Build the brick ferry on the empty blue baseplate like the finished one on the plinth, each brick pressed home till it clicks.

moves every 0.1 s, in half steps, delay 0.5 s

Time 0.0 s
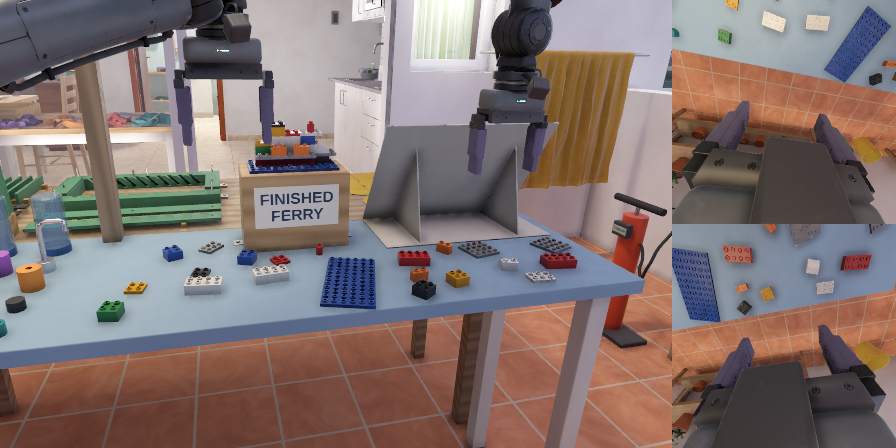C520 R572547446500600500598500522094e599448386 L463530412500600499597500523094e421504338

hold
R491500490 L495500497504498499500
R476498476 L486500494512496497500
R459498458 L473504487522492496500
R442496444 L464504483527490494500
R433496434 L460502482531488491500
R431496432 L459500480535488490500
R430496430 L459502480535488490500
R430496430 L457502481534488488500
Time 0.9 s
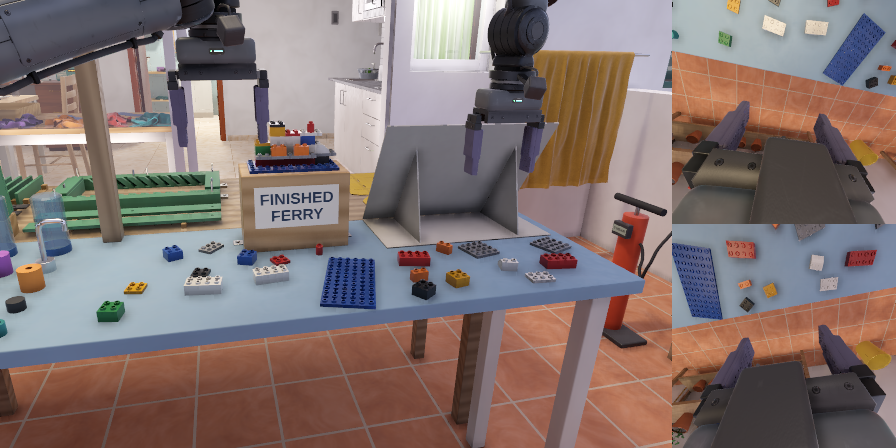C520 R568546443500600500598500522094e600448385 L461530411502600506597497526094e419505335

R431494432 L457500481534488488500
R430494430 L457498479534488488500
R431496432 L457498481534490486500
R433496434e480520518 L459498480531490485500
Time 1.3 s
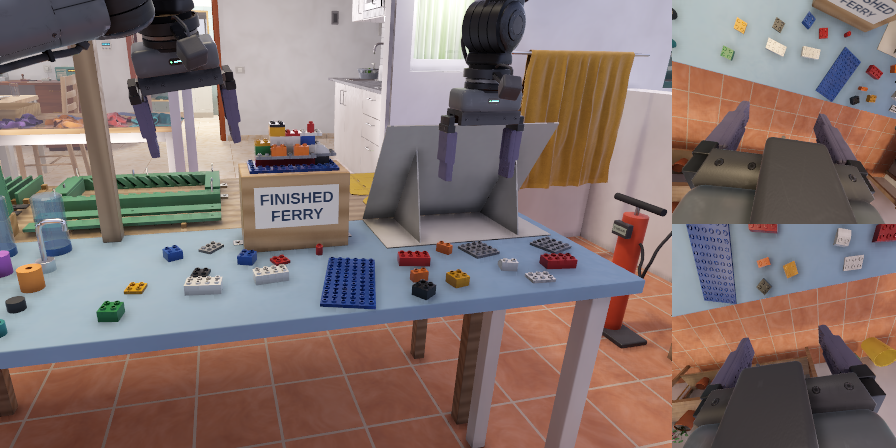C520 R554545429500600500598500522094e601448382 L452531407506595530593484532094e404507321

R444496441e480510524 L466498483528492488500
R456496456e482506524 L472496489523494491500
R474498476500498500500e486504516 L484498494513496494500
R491500490e496500507
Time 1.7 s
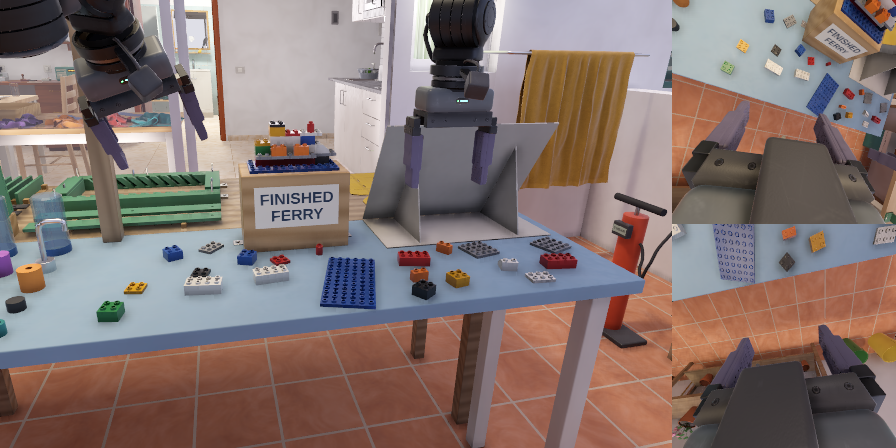C520 R538544413500600500597500522094e600451382 L443530403510583555588467534094e386504305

L500500500502500499500
hold
hold
B503500498
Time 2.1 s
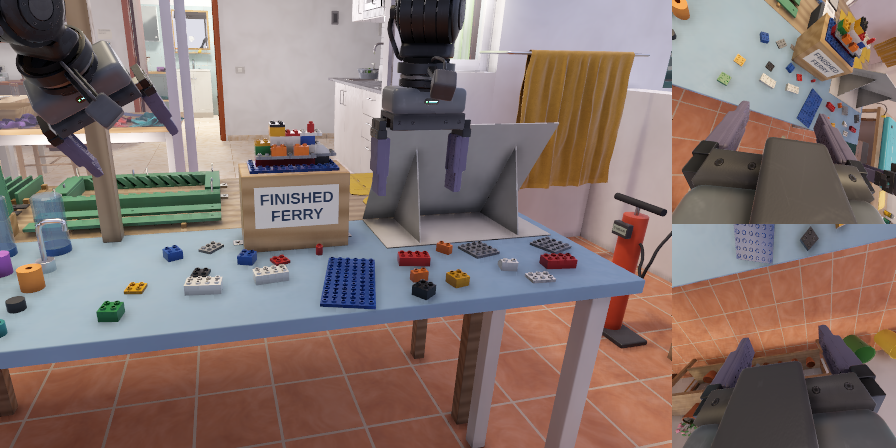C520 R527543402500600500597500523094e595454387 L435530399513571570583454531094e375497291

B512498493
B524496486
B536494479
B546492473
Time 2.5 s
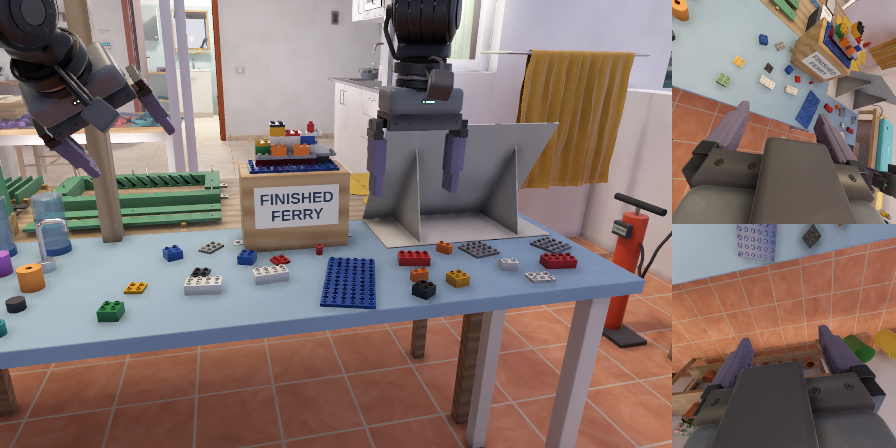C520 R526543401500600500597500523094e595454388 L435530399514569571582453531094e374496289

B553491468
B558490465
B561489463
B562489463
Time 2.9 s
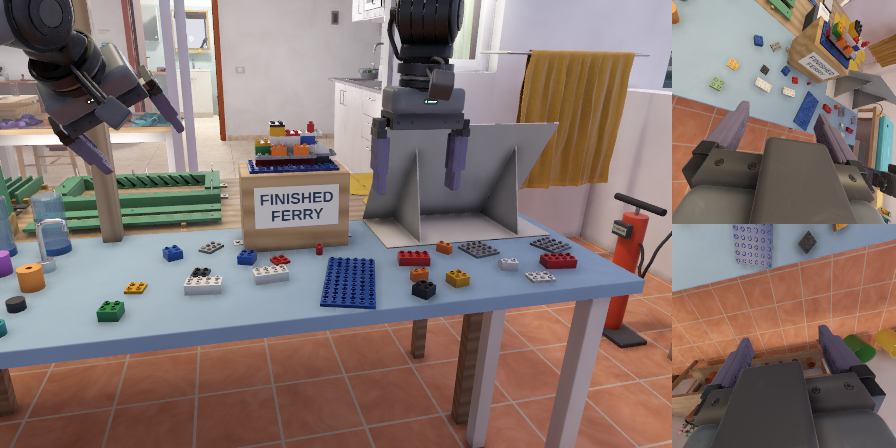C520 R528544407500600500598500520094e596454390 L437530407516570570583453528094e373496296

B561489464
B557489466
B551491469
B543493474
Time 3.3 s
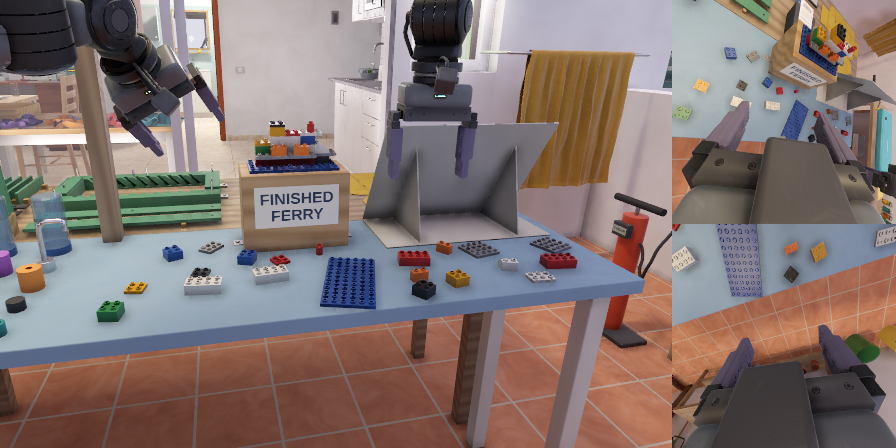C520 R536543425500600500599500510094e601454401 L446530435523570568586453520094e371496329

B533494480
B522496486
B510498493
hold
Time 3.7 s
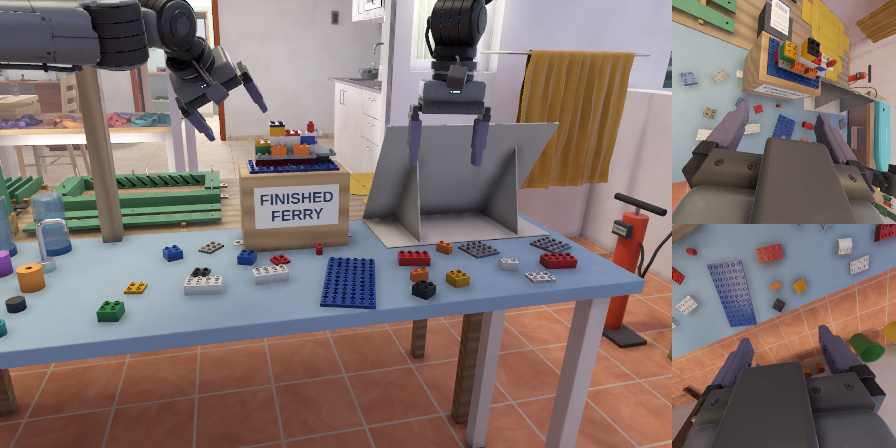C520 R547543445500600500600500499094e610454414 L458530465530569565587453510094e372496368

hold
hold
hold
hold
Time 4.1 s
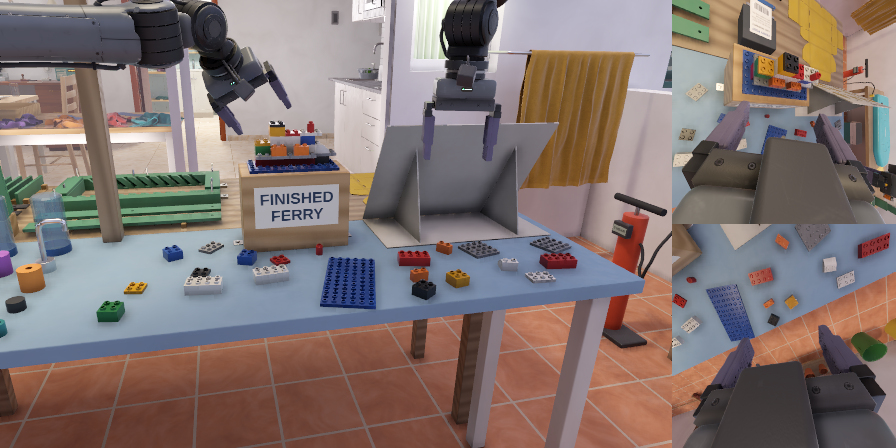C520 R554543454500600500600500494094e615454421 L466530479534570564588453505094e375496390

hold
R497512495500492500460 L499480498500500500460
R492526491500484500460 L495462496499502503460
R486540485500474500460 L472468487496508512460
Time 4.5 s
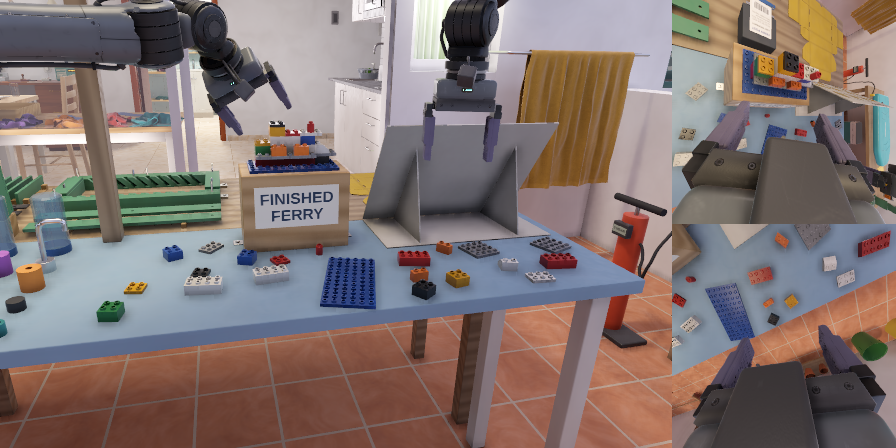C520 R554543454500600500600500494094e615454421 L466530478534570564588453505094e375496391

R482546483500470500500 L451484484493514519500
R482542483500472500471 L446502494493516519463
R487534487500476500500 L454518506494514516500
R493530490500480500500 L458526513493512514500e492496510
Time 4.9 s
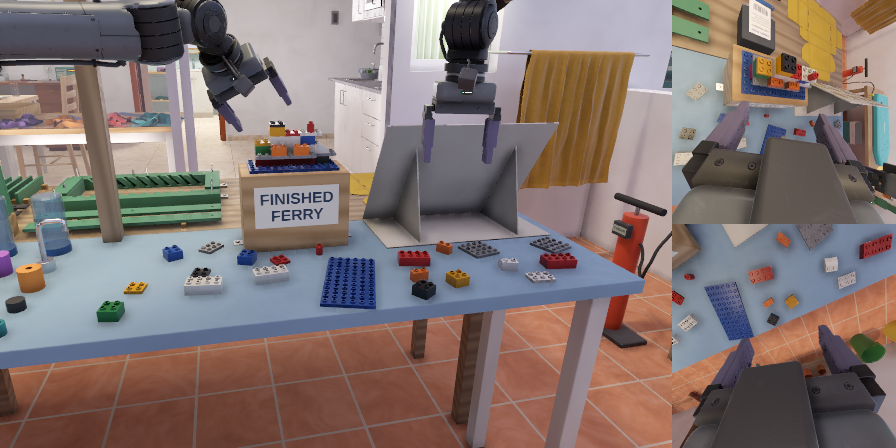C520 R553545453500600500600500498094e615455421 L466527478534570563588453505094e375496391

R490536488500478500500 L455536515492514517500
R484546482501470502500 L446550523490518521500
R483552480501466502500 L447566525488522522500
R484556479500464500500 L452574526488524522500
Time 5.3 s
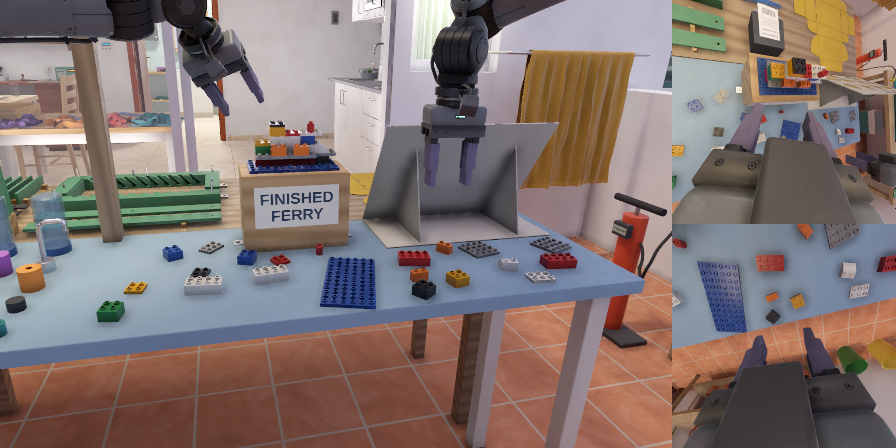C520 R550555450500600500598500519054e613459421 L456525477530576557593465498052e368491391

R481556481500464500500 L459578524488524522500
R483556480500464500500 L467582523488524522500
R487554484500464500500 L475584521487524520500
R489548486500470500500e485516510 L481584519487524520500
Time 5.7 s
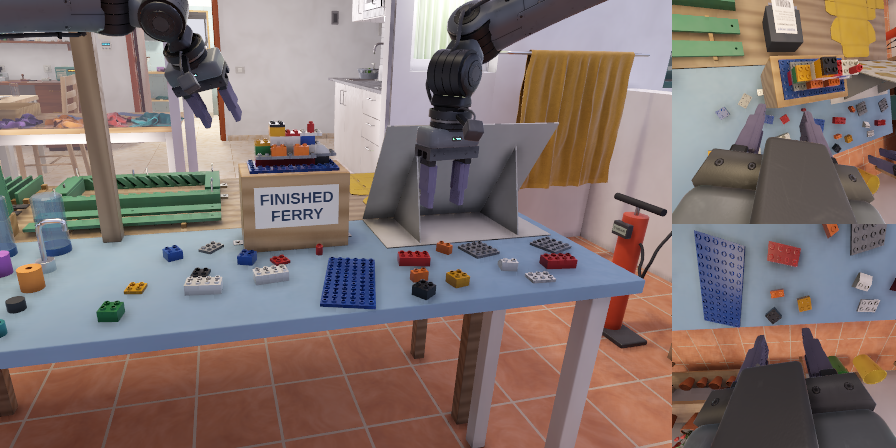C520 R547564446500600500592500538050e611463420 L445534481525583549597477489050e367491395

R490538492500476500500 L486588516488522518500
R495526496500484500500 L493592512492516513500
R500518496500492500500 L496588505495510508500
L500580500
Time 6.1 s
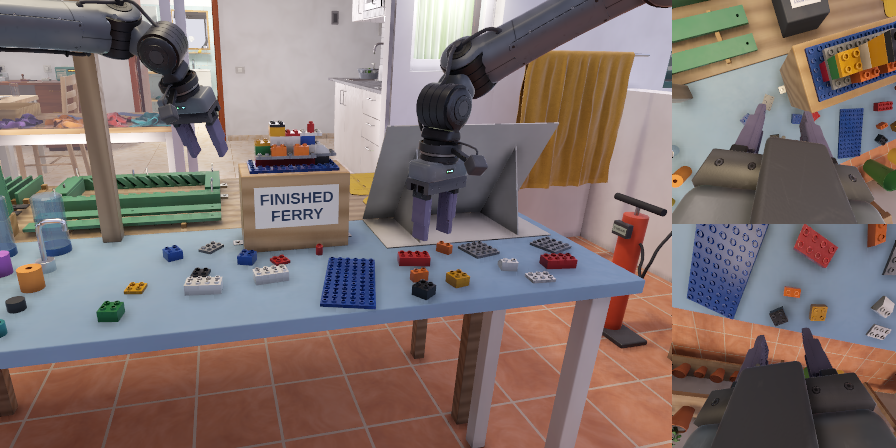C520 R543576442500600500578500562050e607470420 L437552487519591537596492472050e368491404

L500564500
L500542500
L500524500
L500510500
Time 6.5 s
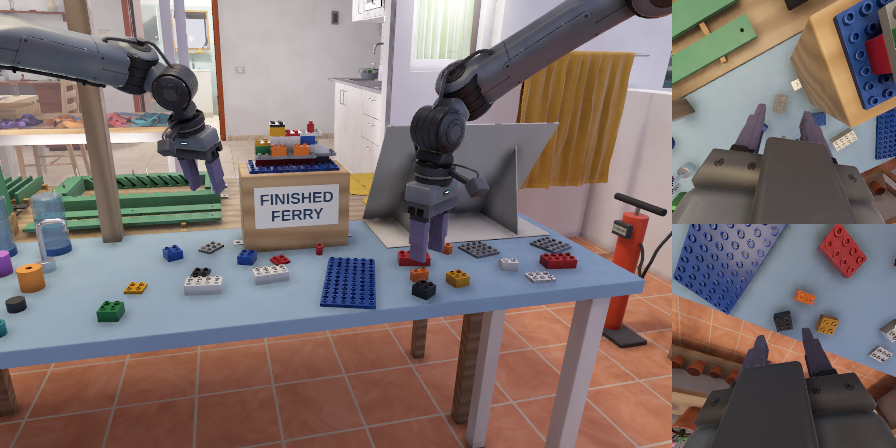C520 R542584441500600500567500574050e604473422 L434571490513595527591500459050e372494413

hold
hold
hold
hold
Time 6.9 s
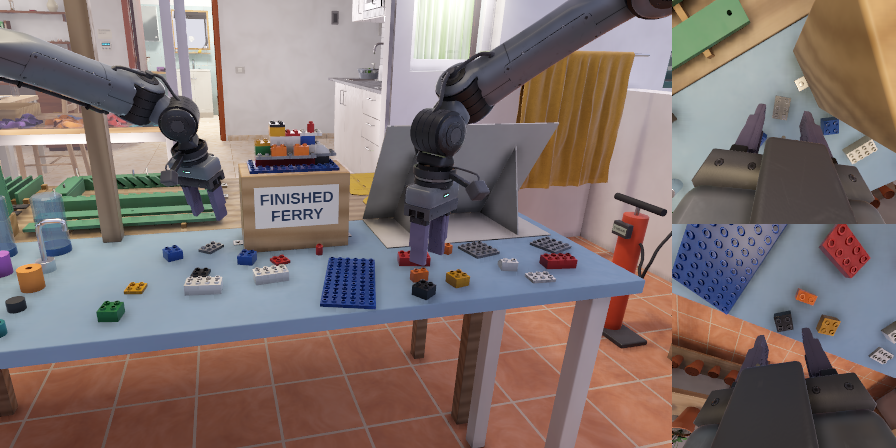C520 R542585440500600500567500574050e603473421 L434584490512596527591500458050e375495414

R500510500e502508499 L500510500e496506505
R500526500e502524499 L500526500e496522505
R500538500e502538499 L499538498e498538501
R500540500e502542499 L499540498e499542498
R500532500e502534499 L500532500e500536500
R498518501e502518499 L500516500e500520500
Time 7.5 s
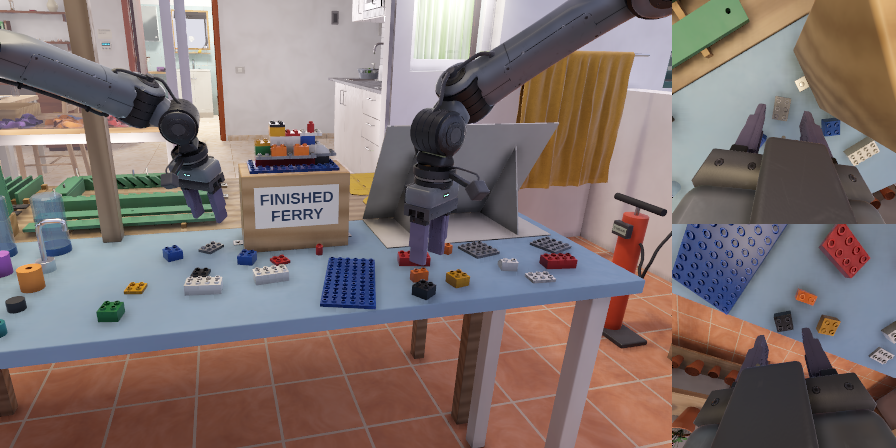C520 R542584440500600500567500574050e603473421 L434585490512595527591500458050e376495414

Re500504500
R500500500
hold
hold
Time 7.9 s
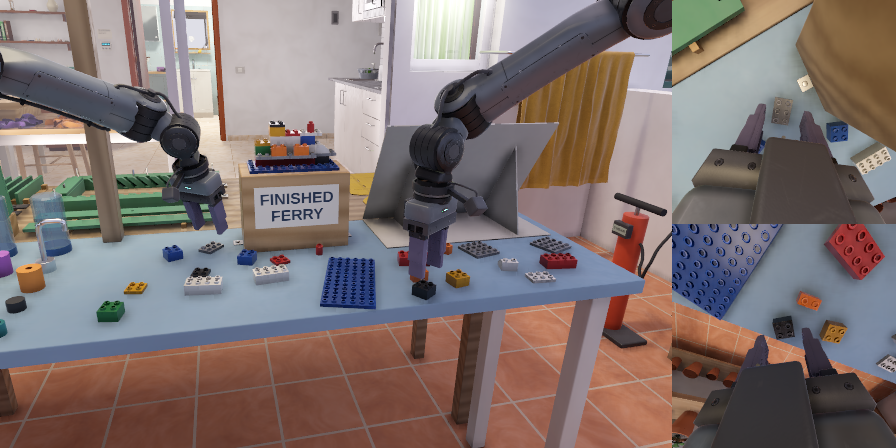C520 R542592440500600500567500574050e603481421 L434592490512595527591500458050e375502415

R498510501
R499520503501498502500
R498524501
R502524499
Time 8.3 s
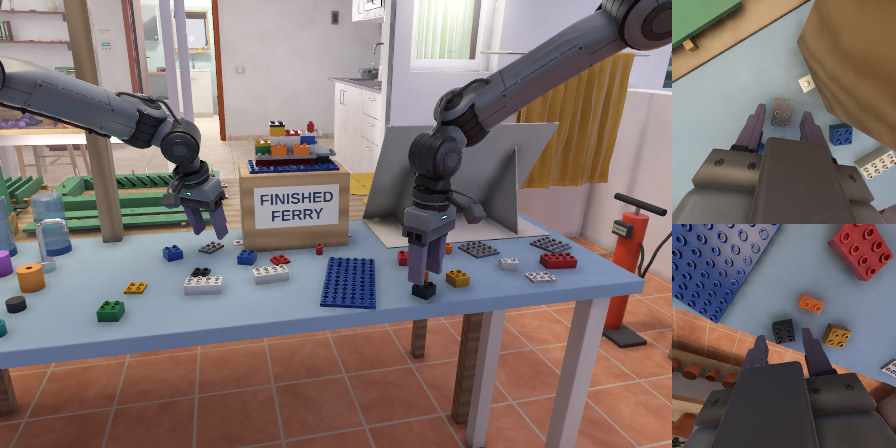C520 R541594440500600500567500574050e603483421 L434594490512595527591500458050e375505414

R502520499
R500514500
hold
hold
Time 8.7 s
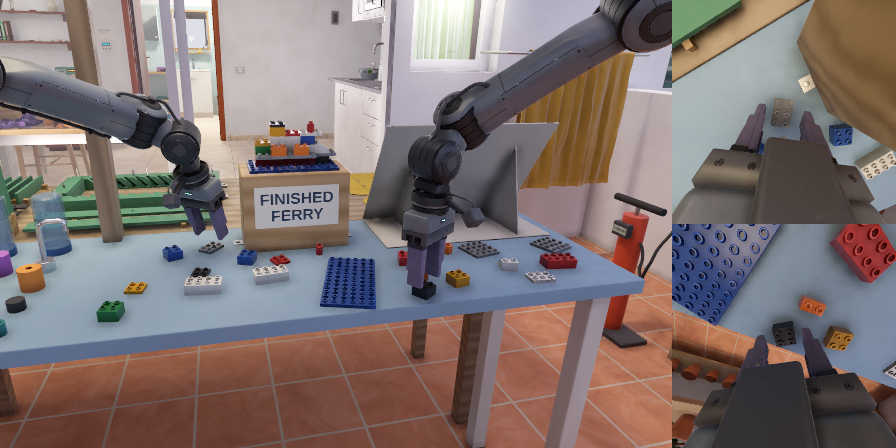C520 R541596441500600500567500575050e603484421 L434594490512595527591500458050e375505414

hold
R500500500500500500460
R500500500500500500460
R500500500500500500460
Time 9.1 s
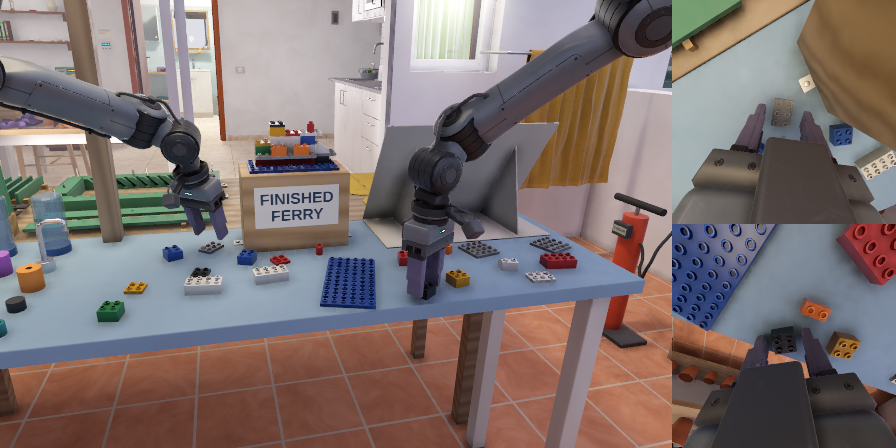C520 R541601441499600500566500575050e601486421 L434594490512595527591500458050e375505414

hold
hold
R500500500500500500465
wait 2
R497492499500498500500
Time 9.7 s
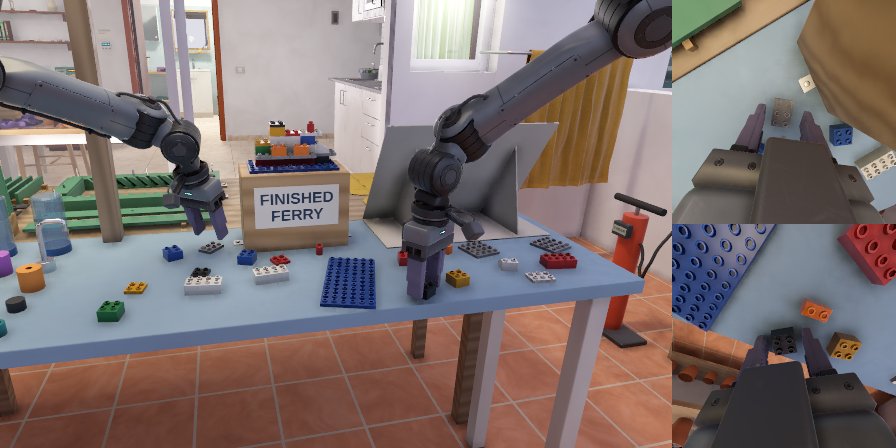C520 R541601441499600500566500575049e601486421 L434594490512595527591500458050e375505414

R494478499500494500500
R482470498500486500500
R462470496500478500500
R445478493502472499500
R437484491500468500500e465518534 L498500501
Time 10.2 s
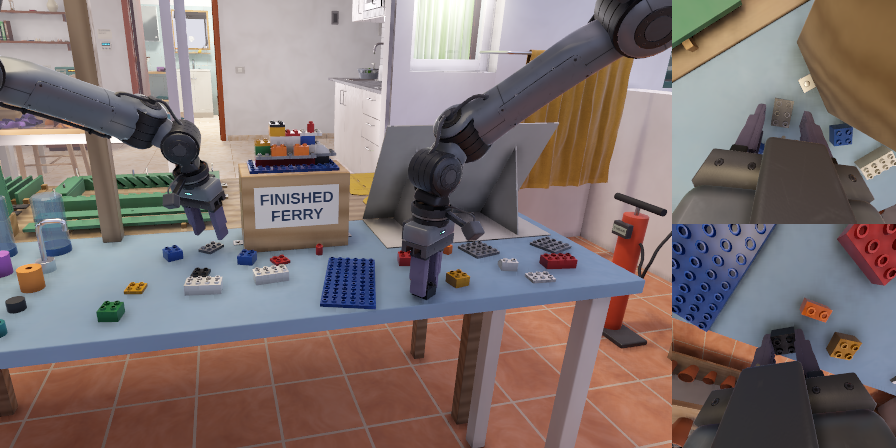C520 R541601441499600500566500575031e601486421 L434594490512595527591500458050e375505414

R437490491499468498500
R438496492499468498500
R436500489500468500500
R436502489500468500500
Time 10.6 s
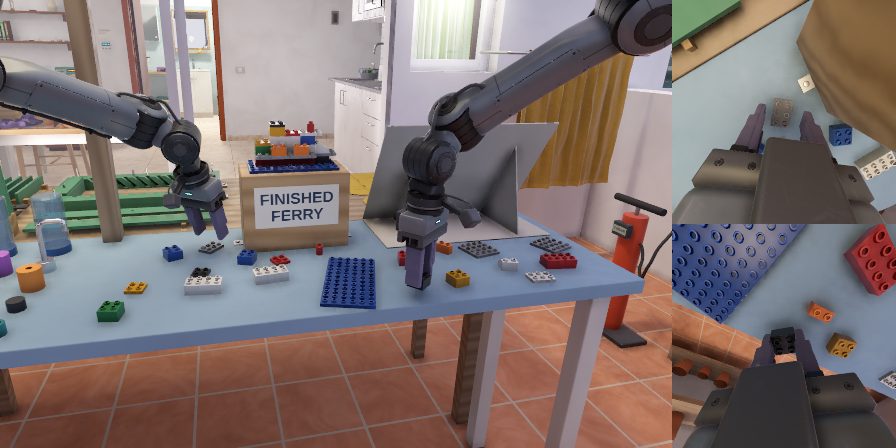C520 R537595440499600500558500581031e601485422 L434594490512595527591500458050e375505414

R440506491500470500500
R446512494500474500500
R461514494500480500500
R479516497500486500500
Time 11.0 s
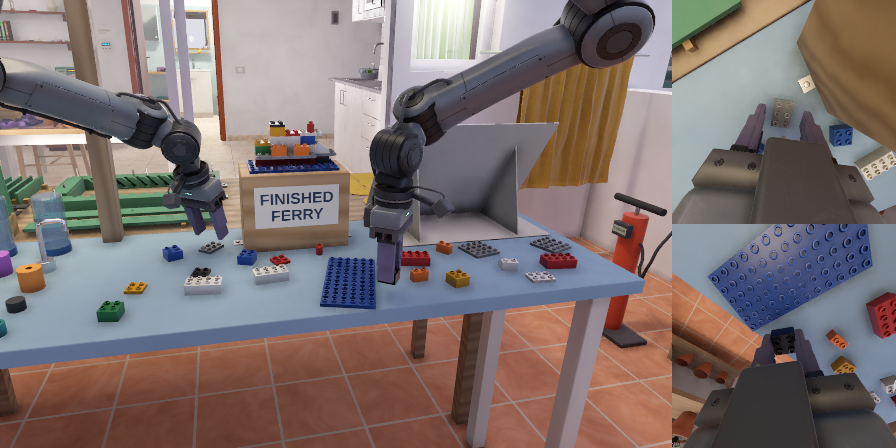C520 R523593438500600500537500593031e592490429 L434594490512595527591500458050e375505414

R494514499
hold
R500502500
hold
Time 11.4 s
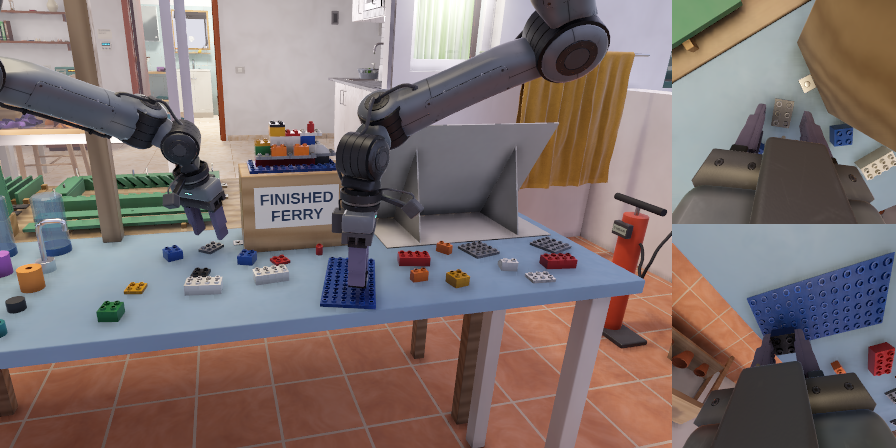C520 R510594436500600500515500599031e581495434 L434594490512595527591500458050e375505414

hold
hold
hold
hold
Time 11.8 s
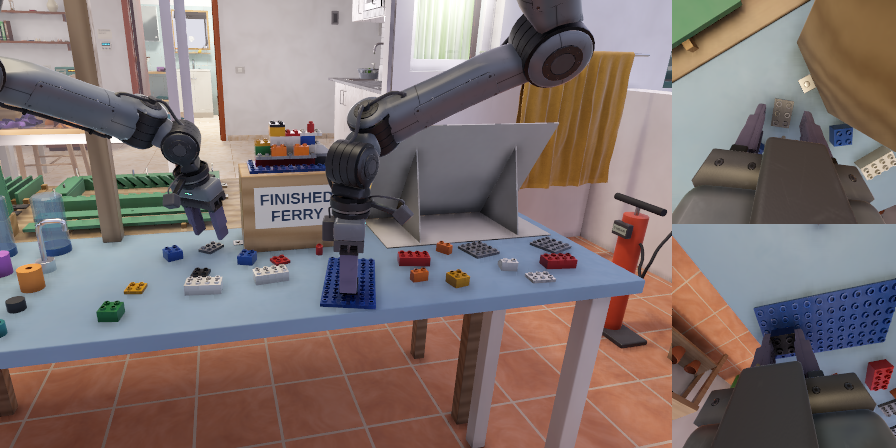C520 R507597436500600500509500600031e578496435 L434594490512595527591500458050e375505414

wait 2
R499502498500498500500
R498504497
R499504498500498500500
R500504500
R500504500
R499506498
R499512498
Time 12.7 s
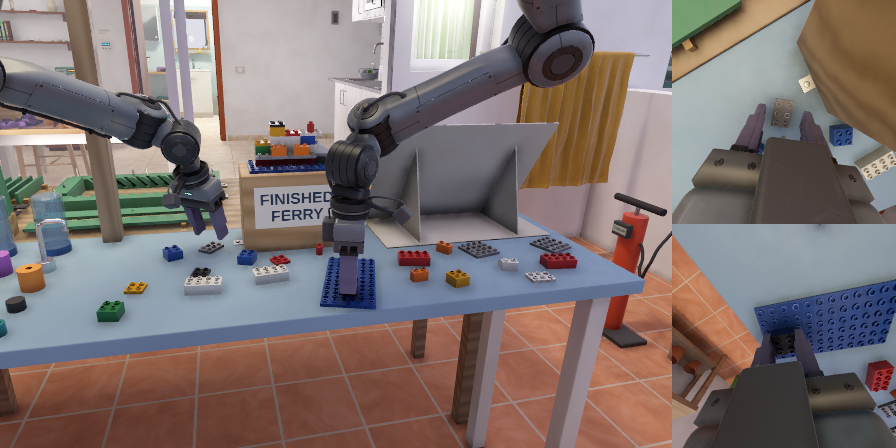C520 R507597436500600500508500600031e578497435 L434594490512595527591500458050e375505414

R500516500
hold
hold
R500506500
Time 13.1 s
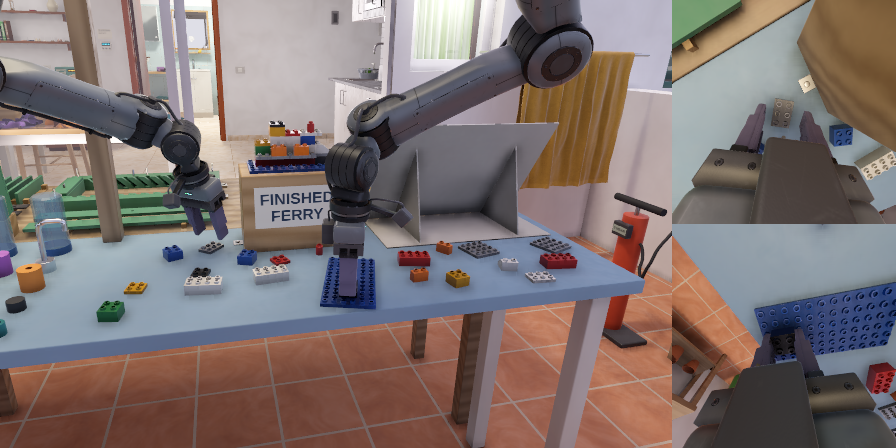C520 R507598436500600500507500600031e578497435 L434594490512595527591500458050e375505414

R500504500
R500502500
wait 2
R500502500500500500519
hold
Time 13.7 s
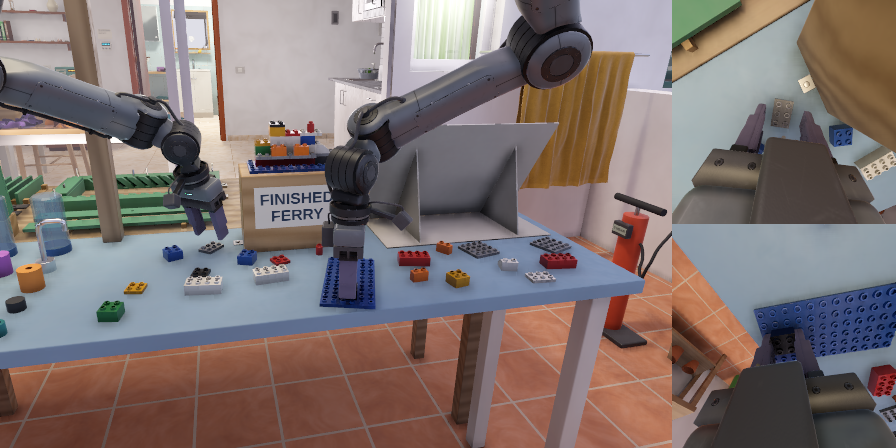C520 R507599436500600500507500600031e577497435 L434594490512595527591500458050e375505414

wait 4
R502488499e503494508
R502466499
R513452516
R533452540500498500500
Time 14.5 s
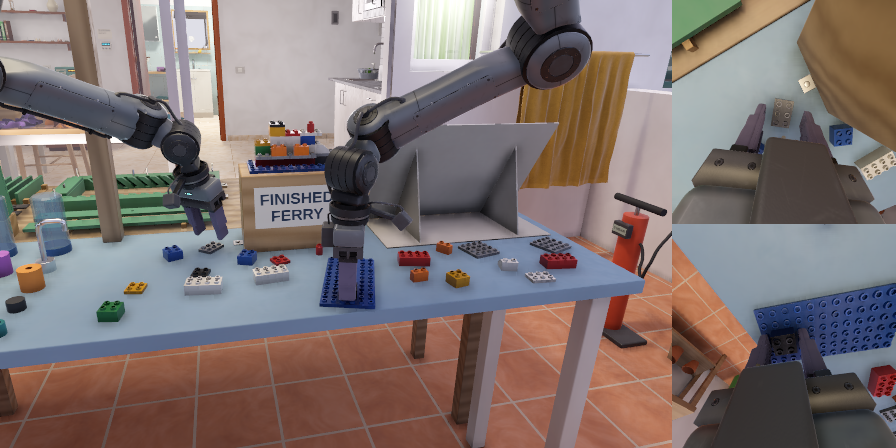C520 R507599436500600500507500600049e577497435 L434594490512595527591500458050e375505414

R556462561
R568478573500496500500
R570490579500496500500
R570496579500496500500
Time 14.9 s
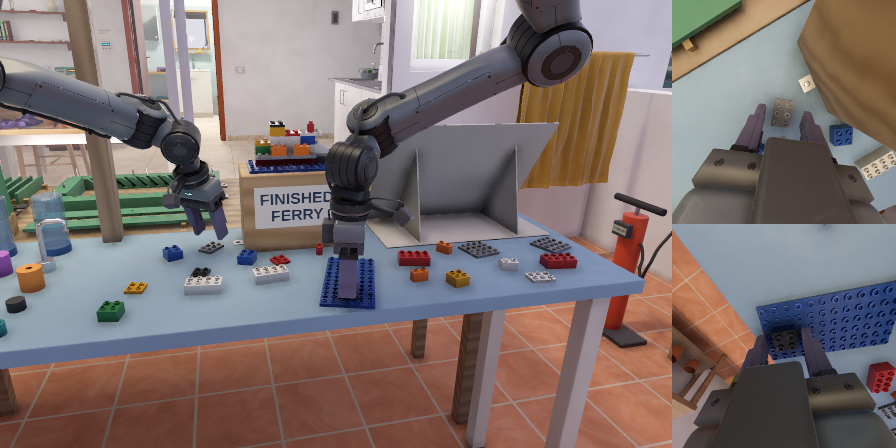C520 R507596435500600500507500600050e578496436 L434594490512595527591500458050e375505414

R571500580500496500500e528462510
R573504579500496500500
R567510574500496500500
R557518563
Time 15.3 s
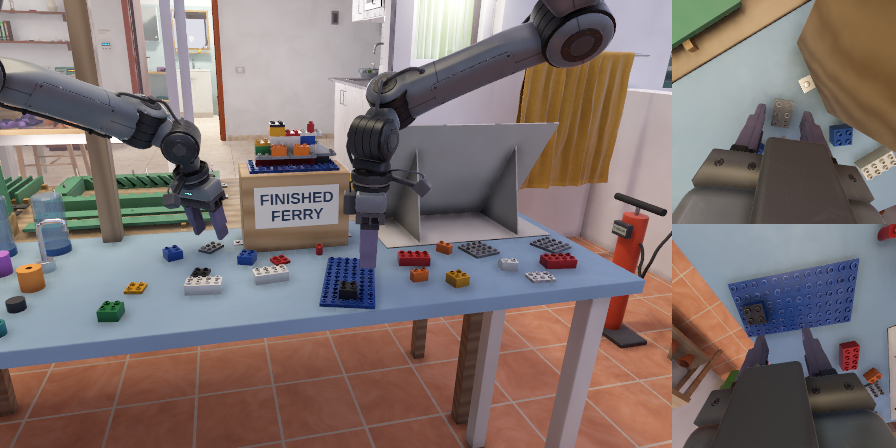C520 R518588447500600500505500600050e587488438 L434594490512595527591500458050e375505414

R537524543502498499500
R516526518
R503522501
R501512497
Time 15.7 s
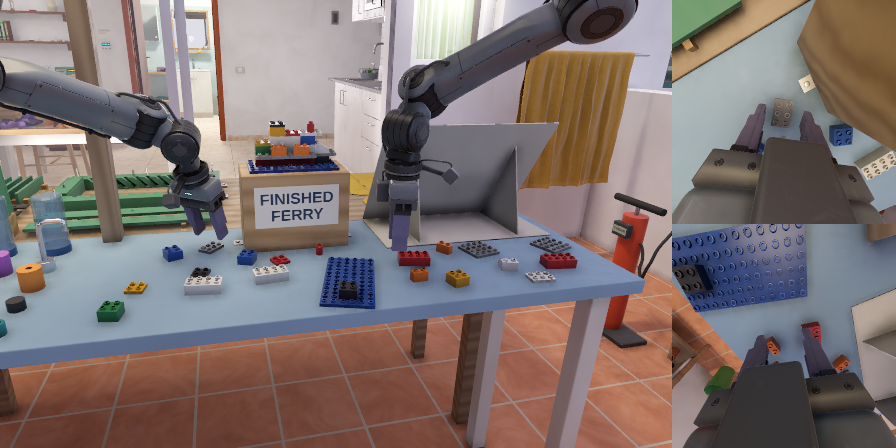C520 R534588465500600500503500600050e594480440 L434594490512595527591500458050e375505414

hold
hold
hold
R497508499
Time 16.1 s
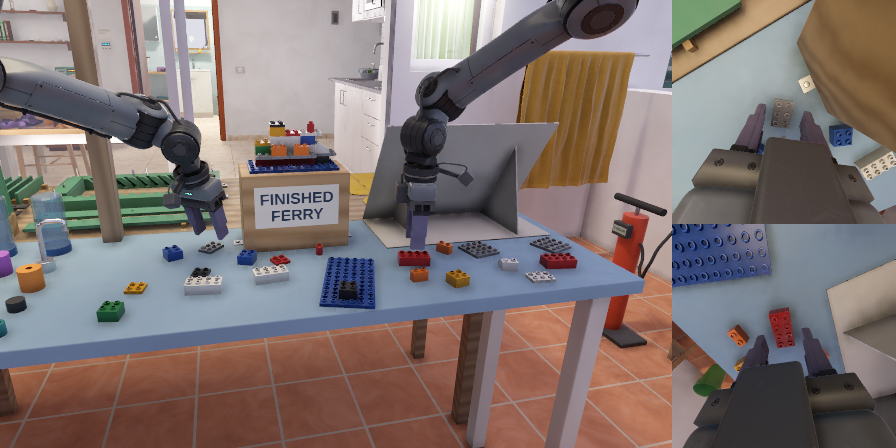C520 R542592475500600500501500600050e593480440 L434594490512595527591500458050e375505414

R497518499
R496524498
R499526498
R500522500
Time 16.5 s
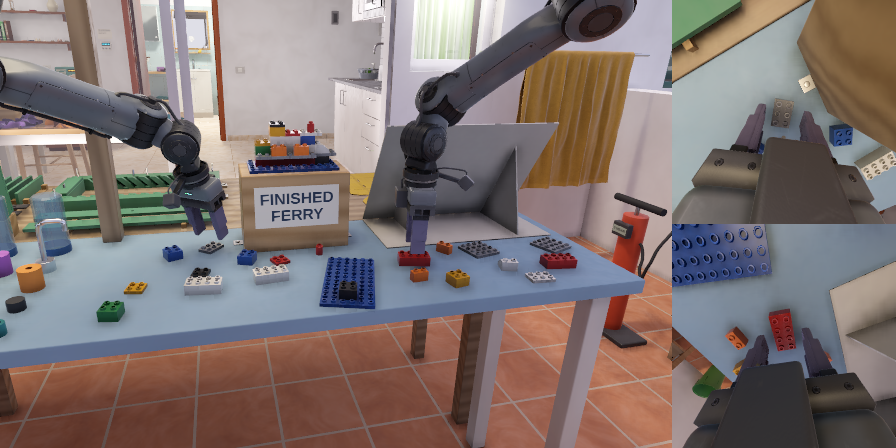C520 R542594474500600501501499600050e593480440 L434594490512595527591500458050e375505414

R500512500
R500504500500502500500
R500502500
hold
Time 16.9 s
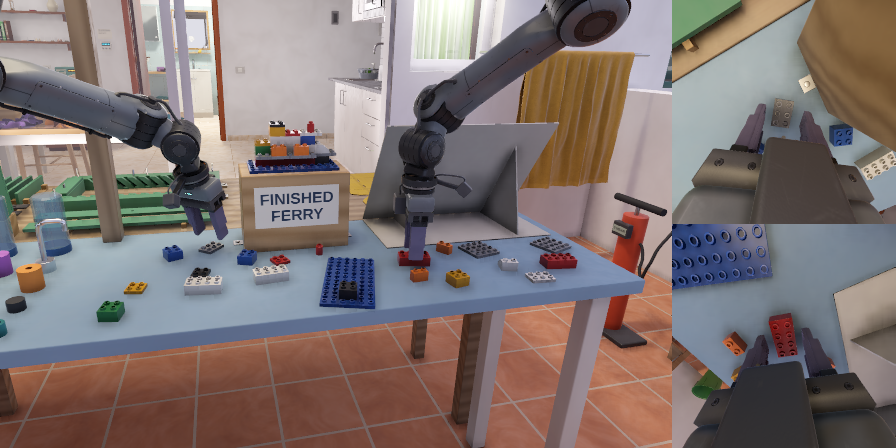C520 R542598474500600500501500600050e591482440 L434594490512595527591500458050e375505414

hold
R501500502500500500460
R501500502500500500460
R500498500500500500460
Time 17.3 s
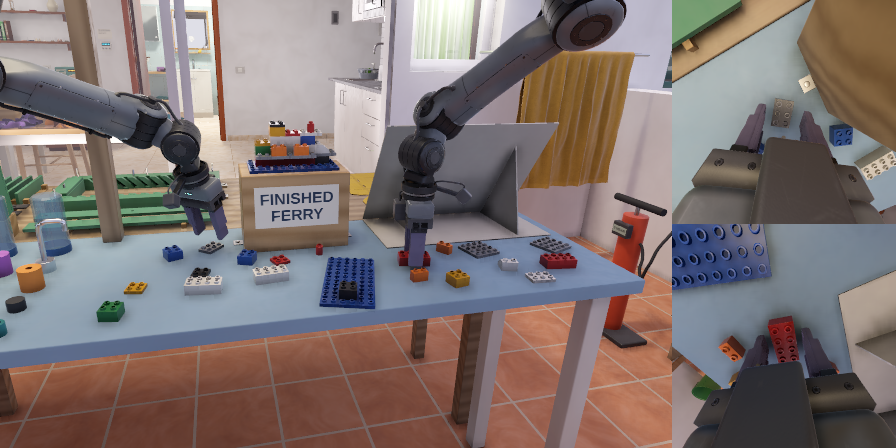C520 R542600474500600500502500600050e590483440 L434594490512595527591500458050e375505414

hold
R500500500500500500461
hold
R500498500
R497488499500504500500
R496478498500512500500
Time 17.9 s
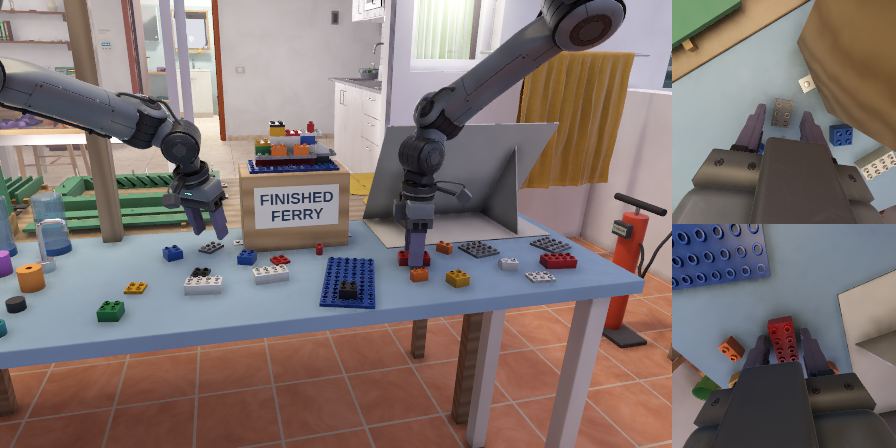C520 R542600474500600500502500600039e590484440 L434594490512595527591500458050e375505414

R490476492500522500500
R481480486500532500500
R475484480498536501500e500504496
R473488480498538501500
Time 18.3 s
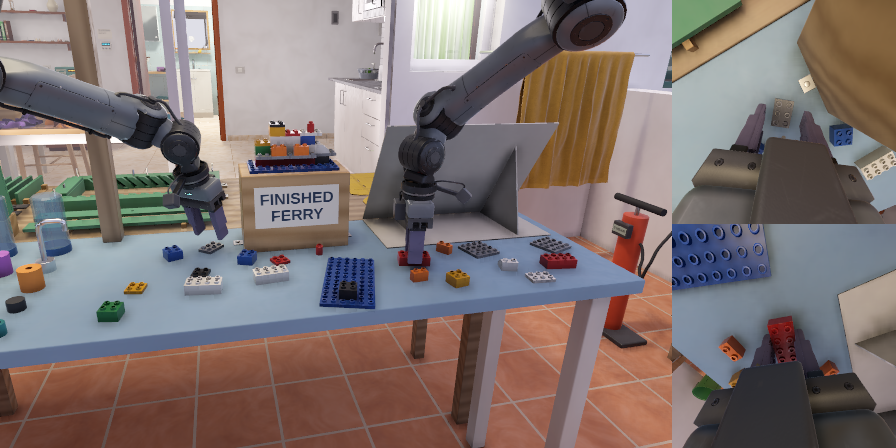C520 R542600474500600500502500600031e590483440 L434594490512595527591500458050e375505414

R473492480500538500500
R471494478500538500500
R471494478500536500500
R470496479500536500500
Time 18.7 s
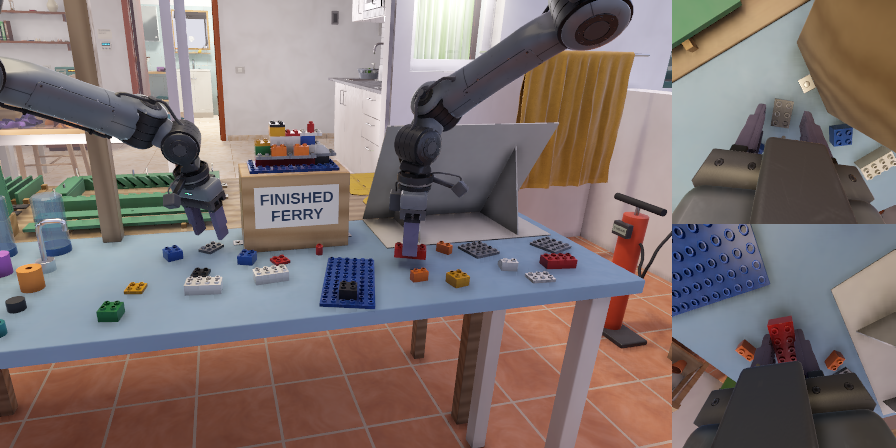C520 R539595472500600500521500598031e592483439 L434594490512595527591500458050e375505414

R470496479500538500500
R471498478500538500500
R471498478500536500500
R471498478500538500500
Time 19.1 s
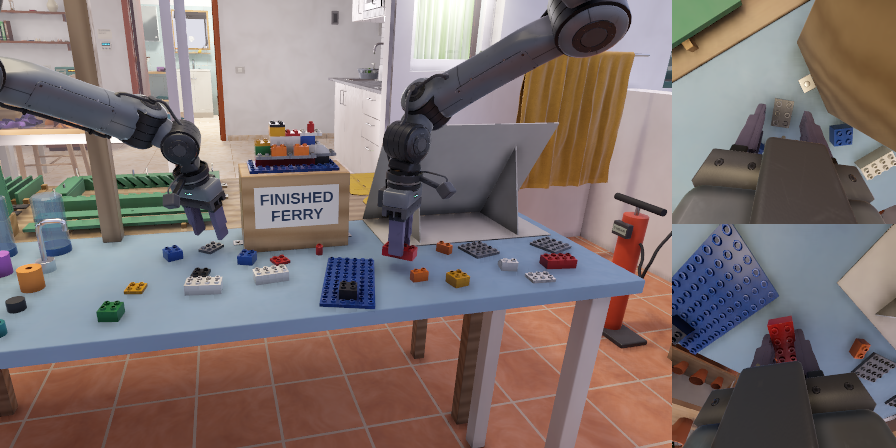C520 R533593467500600500548500587031e591486437 L434594490512595527591500458050e375505414

R470500479498538501500e486516493
R470500479498536501500e484516494
R471500478500536500500e484518489
R471502478500538500500e484520486
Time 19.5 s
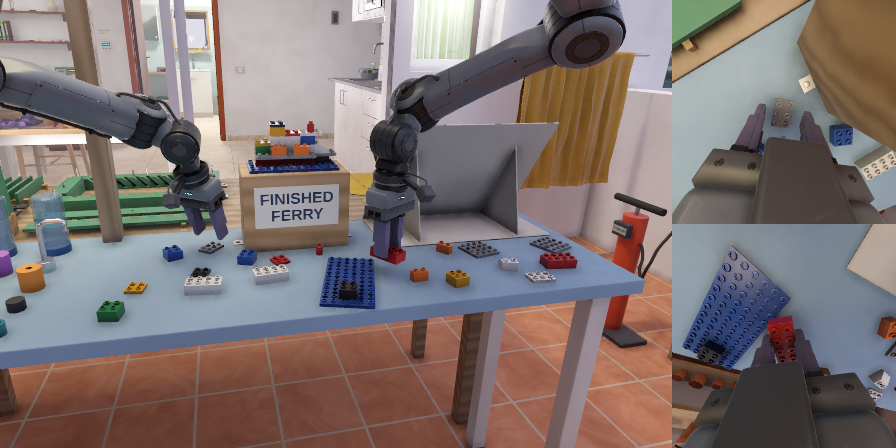C520 R526592462500600500571500570031e589490434 L434594490512595527591500458050e375505414

R470504479500538500500
R471504478500538500500
R471504478500538500500
R473506480500536500500
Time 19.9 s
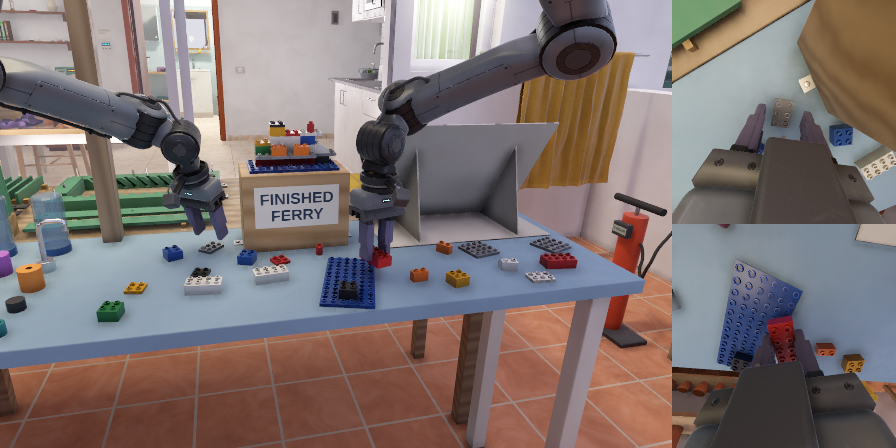C520 R520592458500600500588500547031e585494432 L434594490512595527591500458050e375505414

R476510482500532500500
R480510484500528500500
R487512491500520500500
R493512497500512500500
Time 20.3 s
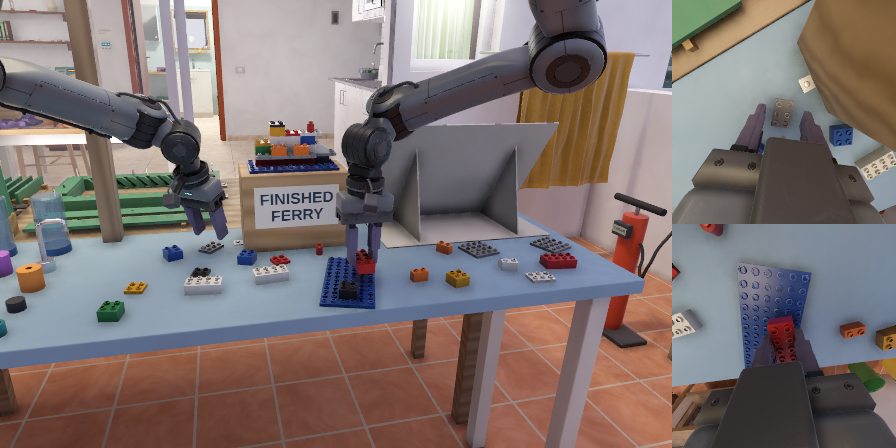C520 R513593453500600500598500519031e581498429 L434594490512595527591500458050e375505414

R499508498
hold
R502500499500500500500
hold
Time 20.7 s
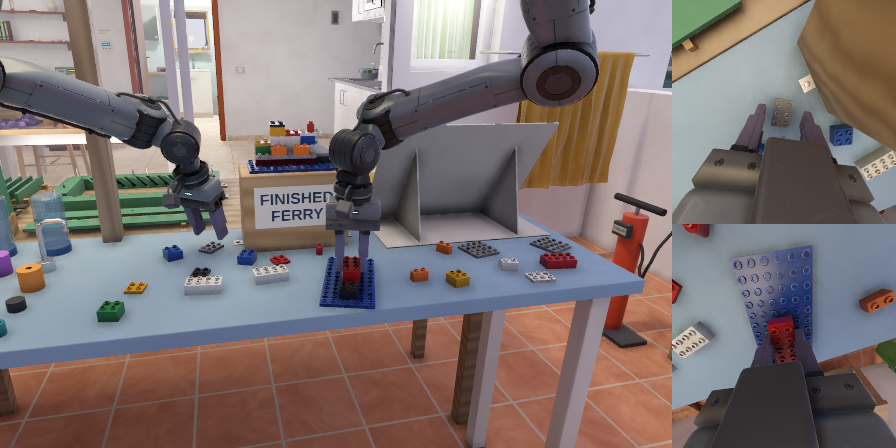C520 R508595449500600500600500496031e578503425 L434594490512596527591500458050e375505414

hold
hold
hold
hold
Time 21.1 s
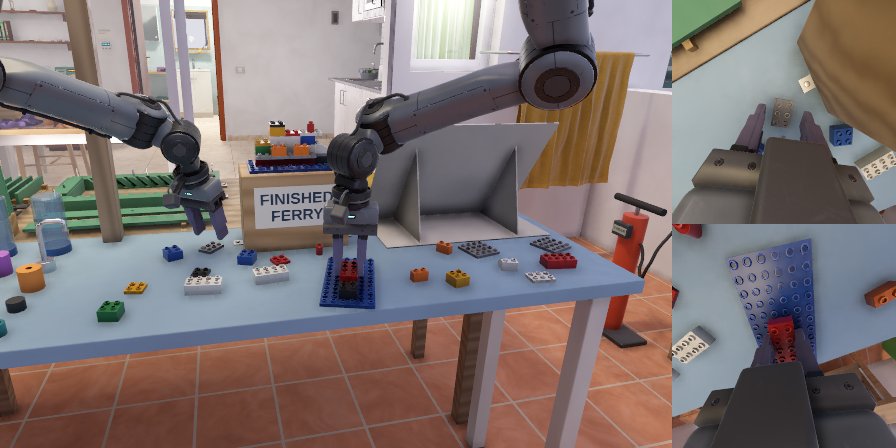C520 R508596449500600500600500492031e577503424 L434594490512595527591500458050e375505414

hold
R501502497 L501510502
R500504493 L500520504500502500500
R500504493 L502526503
R500504496 L501528502
R499506498 L500522500
R500508500 L498514501
R500514500
R500522500
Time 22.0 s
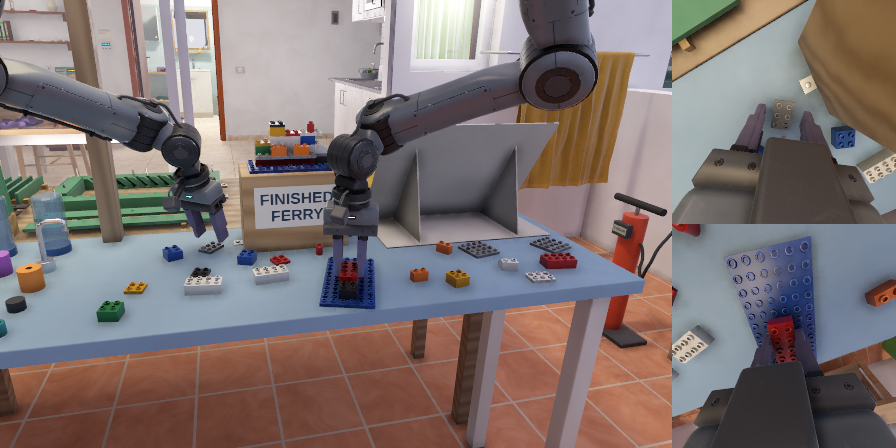C520 R508597448500600500600500492031e577504423 L434596490512596527591500458050e376505415

R500524500
R500516500
R500508500
R500502500
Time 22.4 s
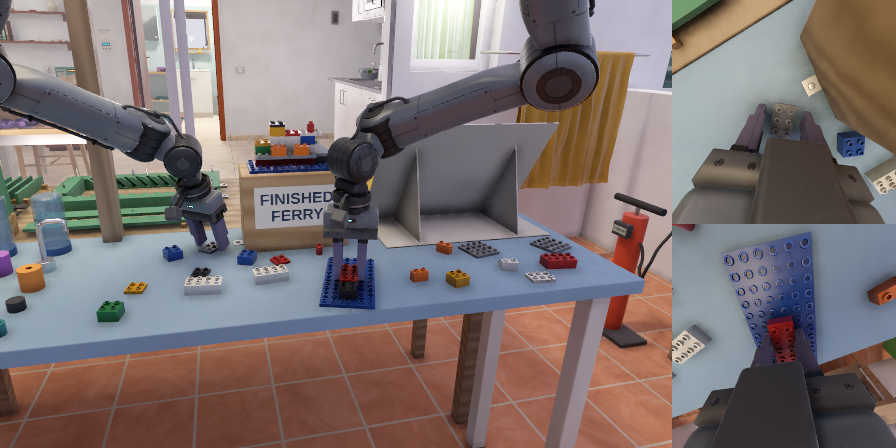C520 R508598448500600500600500492031e577504423 L434601491512596527590500457050e378506416

hold
R500500500
Re502496506
hold
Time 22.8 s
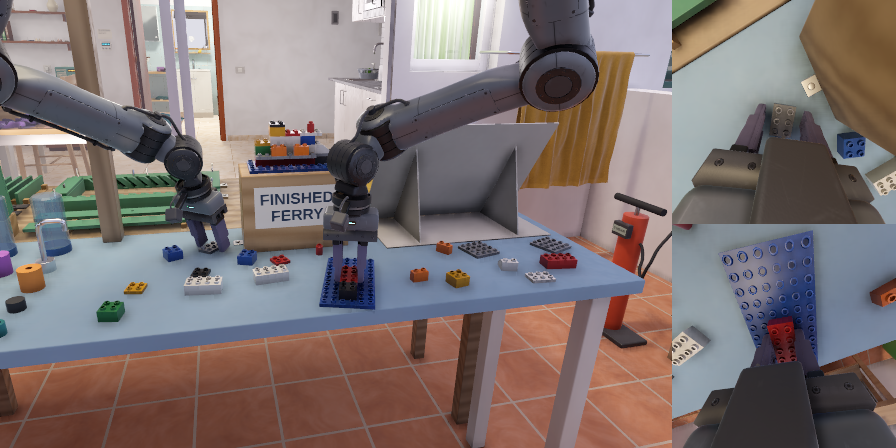C520 R508599448500600500600500492031e576504423 L435601491513595527590500457050e378506416

hold
R500500500500500500540 L500500500500500500460
R500500500500500500540 L500500500500500500460
R500500500500500500540 L500500500500500500460
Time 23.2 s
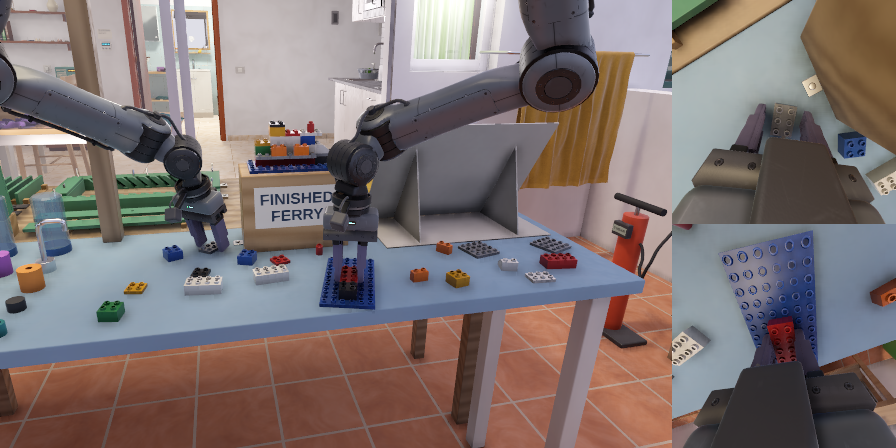C520 R508599447500600500600500492031e577504423 L434601491513595527590500457050e378506416

R500500500500500500540
R500500500500500500540
L500500500500500500460
L500500500500500500469
hold
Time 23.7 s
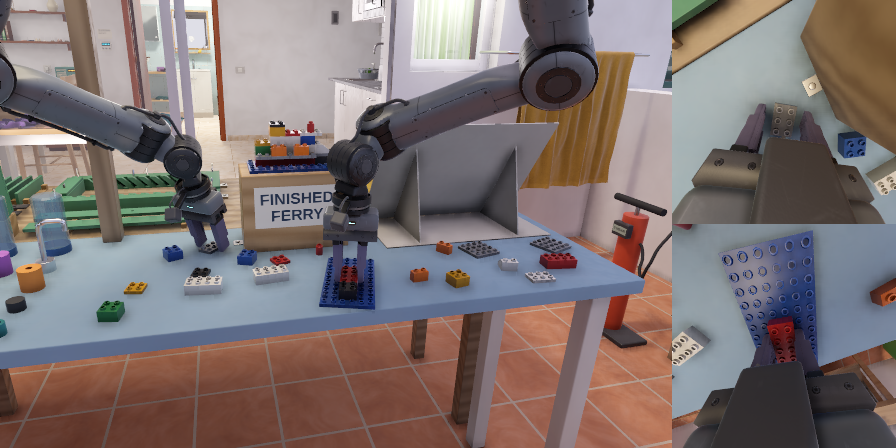C520 R508599447500600500600500492034e577504424 L434601491513595527590500457050e378506416

hold
hold
R500498500 L500498500
R504478502 L500480500
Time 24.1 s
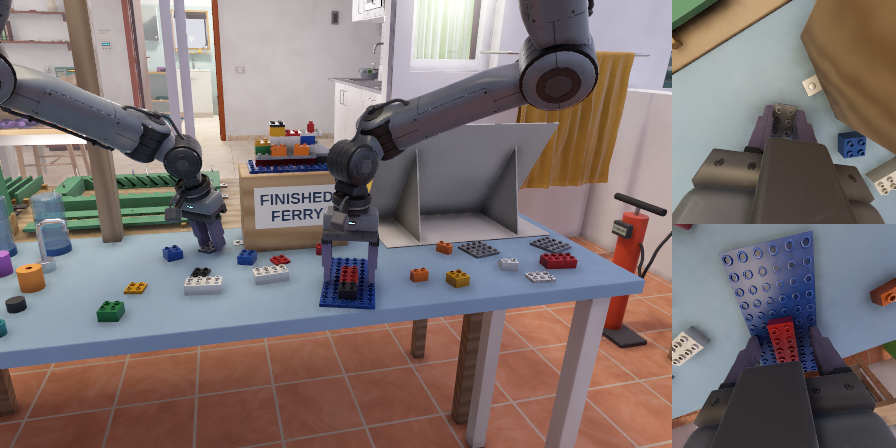C520 R508599447500600500600500492071e577504423 L434601491513595527590500457031e378506416

R513460509500498500500 L500456500
R542462525500490500500 L500430500
R574474545500484500500 L502414496
R592484555500482500500 L517422470497496499500
R597490554500482500500e555454512 L531440442497492499500
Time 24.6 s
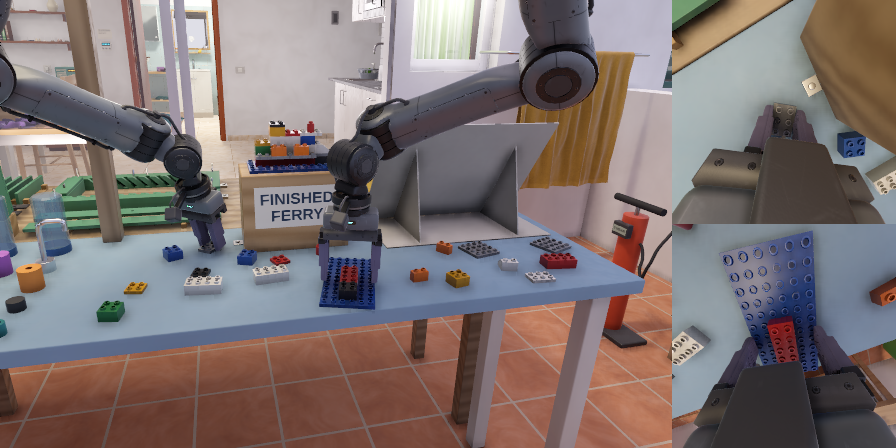C520 R508598447500600500600500492081e577504423 L434601490512596527590500457031e378506416

R597494554500482500500 L545458426500492500500
R596496557500480500500 L555466424500492500500
R595498558500480500500 L563474424500490500500e510508472
R596500557500482500500 L568480425500490500500e508506483
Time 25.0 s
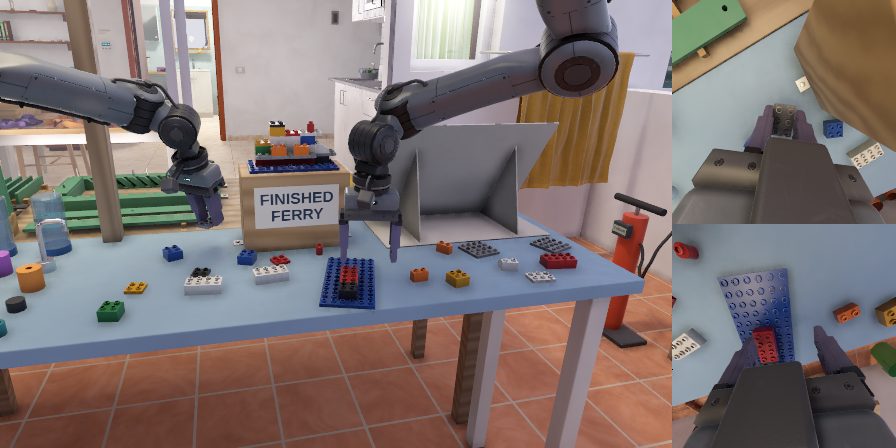C520 R520591455500600500600500501081e584499424 L435585489513595527591500458031e374504414

R596500557502482499500 L570484428500490500500e507504500
R596500557502482499500 L574488431500490500500e508502523
R596504557500482500500 L576492434500492500500e512502547
R594506556500482500500 L576496437499492498500e521504562
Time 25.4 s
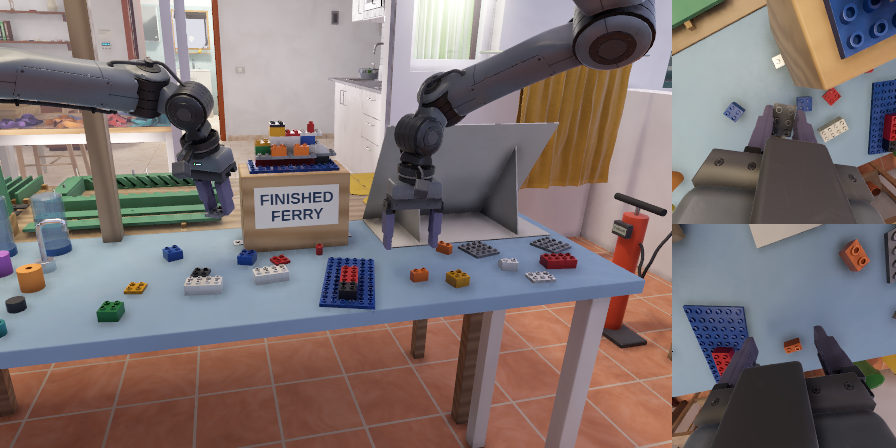C520 R541590467500600500599500516081e595490426 L445575474511596528593500464031e374505405

R585508550500482500500 L577500436499492498500
R569512541500486500500 L579504435500492500500
R546516527501490497500 L582508435498492501500
R526516514501494497500 L582512440498492501500
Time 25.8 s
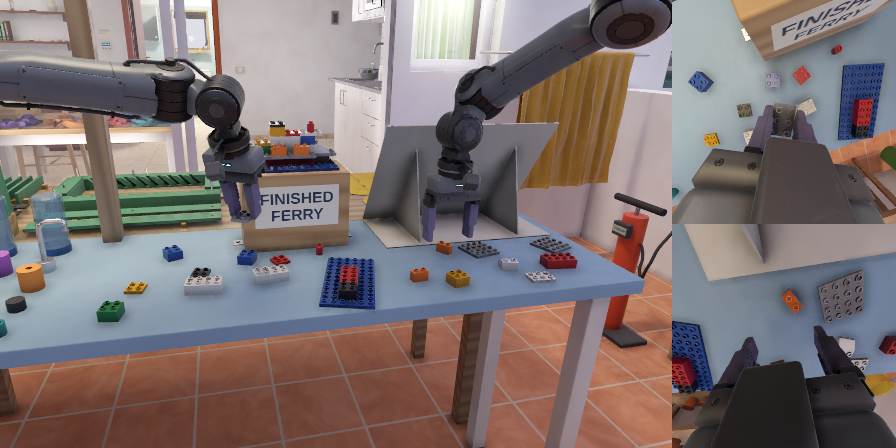C520 R562590479500600500596500529081e600483428 L461572458508596528596500471031e375506406

R509510503 L585518443497490499500
L583526451499490498500
L582540461500492500500
R500500500 L576552477500492500500
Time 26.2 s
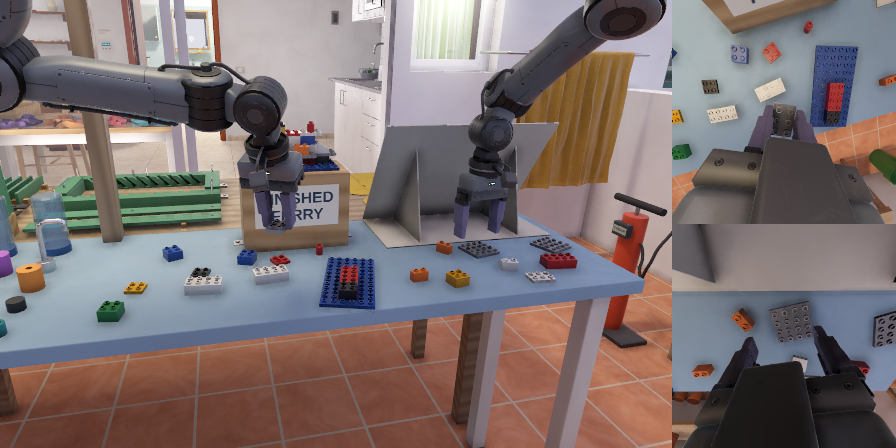C520 R580592490499600500592501540081e600480432 L478572444506595529598500478031e383507421

L555558500499492498500
L528560518499494498500
L508548523500496500500
L501530516500498500500
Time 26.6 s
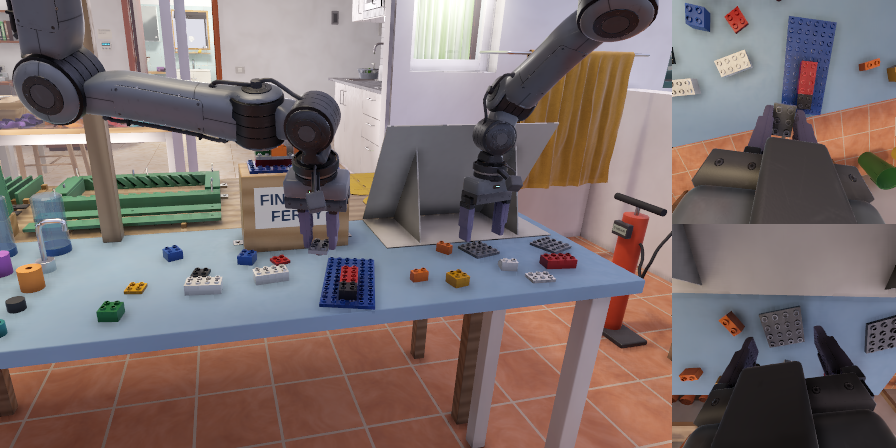C520 R581594491500600500591500542081e599480433 L497577433504596529599500485031e402512427

L498514508
hold
hold
hold
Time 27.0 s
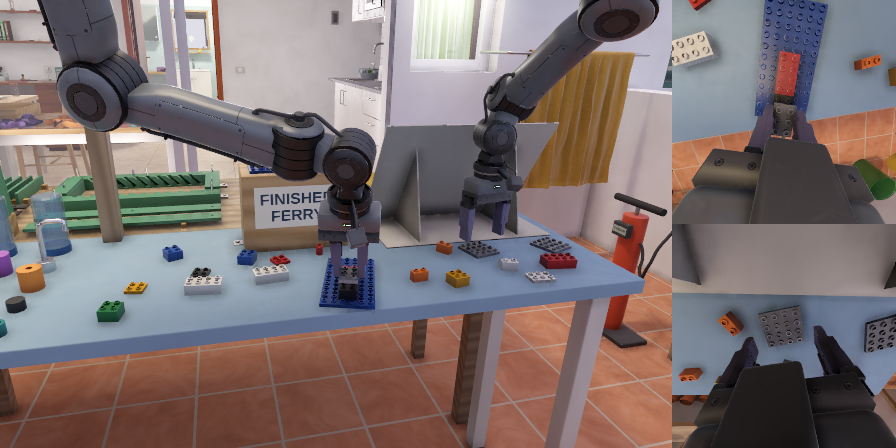C520 R582594491500600500591500542081e599480433 L507590434502596529600500491031e418514426

hold
hold
hold
hold
hold
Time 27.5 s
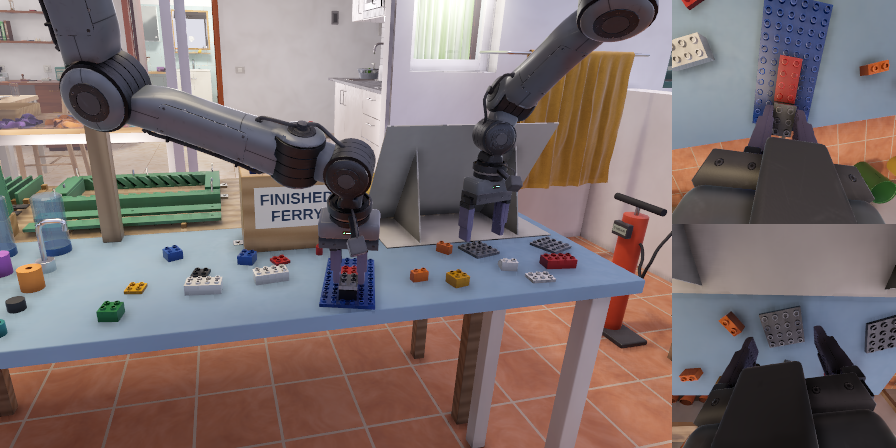C520 R581594491500600500591500542081e599480433 L507592435503596529600500491031e419514425

R498512504500498500500 L498504501500498500500
R496524505 L498508501500496500500
R495532503 L498506501
R500534500 L500504500
R500526500 L500504500
R500516500 L500506500
R500508500 L500510500
R500502500 L500514500
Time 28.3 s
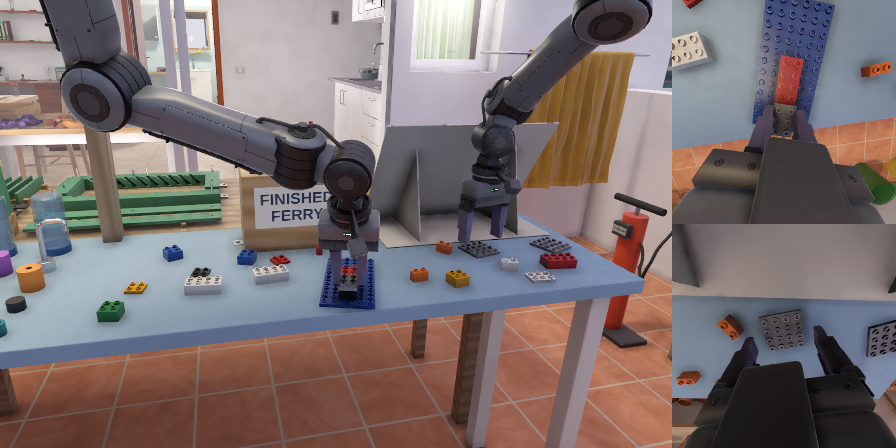C520 R581596491500600500590500543081e597482435 L507593435502596529600500493031e419514425

L500514500
hold
L500506500
L500504500
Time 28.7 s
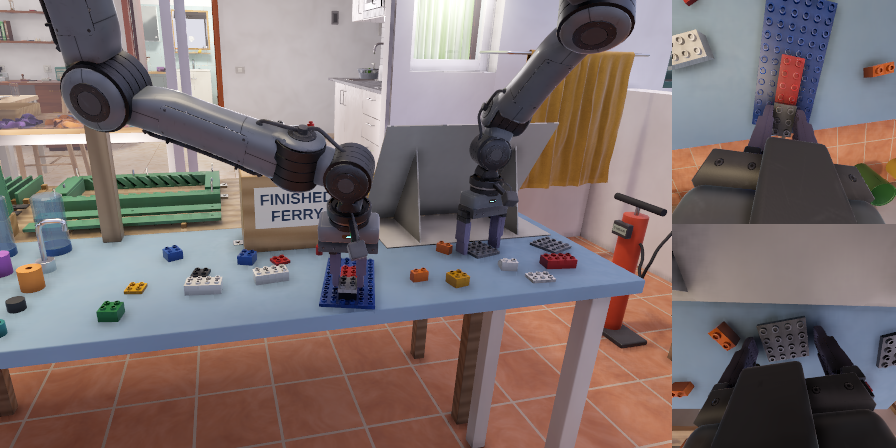C520 R581602491500600500590500543081e593484436 L507594435502596529600500493031e419514425

hold
hold
L500500500
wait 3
R500500500500500500460 L500500500500500500519
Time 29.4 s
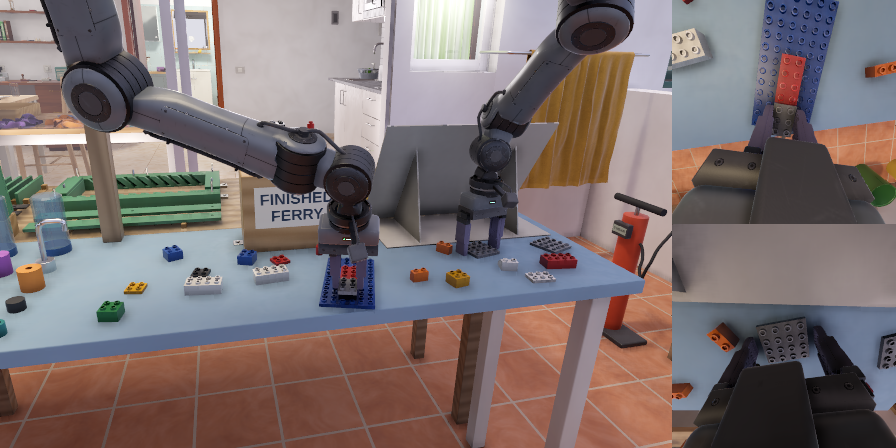C520 R581602491500600500590500543081e593485436 L507595435502596529600500493031e420514425

R500500500500500500460
R500500500500500500460
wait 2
R500500500500500500460
R500500500500500500490
R500500500500500500490
R500492500500500500490 L500494500
R500474500 L498476501500502500500
R491456494500502500500 L488466500498508501500
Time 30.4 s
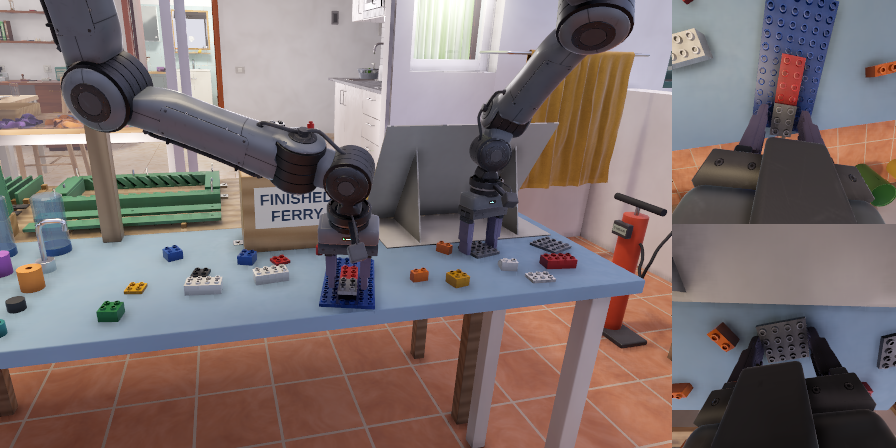C520 R581602491500600500590500543063e593485436 L507595435502596529600500493050e419514425

R465452480500508500500 L468474502494520506500
R438462464500512500500 L448486505494530509500
R420476454499514503500 L438492504495534510500
R415486450499516503500 L438494504493534512500
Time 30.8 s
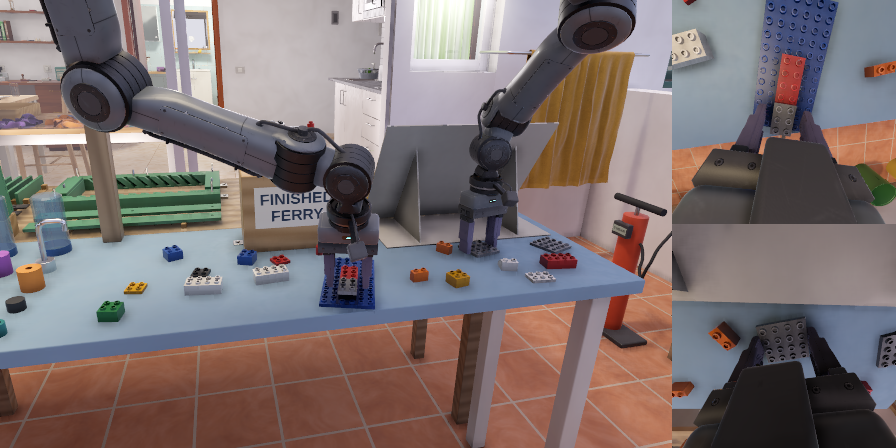C520 R581601491500600500590500543063e593484436 L506594435502596529600500493050e419514425

R415490450500518500500 L441496505492534510500
R413494449500518500500 L441498505493536507500
R411496450498518501500e483520496 L439500506493536507500
R414498451498516501500 L441500505494534509500
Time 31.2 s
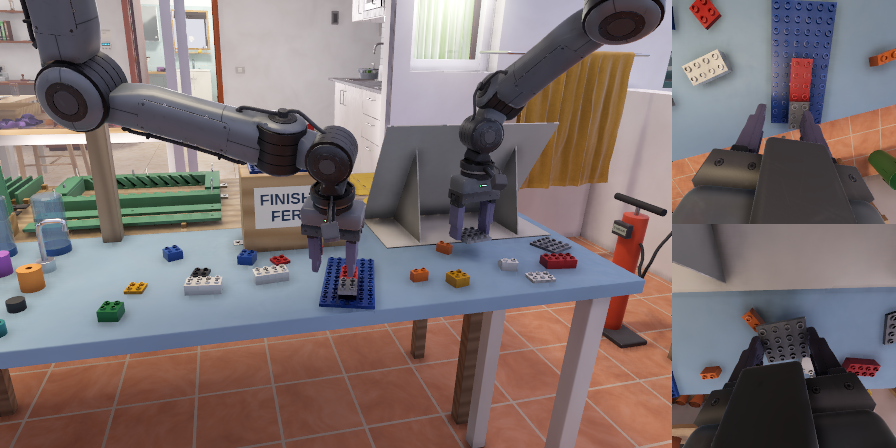C520 R571592486500600500593499537063e599481431 L498588436502597525597504476050e411514424

R414498451500516500500 L443500504493536507500
R414500448500518500500 L438502504493536507500
R413502449500518500500 L438502504493534507500
R413504449500516500500 L441502505493534504500
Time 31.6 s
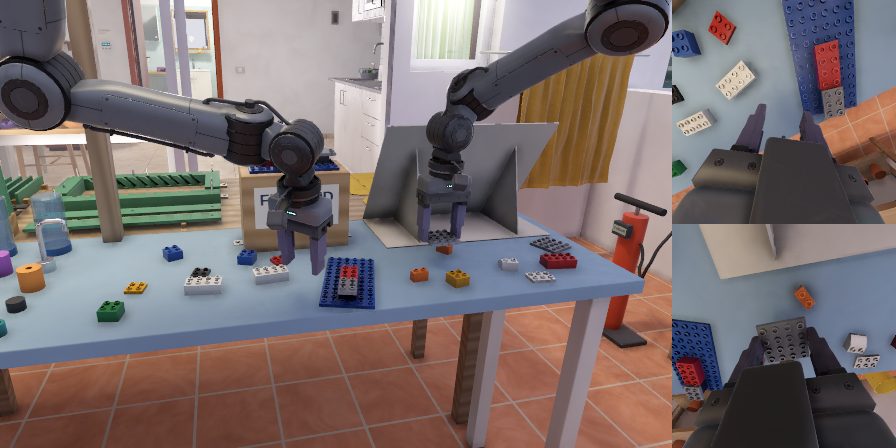C520 R552590475500600500597500524063e599485427 L485587437502598520586508450050e398513420

R415504450498516501500 L441504505493536504500e468488492
R416506452498516501500 L438504504493536504500e471488500
R427508457500514500500e454530499 L441504507493536504500e471486502
R442512466500512500500 L441508505492536503500e469482508
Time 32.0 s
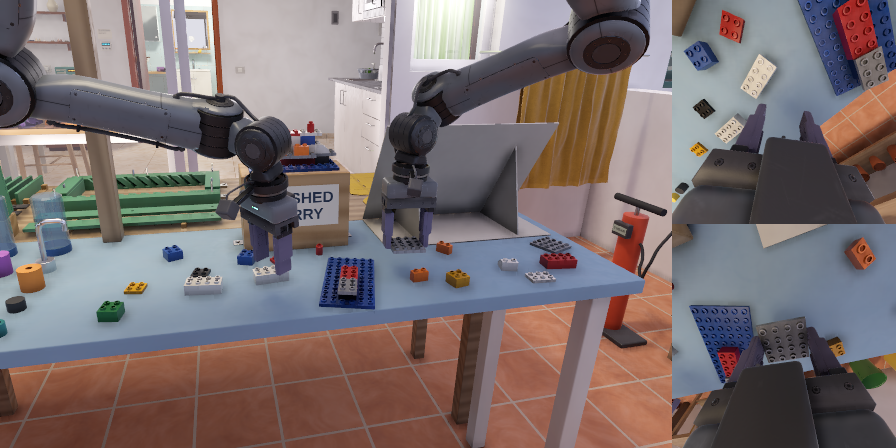C520 R533589464500600500599500511063e593491426 L472588438501599514569509428050e389512413

R464516478500508500500 L441510505492534503500e468478516
R481514489500504500500 L444510505492532503500
R493508497 L452514503494530502500
L463516502494526502500
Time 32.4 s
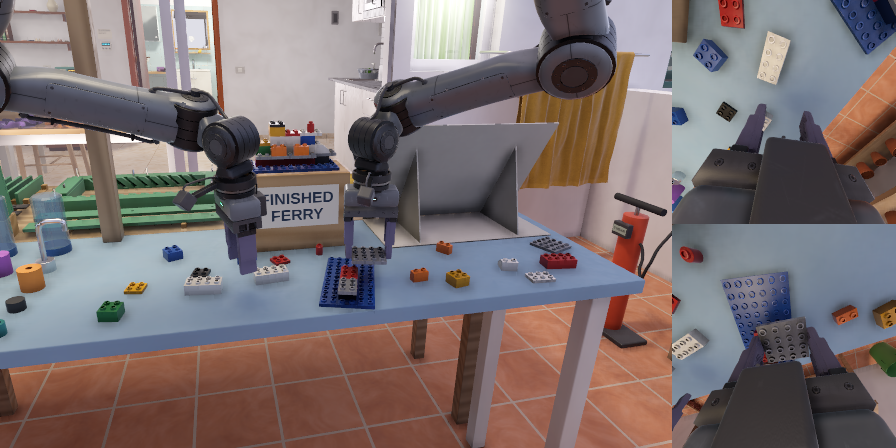C520 R515590453500600500600500498063e583500425 L459588439501600508546507412050e381509411

L479518501496516500500
L492514503497508499500
L497508499
hold
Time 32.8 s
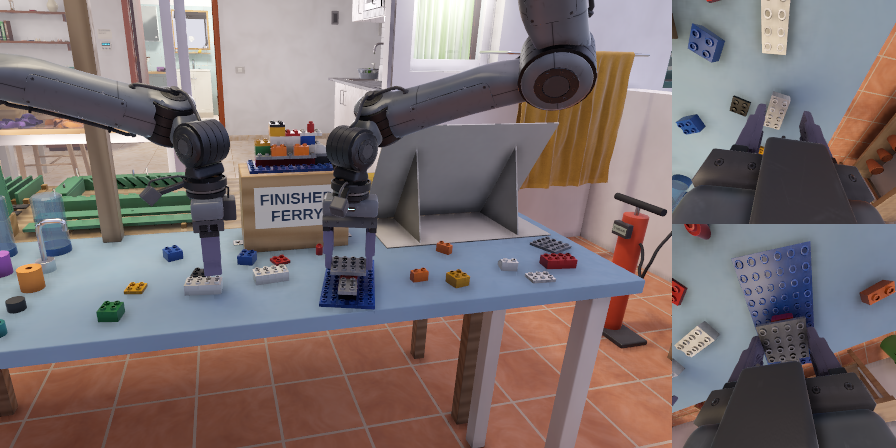C520 R507593449500600500600500493063e577503424 L446590440500600502522502402050e374504414

hold
hold
hold
R502504499500502500500 L500508504
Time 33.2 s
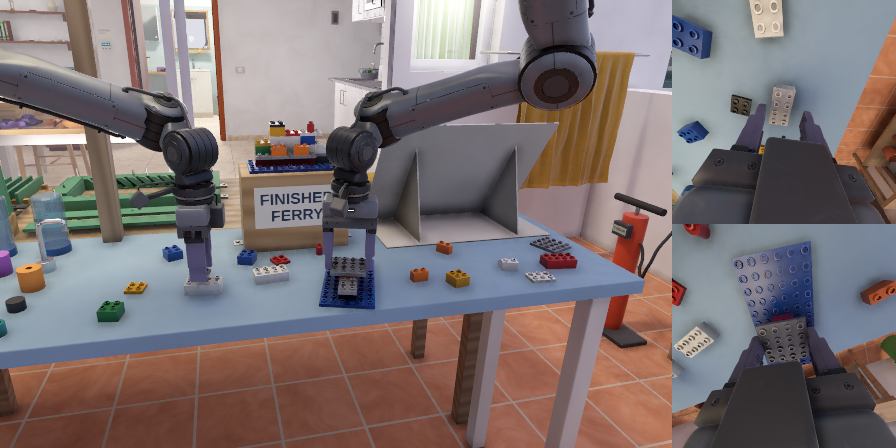C520 R508594449500600500600500493063e577504424 L442594441500600499511499401050e371502416

R502508496 L500518507502498499500
R503506493500502500500 L500524504
R500502493 L500526500
L502520499
L500512500
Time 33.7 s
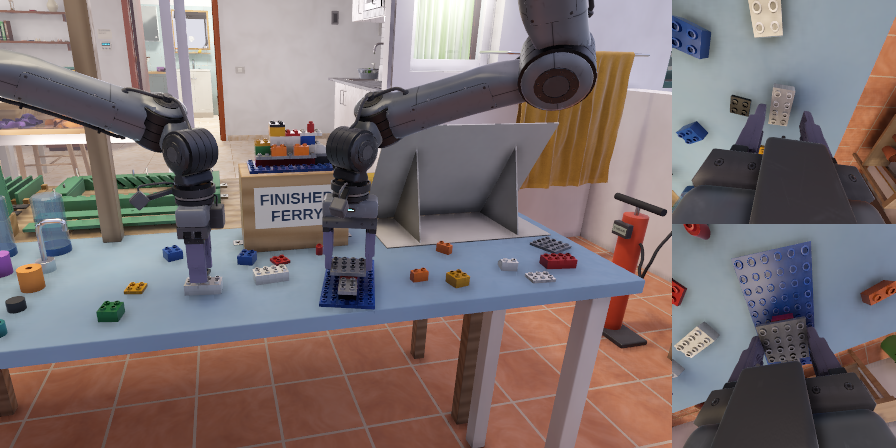C520 R507594449500600500600500493063e577504424 L442594440500600499511499401050e371502416

R500504500 L498506501
R500508500
R500514500
R500520500
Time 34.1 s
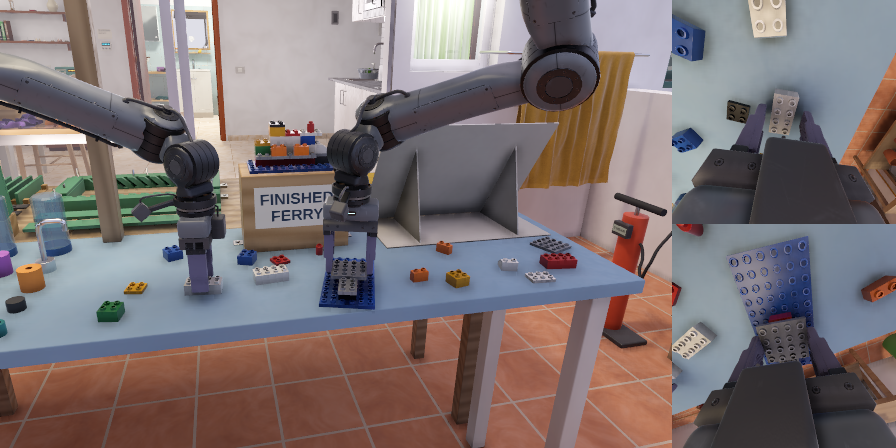C520 R508595448500600500600500491063e577504423 L442599441500600500511500401050e371502416

R500522500
R500516500
R500506500
R500500500
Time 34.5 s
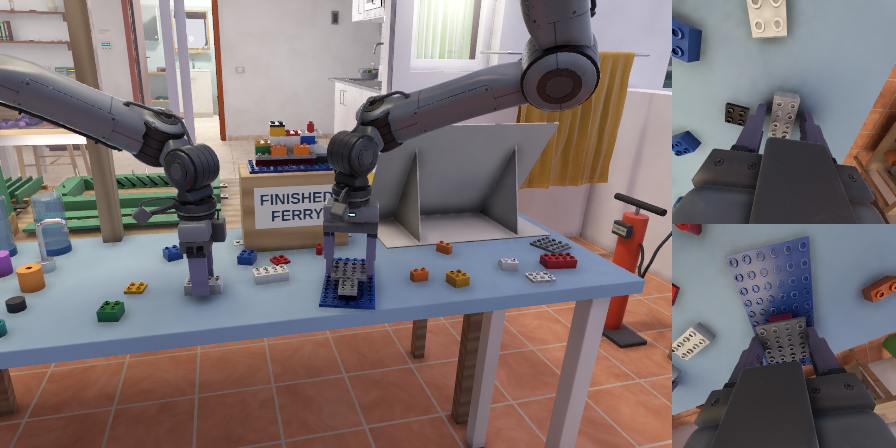C520 R508595448500600500600500492063e577504423 L442600441501600500512500401050e372502417

hold
hold
hold
hold
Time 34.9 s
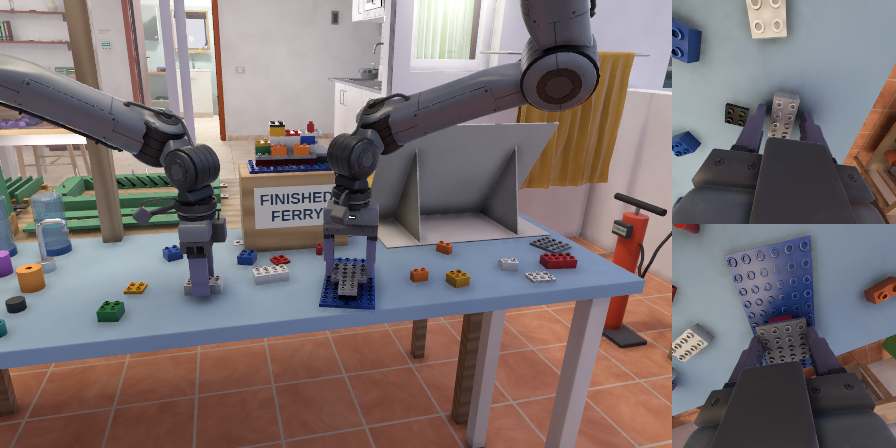C520 R508596448500600500600500492063e577504423 L442601441501600500512500401050e372502417

R500500500500500500517 L500500500500500500460
L500500500500500500460
L500500500500500500460
hold
L500500500500500500461
hold
R500498500
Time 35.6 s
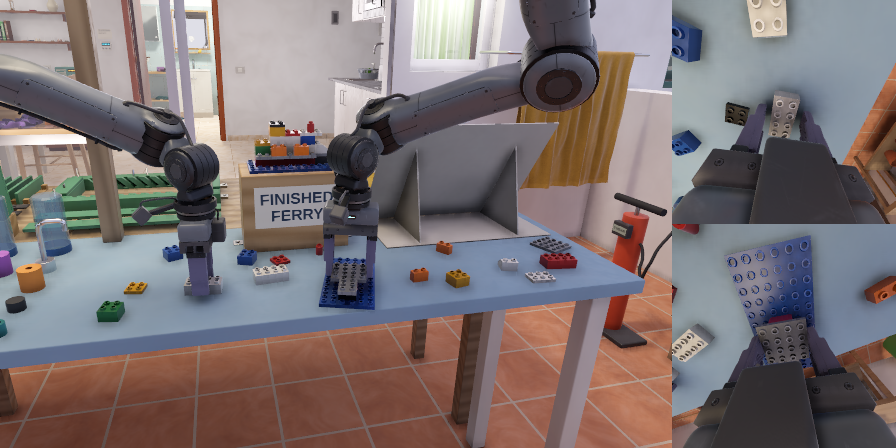C520 R508596448500600500600500491063e577504423 L442600441501600500512500401050e372502417

R500480500 L503486501500494500500
R503460501 L507468500498488501500
R529456508 L524462501498478501500
R560464516 L544462505501470502500
R586478523e563462495 L561468506500464500500
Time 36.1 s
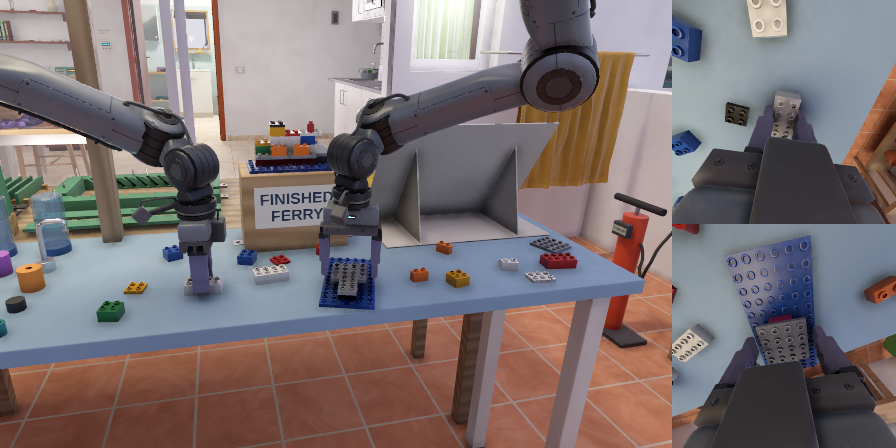C520 R508596448500600500600500491080e577504423 L442600441501600500512500401030e372502417

R596490526e568456492 L565476505500462500500
R597494528e565456486 L565484505498462501500
R597496528e560456483 L567486504498462501500
R598500527e555456481 L570488505501462502500
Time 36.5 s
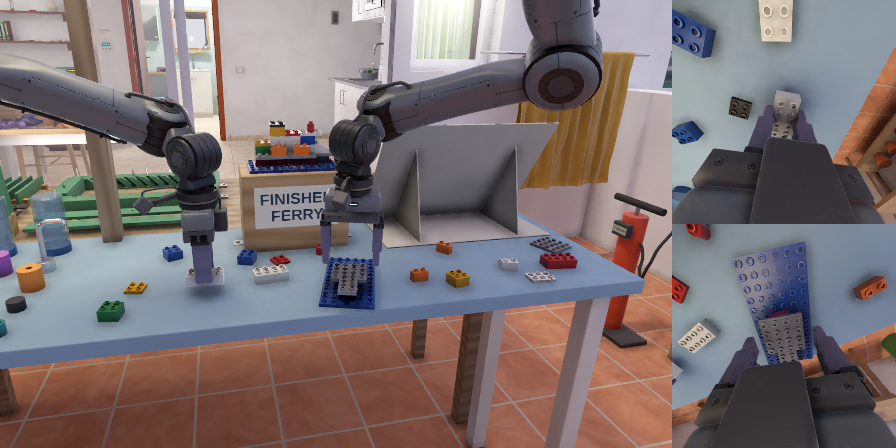C520 R510590448500600500600500492080e580503422 L444595441500600500521500402030e373504415

R597502525 L571492507501462502500e575522466
R597502525 L568494506500462500500e568516468
R596504526 L567494504500462500500e555510489
R597506528 L568496509503462501500e547508506
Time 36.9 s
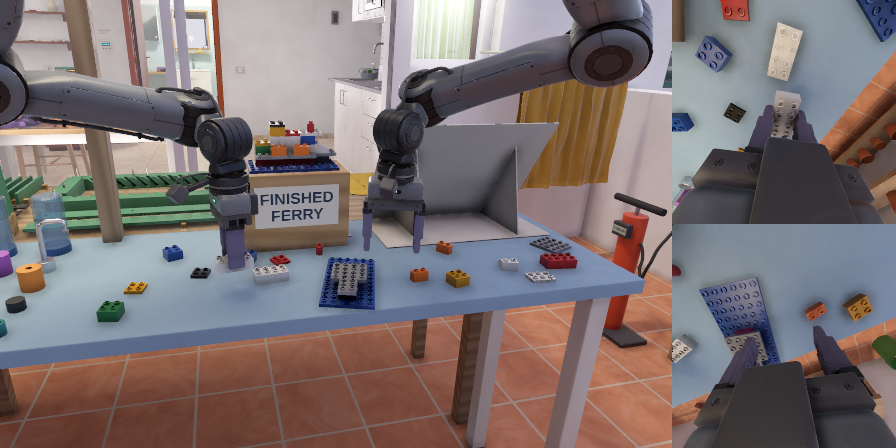C520 R530586454500600500600500492080e594494420 L458589443500600500548499412030e388512410

R597506528 L568496509502462499500e545504514
R598510527 L568498506500462500500
R594512527 L568500506500462500500
R583516522 L568502506500462500500
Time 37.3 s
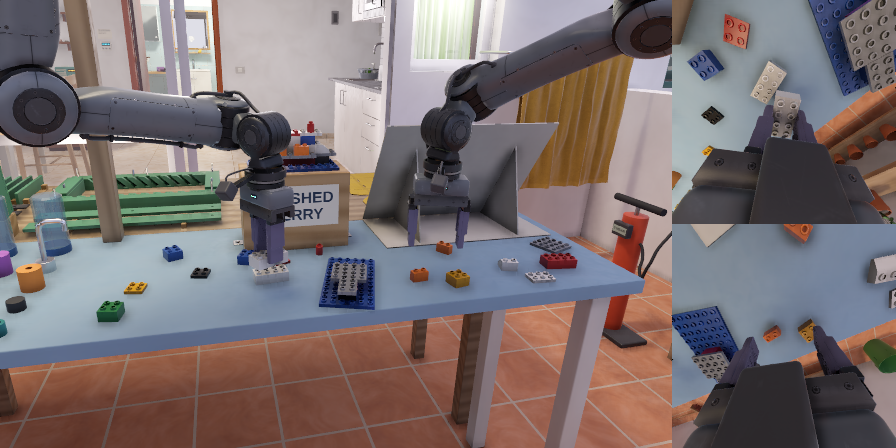C520 R552586459500600500600500491080e604485416 L473587444500600499571499430030e405517404

R570522519 L566504507500462500500
R545524511 L561508506502466499500
R522522508 L553510504502472499500
R506514501 L534512502499480498500
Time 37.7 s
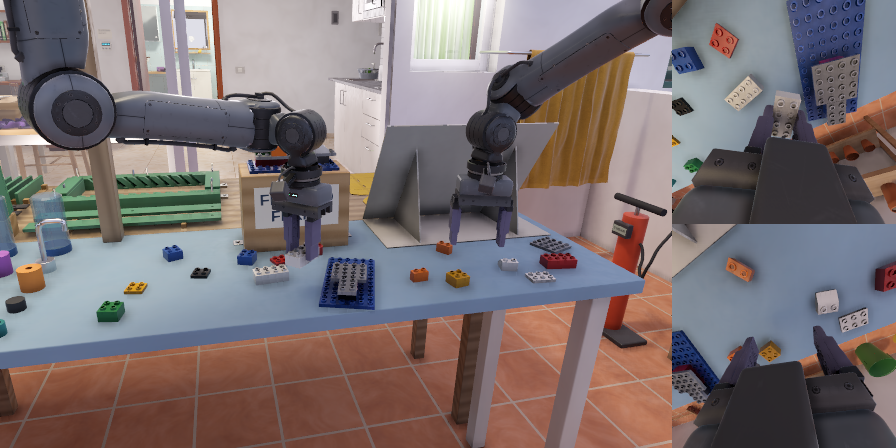C520 R573588466500600500600500491080e610478414 L488586445499600500588500453030e416518406

L517514501499488498500
L507510500502494499500
R500500500
L500500500500500500500
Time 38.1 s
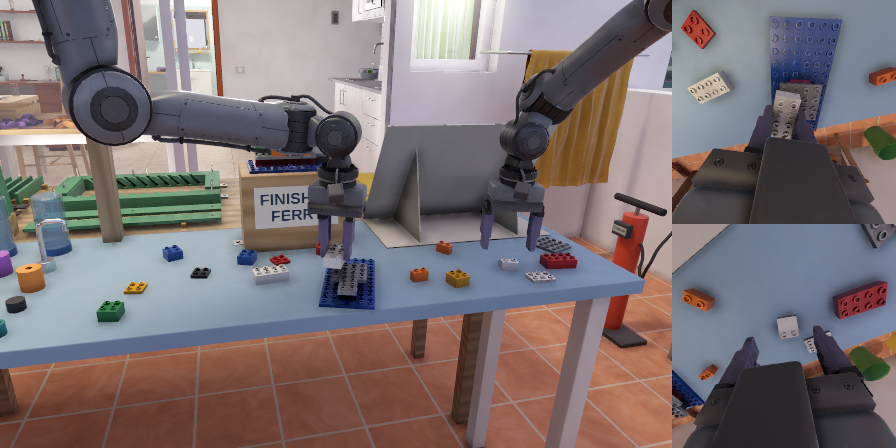C520 R589592470500600500600500491080e610477414 L503587447499600500598501480030e425517411

hold
hold
hold
hold
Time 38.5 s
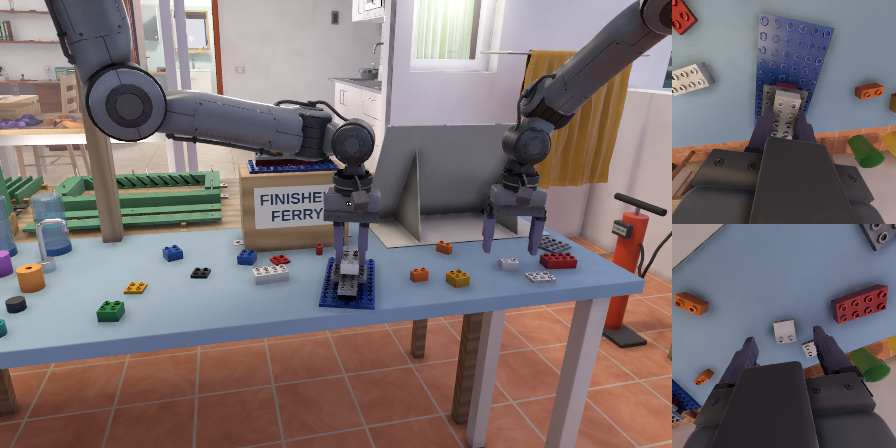C520 R589594470500600500600500491080e610478415 L508590447500600500600500491030e429516414

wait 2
R500510500500500500470 L497502502
R501520502 L497504502500498500500
R500526500 L497504502
R500524500 L498504501
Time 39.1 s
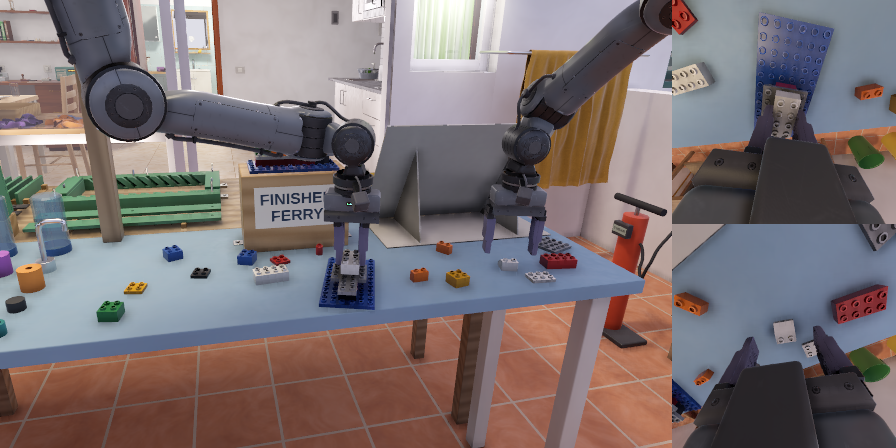C520 R590594470500600500600500491080e610478415 L508590447500600500600500491030e429516414

R500520500 L500506500
R500514500 L500508500
L500514500
L499522498
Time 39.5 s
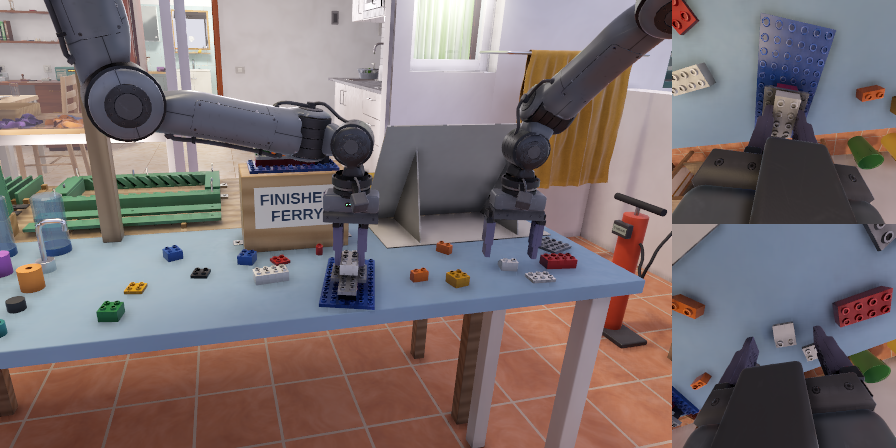C520 R590597470500600500600500491077e609479415 L507591447500600500600500492030e429516414

L499522498
hold
L499510498
L499504498
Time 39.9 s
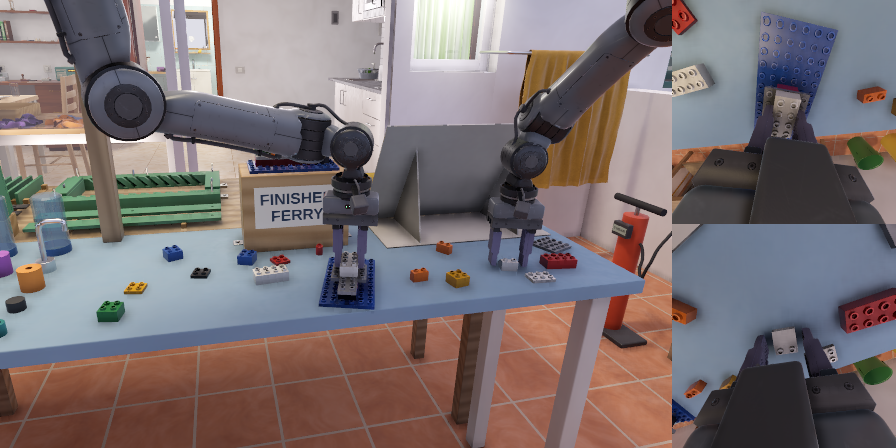C520 R590601470500600500600500491050e607482416 L507592447500600500600500492030e428516415

hold
L499502498
hold
hold
hold
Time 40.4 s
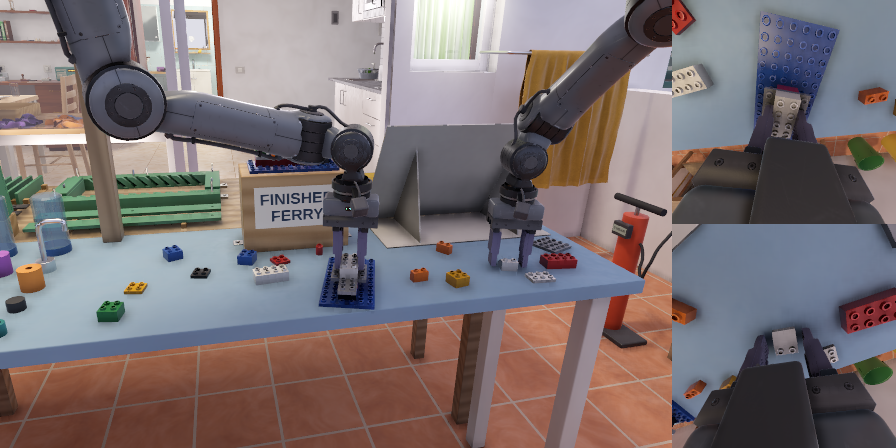C520 R590601470500600500600500491050e607482416 L507592447500600500600500492030e429516415

R500500500500500500460 L500502500500500500519
R500500500500500500460
R500500500500500500460
hold
R500500500500500500460
R500500500500500500468
L500500500
hold
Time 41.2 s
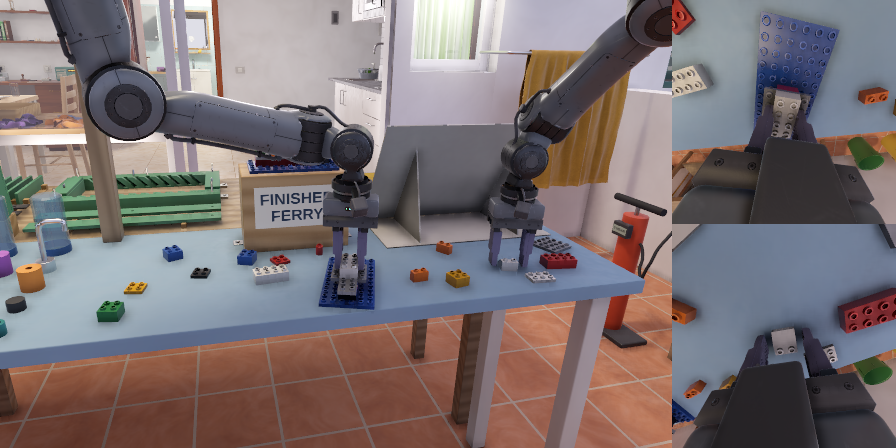C520 R590600470500600500600500491050e607482416 L507592447500600500600500492030e428516415

R500498500 L500496500
R498488501500496500500 L500478500
R497476499500488500500 L497460502
R492468495500478500500 L473456513502500499500
R486468493500468500500 L443460530506502498500
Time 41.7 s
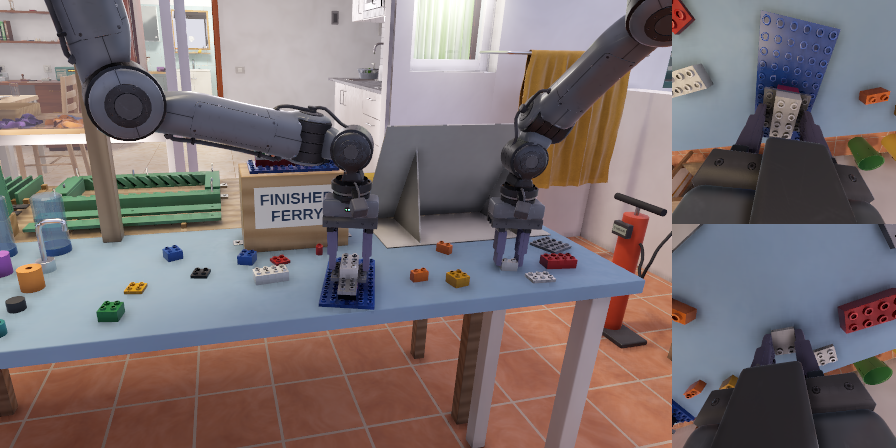C520 R590600470500600500600500491031e607482416 L507593447500600500600500492049e428516415

R475472490500464500500 L419476540509504499500
R469476489500462500500 L410490544510504501500
R468480487500462500500 L408496545510504501500e433498500
R468482487500464500500 L409500547509504499500
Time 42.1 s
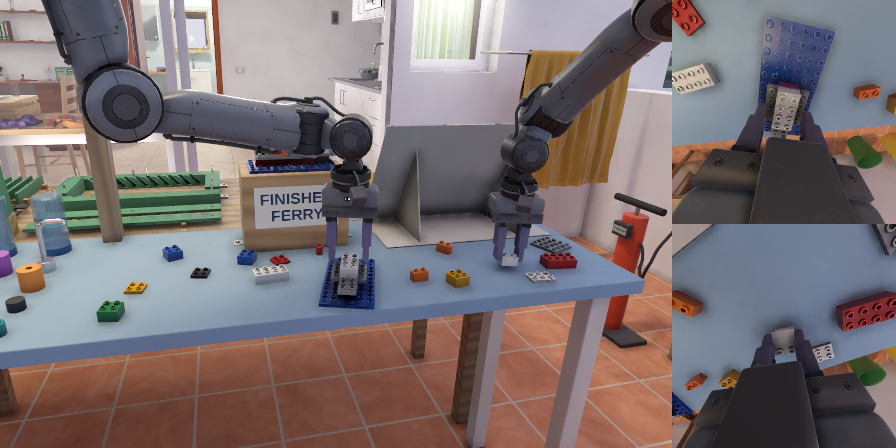C520 R589597470500600500600500498031e608480416 L507587448500600500600500492049e428517413

R467484486500464500500 L409504547511502498500
R466488484500462500500e504490507 L410508544511502498500
R463490483498462501500 L410512544510504501500
R465488487498464501500 L415518545510504501500
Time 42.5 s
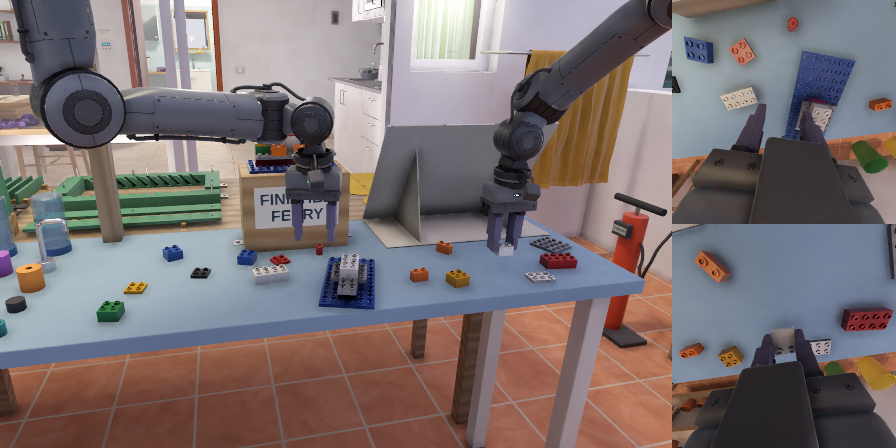C520 R584591468500600500597500525031e611476414 L489582456501600507599500489049e417518408

R464490485500464500500 L436532534507502500500
R464492485500462500500 L460546519504502500500
R465492482500462500500 L482544509
R466492484500464500500 L493530504
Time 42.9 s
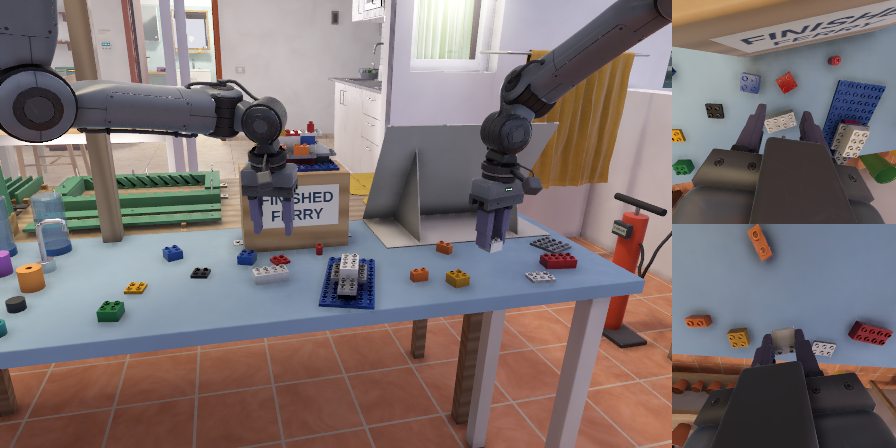C520 R576587464500600500586500552031e612474415 L469583466503599514599499487049e400516409

R463494483500464500500 L500516500
R464494485500462500500
R464494485500462500500
R466494484500464500500
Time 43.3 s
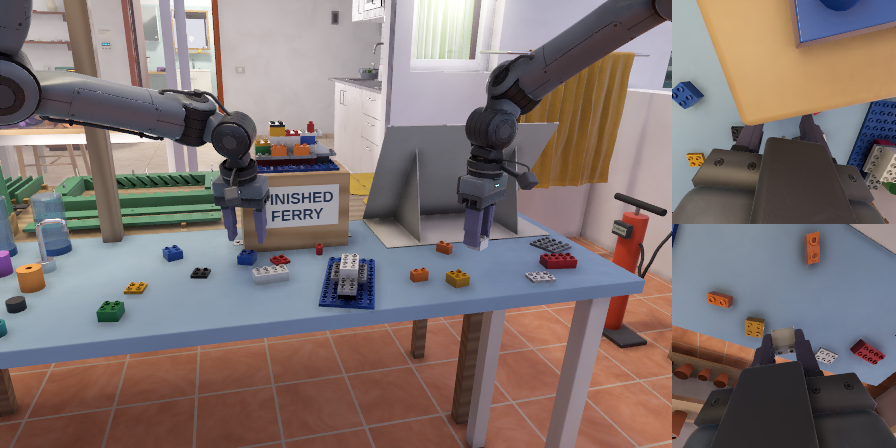C520 R569585461500600500567500574031e612474416 L456591473503598519599500485049e387511415

R463494483500464500500
R462496486500464500500
R464496485500464500500
R466496484500462500500
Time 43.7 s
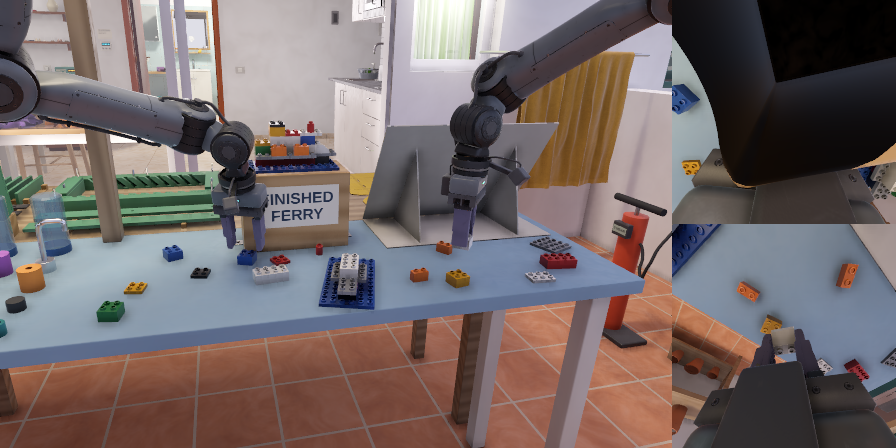C520 R560584458500600500543500590031e611475417 L456594473503598519599500485049e386510416

R463496483500462500500
R463498483500464500500
R461498484500464500500
R463498483500462500500
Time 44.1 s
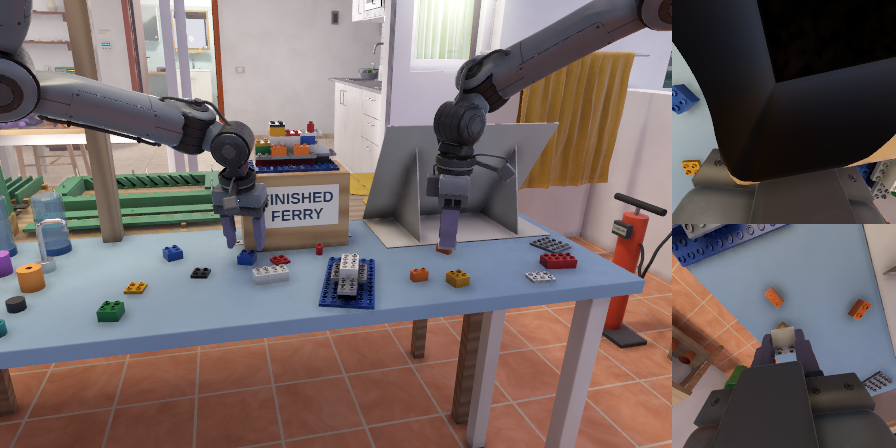C520 R552583454500600500517500599031e609477419 L456594473503598519599500485049e386510416

R464498485500462500500e483508521
R464498485500464500500e481508522
R464498485500464500500 L500500500
R463498483500462500500
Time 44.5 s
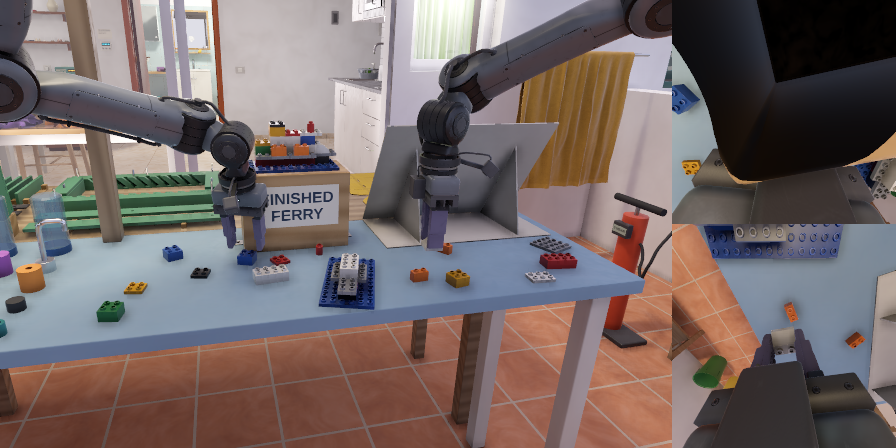C520 R544582450500600500488500599031e607479421 L456594473503598519599500485049e386510416

R463500483500462500500
R464500485500464500500
R463500483500464500500
R463500483500464500500
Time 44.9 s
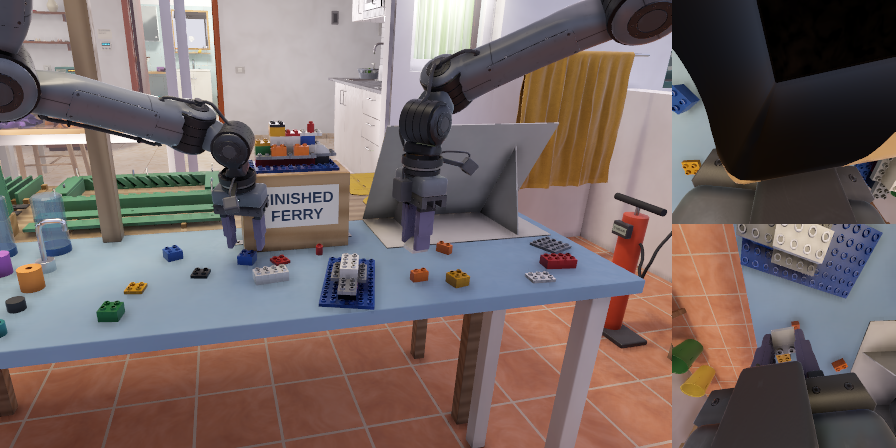C520 R536581447500600500460500592031e603481425 L456594473503598519599500485049e386510416

R463500483500462500500
R464500485500462500500
R464502485500464500500
R463502483500464500500
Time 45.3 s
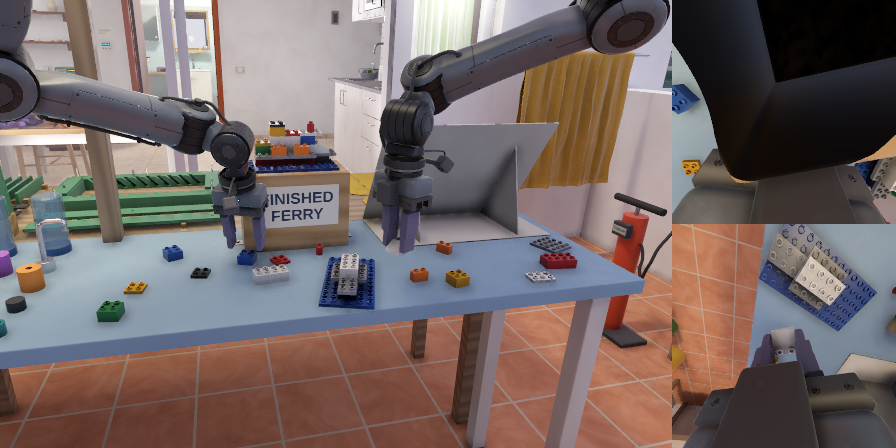C520 R528581444500600500436500577031e598484429 L456594473503598519599500485049e386510416

R463502483500464500500
R464504485500462500500
R464506485500462500500
R464508485500464500500e463508524
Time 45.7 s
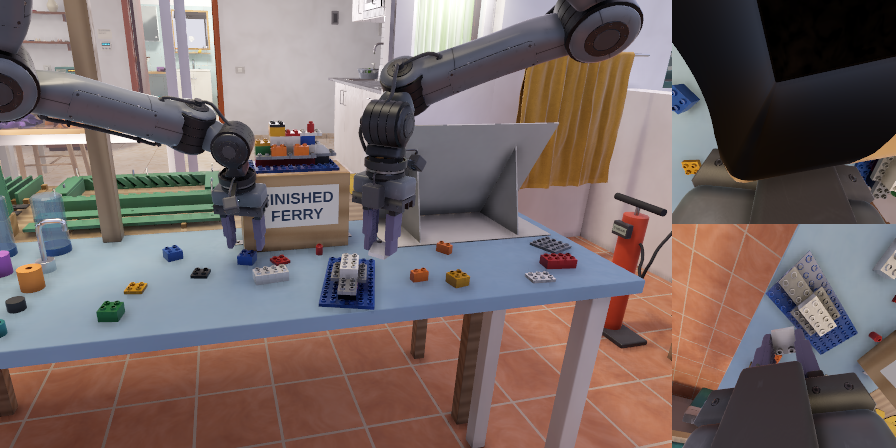C520 R520581440500600500416500555031e592487433 L456594473503598519599500485049e386510416

R471518488500470500500
R481528493500478500500
R491532494500488500500
R498528497
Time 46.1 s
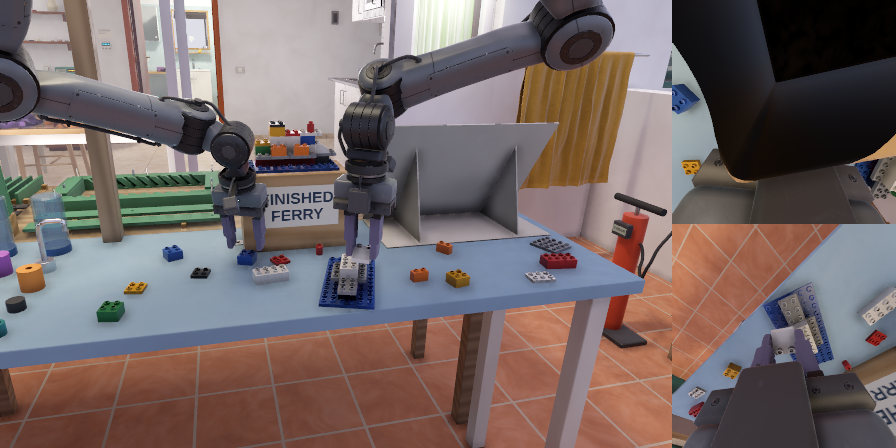C520 R512582437500600500404500529031e585490437 L456594473503598519599500485049e386510416

R502518499
hold
hold
hold
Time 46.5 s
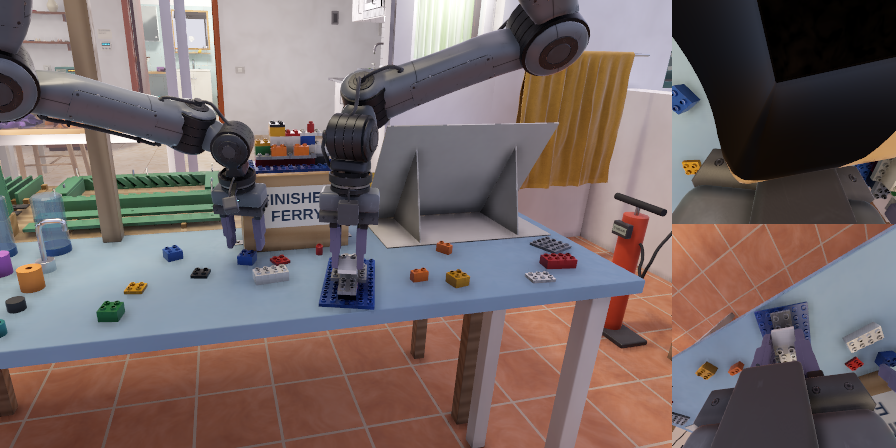C520 R506587434500600500400500509031e578492440 L456594473503598519599500485049e386510416

hold
hold
hold
hold
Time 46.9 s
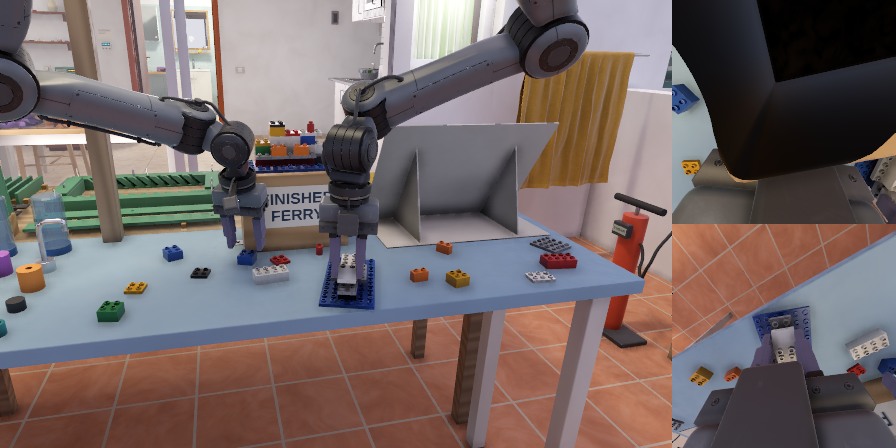C520 R506590434500600500400500508031e578493440 L456594473503598519599500485049e386510416

hold
R500502504500502500500 L499508498
R502504506500504500500 L499518498
R503506505 L500524500e499496513
L500526500e500496514
R501504502 L500520500
R498508501 L500512500
R497512499
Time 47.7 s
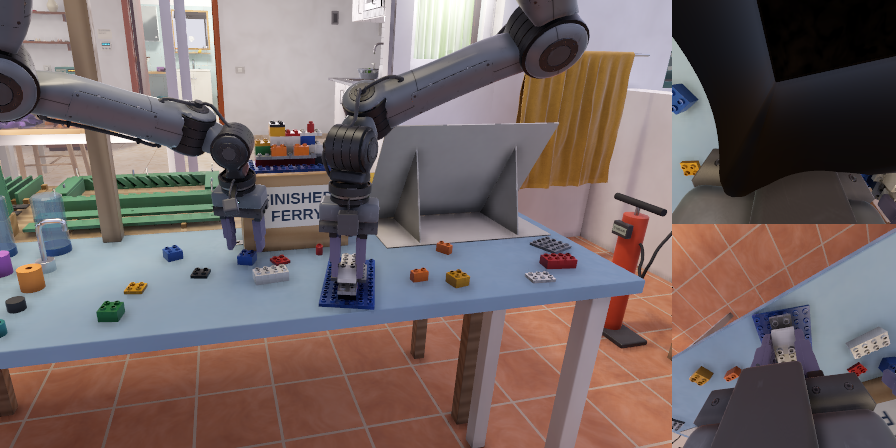C520 R507590435500600500400500509031e578493440 L456595473503598519599500485049e386510416

R497514499
hold
hold
R500506500
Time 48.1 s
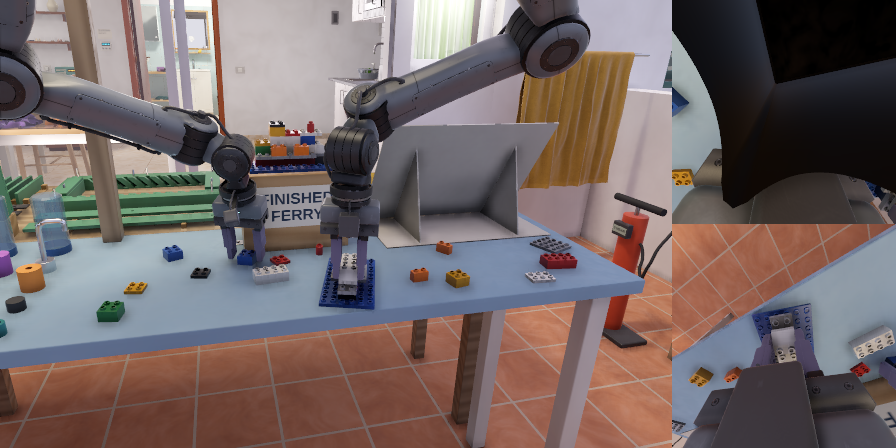C520 R507591435500600500400500510031e578493439 L456600473503598519599500485049e386509419

R499502498
hold
hold
R500502500
hold
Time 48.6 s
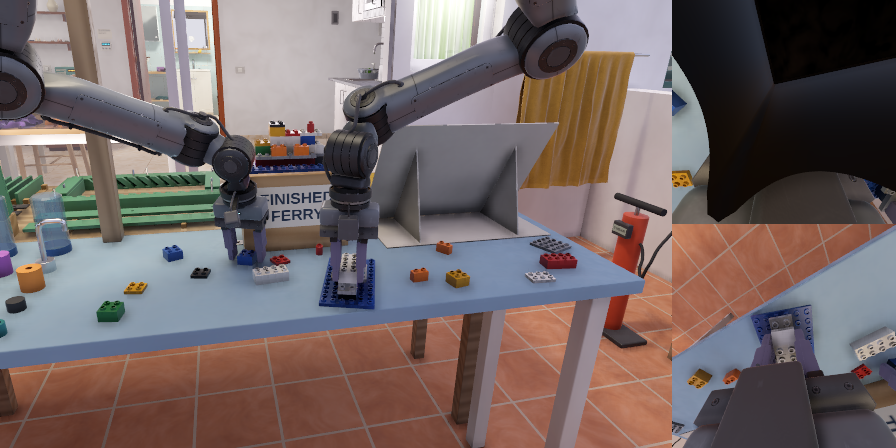C520 R507593435500600500400500510031e577494439 L456600473503598519599500485049e386509419

R500500500
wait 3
R500500500500500500519 L500500500500498500460
L500500500500498500460
L500500500500500500460
hold
L500500500500500500460
L500502500500500500467
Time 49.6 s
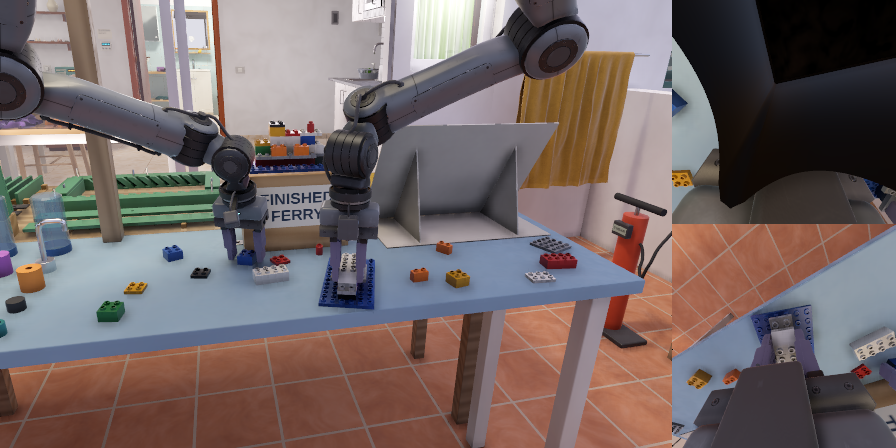C520 R507593435500600500400500510031e578494439 L456600473503598519599500485049e386509419

R500498500 L500500500
R500482500 L502484499
R501462502 L505464497
R515446505500506500500 L523450488
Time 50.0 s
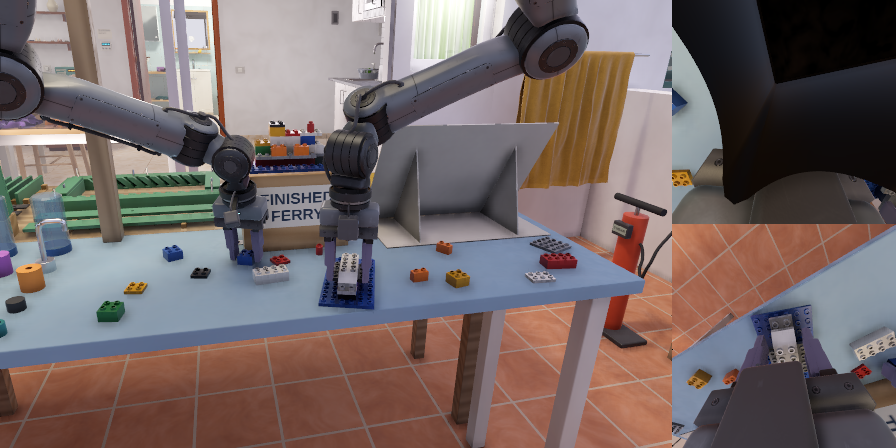C520 R507593435500600500400500510050e578494439 L456600473503598519599500485033e386510419

R533440507500514500500 L545442473500498500500
R563456512500524500500 L567448464
R586480518500532500500 L575462458500498500500
R595494522500536500500 L581472455
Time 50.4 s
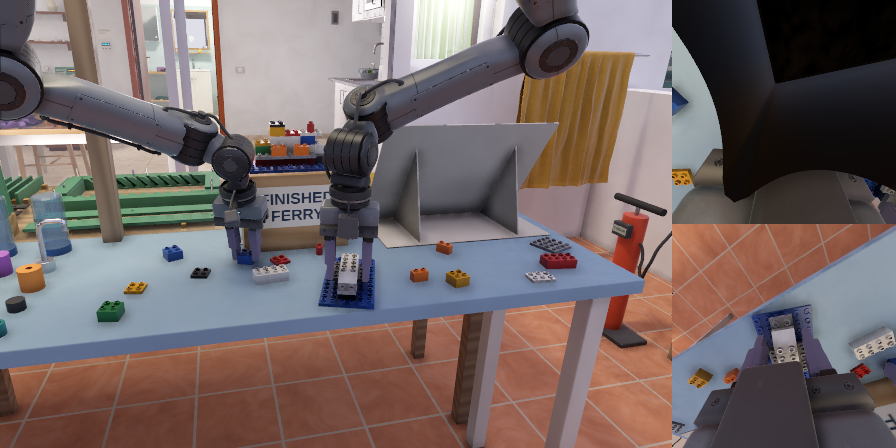C520 R507591435500600500400500510050e578493439 L456599473503598519599500485030e386510418

R595498522500536500500 L582478454500498500500
R594500520500536500500 L582486454
R593500523500536500500 L581492452500498500500
R595502522498536501500 L583496451500498500500
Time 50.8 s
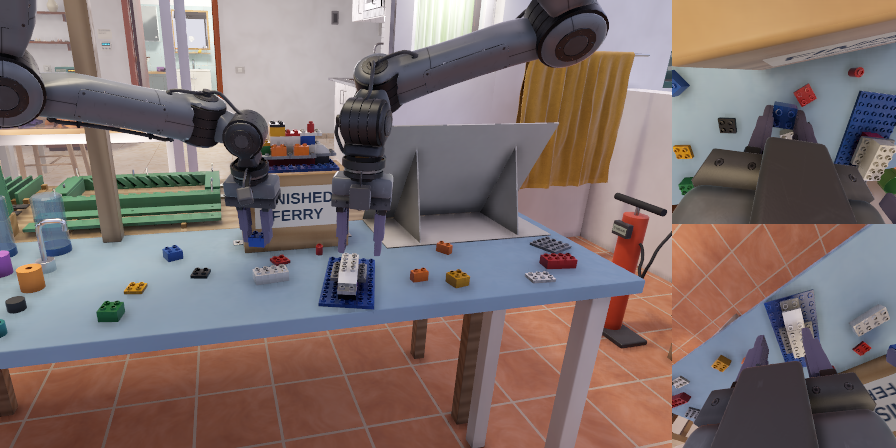C520 R514580437500600500402500520050e586488438 L465587467503598519599500486030e390512414

R595504522500536500500 L582498454500498500500
R595506522500536500500 L575504458500498500500
R593508523500536500500 L566510462
R593510523500536500500e526464474 L545514473500498500500
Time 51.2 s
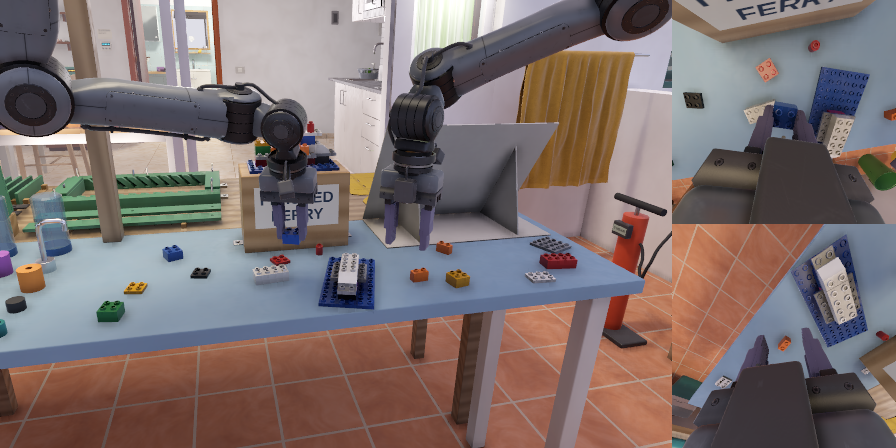C520 R535579442500600501411500546050e603478428 L483582457502598520599500488030e400515414

R593510523500536500500 L524516485
R593512523500536500500 L508512495
R591516520500536500500
R591520522500536500500
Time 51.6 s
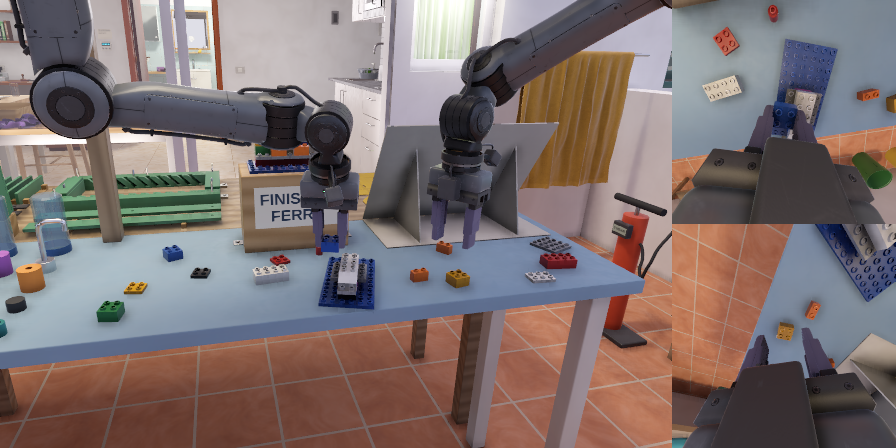C520 R556579447500600500428500569050e614469418 L501582447502598520599500490030e413516419

R590526521500536500500
R579532518502532499500
R564538514502528499500 L500500500
R537536509500520500500
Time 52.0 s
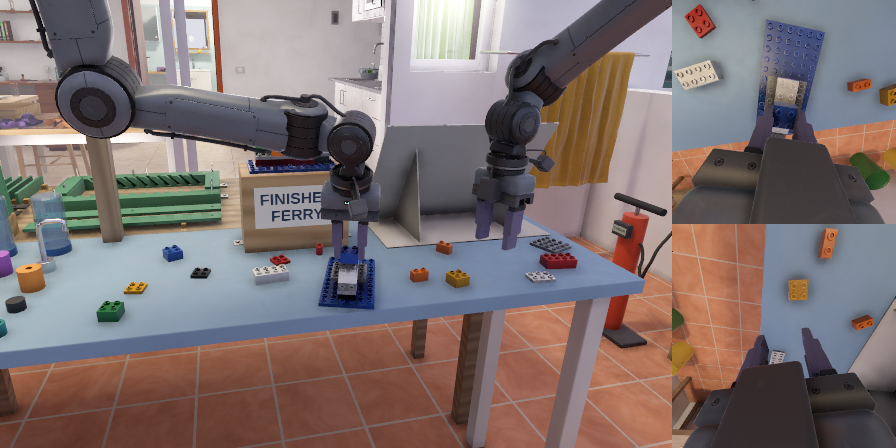C520 R577582452500600500450500586050e618462413 L507585443501598520600501491030e419516420

R515530505500512500500
R503518501
R502506499499502498500
hold
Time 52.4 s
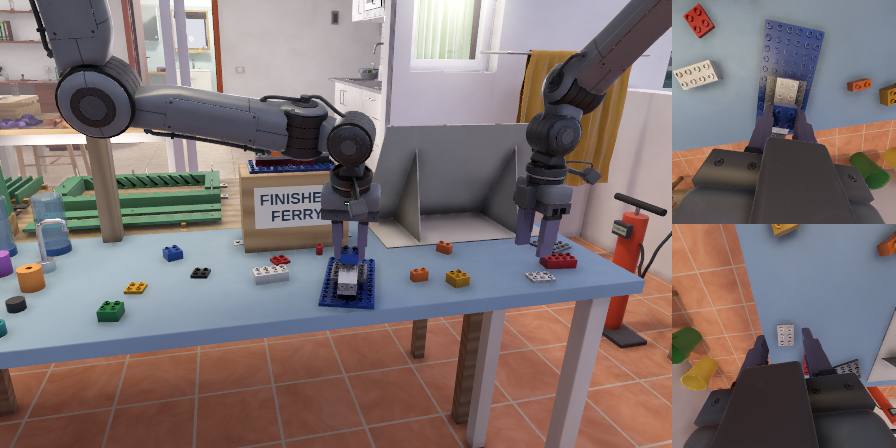C520 R596587456500600500474500597050e619462411 L507585443502598520600500490030e419516420

hold
R497512499 L500504500
R497524499 L500506500499498498500
R497530499500502500500 L498508501
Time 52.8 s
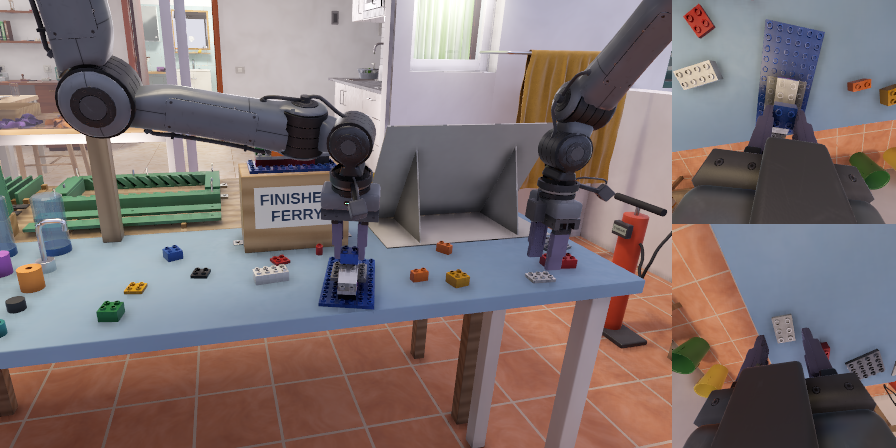C520 R601594457499600500485500599050e617466412 L507585443501598520600500490030e419516420

R500532500 L497510499e502496511
R502526499 L500510500e505496511
R500516500 L500516500
R500508500 L499518498500500500500
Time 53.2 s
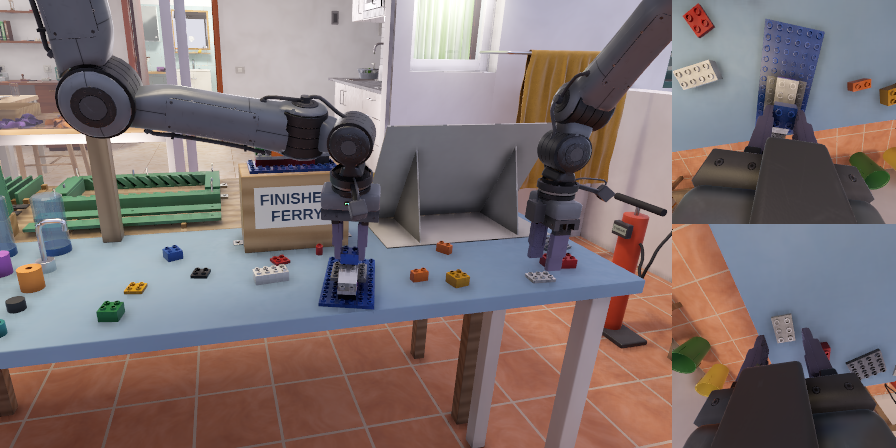C520 R602595457500600500485500599050e617467413 L507585443502598520600500490030e419516420

hold
L499514498
R502498499 L499512498
hold
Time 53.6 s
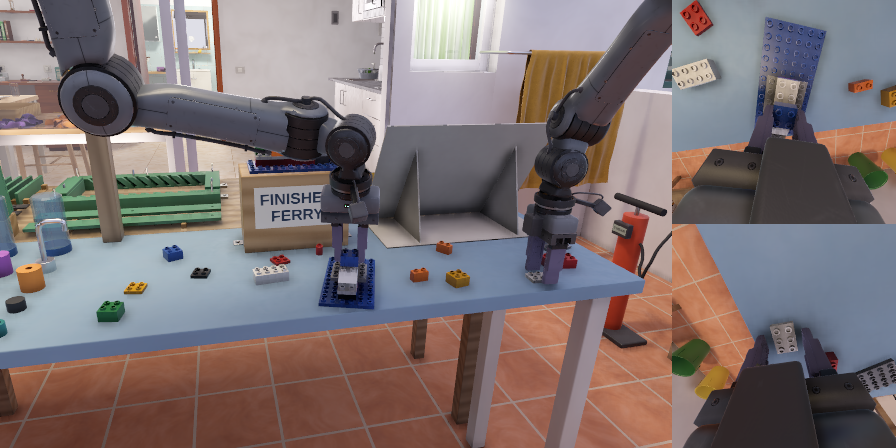C520 R601601457500600500486500599050e614471415 L507586443502598519600500491030e419515421

hold
hold
L499502498
L499494498
hold
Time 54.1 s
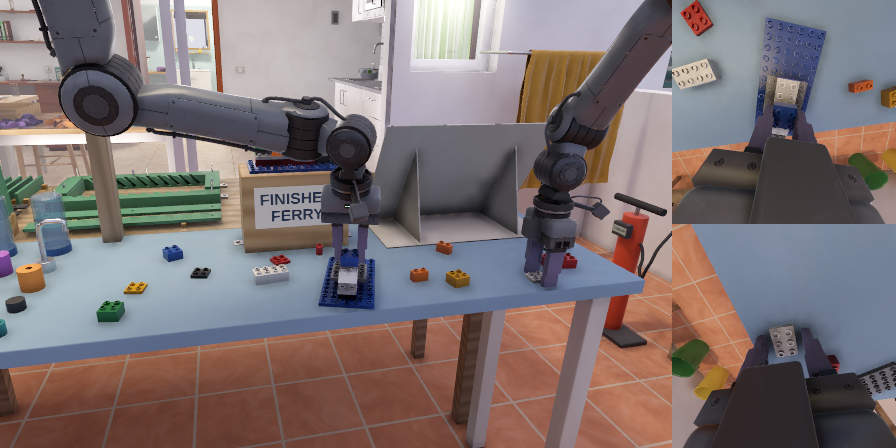C520 R601602457500600500486500599050e613472415 L507586443502598520600500492030e419515421

hold
hold
L500498500
hold
hold
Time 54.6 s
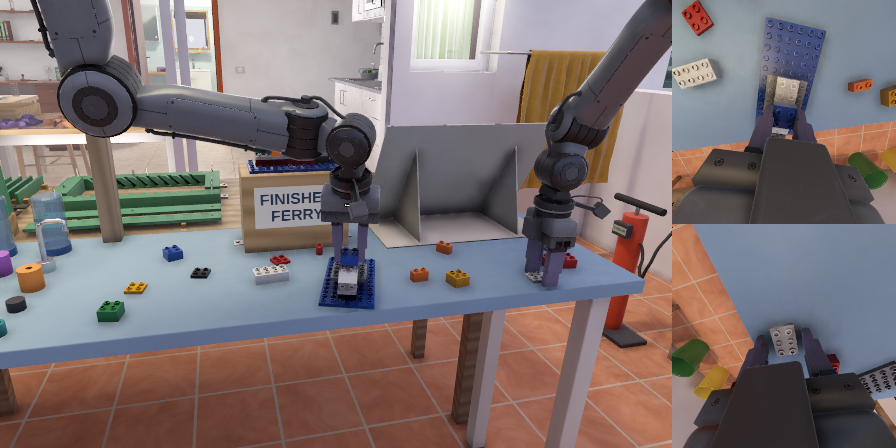C520 R602602457500600500486500599050e613472415 L507586443502598519600500491030e419516421

hold
L498502501
L498504501
L498506501
L500506500
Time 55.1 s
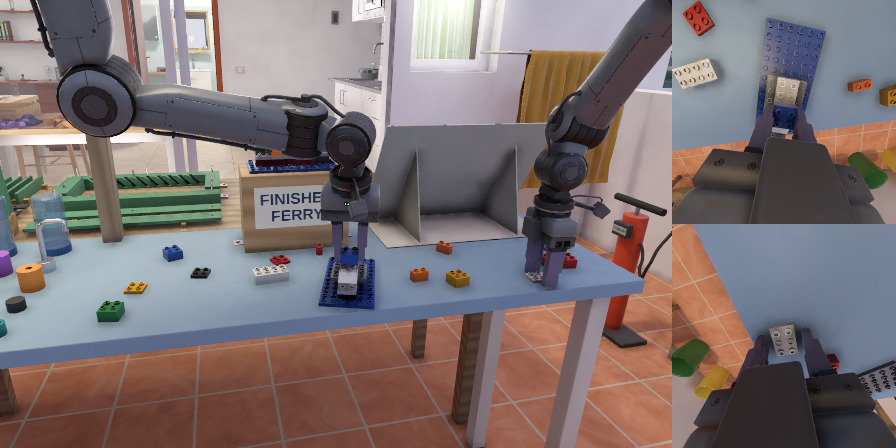C520 R602602457500600500486500599050e613472415 L507585443502598519600500491030e419516421

L500510500
L500514500
L500516500
L500514500
L500504500
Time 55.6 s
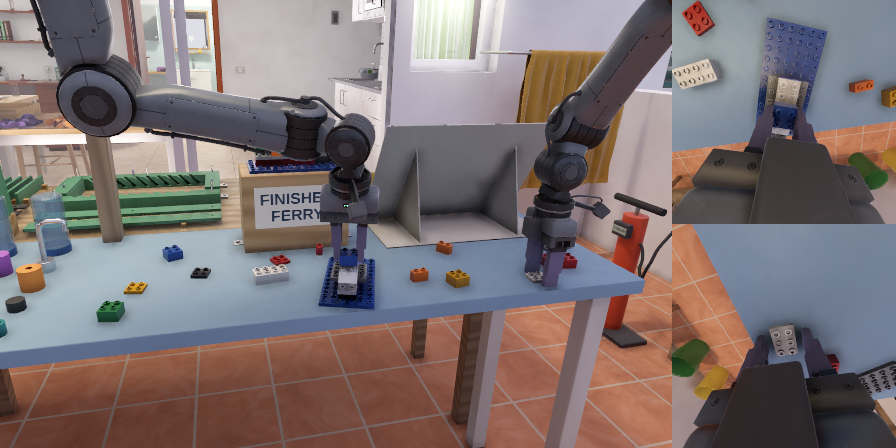C520 R602602457500600500486500599050e613472415 L507586443502598519600500491030e419515421

L500502500
L500500500
hold
hold
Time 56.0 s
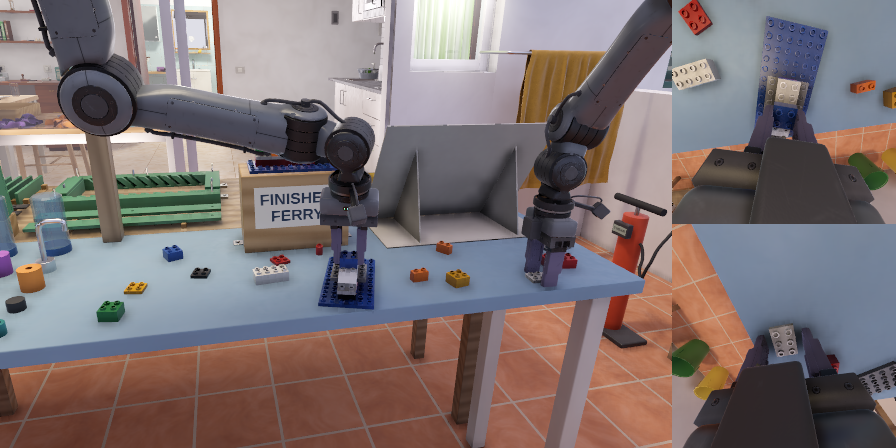C520 R601602457500600500486500599050e613472415 L507587443502598520600500492030e419515422

R500500500500500500460 L500500500500500500517
R500500500500500500460
R500500500500500500460
hold
R500500500500500500460
R500500500500500500469
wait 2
R498488501500496500500 L500488500
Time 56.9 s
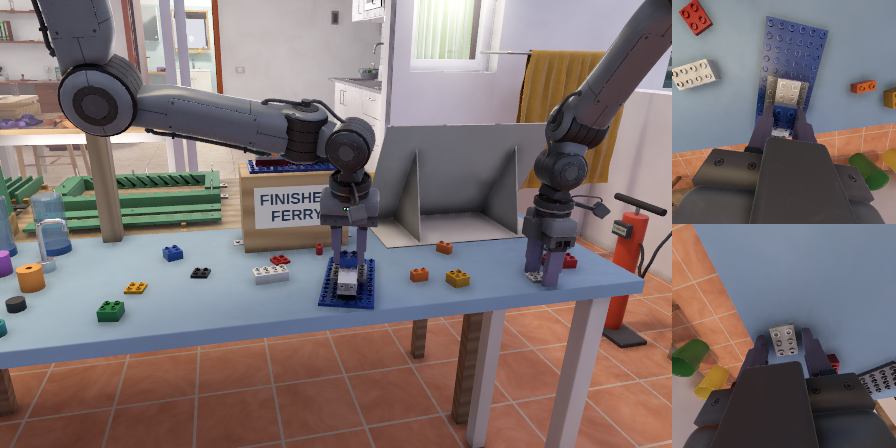C520 R602602457500600500486500599045e613472415 L507587443502598520600500491034e419515422

R496468500500492500500 L502464499
R481450496500484500500 L485450510502496499500
R456442490500472500500 L453450530506490501500
R429444489500466500500 L422462548507486503500
R413454487500464500500e506480506 L410478556507484503500
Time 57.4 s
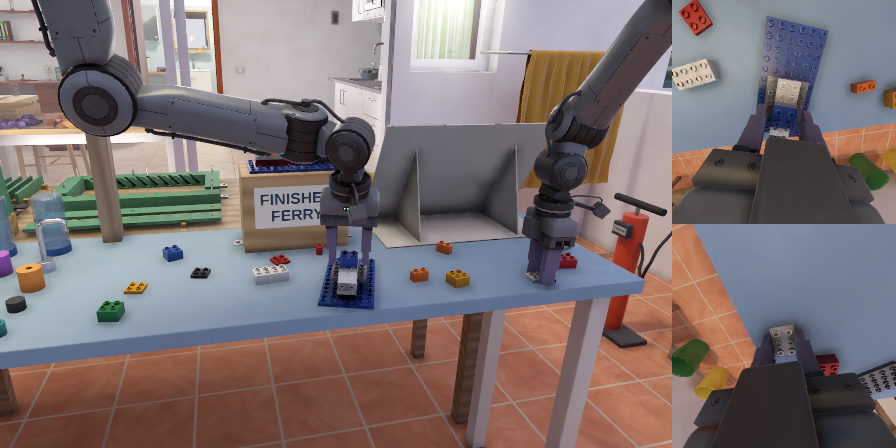C520 R602602457500600500486500599031e613472415 L507587443502598520600500491047e419515422

R408464483498462501500 L406488561508484502500
R405472485498462501500 L405494564507484500500
R401480483500462500500 L404498562507484500500
R400482481500462500500 L405502559508484502500
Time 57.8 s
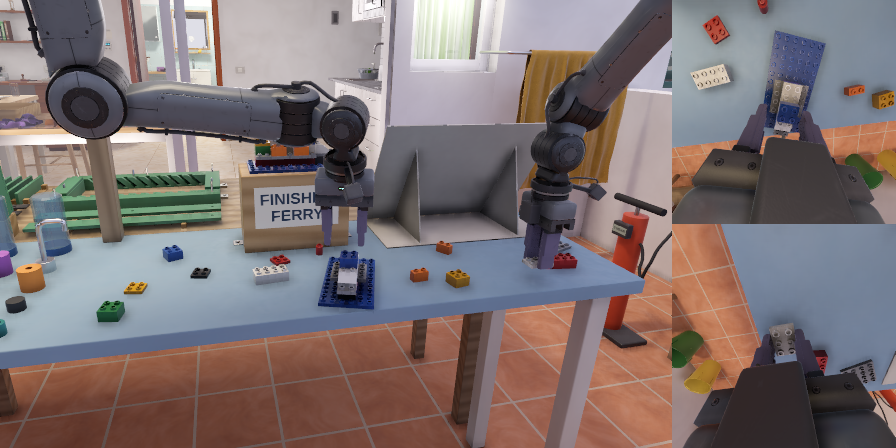C520 R597592456500600500473500596031e617465412 L503578446501598521600500495047e414516419

R403486482500464500500 L406506561508482502500
R402488485500464500500 L407512562509482499500
R399490484498462501500 L426532548507488500500
R399492484498462501500e455536553 L462558522506494501500e476480540
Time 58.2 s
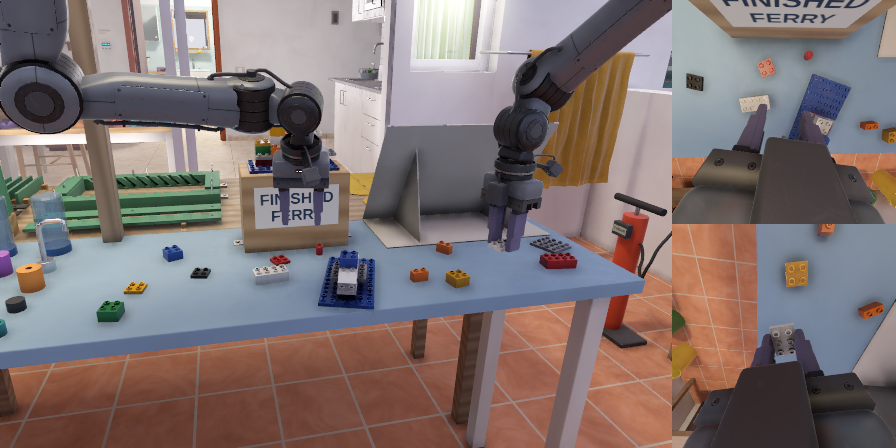C520 R577584453500600500447500585031e617464414 L482574459497596526600501507047e399514417

R404494484500464500500 L490562507e494488542
R404496484500464500500 L499546503e503494527
R400500481500464500500 L499528498e505498511
R399502484500462500500 Le502500503
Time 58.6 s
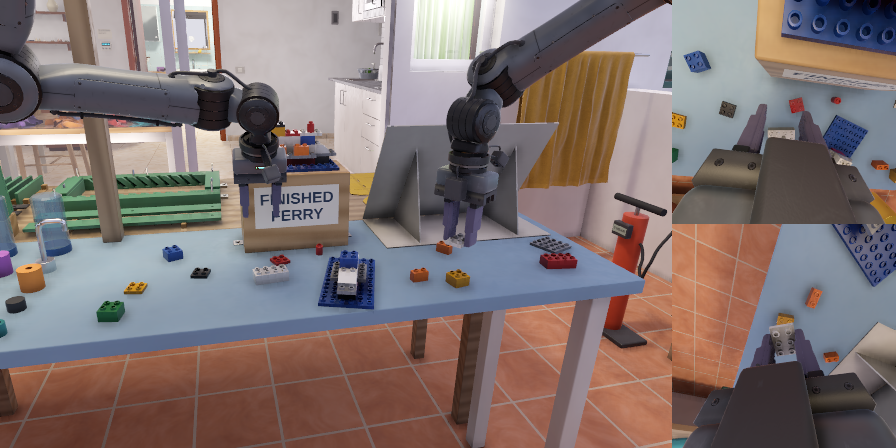C520 R555580449500600500425500566031e612470421 L462576473493595531598500520047e385510416

R406504484500464500500
R416508485500470500500
R437512488500476500500
R462514493500484500500
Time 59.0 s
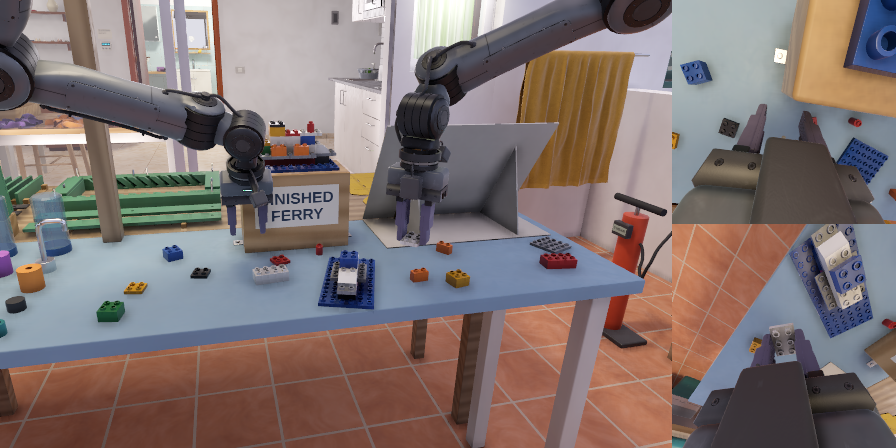C520 R533579446500600500409500542031e601479432 L456587476492594534597500523047e383507423

R483512496500492500500 L503500501
R494506499
hold
hold
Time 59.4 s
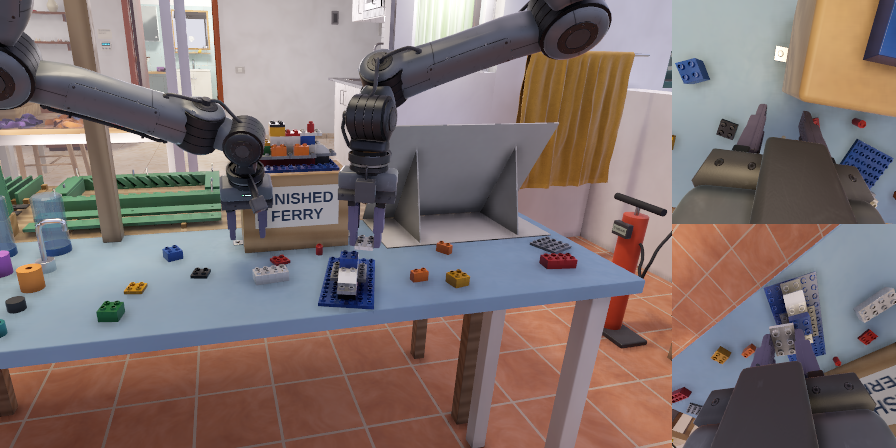C520 R512580442500600500401500517031e584487442 L456589476492594534597500523047e383507424

hold
hold
hold
hold
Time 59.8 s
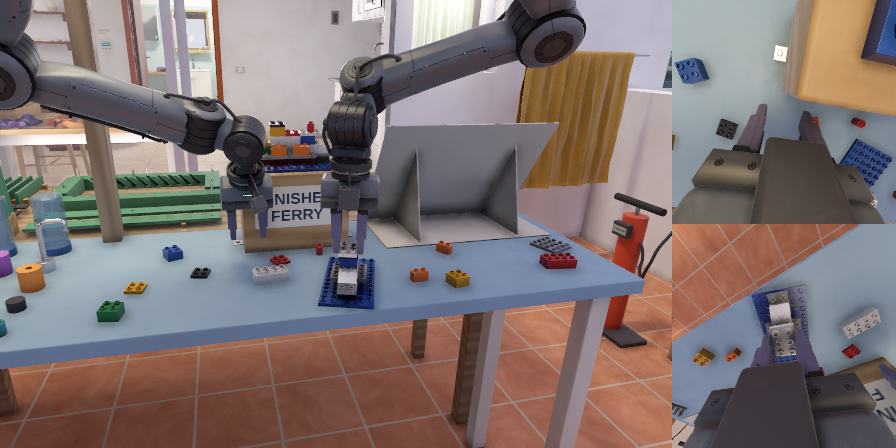C520 R507582441500600500400500509031e578490444 L456589476492594534597500523047e383507424

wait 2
R502504499
R502508499
hold
R500504500
R501506502
R500508500
R500510500
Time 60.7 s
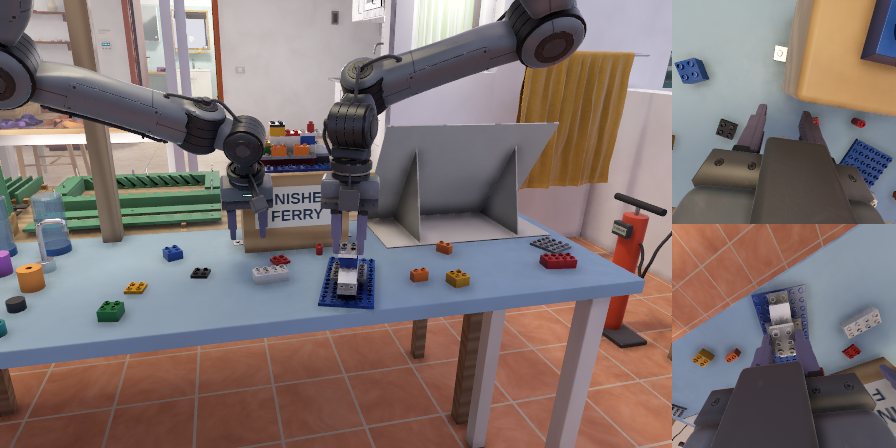C520 R507583441500600500400500509031e578490443 L456589476492594534597500523047e383507424

R500514500
R500514500
hold
R500506500
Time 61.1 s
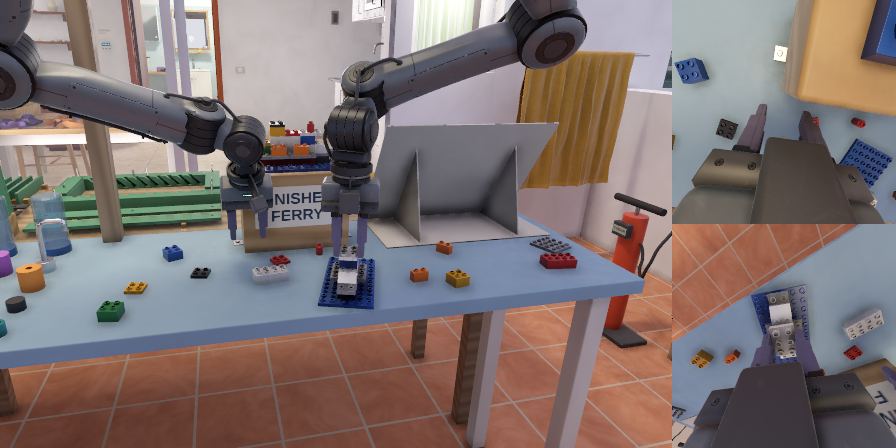C520 R507584441500600500400500509031e578490443 L456589476492594534597500523047e383507424

R500504500
hold
hold
R500500500
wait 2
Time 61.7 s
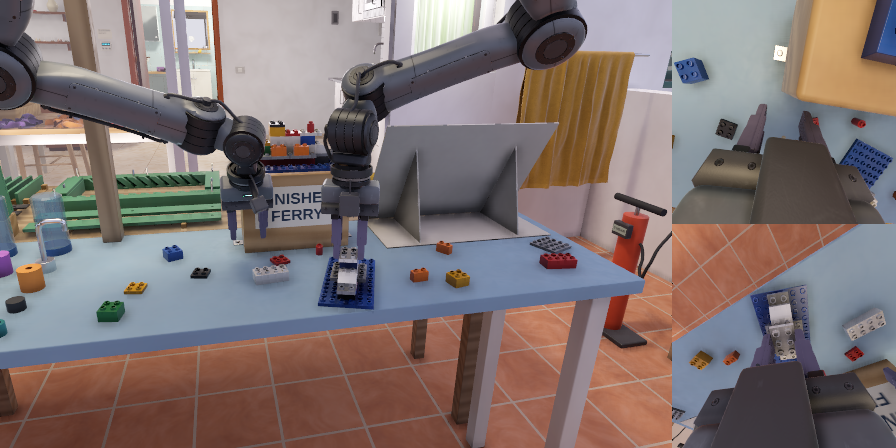C520 R507585441500600500400500509031e578490443 L457589476492594534597500523047e383507424

hold
R500500500500500500519 L500500500500500500486
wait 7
R500492500 L506500501
R500472500 L523500506
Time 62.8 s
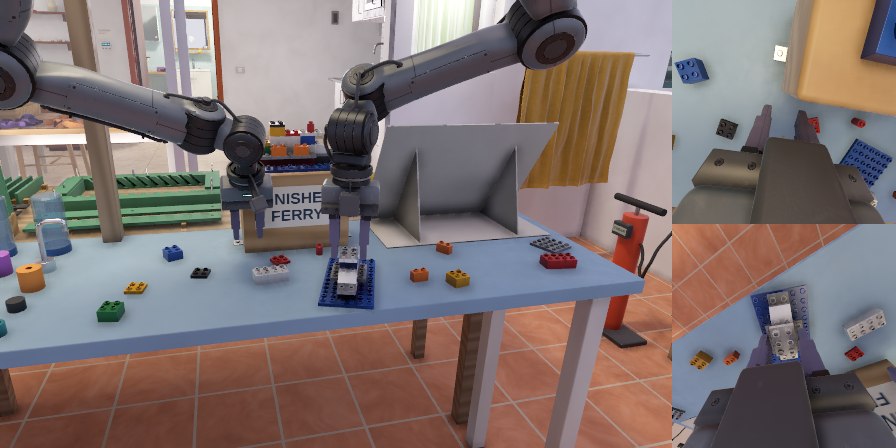C520 R507585441500600500400500509046e578490443 L456589476492594534597500523033e383507424

R515458505500506500500 L544500510
R550462515500518500500 L562498515
R585474524500530500500 L572500515
R601486528500536500500 L580502517
R605494530500536500500 L580504520
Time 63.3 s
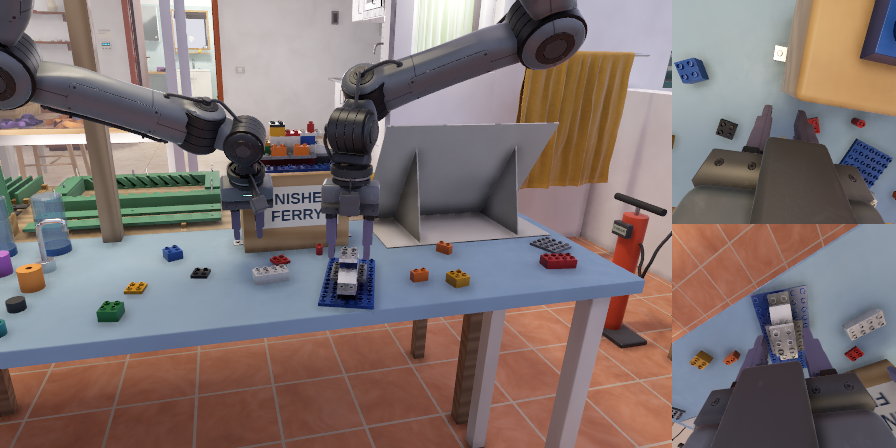C520 R507584441500600500400500509050e578490443 L457589476492594534597500523033e383507424

R606498531500536500500 L577506519
R605500530500536500500 L570508517
R605502530500536500500 L561512513
R605504530500538500500 L544514510
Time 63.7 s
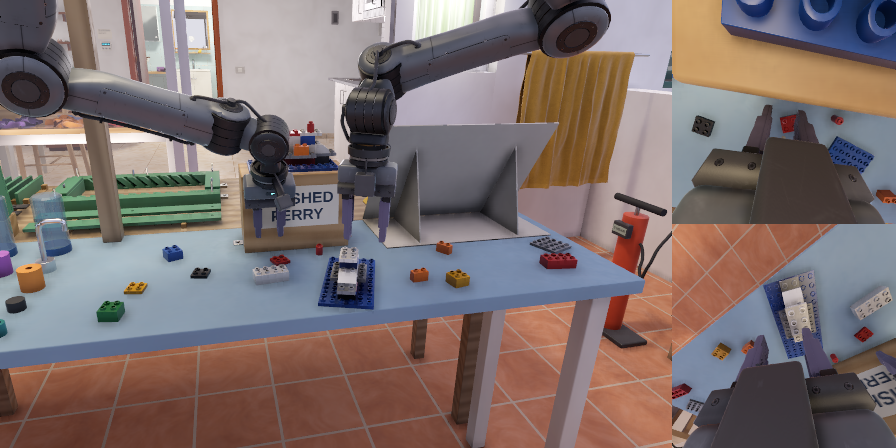C520 R517576444500600500402500522050e588485441 L469589479492594534597500523033e394510427

R606506531500538500500 L525516505
R606506531500536500500 L511516502
R605508530500536500500
R603510531500536500500e520470480 L500502500
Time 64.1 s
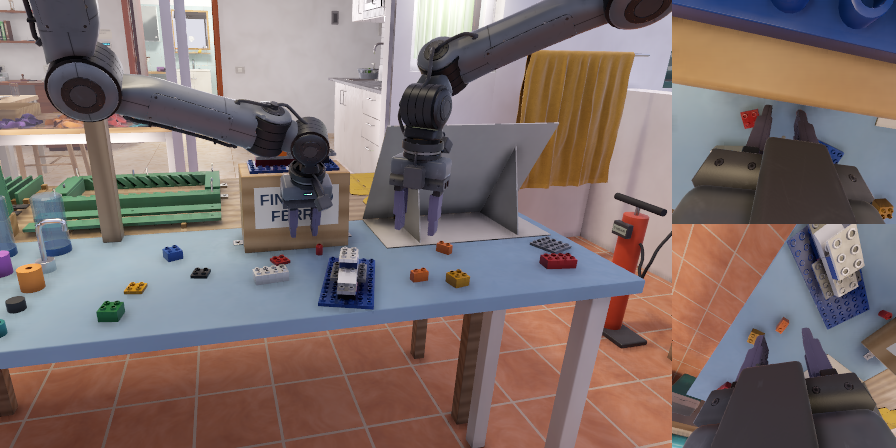C520 R540576451500600500412500548050e605475430 L486590483492594534597500523033e410512432

R603512531500536500500
R604514533500536500500
R605518530500538500500
R603522526500536500500
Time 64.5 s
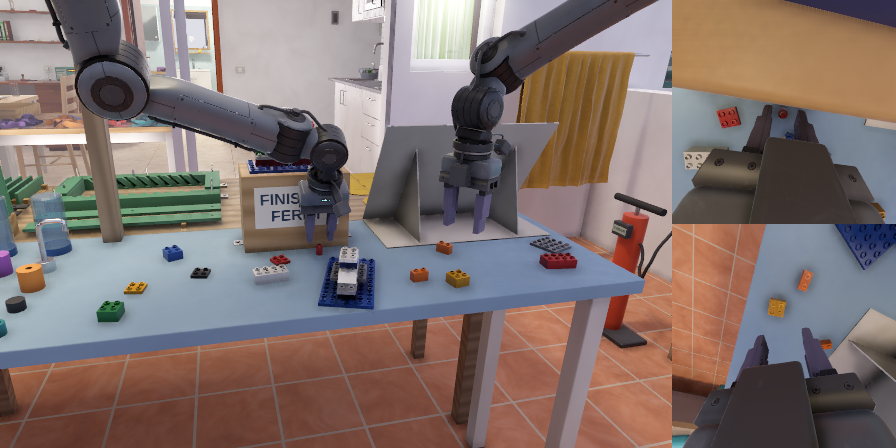C520 R564577458500600500429500571050e614466420 L493593484492594534597500523033e418511434

R602528529500536500500
R592536528500534500500
R577542524502532499500
R555544515501526497500
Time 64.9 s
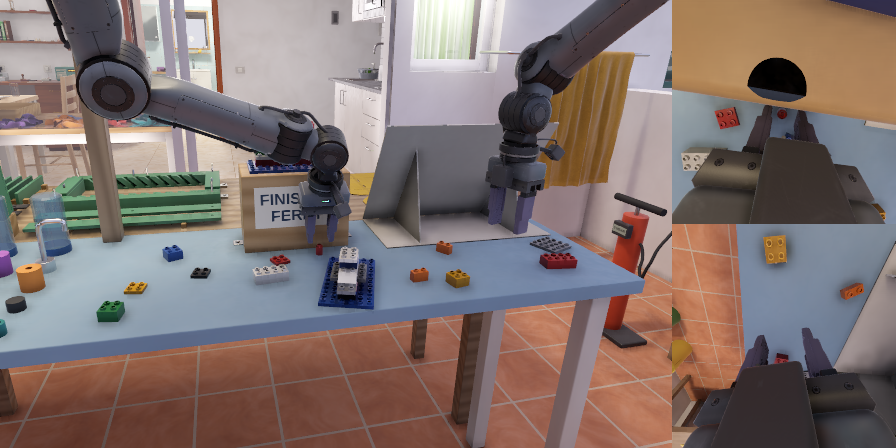C520 R587579465500600500452500588050e618462416 L493594485492594534597500523033e418511434

R529538508499516498500
R509526503500508500500
R503512501
hold
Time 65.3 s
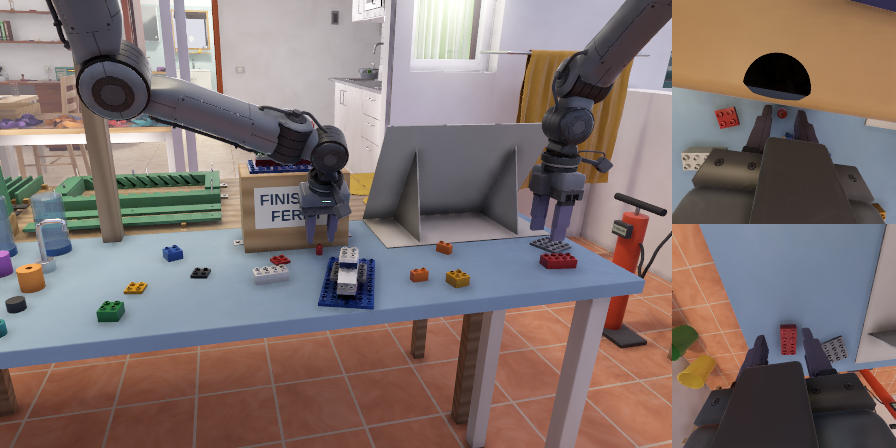C520 R609585471499600500478500598050e616464418 L493594484492594534597500523033e418511434

hold
R500500500
L500504500
L501512497
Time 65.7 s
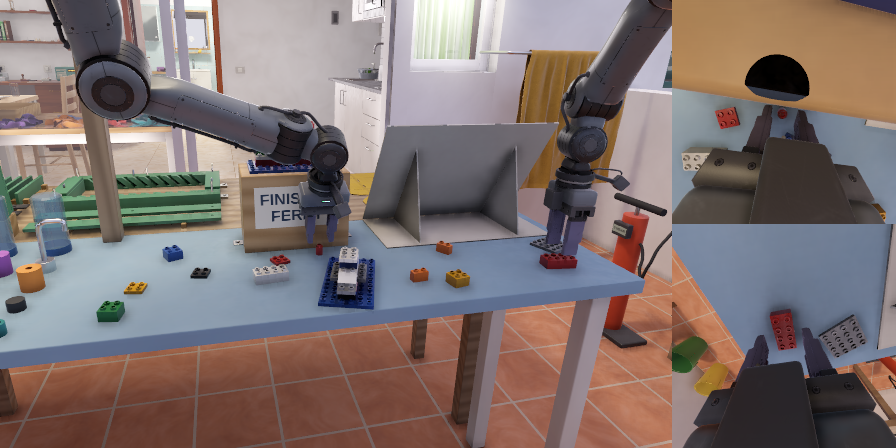C520 R617593473499600500492500600050e612470422 L493594485492594534597500523033e418511434

L501518497e504498507
L501522497e507496507
L498520501
L500516500
L500510500
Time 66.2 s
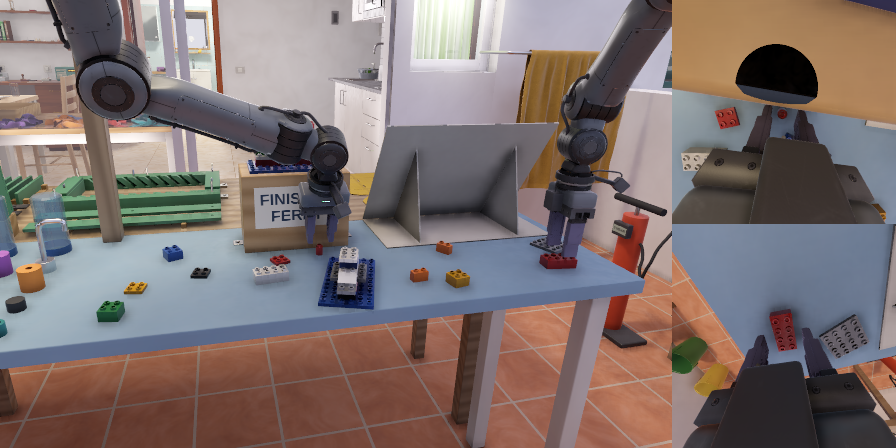C520 R617594473500600500492500600050e612470422 L493594484492594534597500523033e418511434

hold
hold
L500500500500500500466
L500500500
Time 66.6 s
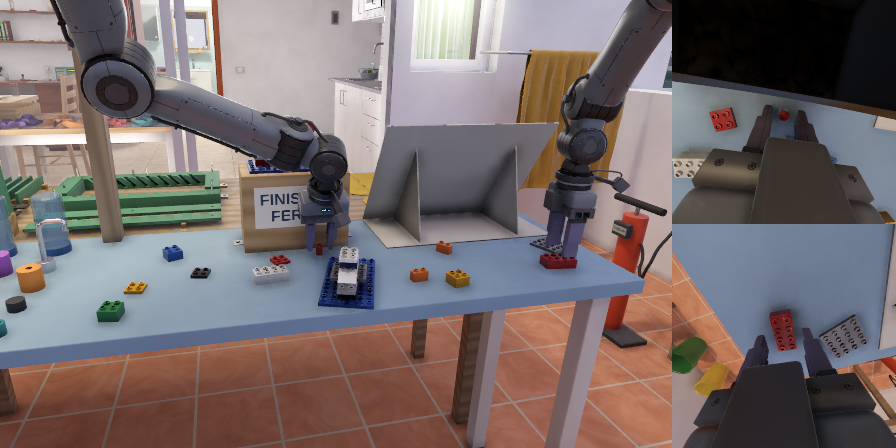C520 R617594473500600500492500600050e612470422 L493599484492594534597500523033e420511435

hold
hold
hold
hold
hold
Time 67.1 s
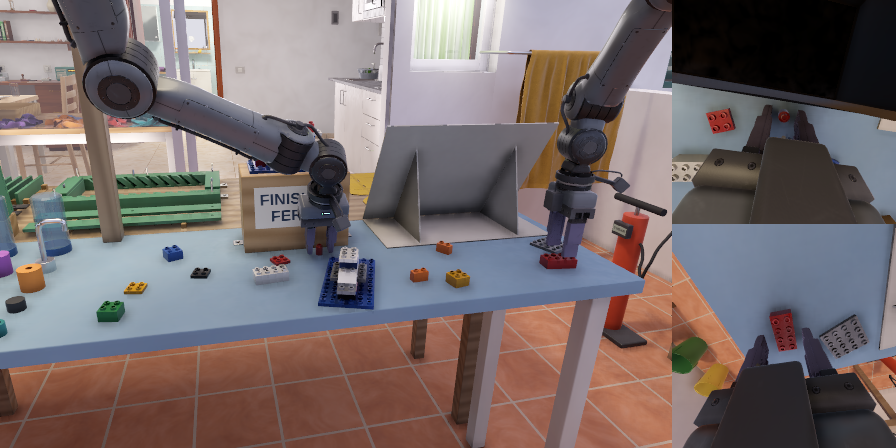C520 R617594473500600500492500600050e612470422 L493600484492594534597500523033e421511435

L502484499
L501462497500504500500
L503442486500510500500
L508428471500514500500
L515428450498514501500
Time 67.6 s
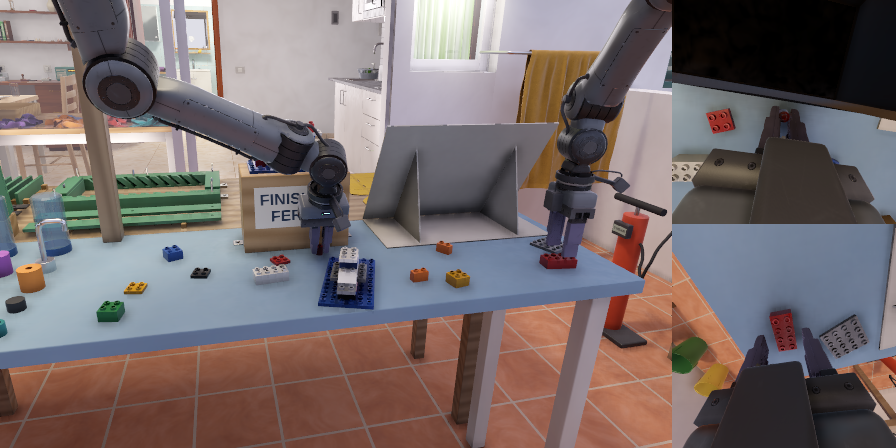C520 R617594473500600500492500600050e612470422 L493600484492594534597500523014e421511435

L520440435498516501500
L526454422500516500500
L524466415500516500500
L525476410500516500500
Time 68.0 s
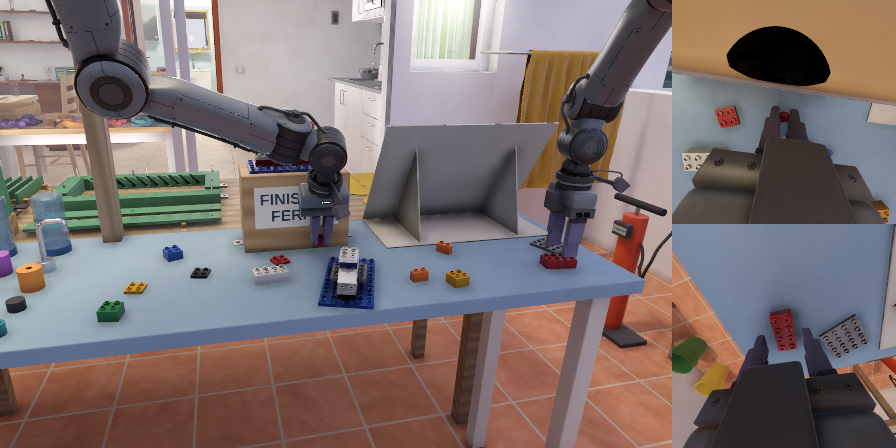C520 R617594473500600500492500600050e612470422 L493592483494594534598500519014e417511434

L527486409500516500500
L525498417500516500500
L521506429498514501500
L515514450498510501500
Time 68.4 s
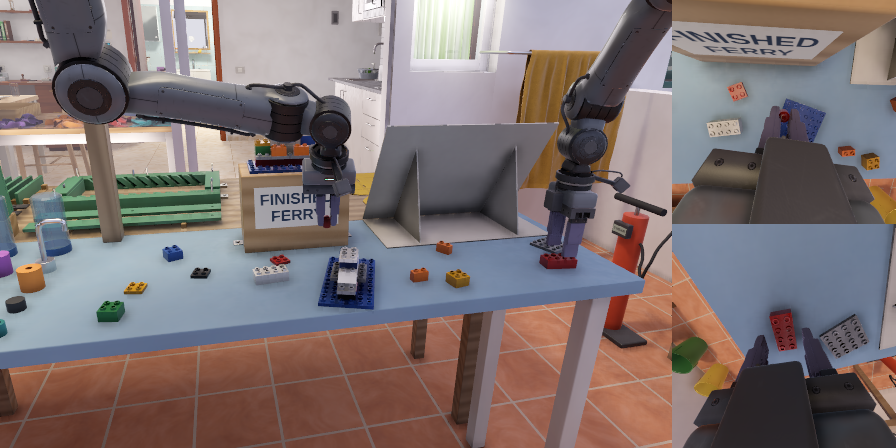C520 R617594473500600500492500600050e612470422 L497578469498594534600500507014e412512430

L508518471500506500500
L502514489
hold
hold
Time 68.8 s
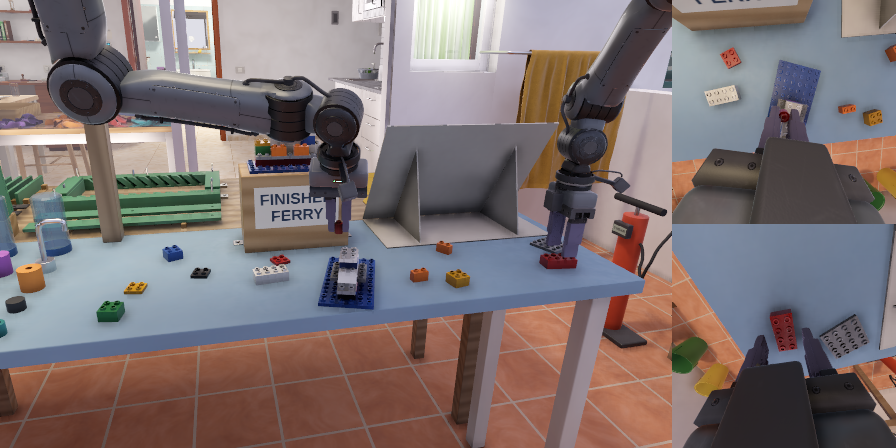C520 R617594473500600500492500600050e612470422 L503575450502594535600500495014e412512430

hold
hold
hold
hold
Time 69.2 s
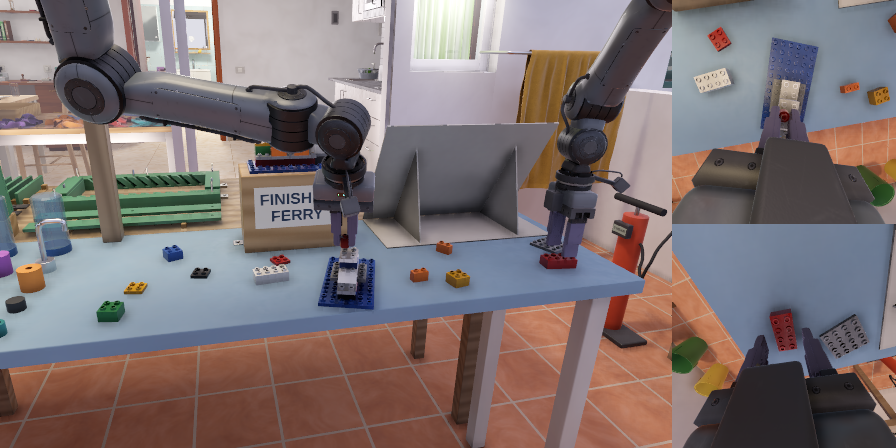C520 R617594473500600500492500600050e612470422 L505578442503594534599500490014e414512431

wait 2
R498510501 L499502498
R497520499 L500506496
R494524499
R497524499 L499504498
R501520502 L500504500
R501514502 L500506500
L502506499
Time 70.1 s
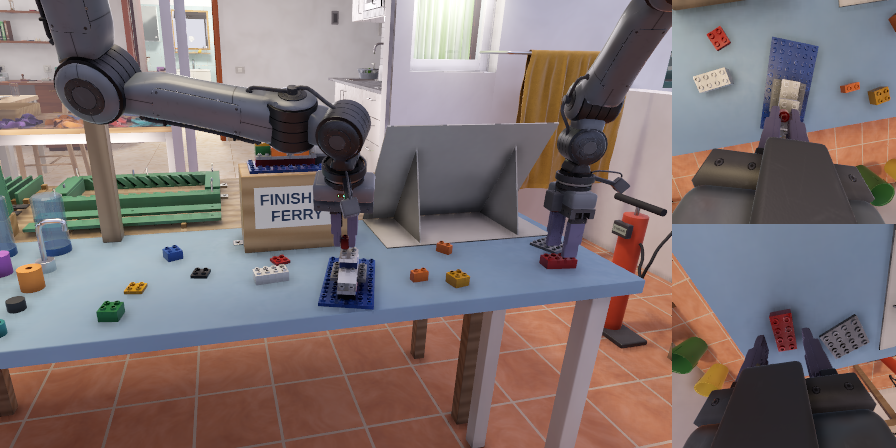C520 R617595473500600500492500600050e611471422 L505578442504594534599500490014e414512431

L500506500
hold
hold
hold
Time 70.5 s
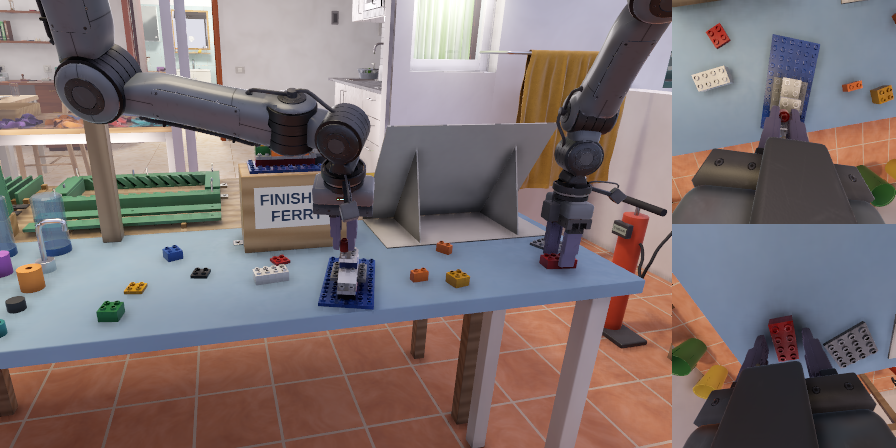C520 R617600473500600500492500600050e608475424 L505580442503594534599500490014e414512431

R500500500 L500506500
L500510500
hold
hold
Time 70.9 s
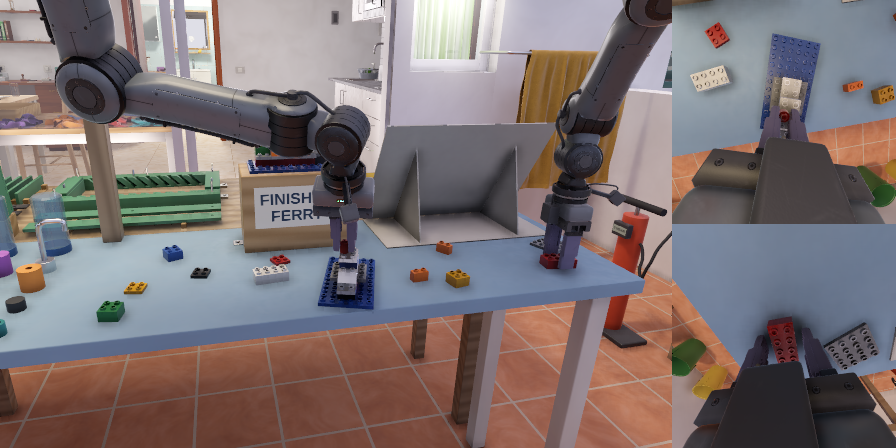C520 R617600473500600500492500600050e608475424 L505580442503594534599500490014e414512431

L500504500
hold
L500502500
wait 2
R500500500500500500460 L500502500500500500535
R500500500500500500460
R500500500500500500460
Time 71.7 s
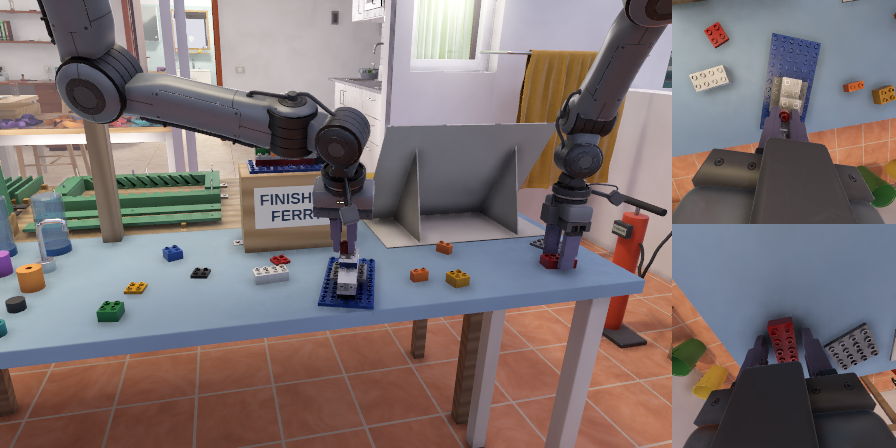C520 R617601473500600500492500600050e608475424 L505581442503594534599500490014e414512431

R500500500500500500460
R500500500500500500468
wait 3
R497490499500502500500 L500488500
R492474498500508500500 L500466500
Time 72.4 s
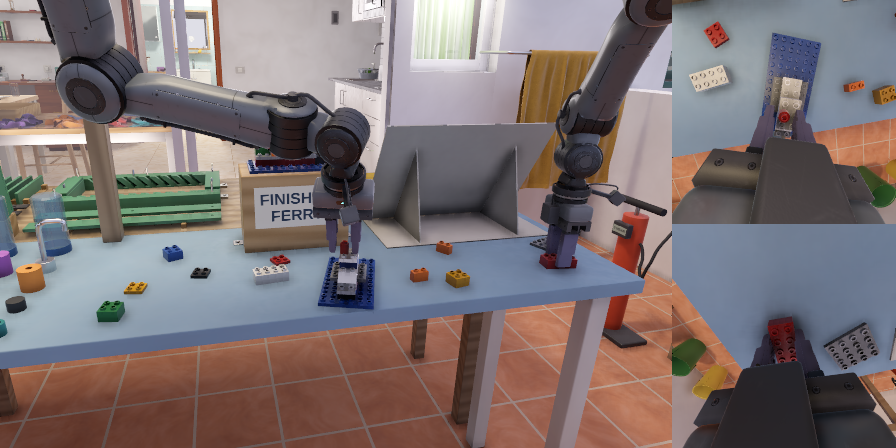C520 R617601473500600500492500600031e608475424 L505581442503594534599500490035e414512431

R475464497500518500500 L483456506497496499500
R447466496500528500500 L449462521493488497500
R425474494500534500500 L418476532491482497500
R415480493500538500500e507492493 L405490538490480495500
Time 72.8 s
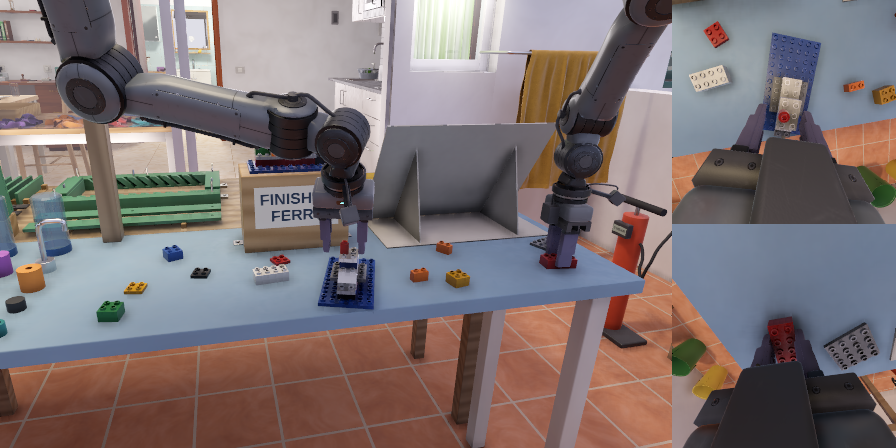C520 R617600473500600500492500600031e608475424 L505581442503594534599500490049e414512431

R416484495500538500500 L403498539490478495500
R419486496500538500500 L403500541490478495500
R416490492499538503500 L405504540490478495500
R415492490499538503500 L403506539491478497500
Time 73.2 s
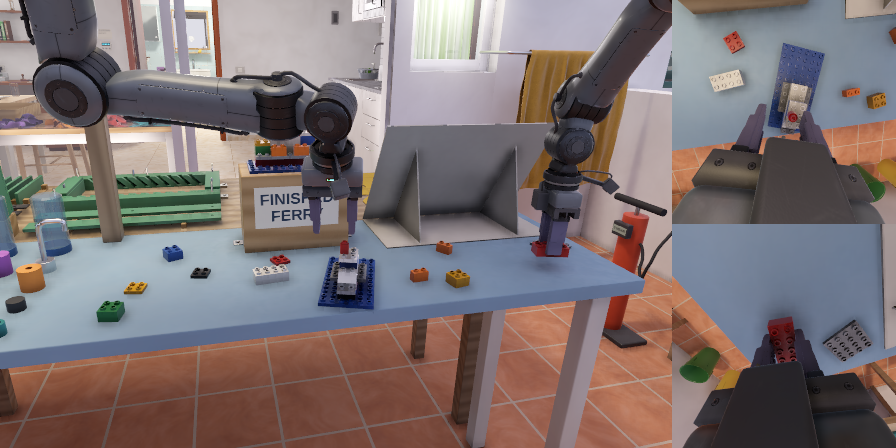C520 R609593472500600500508500600031e612471420 L498572445503595531600498496049e408513428

R415494493500538500500 L403508541492478498500
R416494495500538500500 L404508543492478498500
R416496495500540500500 L403512541492478498500
R419496493500540500500 L405516540492476498500
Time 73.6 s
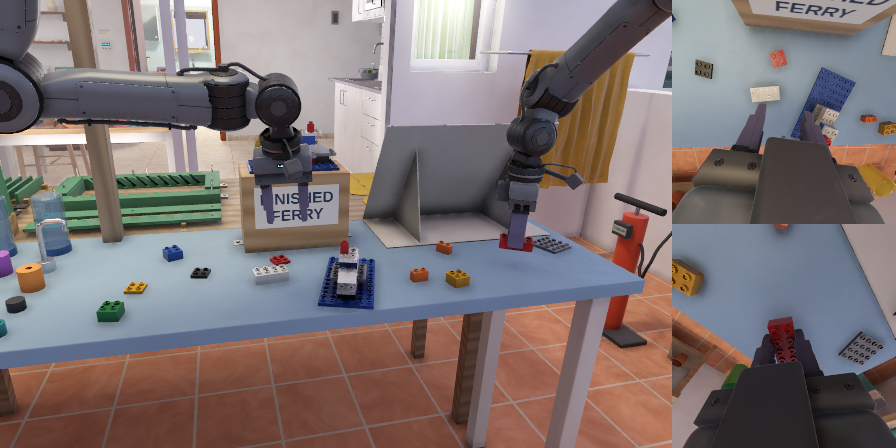C520 R590590471500600500537500593031e612471419 L476572453503597523599494512049e392513411

R416496492500538500500 L403520541490476499500e579510475
R416498495498538501500 L406524542490476499500
R414498496498538501500e464532521 L407530541490476499500
R415500493500538500500e461532521 L410540537490478499500
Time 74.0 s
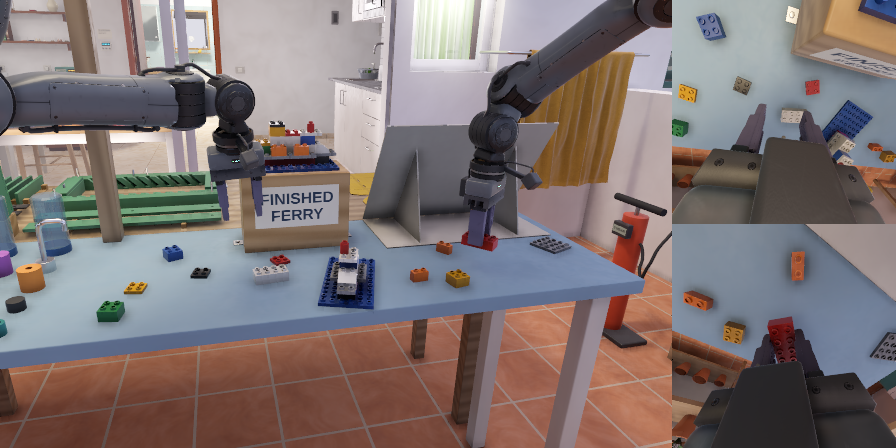C520 R571588470500600500562500578031e609476420 L454574462502599516595494529049e393513387

R415500493500538500500 L422548531491480501500
R416500492500538500500 L441552526491480501500
R415502493500538500500 L461548518494484502500
R416504495500538500500 L484538508497492502500
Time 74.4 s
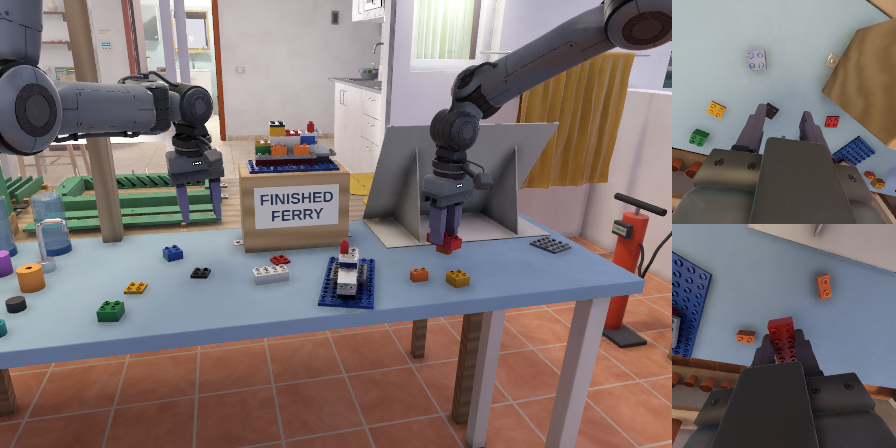C520 R553587468500600500582500557031e603483423 L433579470501600508589495546049e410515379

R416506492500538500500 L494526502498496501500
R416506492500538500500
R426512493501534502500
R443526496500528500500
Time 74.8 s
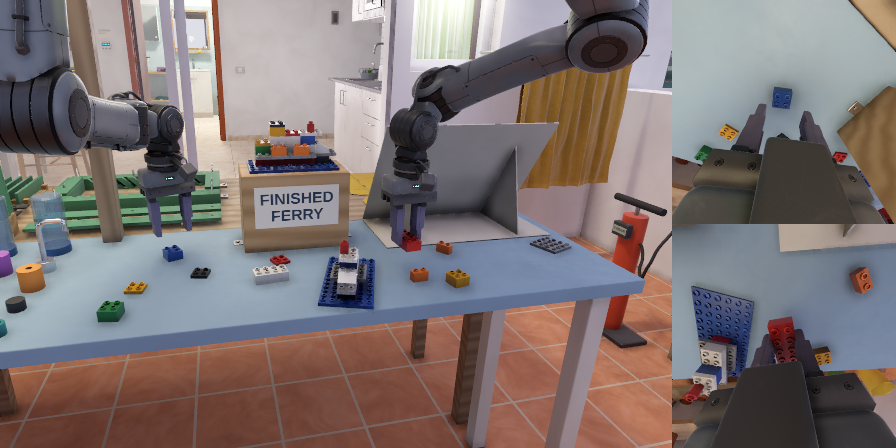C520 R534587467500600500595500531031e593491427 L417589476501600501581499559049e415517388

R466532498500518500500e467514505
R484534498501508502500
R499526498
R502512499500500500500
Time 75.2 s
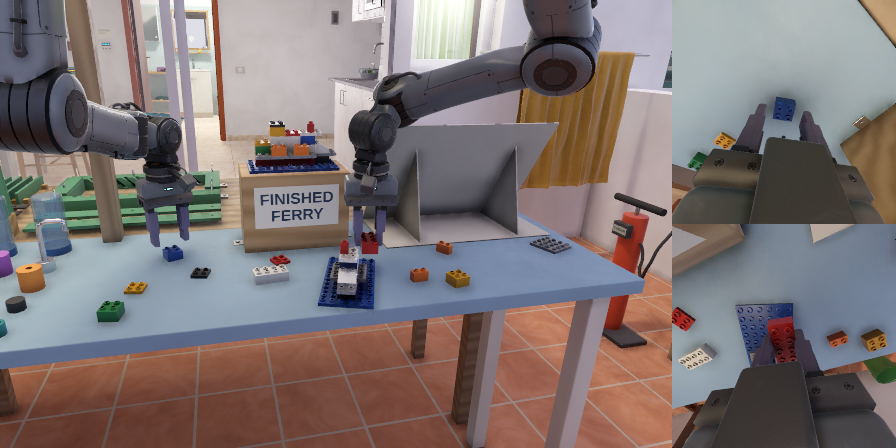C520 R515589465500600500600500502031e580499429 L416594477500600500579500561049e413517391

hold
hold
hold
hold
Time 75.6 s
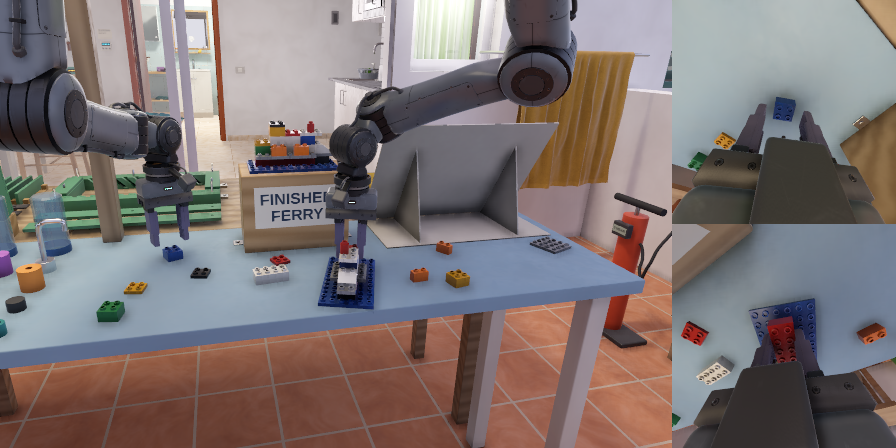C520 R509596465500600500600500491031e572503429 L416594477500600500579500561049e413517391

hold
hold
hold
hold
R502502496
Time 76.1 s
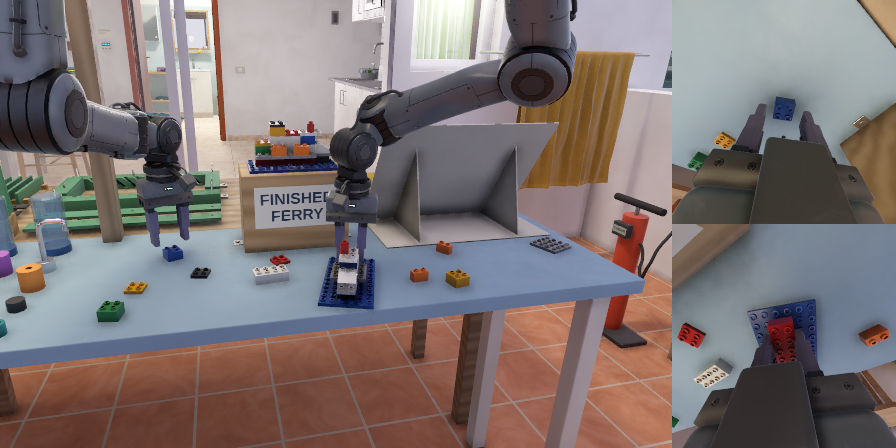C520 R509597465500600500600500491031e572503429 L416594477500600500579500561049e413517391

R503504493500502500500
R501504494
R500504496
R499506498 L500500500
R500508500
R500514500
R500518500
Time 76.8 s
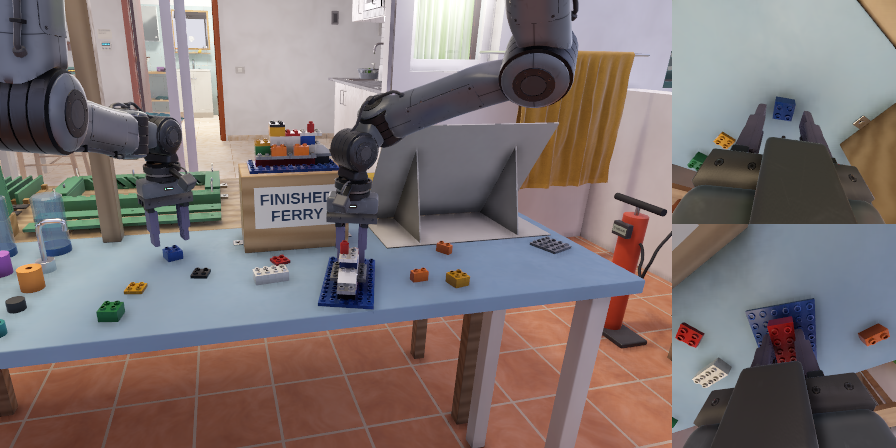C520 R509597464500600500600500490031e572503429 L416594477500600500579500561049e413517391

R500520500
R500516500
R500508500
R500502500
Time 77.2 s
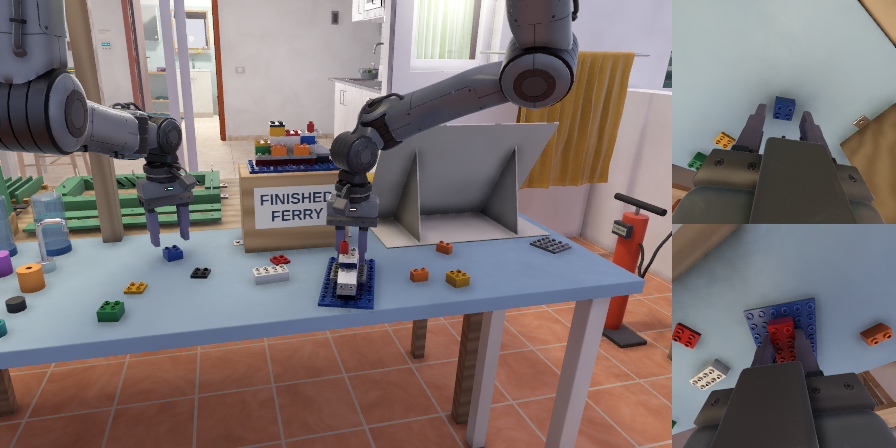C520 R509598464500600500599500490031e572504428 L416594477500600500579500561049e413517390

R500500500
hold
hold
R500500500500500500540
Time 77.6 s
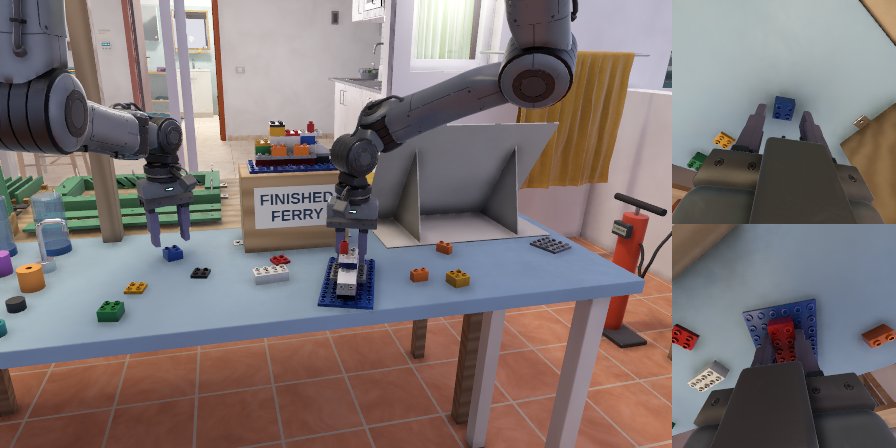C520 R509599464500600500599500490031e572504428 L416594477500600500579500561049e412517391

R500500500500500500540
R500500500500500500540
R500500500500500500540
R500500500500500500533
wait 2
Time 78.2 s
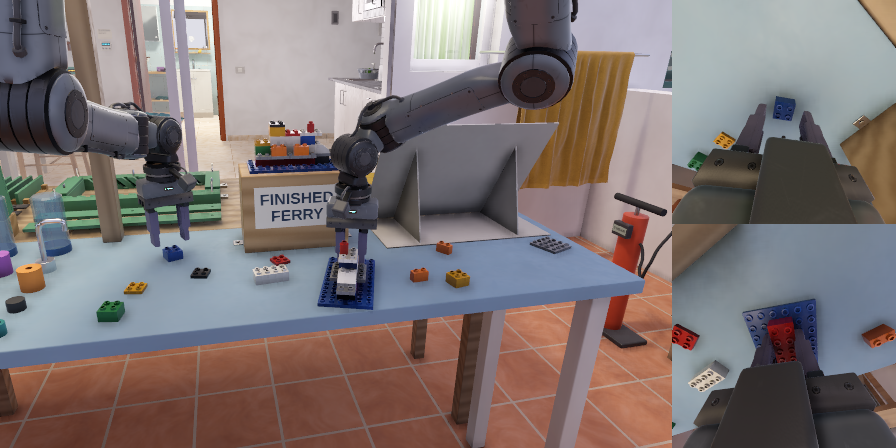C520 R509599464500600500599500490031e572504428 L416594477500600500579500561049e413517390

hold
hold
hold
R500488500
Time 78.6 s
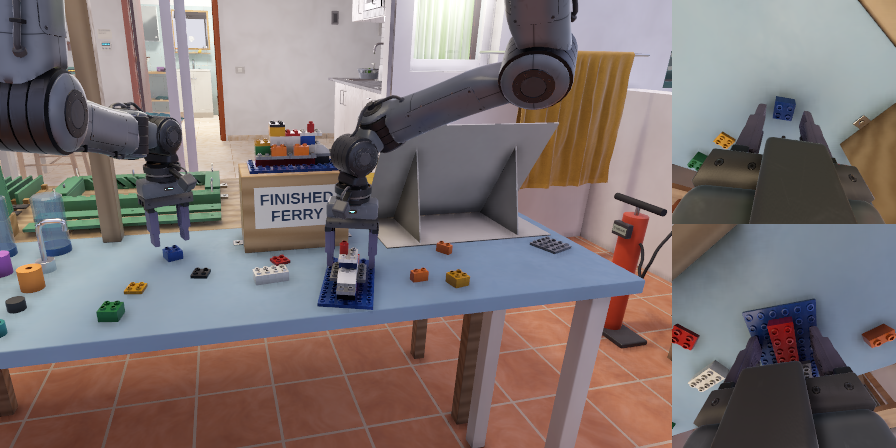C520 R509599463500600500599500490071e572504428 L416594477500600500579500561049e413517390

R500468500
R519458507502504499500
R551462517502512496500
R579474523504518495500e549476495
R592486528504520495500
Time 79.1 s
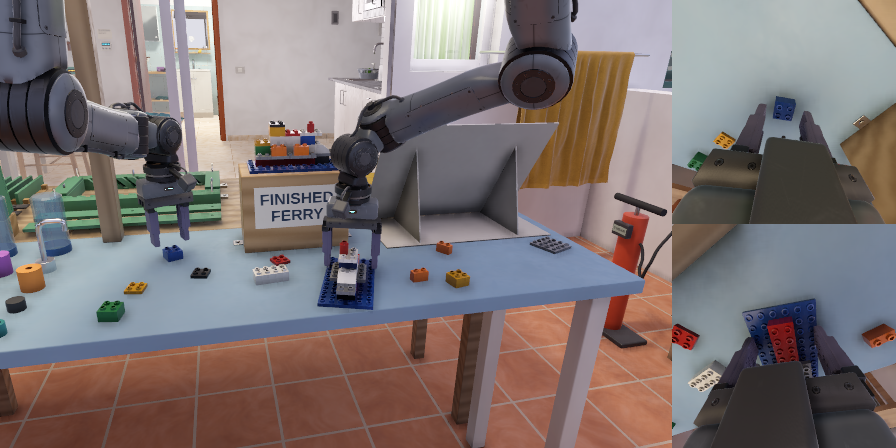C520 R509599463500600500599500490082e572504428 L416594477500600500579500561049e413517390

R597492532504522495500
R599494531504522495500
R599496529506522494500
R599498529506522494500
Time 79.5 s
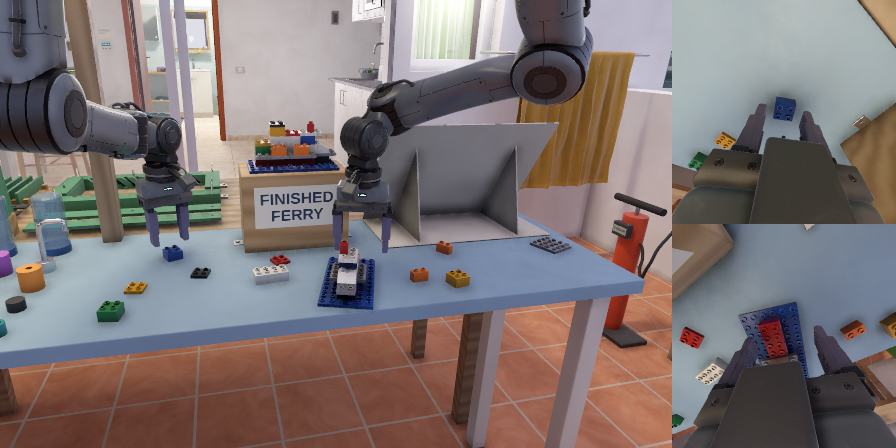C520 R517591466502600501599499484082e576502427 L416594477500600500579500561049e413517390

R598500530506522494500
R597500532507522496500e537472491
R599500531507520496500
R601498530507520496500
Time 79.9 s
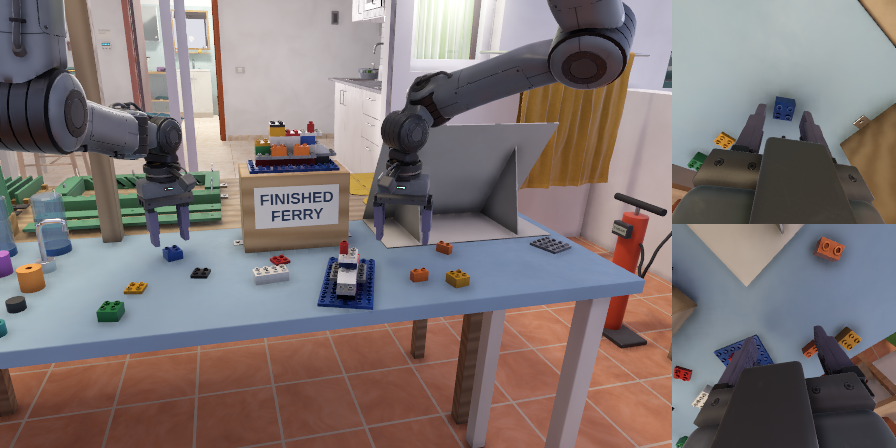C520 R538589472506600504595496468082e588496425 L416594477500600500579500561049e413517390

R599500529507522496500
R601502530507522496500
R597502532507520496500
R599500531507522496500
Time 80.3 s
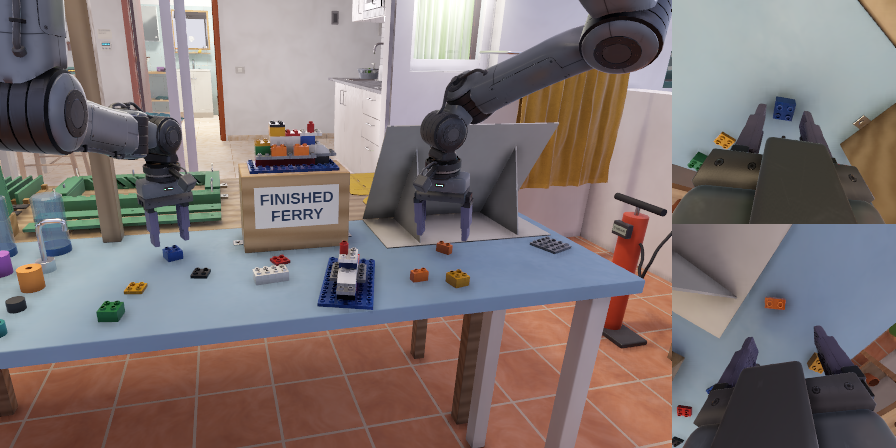C520 R560589479511599507588494452082e597491421 L416594477500600500579500561049e413517390

R599502531508522495500e510484505
R599504531509520496500
R598506530509520496500
R598506530509522496500
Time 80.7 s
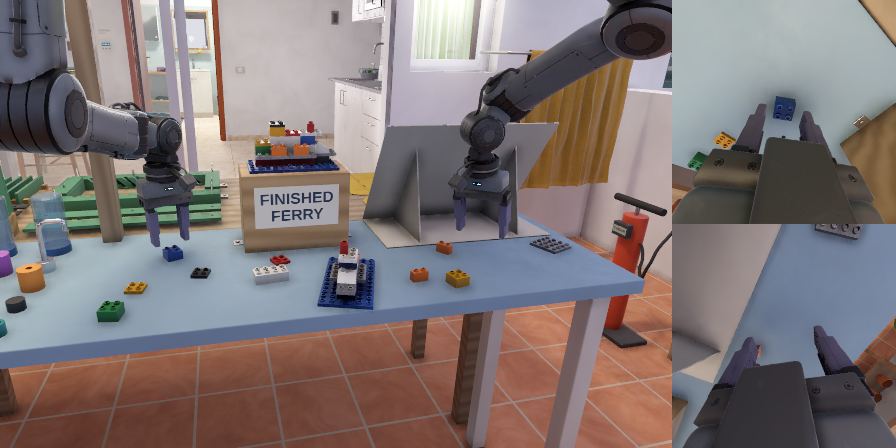C520 R582589486515598510578494438082e602486419 L416594477500600500579500561049e413517390

R589508528508520497500
R581510526508518497500
R561514520505512497500
R535518510503508498500
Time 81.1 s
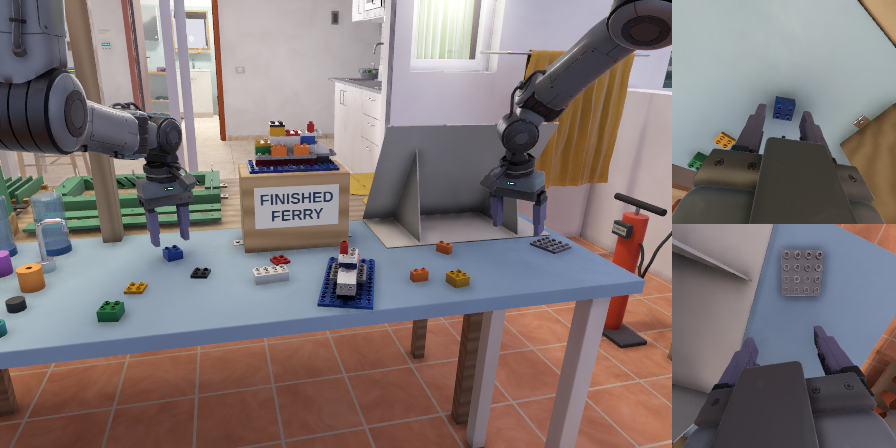C520 R604590493520597513567496426082e604483420 L416594477500600500579500561049e413517390

R513514506
R504506500
hold
hold
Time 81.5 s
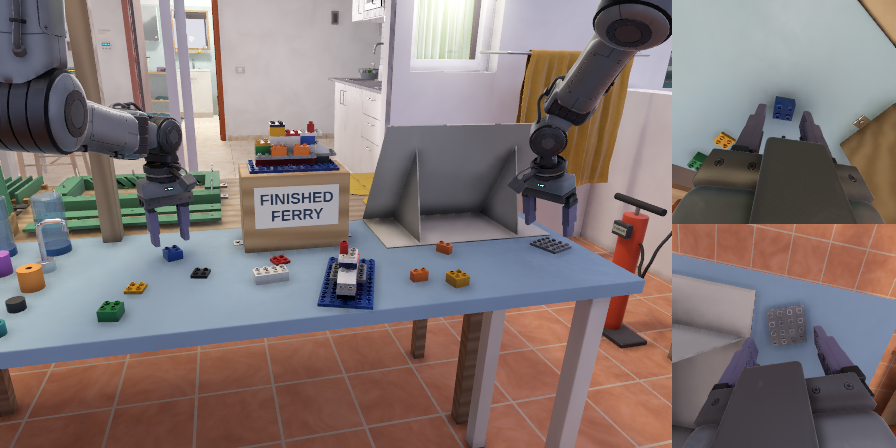C520 R623592499524596515555499417082e602483424 L416594477500600500579500561049e413517390

hold
R499510498
R499522498
R497528499500498500500
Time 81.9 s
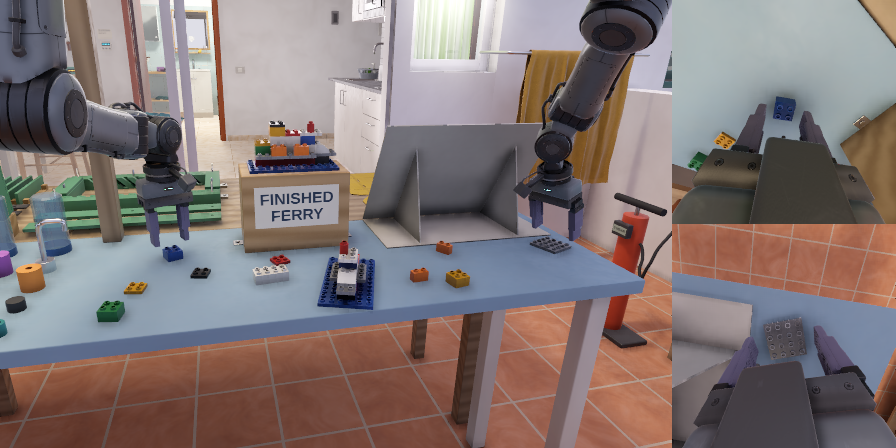C520 R627594500525596516553500415082e599484427 L416594477500600500579500561049e413517390

R498528501
R500522500
R500514500
hold
hold
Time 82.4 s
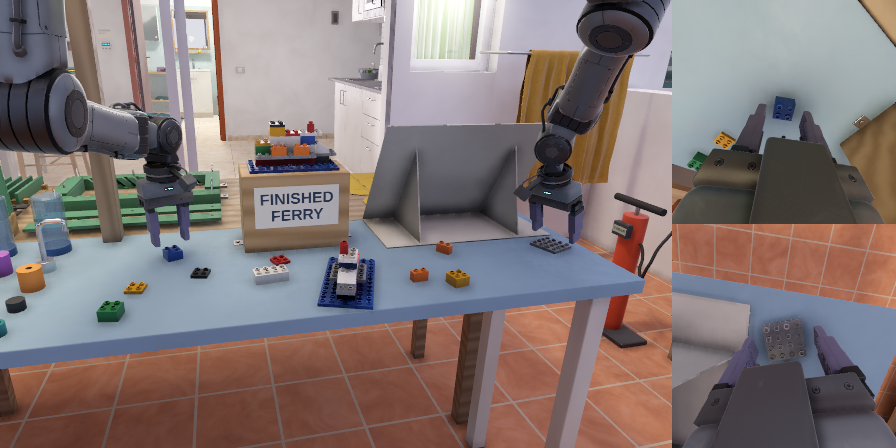C520 R627596499525596516554500416082e598486428 L416594477500600500579500561049e413517390

hold
R500500500500500500460
R500500500500500500460
R500500500500500500460
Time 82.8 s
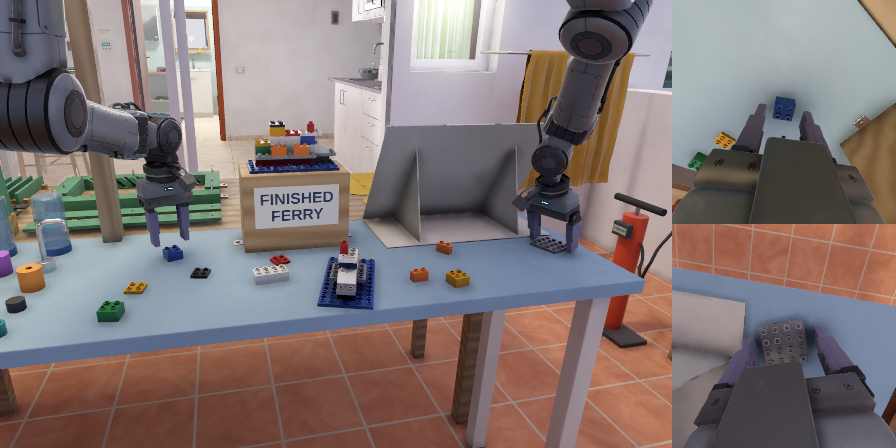C520 R626601499525596516554500416082e594488431 L416594477500600500579500561049e413517390

hold
R500500500500500500460
R500500500500500500460
R500500500500500500490
R500500500500500500490
R496490500500498500490
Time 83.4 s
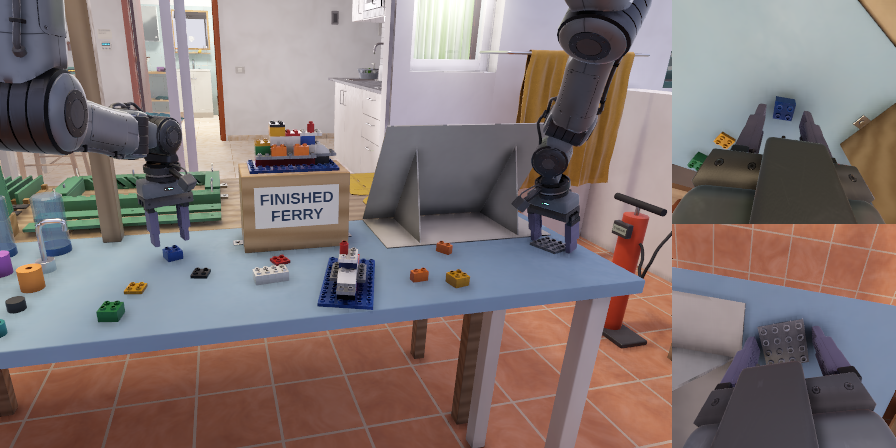C520 R626601499525596516554500416069e594488431 L416594477500600500579500561049e413517390

R486472497500496500500
R465464490500490500500e547478458
R434466479500484500500
R408472472500480500500
R396480472500478500500
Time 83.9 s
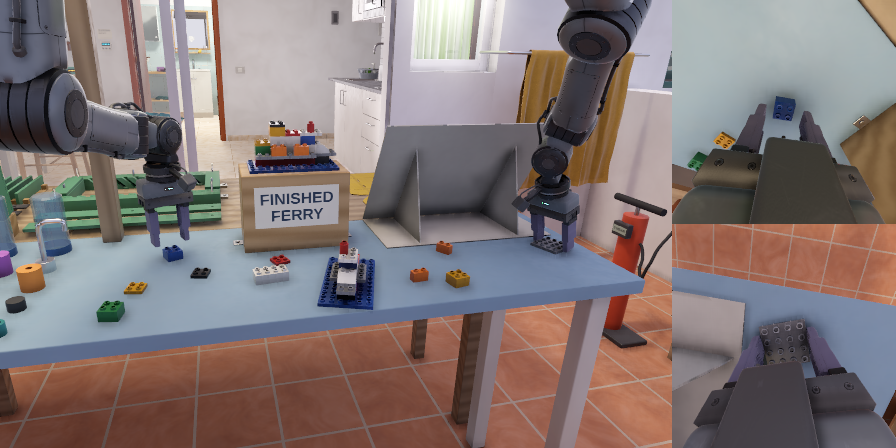C520 R626601499525596516554500416063e594488431 L416594477500600500579500561049e413517390

R394486473499478503500
R393488471499476503500
R397490469500476500500e504500488
R395494470500478500500e498504494
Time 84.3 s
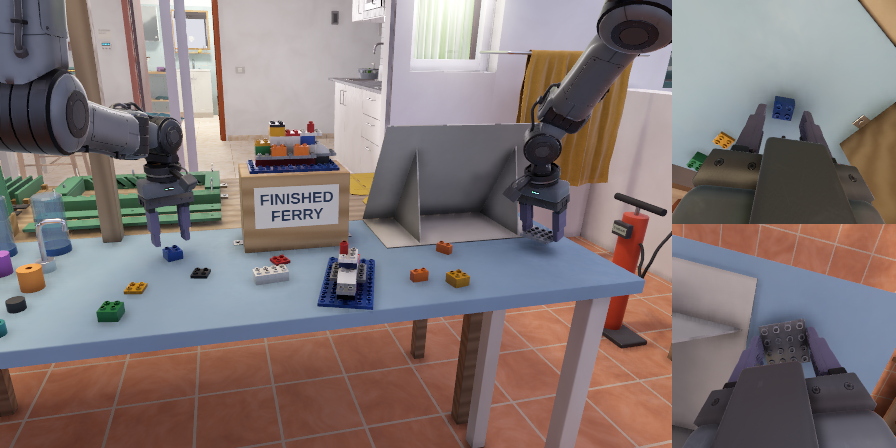C520 R616594496524595518562500421063e602484422 L416594477500600500579500561049e413518390

R394494473500478500500e493510497
R393496471500478500500
R395496470500478500500
R395498470498478501500
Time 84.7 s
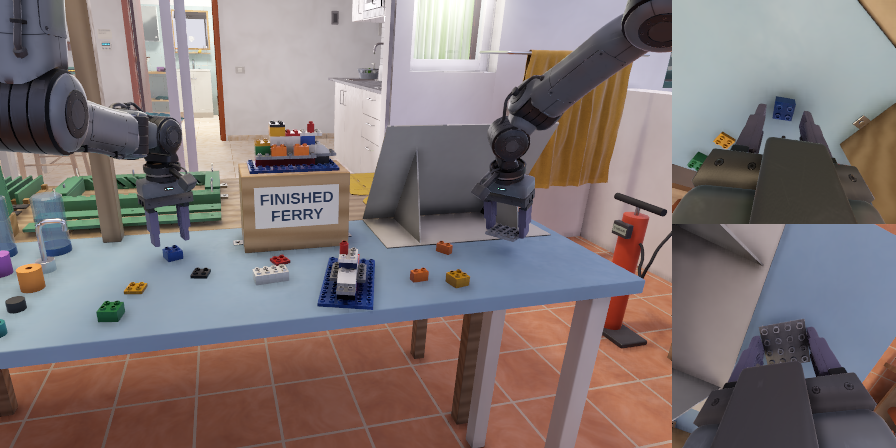C520 R592590490520595522575500434063e606484415 L416594477500600500579500561049e413518390

R395498470498478501500
R395500470500476500500e474522512
R395500470500476500500e472522516
R395500470500478500500e467526515
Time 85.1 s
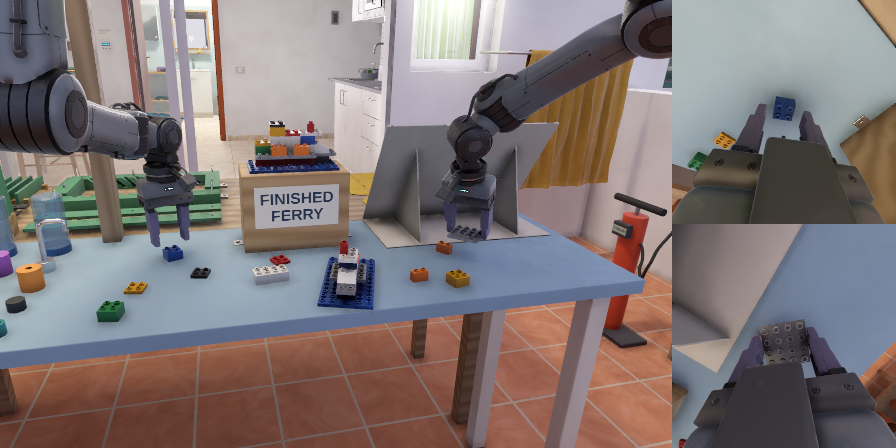C520 R569589483516595525585500447063e605485414 L416594477500600500579500561049e413518390

R395502470500478500500e462528515
R395504470500478500500e457528518
R403506472500480500500
R413510475501482502500
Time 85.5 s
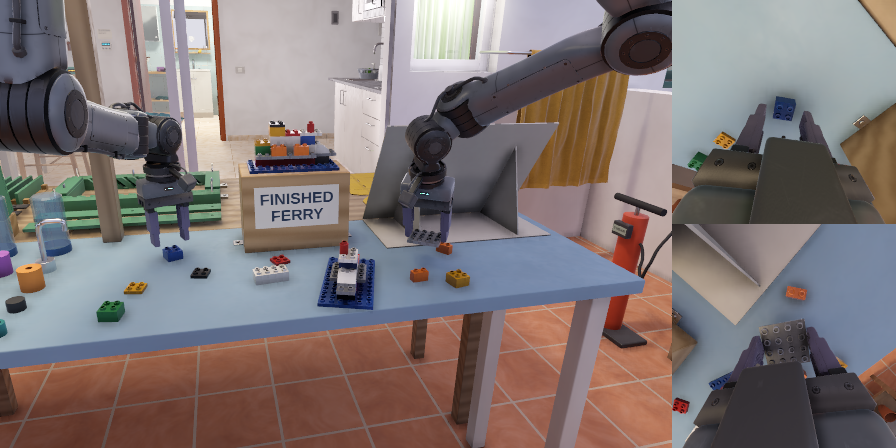C520 R546589477511596527593500463063e600491415 L416594477500600500579500561049e413517390

R433512481499484503500
R459514488498490501500
R482512495500496500500
R493506497
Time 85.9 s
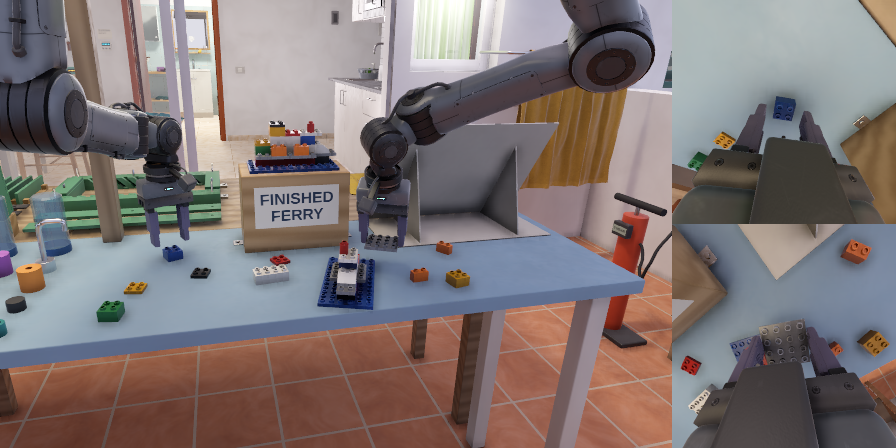C520 R523589470507596529598500479063e591497419 L416594477500600500579500561049e413517390

hold
hold
hold
hold
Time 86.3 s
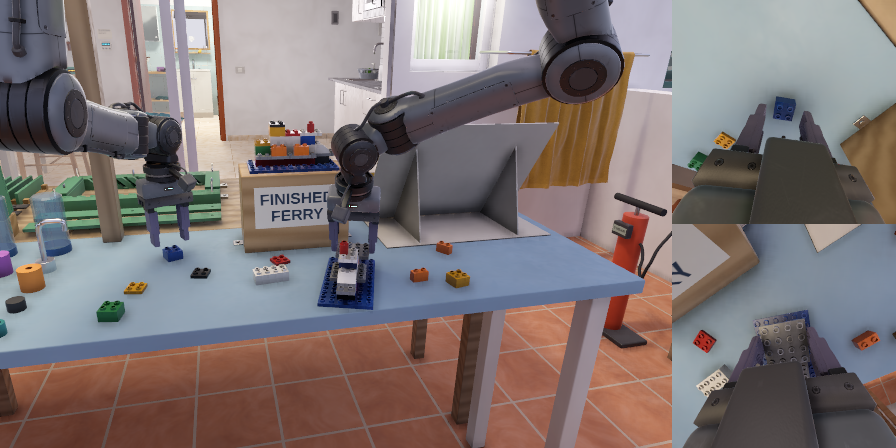C520 R510592467503596529599500489063e583501421 L416594477500600500579500561049e413517390

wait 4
R500502496 L502510499
R500504488500498500500 L503518498
R500506488 L502524499
R500504496 L500524500
R500504500 L500520500
R500508500 L500514500
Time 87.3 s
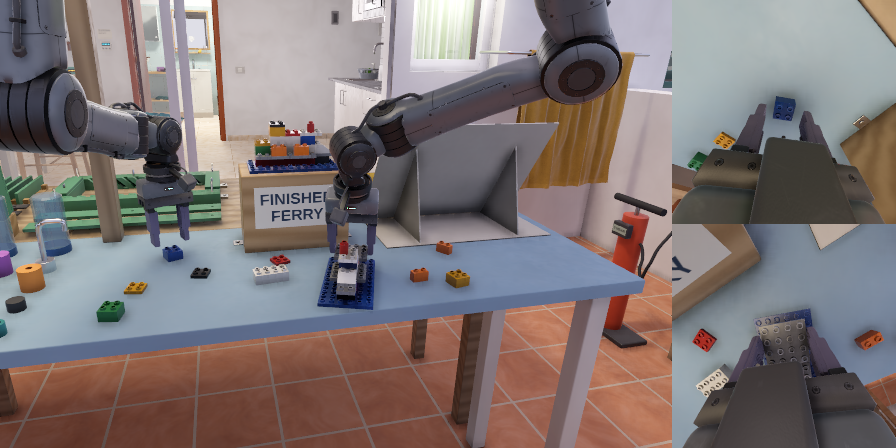C520 R510592466503596529599500489063e583501422 L416594477500600500579500561049e413517390

R500514500
R500520500
R500520500e493500512
hold
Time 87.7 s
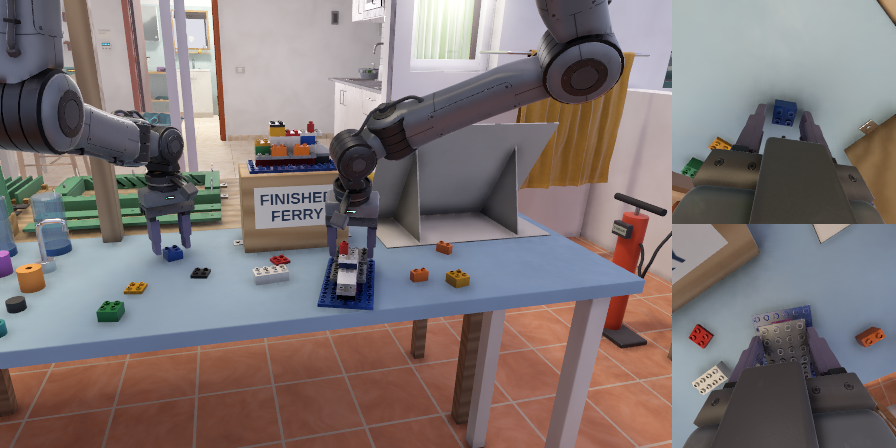C520 R509593465503596529599500490063e583501422 L417599476500600500579500561049e411517392

R500508500
R500502500
hold
hold
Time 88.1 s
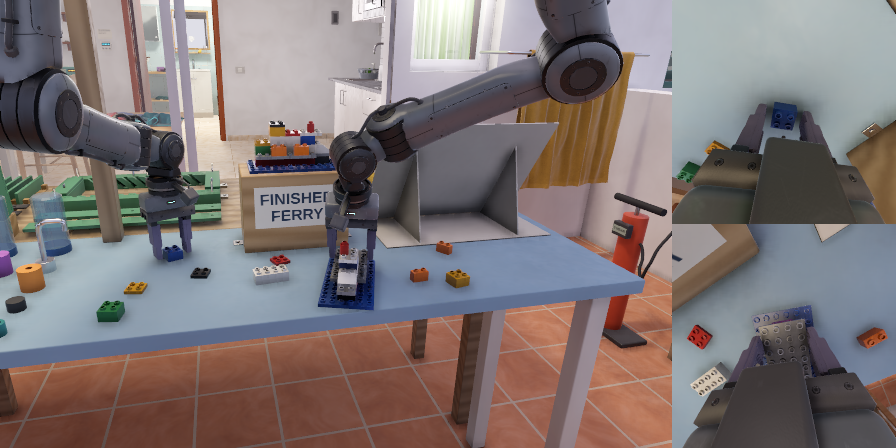C520 R509595465503596529599500490063e582501422 L417600476500600500579500561049e410517392

R500502500500500500517 L500500500500500500460
L500500500500500500460
L500500500500500500460
hold
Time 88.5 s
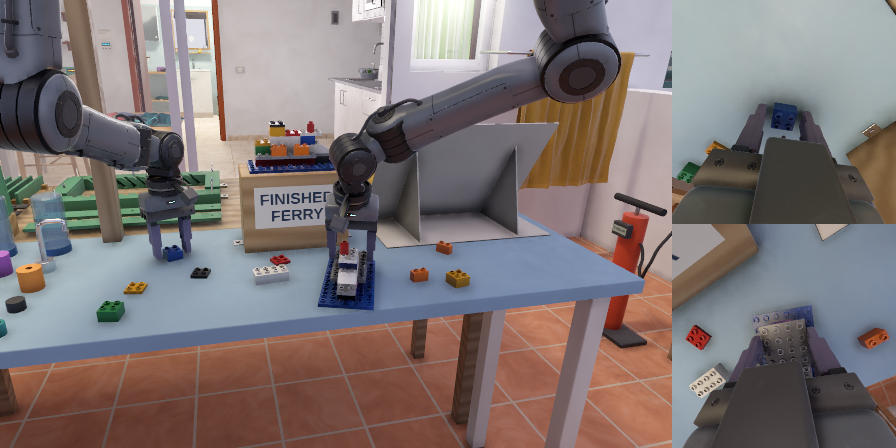C520 R509595465503596529599500490063e582501423 L417600476500600500579500561049e410517392

L500500500500500500460
L500500500500500500468
R500496500 L500496500
R500478500 L500476500
R505462497497498499500 L503454501
R533460488492490498500 L511430498500506500500
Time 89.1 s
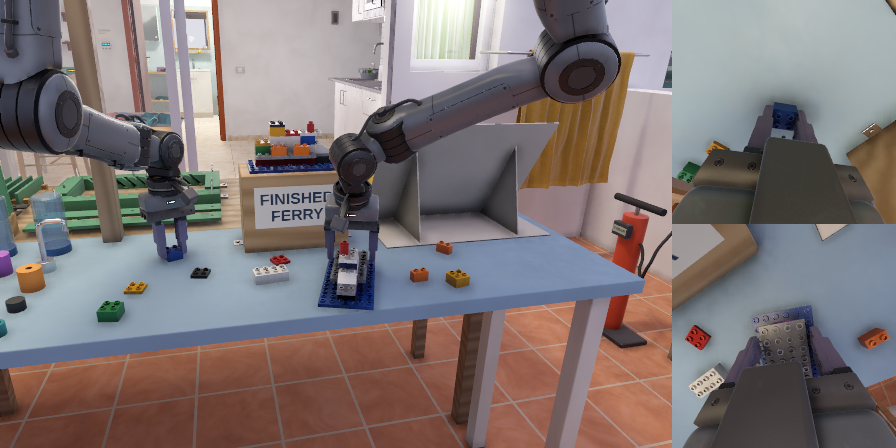C520 R510595465503596529599500490078e582501423 L417600476500600500579500561031e410517392

R564464478488482496500e545480473 L527418494500512500500
R583476470485480495500e554468477 L562430489498516501500
R589486469483480496500e555462481 L587450484498520501500
R588494467483478496500 L600468481500524500500
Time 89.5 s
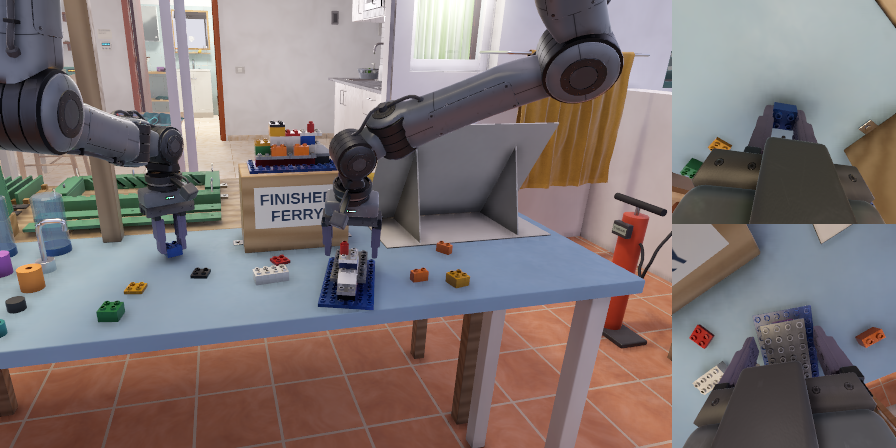C520 R509592465503596529600500490080e583501422 L417597477500600500579500561030e411517391

R588498467484478498500 L604478480499524498500
R589502469484478498500 L607484481499524498500
R589504469483478499500 L610490482499522498500
R577510472486480500500 L607496481500522500500
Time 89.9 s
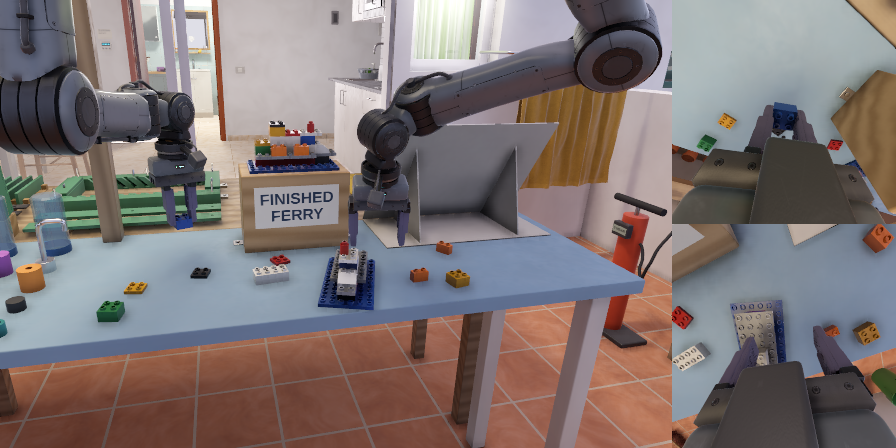C520 R524585459502598520600498503080e592497417 L426581475500600500585500553030e417517387

R565514475488484500500 L607498481500524500500
R541516483491488501500 L607500481499524498500
R522516493496494500500 L607504481499524498500
R508512497 L607510481499524498500
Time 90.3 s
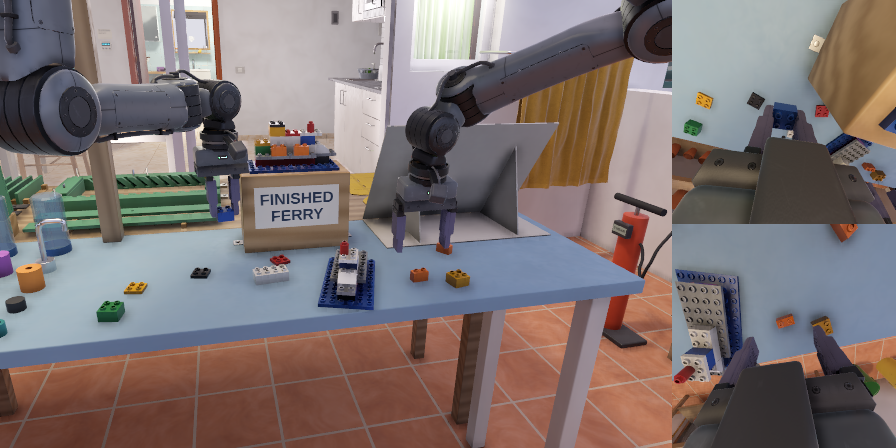C520 R543585452501600509598497521080e604487412 L449576471500600500593500537030e417517387

L607514481499522498500
R500500500 L606520479500522500500
L601528483502522499500
L586536485501522497500
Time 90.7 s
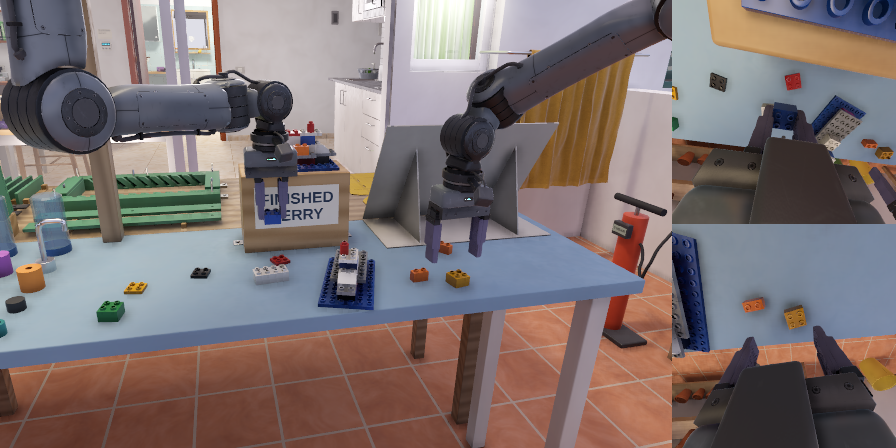C520 R556588447500600501595500531080e610480409 L473576466500600500598500520030e418518395

L568542487499518498500e539488546
L540540491499512498500
L515530497499508498500
L503518498
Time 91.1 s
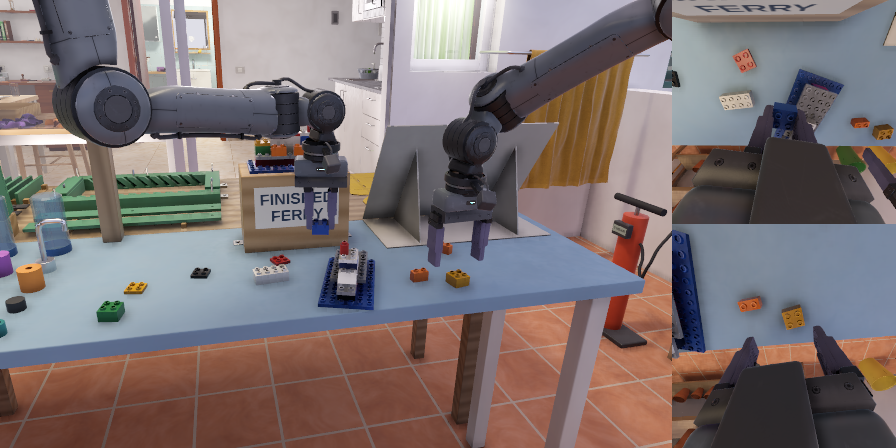C520 R556589447500600500595500531080e610480409 L496580462499600500600501502030e425518406

hold
hold
hold
hold
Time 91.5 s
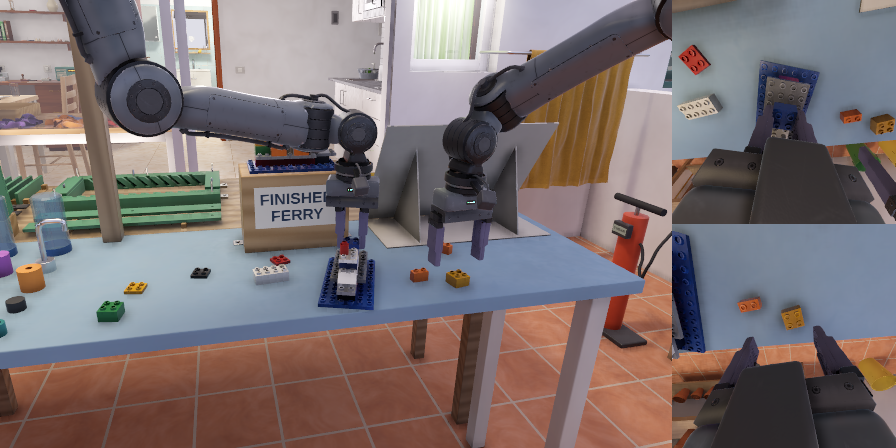C520 R556589447500600500595500531080e610480409 L509589460500600500600500490030e433515416

hold
hold
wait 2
L498502497500498500500
L496506493
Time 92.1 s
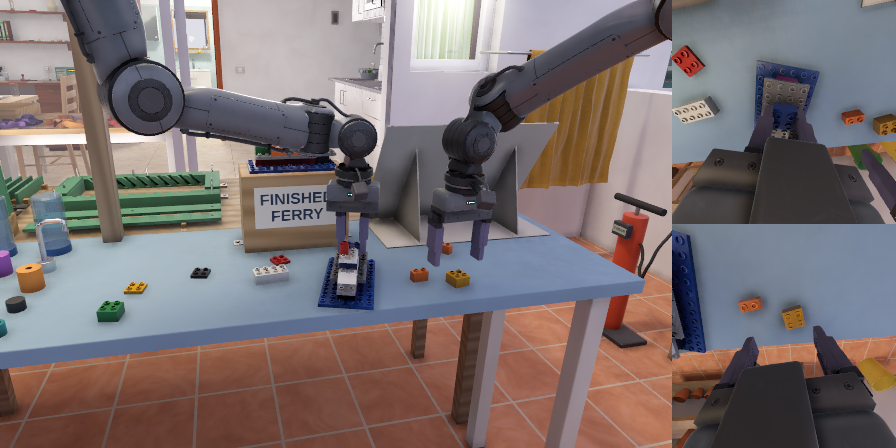C520 R556589447500600500595500531080e610480409 L509590460500600500599500489030e434515417

L496506493500498500500
L498504497
L502504499
L500508500
L500510500
L499514498
hold
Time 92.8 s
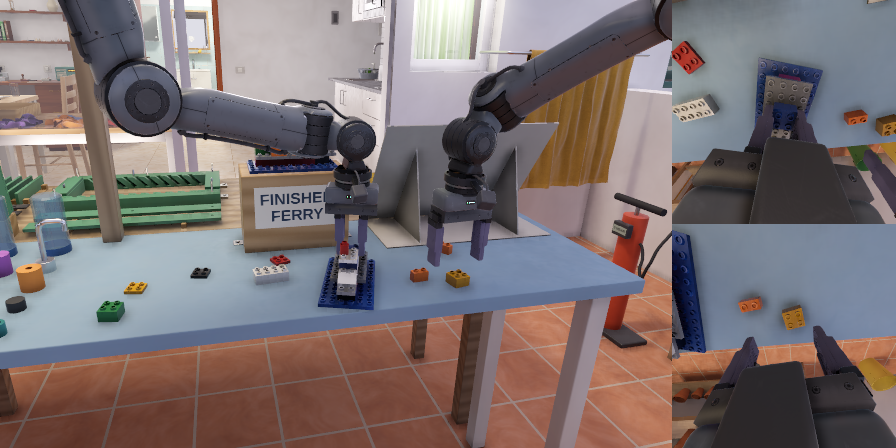C520 R556589447500600500595500531080e610480409 L508591459500600500600500491030e433515416

hold
L499506498
L499504498
L499502498
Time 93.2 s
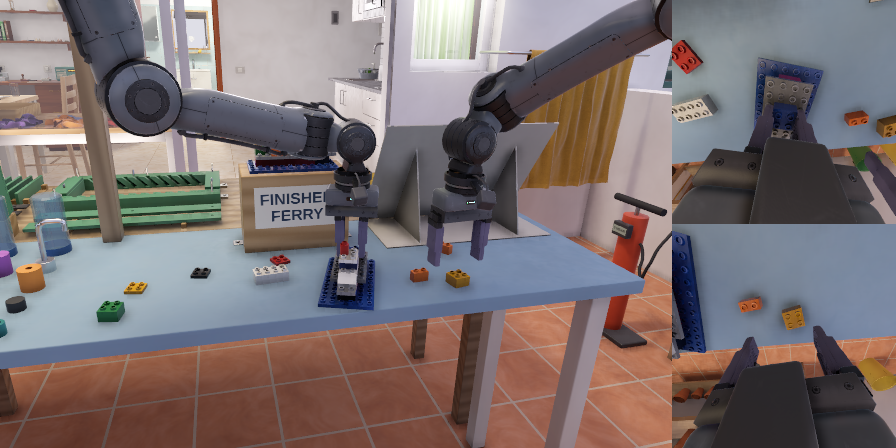C520 R556589447500600500595500531080e610480409 L509592459500600500600500491030e433515417

hold
hold
R500500500500500500470 L499502498500500500519
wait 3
L500502500
hold
R495500503 L501486502
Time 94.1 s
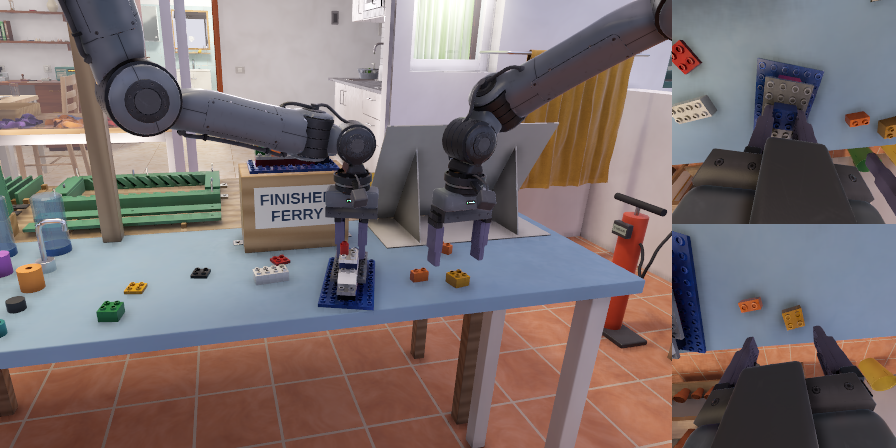C520 R556589447500600500595500531080e610480409 L509592459500600500600500491030e433515417

R488500508 L500464500
R482500512 L490448495
R480500513 L471442488
R475502514 L445452478500498500500
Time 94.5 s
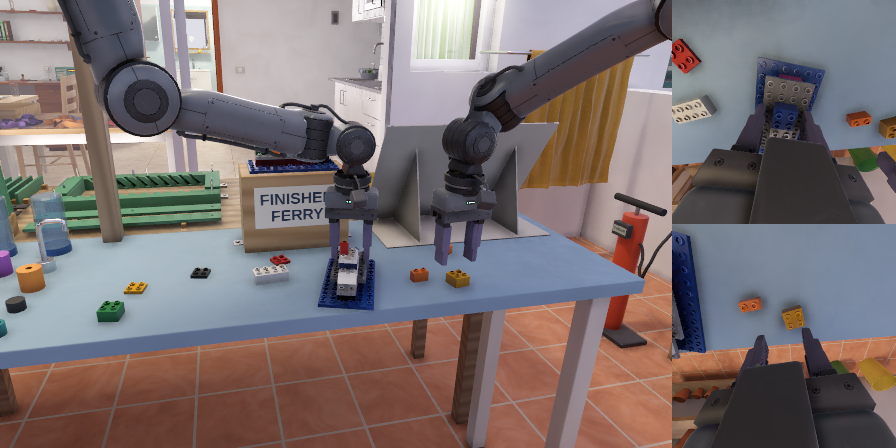C520 R556589447500600500595500531050e610480409 L508593459500600500600500491049e433515417

R470502517e480516525 L419472467500496500500
R465504520 L405490459499496503500
R467506519 L399498458
R473508517 L402500459500496500500
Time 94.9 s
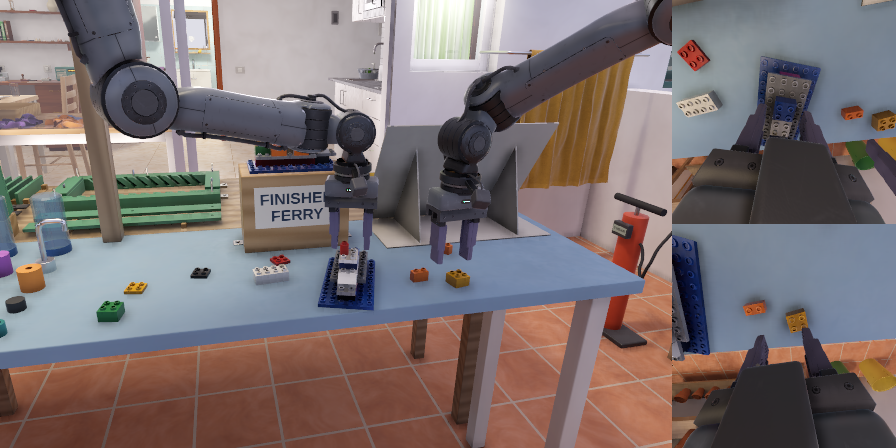C520 R554589449500600500595500532050e608482410 L508586458501600500600499491049e432516414

R476510515 L402500459500496500500
R480512513 L402502459500496500500
R487512509 L404504458500496500500
R492512503 L404506458
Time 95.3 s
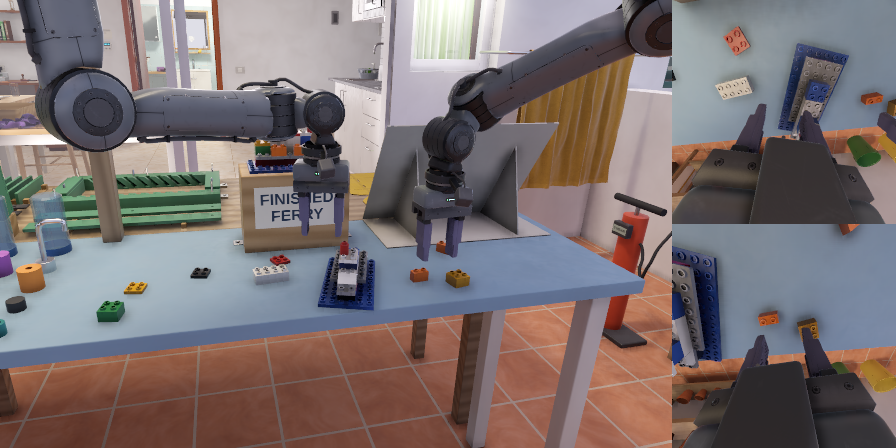C520 R548589453500600500595500532050e604486415 L492579452500600500600500493049e420518400

R497512502 L404506458498496501500
R498508501 L405508459
L405510459501496502500e436456456
L403514460501496502500e428450466
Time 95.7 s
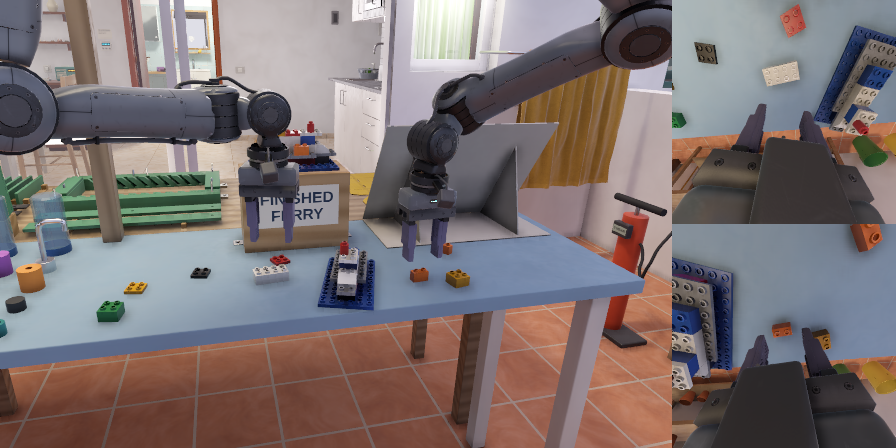C520 R542591456500600500595500531050e600489418 L470579443501600500600499496049e404515384

L401516461500496500500e432446465
L405520459
L407524460500498500500
L415528464500496500500
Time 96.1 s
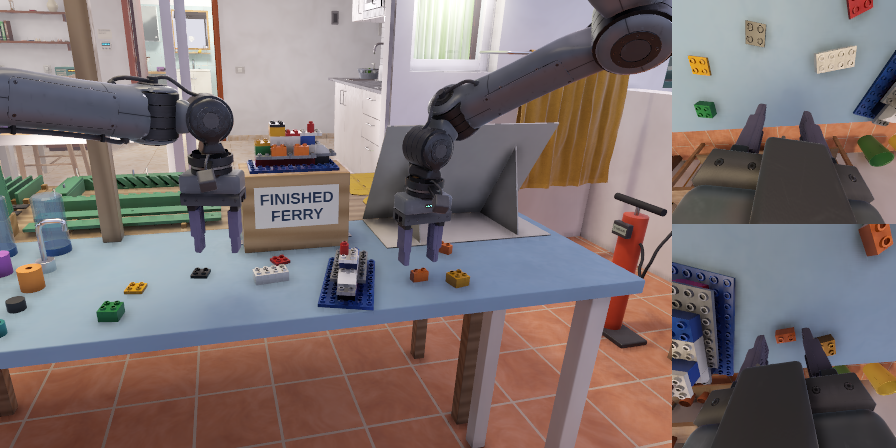C520 R541594457500600500595500531050e598491419 L449580433501600499600499498049e391507369

L428536470
L450538478500498500500
L475532490
L493522497
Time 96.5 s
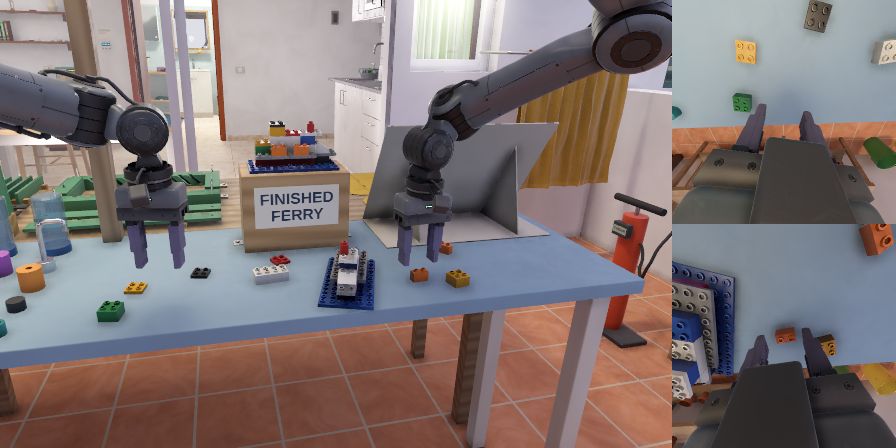C520 R541594457500600500595500531050e598491419 L427583424500600500600500501049e375496362

L500510500
hold
hold
R503510501
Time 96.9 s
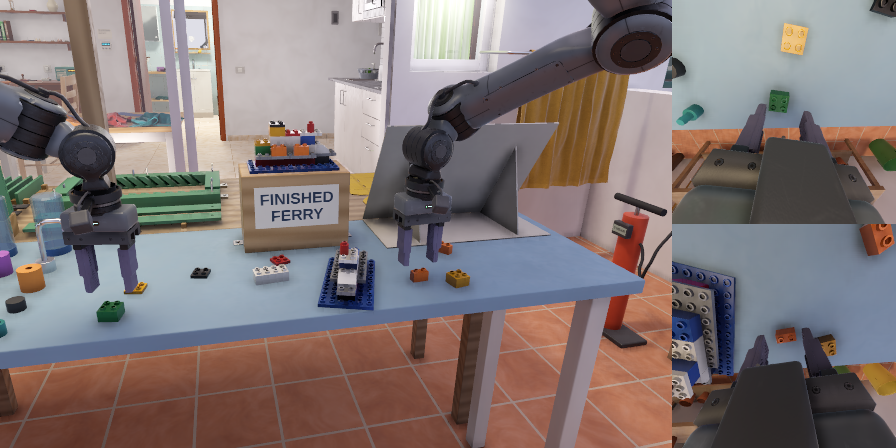C520 R541594457500600500595500531050e598491419 L411591418501600500600499503049e365486361

R504520502
R503524501
R500524500
R500520500
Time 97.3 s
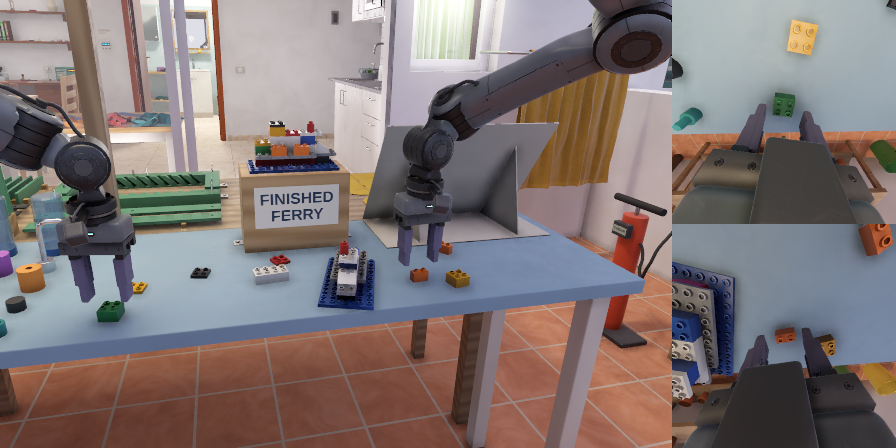C520 R541594457500600500595500531050e598491419 L410594417500600500600500503049e365486361

R500514500
hold
hold
hold
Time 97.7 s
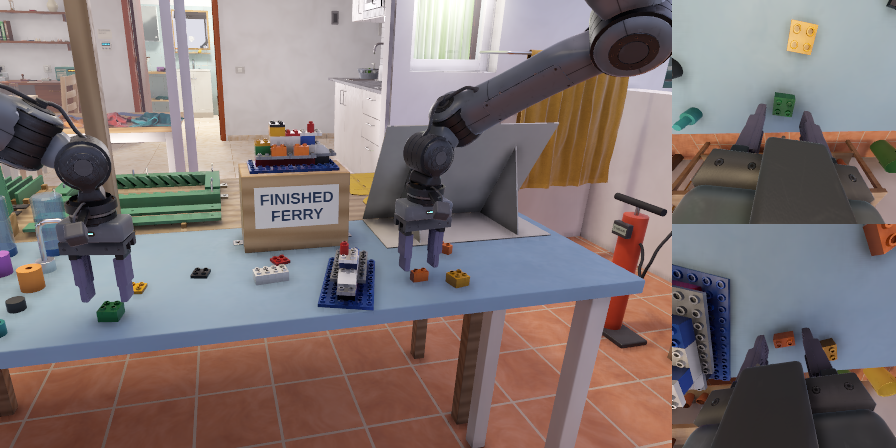C520 R542597457500600500595500531050e597492418 L410594417500600500600500503049e365487361

R501500502500502500460
R500500500500500500460
R500500500500500500460
hold
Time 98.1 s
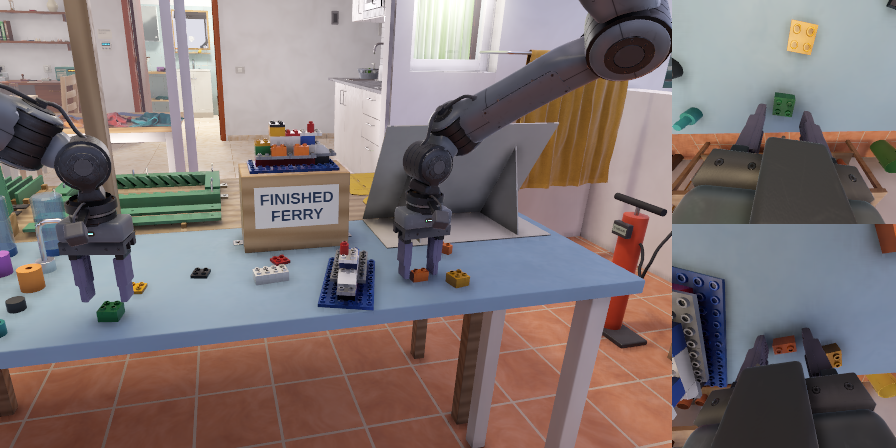C520 R541601457500600500595500531050e596493418 L410594417500600500600500503049e365487361

R500500500500500500460
R500500500500500500469
hold
hold
R500492500500498500500
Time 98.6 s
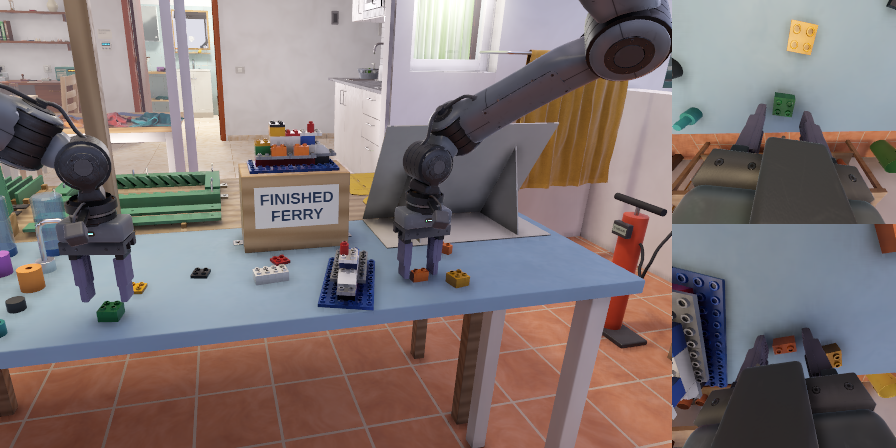C520 R542601457500600500595500531045e596493418 L410594417500600500600500503049e365487361

R500478500500492500500
R496464500499484498500
R488458500499476498500
R477458501500470500500
R468460502500466500500
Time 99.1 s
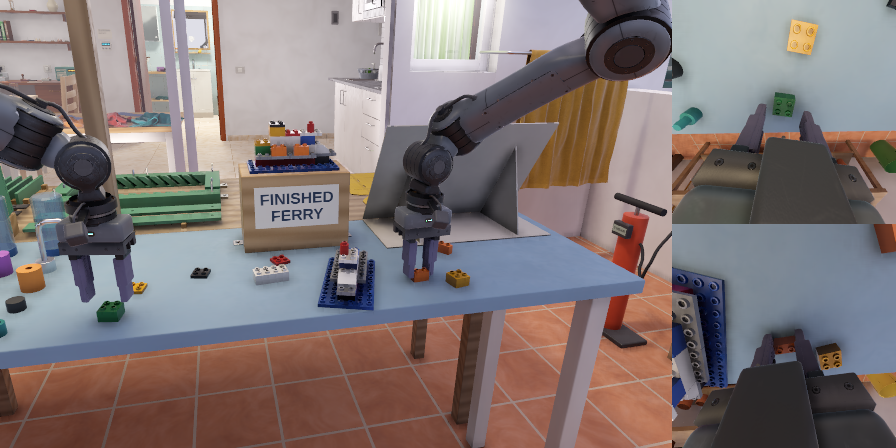C520 R542601457500600500595500531031e596493418 L410594417500600500600500503049e365487361

R461466502498464501500e485496531
R456472505498466501500
R453478504500466500500
R451482501500466500500
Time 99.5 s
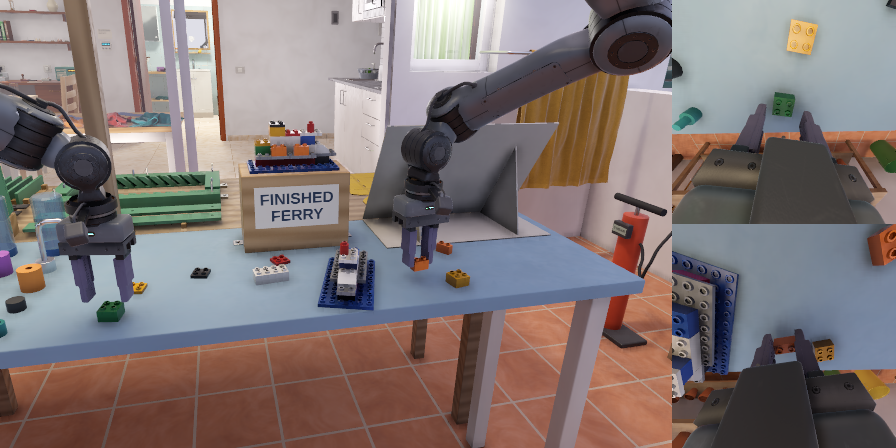C520 R540594457500600500591500542031e597491420 L410594417500600500600500503049e365487361

R449484502500466500500
R449488502499466498500
R450492504499466498500
R447494503500466500500
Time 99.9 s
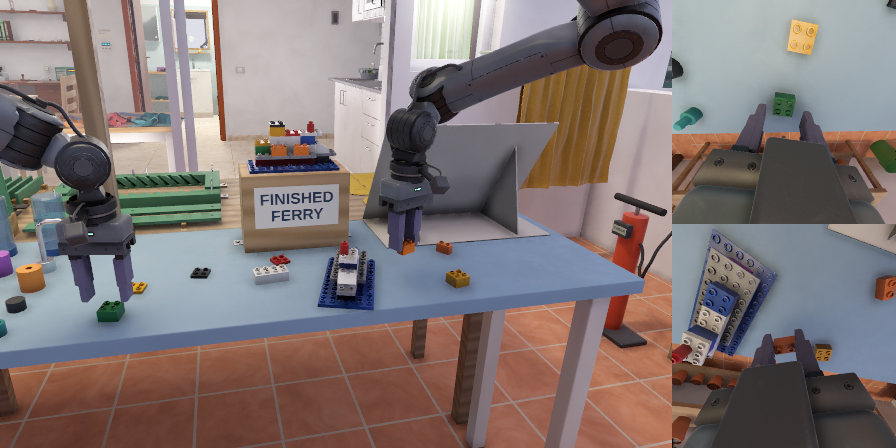C520 R532586458500600500577500564031e595490425 L410594417500600500600500503049e365486361

R447496503500466500500
R447498503500466500500
R447502503500466500500
R449506502500466500500
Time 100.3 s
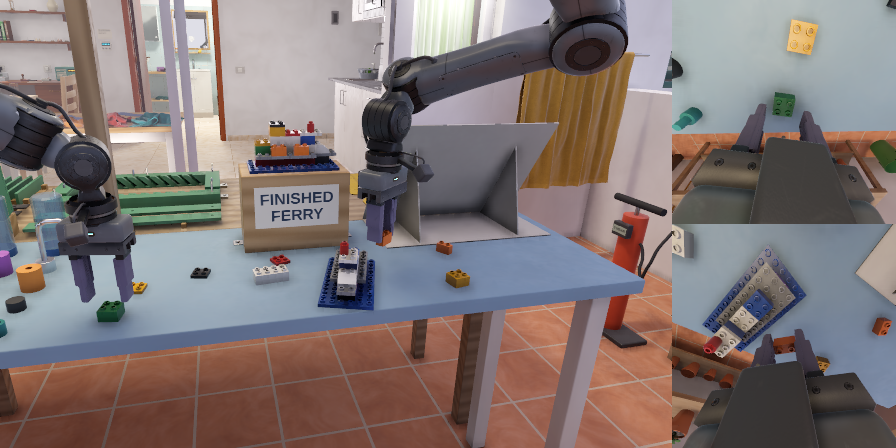C520 R521582458500600500557500582031e587492432 L410594417500600500600500503049e365486361

R456516502500470500500
R468528502500476500500
R482534502501486502500
R496532500501494502500
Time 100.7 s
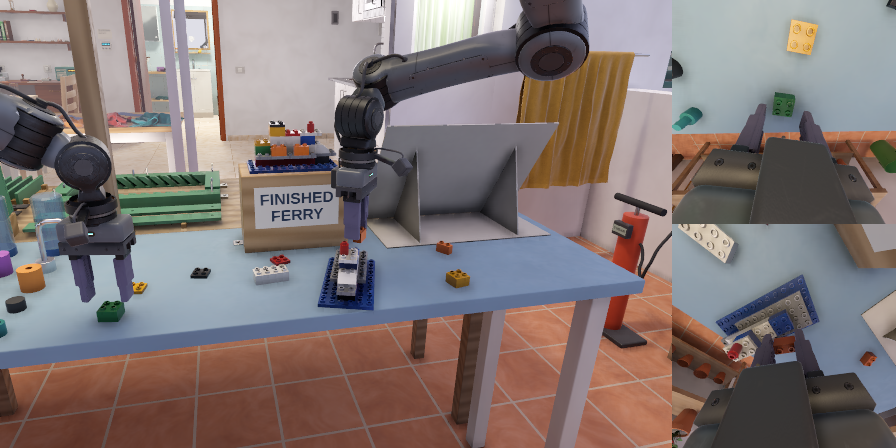C520 R509581459500600500534500594031e578494438 L410594417500600500600500503049e365486361

R499524498
hold
R500502500
hold
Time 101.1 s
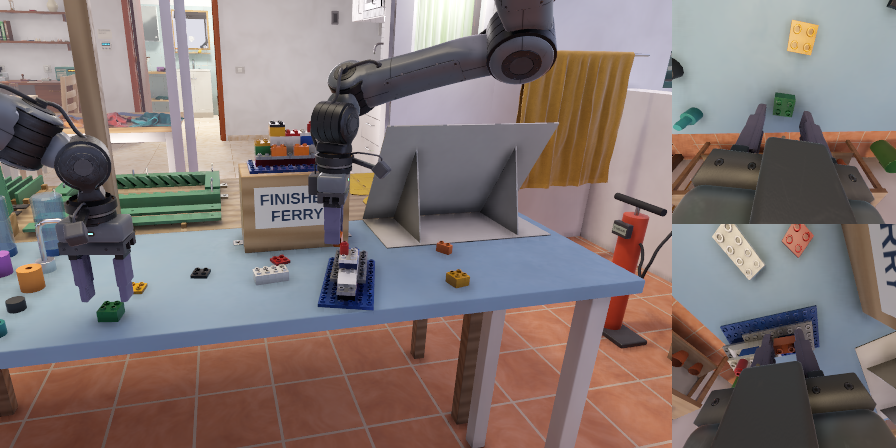C520 R500585459501600500512500599031e569496442 L410594417500600500600500503049e365486361

hold
hold
hold
hold
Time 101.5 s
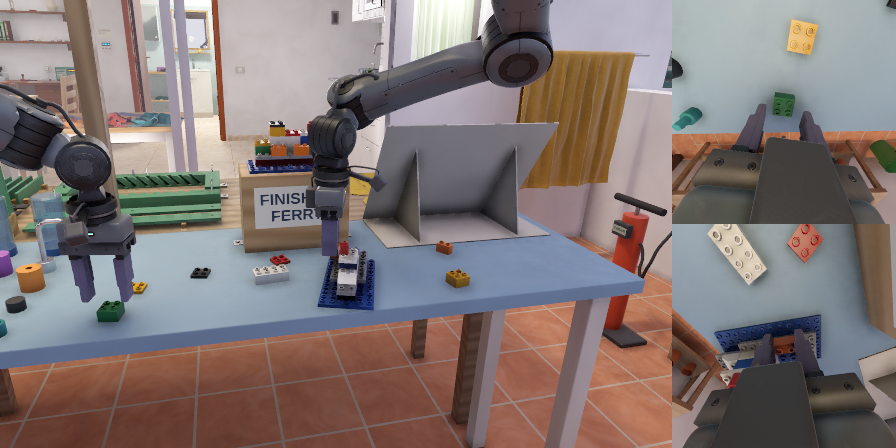C520 R499590459500600500509500600031e568497441 L410594417500600500600500503049e365486361

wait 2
R504502500500502500500 L498510501500496500500
R512504500 L499518503500494500500
R512504500500502500500 L501524502500496500500
L500526500
R502504499 L498520501
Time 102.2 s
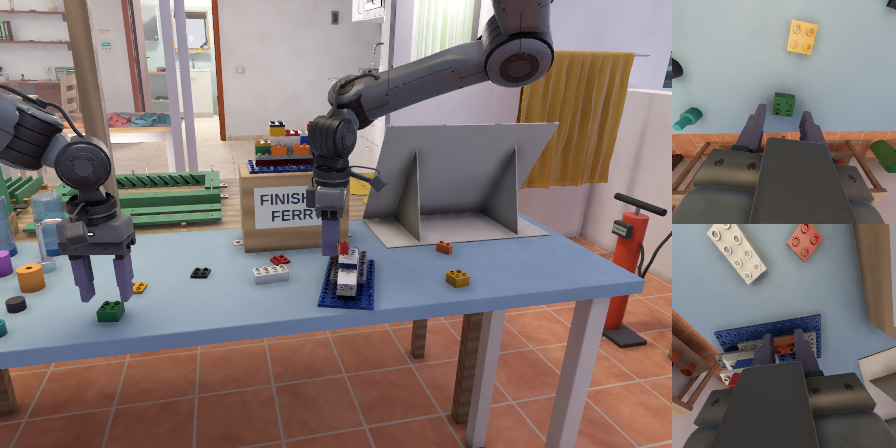C520 R499590459500600500509500600031e568497441 L410594417500600500600500503049e365486361

R500508500 L500512500
R502510499 L500506500
R500510500
R500510500
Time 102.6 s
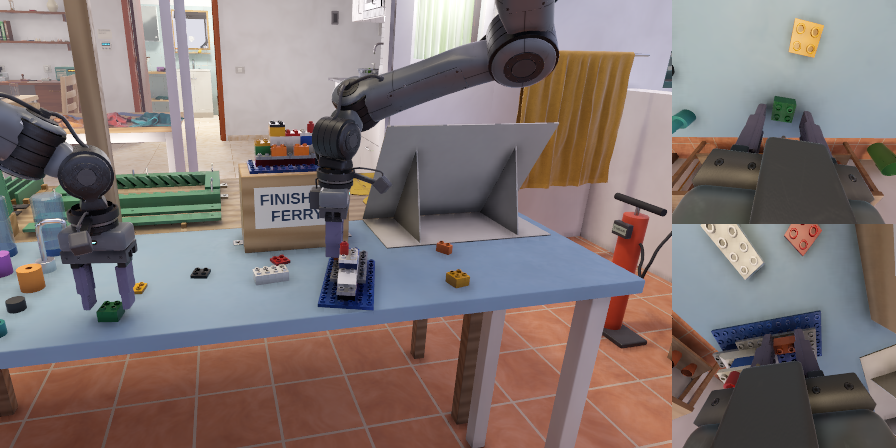C520 R501591459500600500510500599031e570497440 L410598418500600500600500506049e366488362

hold
R500502500
hold
hold
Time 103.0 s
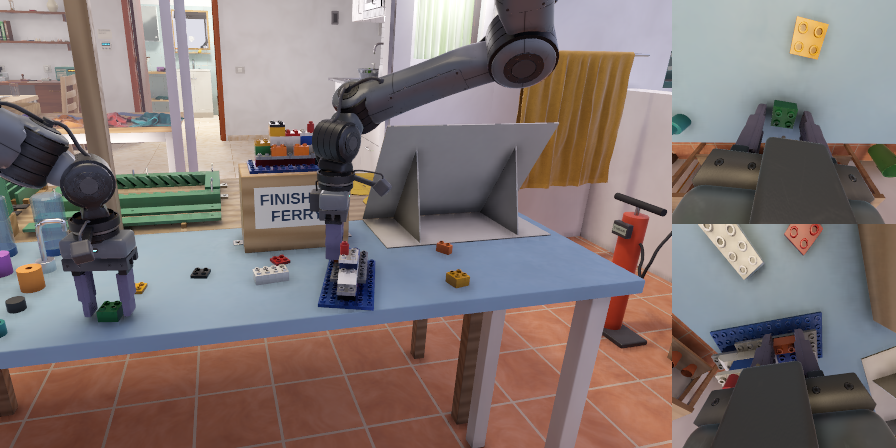C520 R501592459500600500510500599031e569497440 L410600418500600500600500506049e367489362

hold
R500500500500500500519 L500500500500500500460
L500500500500500500460
L500500500500500500460
L500500500500500500460
L500500500500500500468
hold
R500496500 L500496500
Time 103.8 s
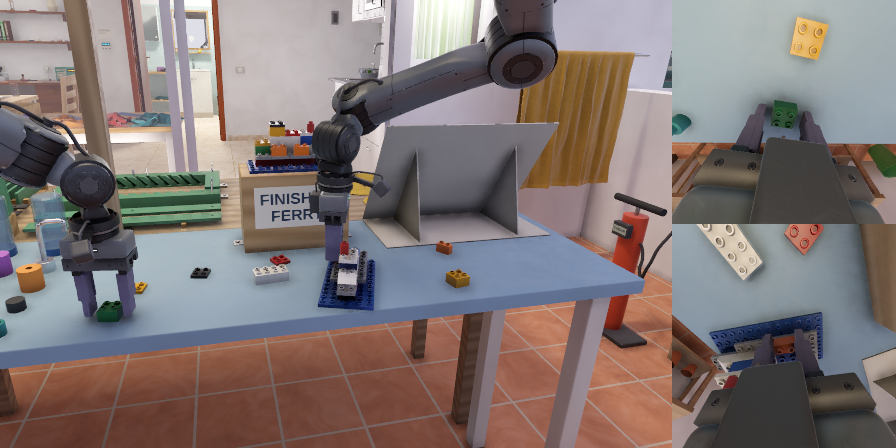C520 R501593459500600500510500599031e569497440 L410600418500600500600500506049e367489362

R500476500e507492510 L503478501
R503454501500502500500 L509458506e491490497
R516442499500508500500 L531444515500502500500
R534442497500518500500e536474508 L556440528500504500500
R558460494499528498500e552468502 L576450537498504501500
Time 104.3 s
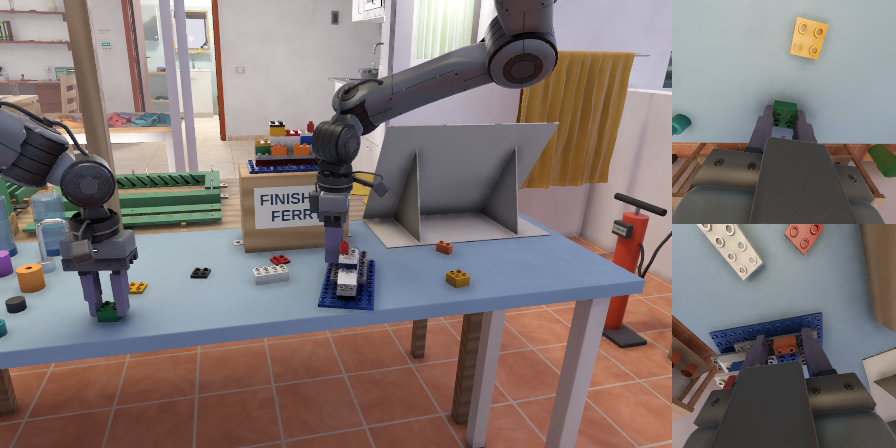C520 R501593459500600500510500599050e569497440 L410600418500600500600500506030e367489362

R574482493499534498500e565474482 L585460543500504500500
R579494489500538500500e570480464 L590468544500504500500
R578500488500538500500e568480458 L589476542500504500500
R579502489500538500500e564478456 L591480546500504500500
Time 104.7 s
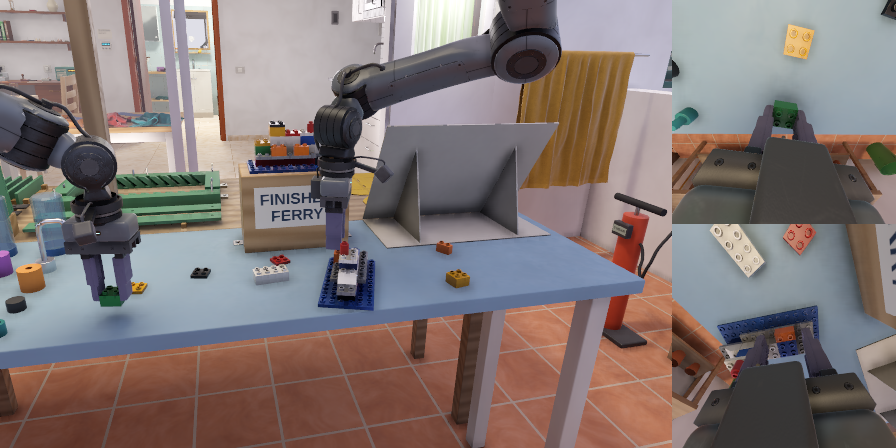C520 R502584459500600500513500599050e572495441 L413592419500600500600500505030e366488362

R580502491500538500500 L591482546500504500500
R580504491498538501500 L593486545500504500500
R579508489498538501500 L591488546500506500500
R577510491500538500500 L590490547
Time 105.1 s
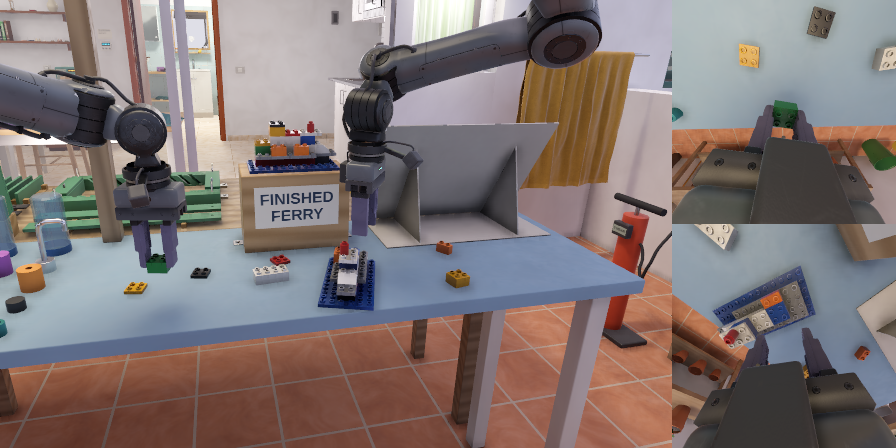C520 R517578457500600500537500593050e585489438 L431582428500600500600500502030e381499363

R577514491500538500500 L591492546500504500500
R577520491500536500500 L593494545500504500500
R571528492500536500500 L591494546500504500500
R552542492500530500500 L591496546500504500500
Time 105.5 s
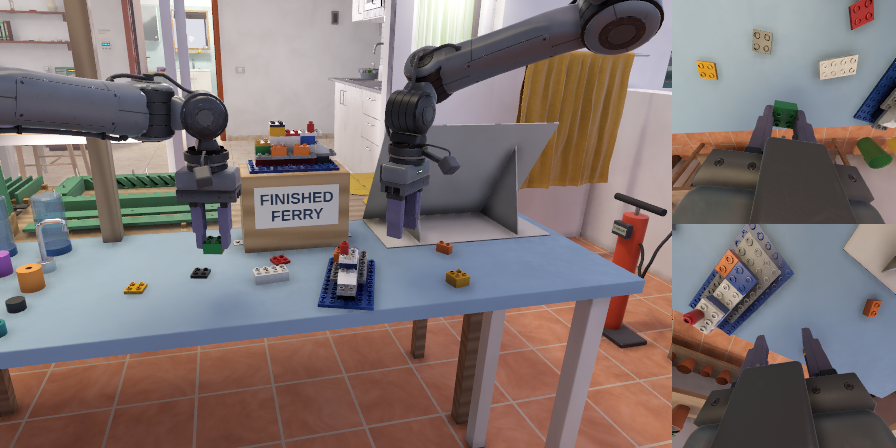C520 R535579455500600500563500578050e599484428 L452579438500600500600500499030e396510372

R528550496502522499500 L591498546500504500500
R512544500 L591500546501504497500
R503532501500502500500 L591504546501504497500
R500518500 L591508546500504500500
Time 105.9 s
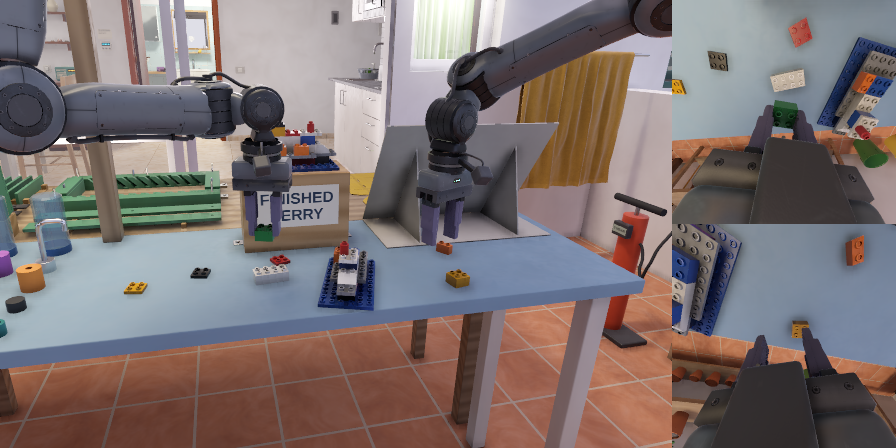C520 R552582453500600500582500557050e608478418 L472577448500600500600500496030e410517386

L585516543500504500500
L555540526
L520560509501502497500
L497556499
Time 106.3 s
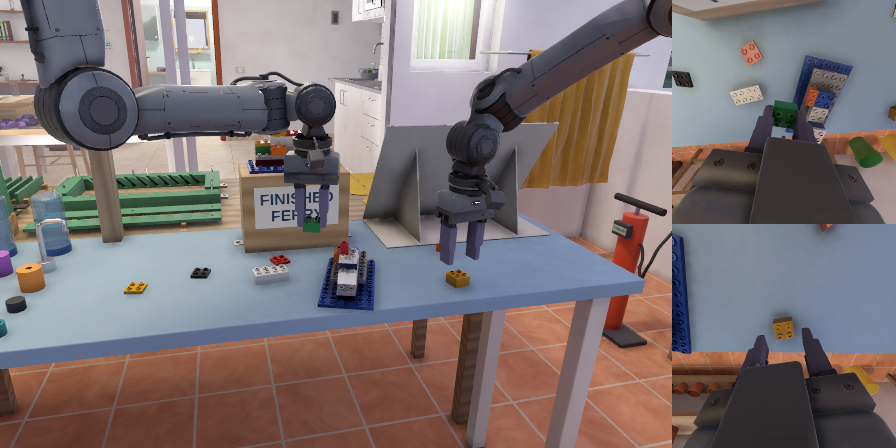C520 R560592452500600500591500542050e609479414 L492576458500600500600500493030e424518403

L494540499e496498519
L500520500
hold
hold
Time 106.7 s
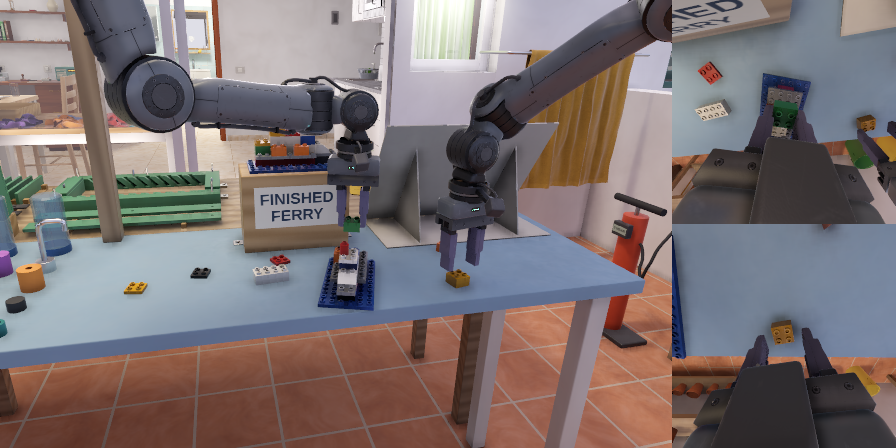C520 R560594452500600500591500542050e608480414 L510581467499600499599501490030e437514418

hold
hold
hold
hold
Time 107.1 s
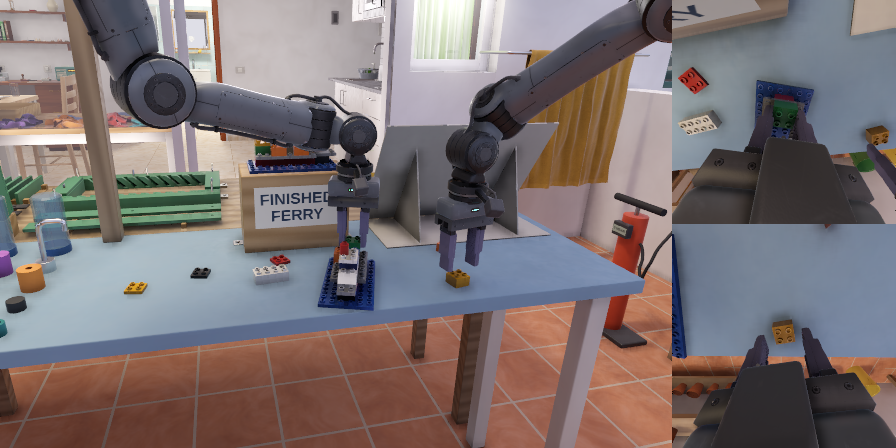C520 R560594452500600500591500542050e608480414 L510590467500600500599500489030e436513422

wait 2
L497502495500498500500
L495504492
L496506493500498500500
L499504498
L500504500
L500506500
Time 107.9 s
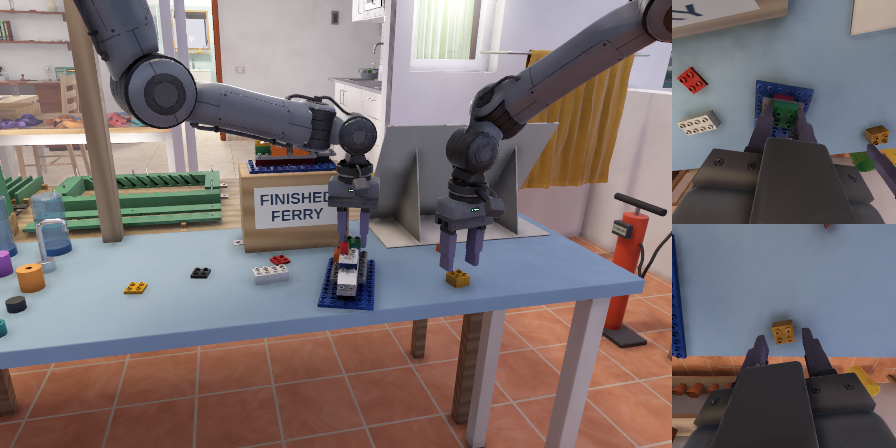C520 R560594452500600500591500542050e608480414 L510590467500600500599500489030e436513422

L500510500
L500514500
L499514498
hold
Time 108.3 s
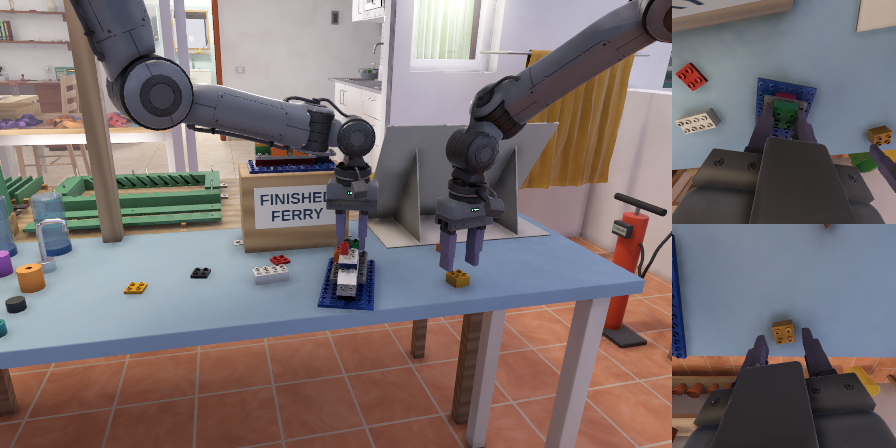C520 R560594452500600500591500542050e608480414 L509591466500600500600500491030e435514421

L499506498
L499504498
hold
hold
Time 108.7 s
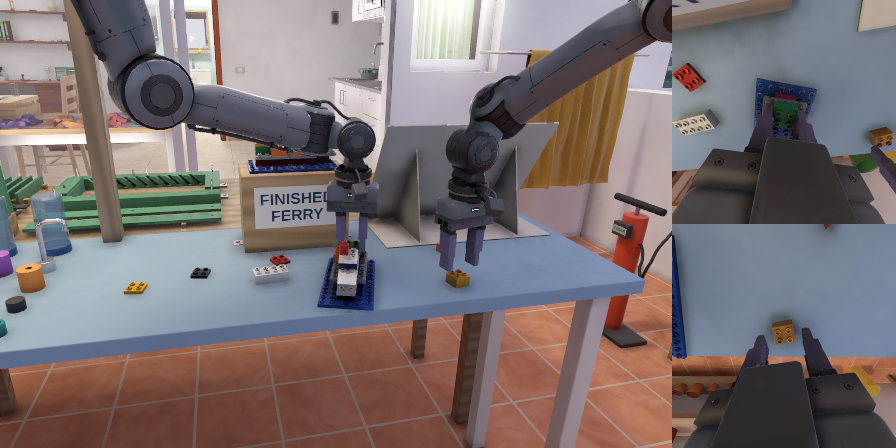C520 R560594452500600500591500542050e608480414 L509592466500600500600500491031e436513422

L500500500
hold
hold
hold
L500500500500500500519
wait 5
L500494500
L499476498500502500500
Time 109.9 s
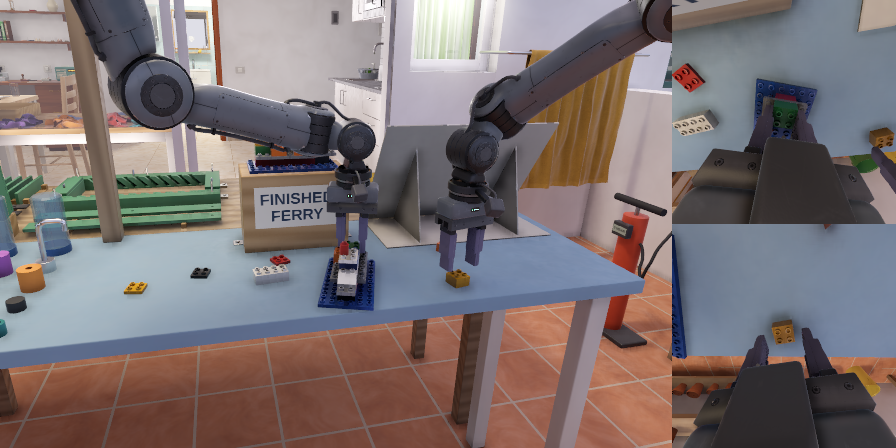C520 R560594452500600500591500542050e608480414 L509592466501600500600499491030e436514422

L493464497500508500500
L478466492500522500500
L465474490501532502500
L455482486501536502500
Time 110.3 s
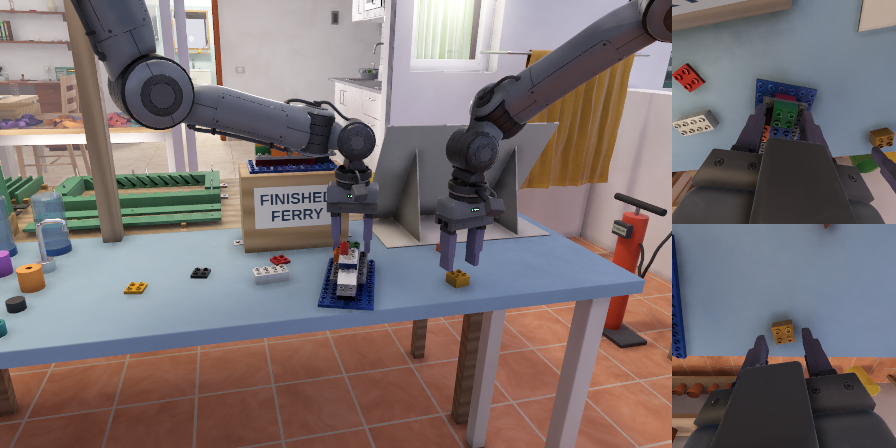C520 R560594452500600500591500542050e608480414 L509592466500600500600500491049e436514422

L452488485500536500500
L451494484498536501500
L450498485498536501500
L451500484500536500500
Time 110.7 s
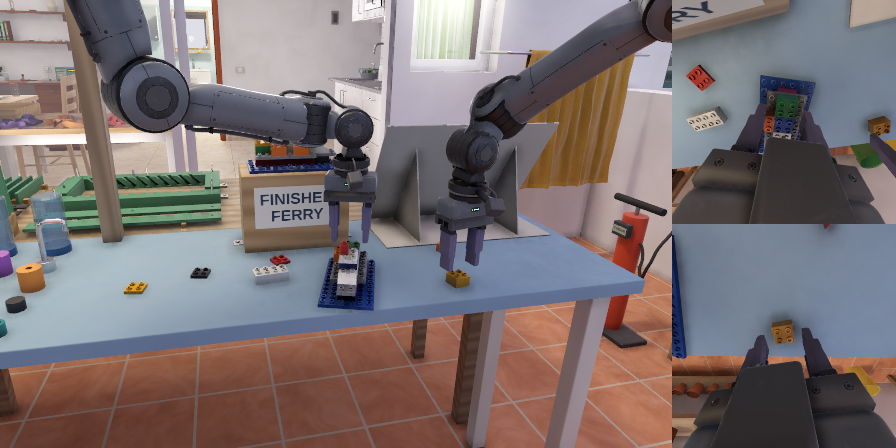C520 R560594452500600500591500542050e608480414 L507586465501600500598499483049e434515418

L451502484500536500500
L451506484500536500500
L450508485500536500500
L451512484498536501500
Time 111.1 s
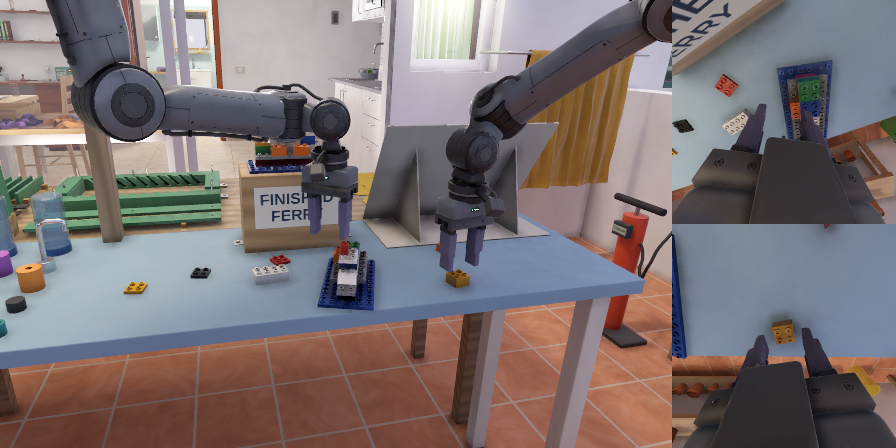C520 R560594452500600500591500542050e608480414 L497583462500600500590500456049e427517412

L454516484498536501500
L456522488500536500500
L462526489500534500500e445494529
L470528491500530500500
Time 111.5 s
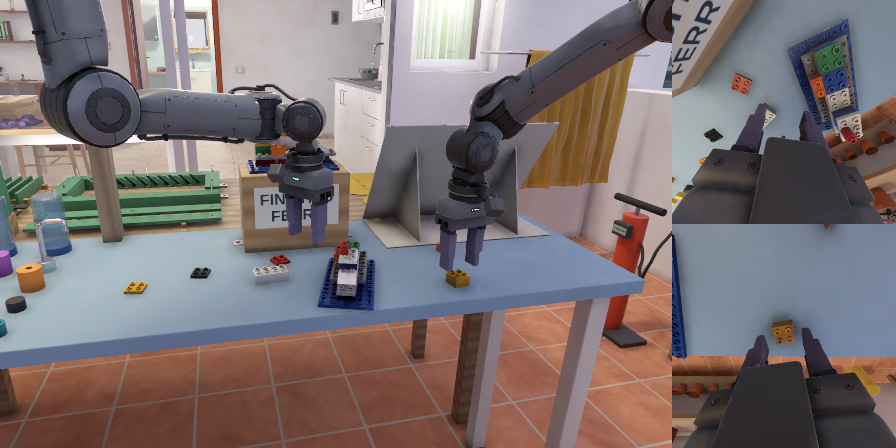C520 R560594452500600500591500542050e608480414 L486583458501600500574500433049e420518407

L482528495500524500500
L491526497500516500500
L497518499500508500500
hold
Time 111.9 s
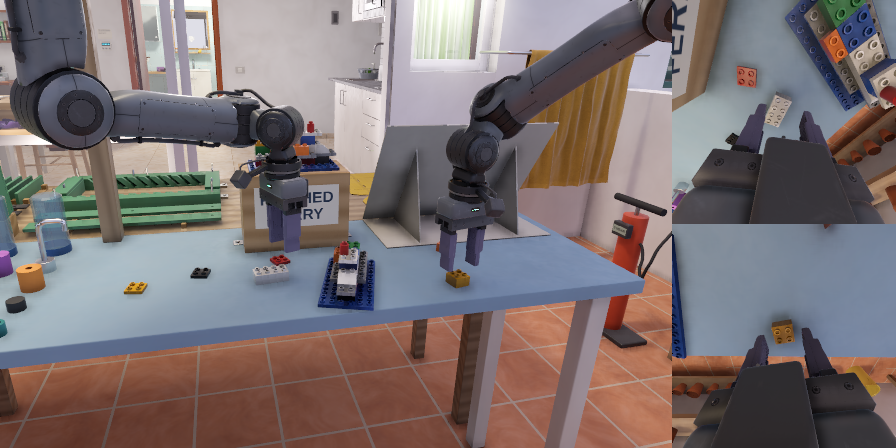C520 R560594452500600500591500542050e608480414 L476587455500600500553499415049e412518406

hold
hold
L499510498
L498520497500502500500
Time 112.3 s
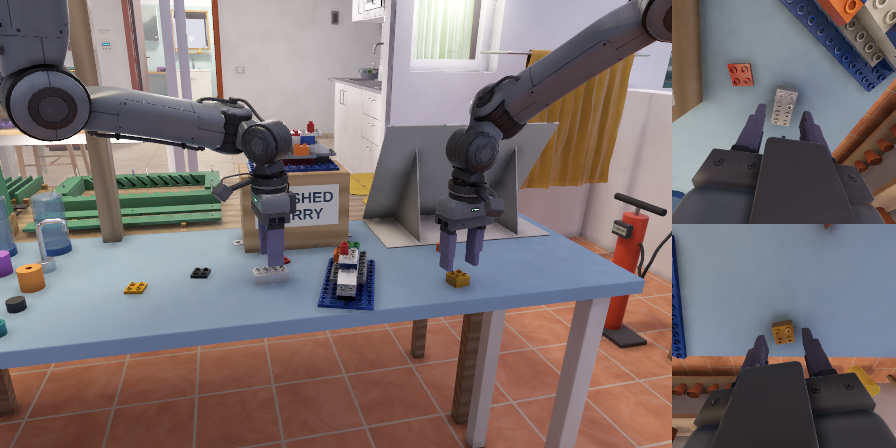C520 R560594452500600500591500542050e608480414 L471593454500600500536500407049e403516413

L497524499
L500524500
L500520500
L500512500
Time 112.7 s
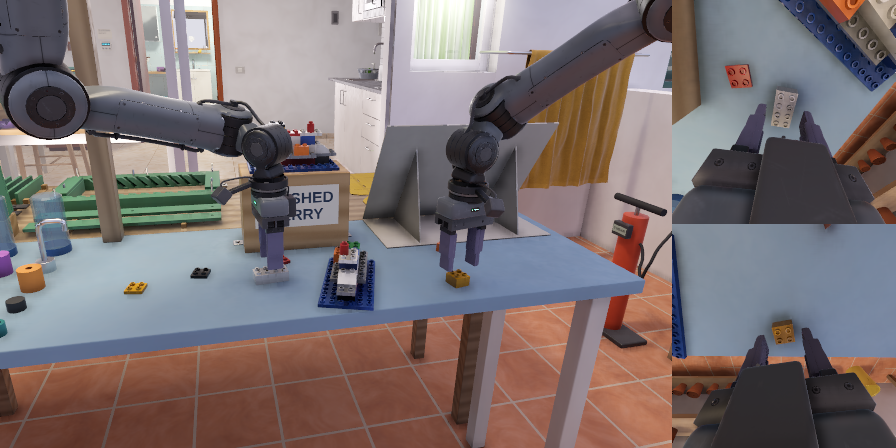C520 R560594452500600500591500542050e608480414 L471594454500600500535500406049e402515414

L500506500
hold
hold
L500500500500500500460
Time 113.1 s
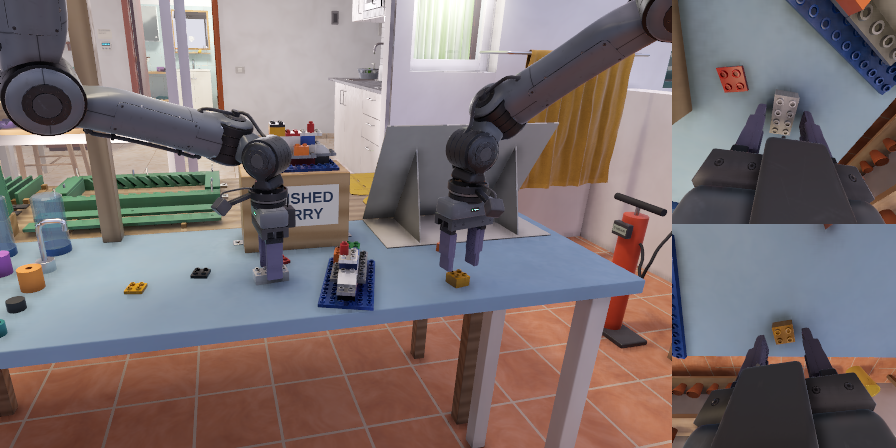C520 R560594452500600500591500542050e608480414 L471599453500600500534500406049e401515417

L500500500500500500460
L500500500500500500460
L500500500500500500460
L500500500500500500467
hold
L500496500
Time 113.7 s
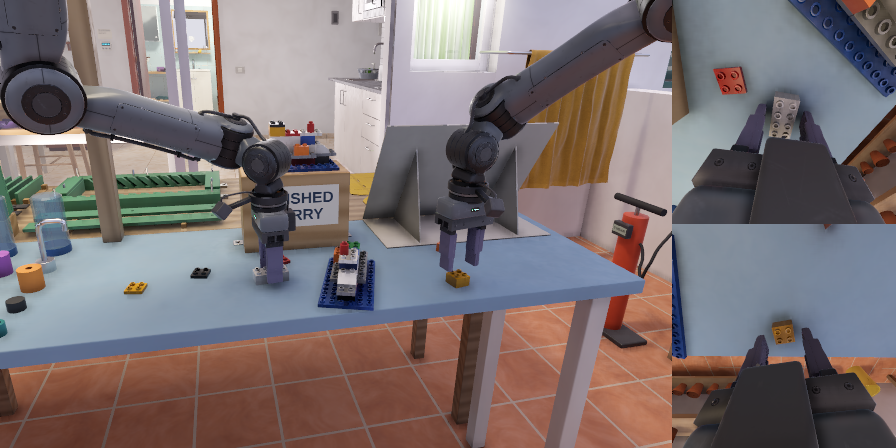C520 R560594452500600500591500542050e608480414 L471600453500600500534500406049e400514418

L500484500500494500500
L502468499500488500500
L507456500500478500500
L516450502500468500500
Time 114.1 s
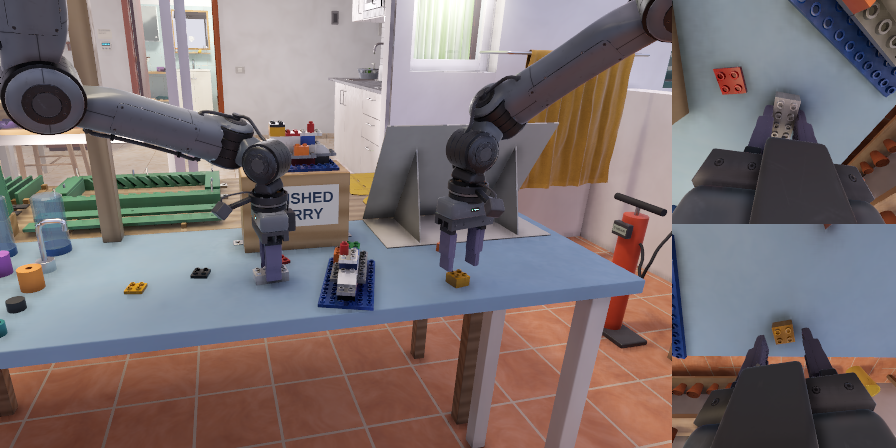C520 R560594452500600500591500542050e608480414 L471600453500600500534500406030e400514418

L523452502500464500500
L530454502501464502500
L537458502499462503500
L543464503498462501500
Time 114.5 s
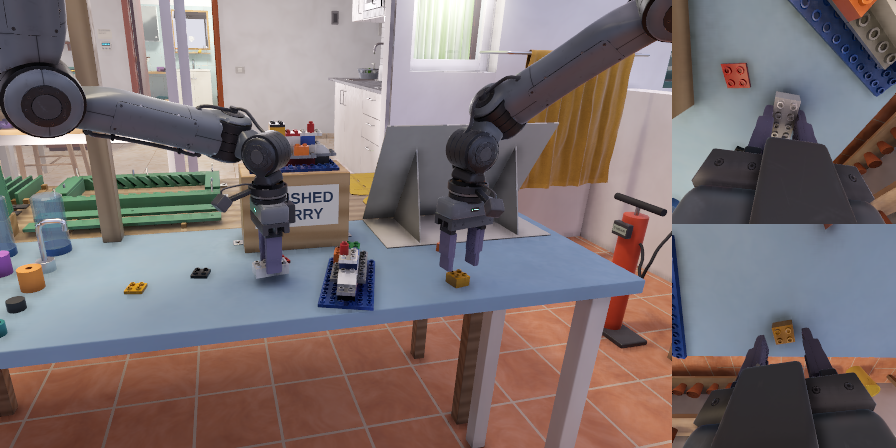C520 R560594452500600500591500542050e608480414 L471595453500600500540500409030e401515415

L548470505500464500500
L551476505502464499500
L554482503500462500500
L554486503500462500500
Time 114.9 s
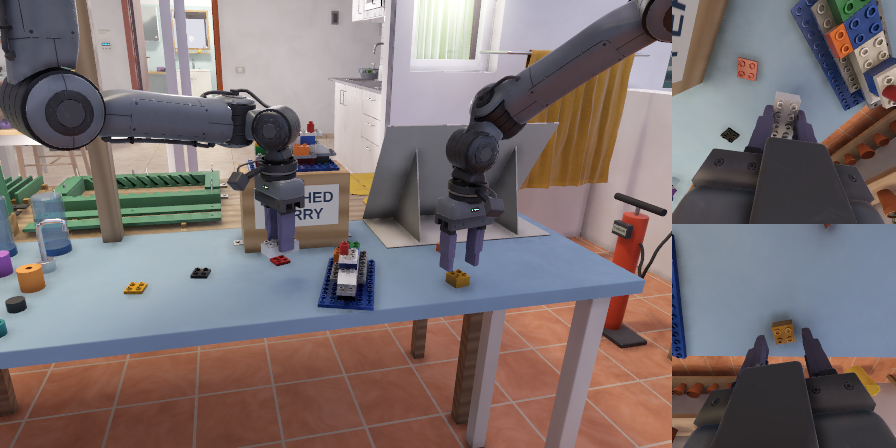C520 R560594452500600500591500542050e608480414 L476585454500600500564500423030e411518404

L557488504502464499500
L557494504500464500500
L557500504500464500500
L556506502500464500500
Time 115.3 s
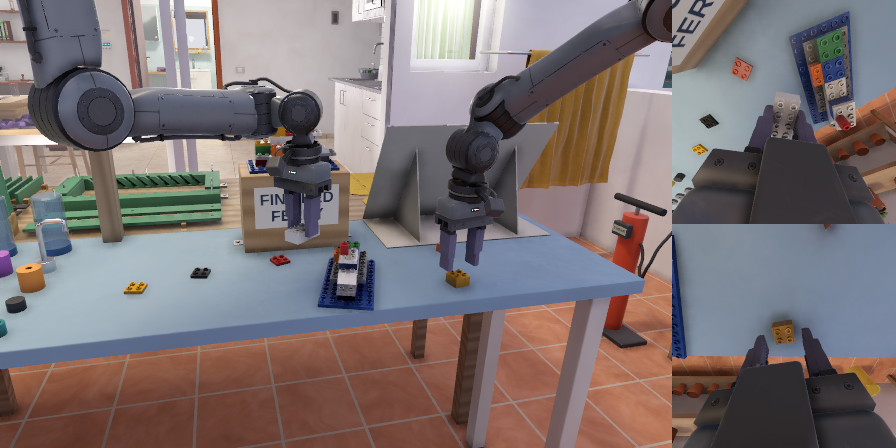C520 R560594452500600500591500542050e608480414 L487579455500600500583500444030e421518401

L543520503499470498500
L530532502501478497500
L513534501502488499500
L502532499
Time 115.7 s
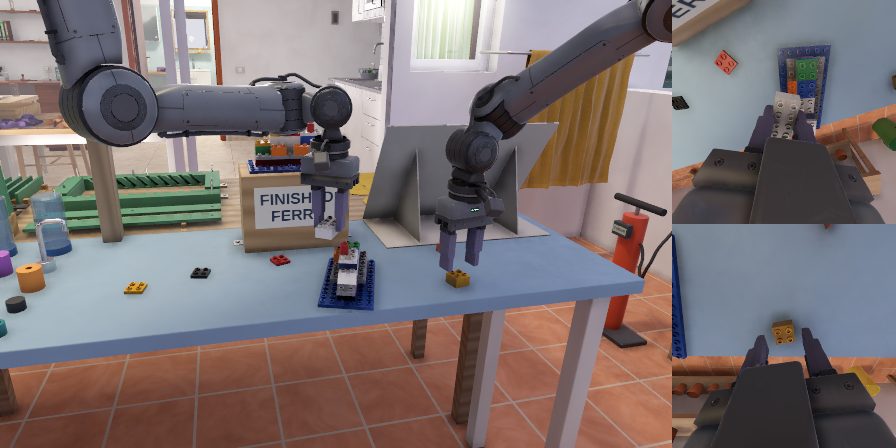C520 R559594452500600500591500542050e608480414 L500577455500600500595500470030e428517405

L497520499
hold
hold
hold
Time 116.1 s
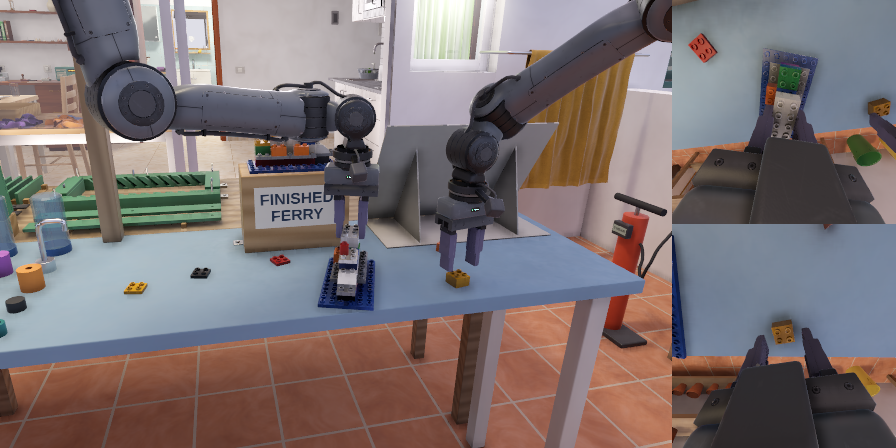C520 R560594452500600500591500542050e608480414 L508582456500600500600500490030e432516412

hold
hold
hold
hold
hold
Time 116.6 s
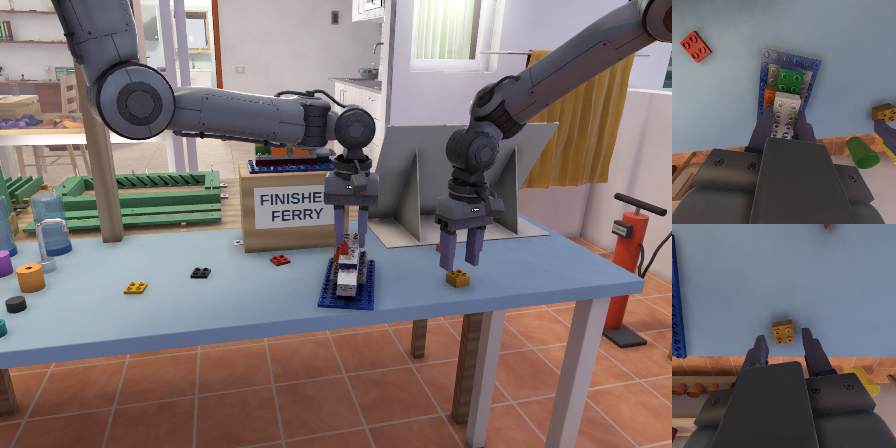C520 R560594452500600500591500542050e608480414 L508585456500600500600500491030e431516414

L501502494
L502504492
L500504493
L500504496
L499504498
L500508500
L500514500
L500520500e503498515
L500520500
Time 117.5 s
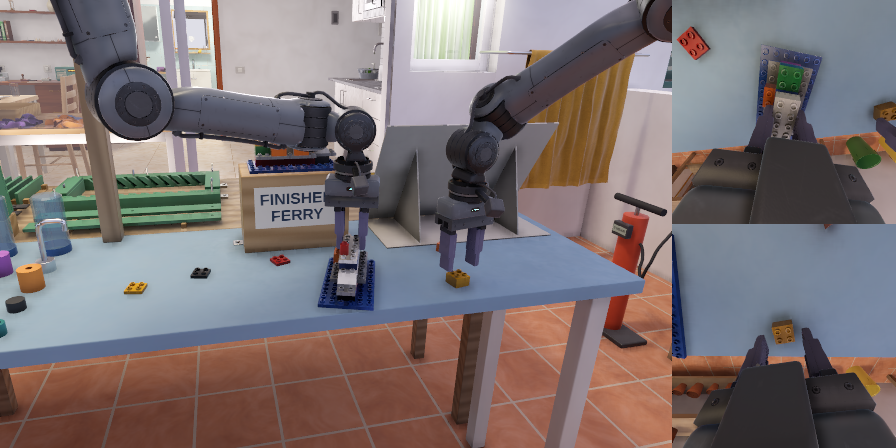C520 R560594452500600500591500542050e608480414 L508586455500600500600500491030e431516413

hold
L499508498
L499502498
hold
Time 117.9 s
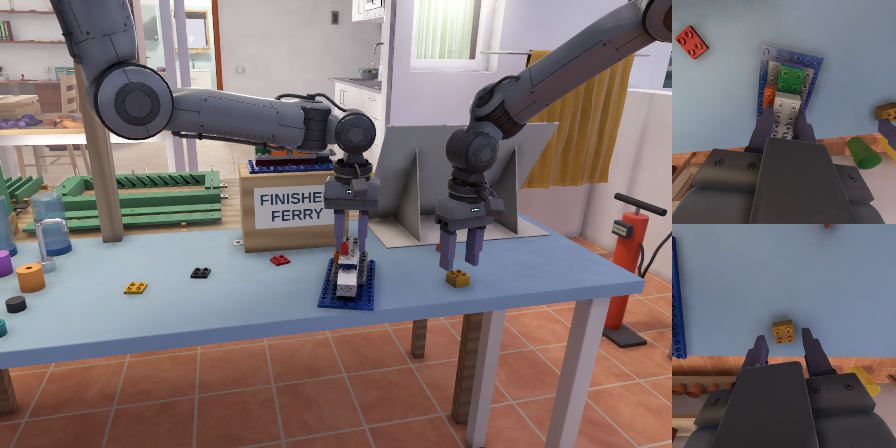C520 R559594452500600500591500542050e608480414 L508587454500600500600500491030e431516414

hold
L500500500
hold
hold
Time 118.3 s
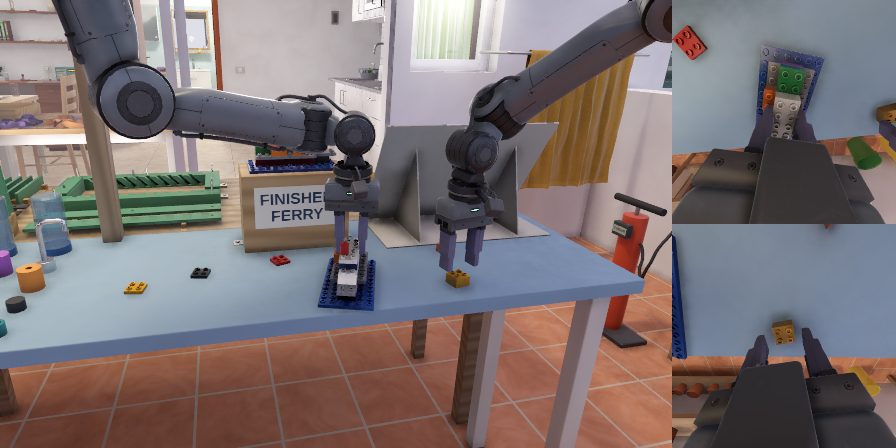C520 R559594452500600500591500542050e608480414 L508588454500600500600500491030e431516415

hold
L500500500500500500519
hold
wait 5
L502482499
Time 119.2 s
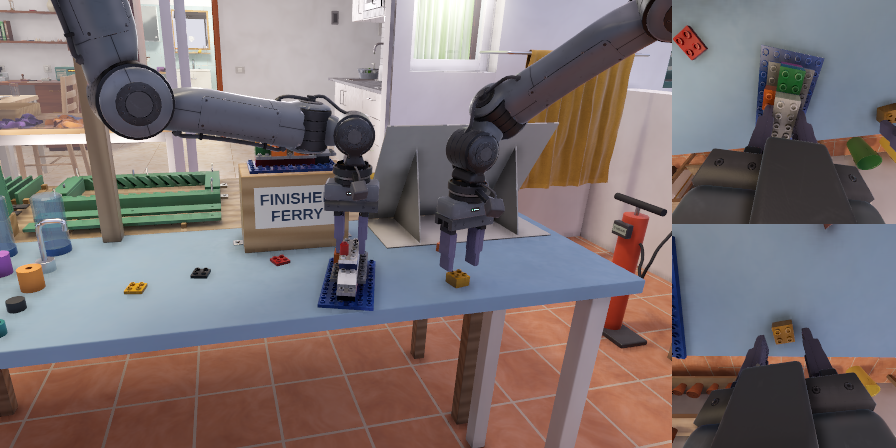C520 R560594452500600500591500542050e608480414 L508588454500600501600500491030e431516415

L500462500
L482456509502490503500
L462462522506480506500
L444478531509472506500
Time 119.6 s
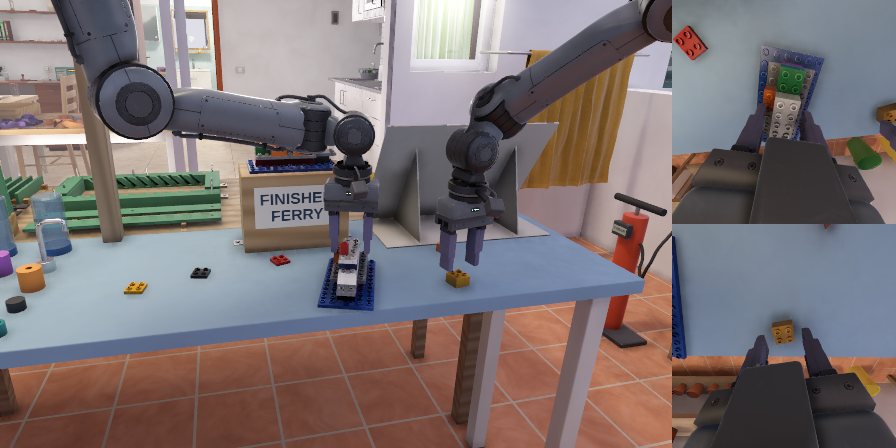C520 R560594452500600500591500542050e608480414 L508588454500600500600500491049e431516415

L436492537512470507500
L433502536513468506500
L434506538513468506500
L434512538512468504500
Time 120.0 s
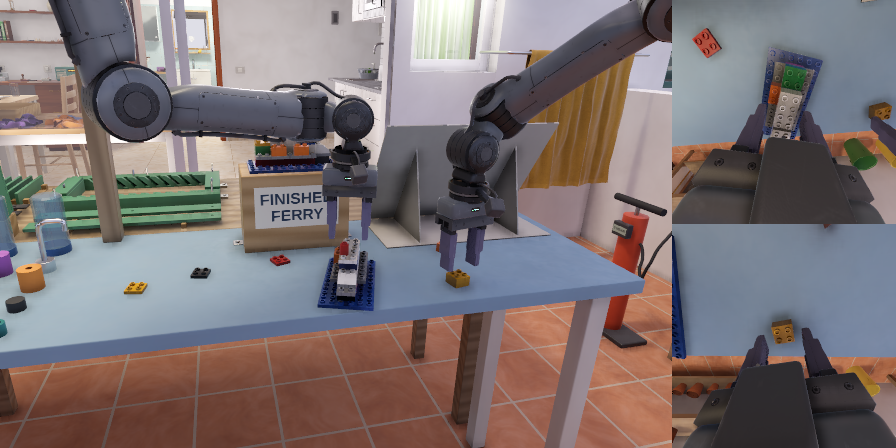C520 R560594452500600500591500542050e608480414 L506580456499600502600501496049e431517412

L434520538514470503500
L437528536516470502500
L442536532516468502500
L457544525514472503500
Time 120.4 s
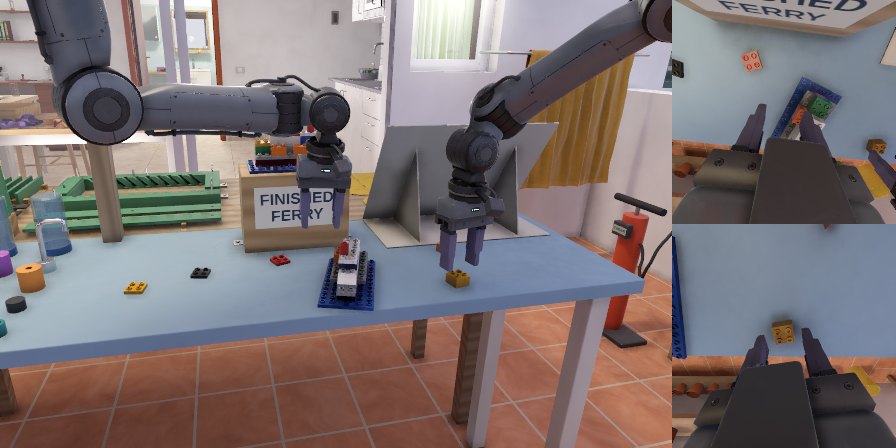C520 R560594452500600500591500542050e608480414 L492579463493599510598505519049e421517412

L472546516513476501500
L484538508509484499500
L492528503504490500500
L498516501
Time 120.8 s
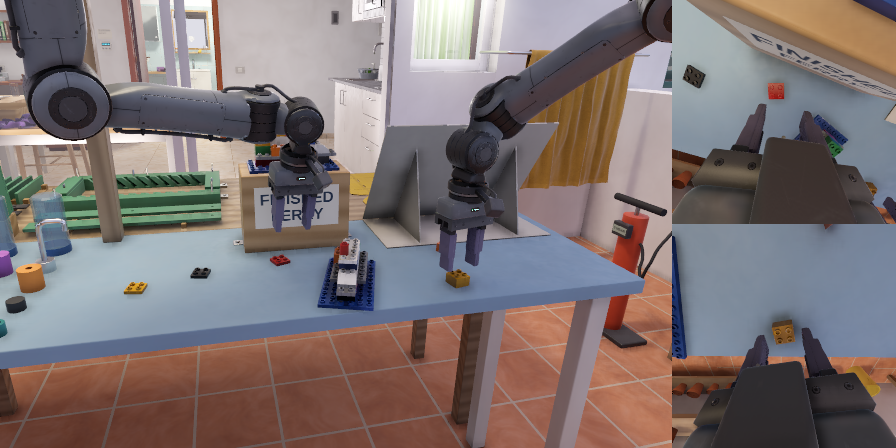C520 R559594452500600500591500542050e608480414 L477584472488598518590504543049e409516416

hold
hold
hold
L502510499
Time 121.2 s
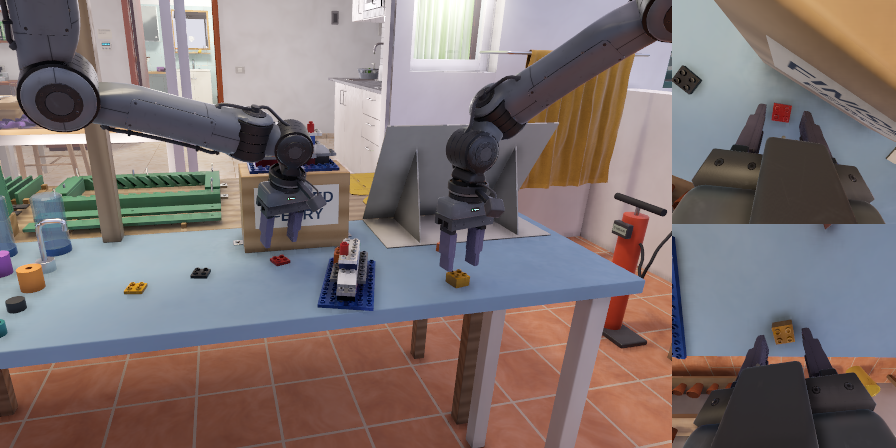C520 R560594452500600500591500542050e608480414 L472593475483596523582500557049e404514422

L503520498
L503526498
L502528499e507498515
L502524499e504498514
L501514502e504498507
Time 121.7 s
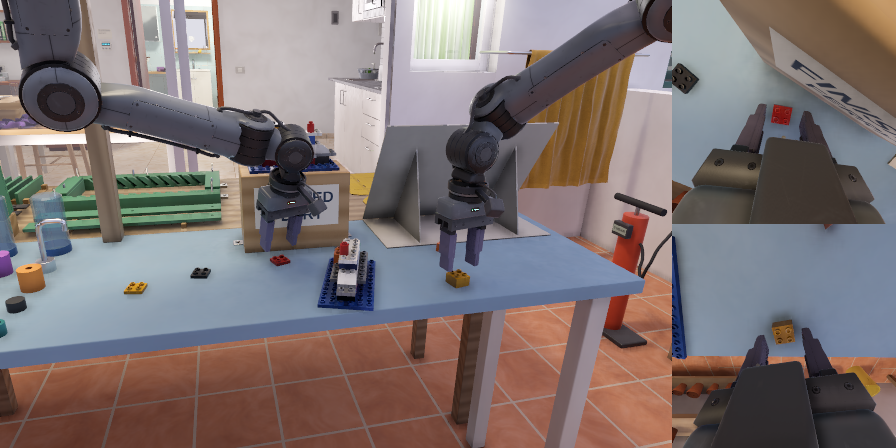C520 R560594452500600500591500542050e608480414 L472594475483596524582500558049e404514423

L501506497e502500499
L499502498
hold
hold
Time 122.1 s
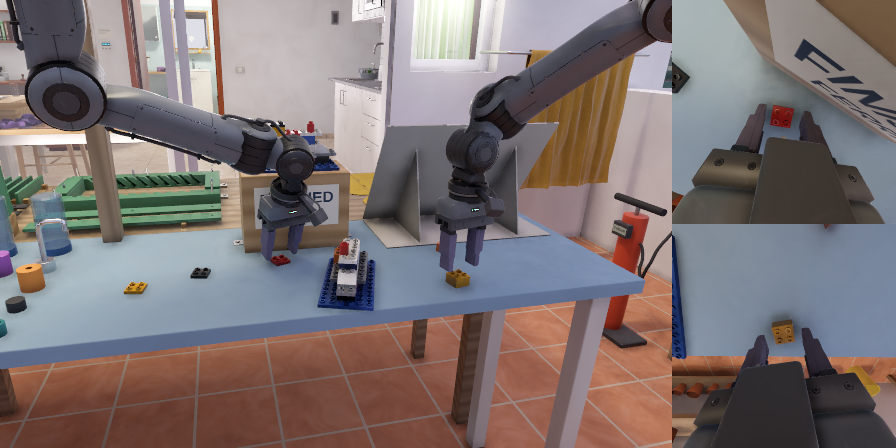C520 R560594452500600500591500542050e608480414 L472599474483596524582500558049e406514425

L500500500500500500460
L500500500500500500460
L500500500500500500460
hold
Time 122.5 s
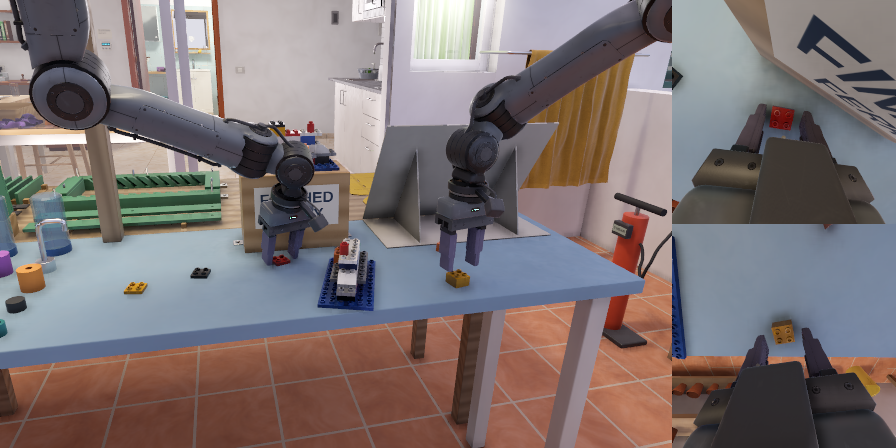C520 R560594452500600500591500542050e608480414 L472601475483596524582500558049e406514425

hold
L500500500500500500464
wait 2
L500498500500502500500
L502480499500506500500
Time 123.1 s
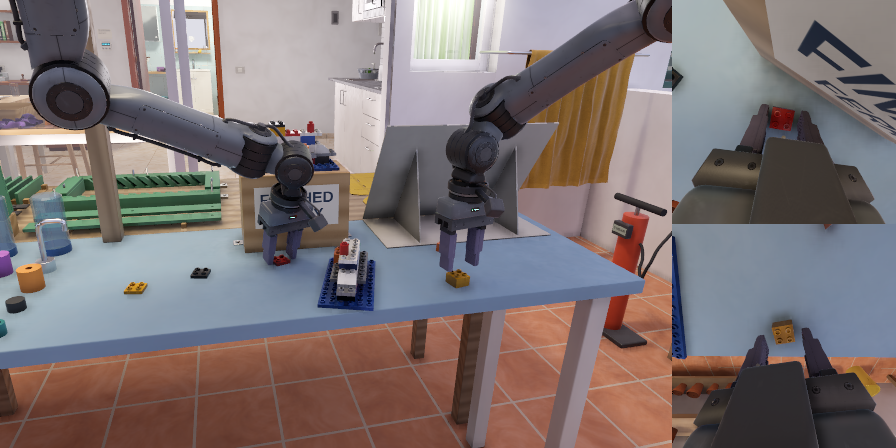C520 R560594452500600500591500542050e608480414 L472601475483596524582500558036e406514425

L505460497500510500500
L516442492500520500500
L528430484501530502500
L545434473501534502500
L560446464500534500500
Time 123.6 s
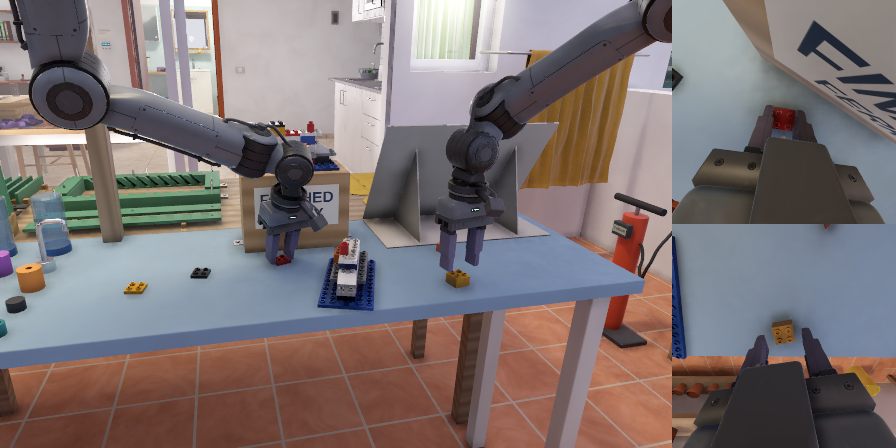C520 R560594452500600500591500542050e608480414 L472601475483596524582500557031e406514425

L571458459500534500500
L574470457500534500500
L575482454500534500500
L574490452500534500500
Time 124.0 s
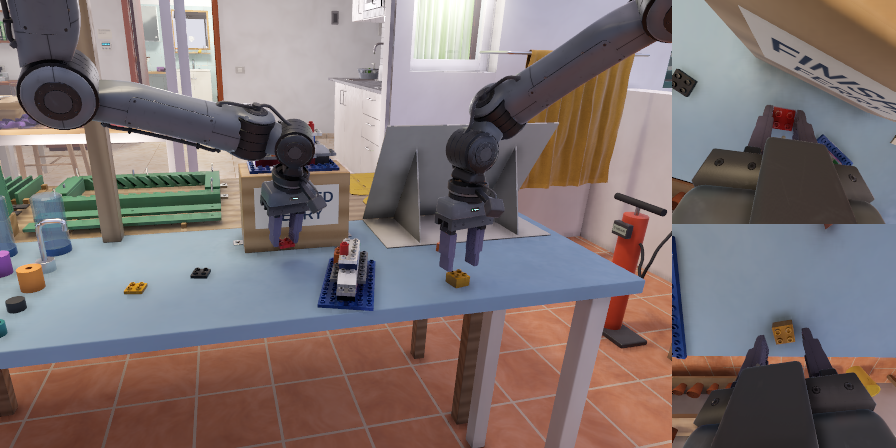C520 R560594452500600500591500542050e608480414 L476589473487596526590500544031e403513424

L569500455500532500500
L560508464499526498500
L540514477499518498500
L518516488500510500500
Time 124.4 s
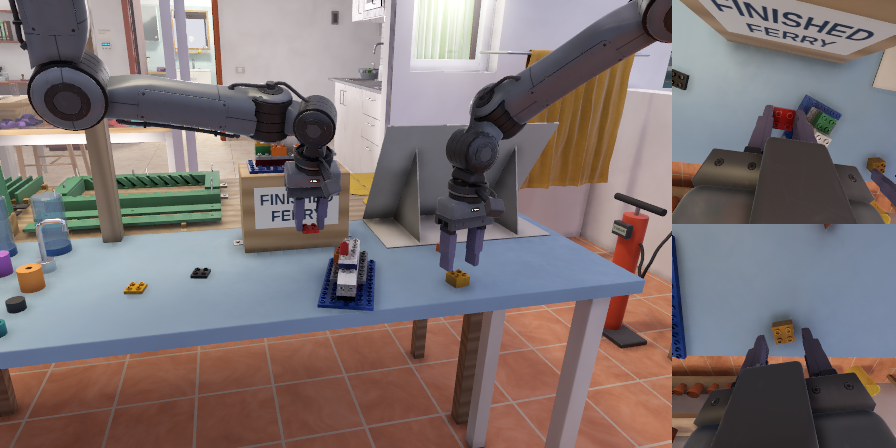C520 R560594452500600500591500542050e608480414 L490579464494595529598500519031e408514425

L506512494500506500500
hold
hold
hold
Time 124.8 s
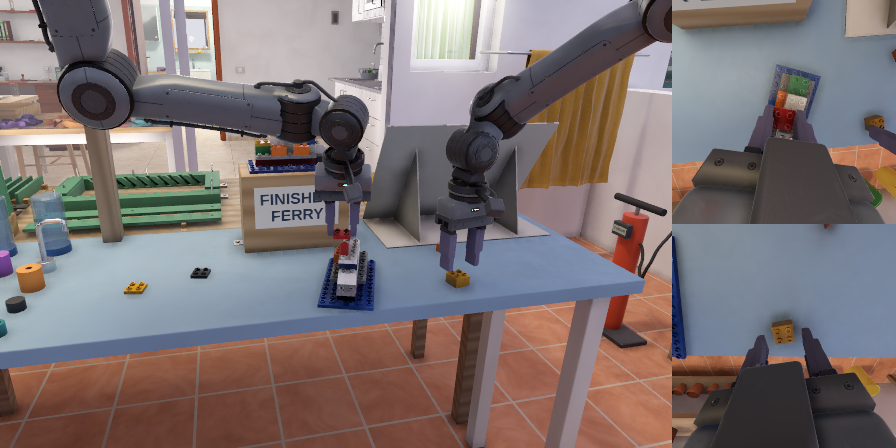C520 R560594452500600500591500542050e608480414 L505579454501595530600500496031e416514428

hold
hold
hold
hold
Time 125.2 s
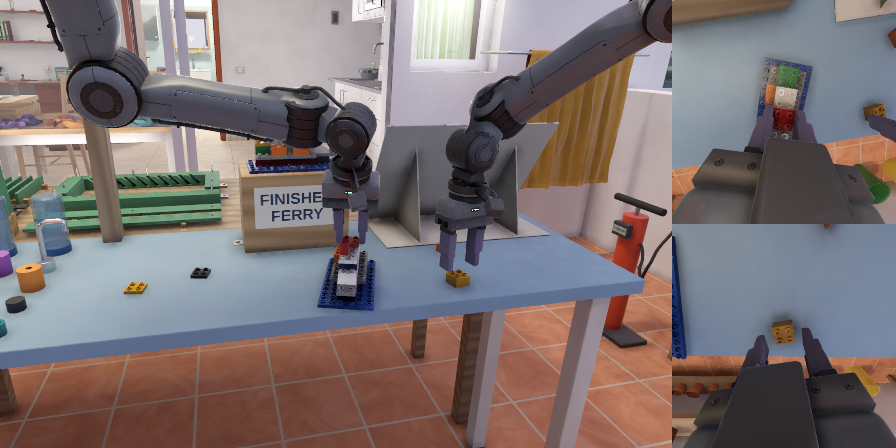C520 R560594452500600500591500542050e608480414 L508581453503595530600500490031e418513429

hold
R499510498 L501504497
R499520498 L500508496
R497524499 L500506493
R500524500
R500520500 L501500497
R500512500
R500506500 L499504498
L500506500
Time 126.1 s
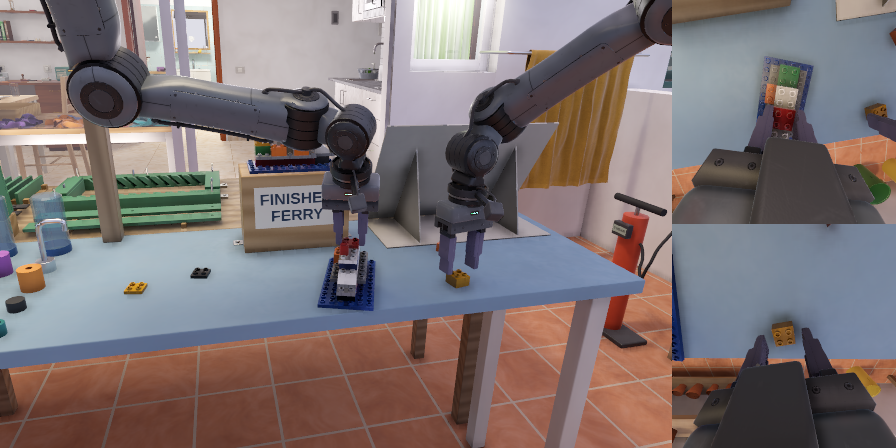C520 R559596452500600500591500542050e608482414 L508582452503595530600500490031e418513429

L500510500
L500514500
L500514500
hold
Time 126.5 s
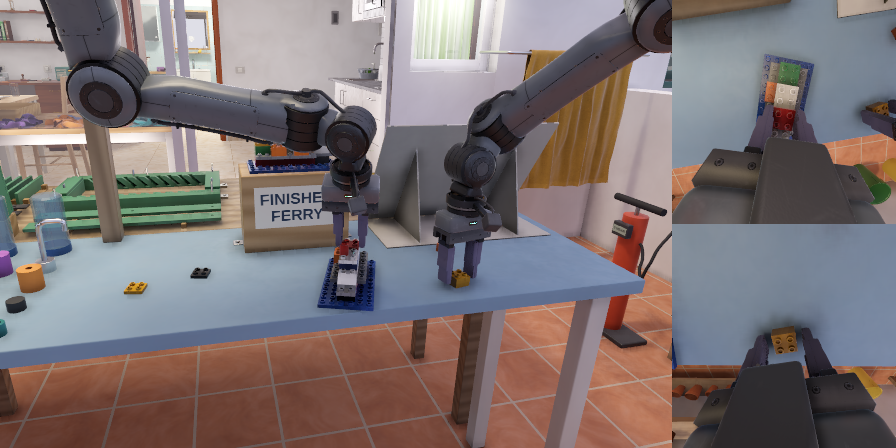C520 R559600452500600500591500542050e606484414 L508582451503595530600500490031e418513429

L500506500
L500504500
hold
hold
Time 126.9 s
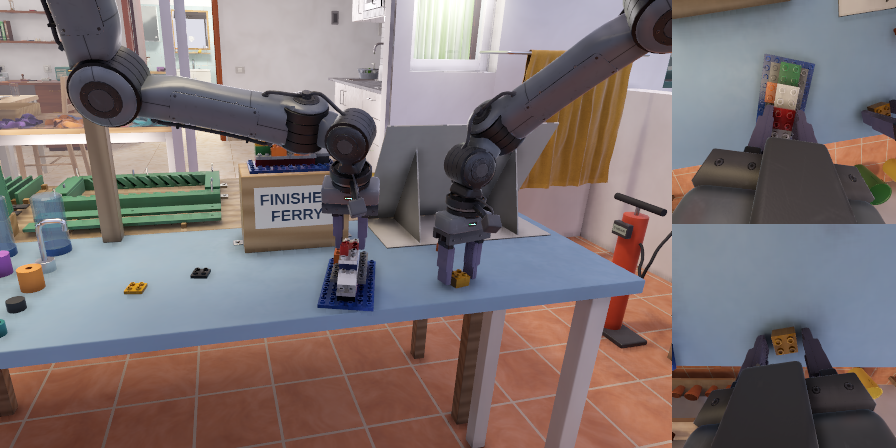C520 R559601452500600500591500542050e606484414 L508583451503595530600500490031e418513430

L500500500
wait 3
R500500500500500500460 L500500500500500500519
R500500500500500500460
R500500500500500500460
hold
R500500500500500500461
hold
R498492501500502500500 L500492500
R498470501500506500500 L498474501498498501500
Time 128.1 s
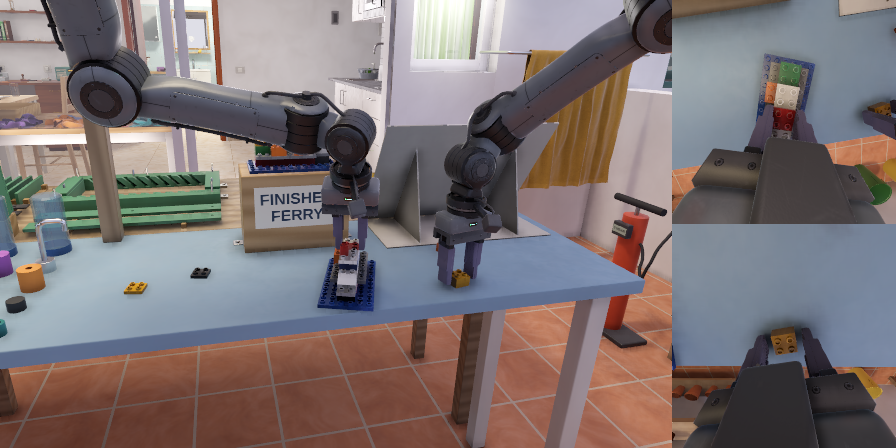C520 R559600452500600500591500542050e606484414 L508583451503595530600500490031e418513430

R488448503500510500500 L482462502496498500500
R467432505500518500500 L447466503493498500500
R441430507500524500500 L412474507491498501500
R418440510500524500500 L397486510491498501500
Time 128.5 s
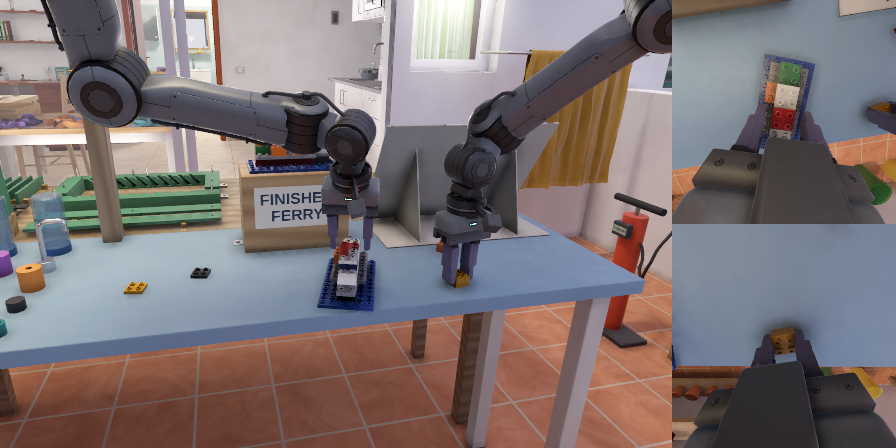C520 R559600452500600500591500542031e606484414 L508583451503595530600500490050e418513430

R406454513498526501500 L397494510490496499500
R402466514498526501500e443540551 L398500509488496500500
R398478516500526500500e432540556 L398506509489496502500
R397488514500526500500e424532566 L399510510489498502500
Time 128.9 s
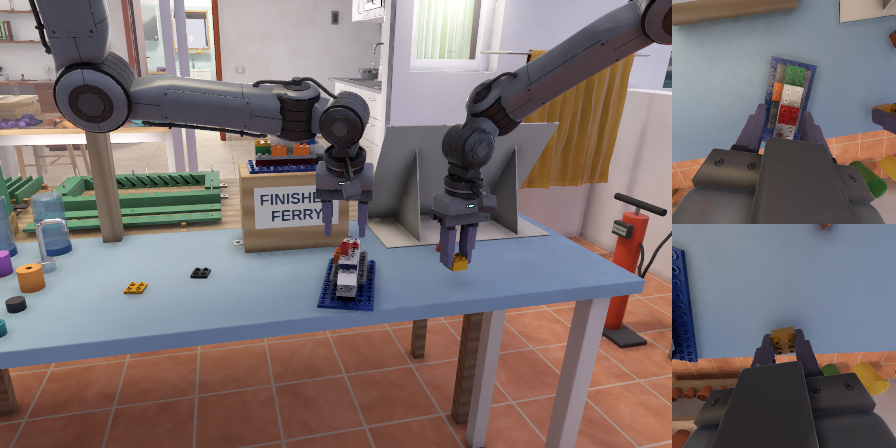C520 R556590453500600500594500534031e608481414 L503577452503596527600500491050e413515424

R397496514500526500500e425516575 L398512511489498502500
R412502514500522500500e428512566 L399518510489496502500
R431508511500518500500e438516537 L401526509491496501500
R457516507500512500500 L403536508489496502500
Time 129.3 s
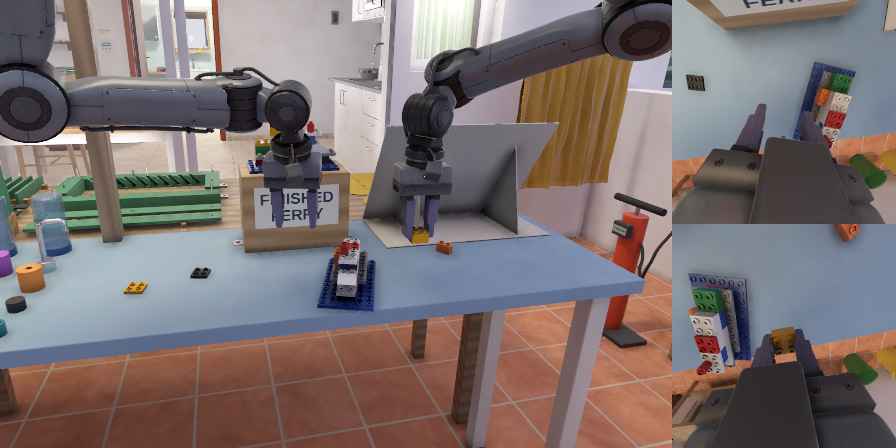C520 R537579455500600500599500515031e600487422 L480575454502598518600499494050e399516406

R477518501500508500500 L412544507489496502500
L435552506491496501500
L457552504494498502500
R501500502 L476540504497498502500e477500524
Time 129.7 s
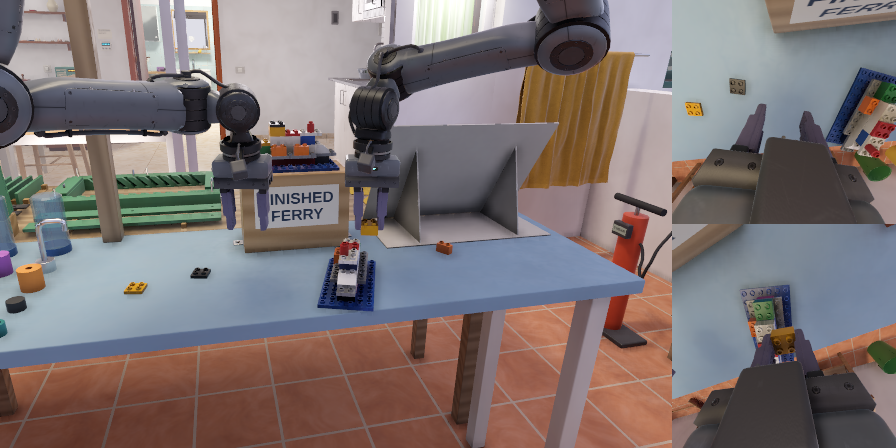C520 R515578458500600500600500497031e583492437 L458578456501599510600499496050e398515387

L491526501498498501500e484500520
L498512501e492500510
Le499500503
hold
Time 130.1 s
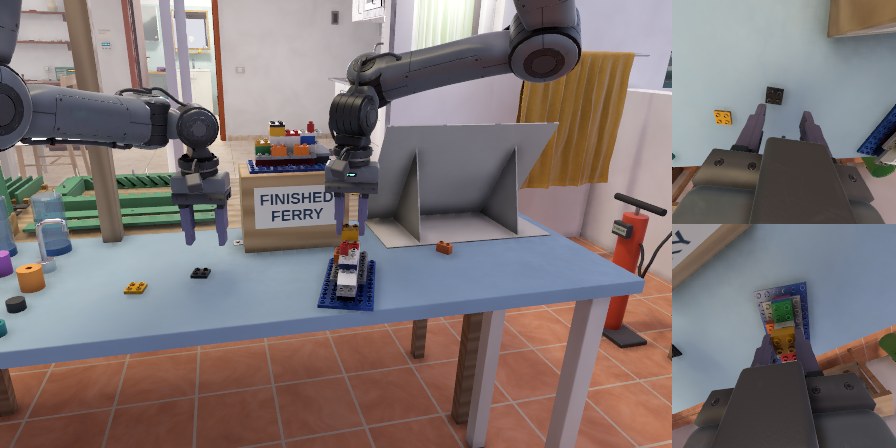C520 R509581459500600500599500490031e577495438 L439587457501600502600499498050e401514381

hold
hold
R502504496 L503512498
R503506493500502500500 L502524496
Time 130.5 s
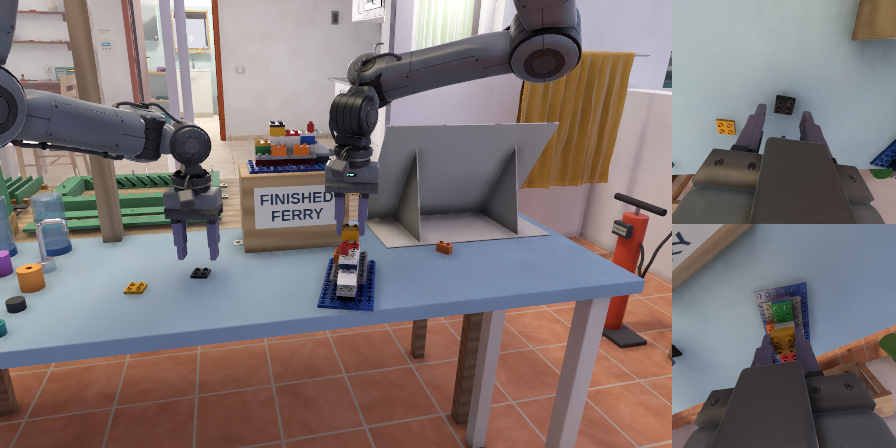C520 R509581459500600500599500490031e577495438 L436594457500600500600500499050e397514384

R503506493 L498532497500502500500
R500502496 L499532498
L500524500
R499500498 L502516499
R499504498 L500508500
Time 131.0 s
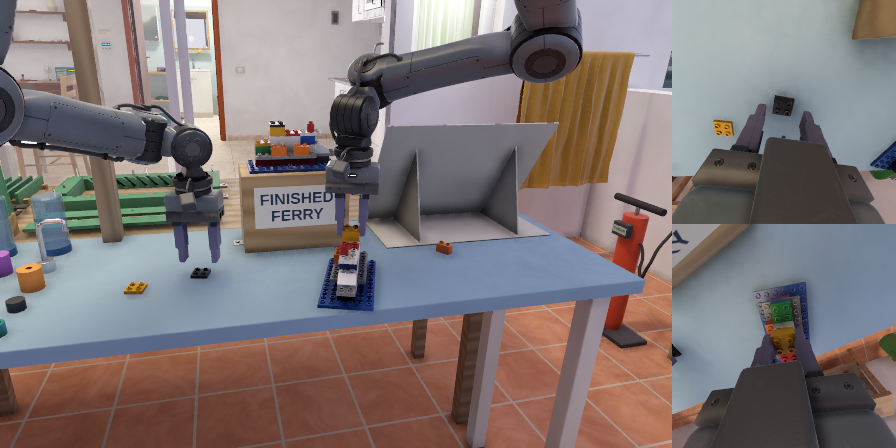C520 R509581459500600500599500490031e577495438 L436596457500600500600500499050e396514385

R499508498
R500512500
R502512499
R502512499
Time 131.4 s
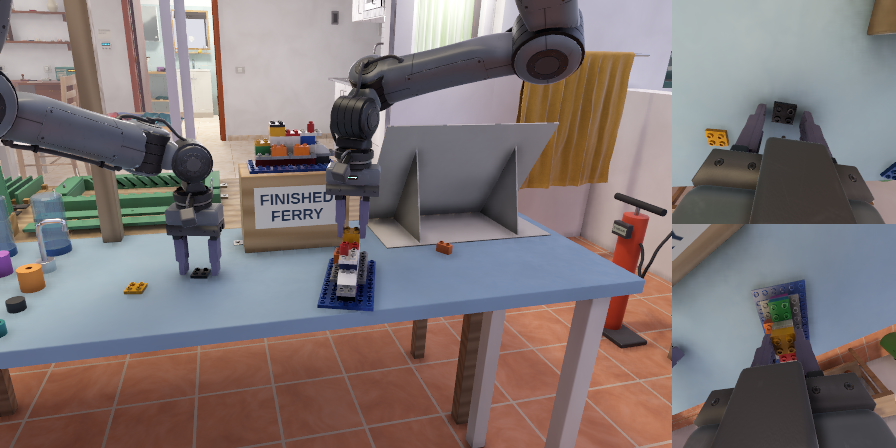C520 R509581458500600500599500489031e578495437 L436601457500600500600500498050e393514388

hold
R502506499
R502504499
R502502499
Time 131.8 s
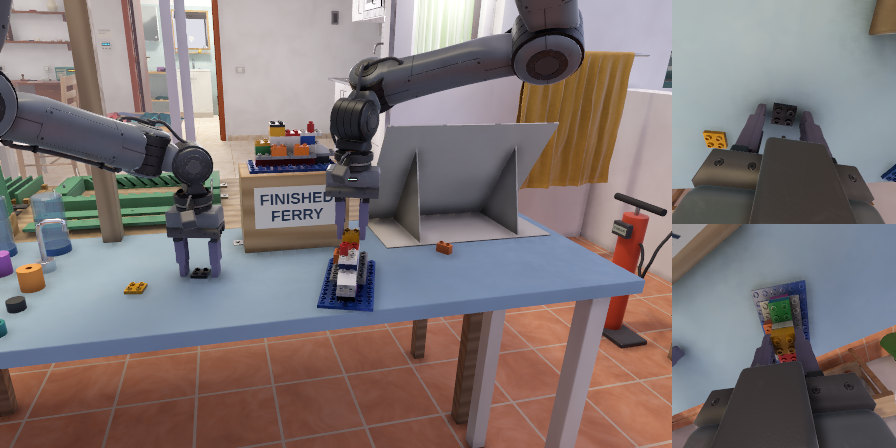C520 R509583458500600500599500489031e578496437 L436602457500600500600500498050e392513388

hold
hold
R502502499500500500517 L502500499500500500460
L502500499500500500460
L500500500500500500460
hold
hold
R498500501 L500500500500500500460
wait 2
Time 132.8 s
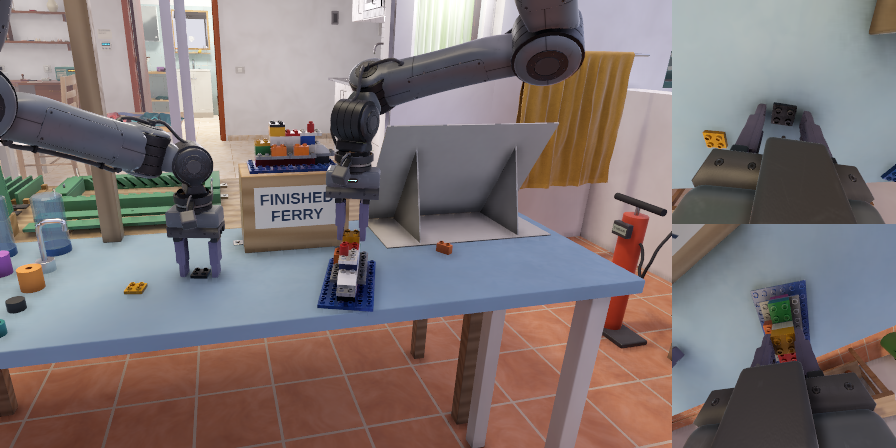C520 R509583458500600500599500489031e578496437 L436602457500600500600500498050e392514388

R500488500 L502488499
R500466500e505484516 L503466501
R518454510502506499500e517474520 L516446502
R552458528503516498500e536470508 L536430501498502501500
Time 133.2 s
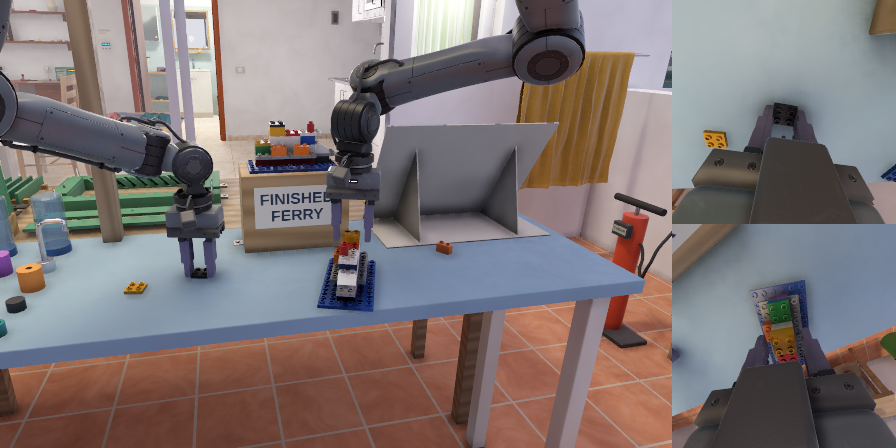C520 R509583458500600500599500489048e578496437 L436602457500600500600500498031e392514388

R581474541504524495500e551470494 L562428500498504501500
R594488549506528494500 L581436500500504500500
R596498552508530495500 L589448502500504500500
R596504552508530495500 L594460501
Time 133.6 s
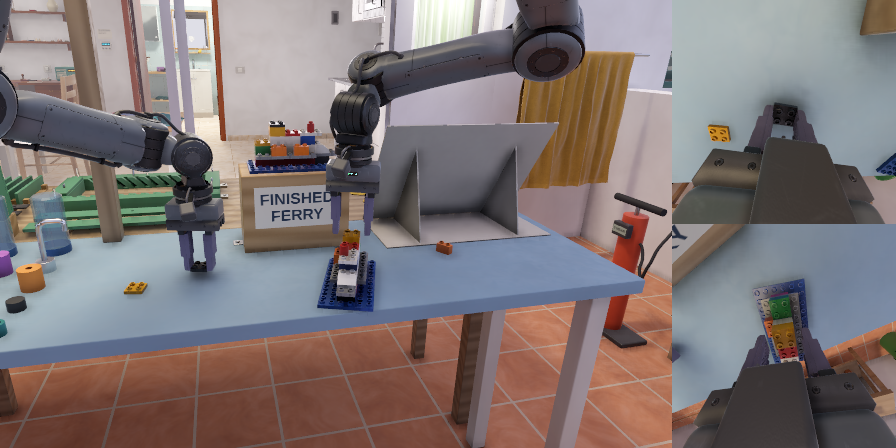C520 R509578458500600500599500489048e578495438 L437597457500600500600500499031e393514387

R599510553508530495500 L601470501500504500500
R597514554509530496500 L604476502
R593520552509530496500 L603482500499504498500
R594528549509530496500e525482484 L604486499499504498500
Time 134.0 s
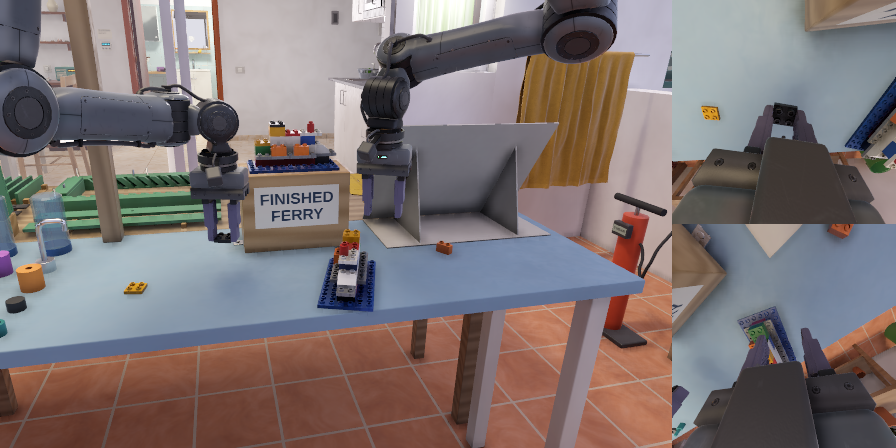C520 R527573467504600504595497470048e588488438 L451582457500600500600500496031e407516382

R583536544511526498500 L603492500
R566544536509522499500 L604496502500504500500
R541546523506518498500 L598500501
R519538511504512500500 L587506501
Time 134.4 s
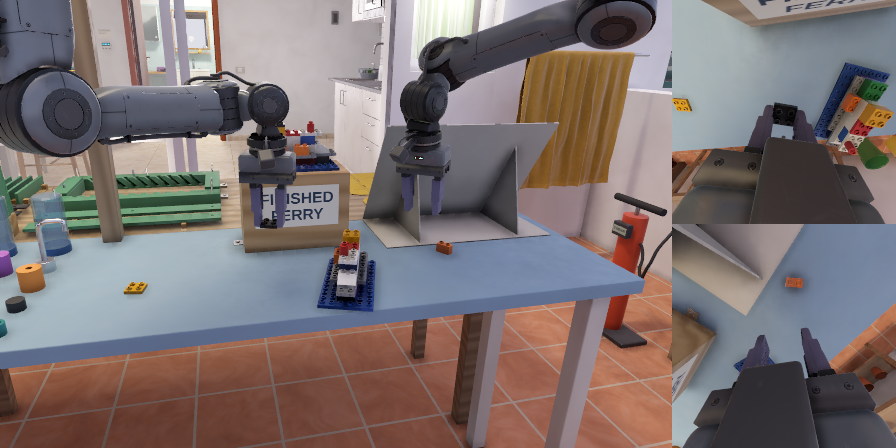C520 R548576479509599509586497449048e598483432 L473576457500600500600500493031e416518390

R504524502503506498500 L565512501499502498500
R499510498502502499500 L539516498
L519512500
L506506501
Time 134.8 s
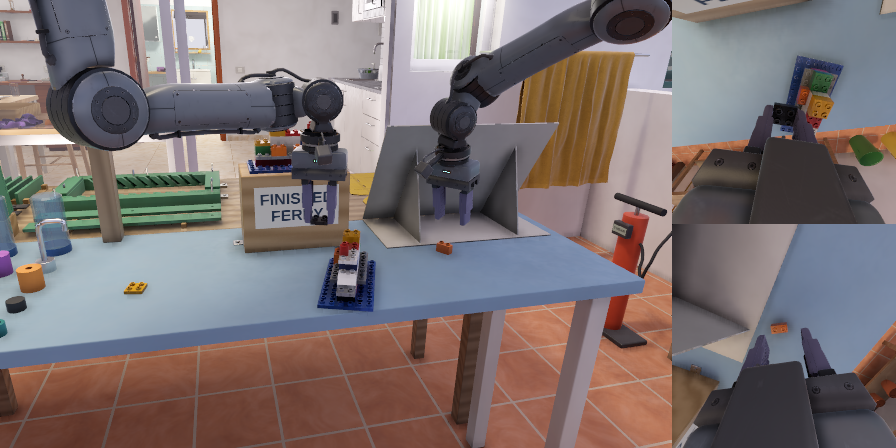C520 R565585488513598513574499433048e601481429 L496574457499600500600501490031e426518402

hold
hold
hold
hold
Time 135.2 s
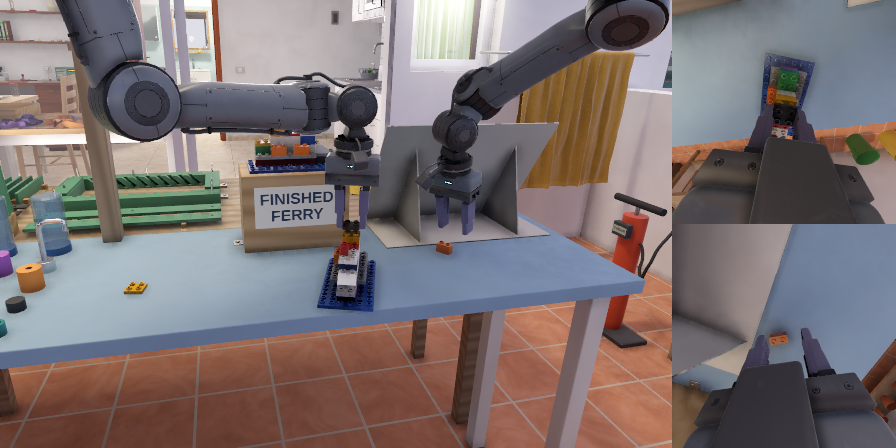C520 R566589489514598514571500430048e600483429 L509577457500600499599500489031e434516410

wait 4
L499504498
L496506498
hold
L500504500
L500506500
L500506500
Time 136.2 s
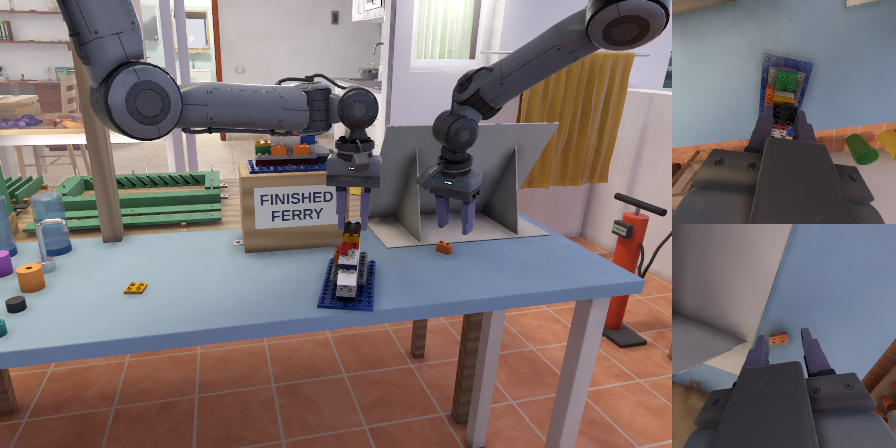C520 R566589489514598514571500430048e600483429 L509577457500600499599500489031e434516411

L500510500
L500514500
L500514500
hold
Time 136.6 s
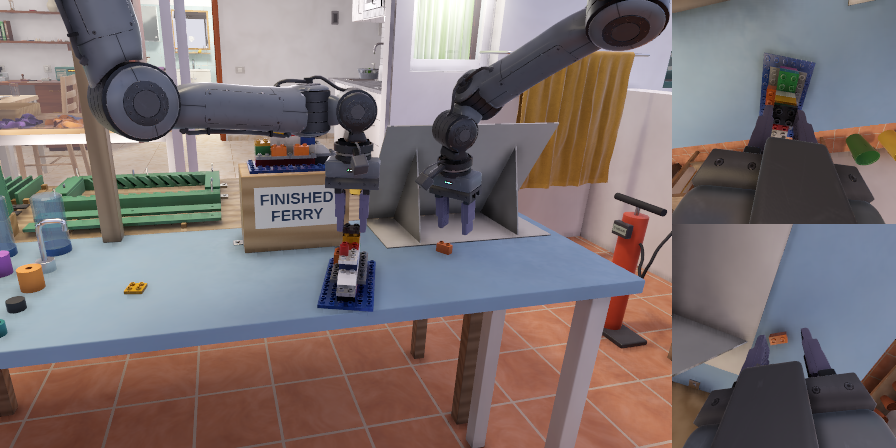C520 R566589489514598514571500430048e600483429 L508578457500600499599500489031e434516411

L500506500
L500504500
L500504500500500500500
hold
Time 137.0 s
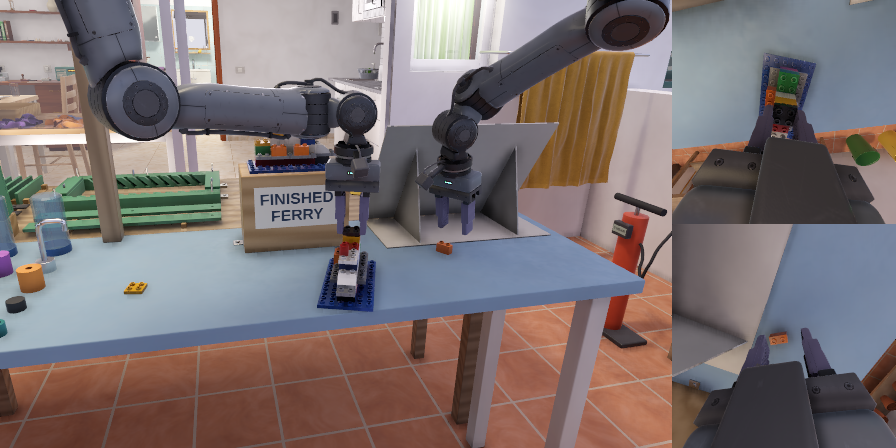C520 R566589489514598514571500430048e600483429 L508580457500600499599500490031e433516412

hold
L500500500
hold
hold
hold
R500500500500500500503 L500500500500500500519
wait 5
R493504500 L500492500
R475512495 L500472500
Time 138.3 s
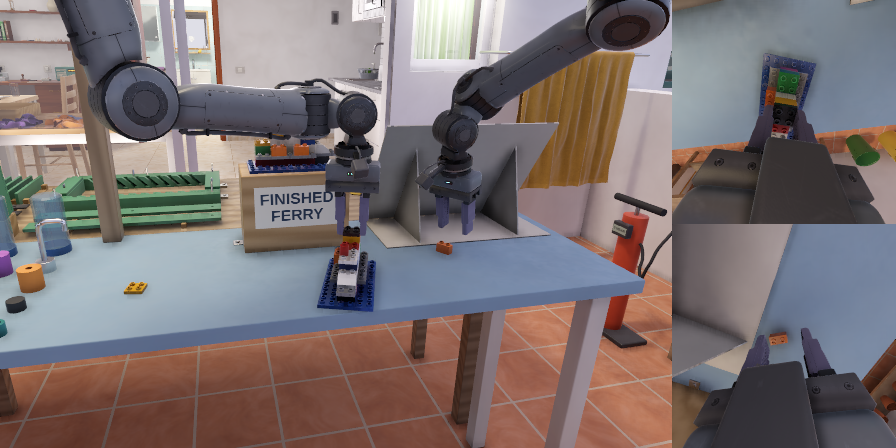C520 R566589489514598514571500430048e600483429 L509580457500600500599500490031e433516412

R464518492 L484458498
R471522492 L450462492500498500500
R485522495 L416474485501496502500
L398488482501496502500
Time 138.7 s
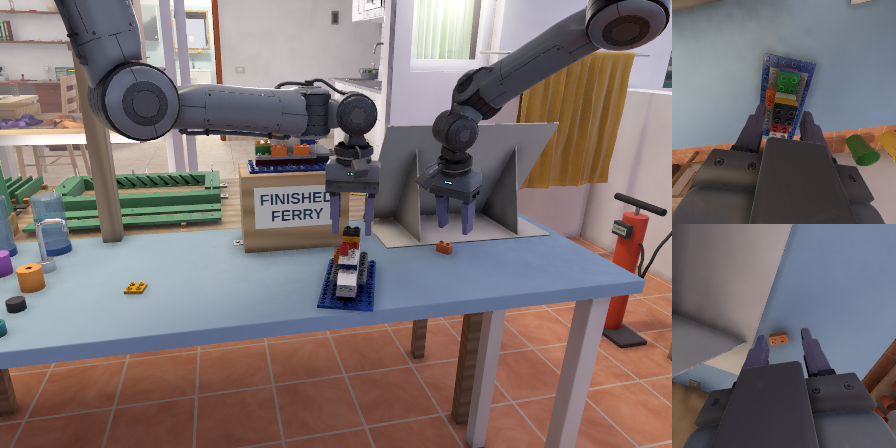C520 R566589489514598514571500430050e600483429 L508580457500600500599500490050e433516412

L394496483500496500500
L392500484500494500500
R500500500 L393504481
L393506481498496501500
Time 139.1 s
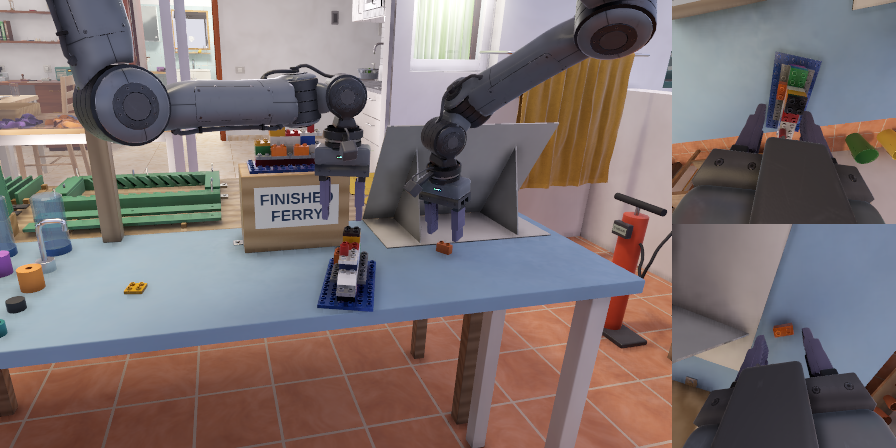C520 R561593488514598514571500430051e596486429 L501572456500600500600500491050e432517406

L392508484498494501500e470484431
L394510483501494502500e472480435
L394514483501496502500
L394516483500496500500
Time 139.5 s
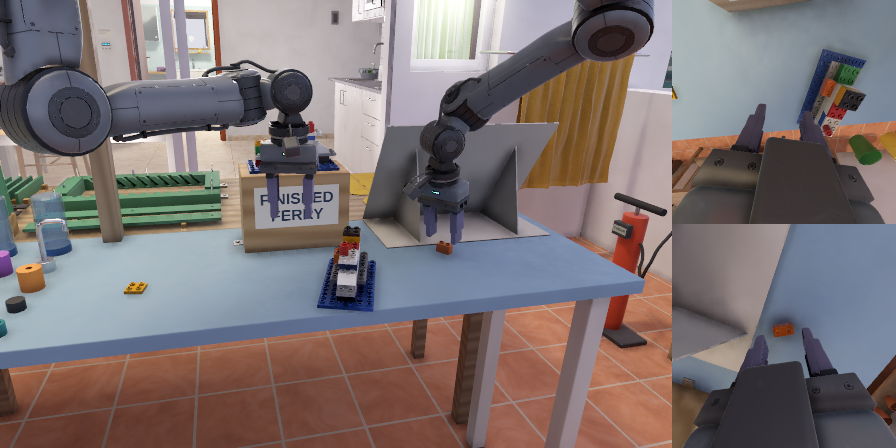C520 R560594487514598514571500430051e596487429 L478571452501600500600499494050e419518390

L396520484500496500500
L396524484501496502500
L398530485501496502500
L400538486500494500500
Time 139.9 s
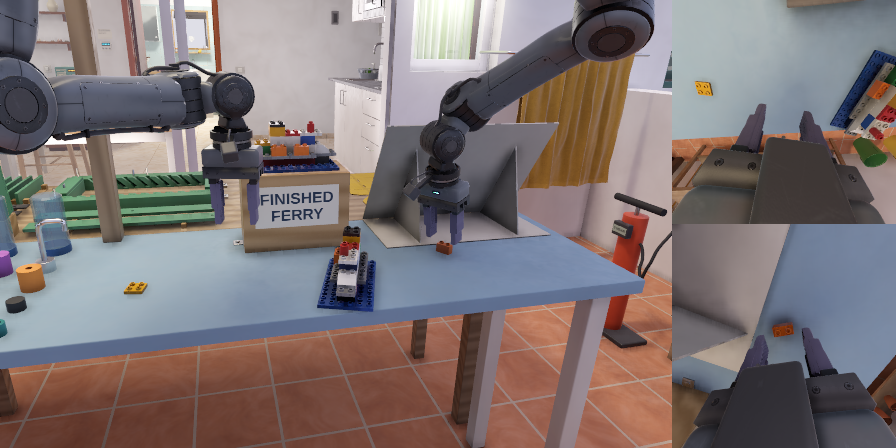C520 R560594487514598514571500430051e596487429 L454572448500600500600500498050e411514374

L410548487
L432556487501496502500e444494503
L451554494e427494509
L475542497e447494510
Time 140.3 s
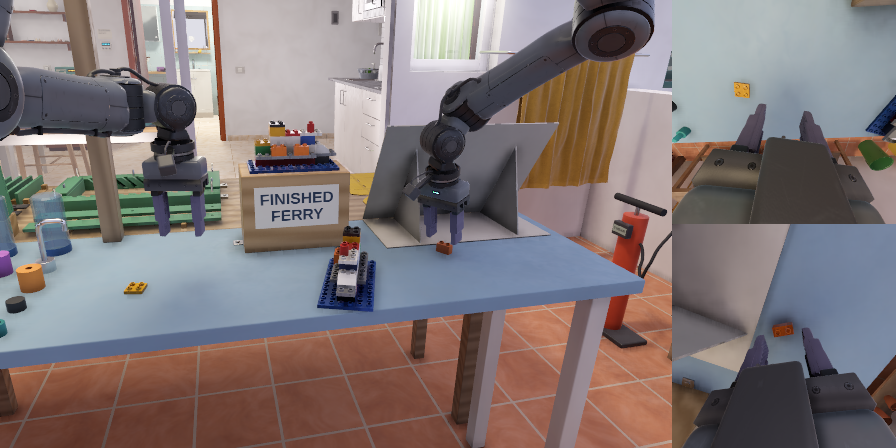C520 R560594487514598514571500430051e596487429 L431577444500600500600500501050e411509362

L494528499500498500500e469496508
hold
L500502500
hold
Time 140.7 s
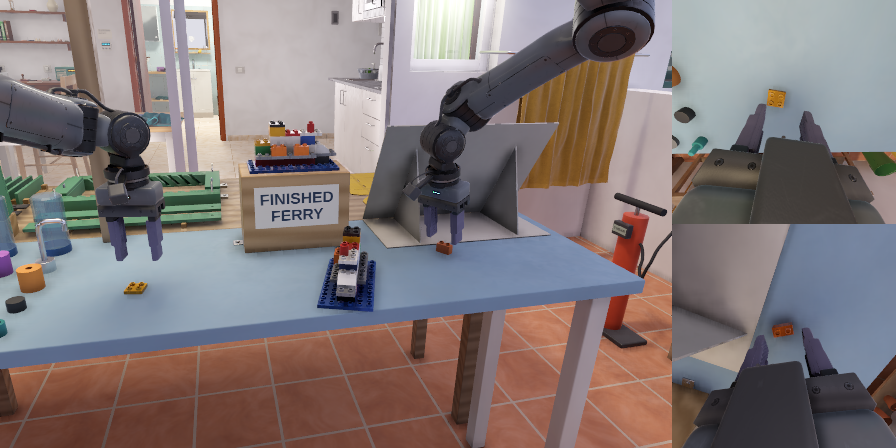C520 R560594487514598514571500430051e596487429 L413589441500600500600500504050e408507359

hold
R500510500
R500518500
R499524498
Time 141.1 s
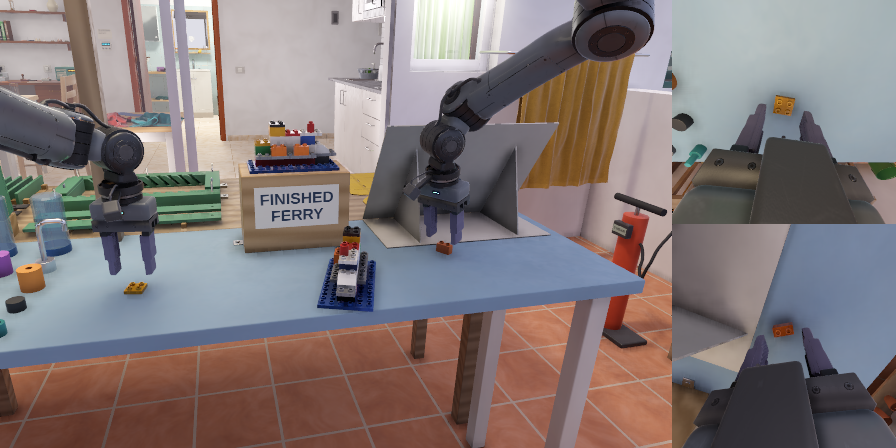C520 R560594487514598514571500430051e596487429 L411594441500600500600500505050e400507361

R500524500
R500520500
R500512500
R499506498
hold
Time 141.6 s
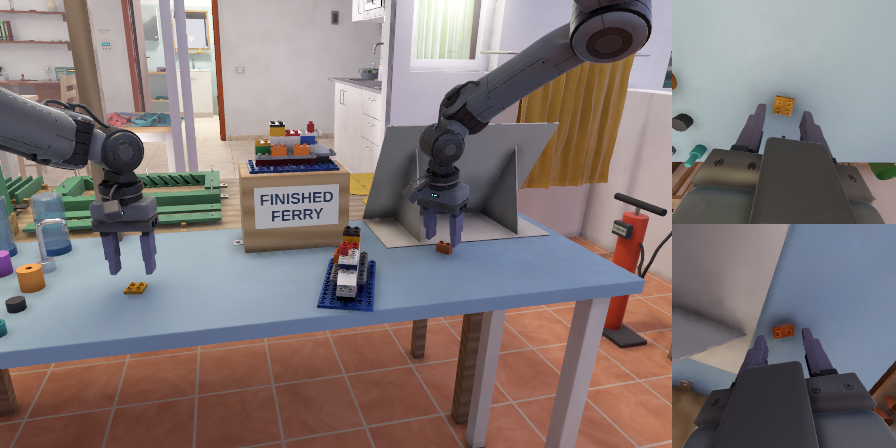C520 R560596487514598514571500430051e595488429 L411594441500600500600500505050e400507361

hold
hold
R503500501500502500460
R501500502500500500460
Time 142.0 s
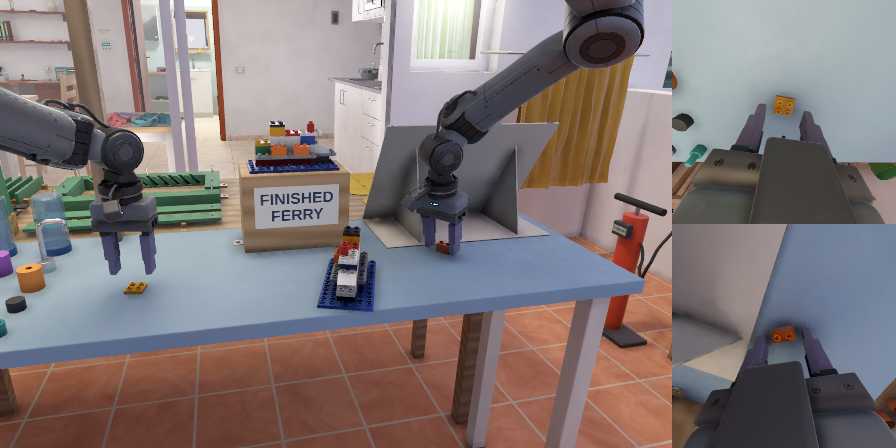C520 R560600487514598514571500430051e593489430 L411594441500600500600500505050e400507361

R500500500500500500460
hold
R500500500500500500460
R500500500500500500469
hold
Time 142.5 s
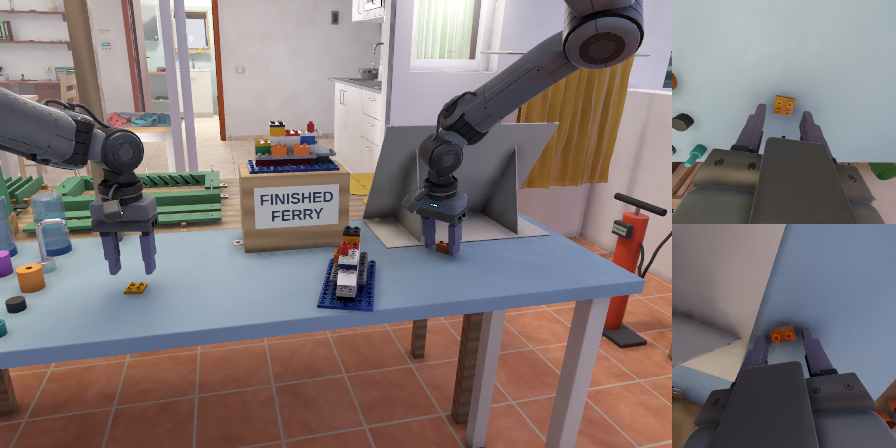C520 R560600487514598514571500430051e593490430 L411594441500600500600500505050e400507361

hold
hold
Re496516479
Re492530462
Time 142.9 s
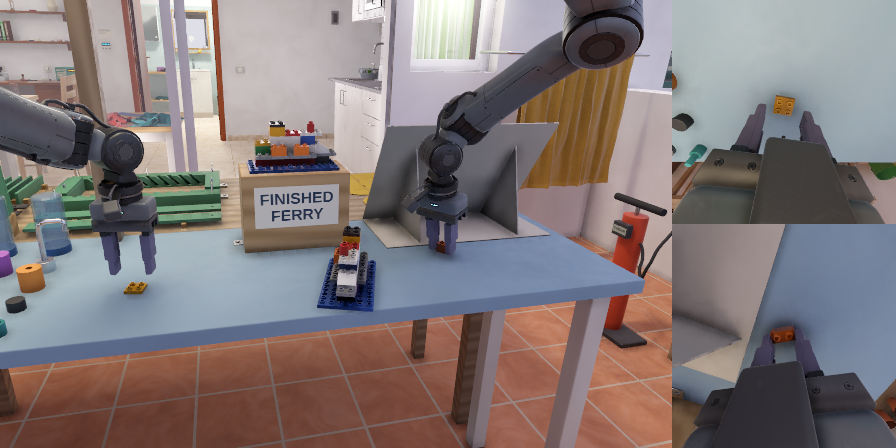C520 R560600487514598514571500430031e593490430 L411594441500600500600500505050e400507361

Re488532460
Re487532461
Re482532461
Re479530461
Re478530462
Re476530463
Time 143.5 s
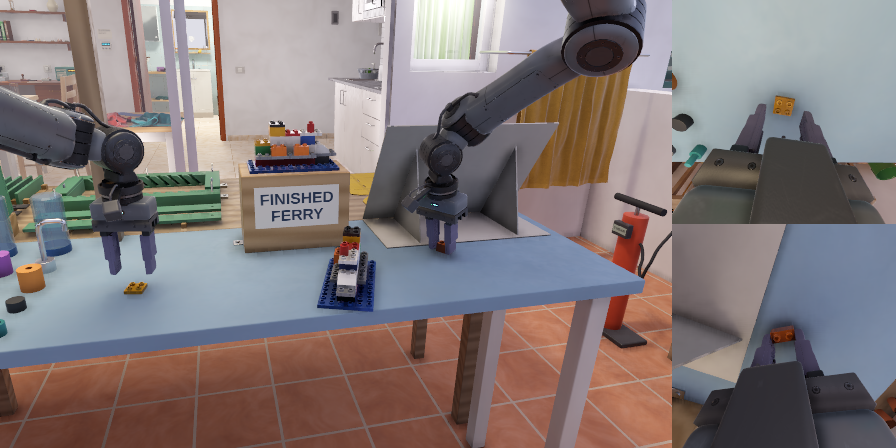C520 R560600487514598514571500429031e592493425 L411594441500600500600500505050e400507361

Re473528462
Re470526465
Re468526466
Re467524467
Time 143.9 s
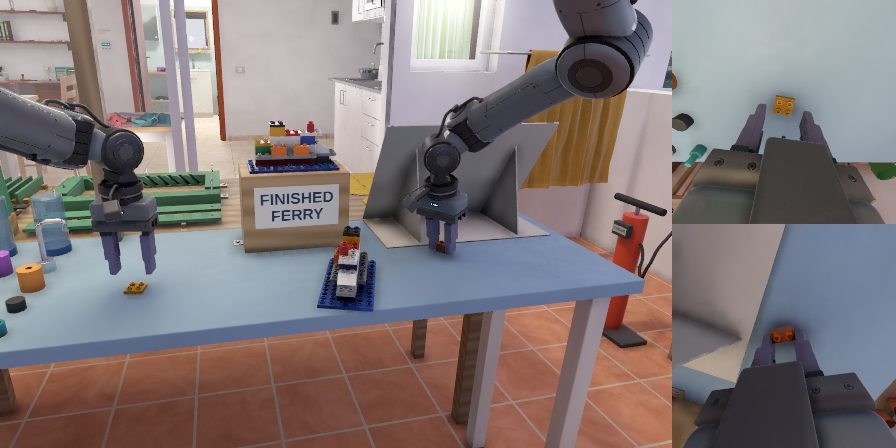C520 R560600487514598514571500430031e588500417 L411594441500600500600500505050e400507361

Re465522468
Re464520471
R500500500e464520473
Re463518476
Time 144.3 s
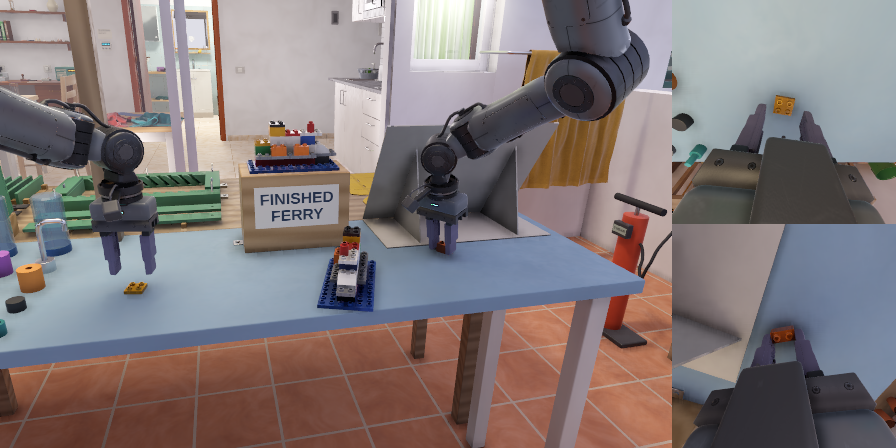C520 R560600487514598514571500430031e582506409 L411594441500600500600500505050e400507361

Re463516479
Re464514481
Re463512483
Re462510486
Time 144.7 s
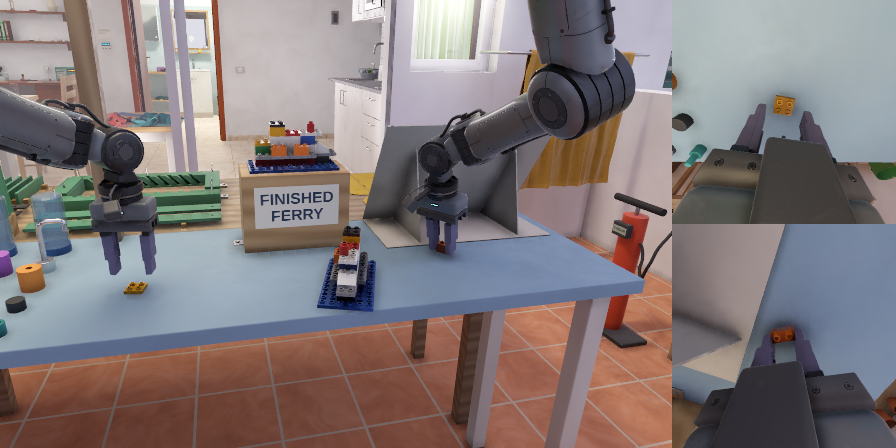C520 R560600487514598514571500430031e575511402 L411594441500600500600500505050e400507361

R500494500e465508487
R500474500499502498500e480506487
R498450497500506500500
R489428490500516500500
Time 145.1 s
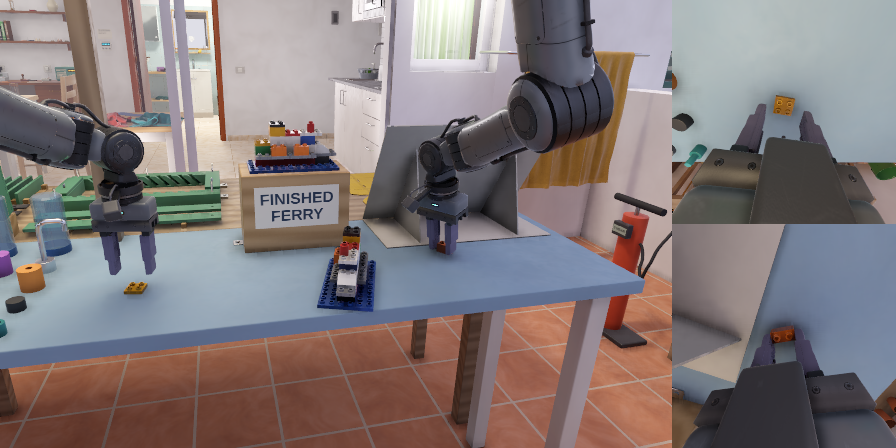C520 R560600487514598514571500430031e566515397 L411594441500600500600500505050e400507361

R471416481500526500500
R450418470500530500500
R436428460499530498500
R425442451497530499500
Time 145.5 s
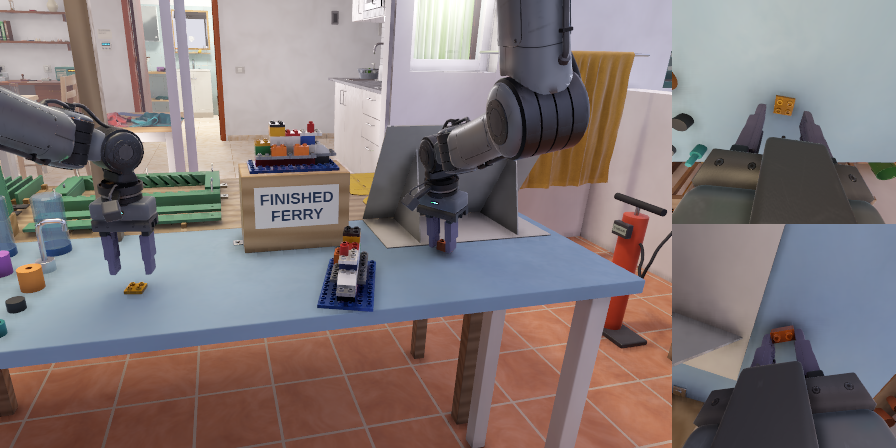C520 R560598487514598514571500429031e559517394 L411594441500600500600500505050e400507361

R419454448498532501500
R412464445500532500500
R411472443500530500500
R411480443498530501500
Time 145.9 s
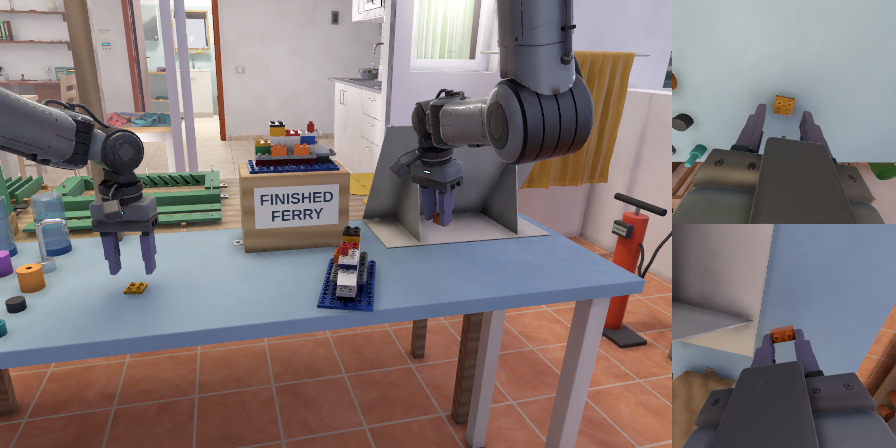C520 R554581483516598512558501418031e558517387 L411594441500600500600500505050e400507361

R408488443498532501500
R408494443500532500500
R408498443500530500500e483504525
R407506441498530501500
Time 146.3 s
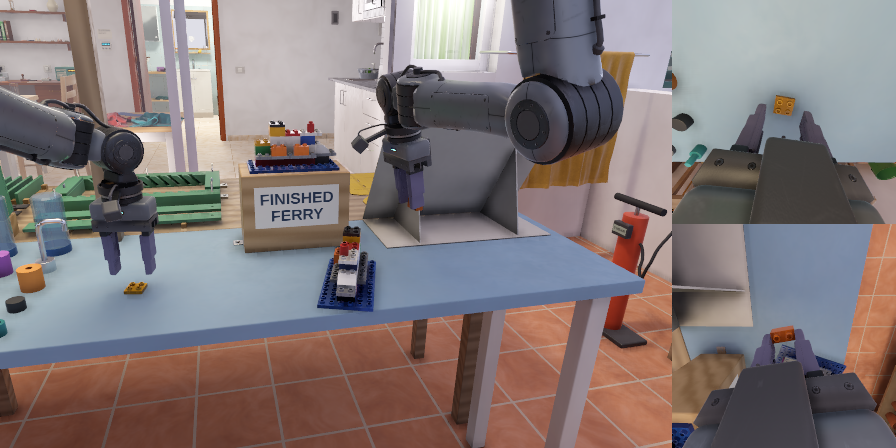C520 R536570472519598508537500407031e564515386 L411594441500600500600500505050e400507361

R413520447498530501500
R437550462500524500500
R463576476500516500500
R487582487
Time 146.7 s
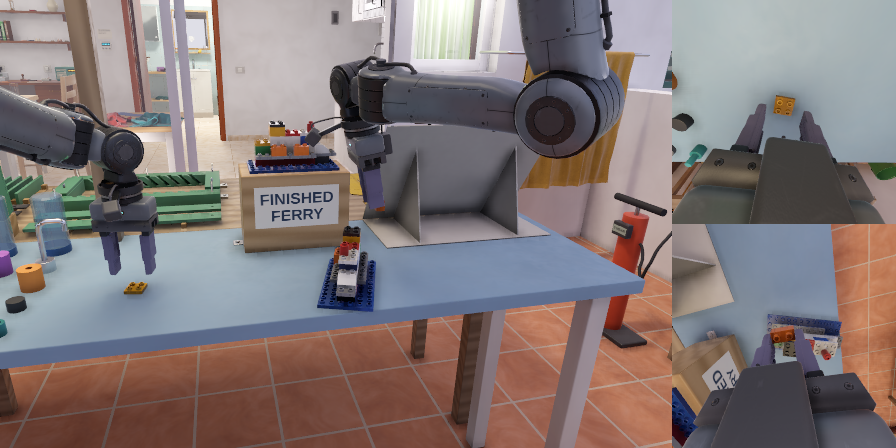C520 R517566459520598503514500401031e567514392 L411594441500600500600500505050e400507361

R502576496
R509558499
R510534501
R507514500
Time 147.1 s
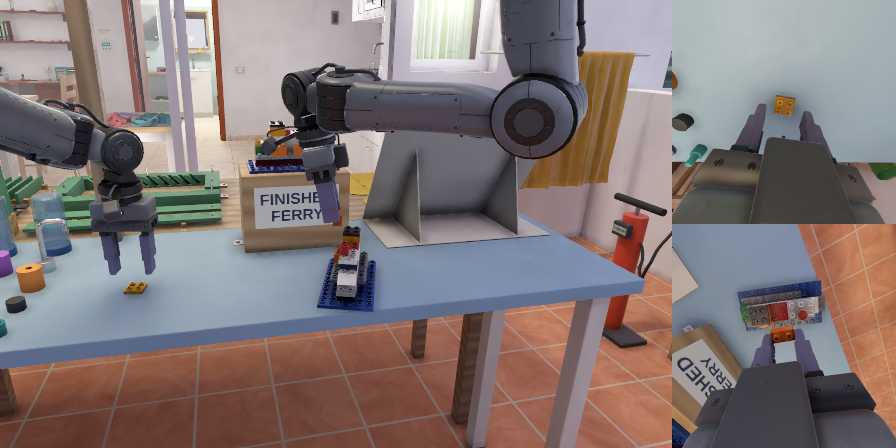C520 R499572448520598498493500400031e560516396 L411594441500600500600500505050e400507361

R502504499
R500500500
hold
hold
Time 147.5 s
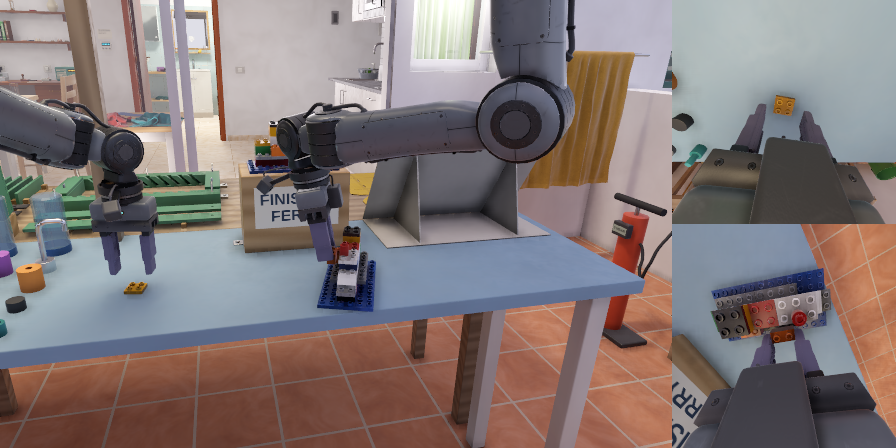C520 R498588447520598497490500401031e556517393 L411594441500600500600500505050e400507361

R500500500
hold
hold
hold
R503502501500502500500 L502512499
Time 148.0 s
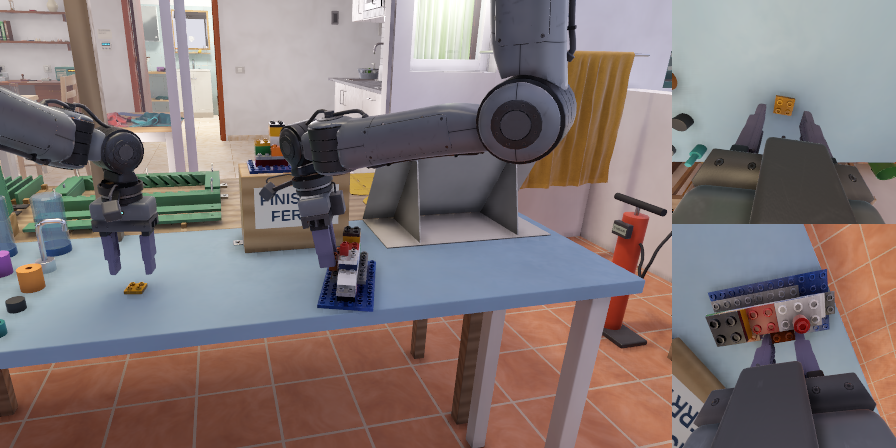C520 R499590447520598498490500401031e556517393 L411594441500600500600500505050e400507361

R506506501 L501524497
R504506500 L498532497
R503504501 L499532498
R503504501 L500526500
R503506501 L500516500
R500510500
R500512500 L500502500
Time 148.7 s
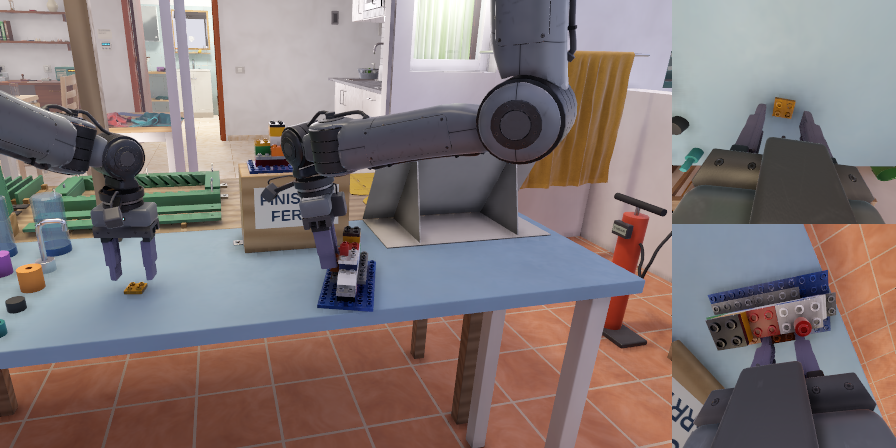C520 R499591447520598497489500401031e556517392 L411597441500600500600500505050e398506362

hold
hold
hold
R500502500
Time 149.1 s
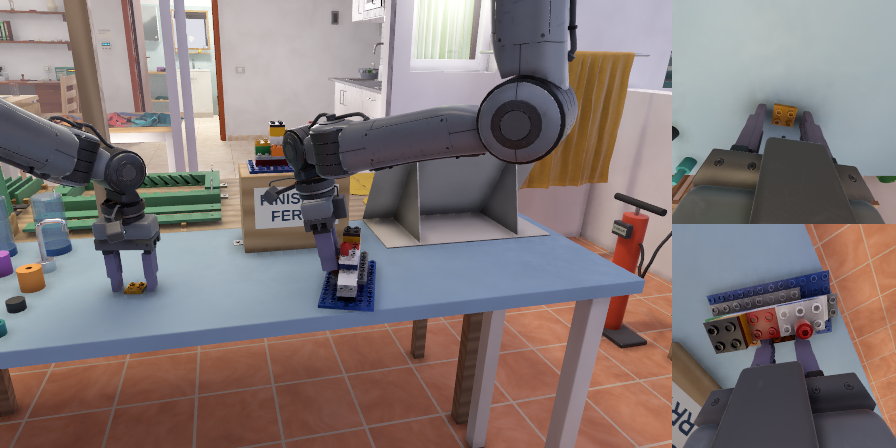C520 R500592447520598498489500401031e556517392 L411602441500600500600500505050e395507364

hold
hold
hold
R500500500
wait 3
R500500500500500500510 L500500500500500500460
L500500500500500500460
L500500500500500500460
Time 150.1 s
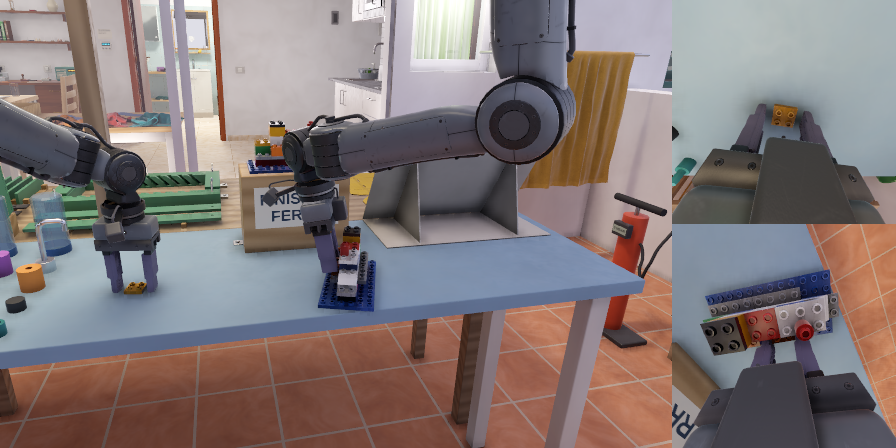C520 R500593447520598498489500401031e556517392 L411602441500600500600500505050e395507364

hold
hold
L500500500500500500461
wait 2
L500498500
R493484500 L503482501
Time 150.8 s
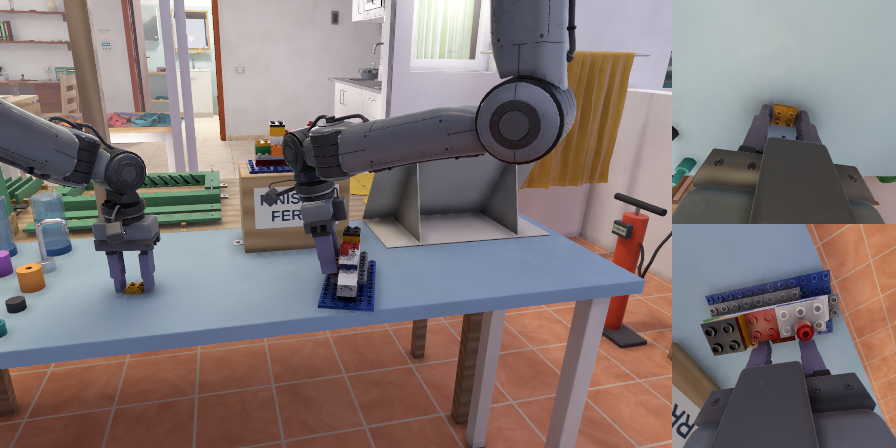C520 R500593447520598498489500401041e556517392 L411602441500600500600500505032e395507364

R484462501 L506460501
R485436503 L519438504500502500500
R494416502 L537422509500504500500
R523416506499500503500 L560424516498504501500
R554430513500500504500 L578434521498504501500
R580452517500500507500 L589446523500504500500
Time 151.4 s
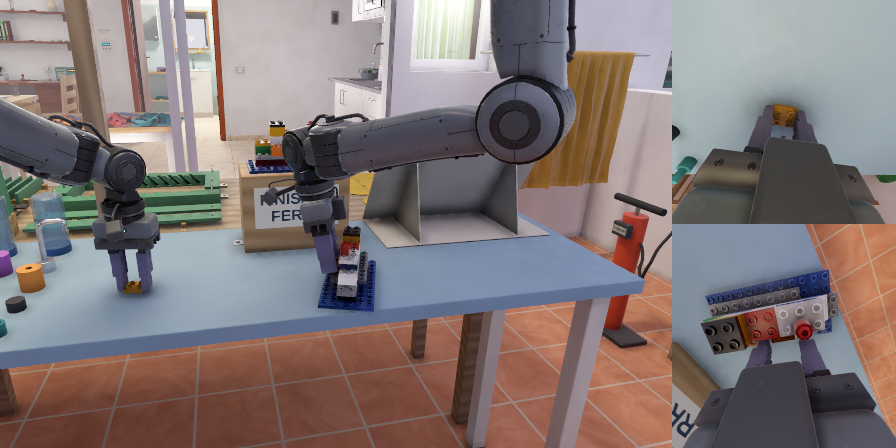C520 R499591447520598498489500401041e556517393 L411601441500600500600500505031e395506363

R595470522500500507500 L592456524500504500500
R598482522500500507500 L595462525500504500500
R600488526502500506500 L597468525499504498500
R599494524502500506500 L600474526499504498500
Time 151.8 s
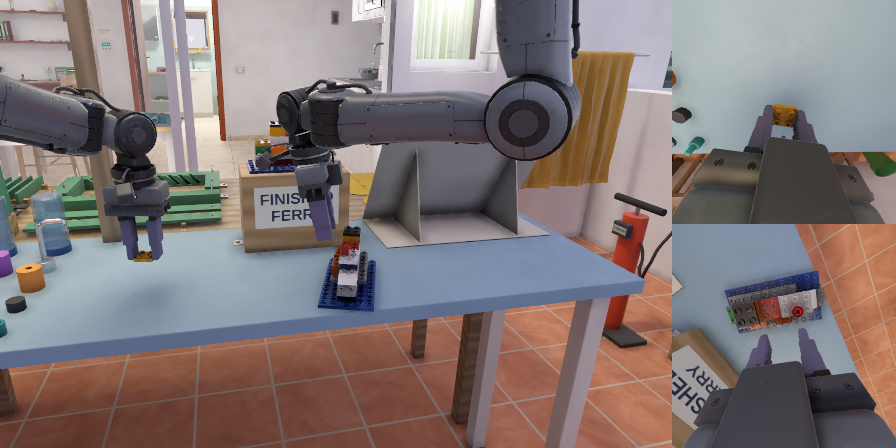C520 R499575448519598498489500401041e560516395 L419585443500600500600500503031e407507360

R602496525502500506500 L602480525500506500500
R602500525502500506500 L600484526e528520565
R602504525502500506500 L599486529500504500500
R603508524502500506500 L604488528499504498500
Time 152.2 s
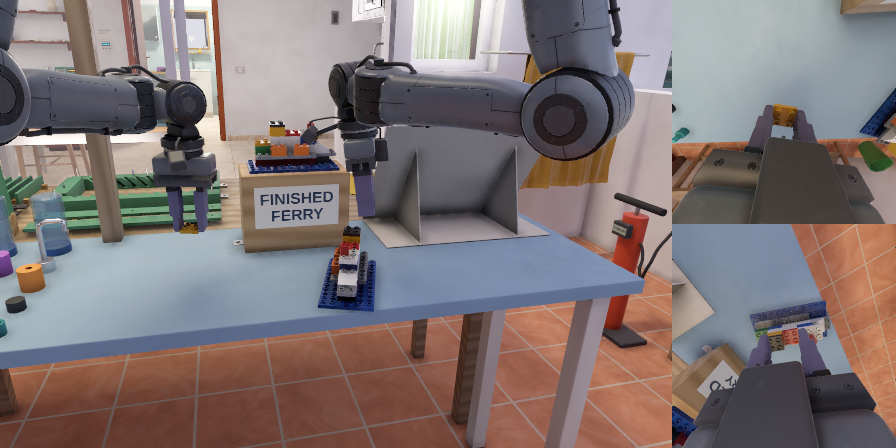C520 R518567452513599498489499401041e567514383 L439575448500600500600500500031e411511366

R602512525502500506500 L603490526499504498500
R591518522500500504500 L603492526502504499500
R576522518500500504500 L601496528502506499500
R551524512 L601500528
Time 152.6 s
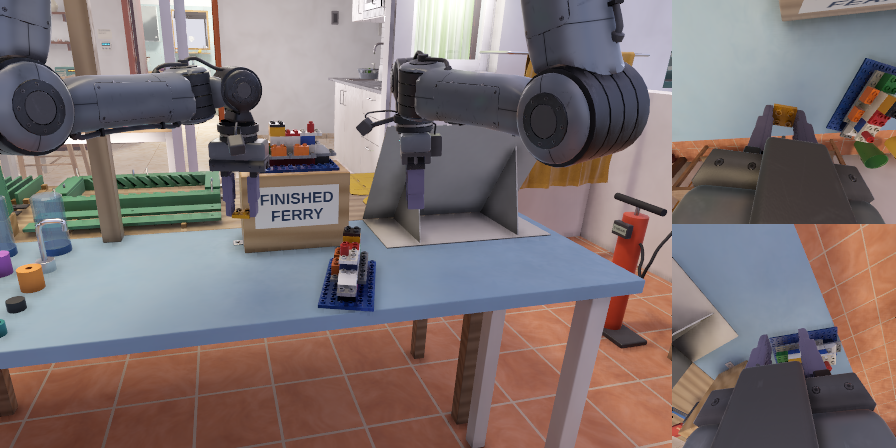C520 R540565457507600499489500401041e560514372 L461570454499600500600501497031e415516380

R526524507501500502500 L602504525499504498500
R509518503 L587524520499504498500
L565548515
L533568507
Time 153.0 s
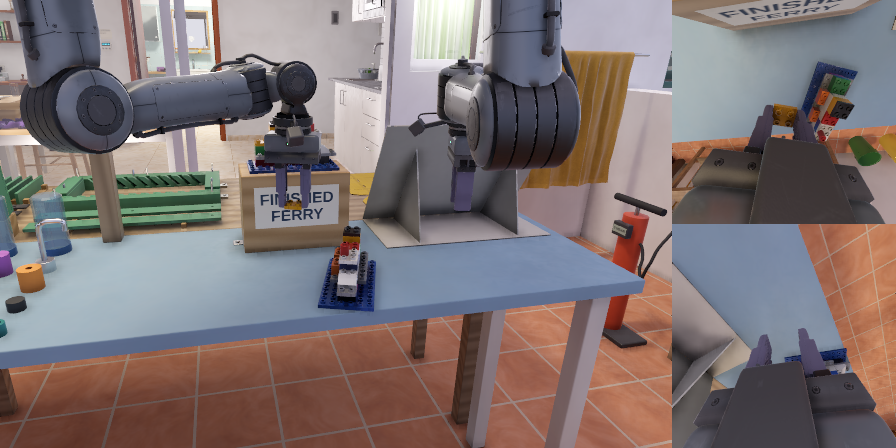C520 R562568462502600500489500401041e546516374 L484567460499600500600501493031e425518396

R499500498 L511576502
L497564499
L496544500
L497524499500502500500
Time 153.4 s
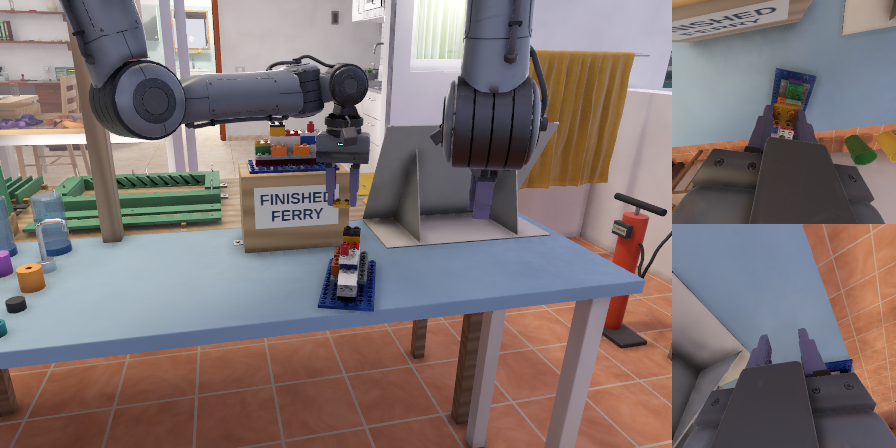C520 R569572464500600500489500401041e541517379 L506570465500600500600500490031e436516411

hold
hold
hold
hold
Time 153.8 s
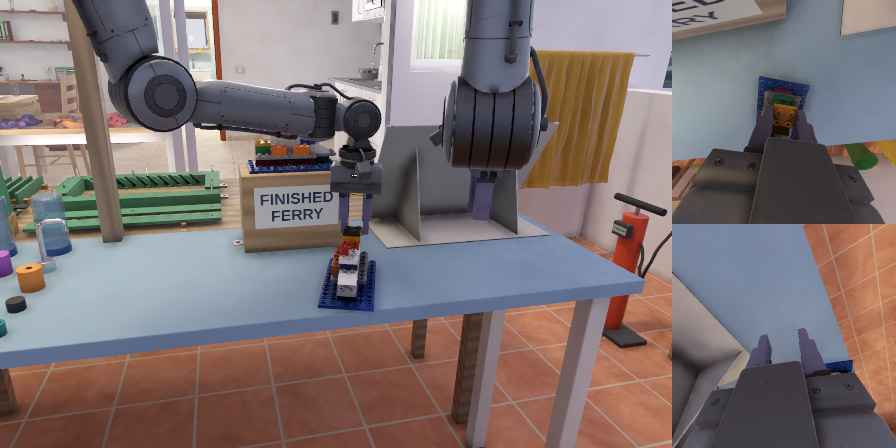C520 R569573464500600500489500401041e541517379 L510584467500600500600500490031e437514419

hold
hold
hold
hold
L498502497500498500500
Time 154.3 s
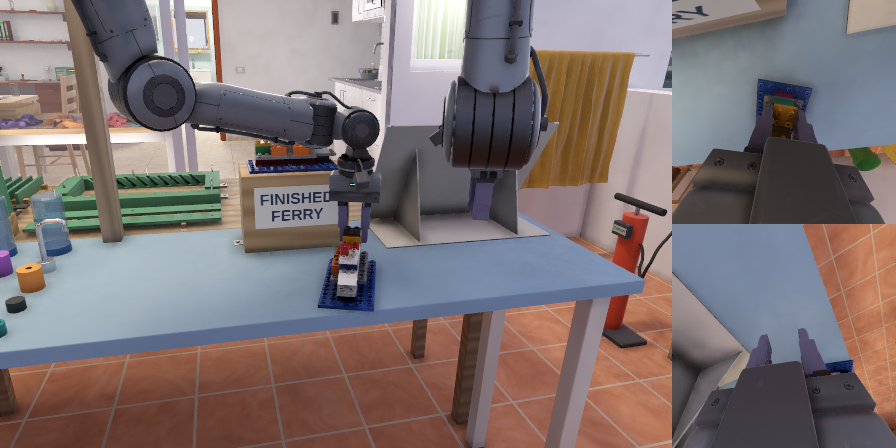C520 R569573464500600500489500401041e541517379 L510587467500600500599500489031e437514420

L496504493
L498504494
L501504497
L502504499
L500506500
L499510498
L497516499
hold
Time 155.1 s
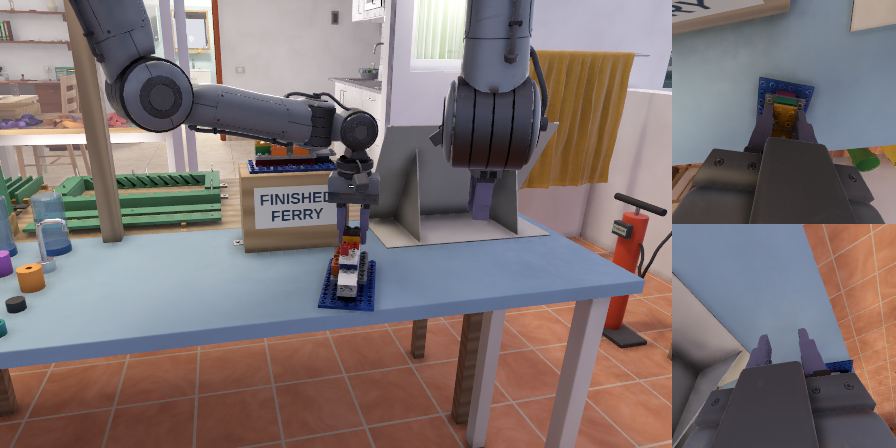C520 R569573464500600500489500401041e541517379 L509588465500600500600500490031e436514419

hold
L497514499
L499512498
hold
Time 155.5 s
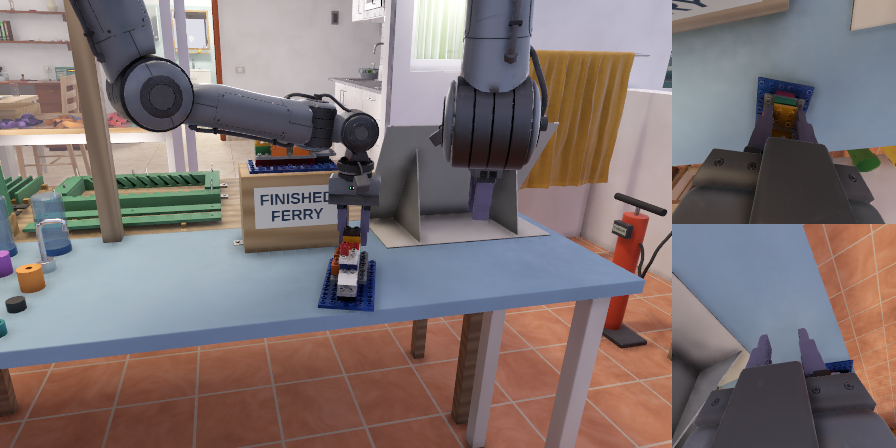C520 R569573464500600500489500401041e541517379 L510588465500600500600500490031e436514419

L499510498
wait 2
L497502499
L497494499
L498494501
L502496503
hold
L501500502
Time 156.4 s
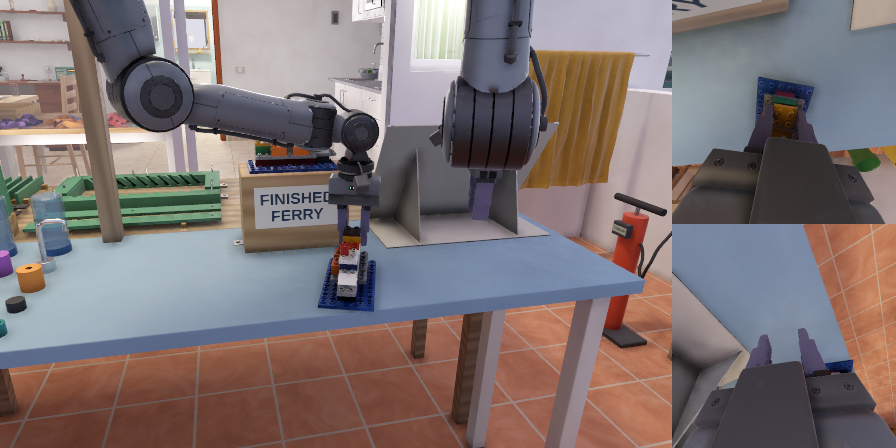C520 R569573464500600500489500401041e541517379 L510588465500600500600500490031e436514419

hold
hold
hold
L497500499
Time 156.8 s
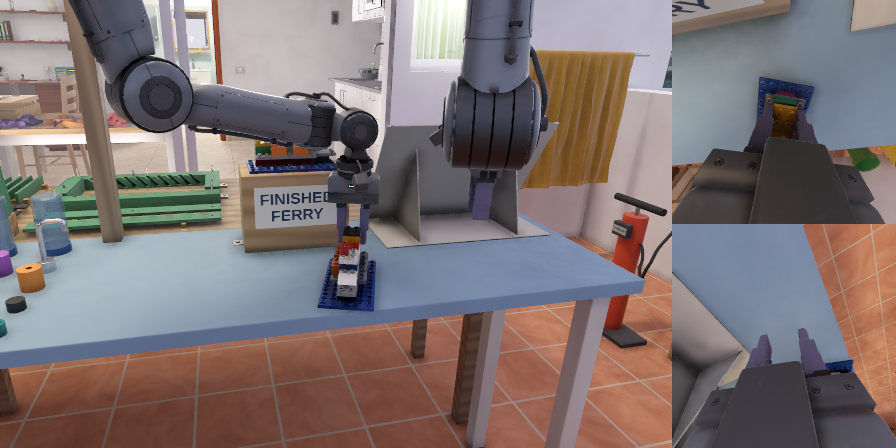C520 R569573464500600500489500401041e541517379 L510587466500600500600500490031e436514419

L496502498
L498504497
L501504497
L499506498
L499508498
L499512498
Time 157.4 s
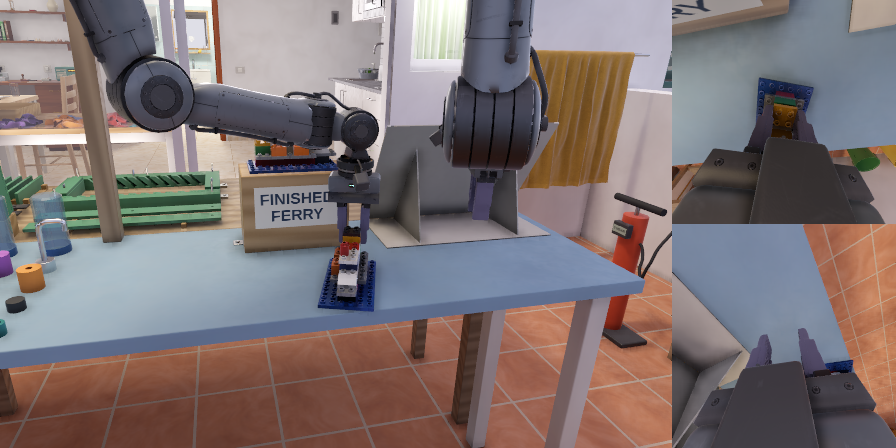C520 R569573464500600500489500401041e541517379 L509587466500600500600500490031e436514419

L499516498
L497518499
hold
L497514499
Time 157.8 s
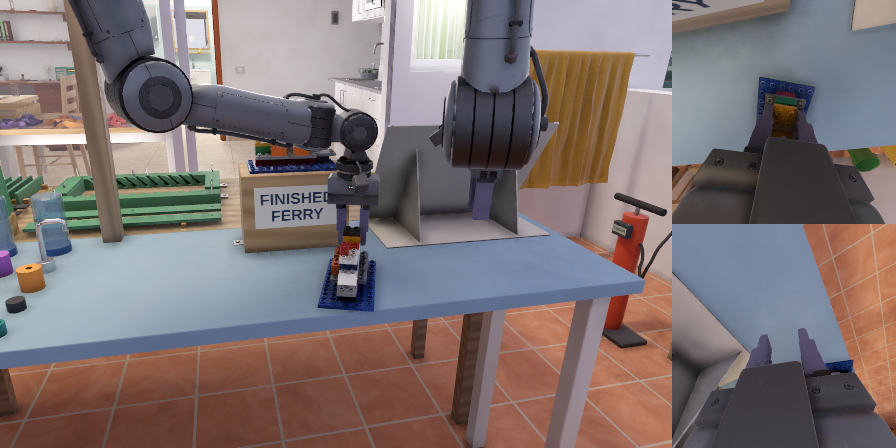C520 R569573464500600500489500401041e541517379 L509588465500600500600500490031e436514419

L499504498
L499502498
hold
hold
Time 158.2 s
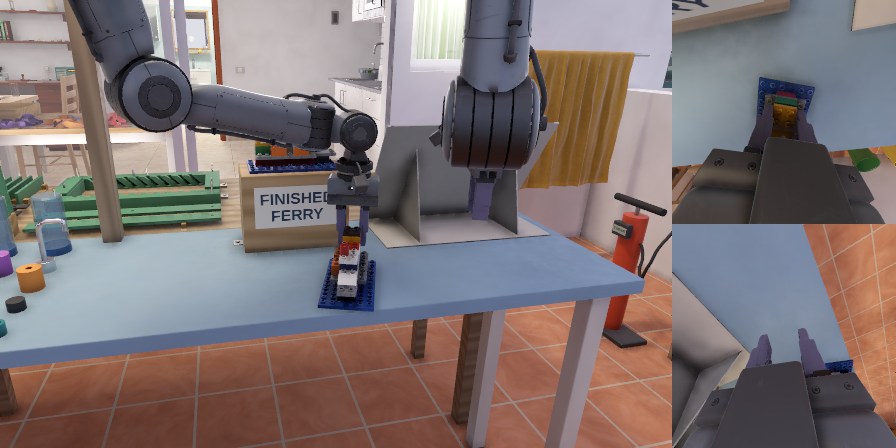C520 R569573464500600500489500401041e541517379 L509588465500600500599500490031e436514419

L499502498500500500540
L499502498500500500540
L497502499500500500540
L500502500500500500540
L501500502500500500540
L501500502500500500532
L500500500
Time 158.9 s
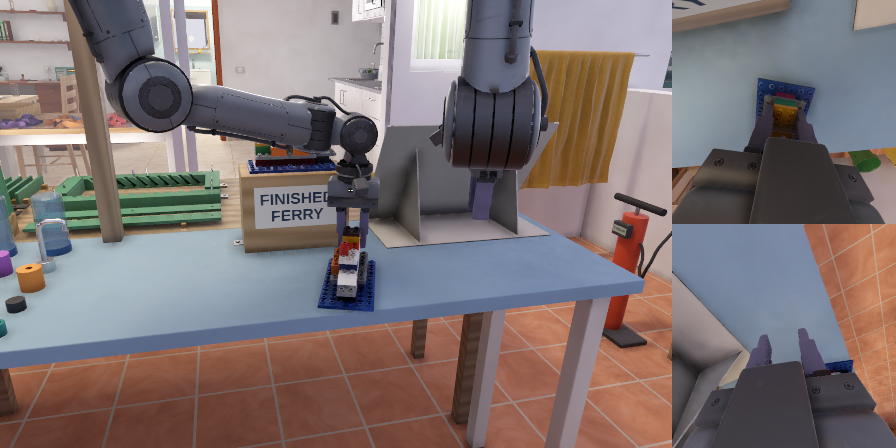C520 R569572464500600500489500401041e541517379 L509589465500600500600500490031e436514419

hold
L500488500
L500468500
L493446497
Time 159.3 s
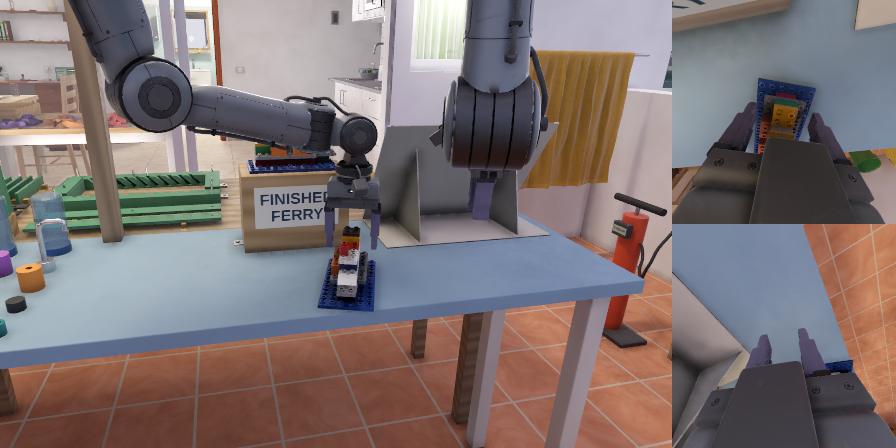C520 R569573464500600500489500401041e541517379 L509590465500600500599500490083e435514419

L481432493
L456438483
L429460472
L411480465
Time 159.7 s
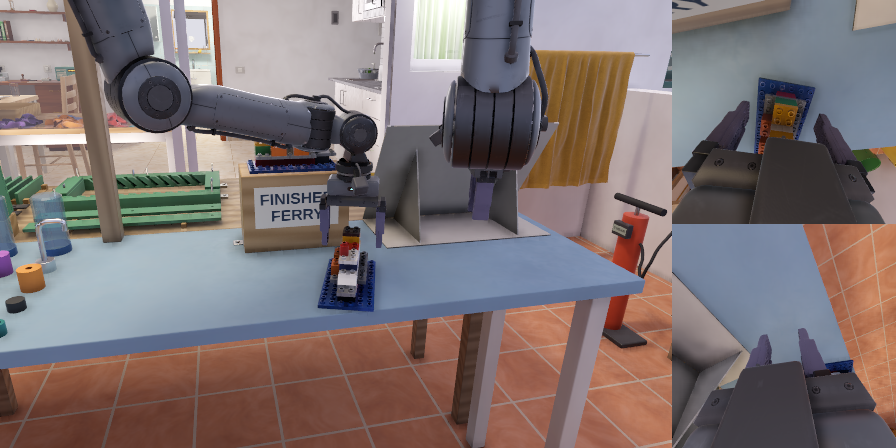C520 R569573464500600500489500401041e541517379 L509588465500600500600500490094e435514419

L405490464e449508426
L405496464e452502426
L405500464
L405502464
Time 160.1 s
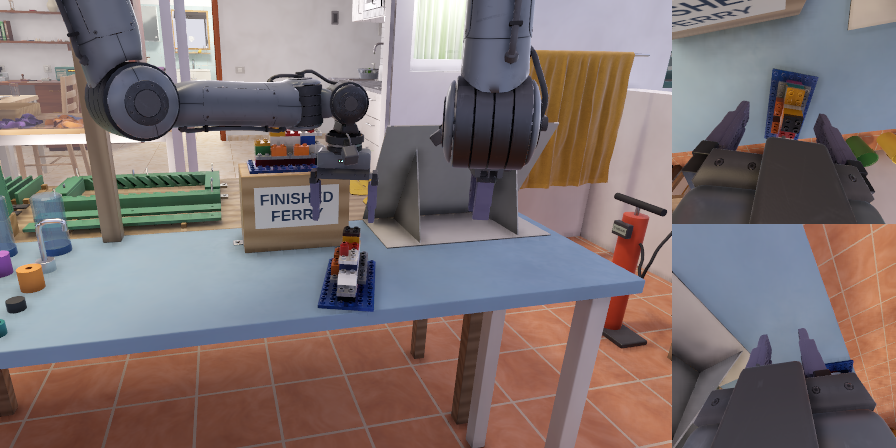C520 R569572464500600500489500401041e541517379 L503574463500600500600500490094e433516411

L405504464
L414510467
L427518471
L450524482
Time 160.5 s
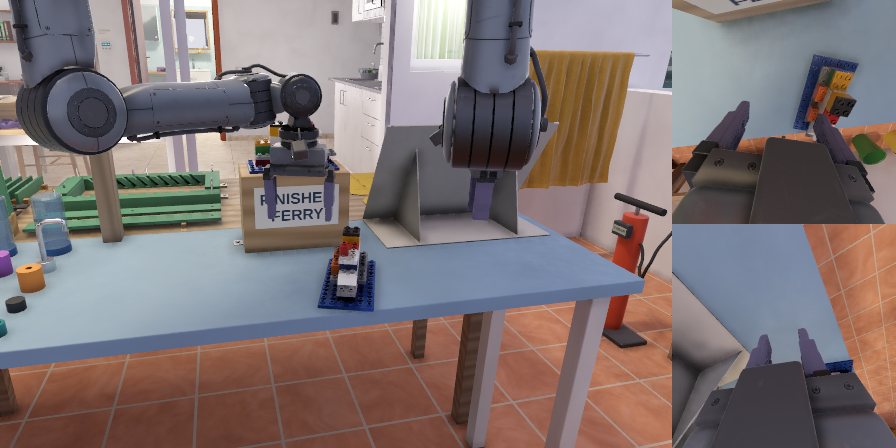C520 R569572464500600500489500401041e541517379 L482572455500600500600500490094e421518395

L478526492
L496522498
hold
hold
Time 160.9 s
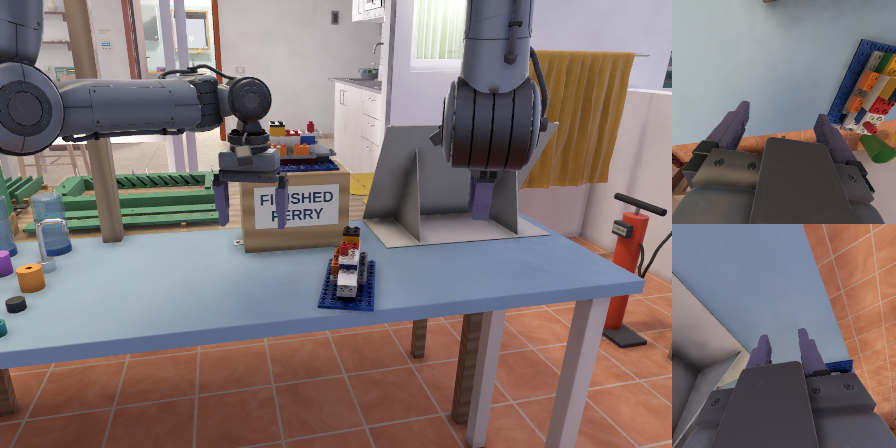C520 R569573464500600500489500401041e541517379 L462574447500600500599500490094e411515379

hold
R500500500500500500540
R500500500500500500540
R500500500500500500540
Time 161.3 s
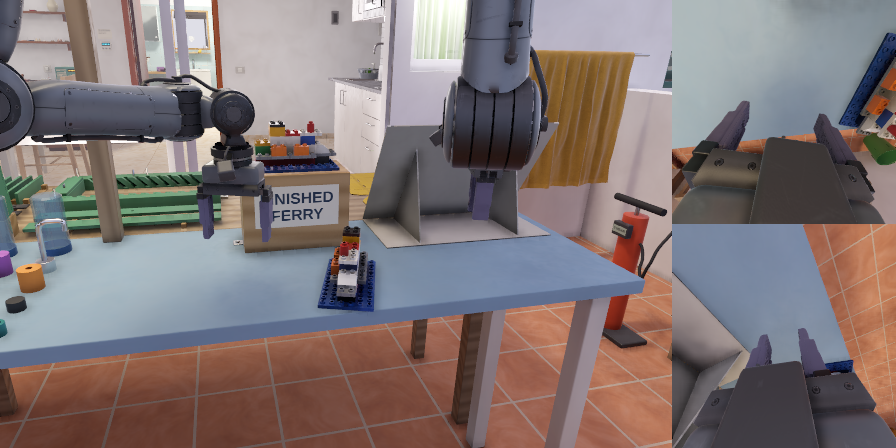C520 R569573464500600500489500401041e541517379 L457579445500600500599500490094e404514377

R500500500500500500540
R500500500500500500534
hold
hold
hold
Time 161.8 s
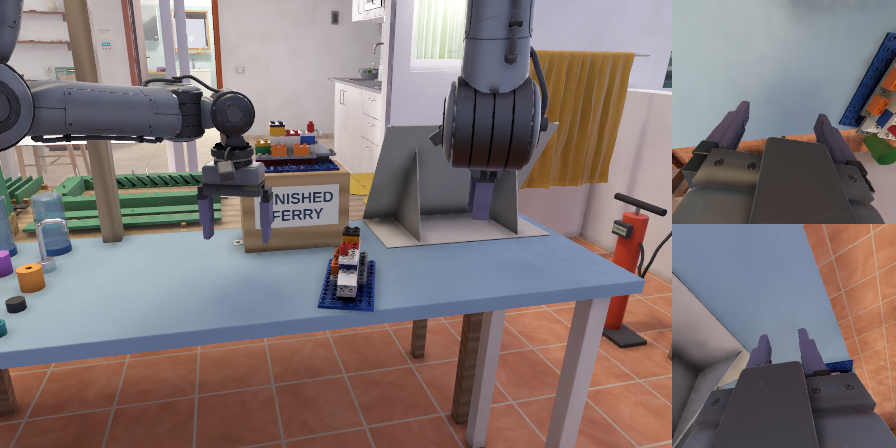C520 R569573464500600500489500401046e541517379 L457579445500600500600500490094e404514377

hold
hold
hold
hold
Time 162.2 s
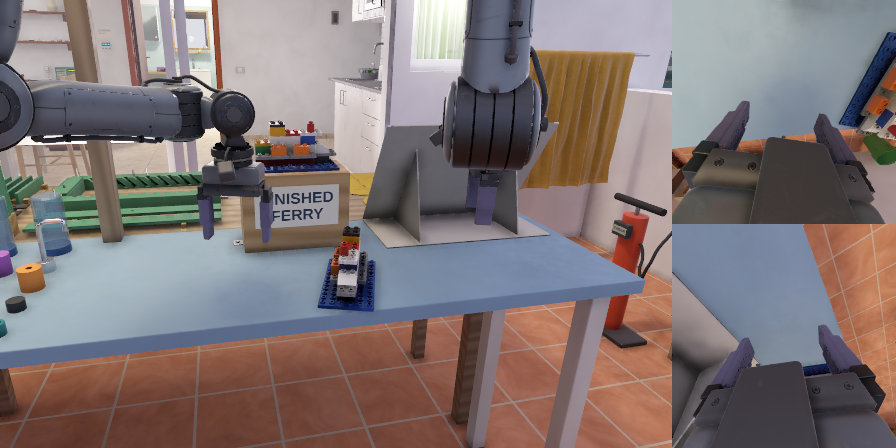C520 R569573464500600500489500401094e541517379 L457579445500600500600500490094e404514377

hold
hold
hold
hold
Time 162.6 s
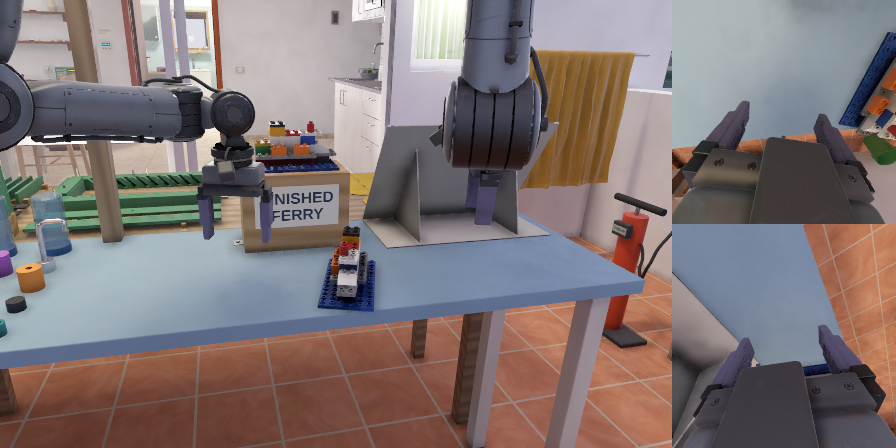C520 R569573464500600500489500401094e541517379 L457579445500600500600500490094e404514377

hold
hold
hold
hold
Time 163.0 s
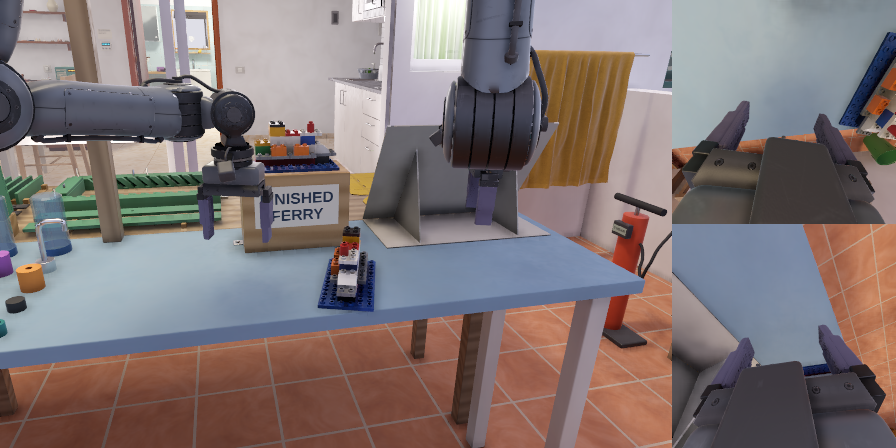C520 R569573464500600500489500401094e541517379 L457579445500600500600500490094e404514377

done
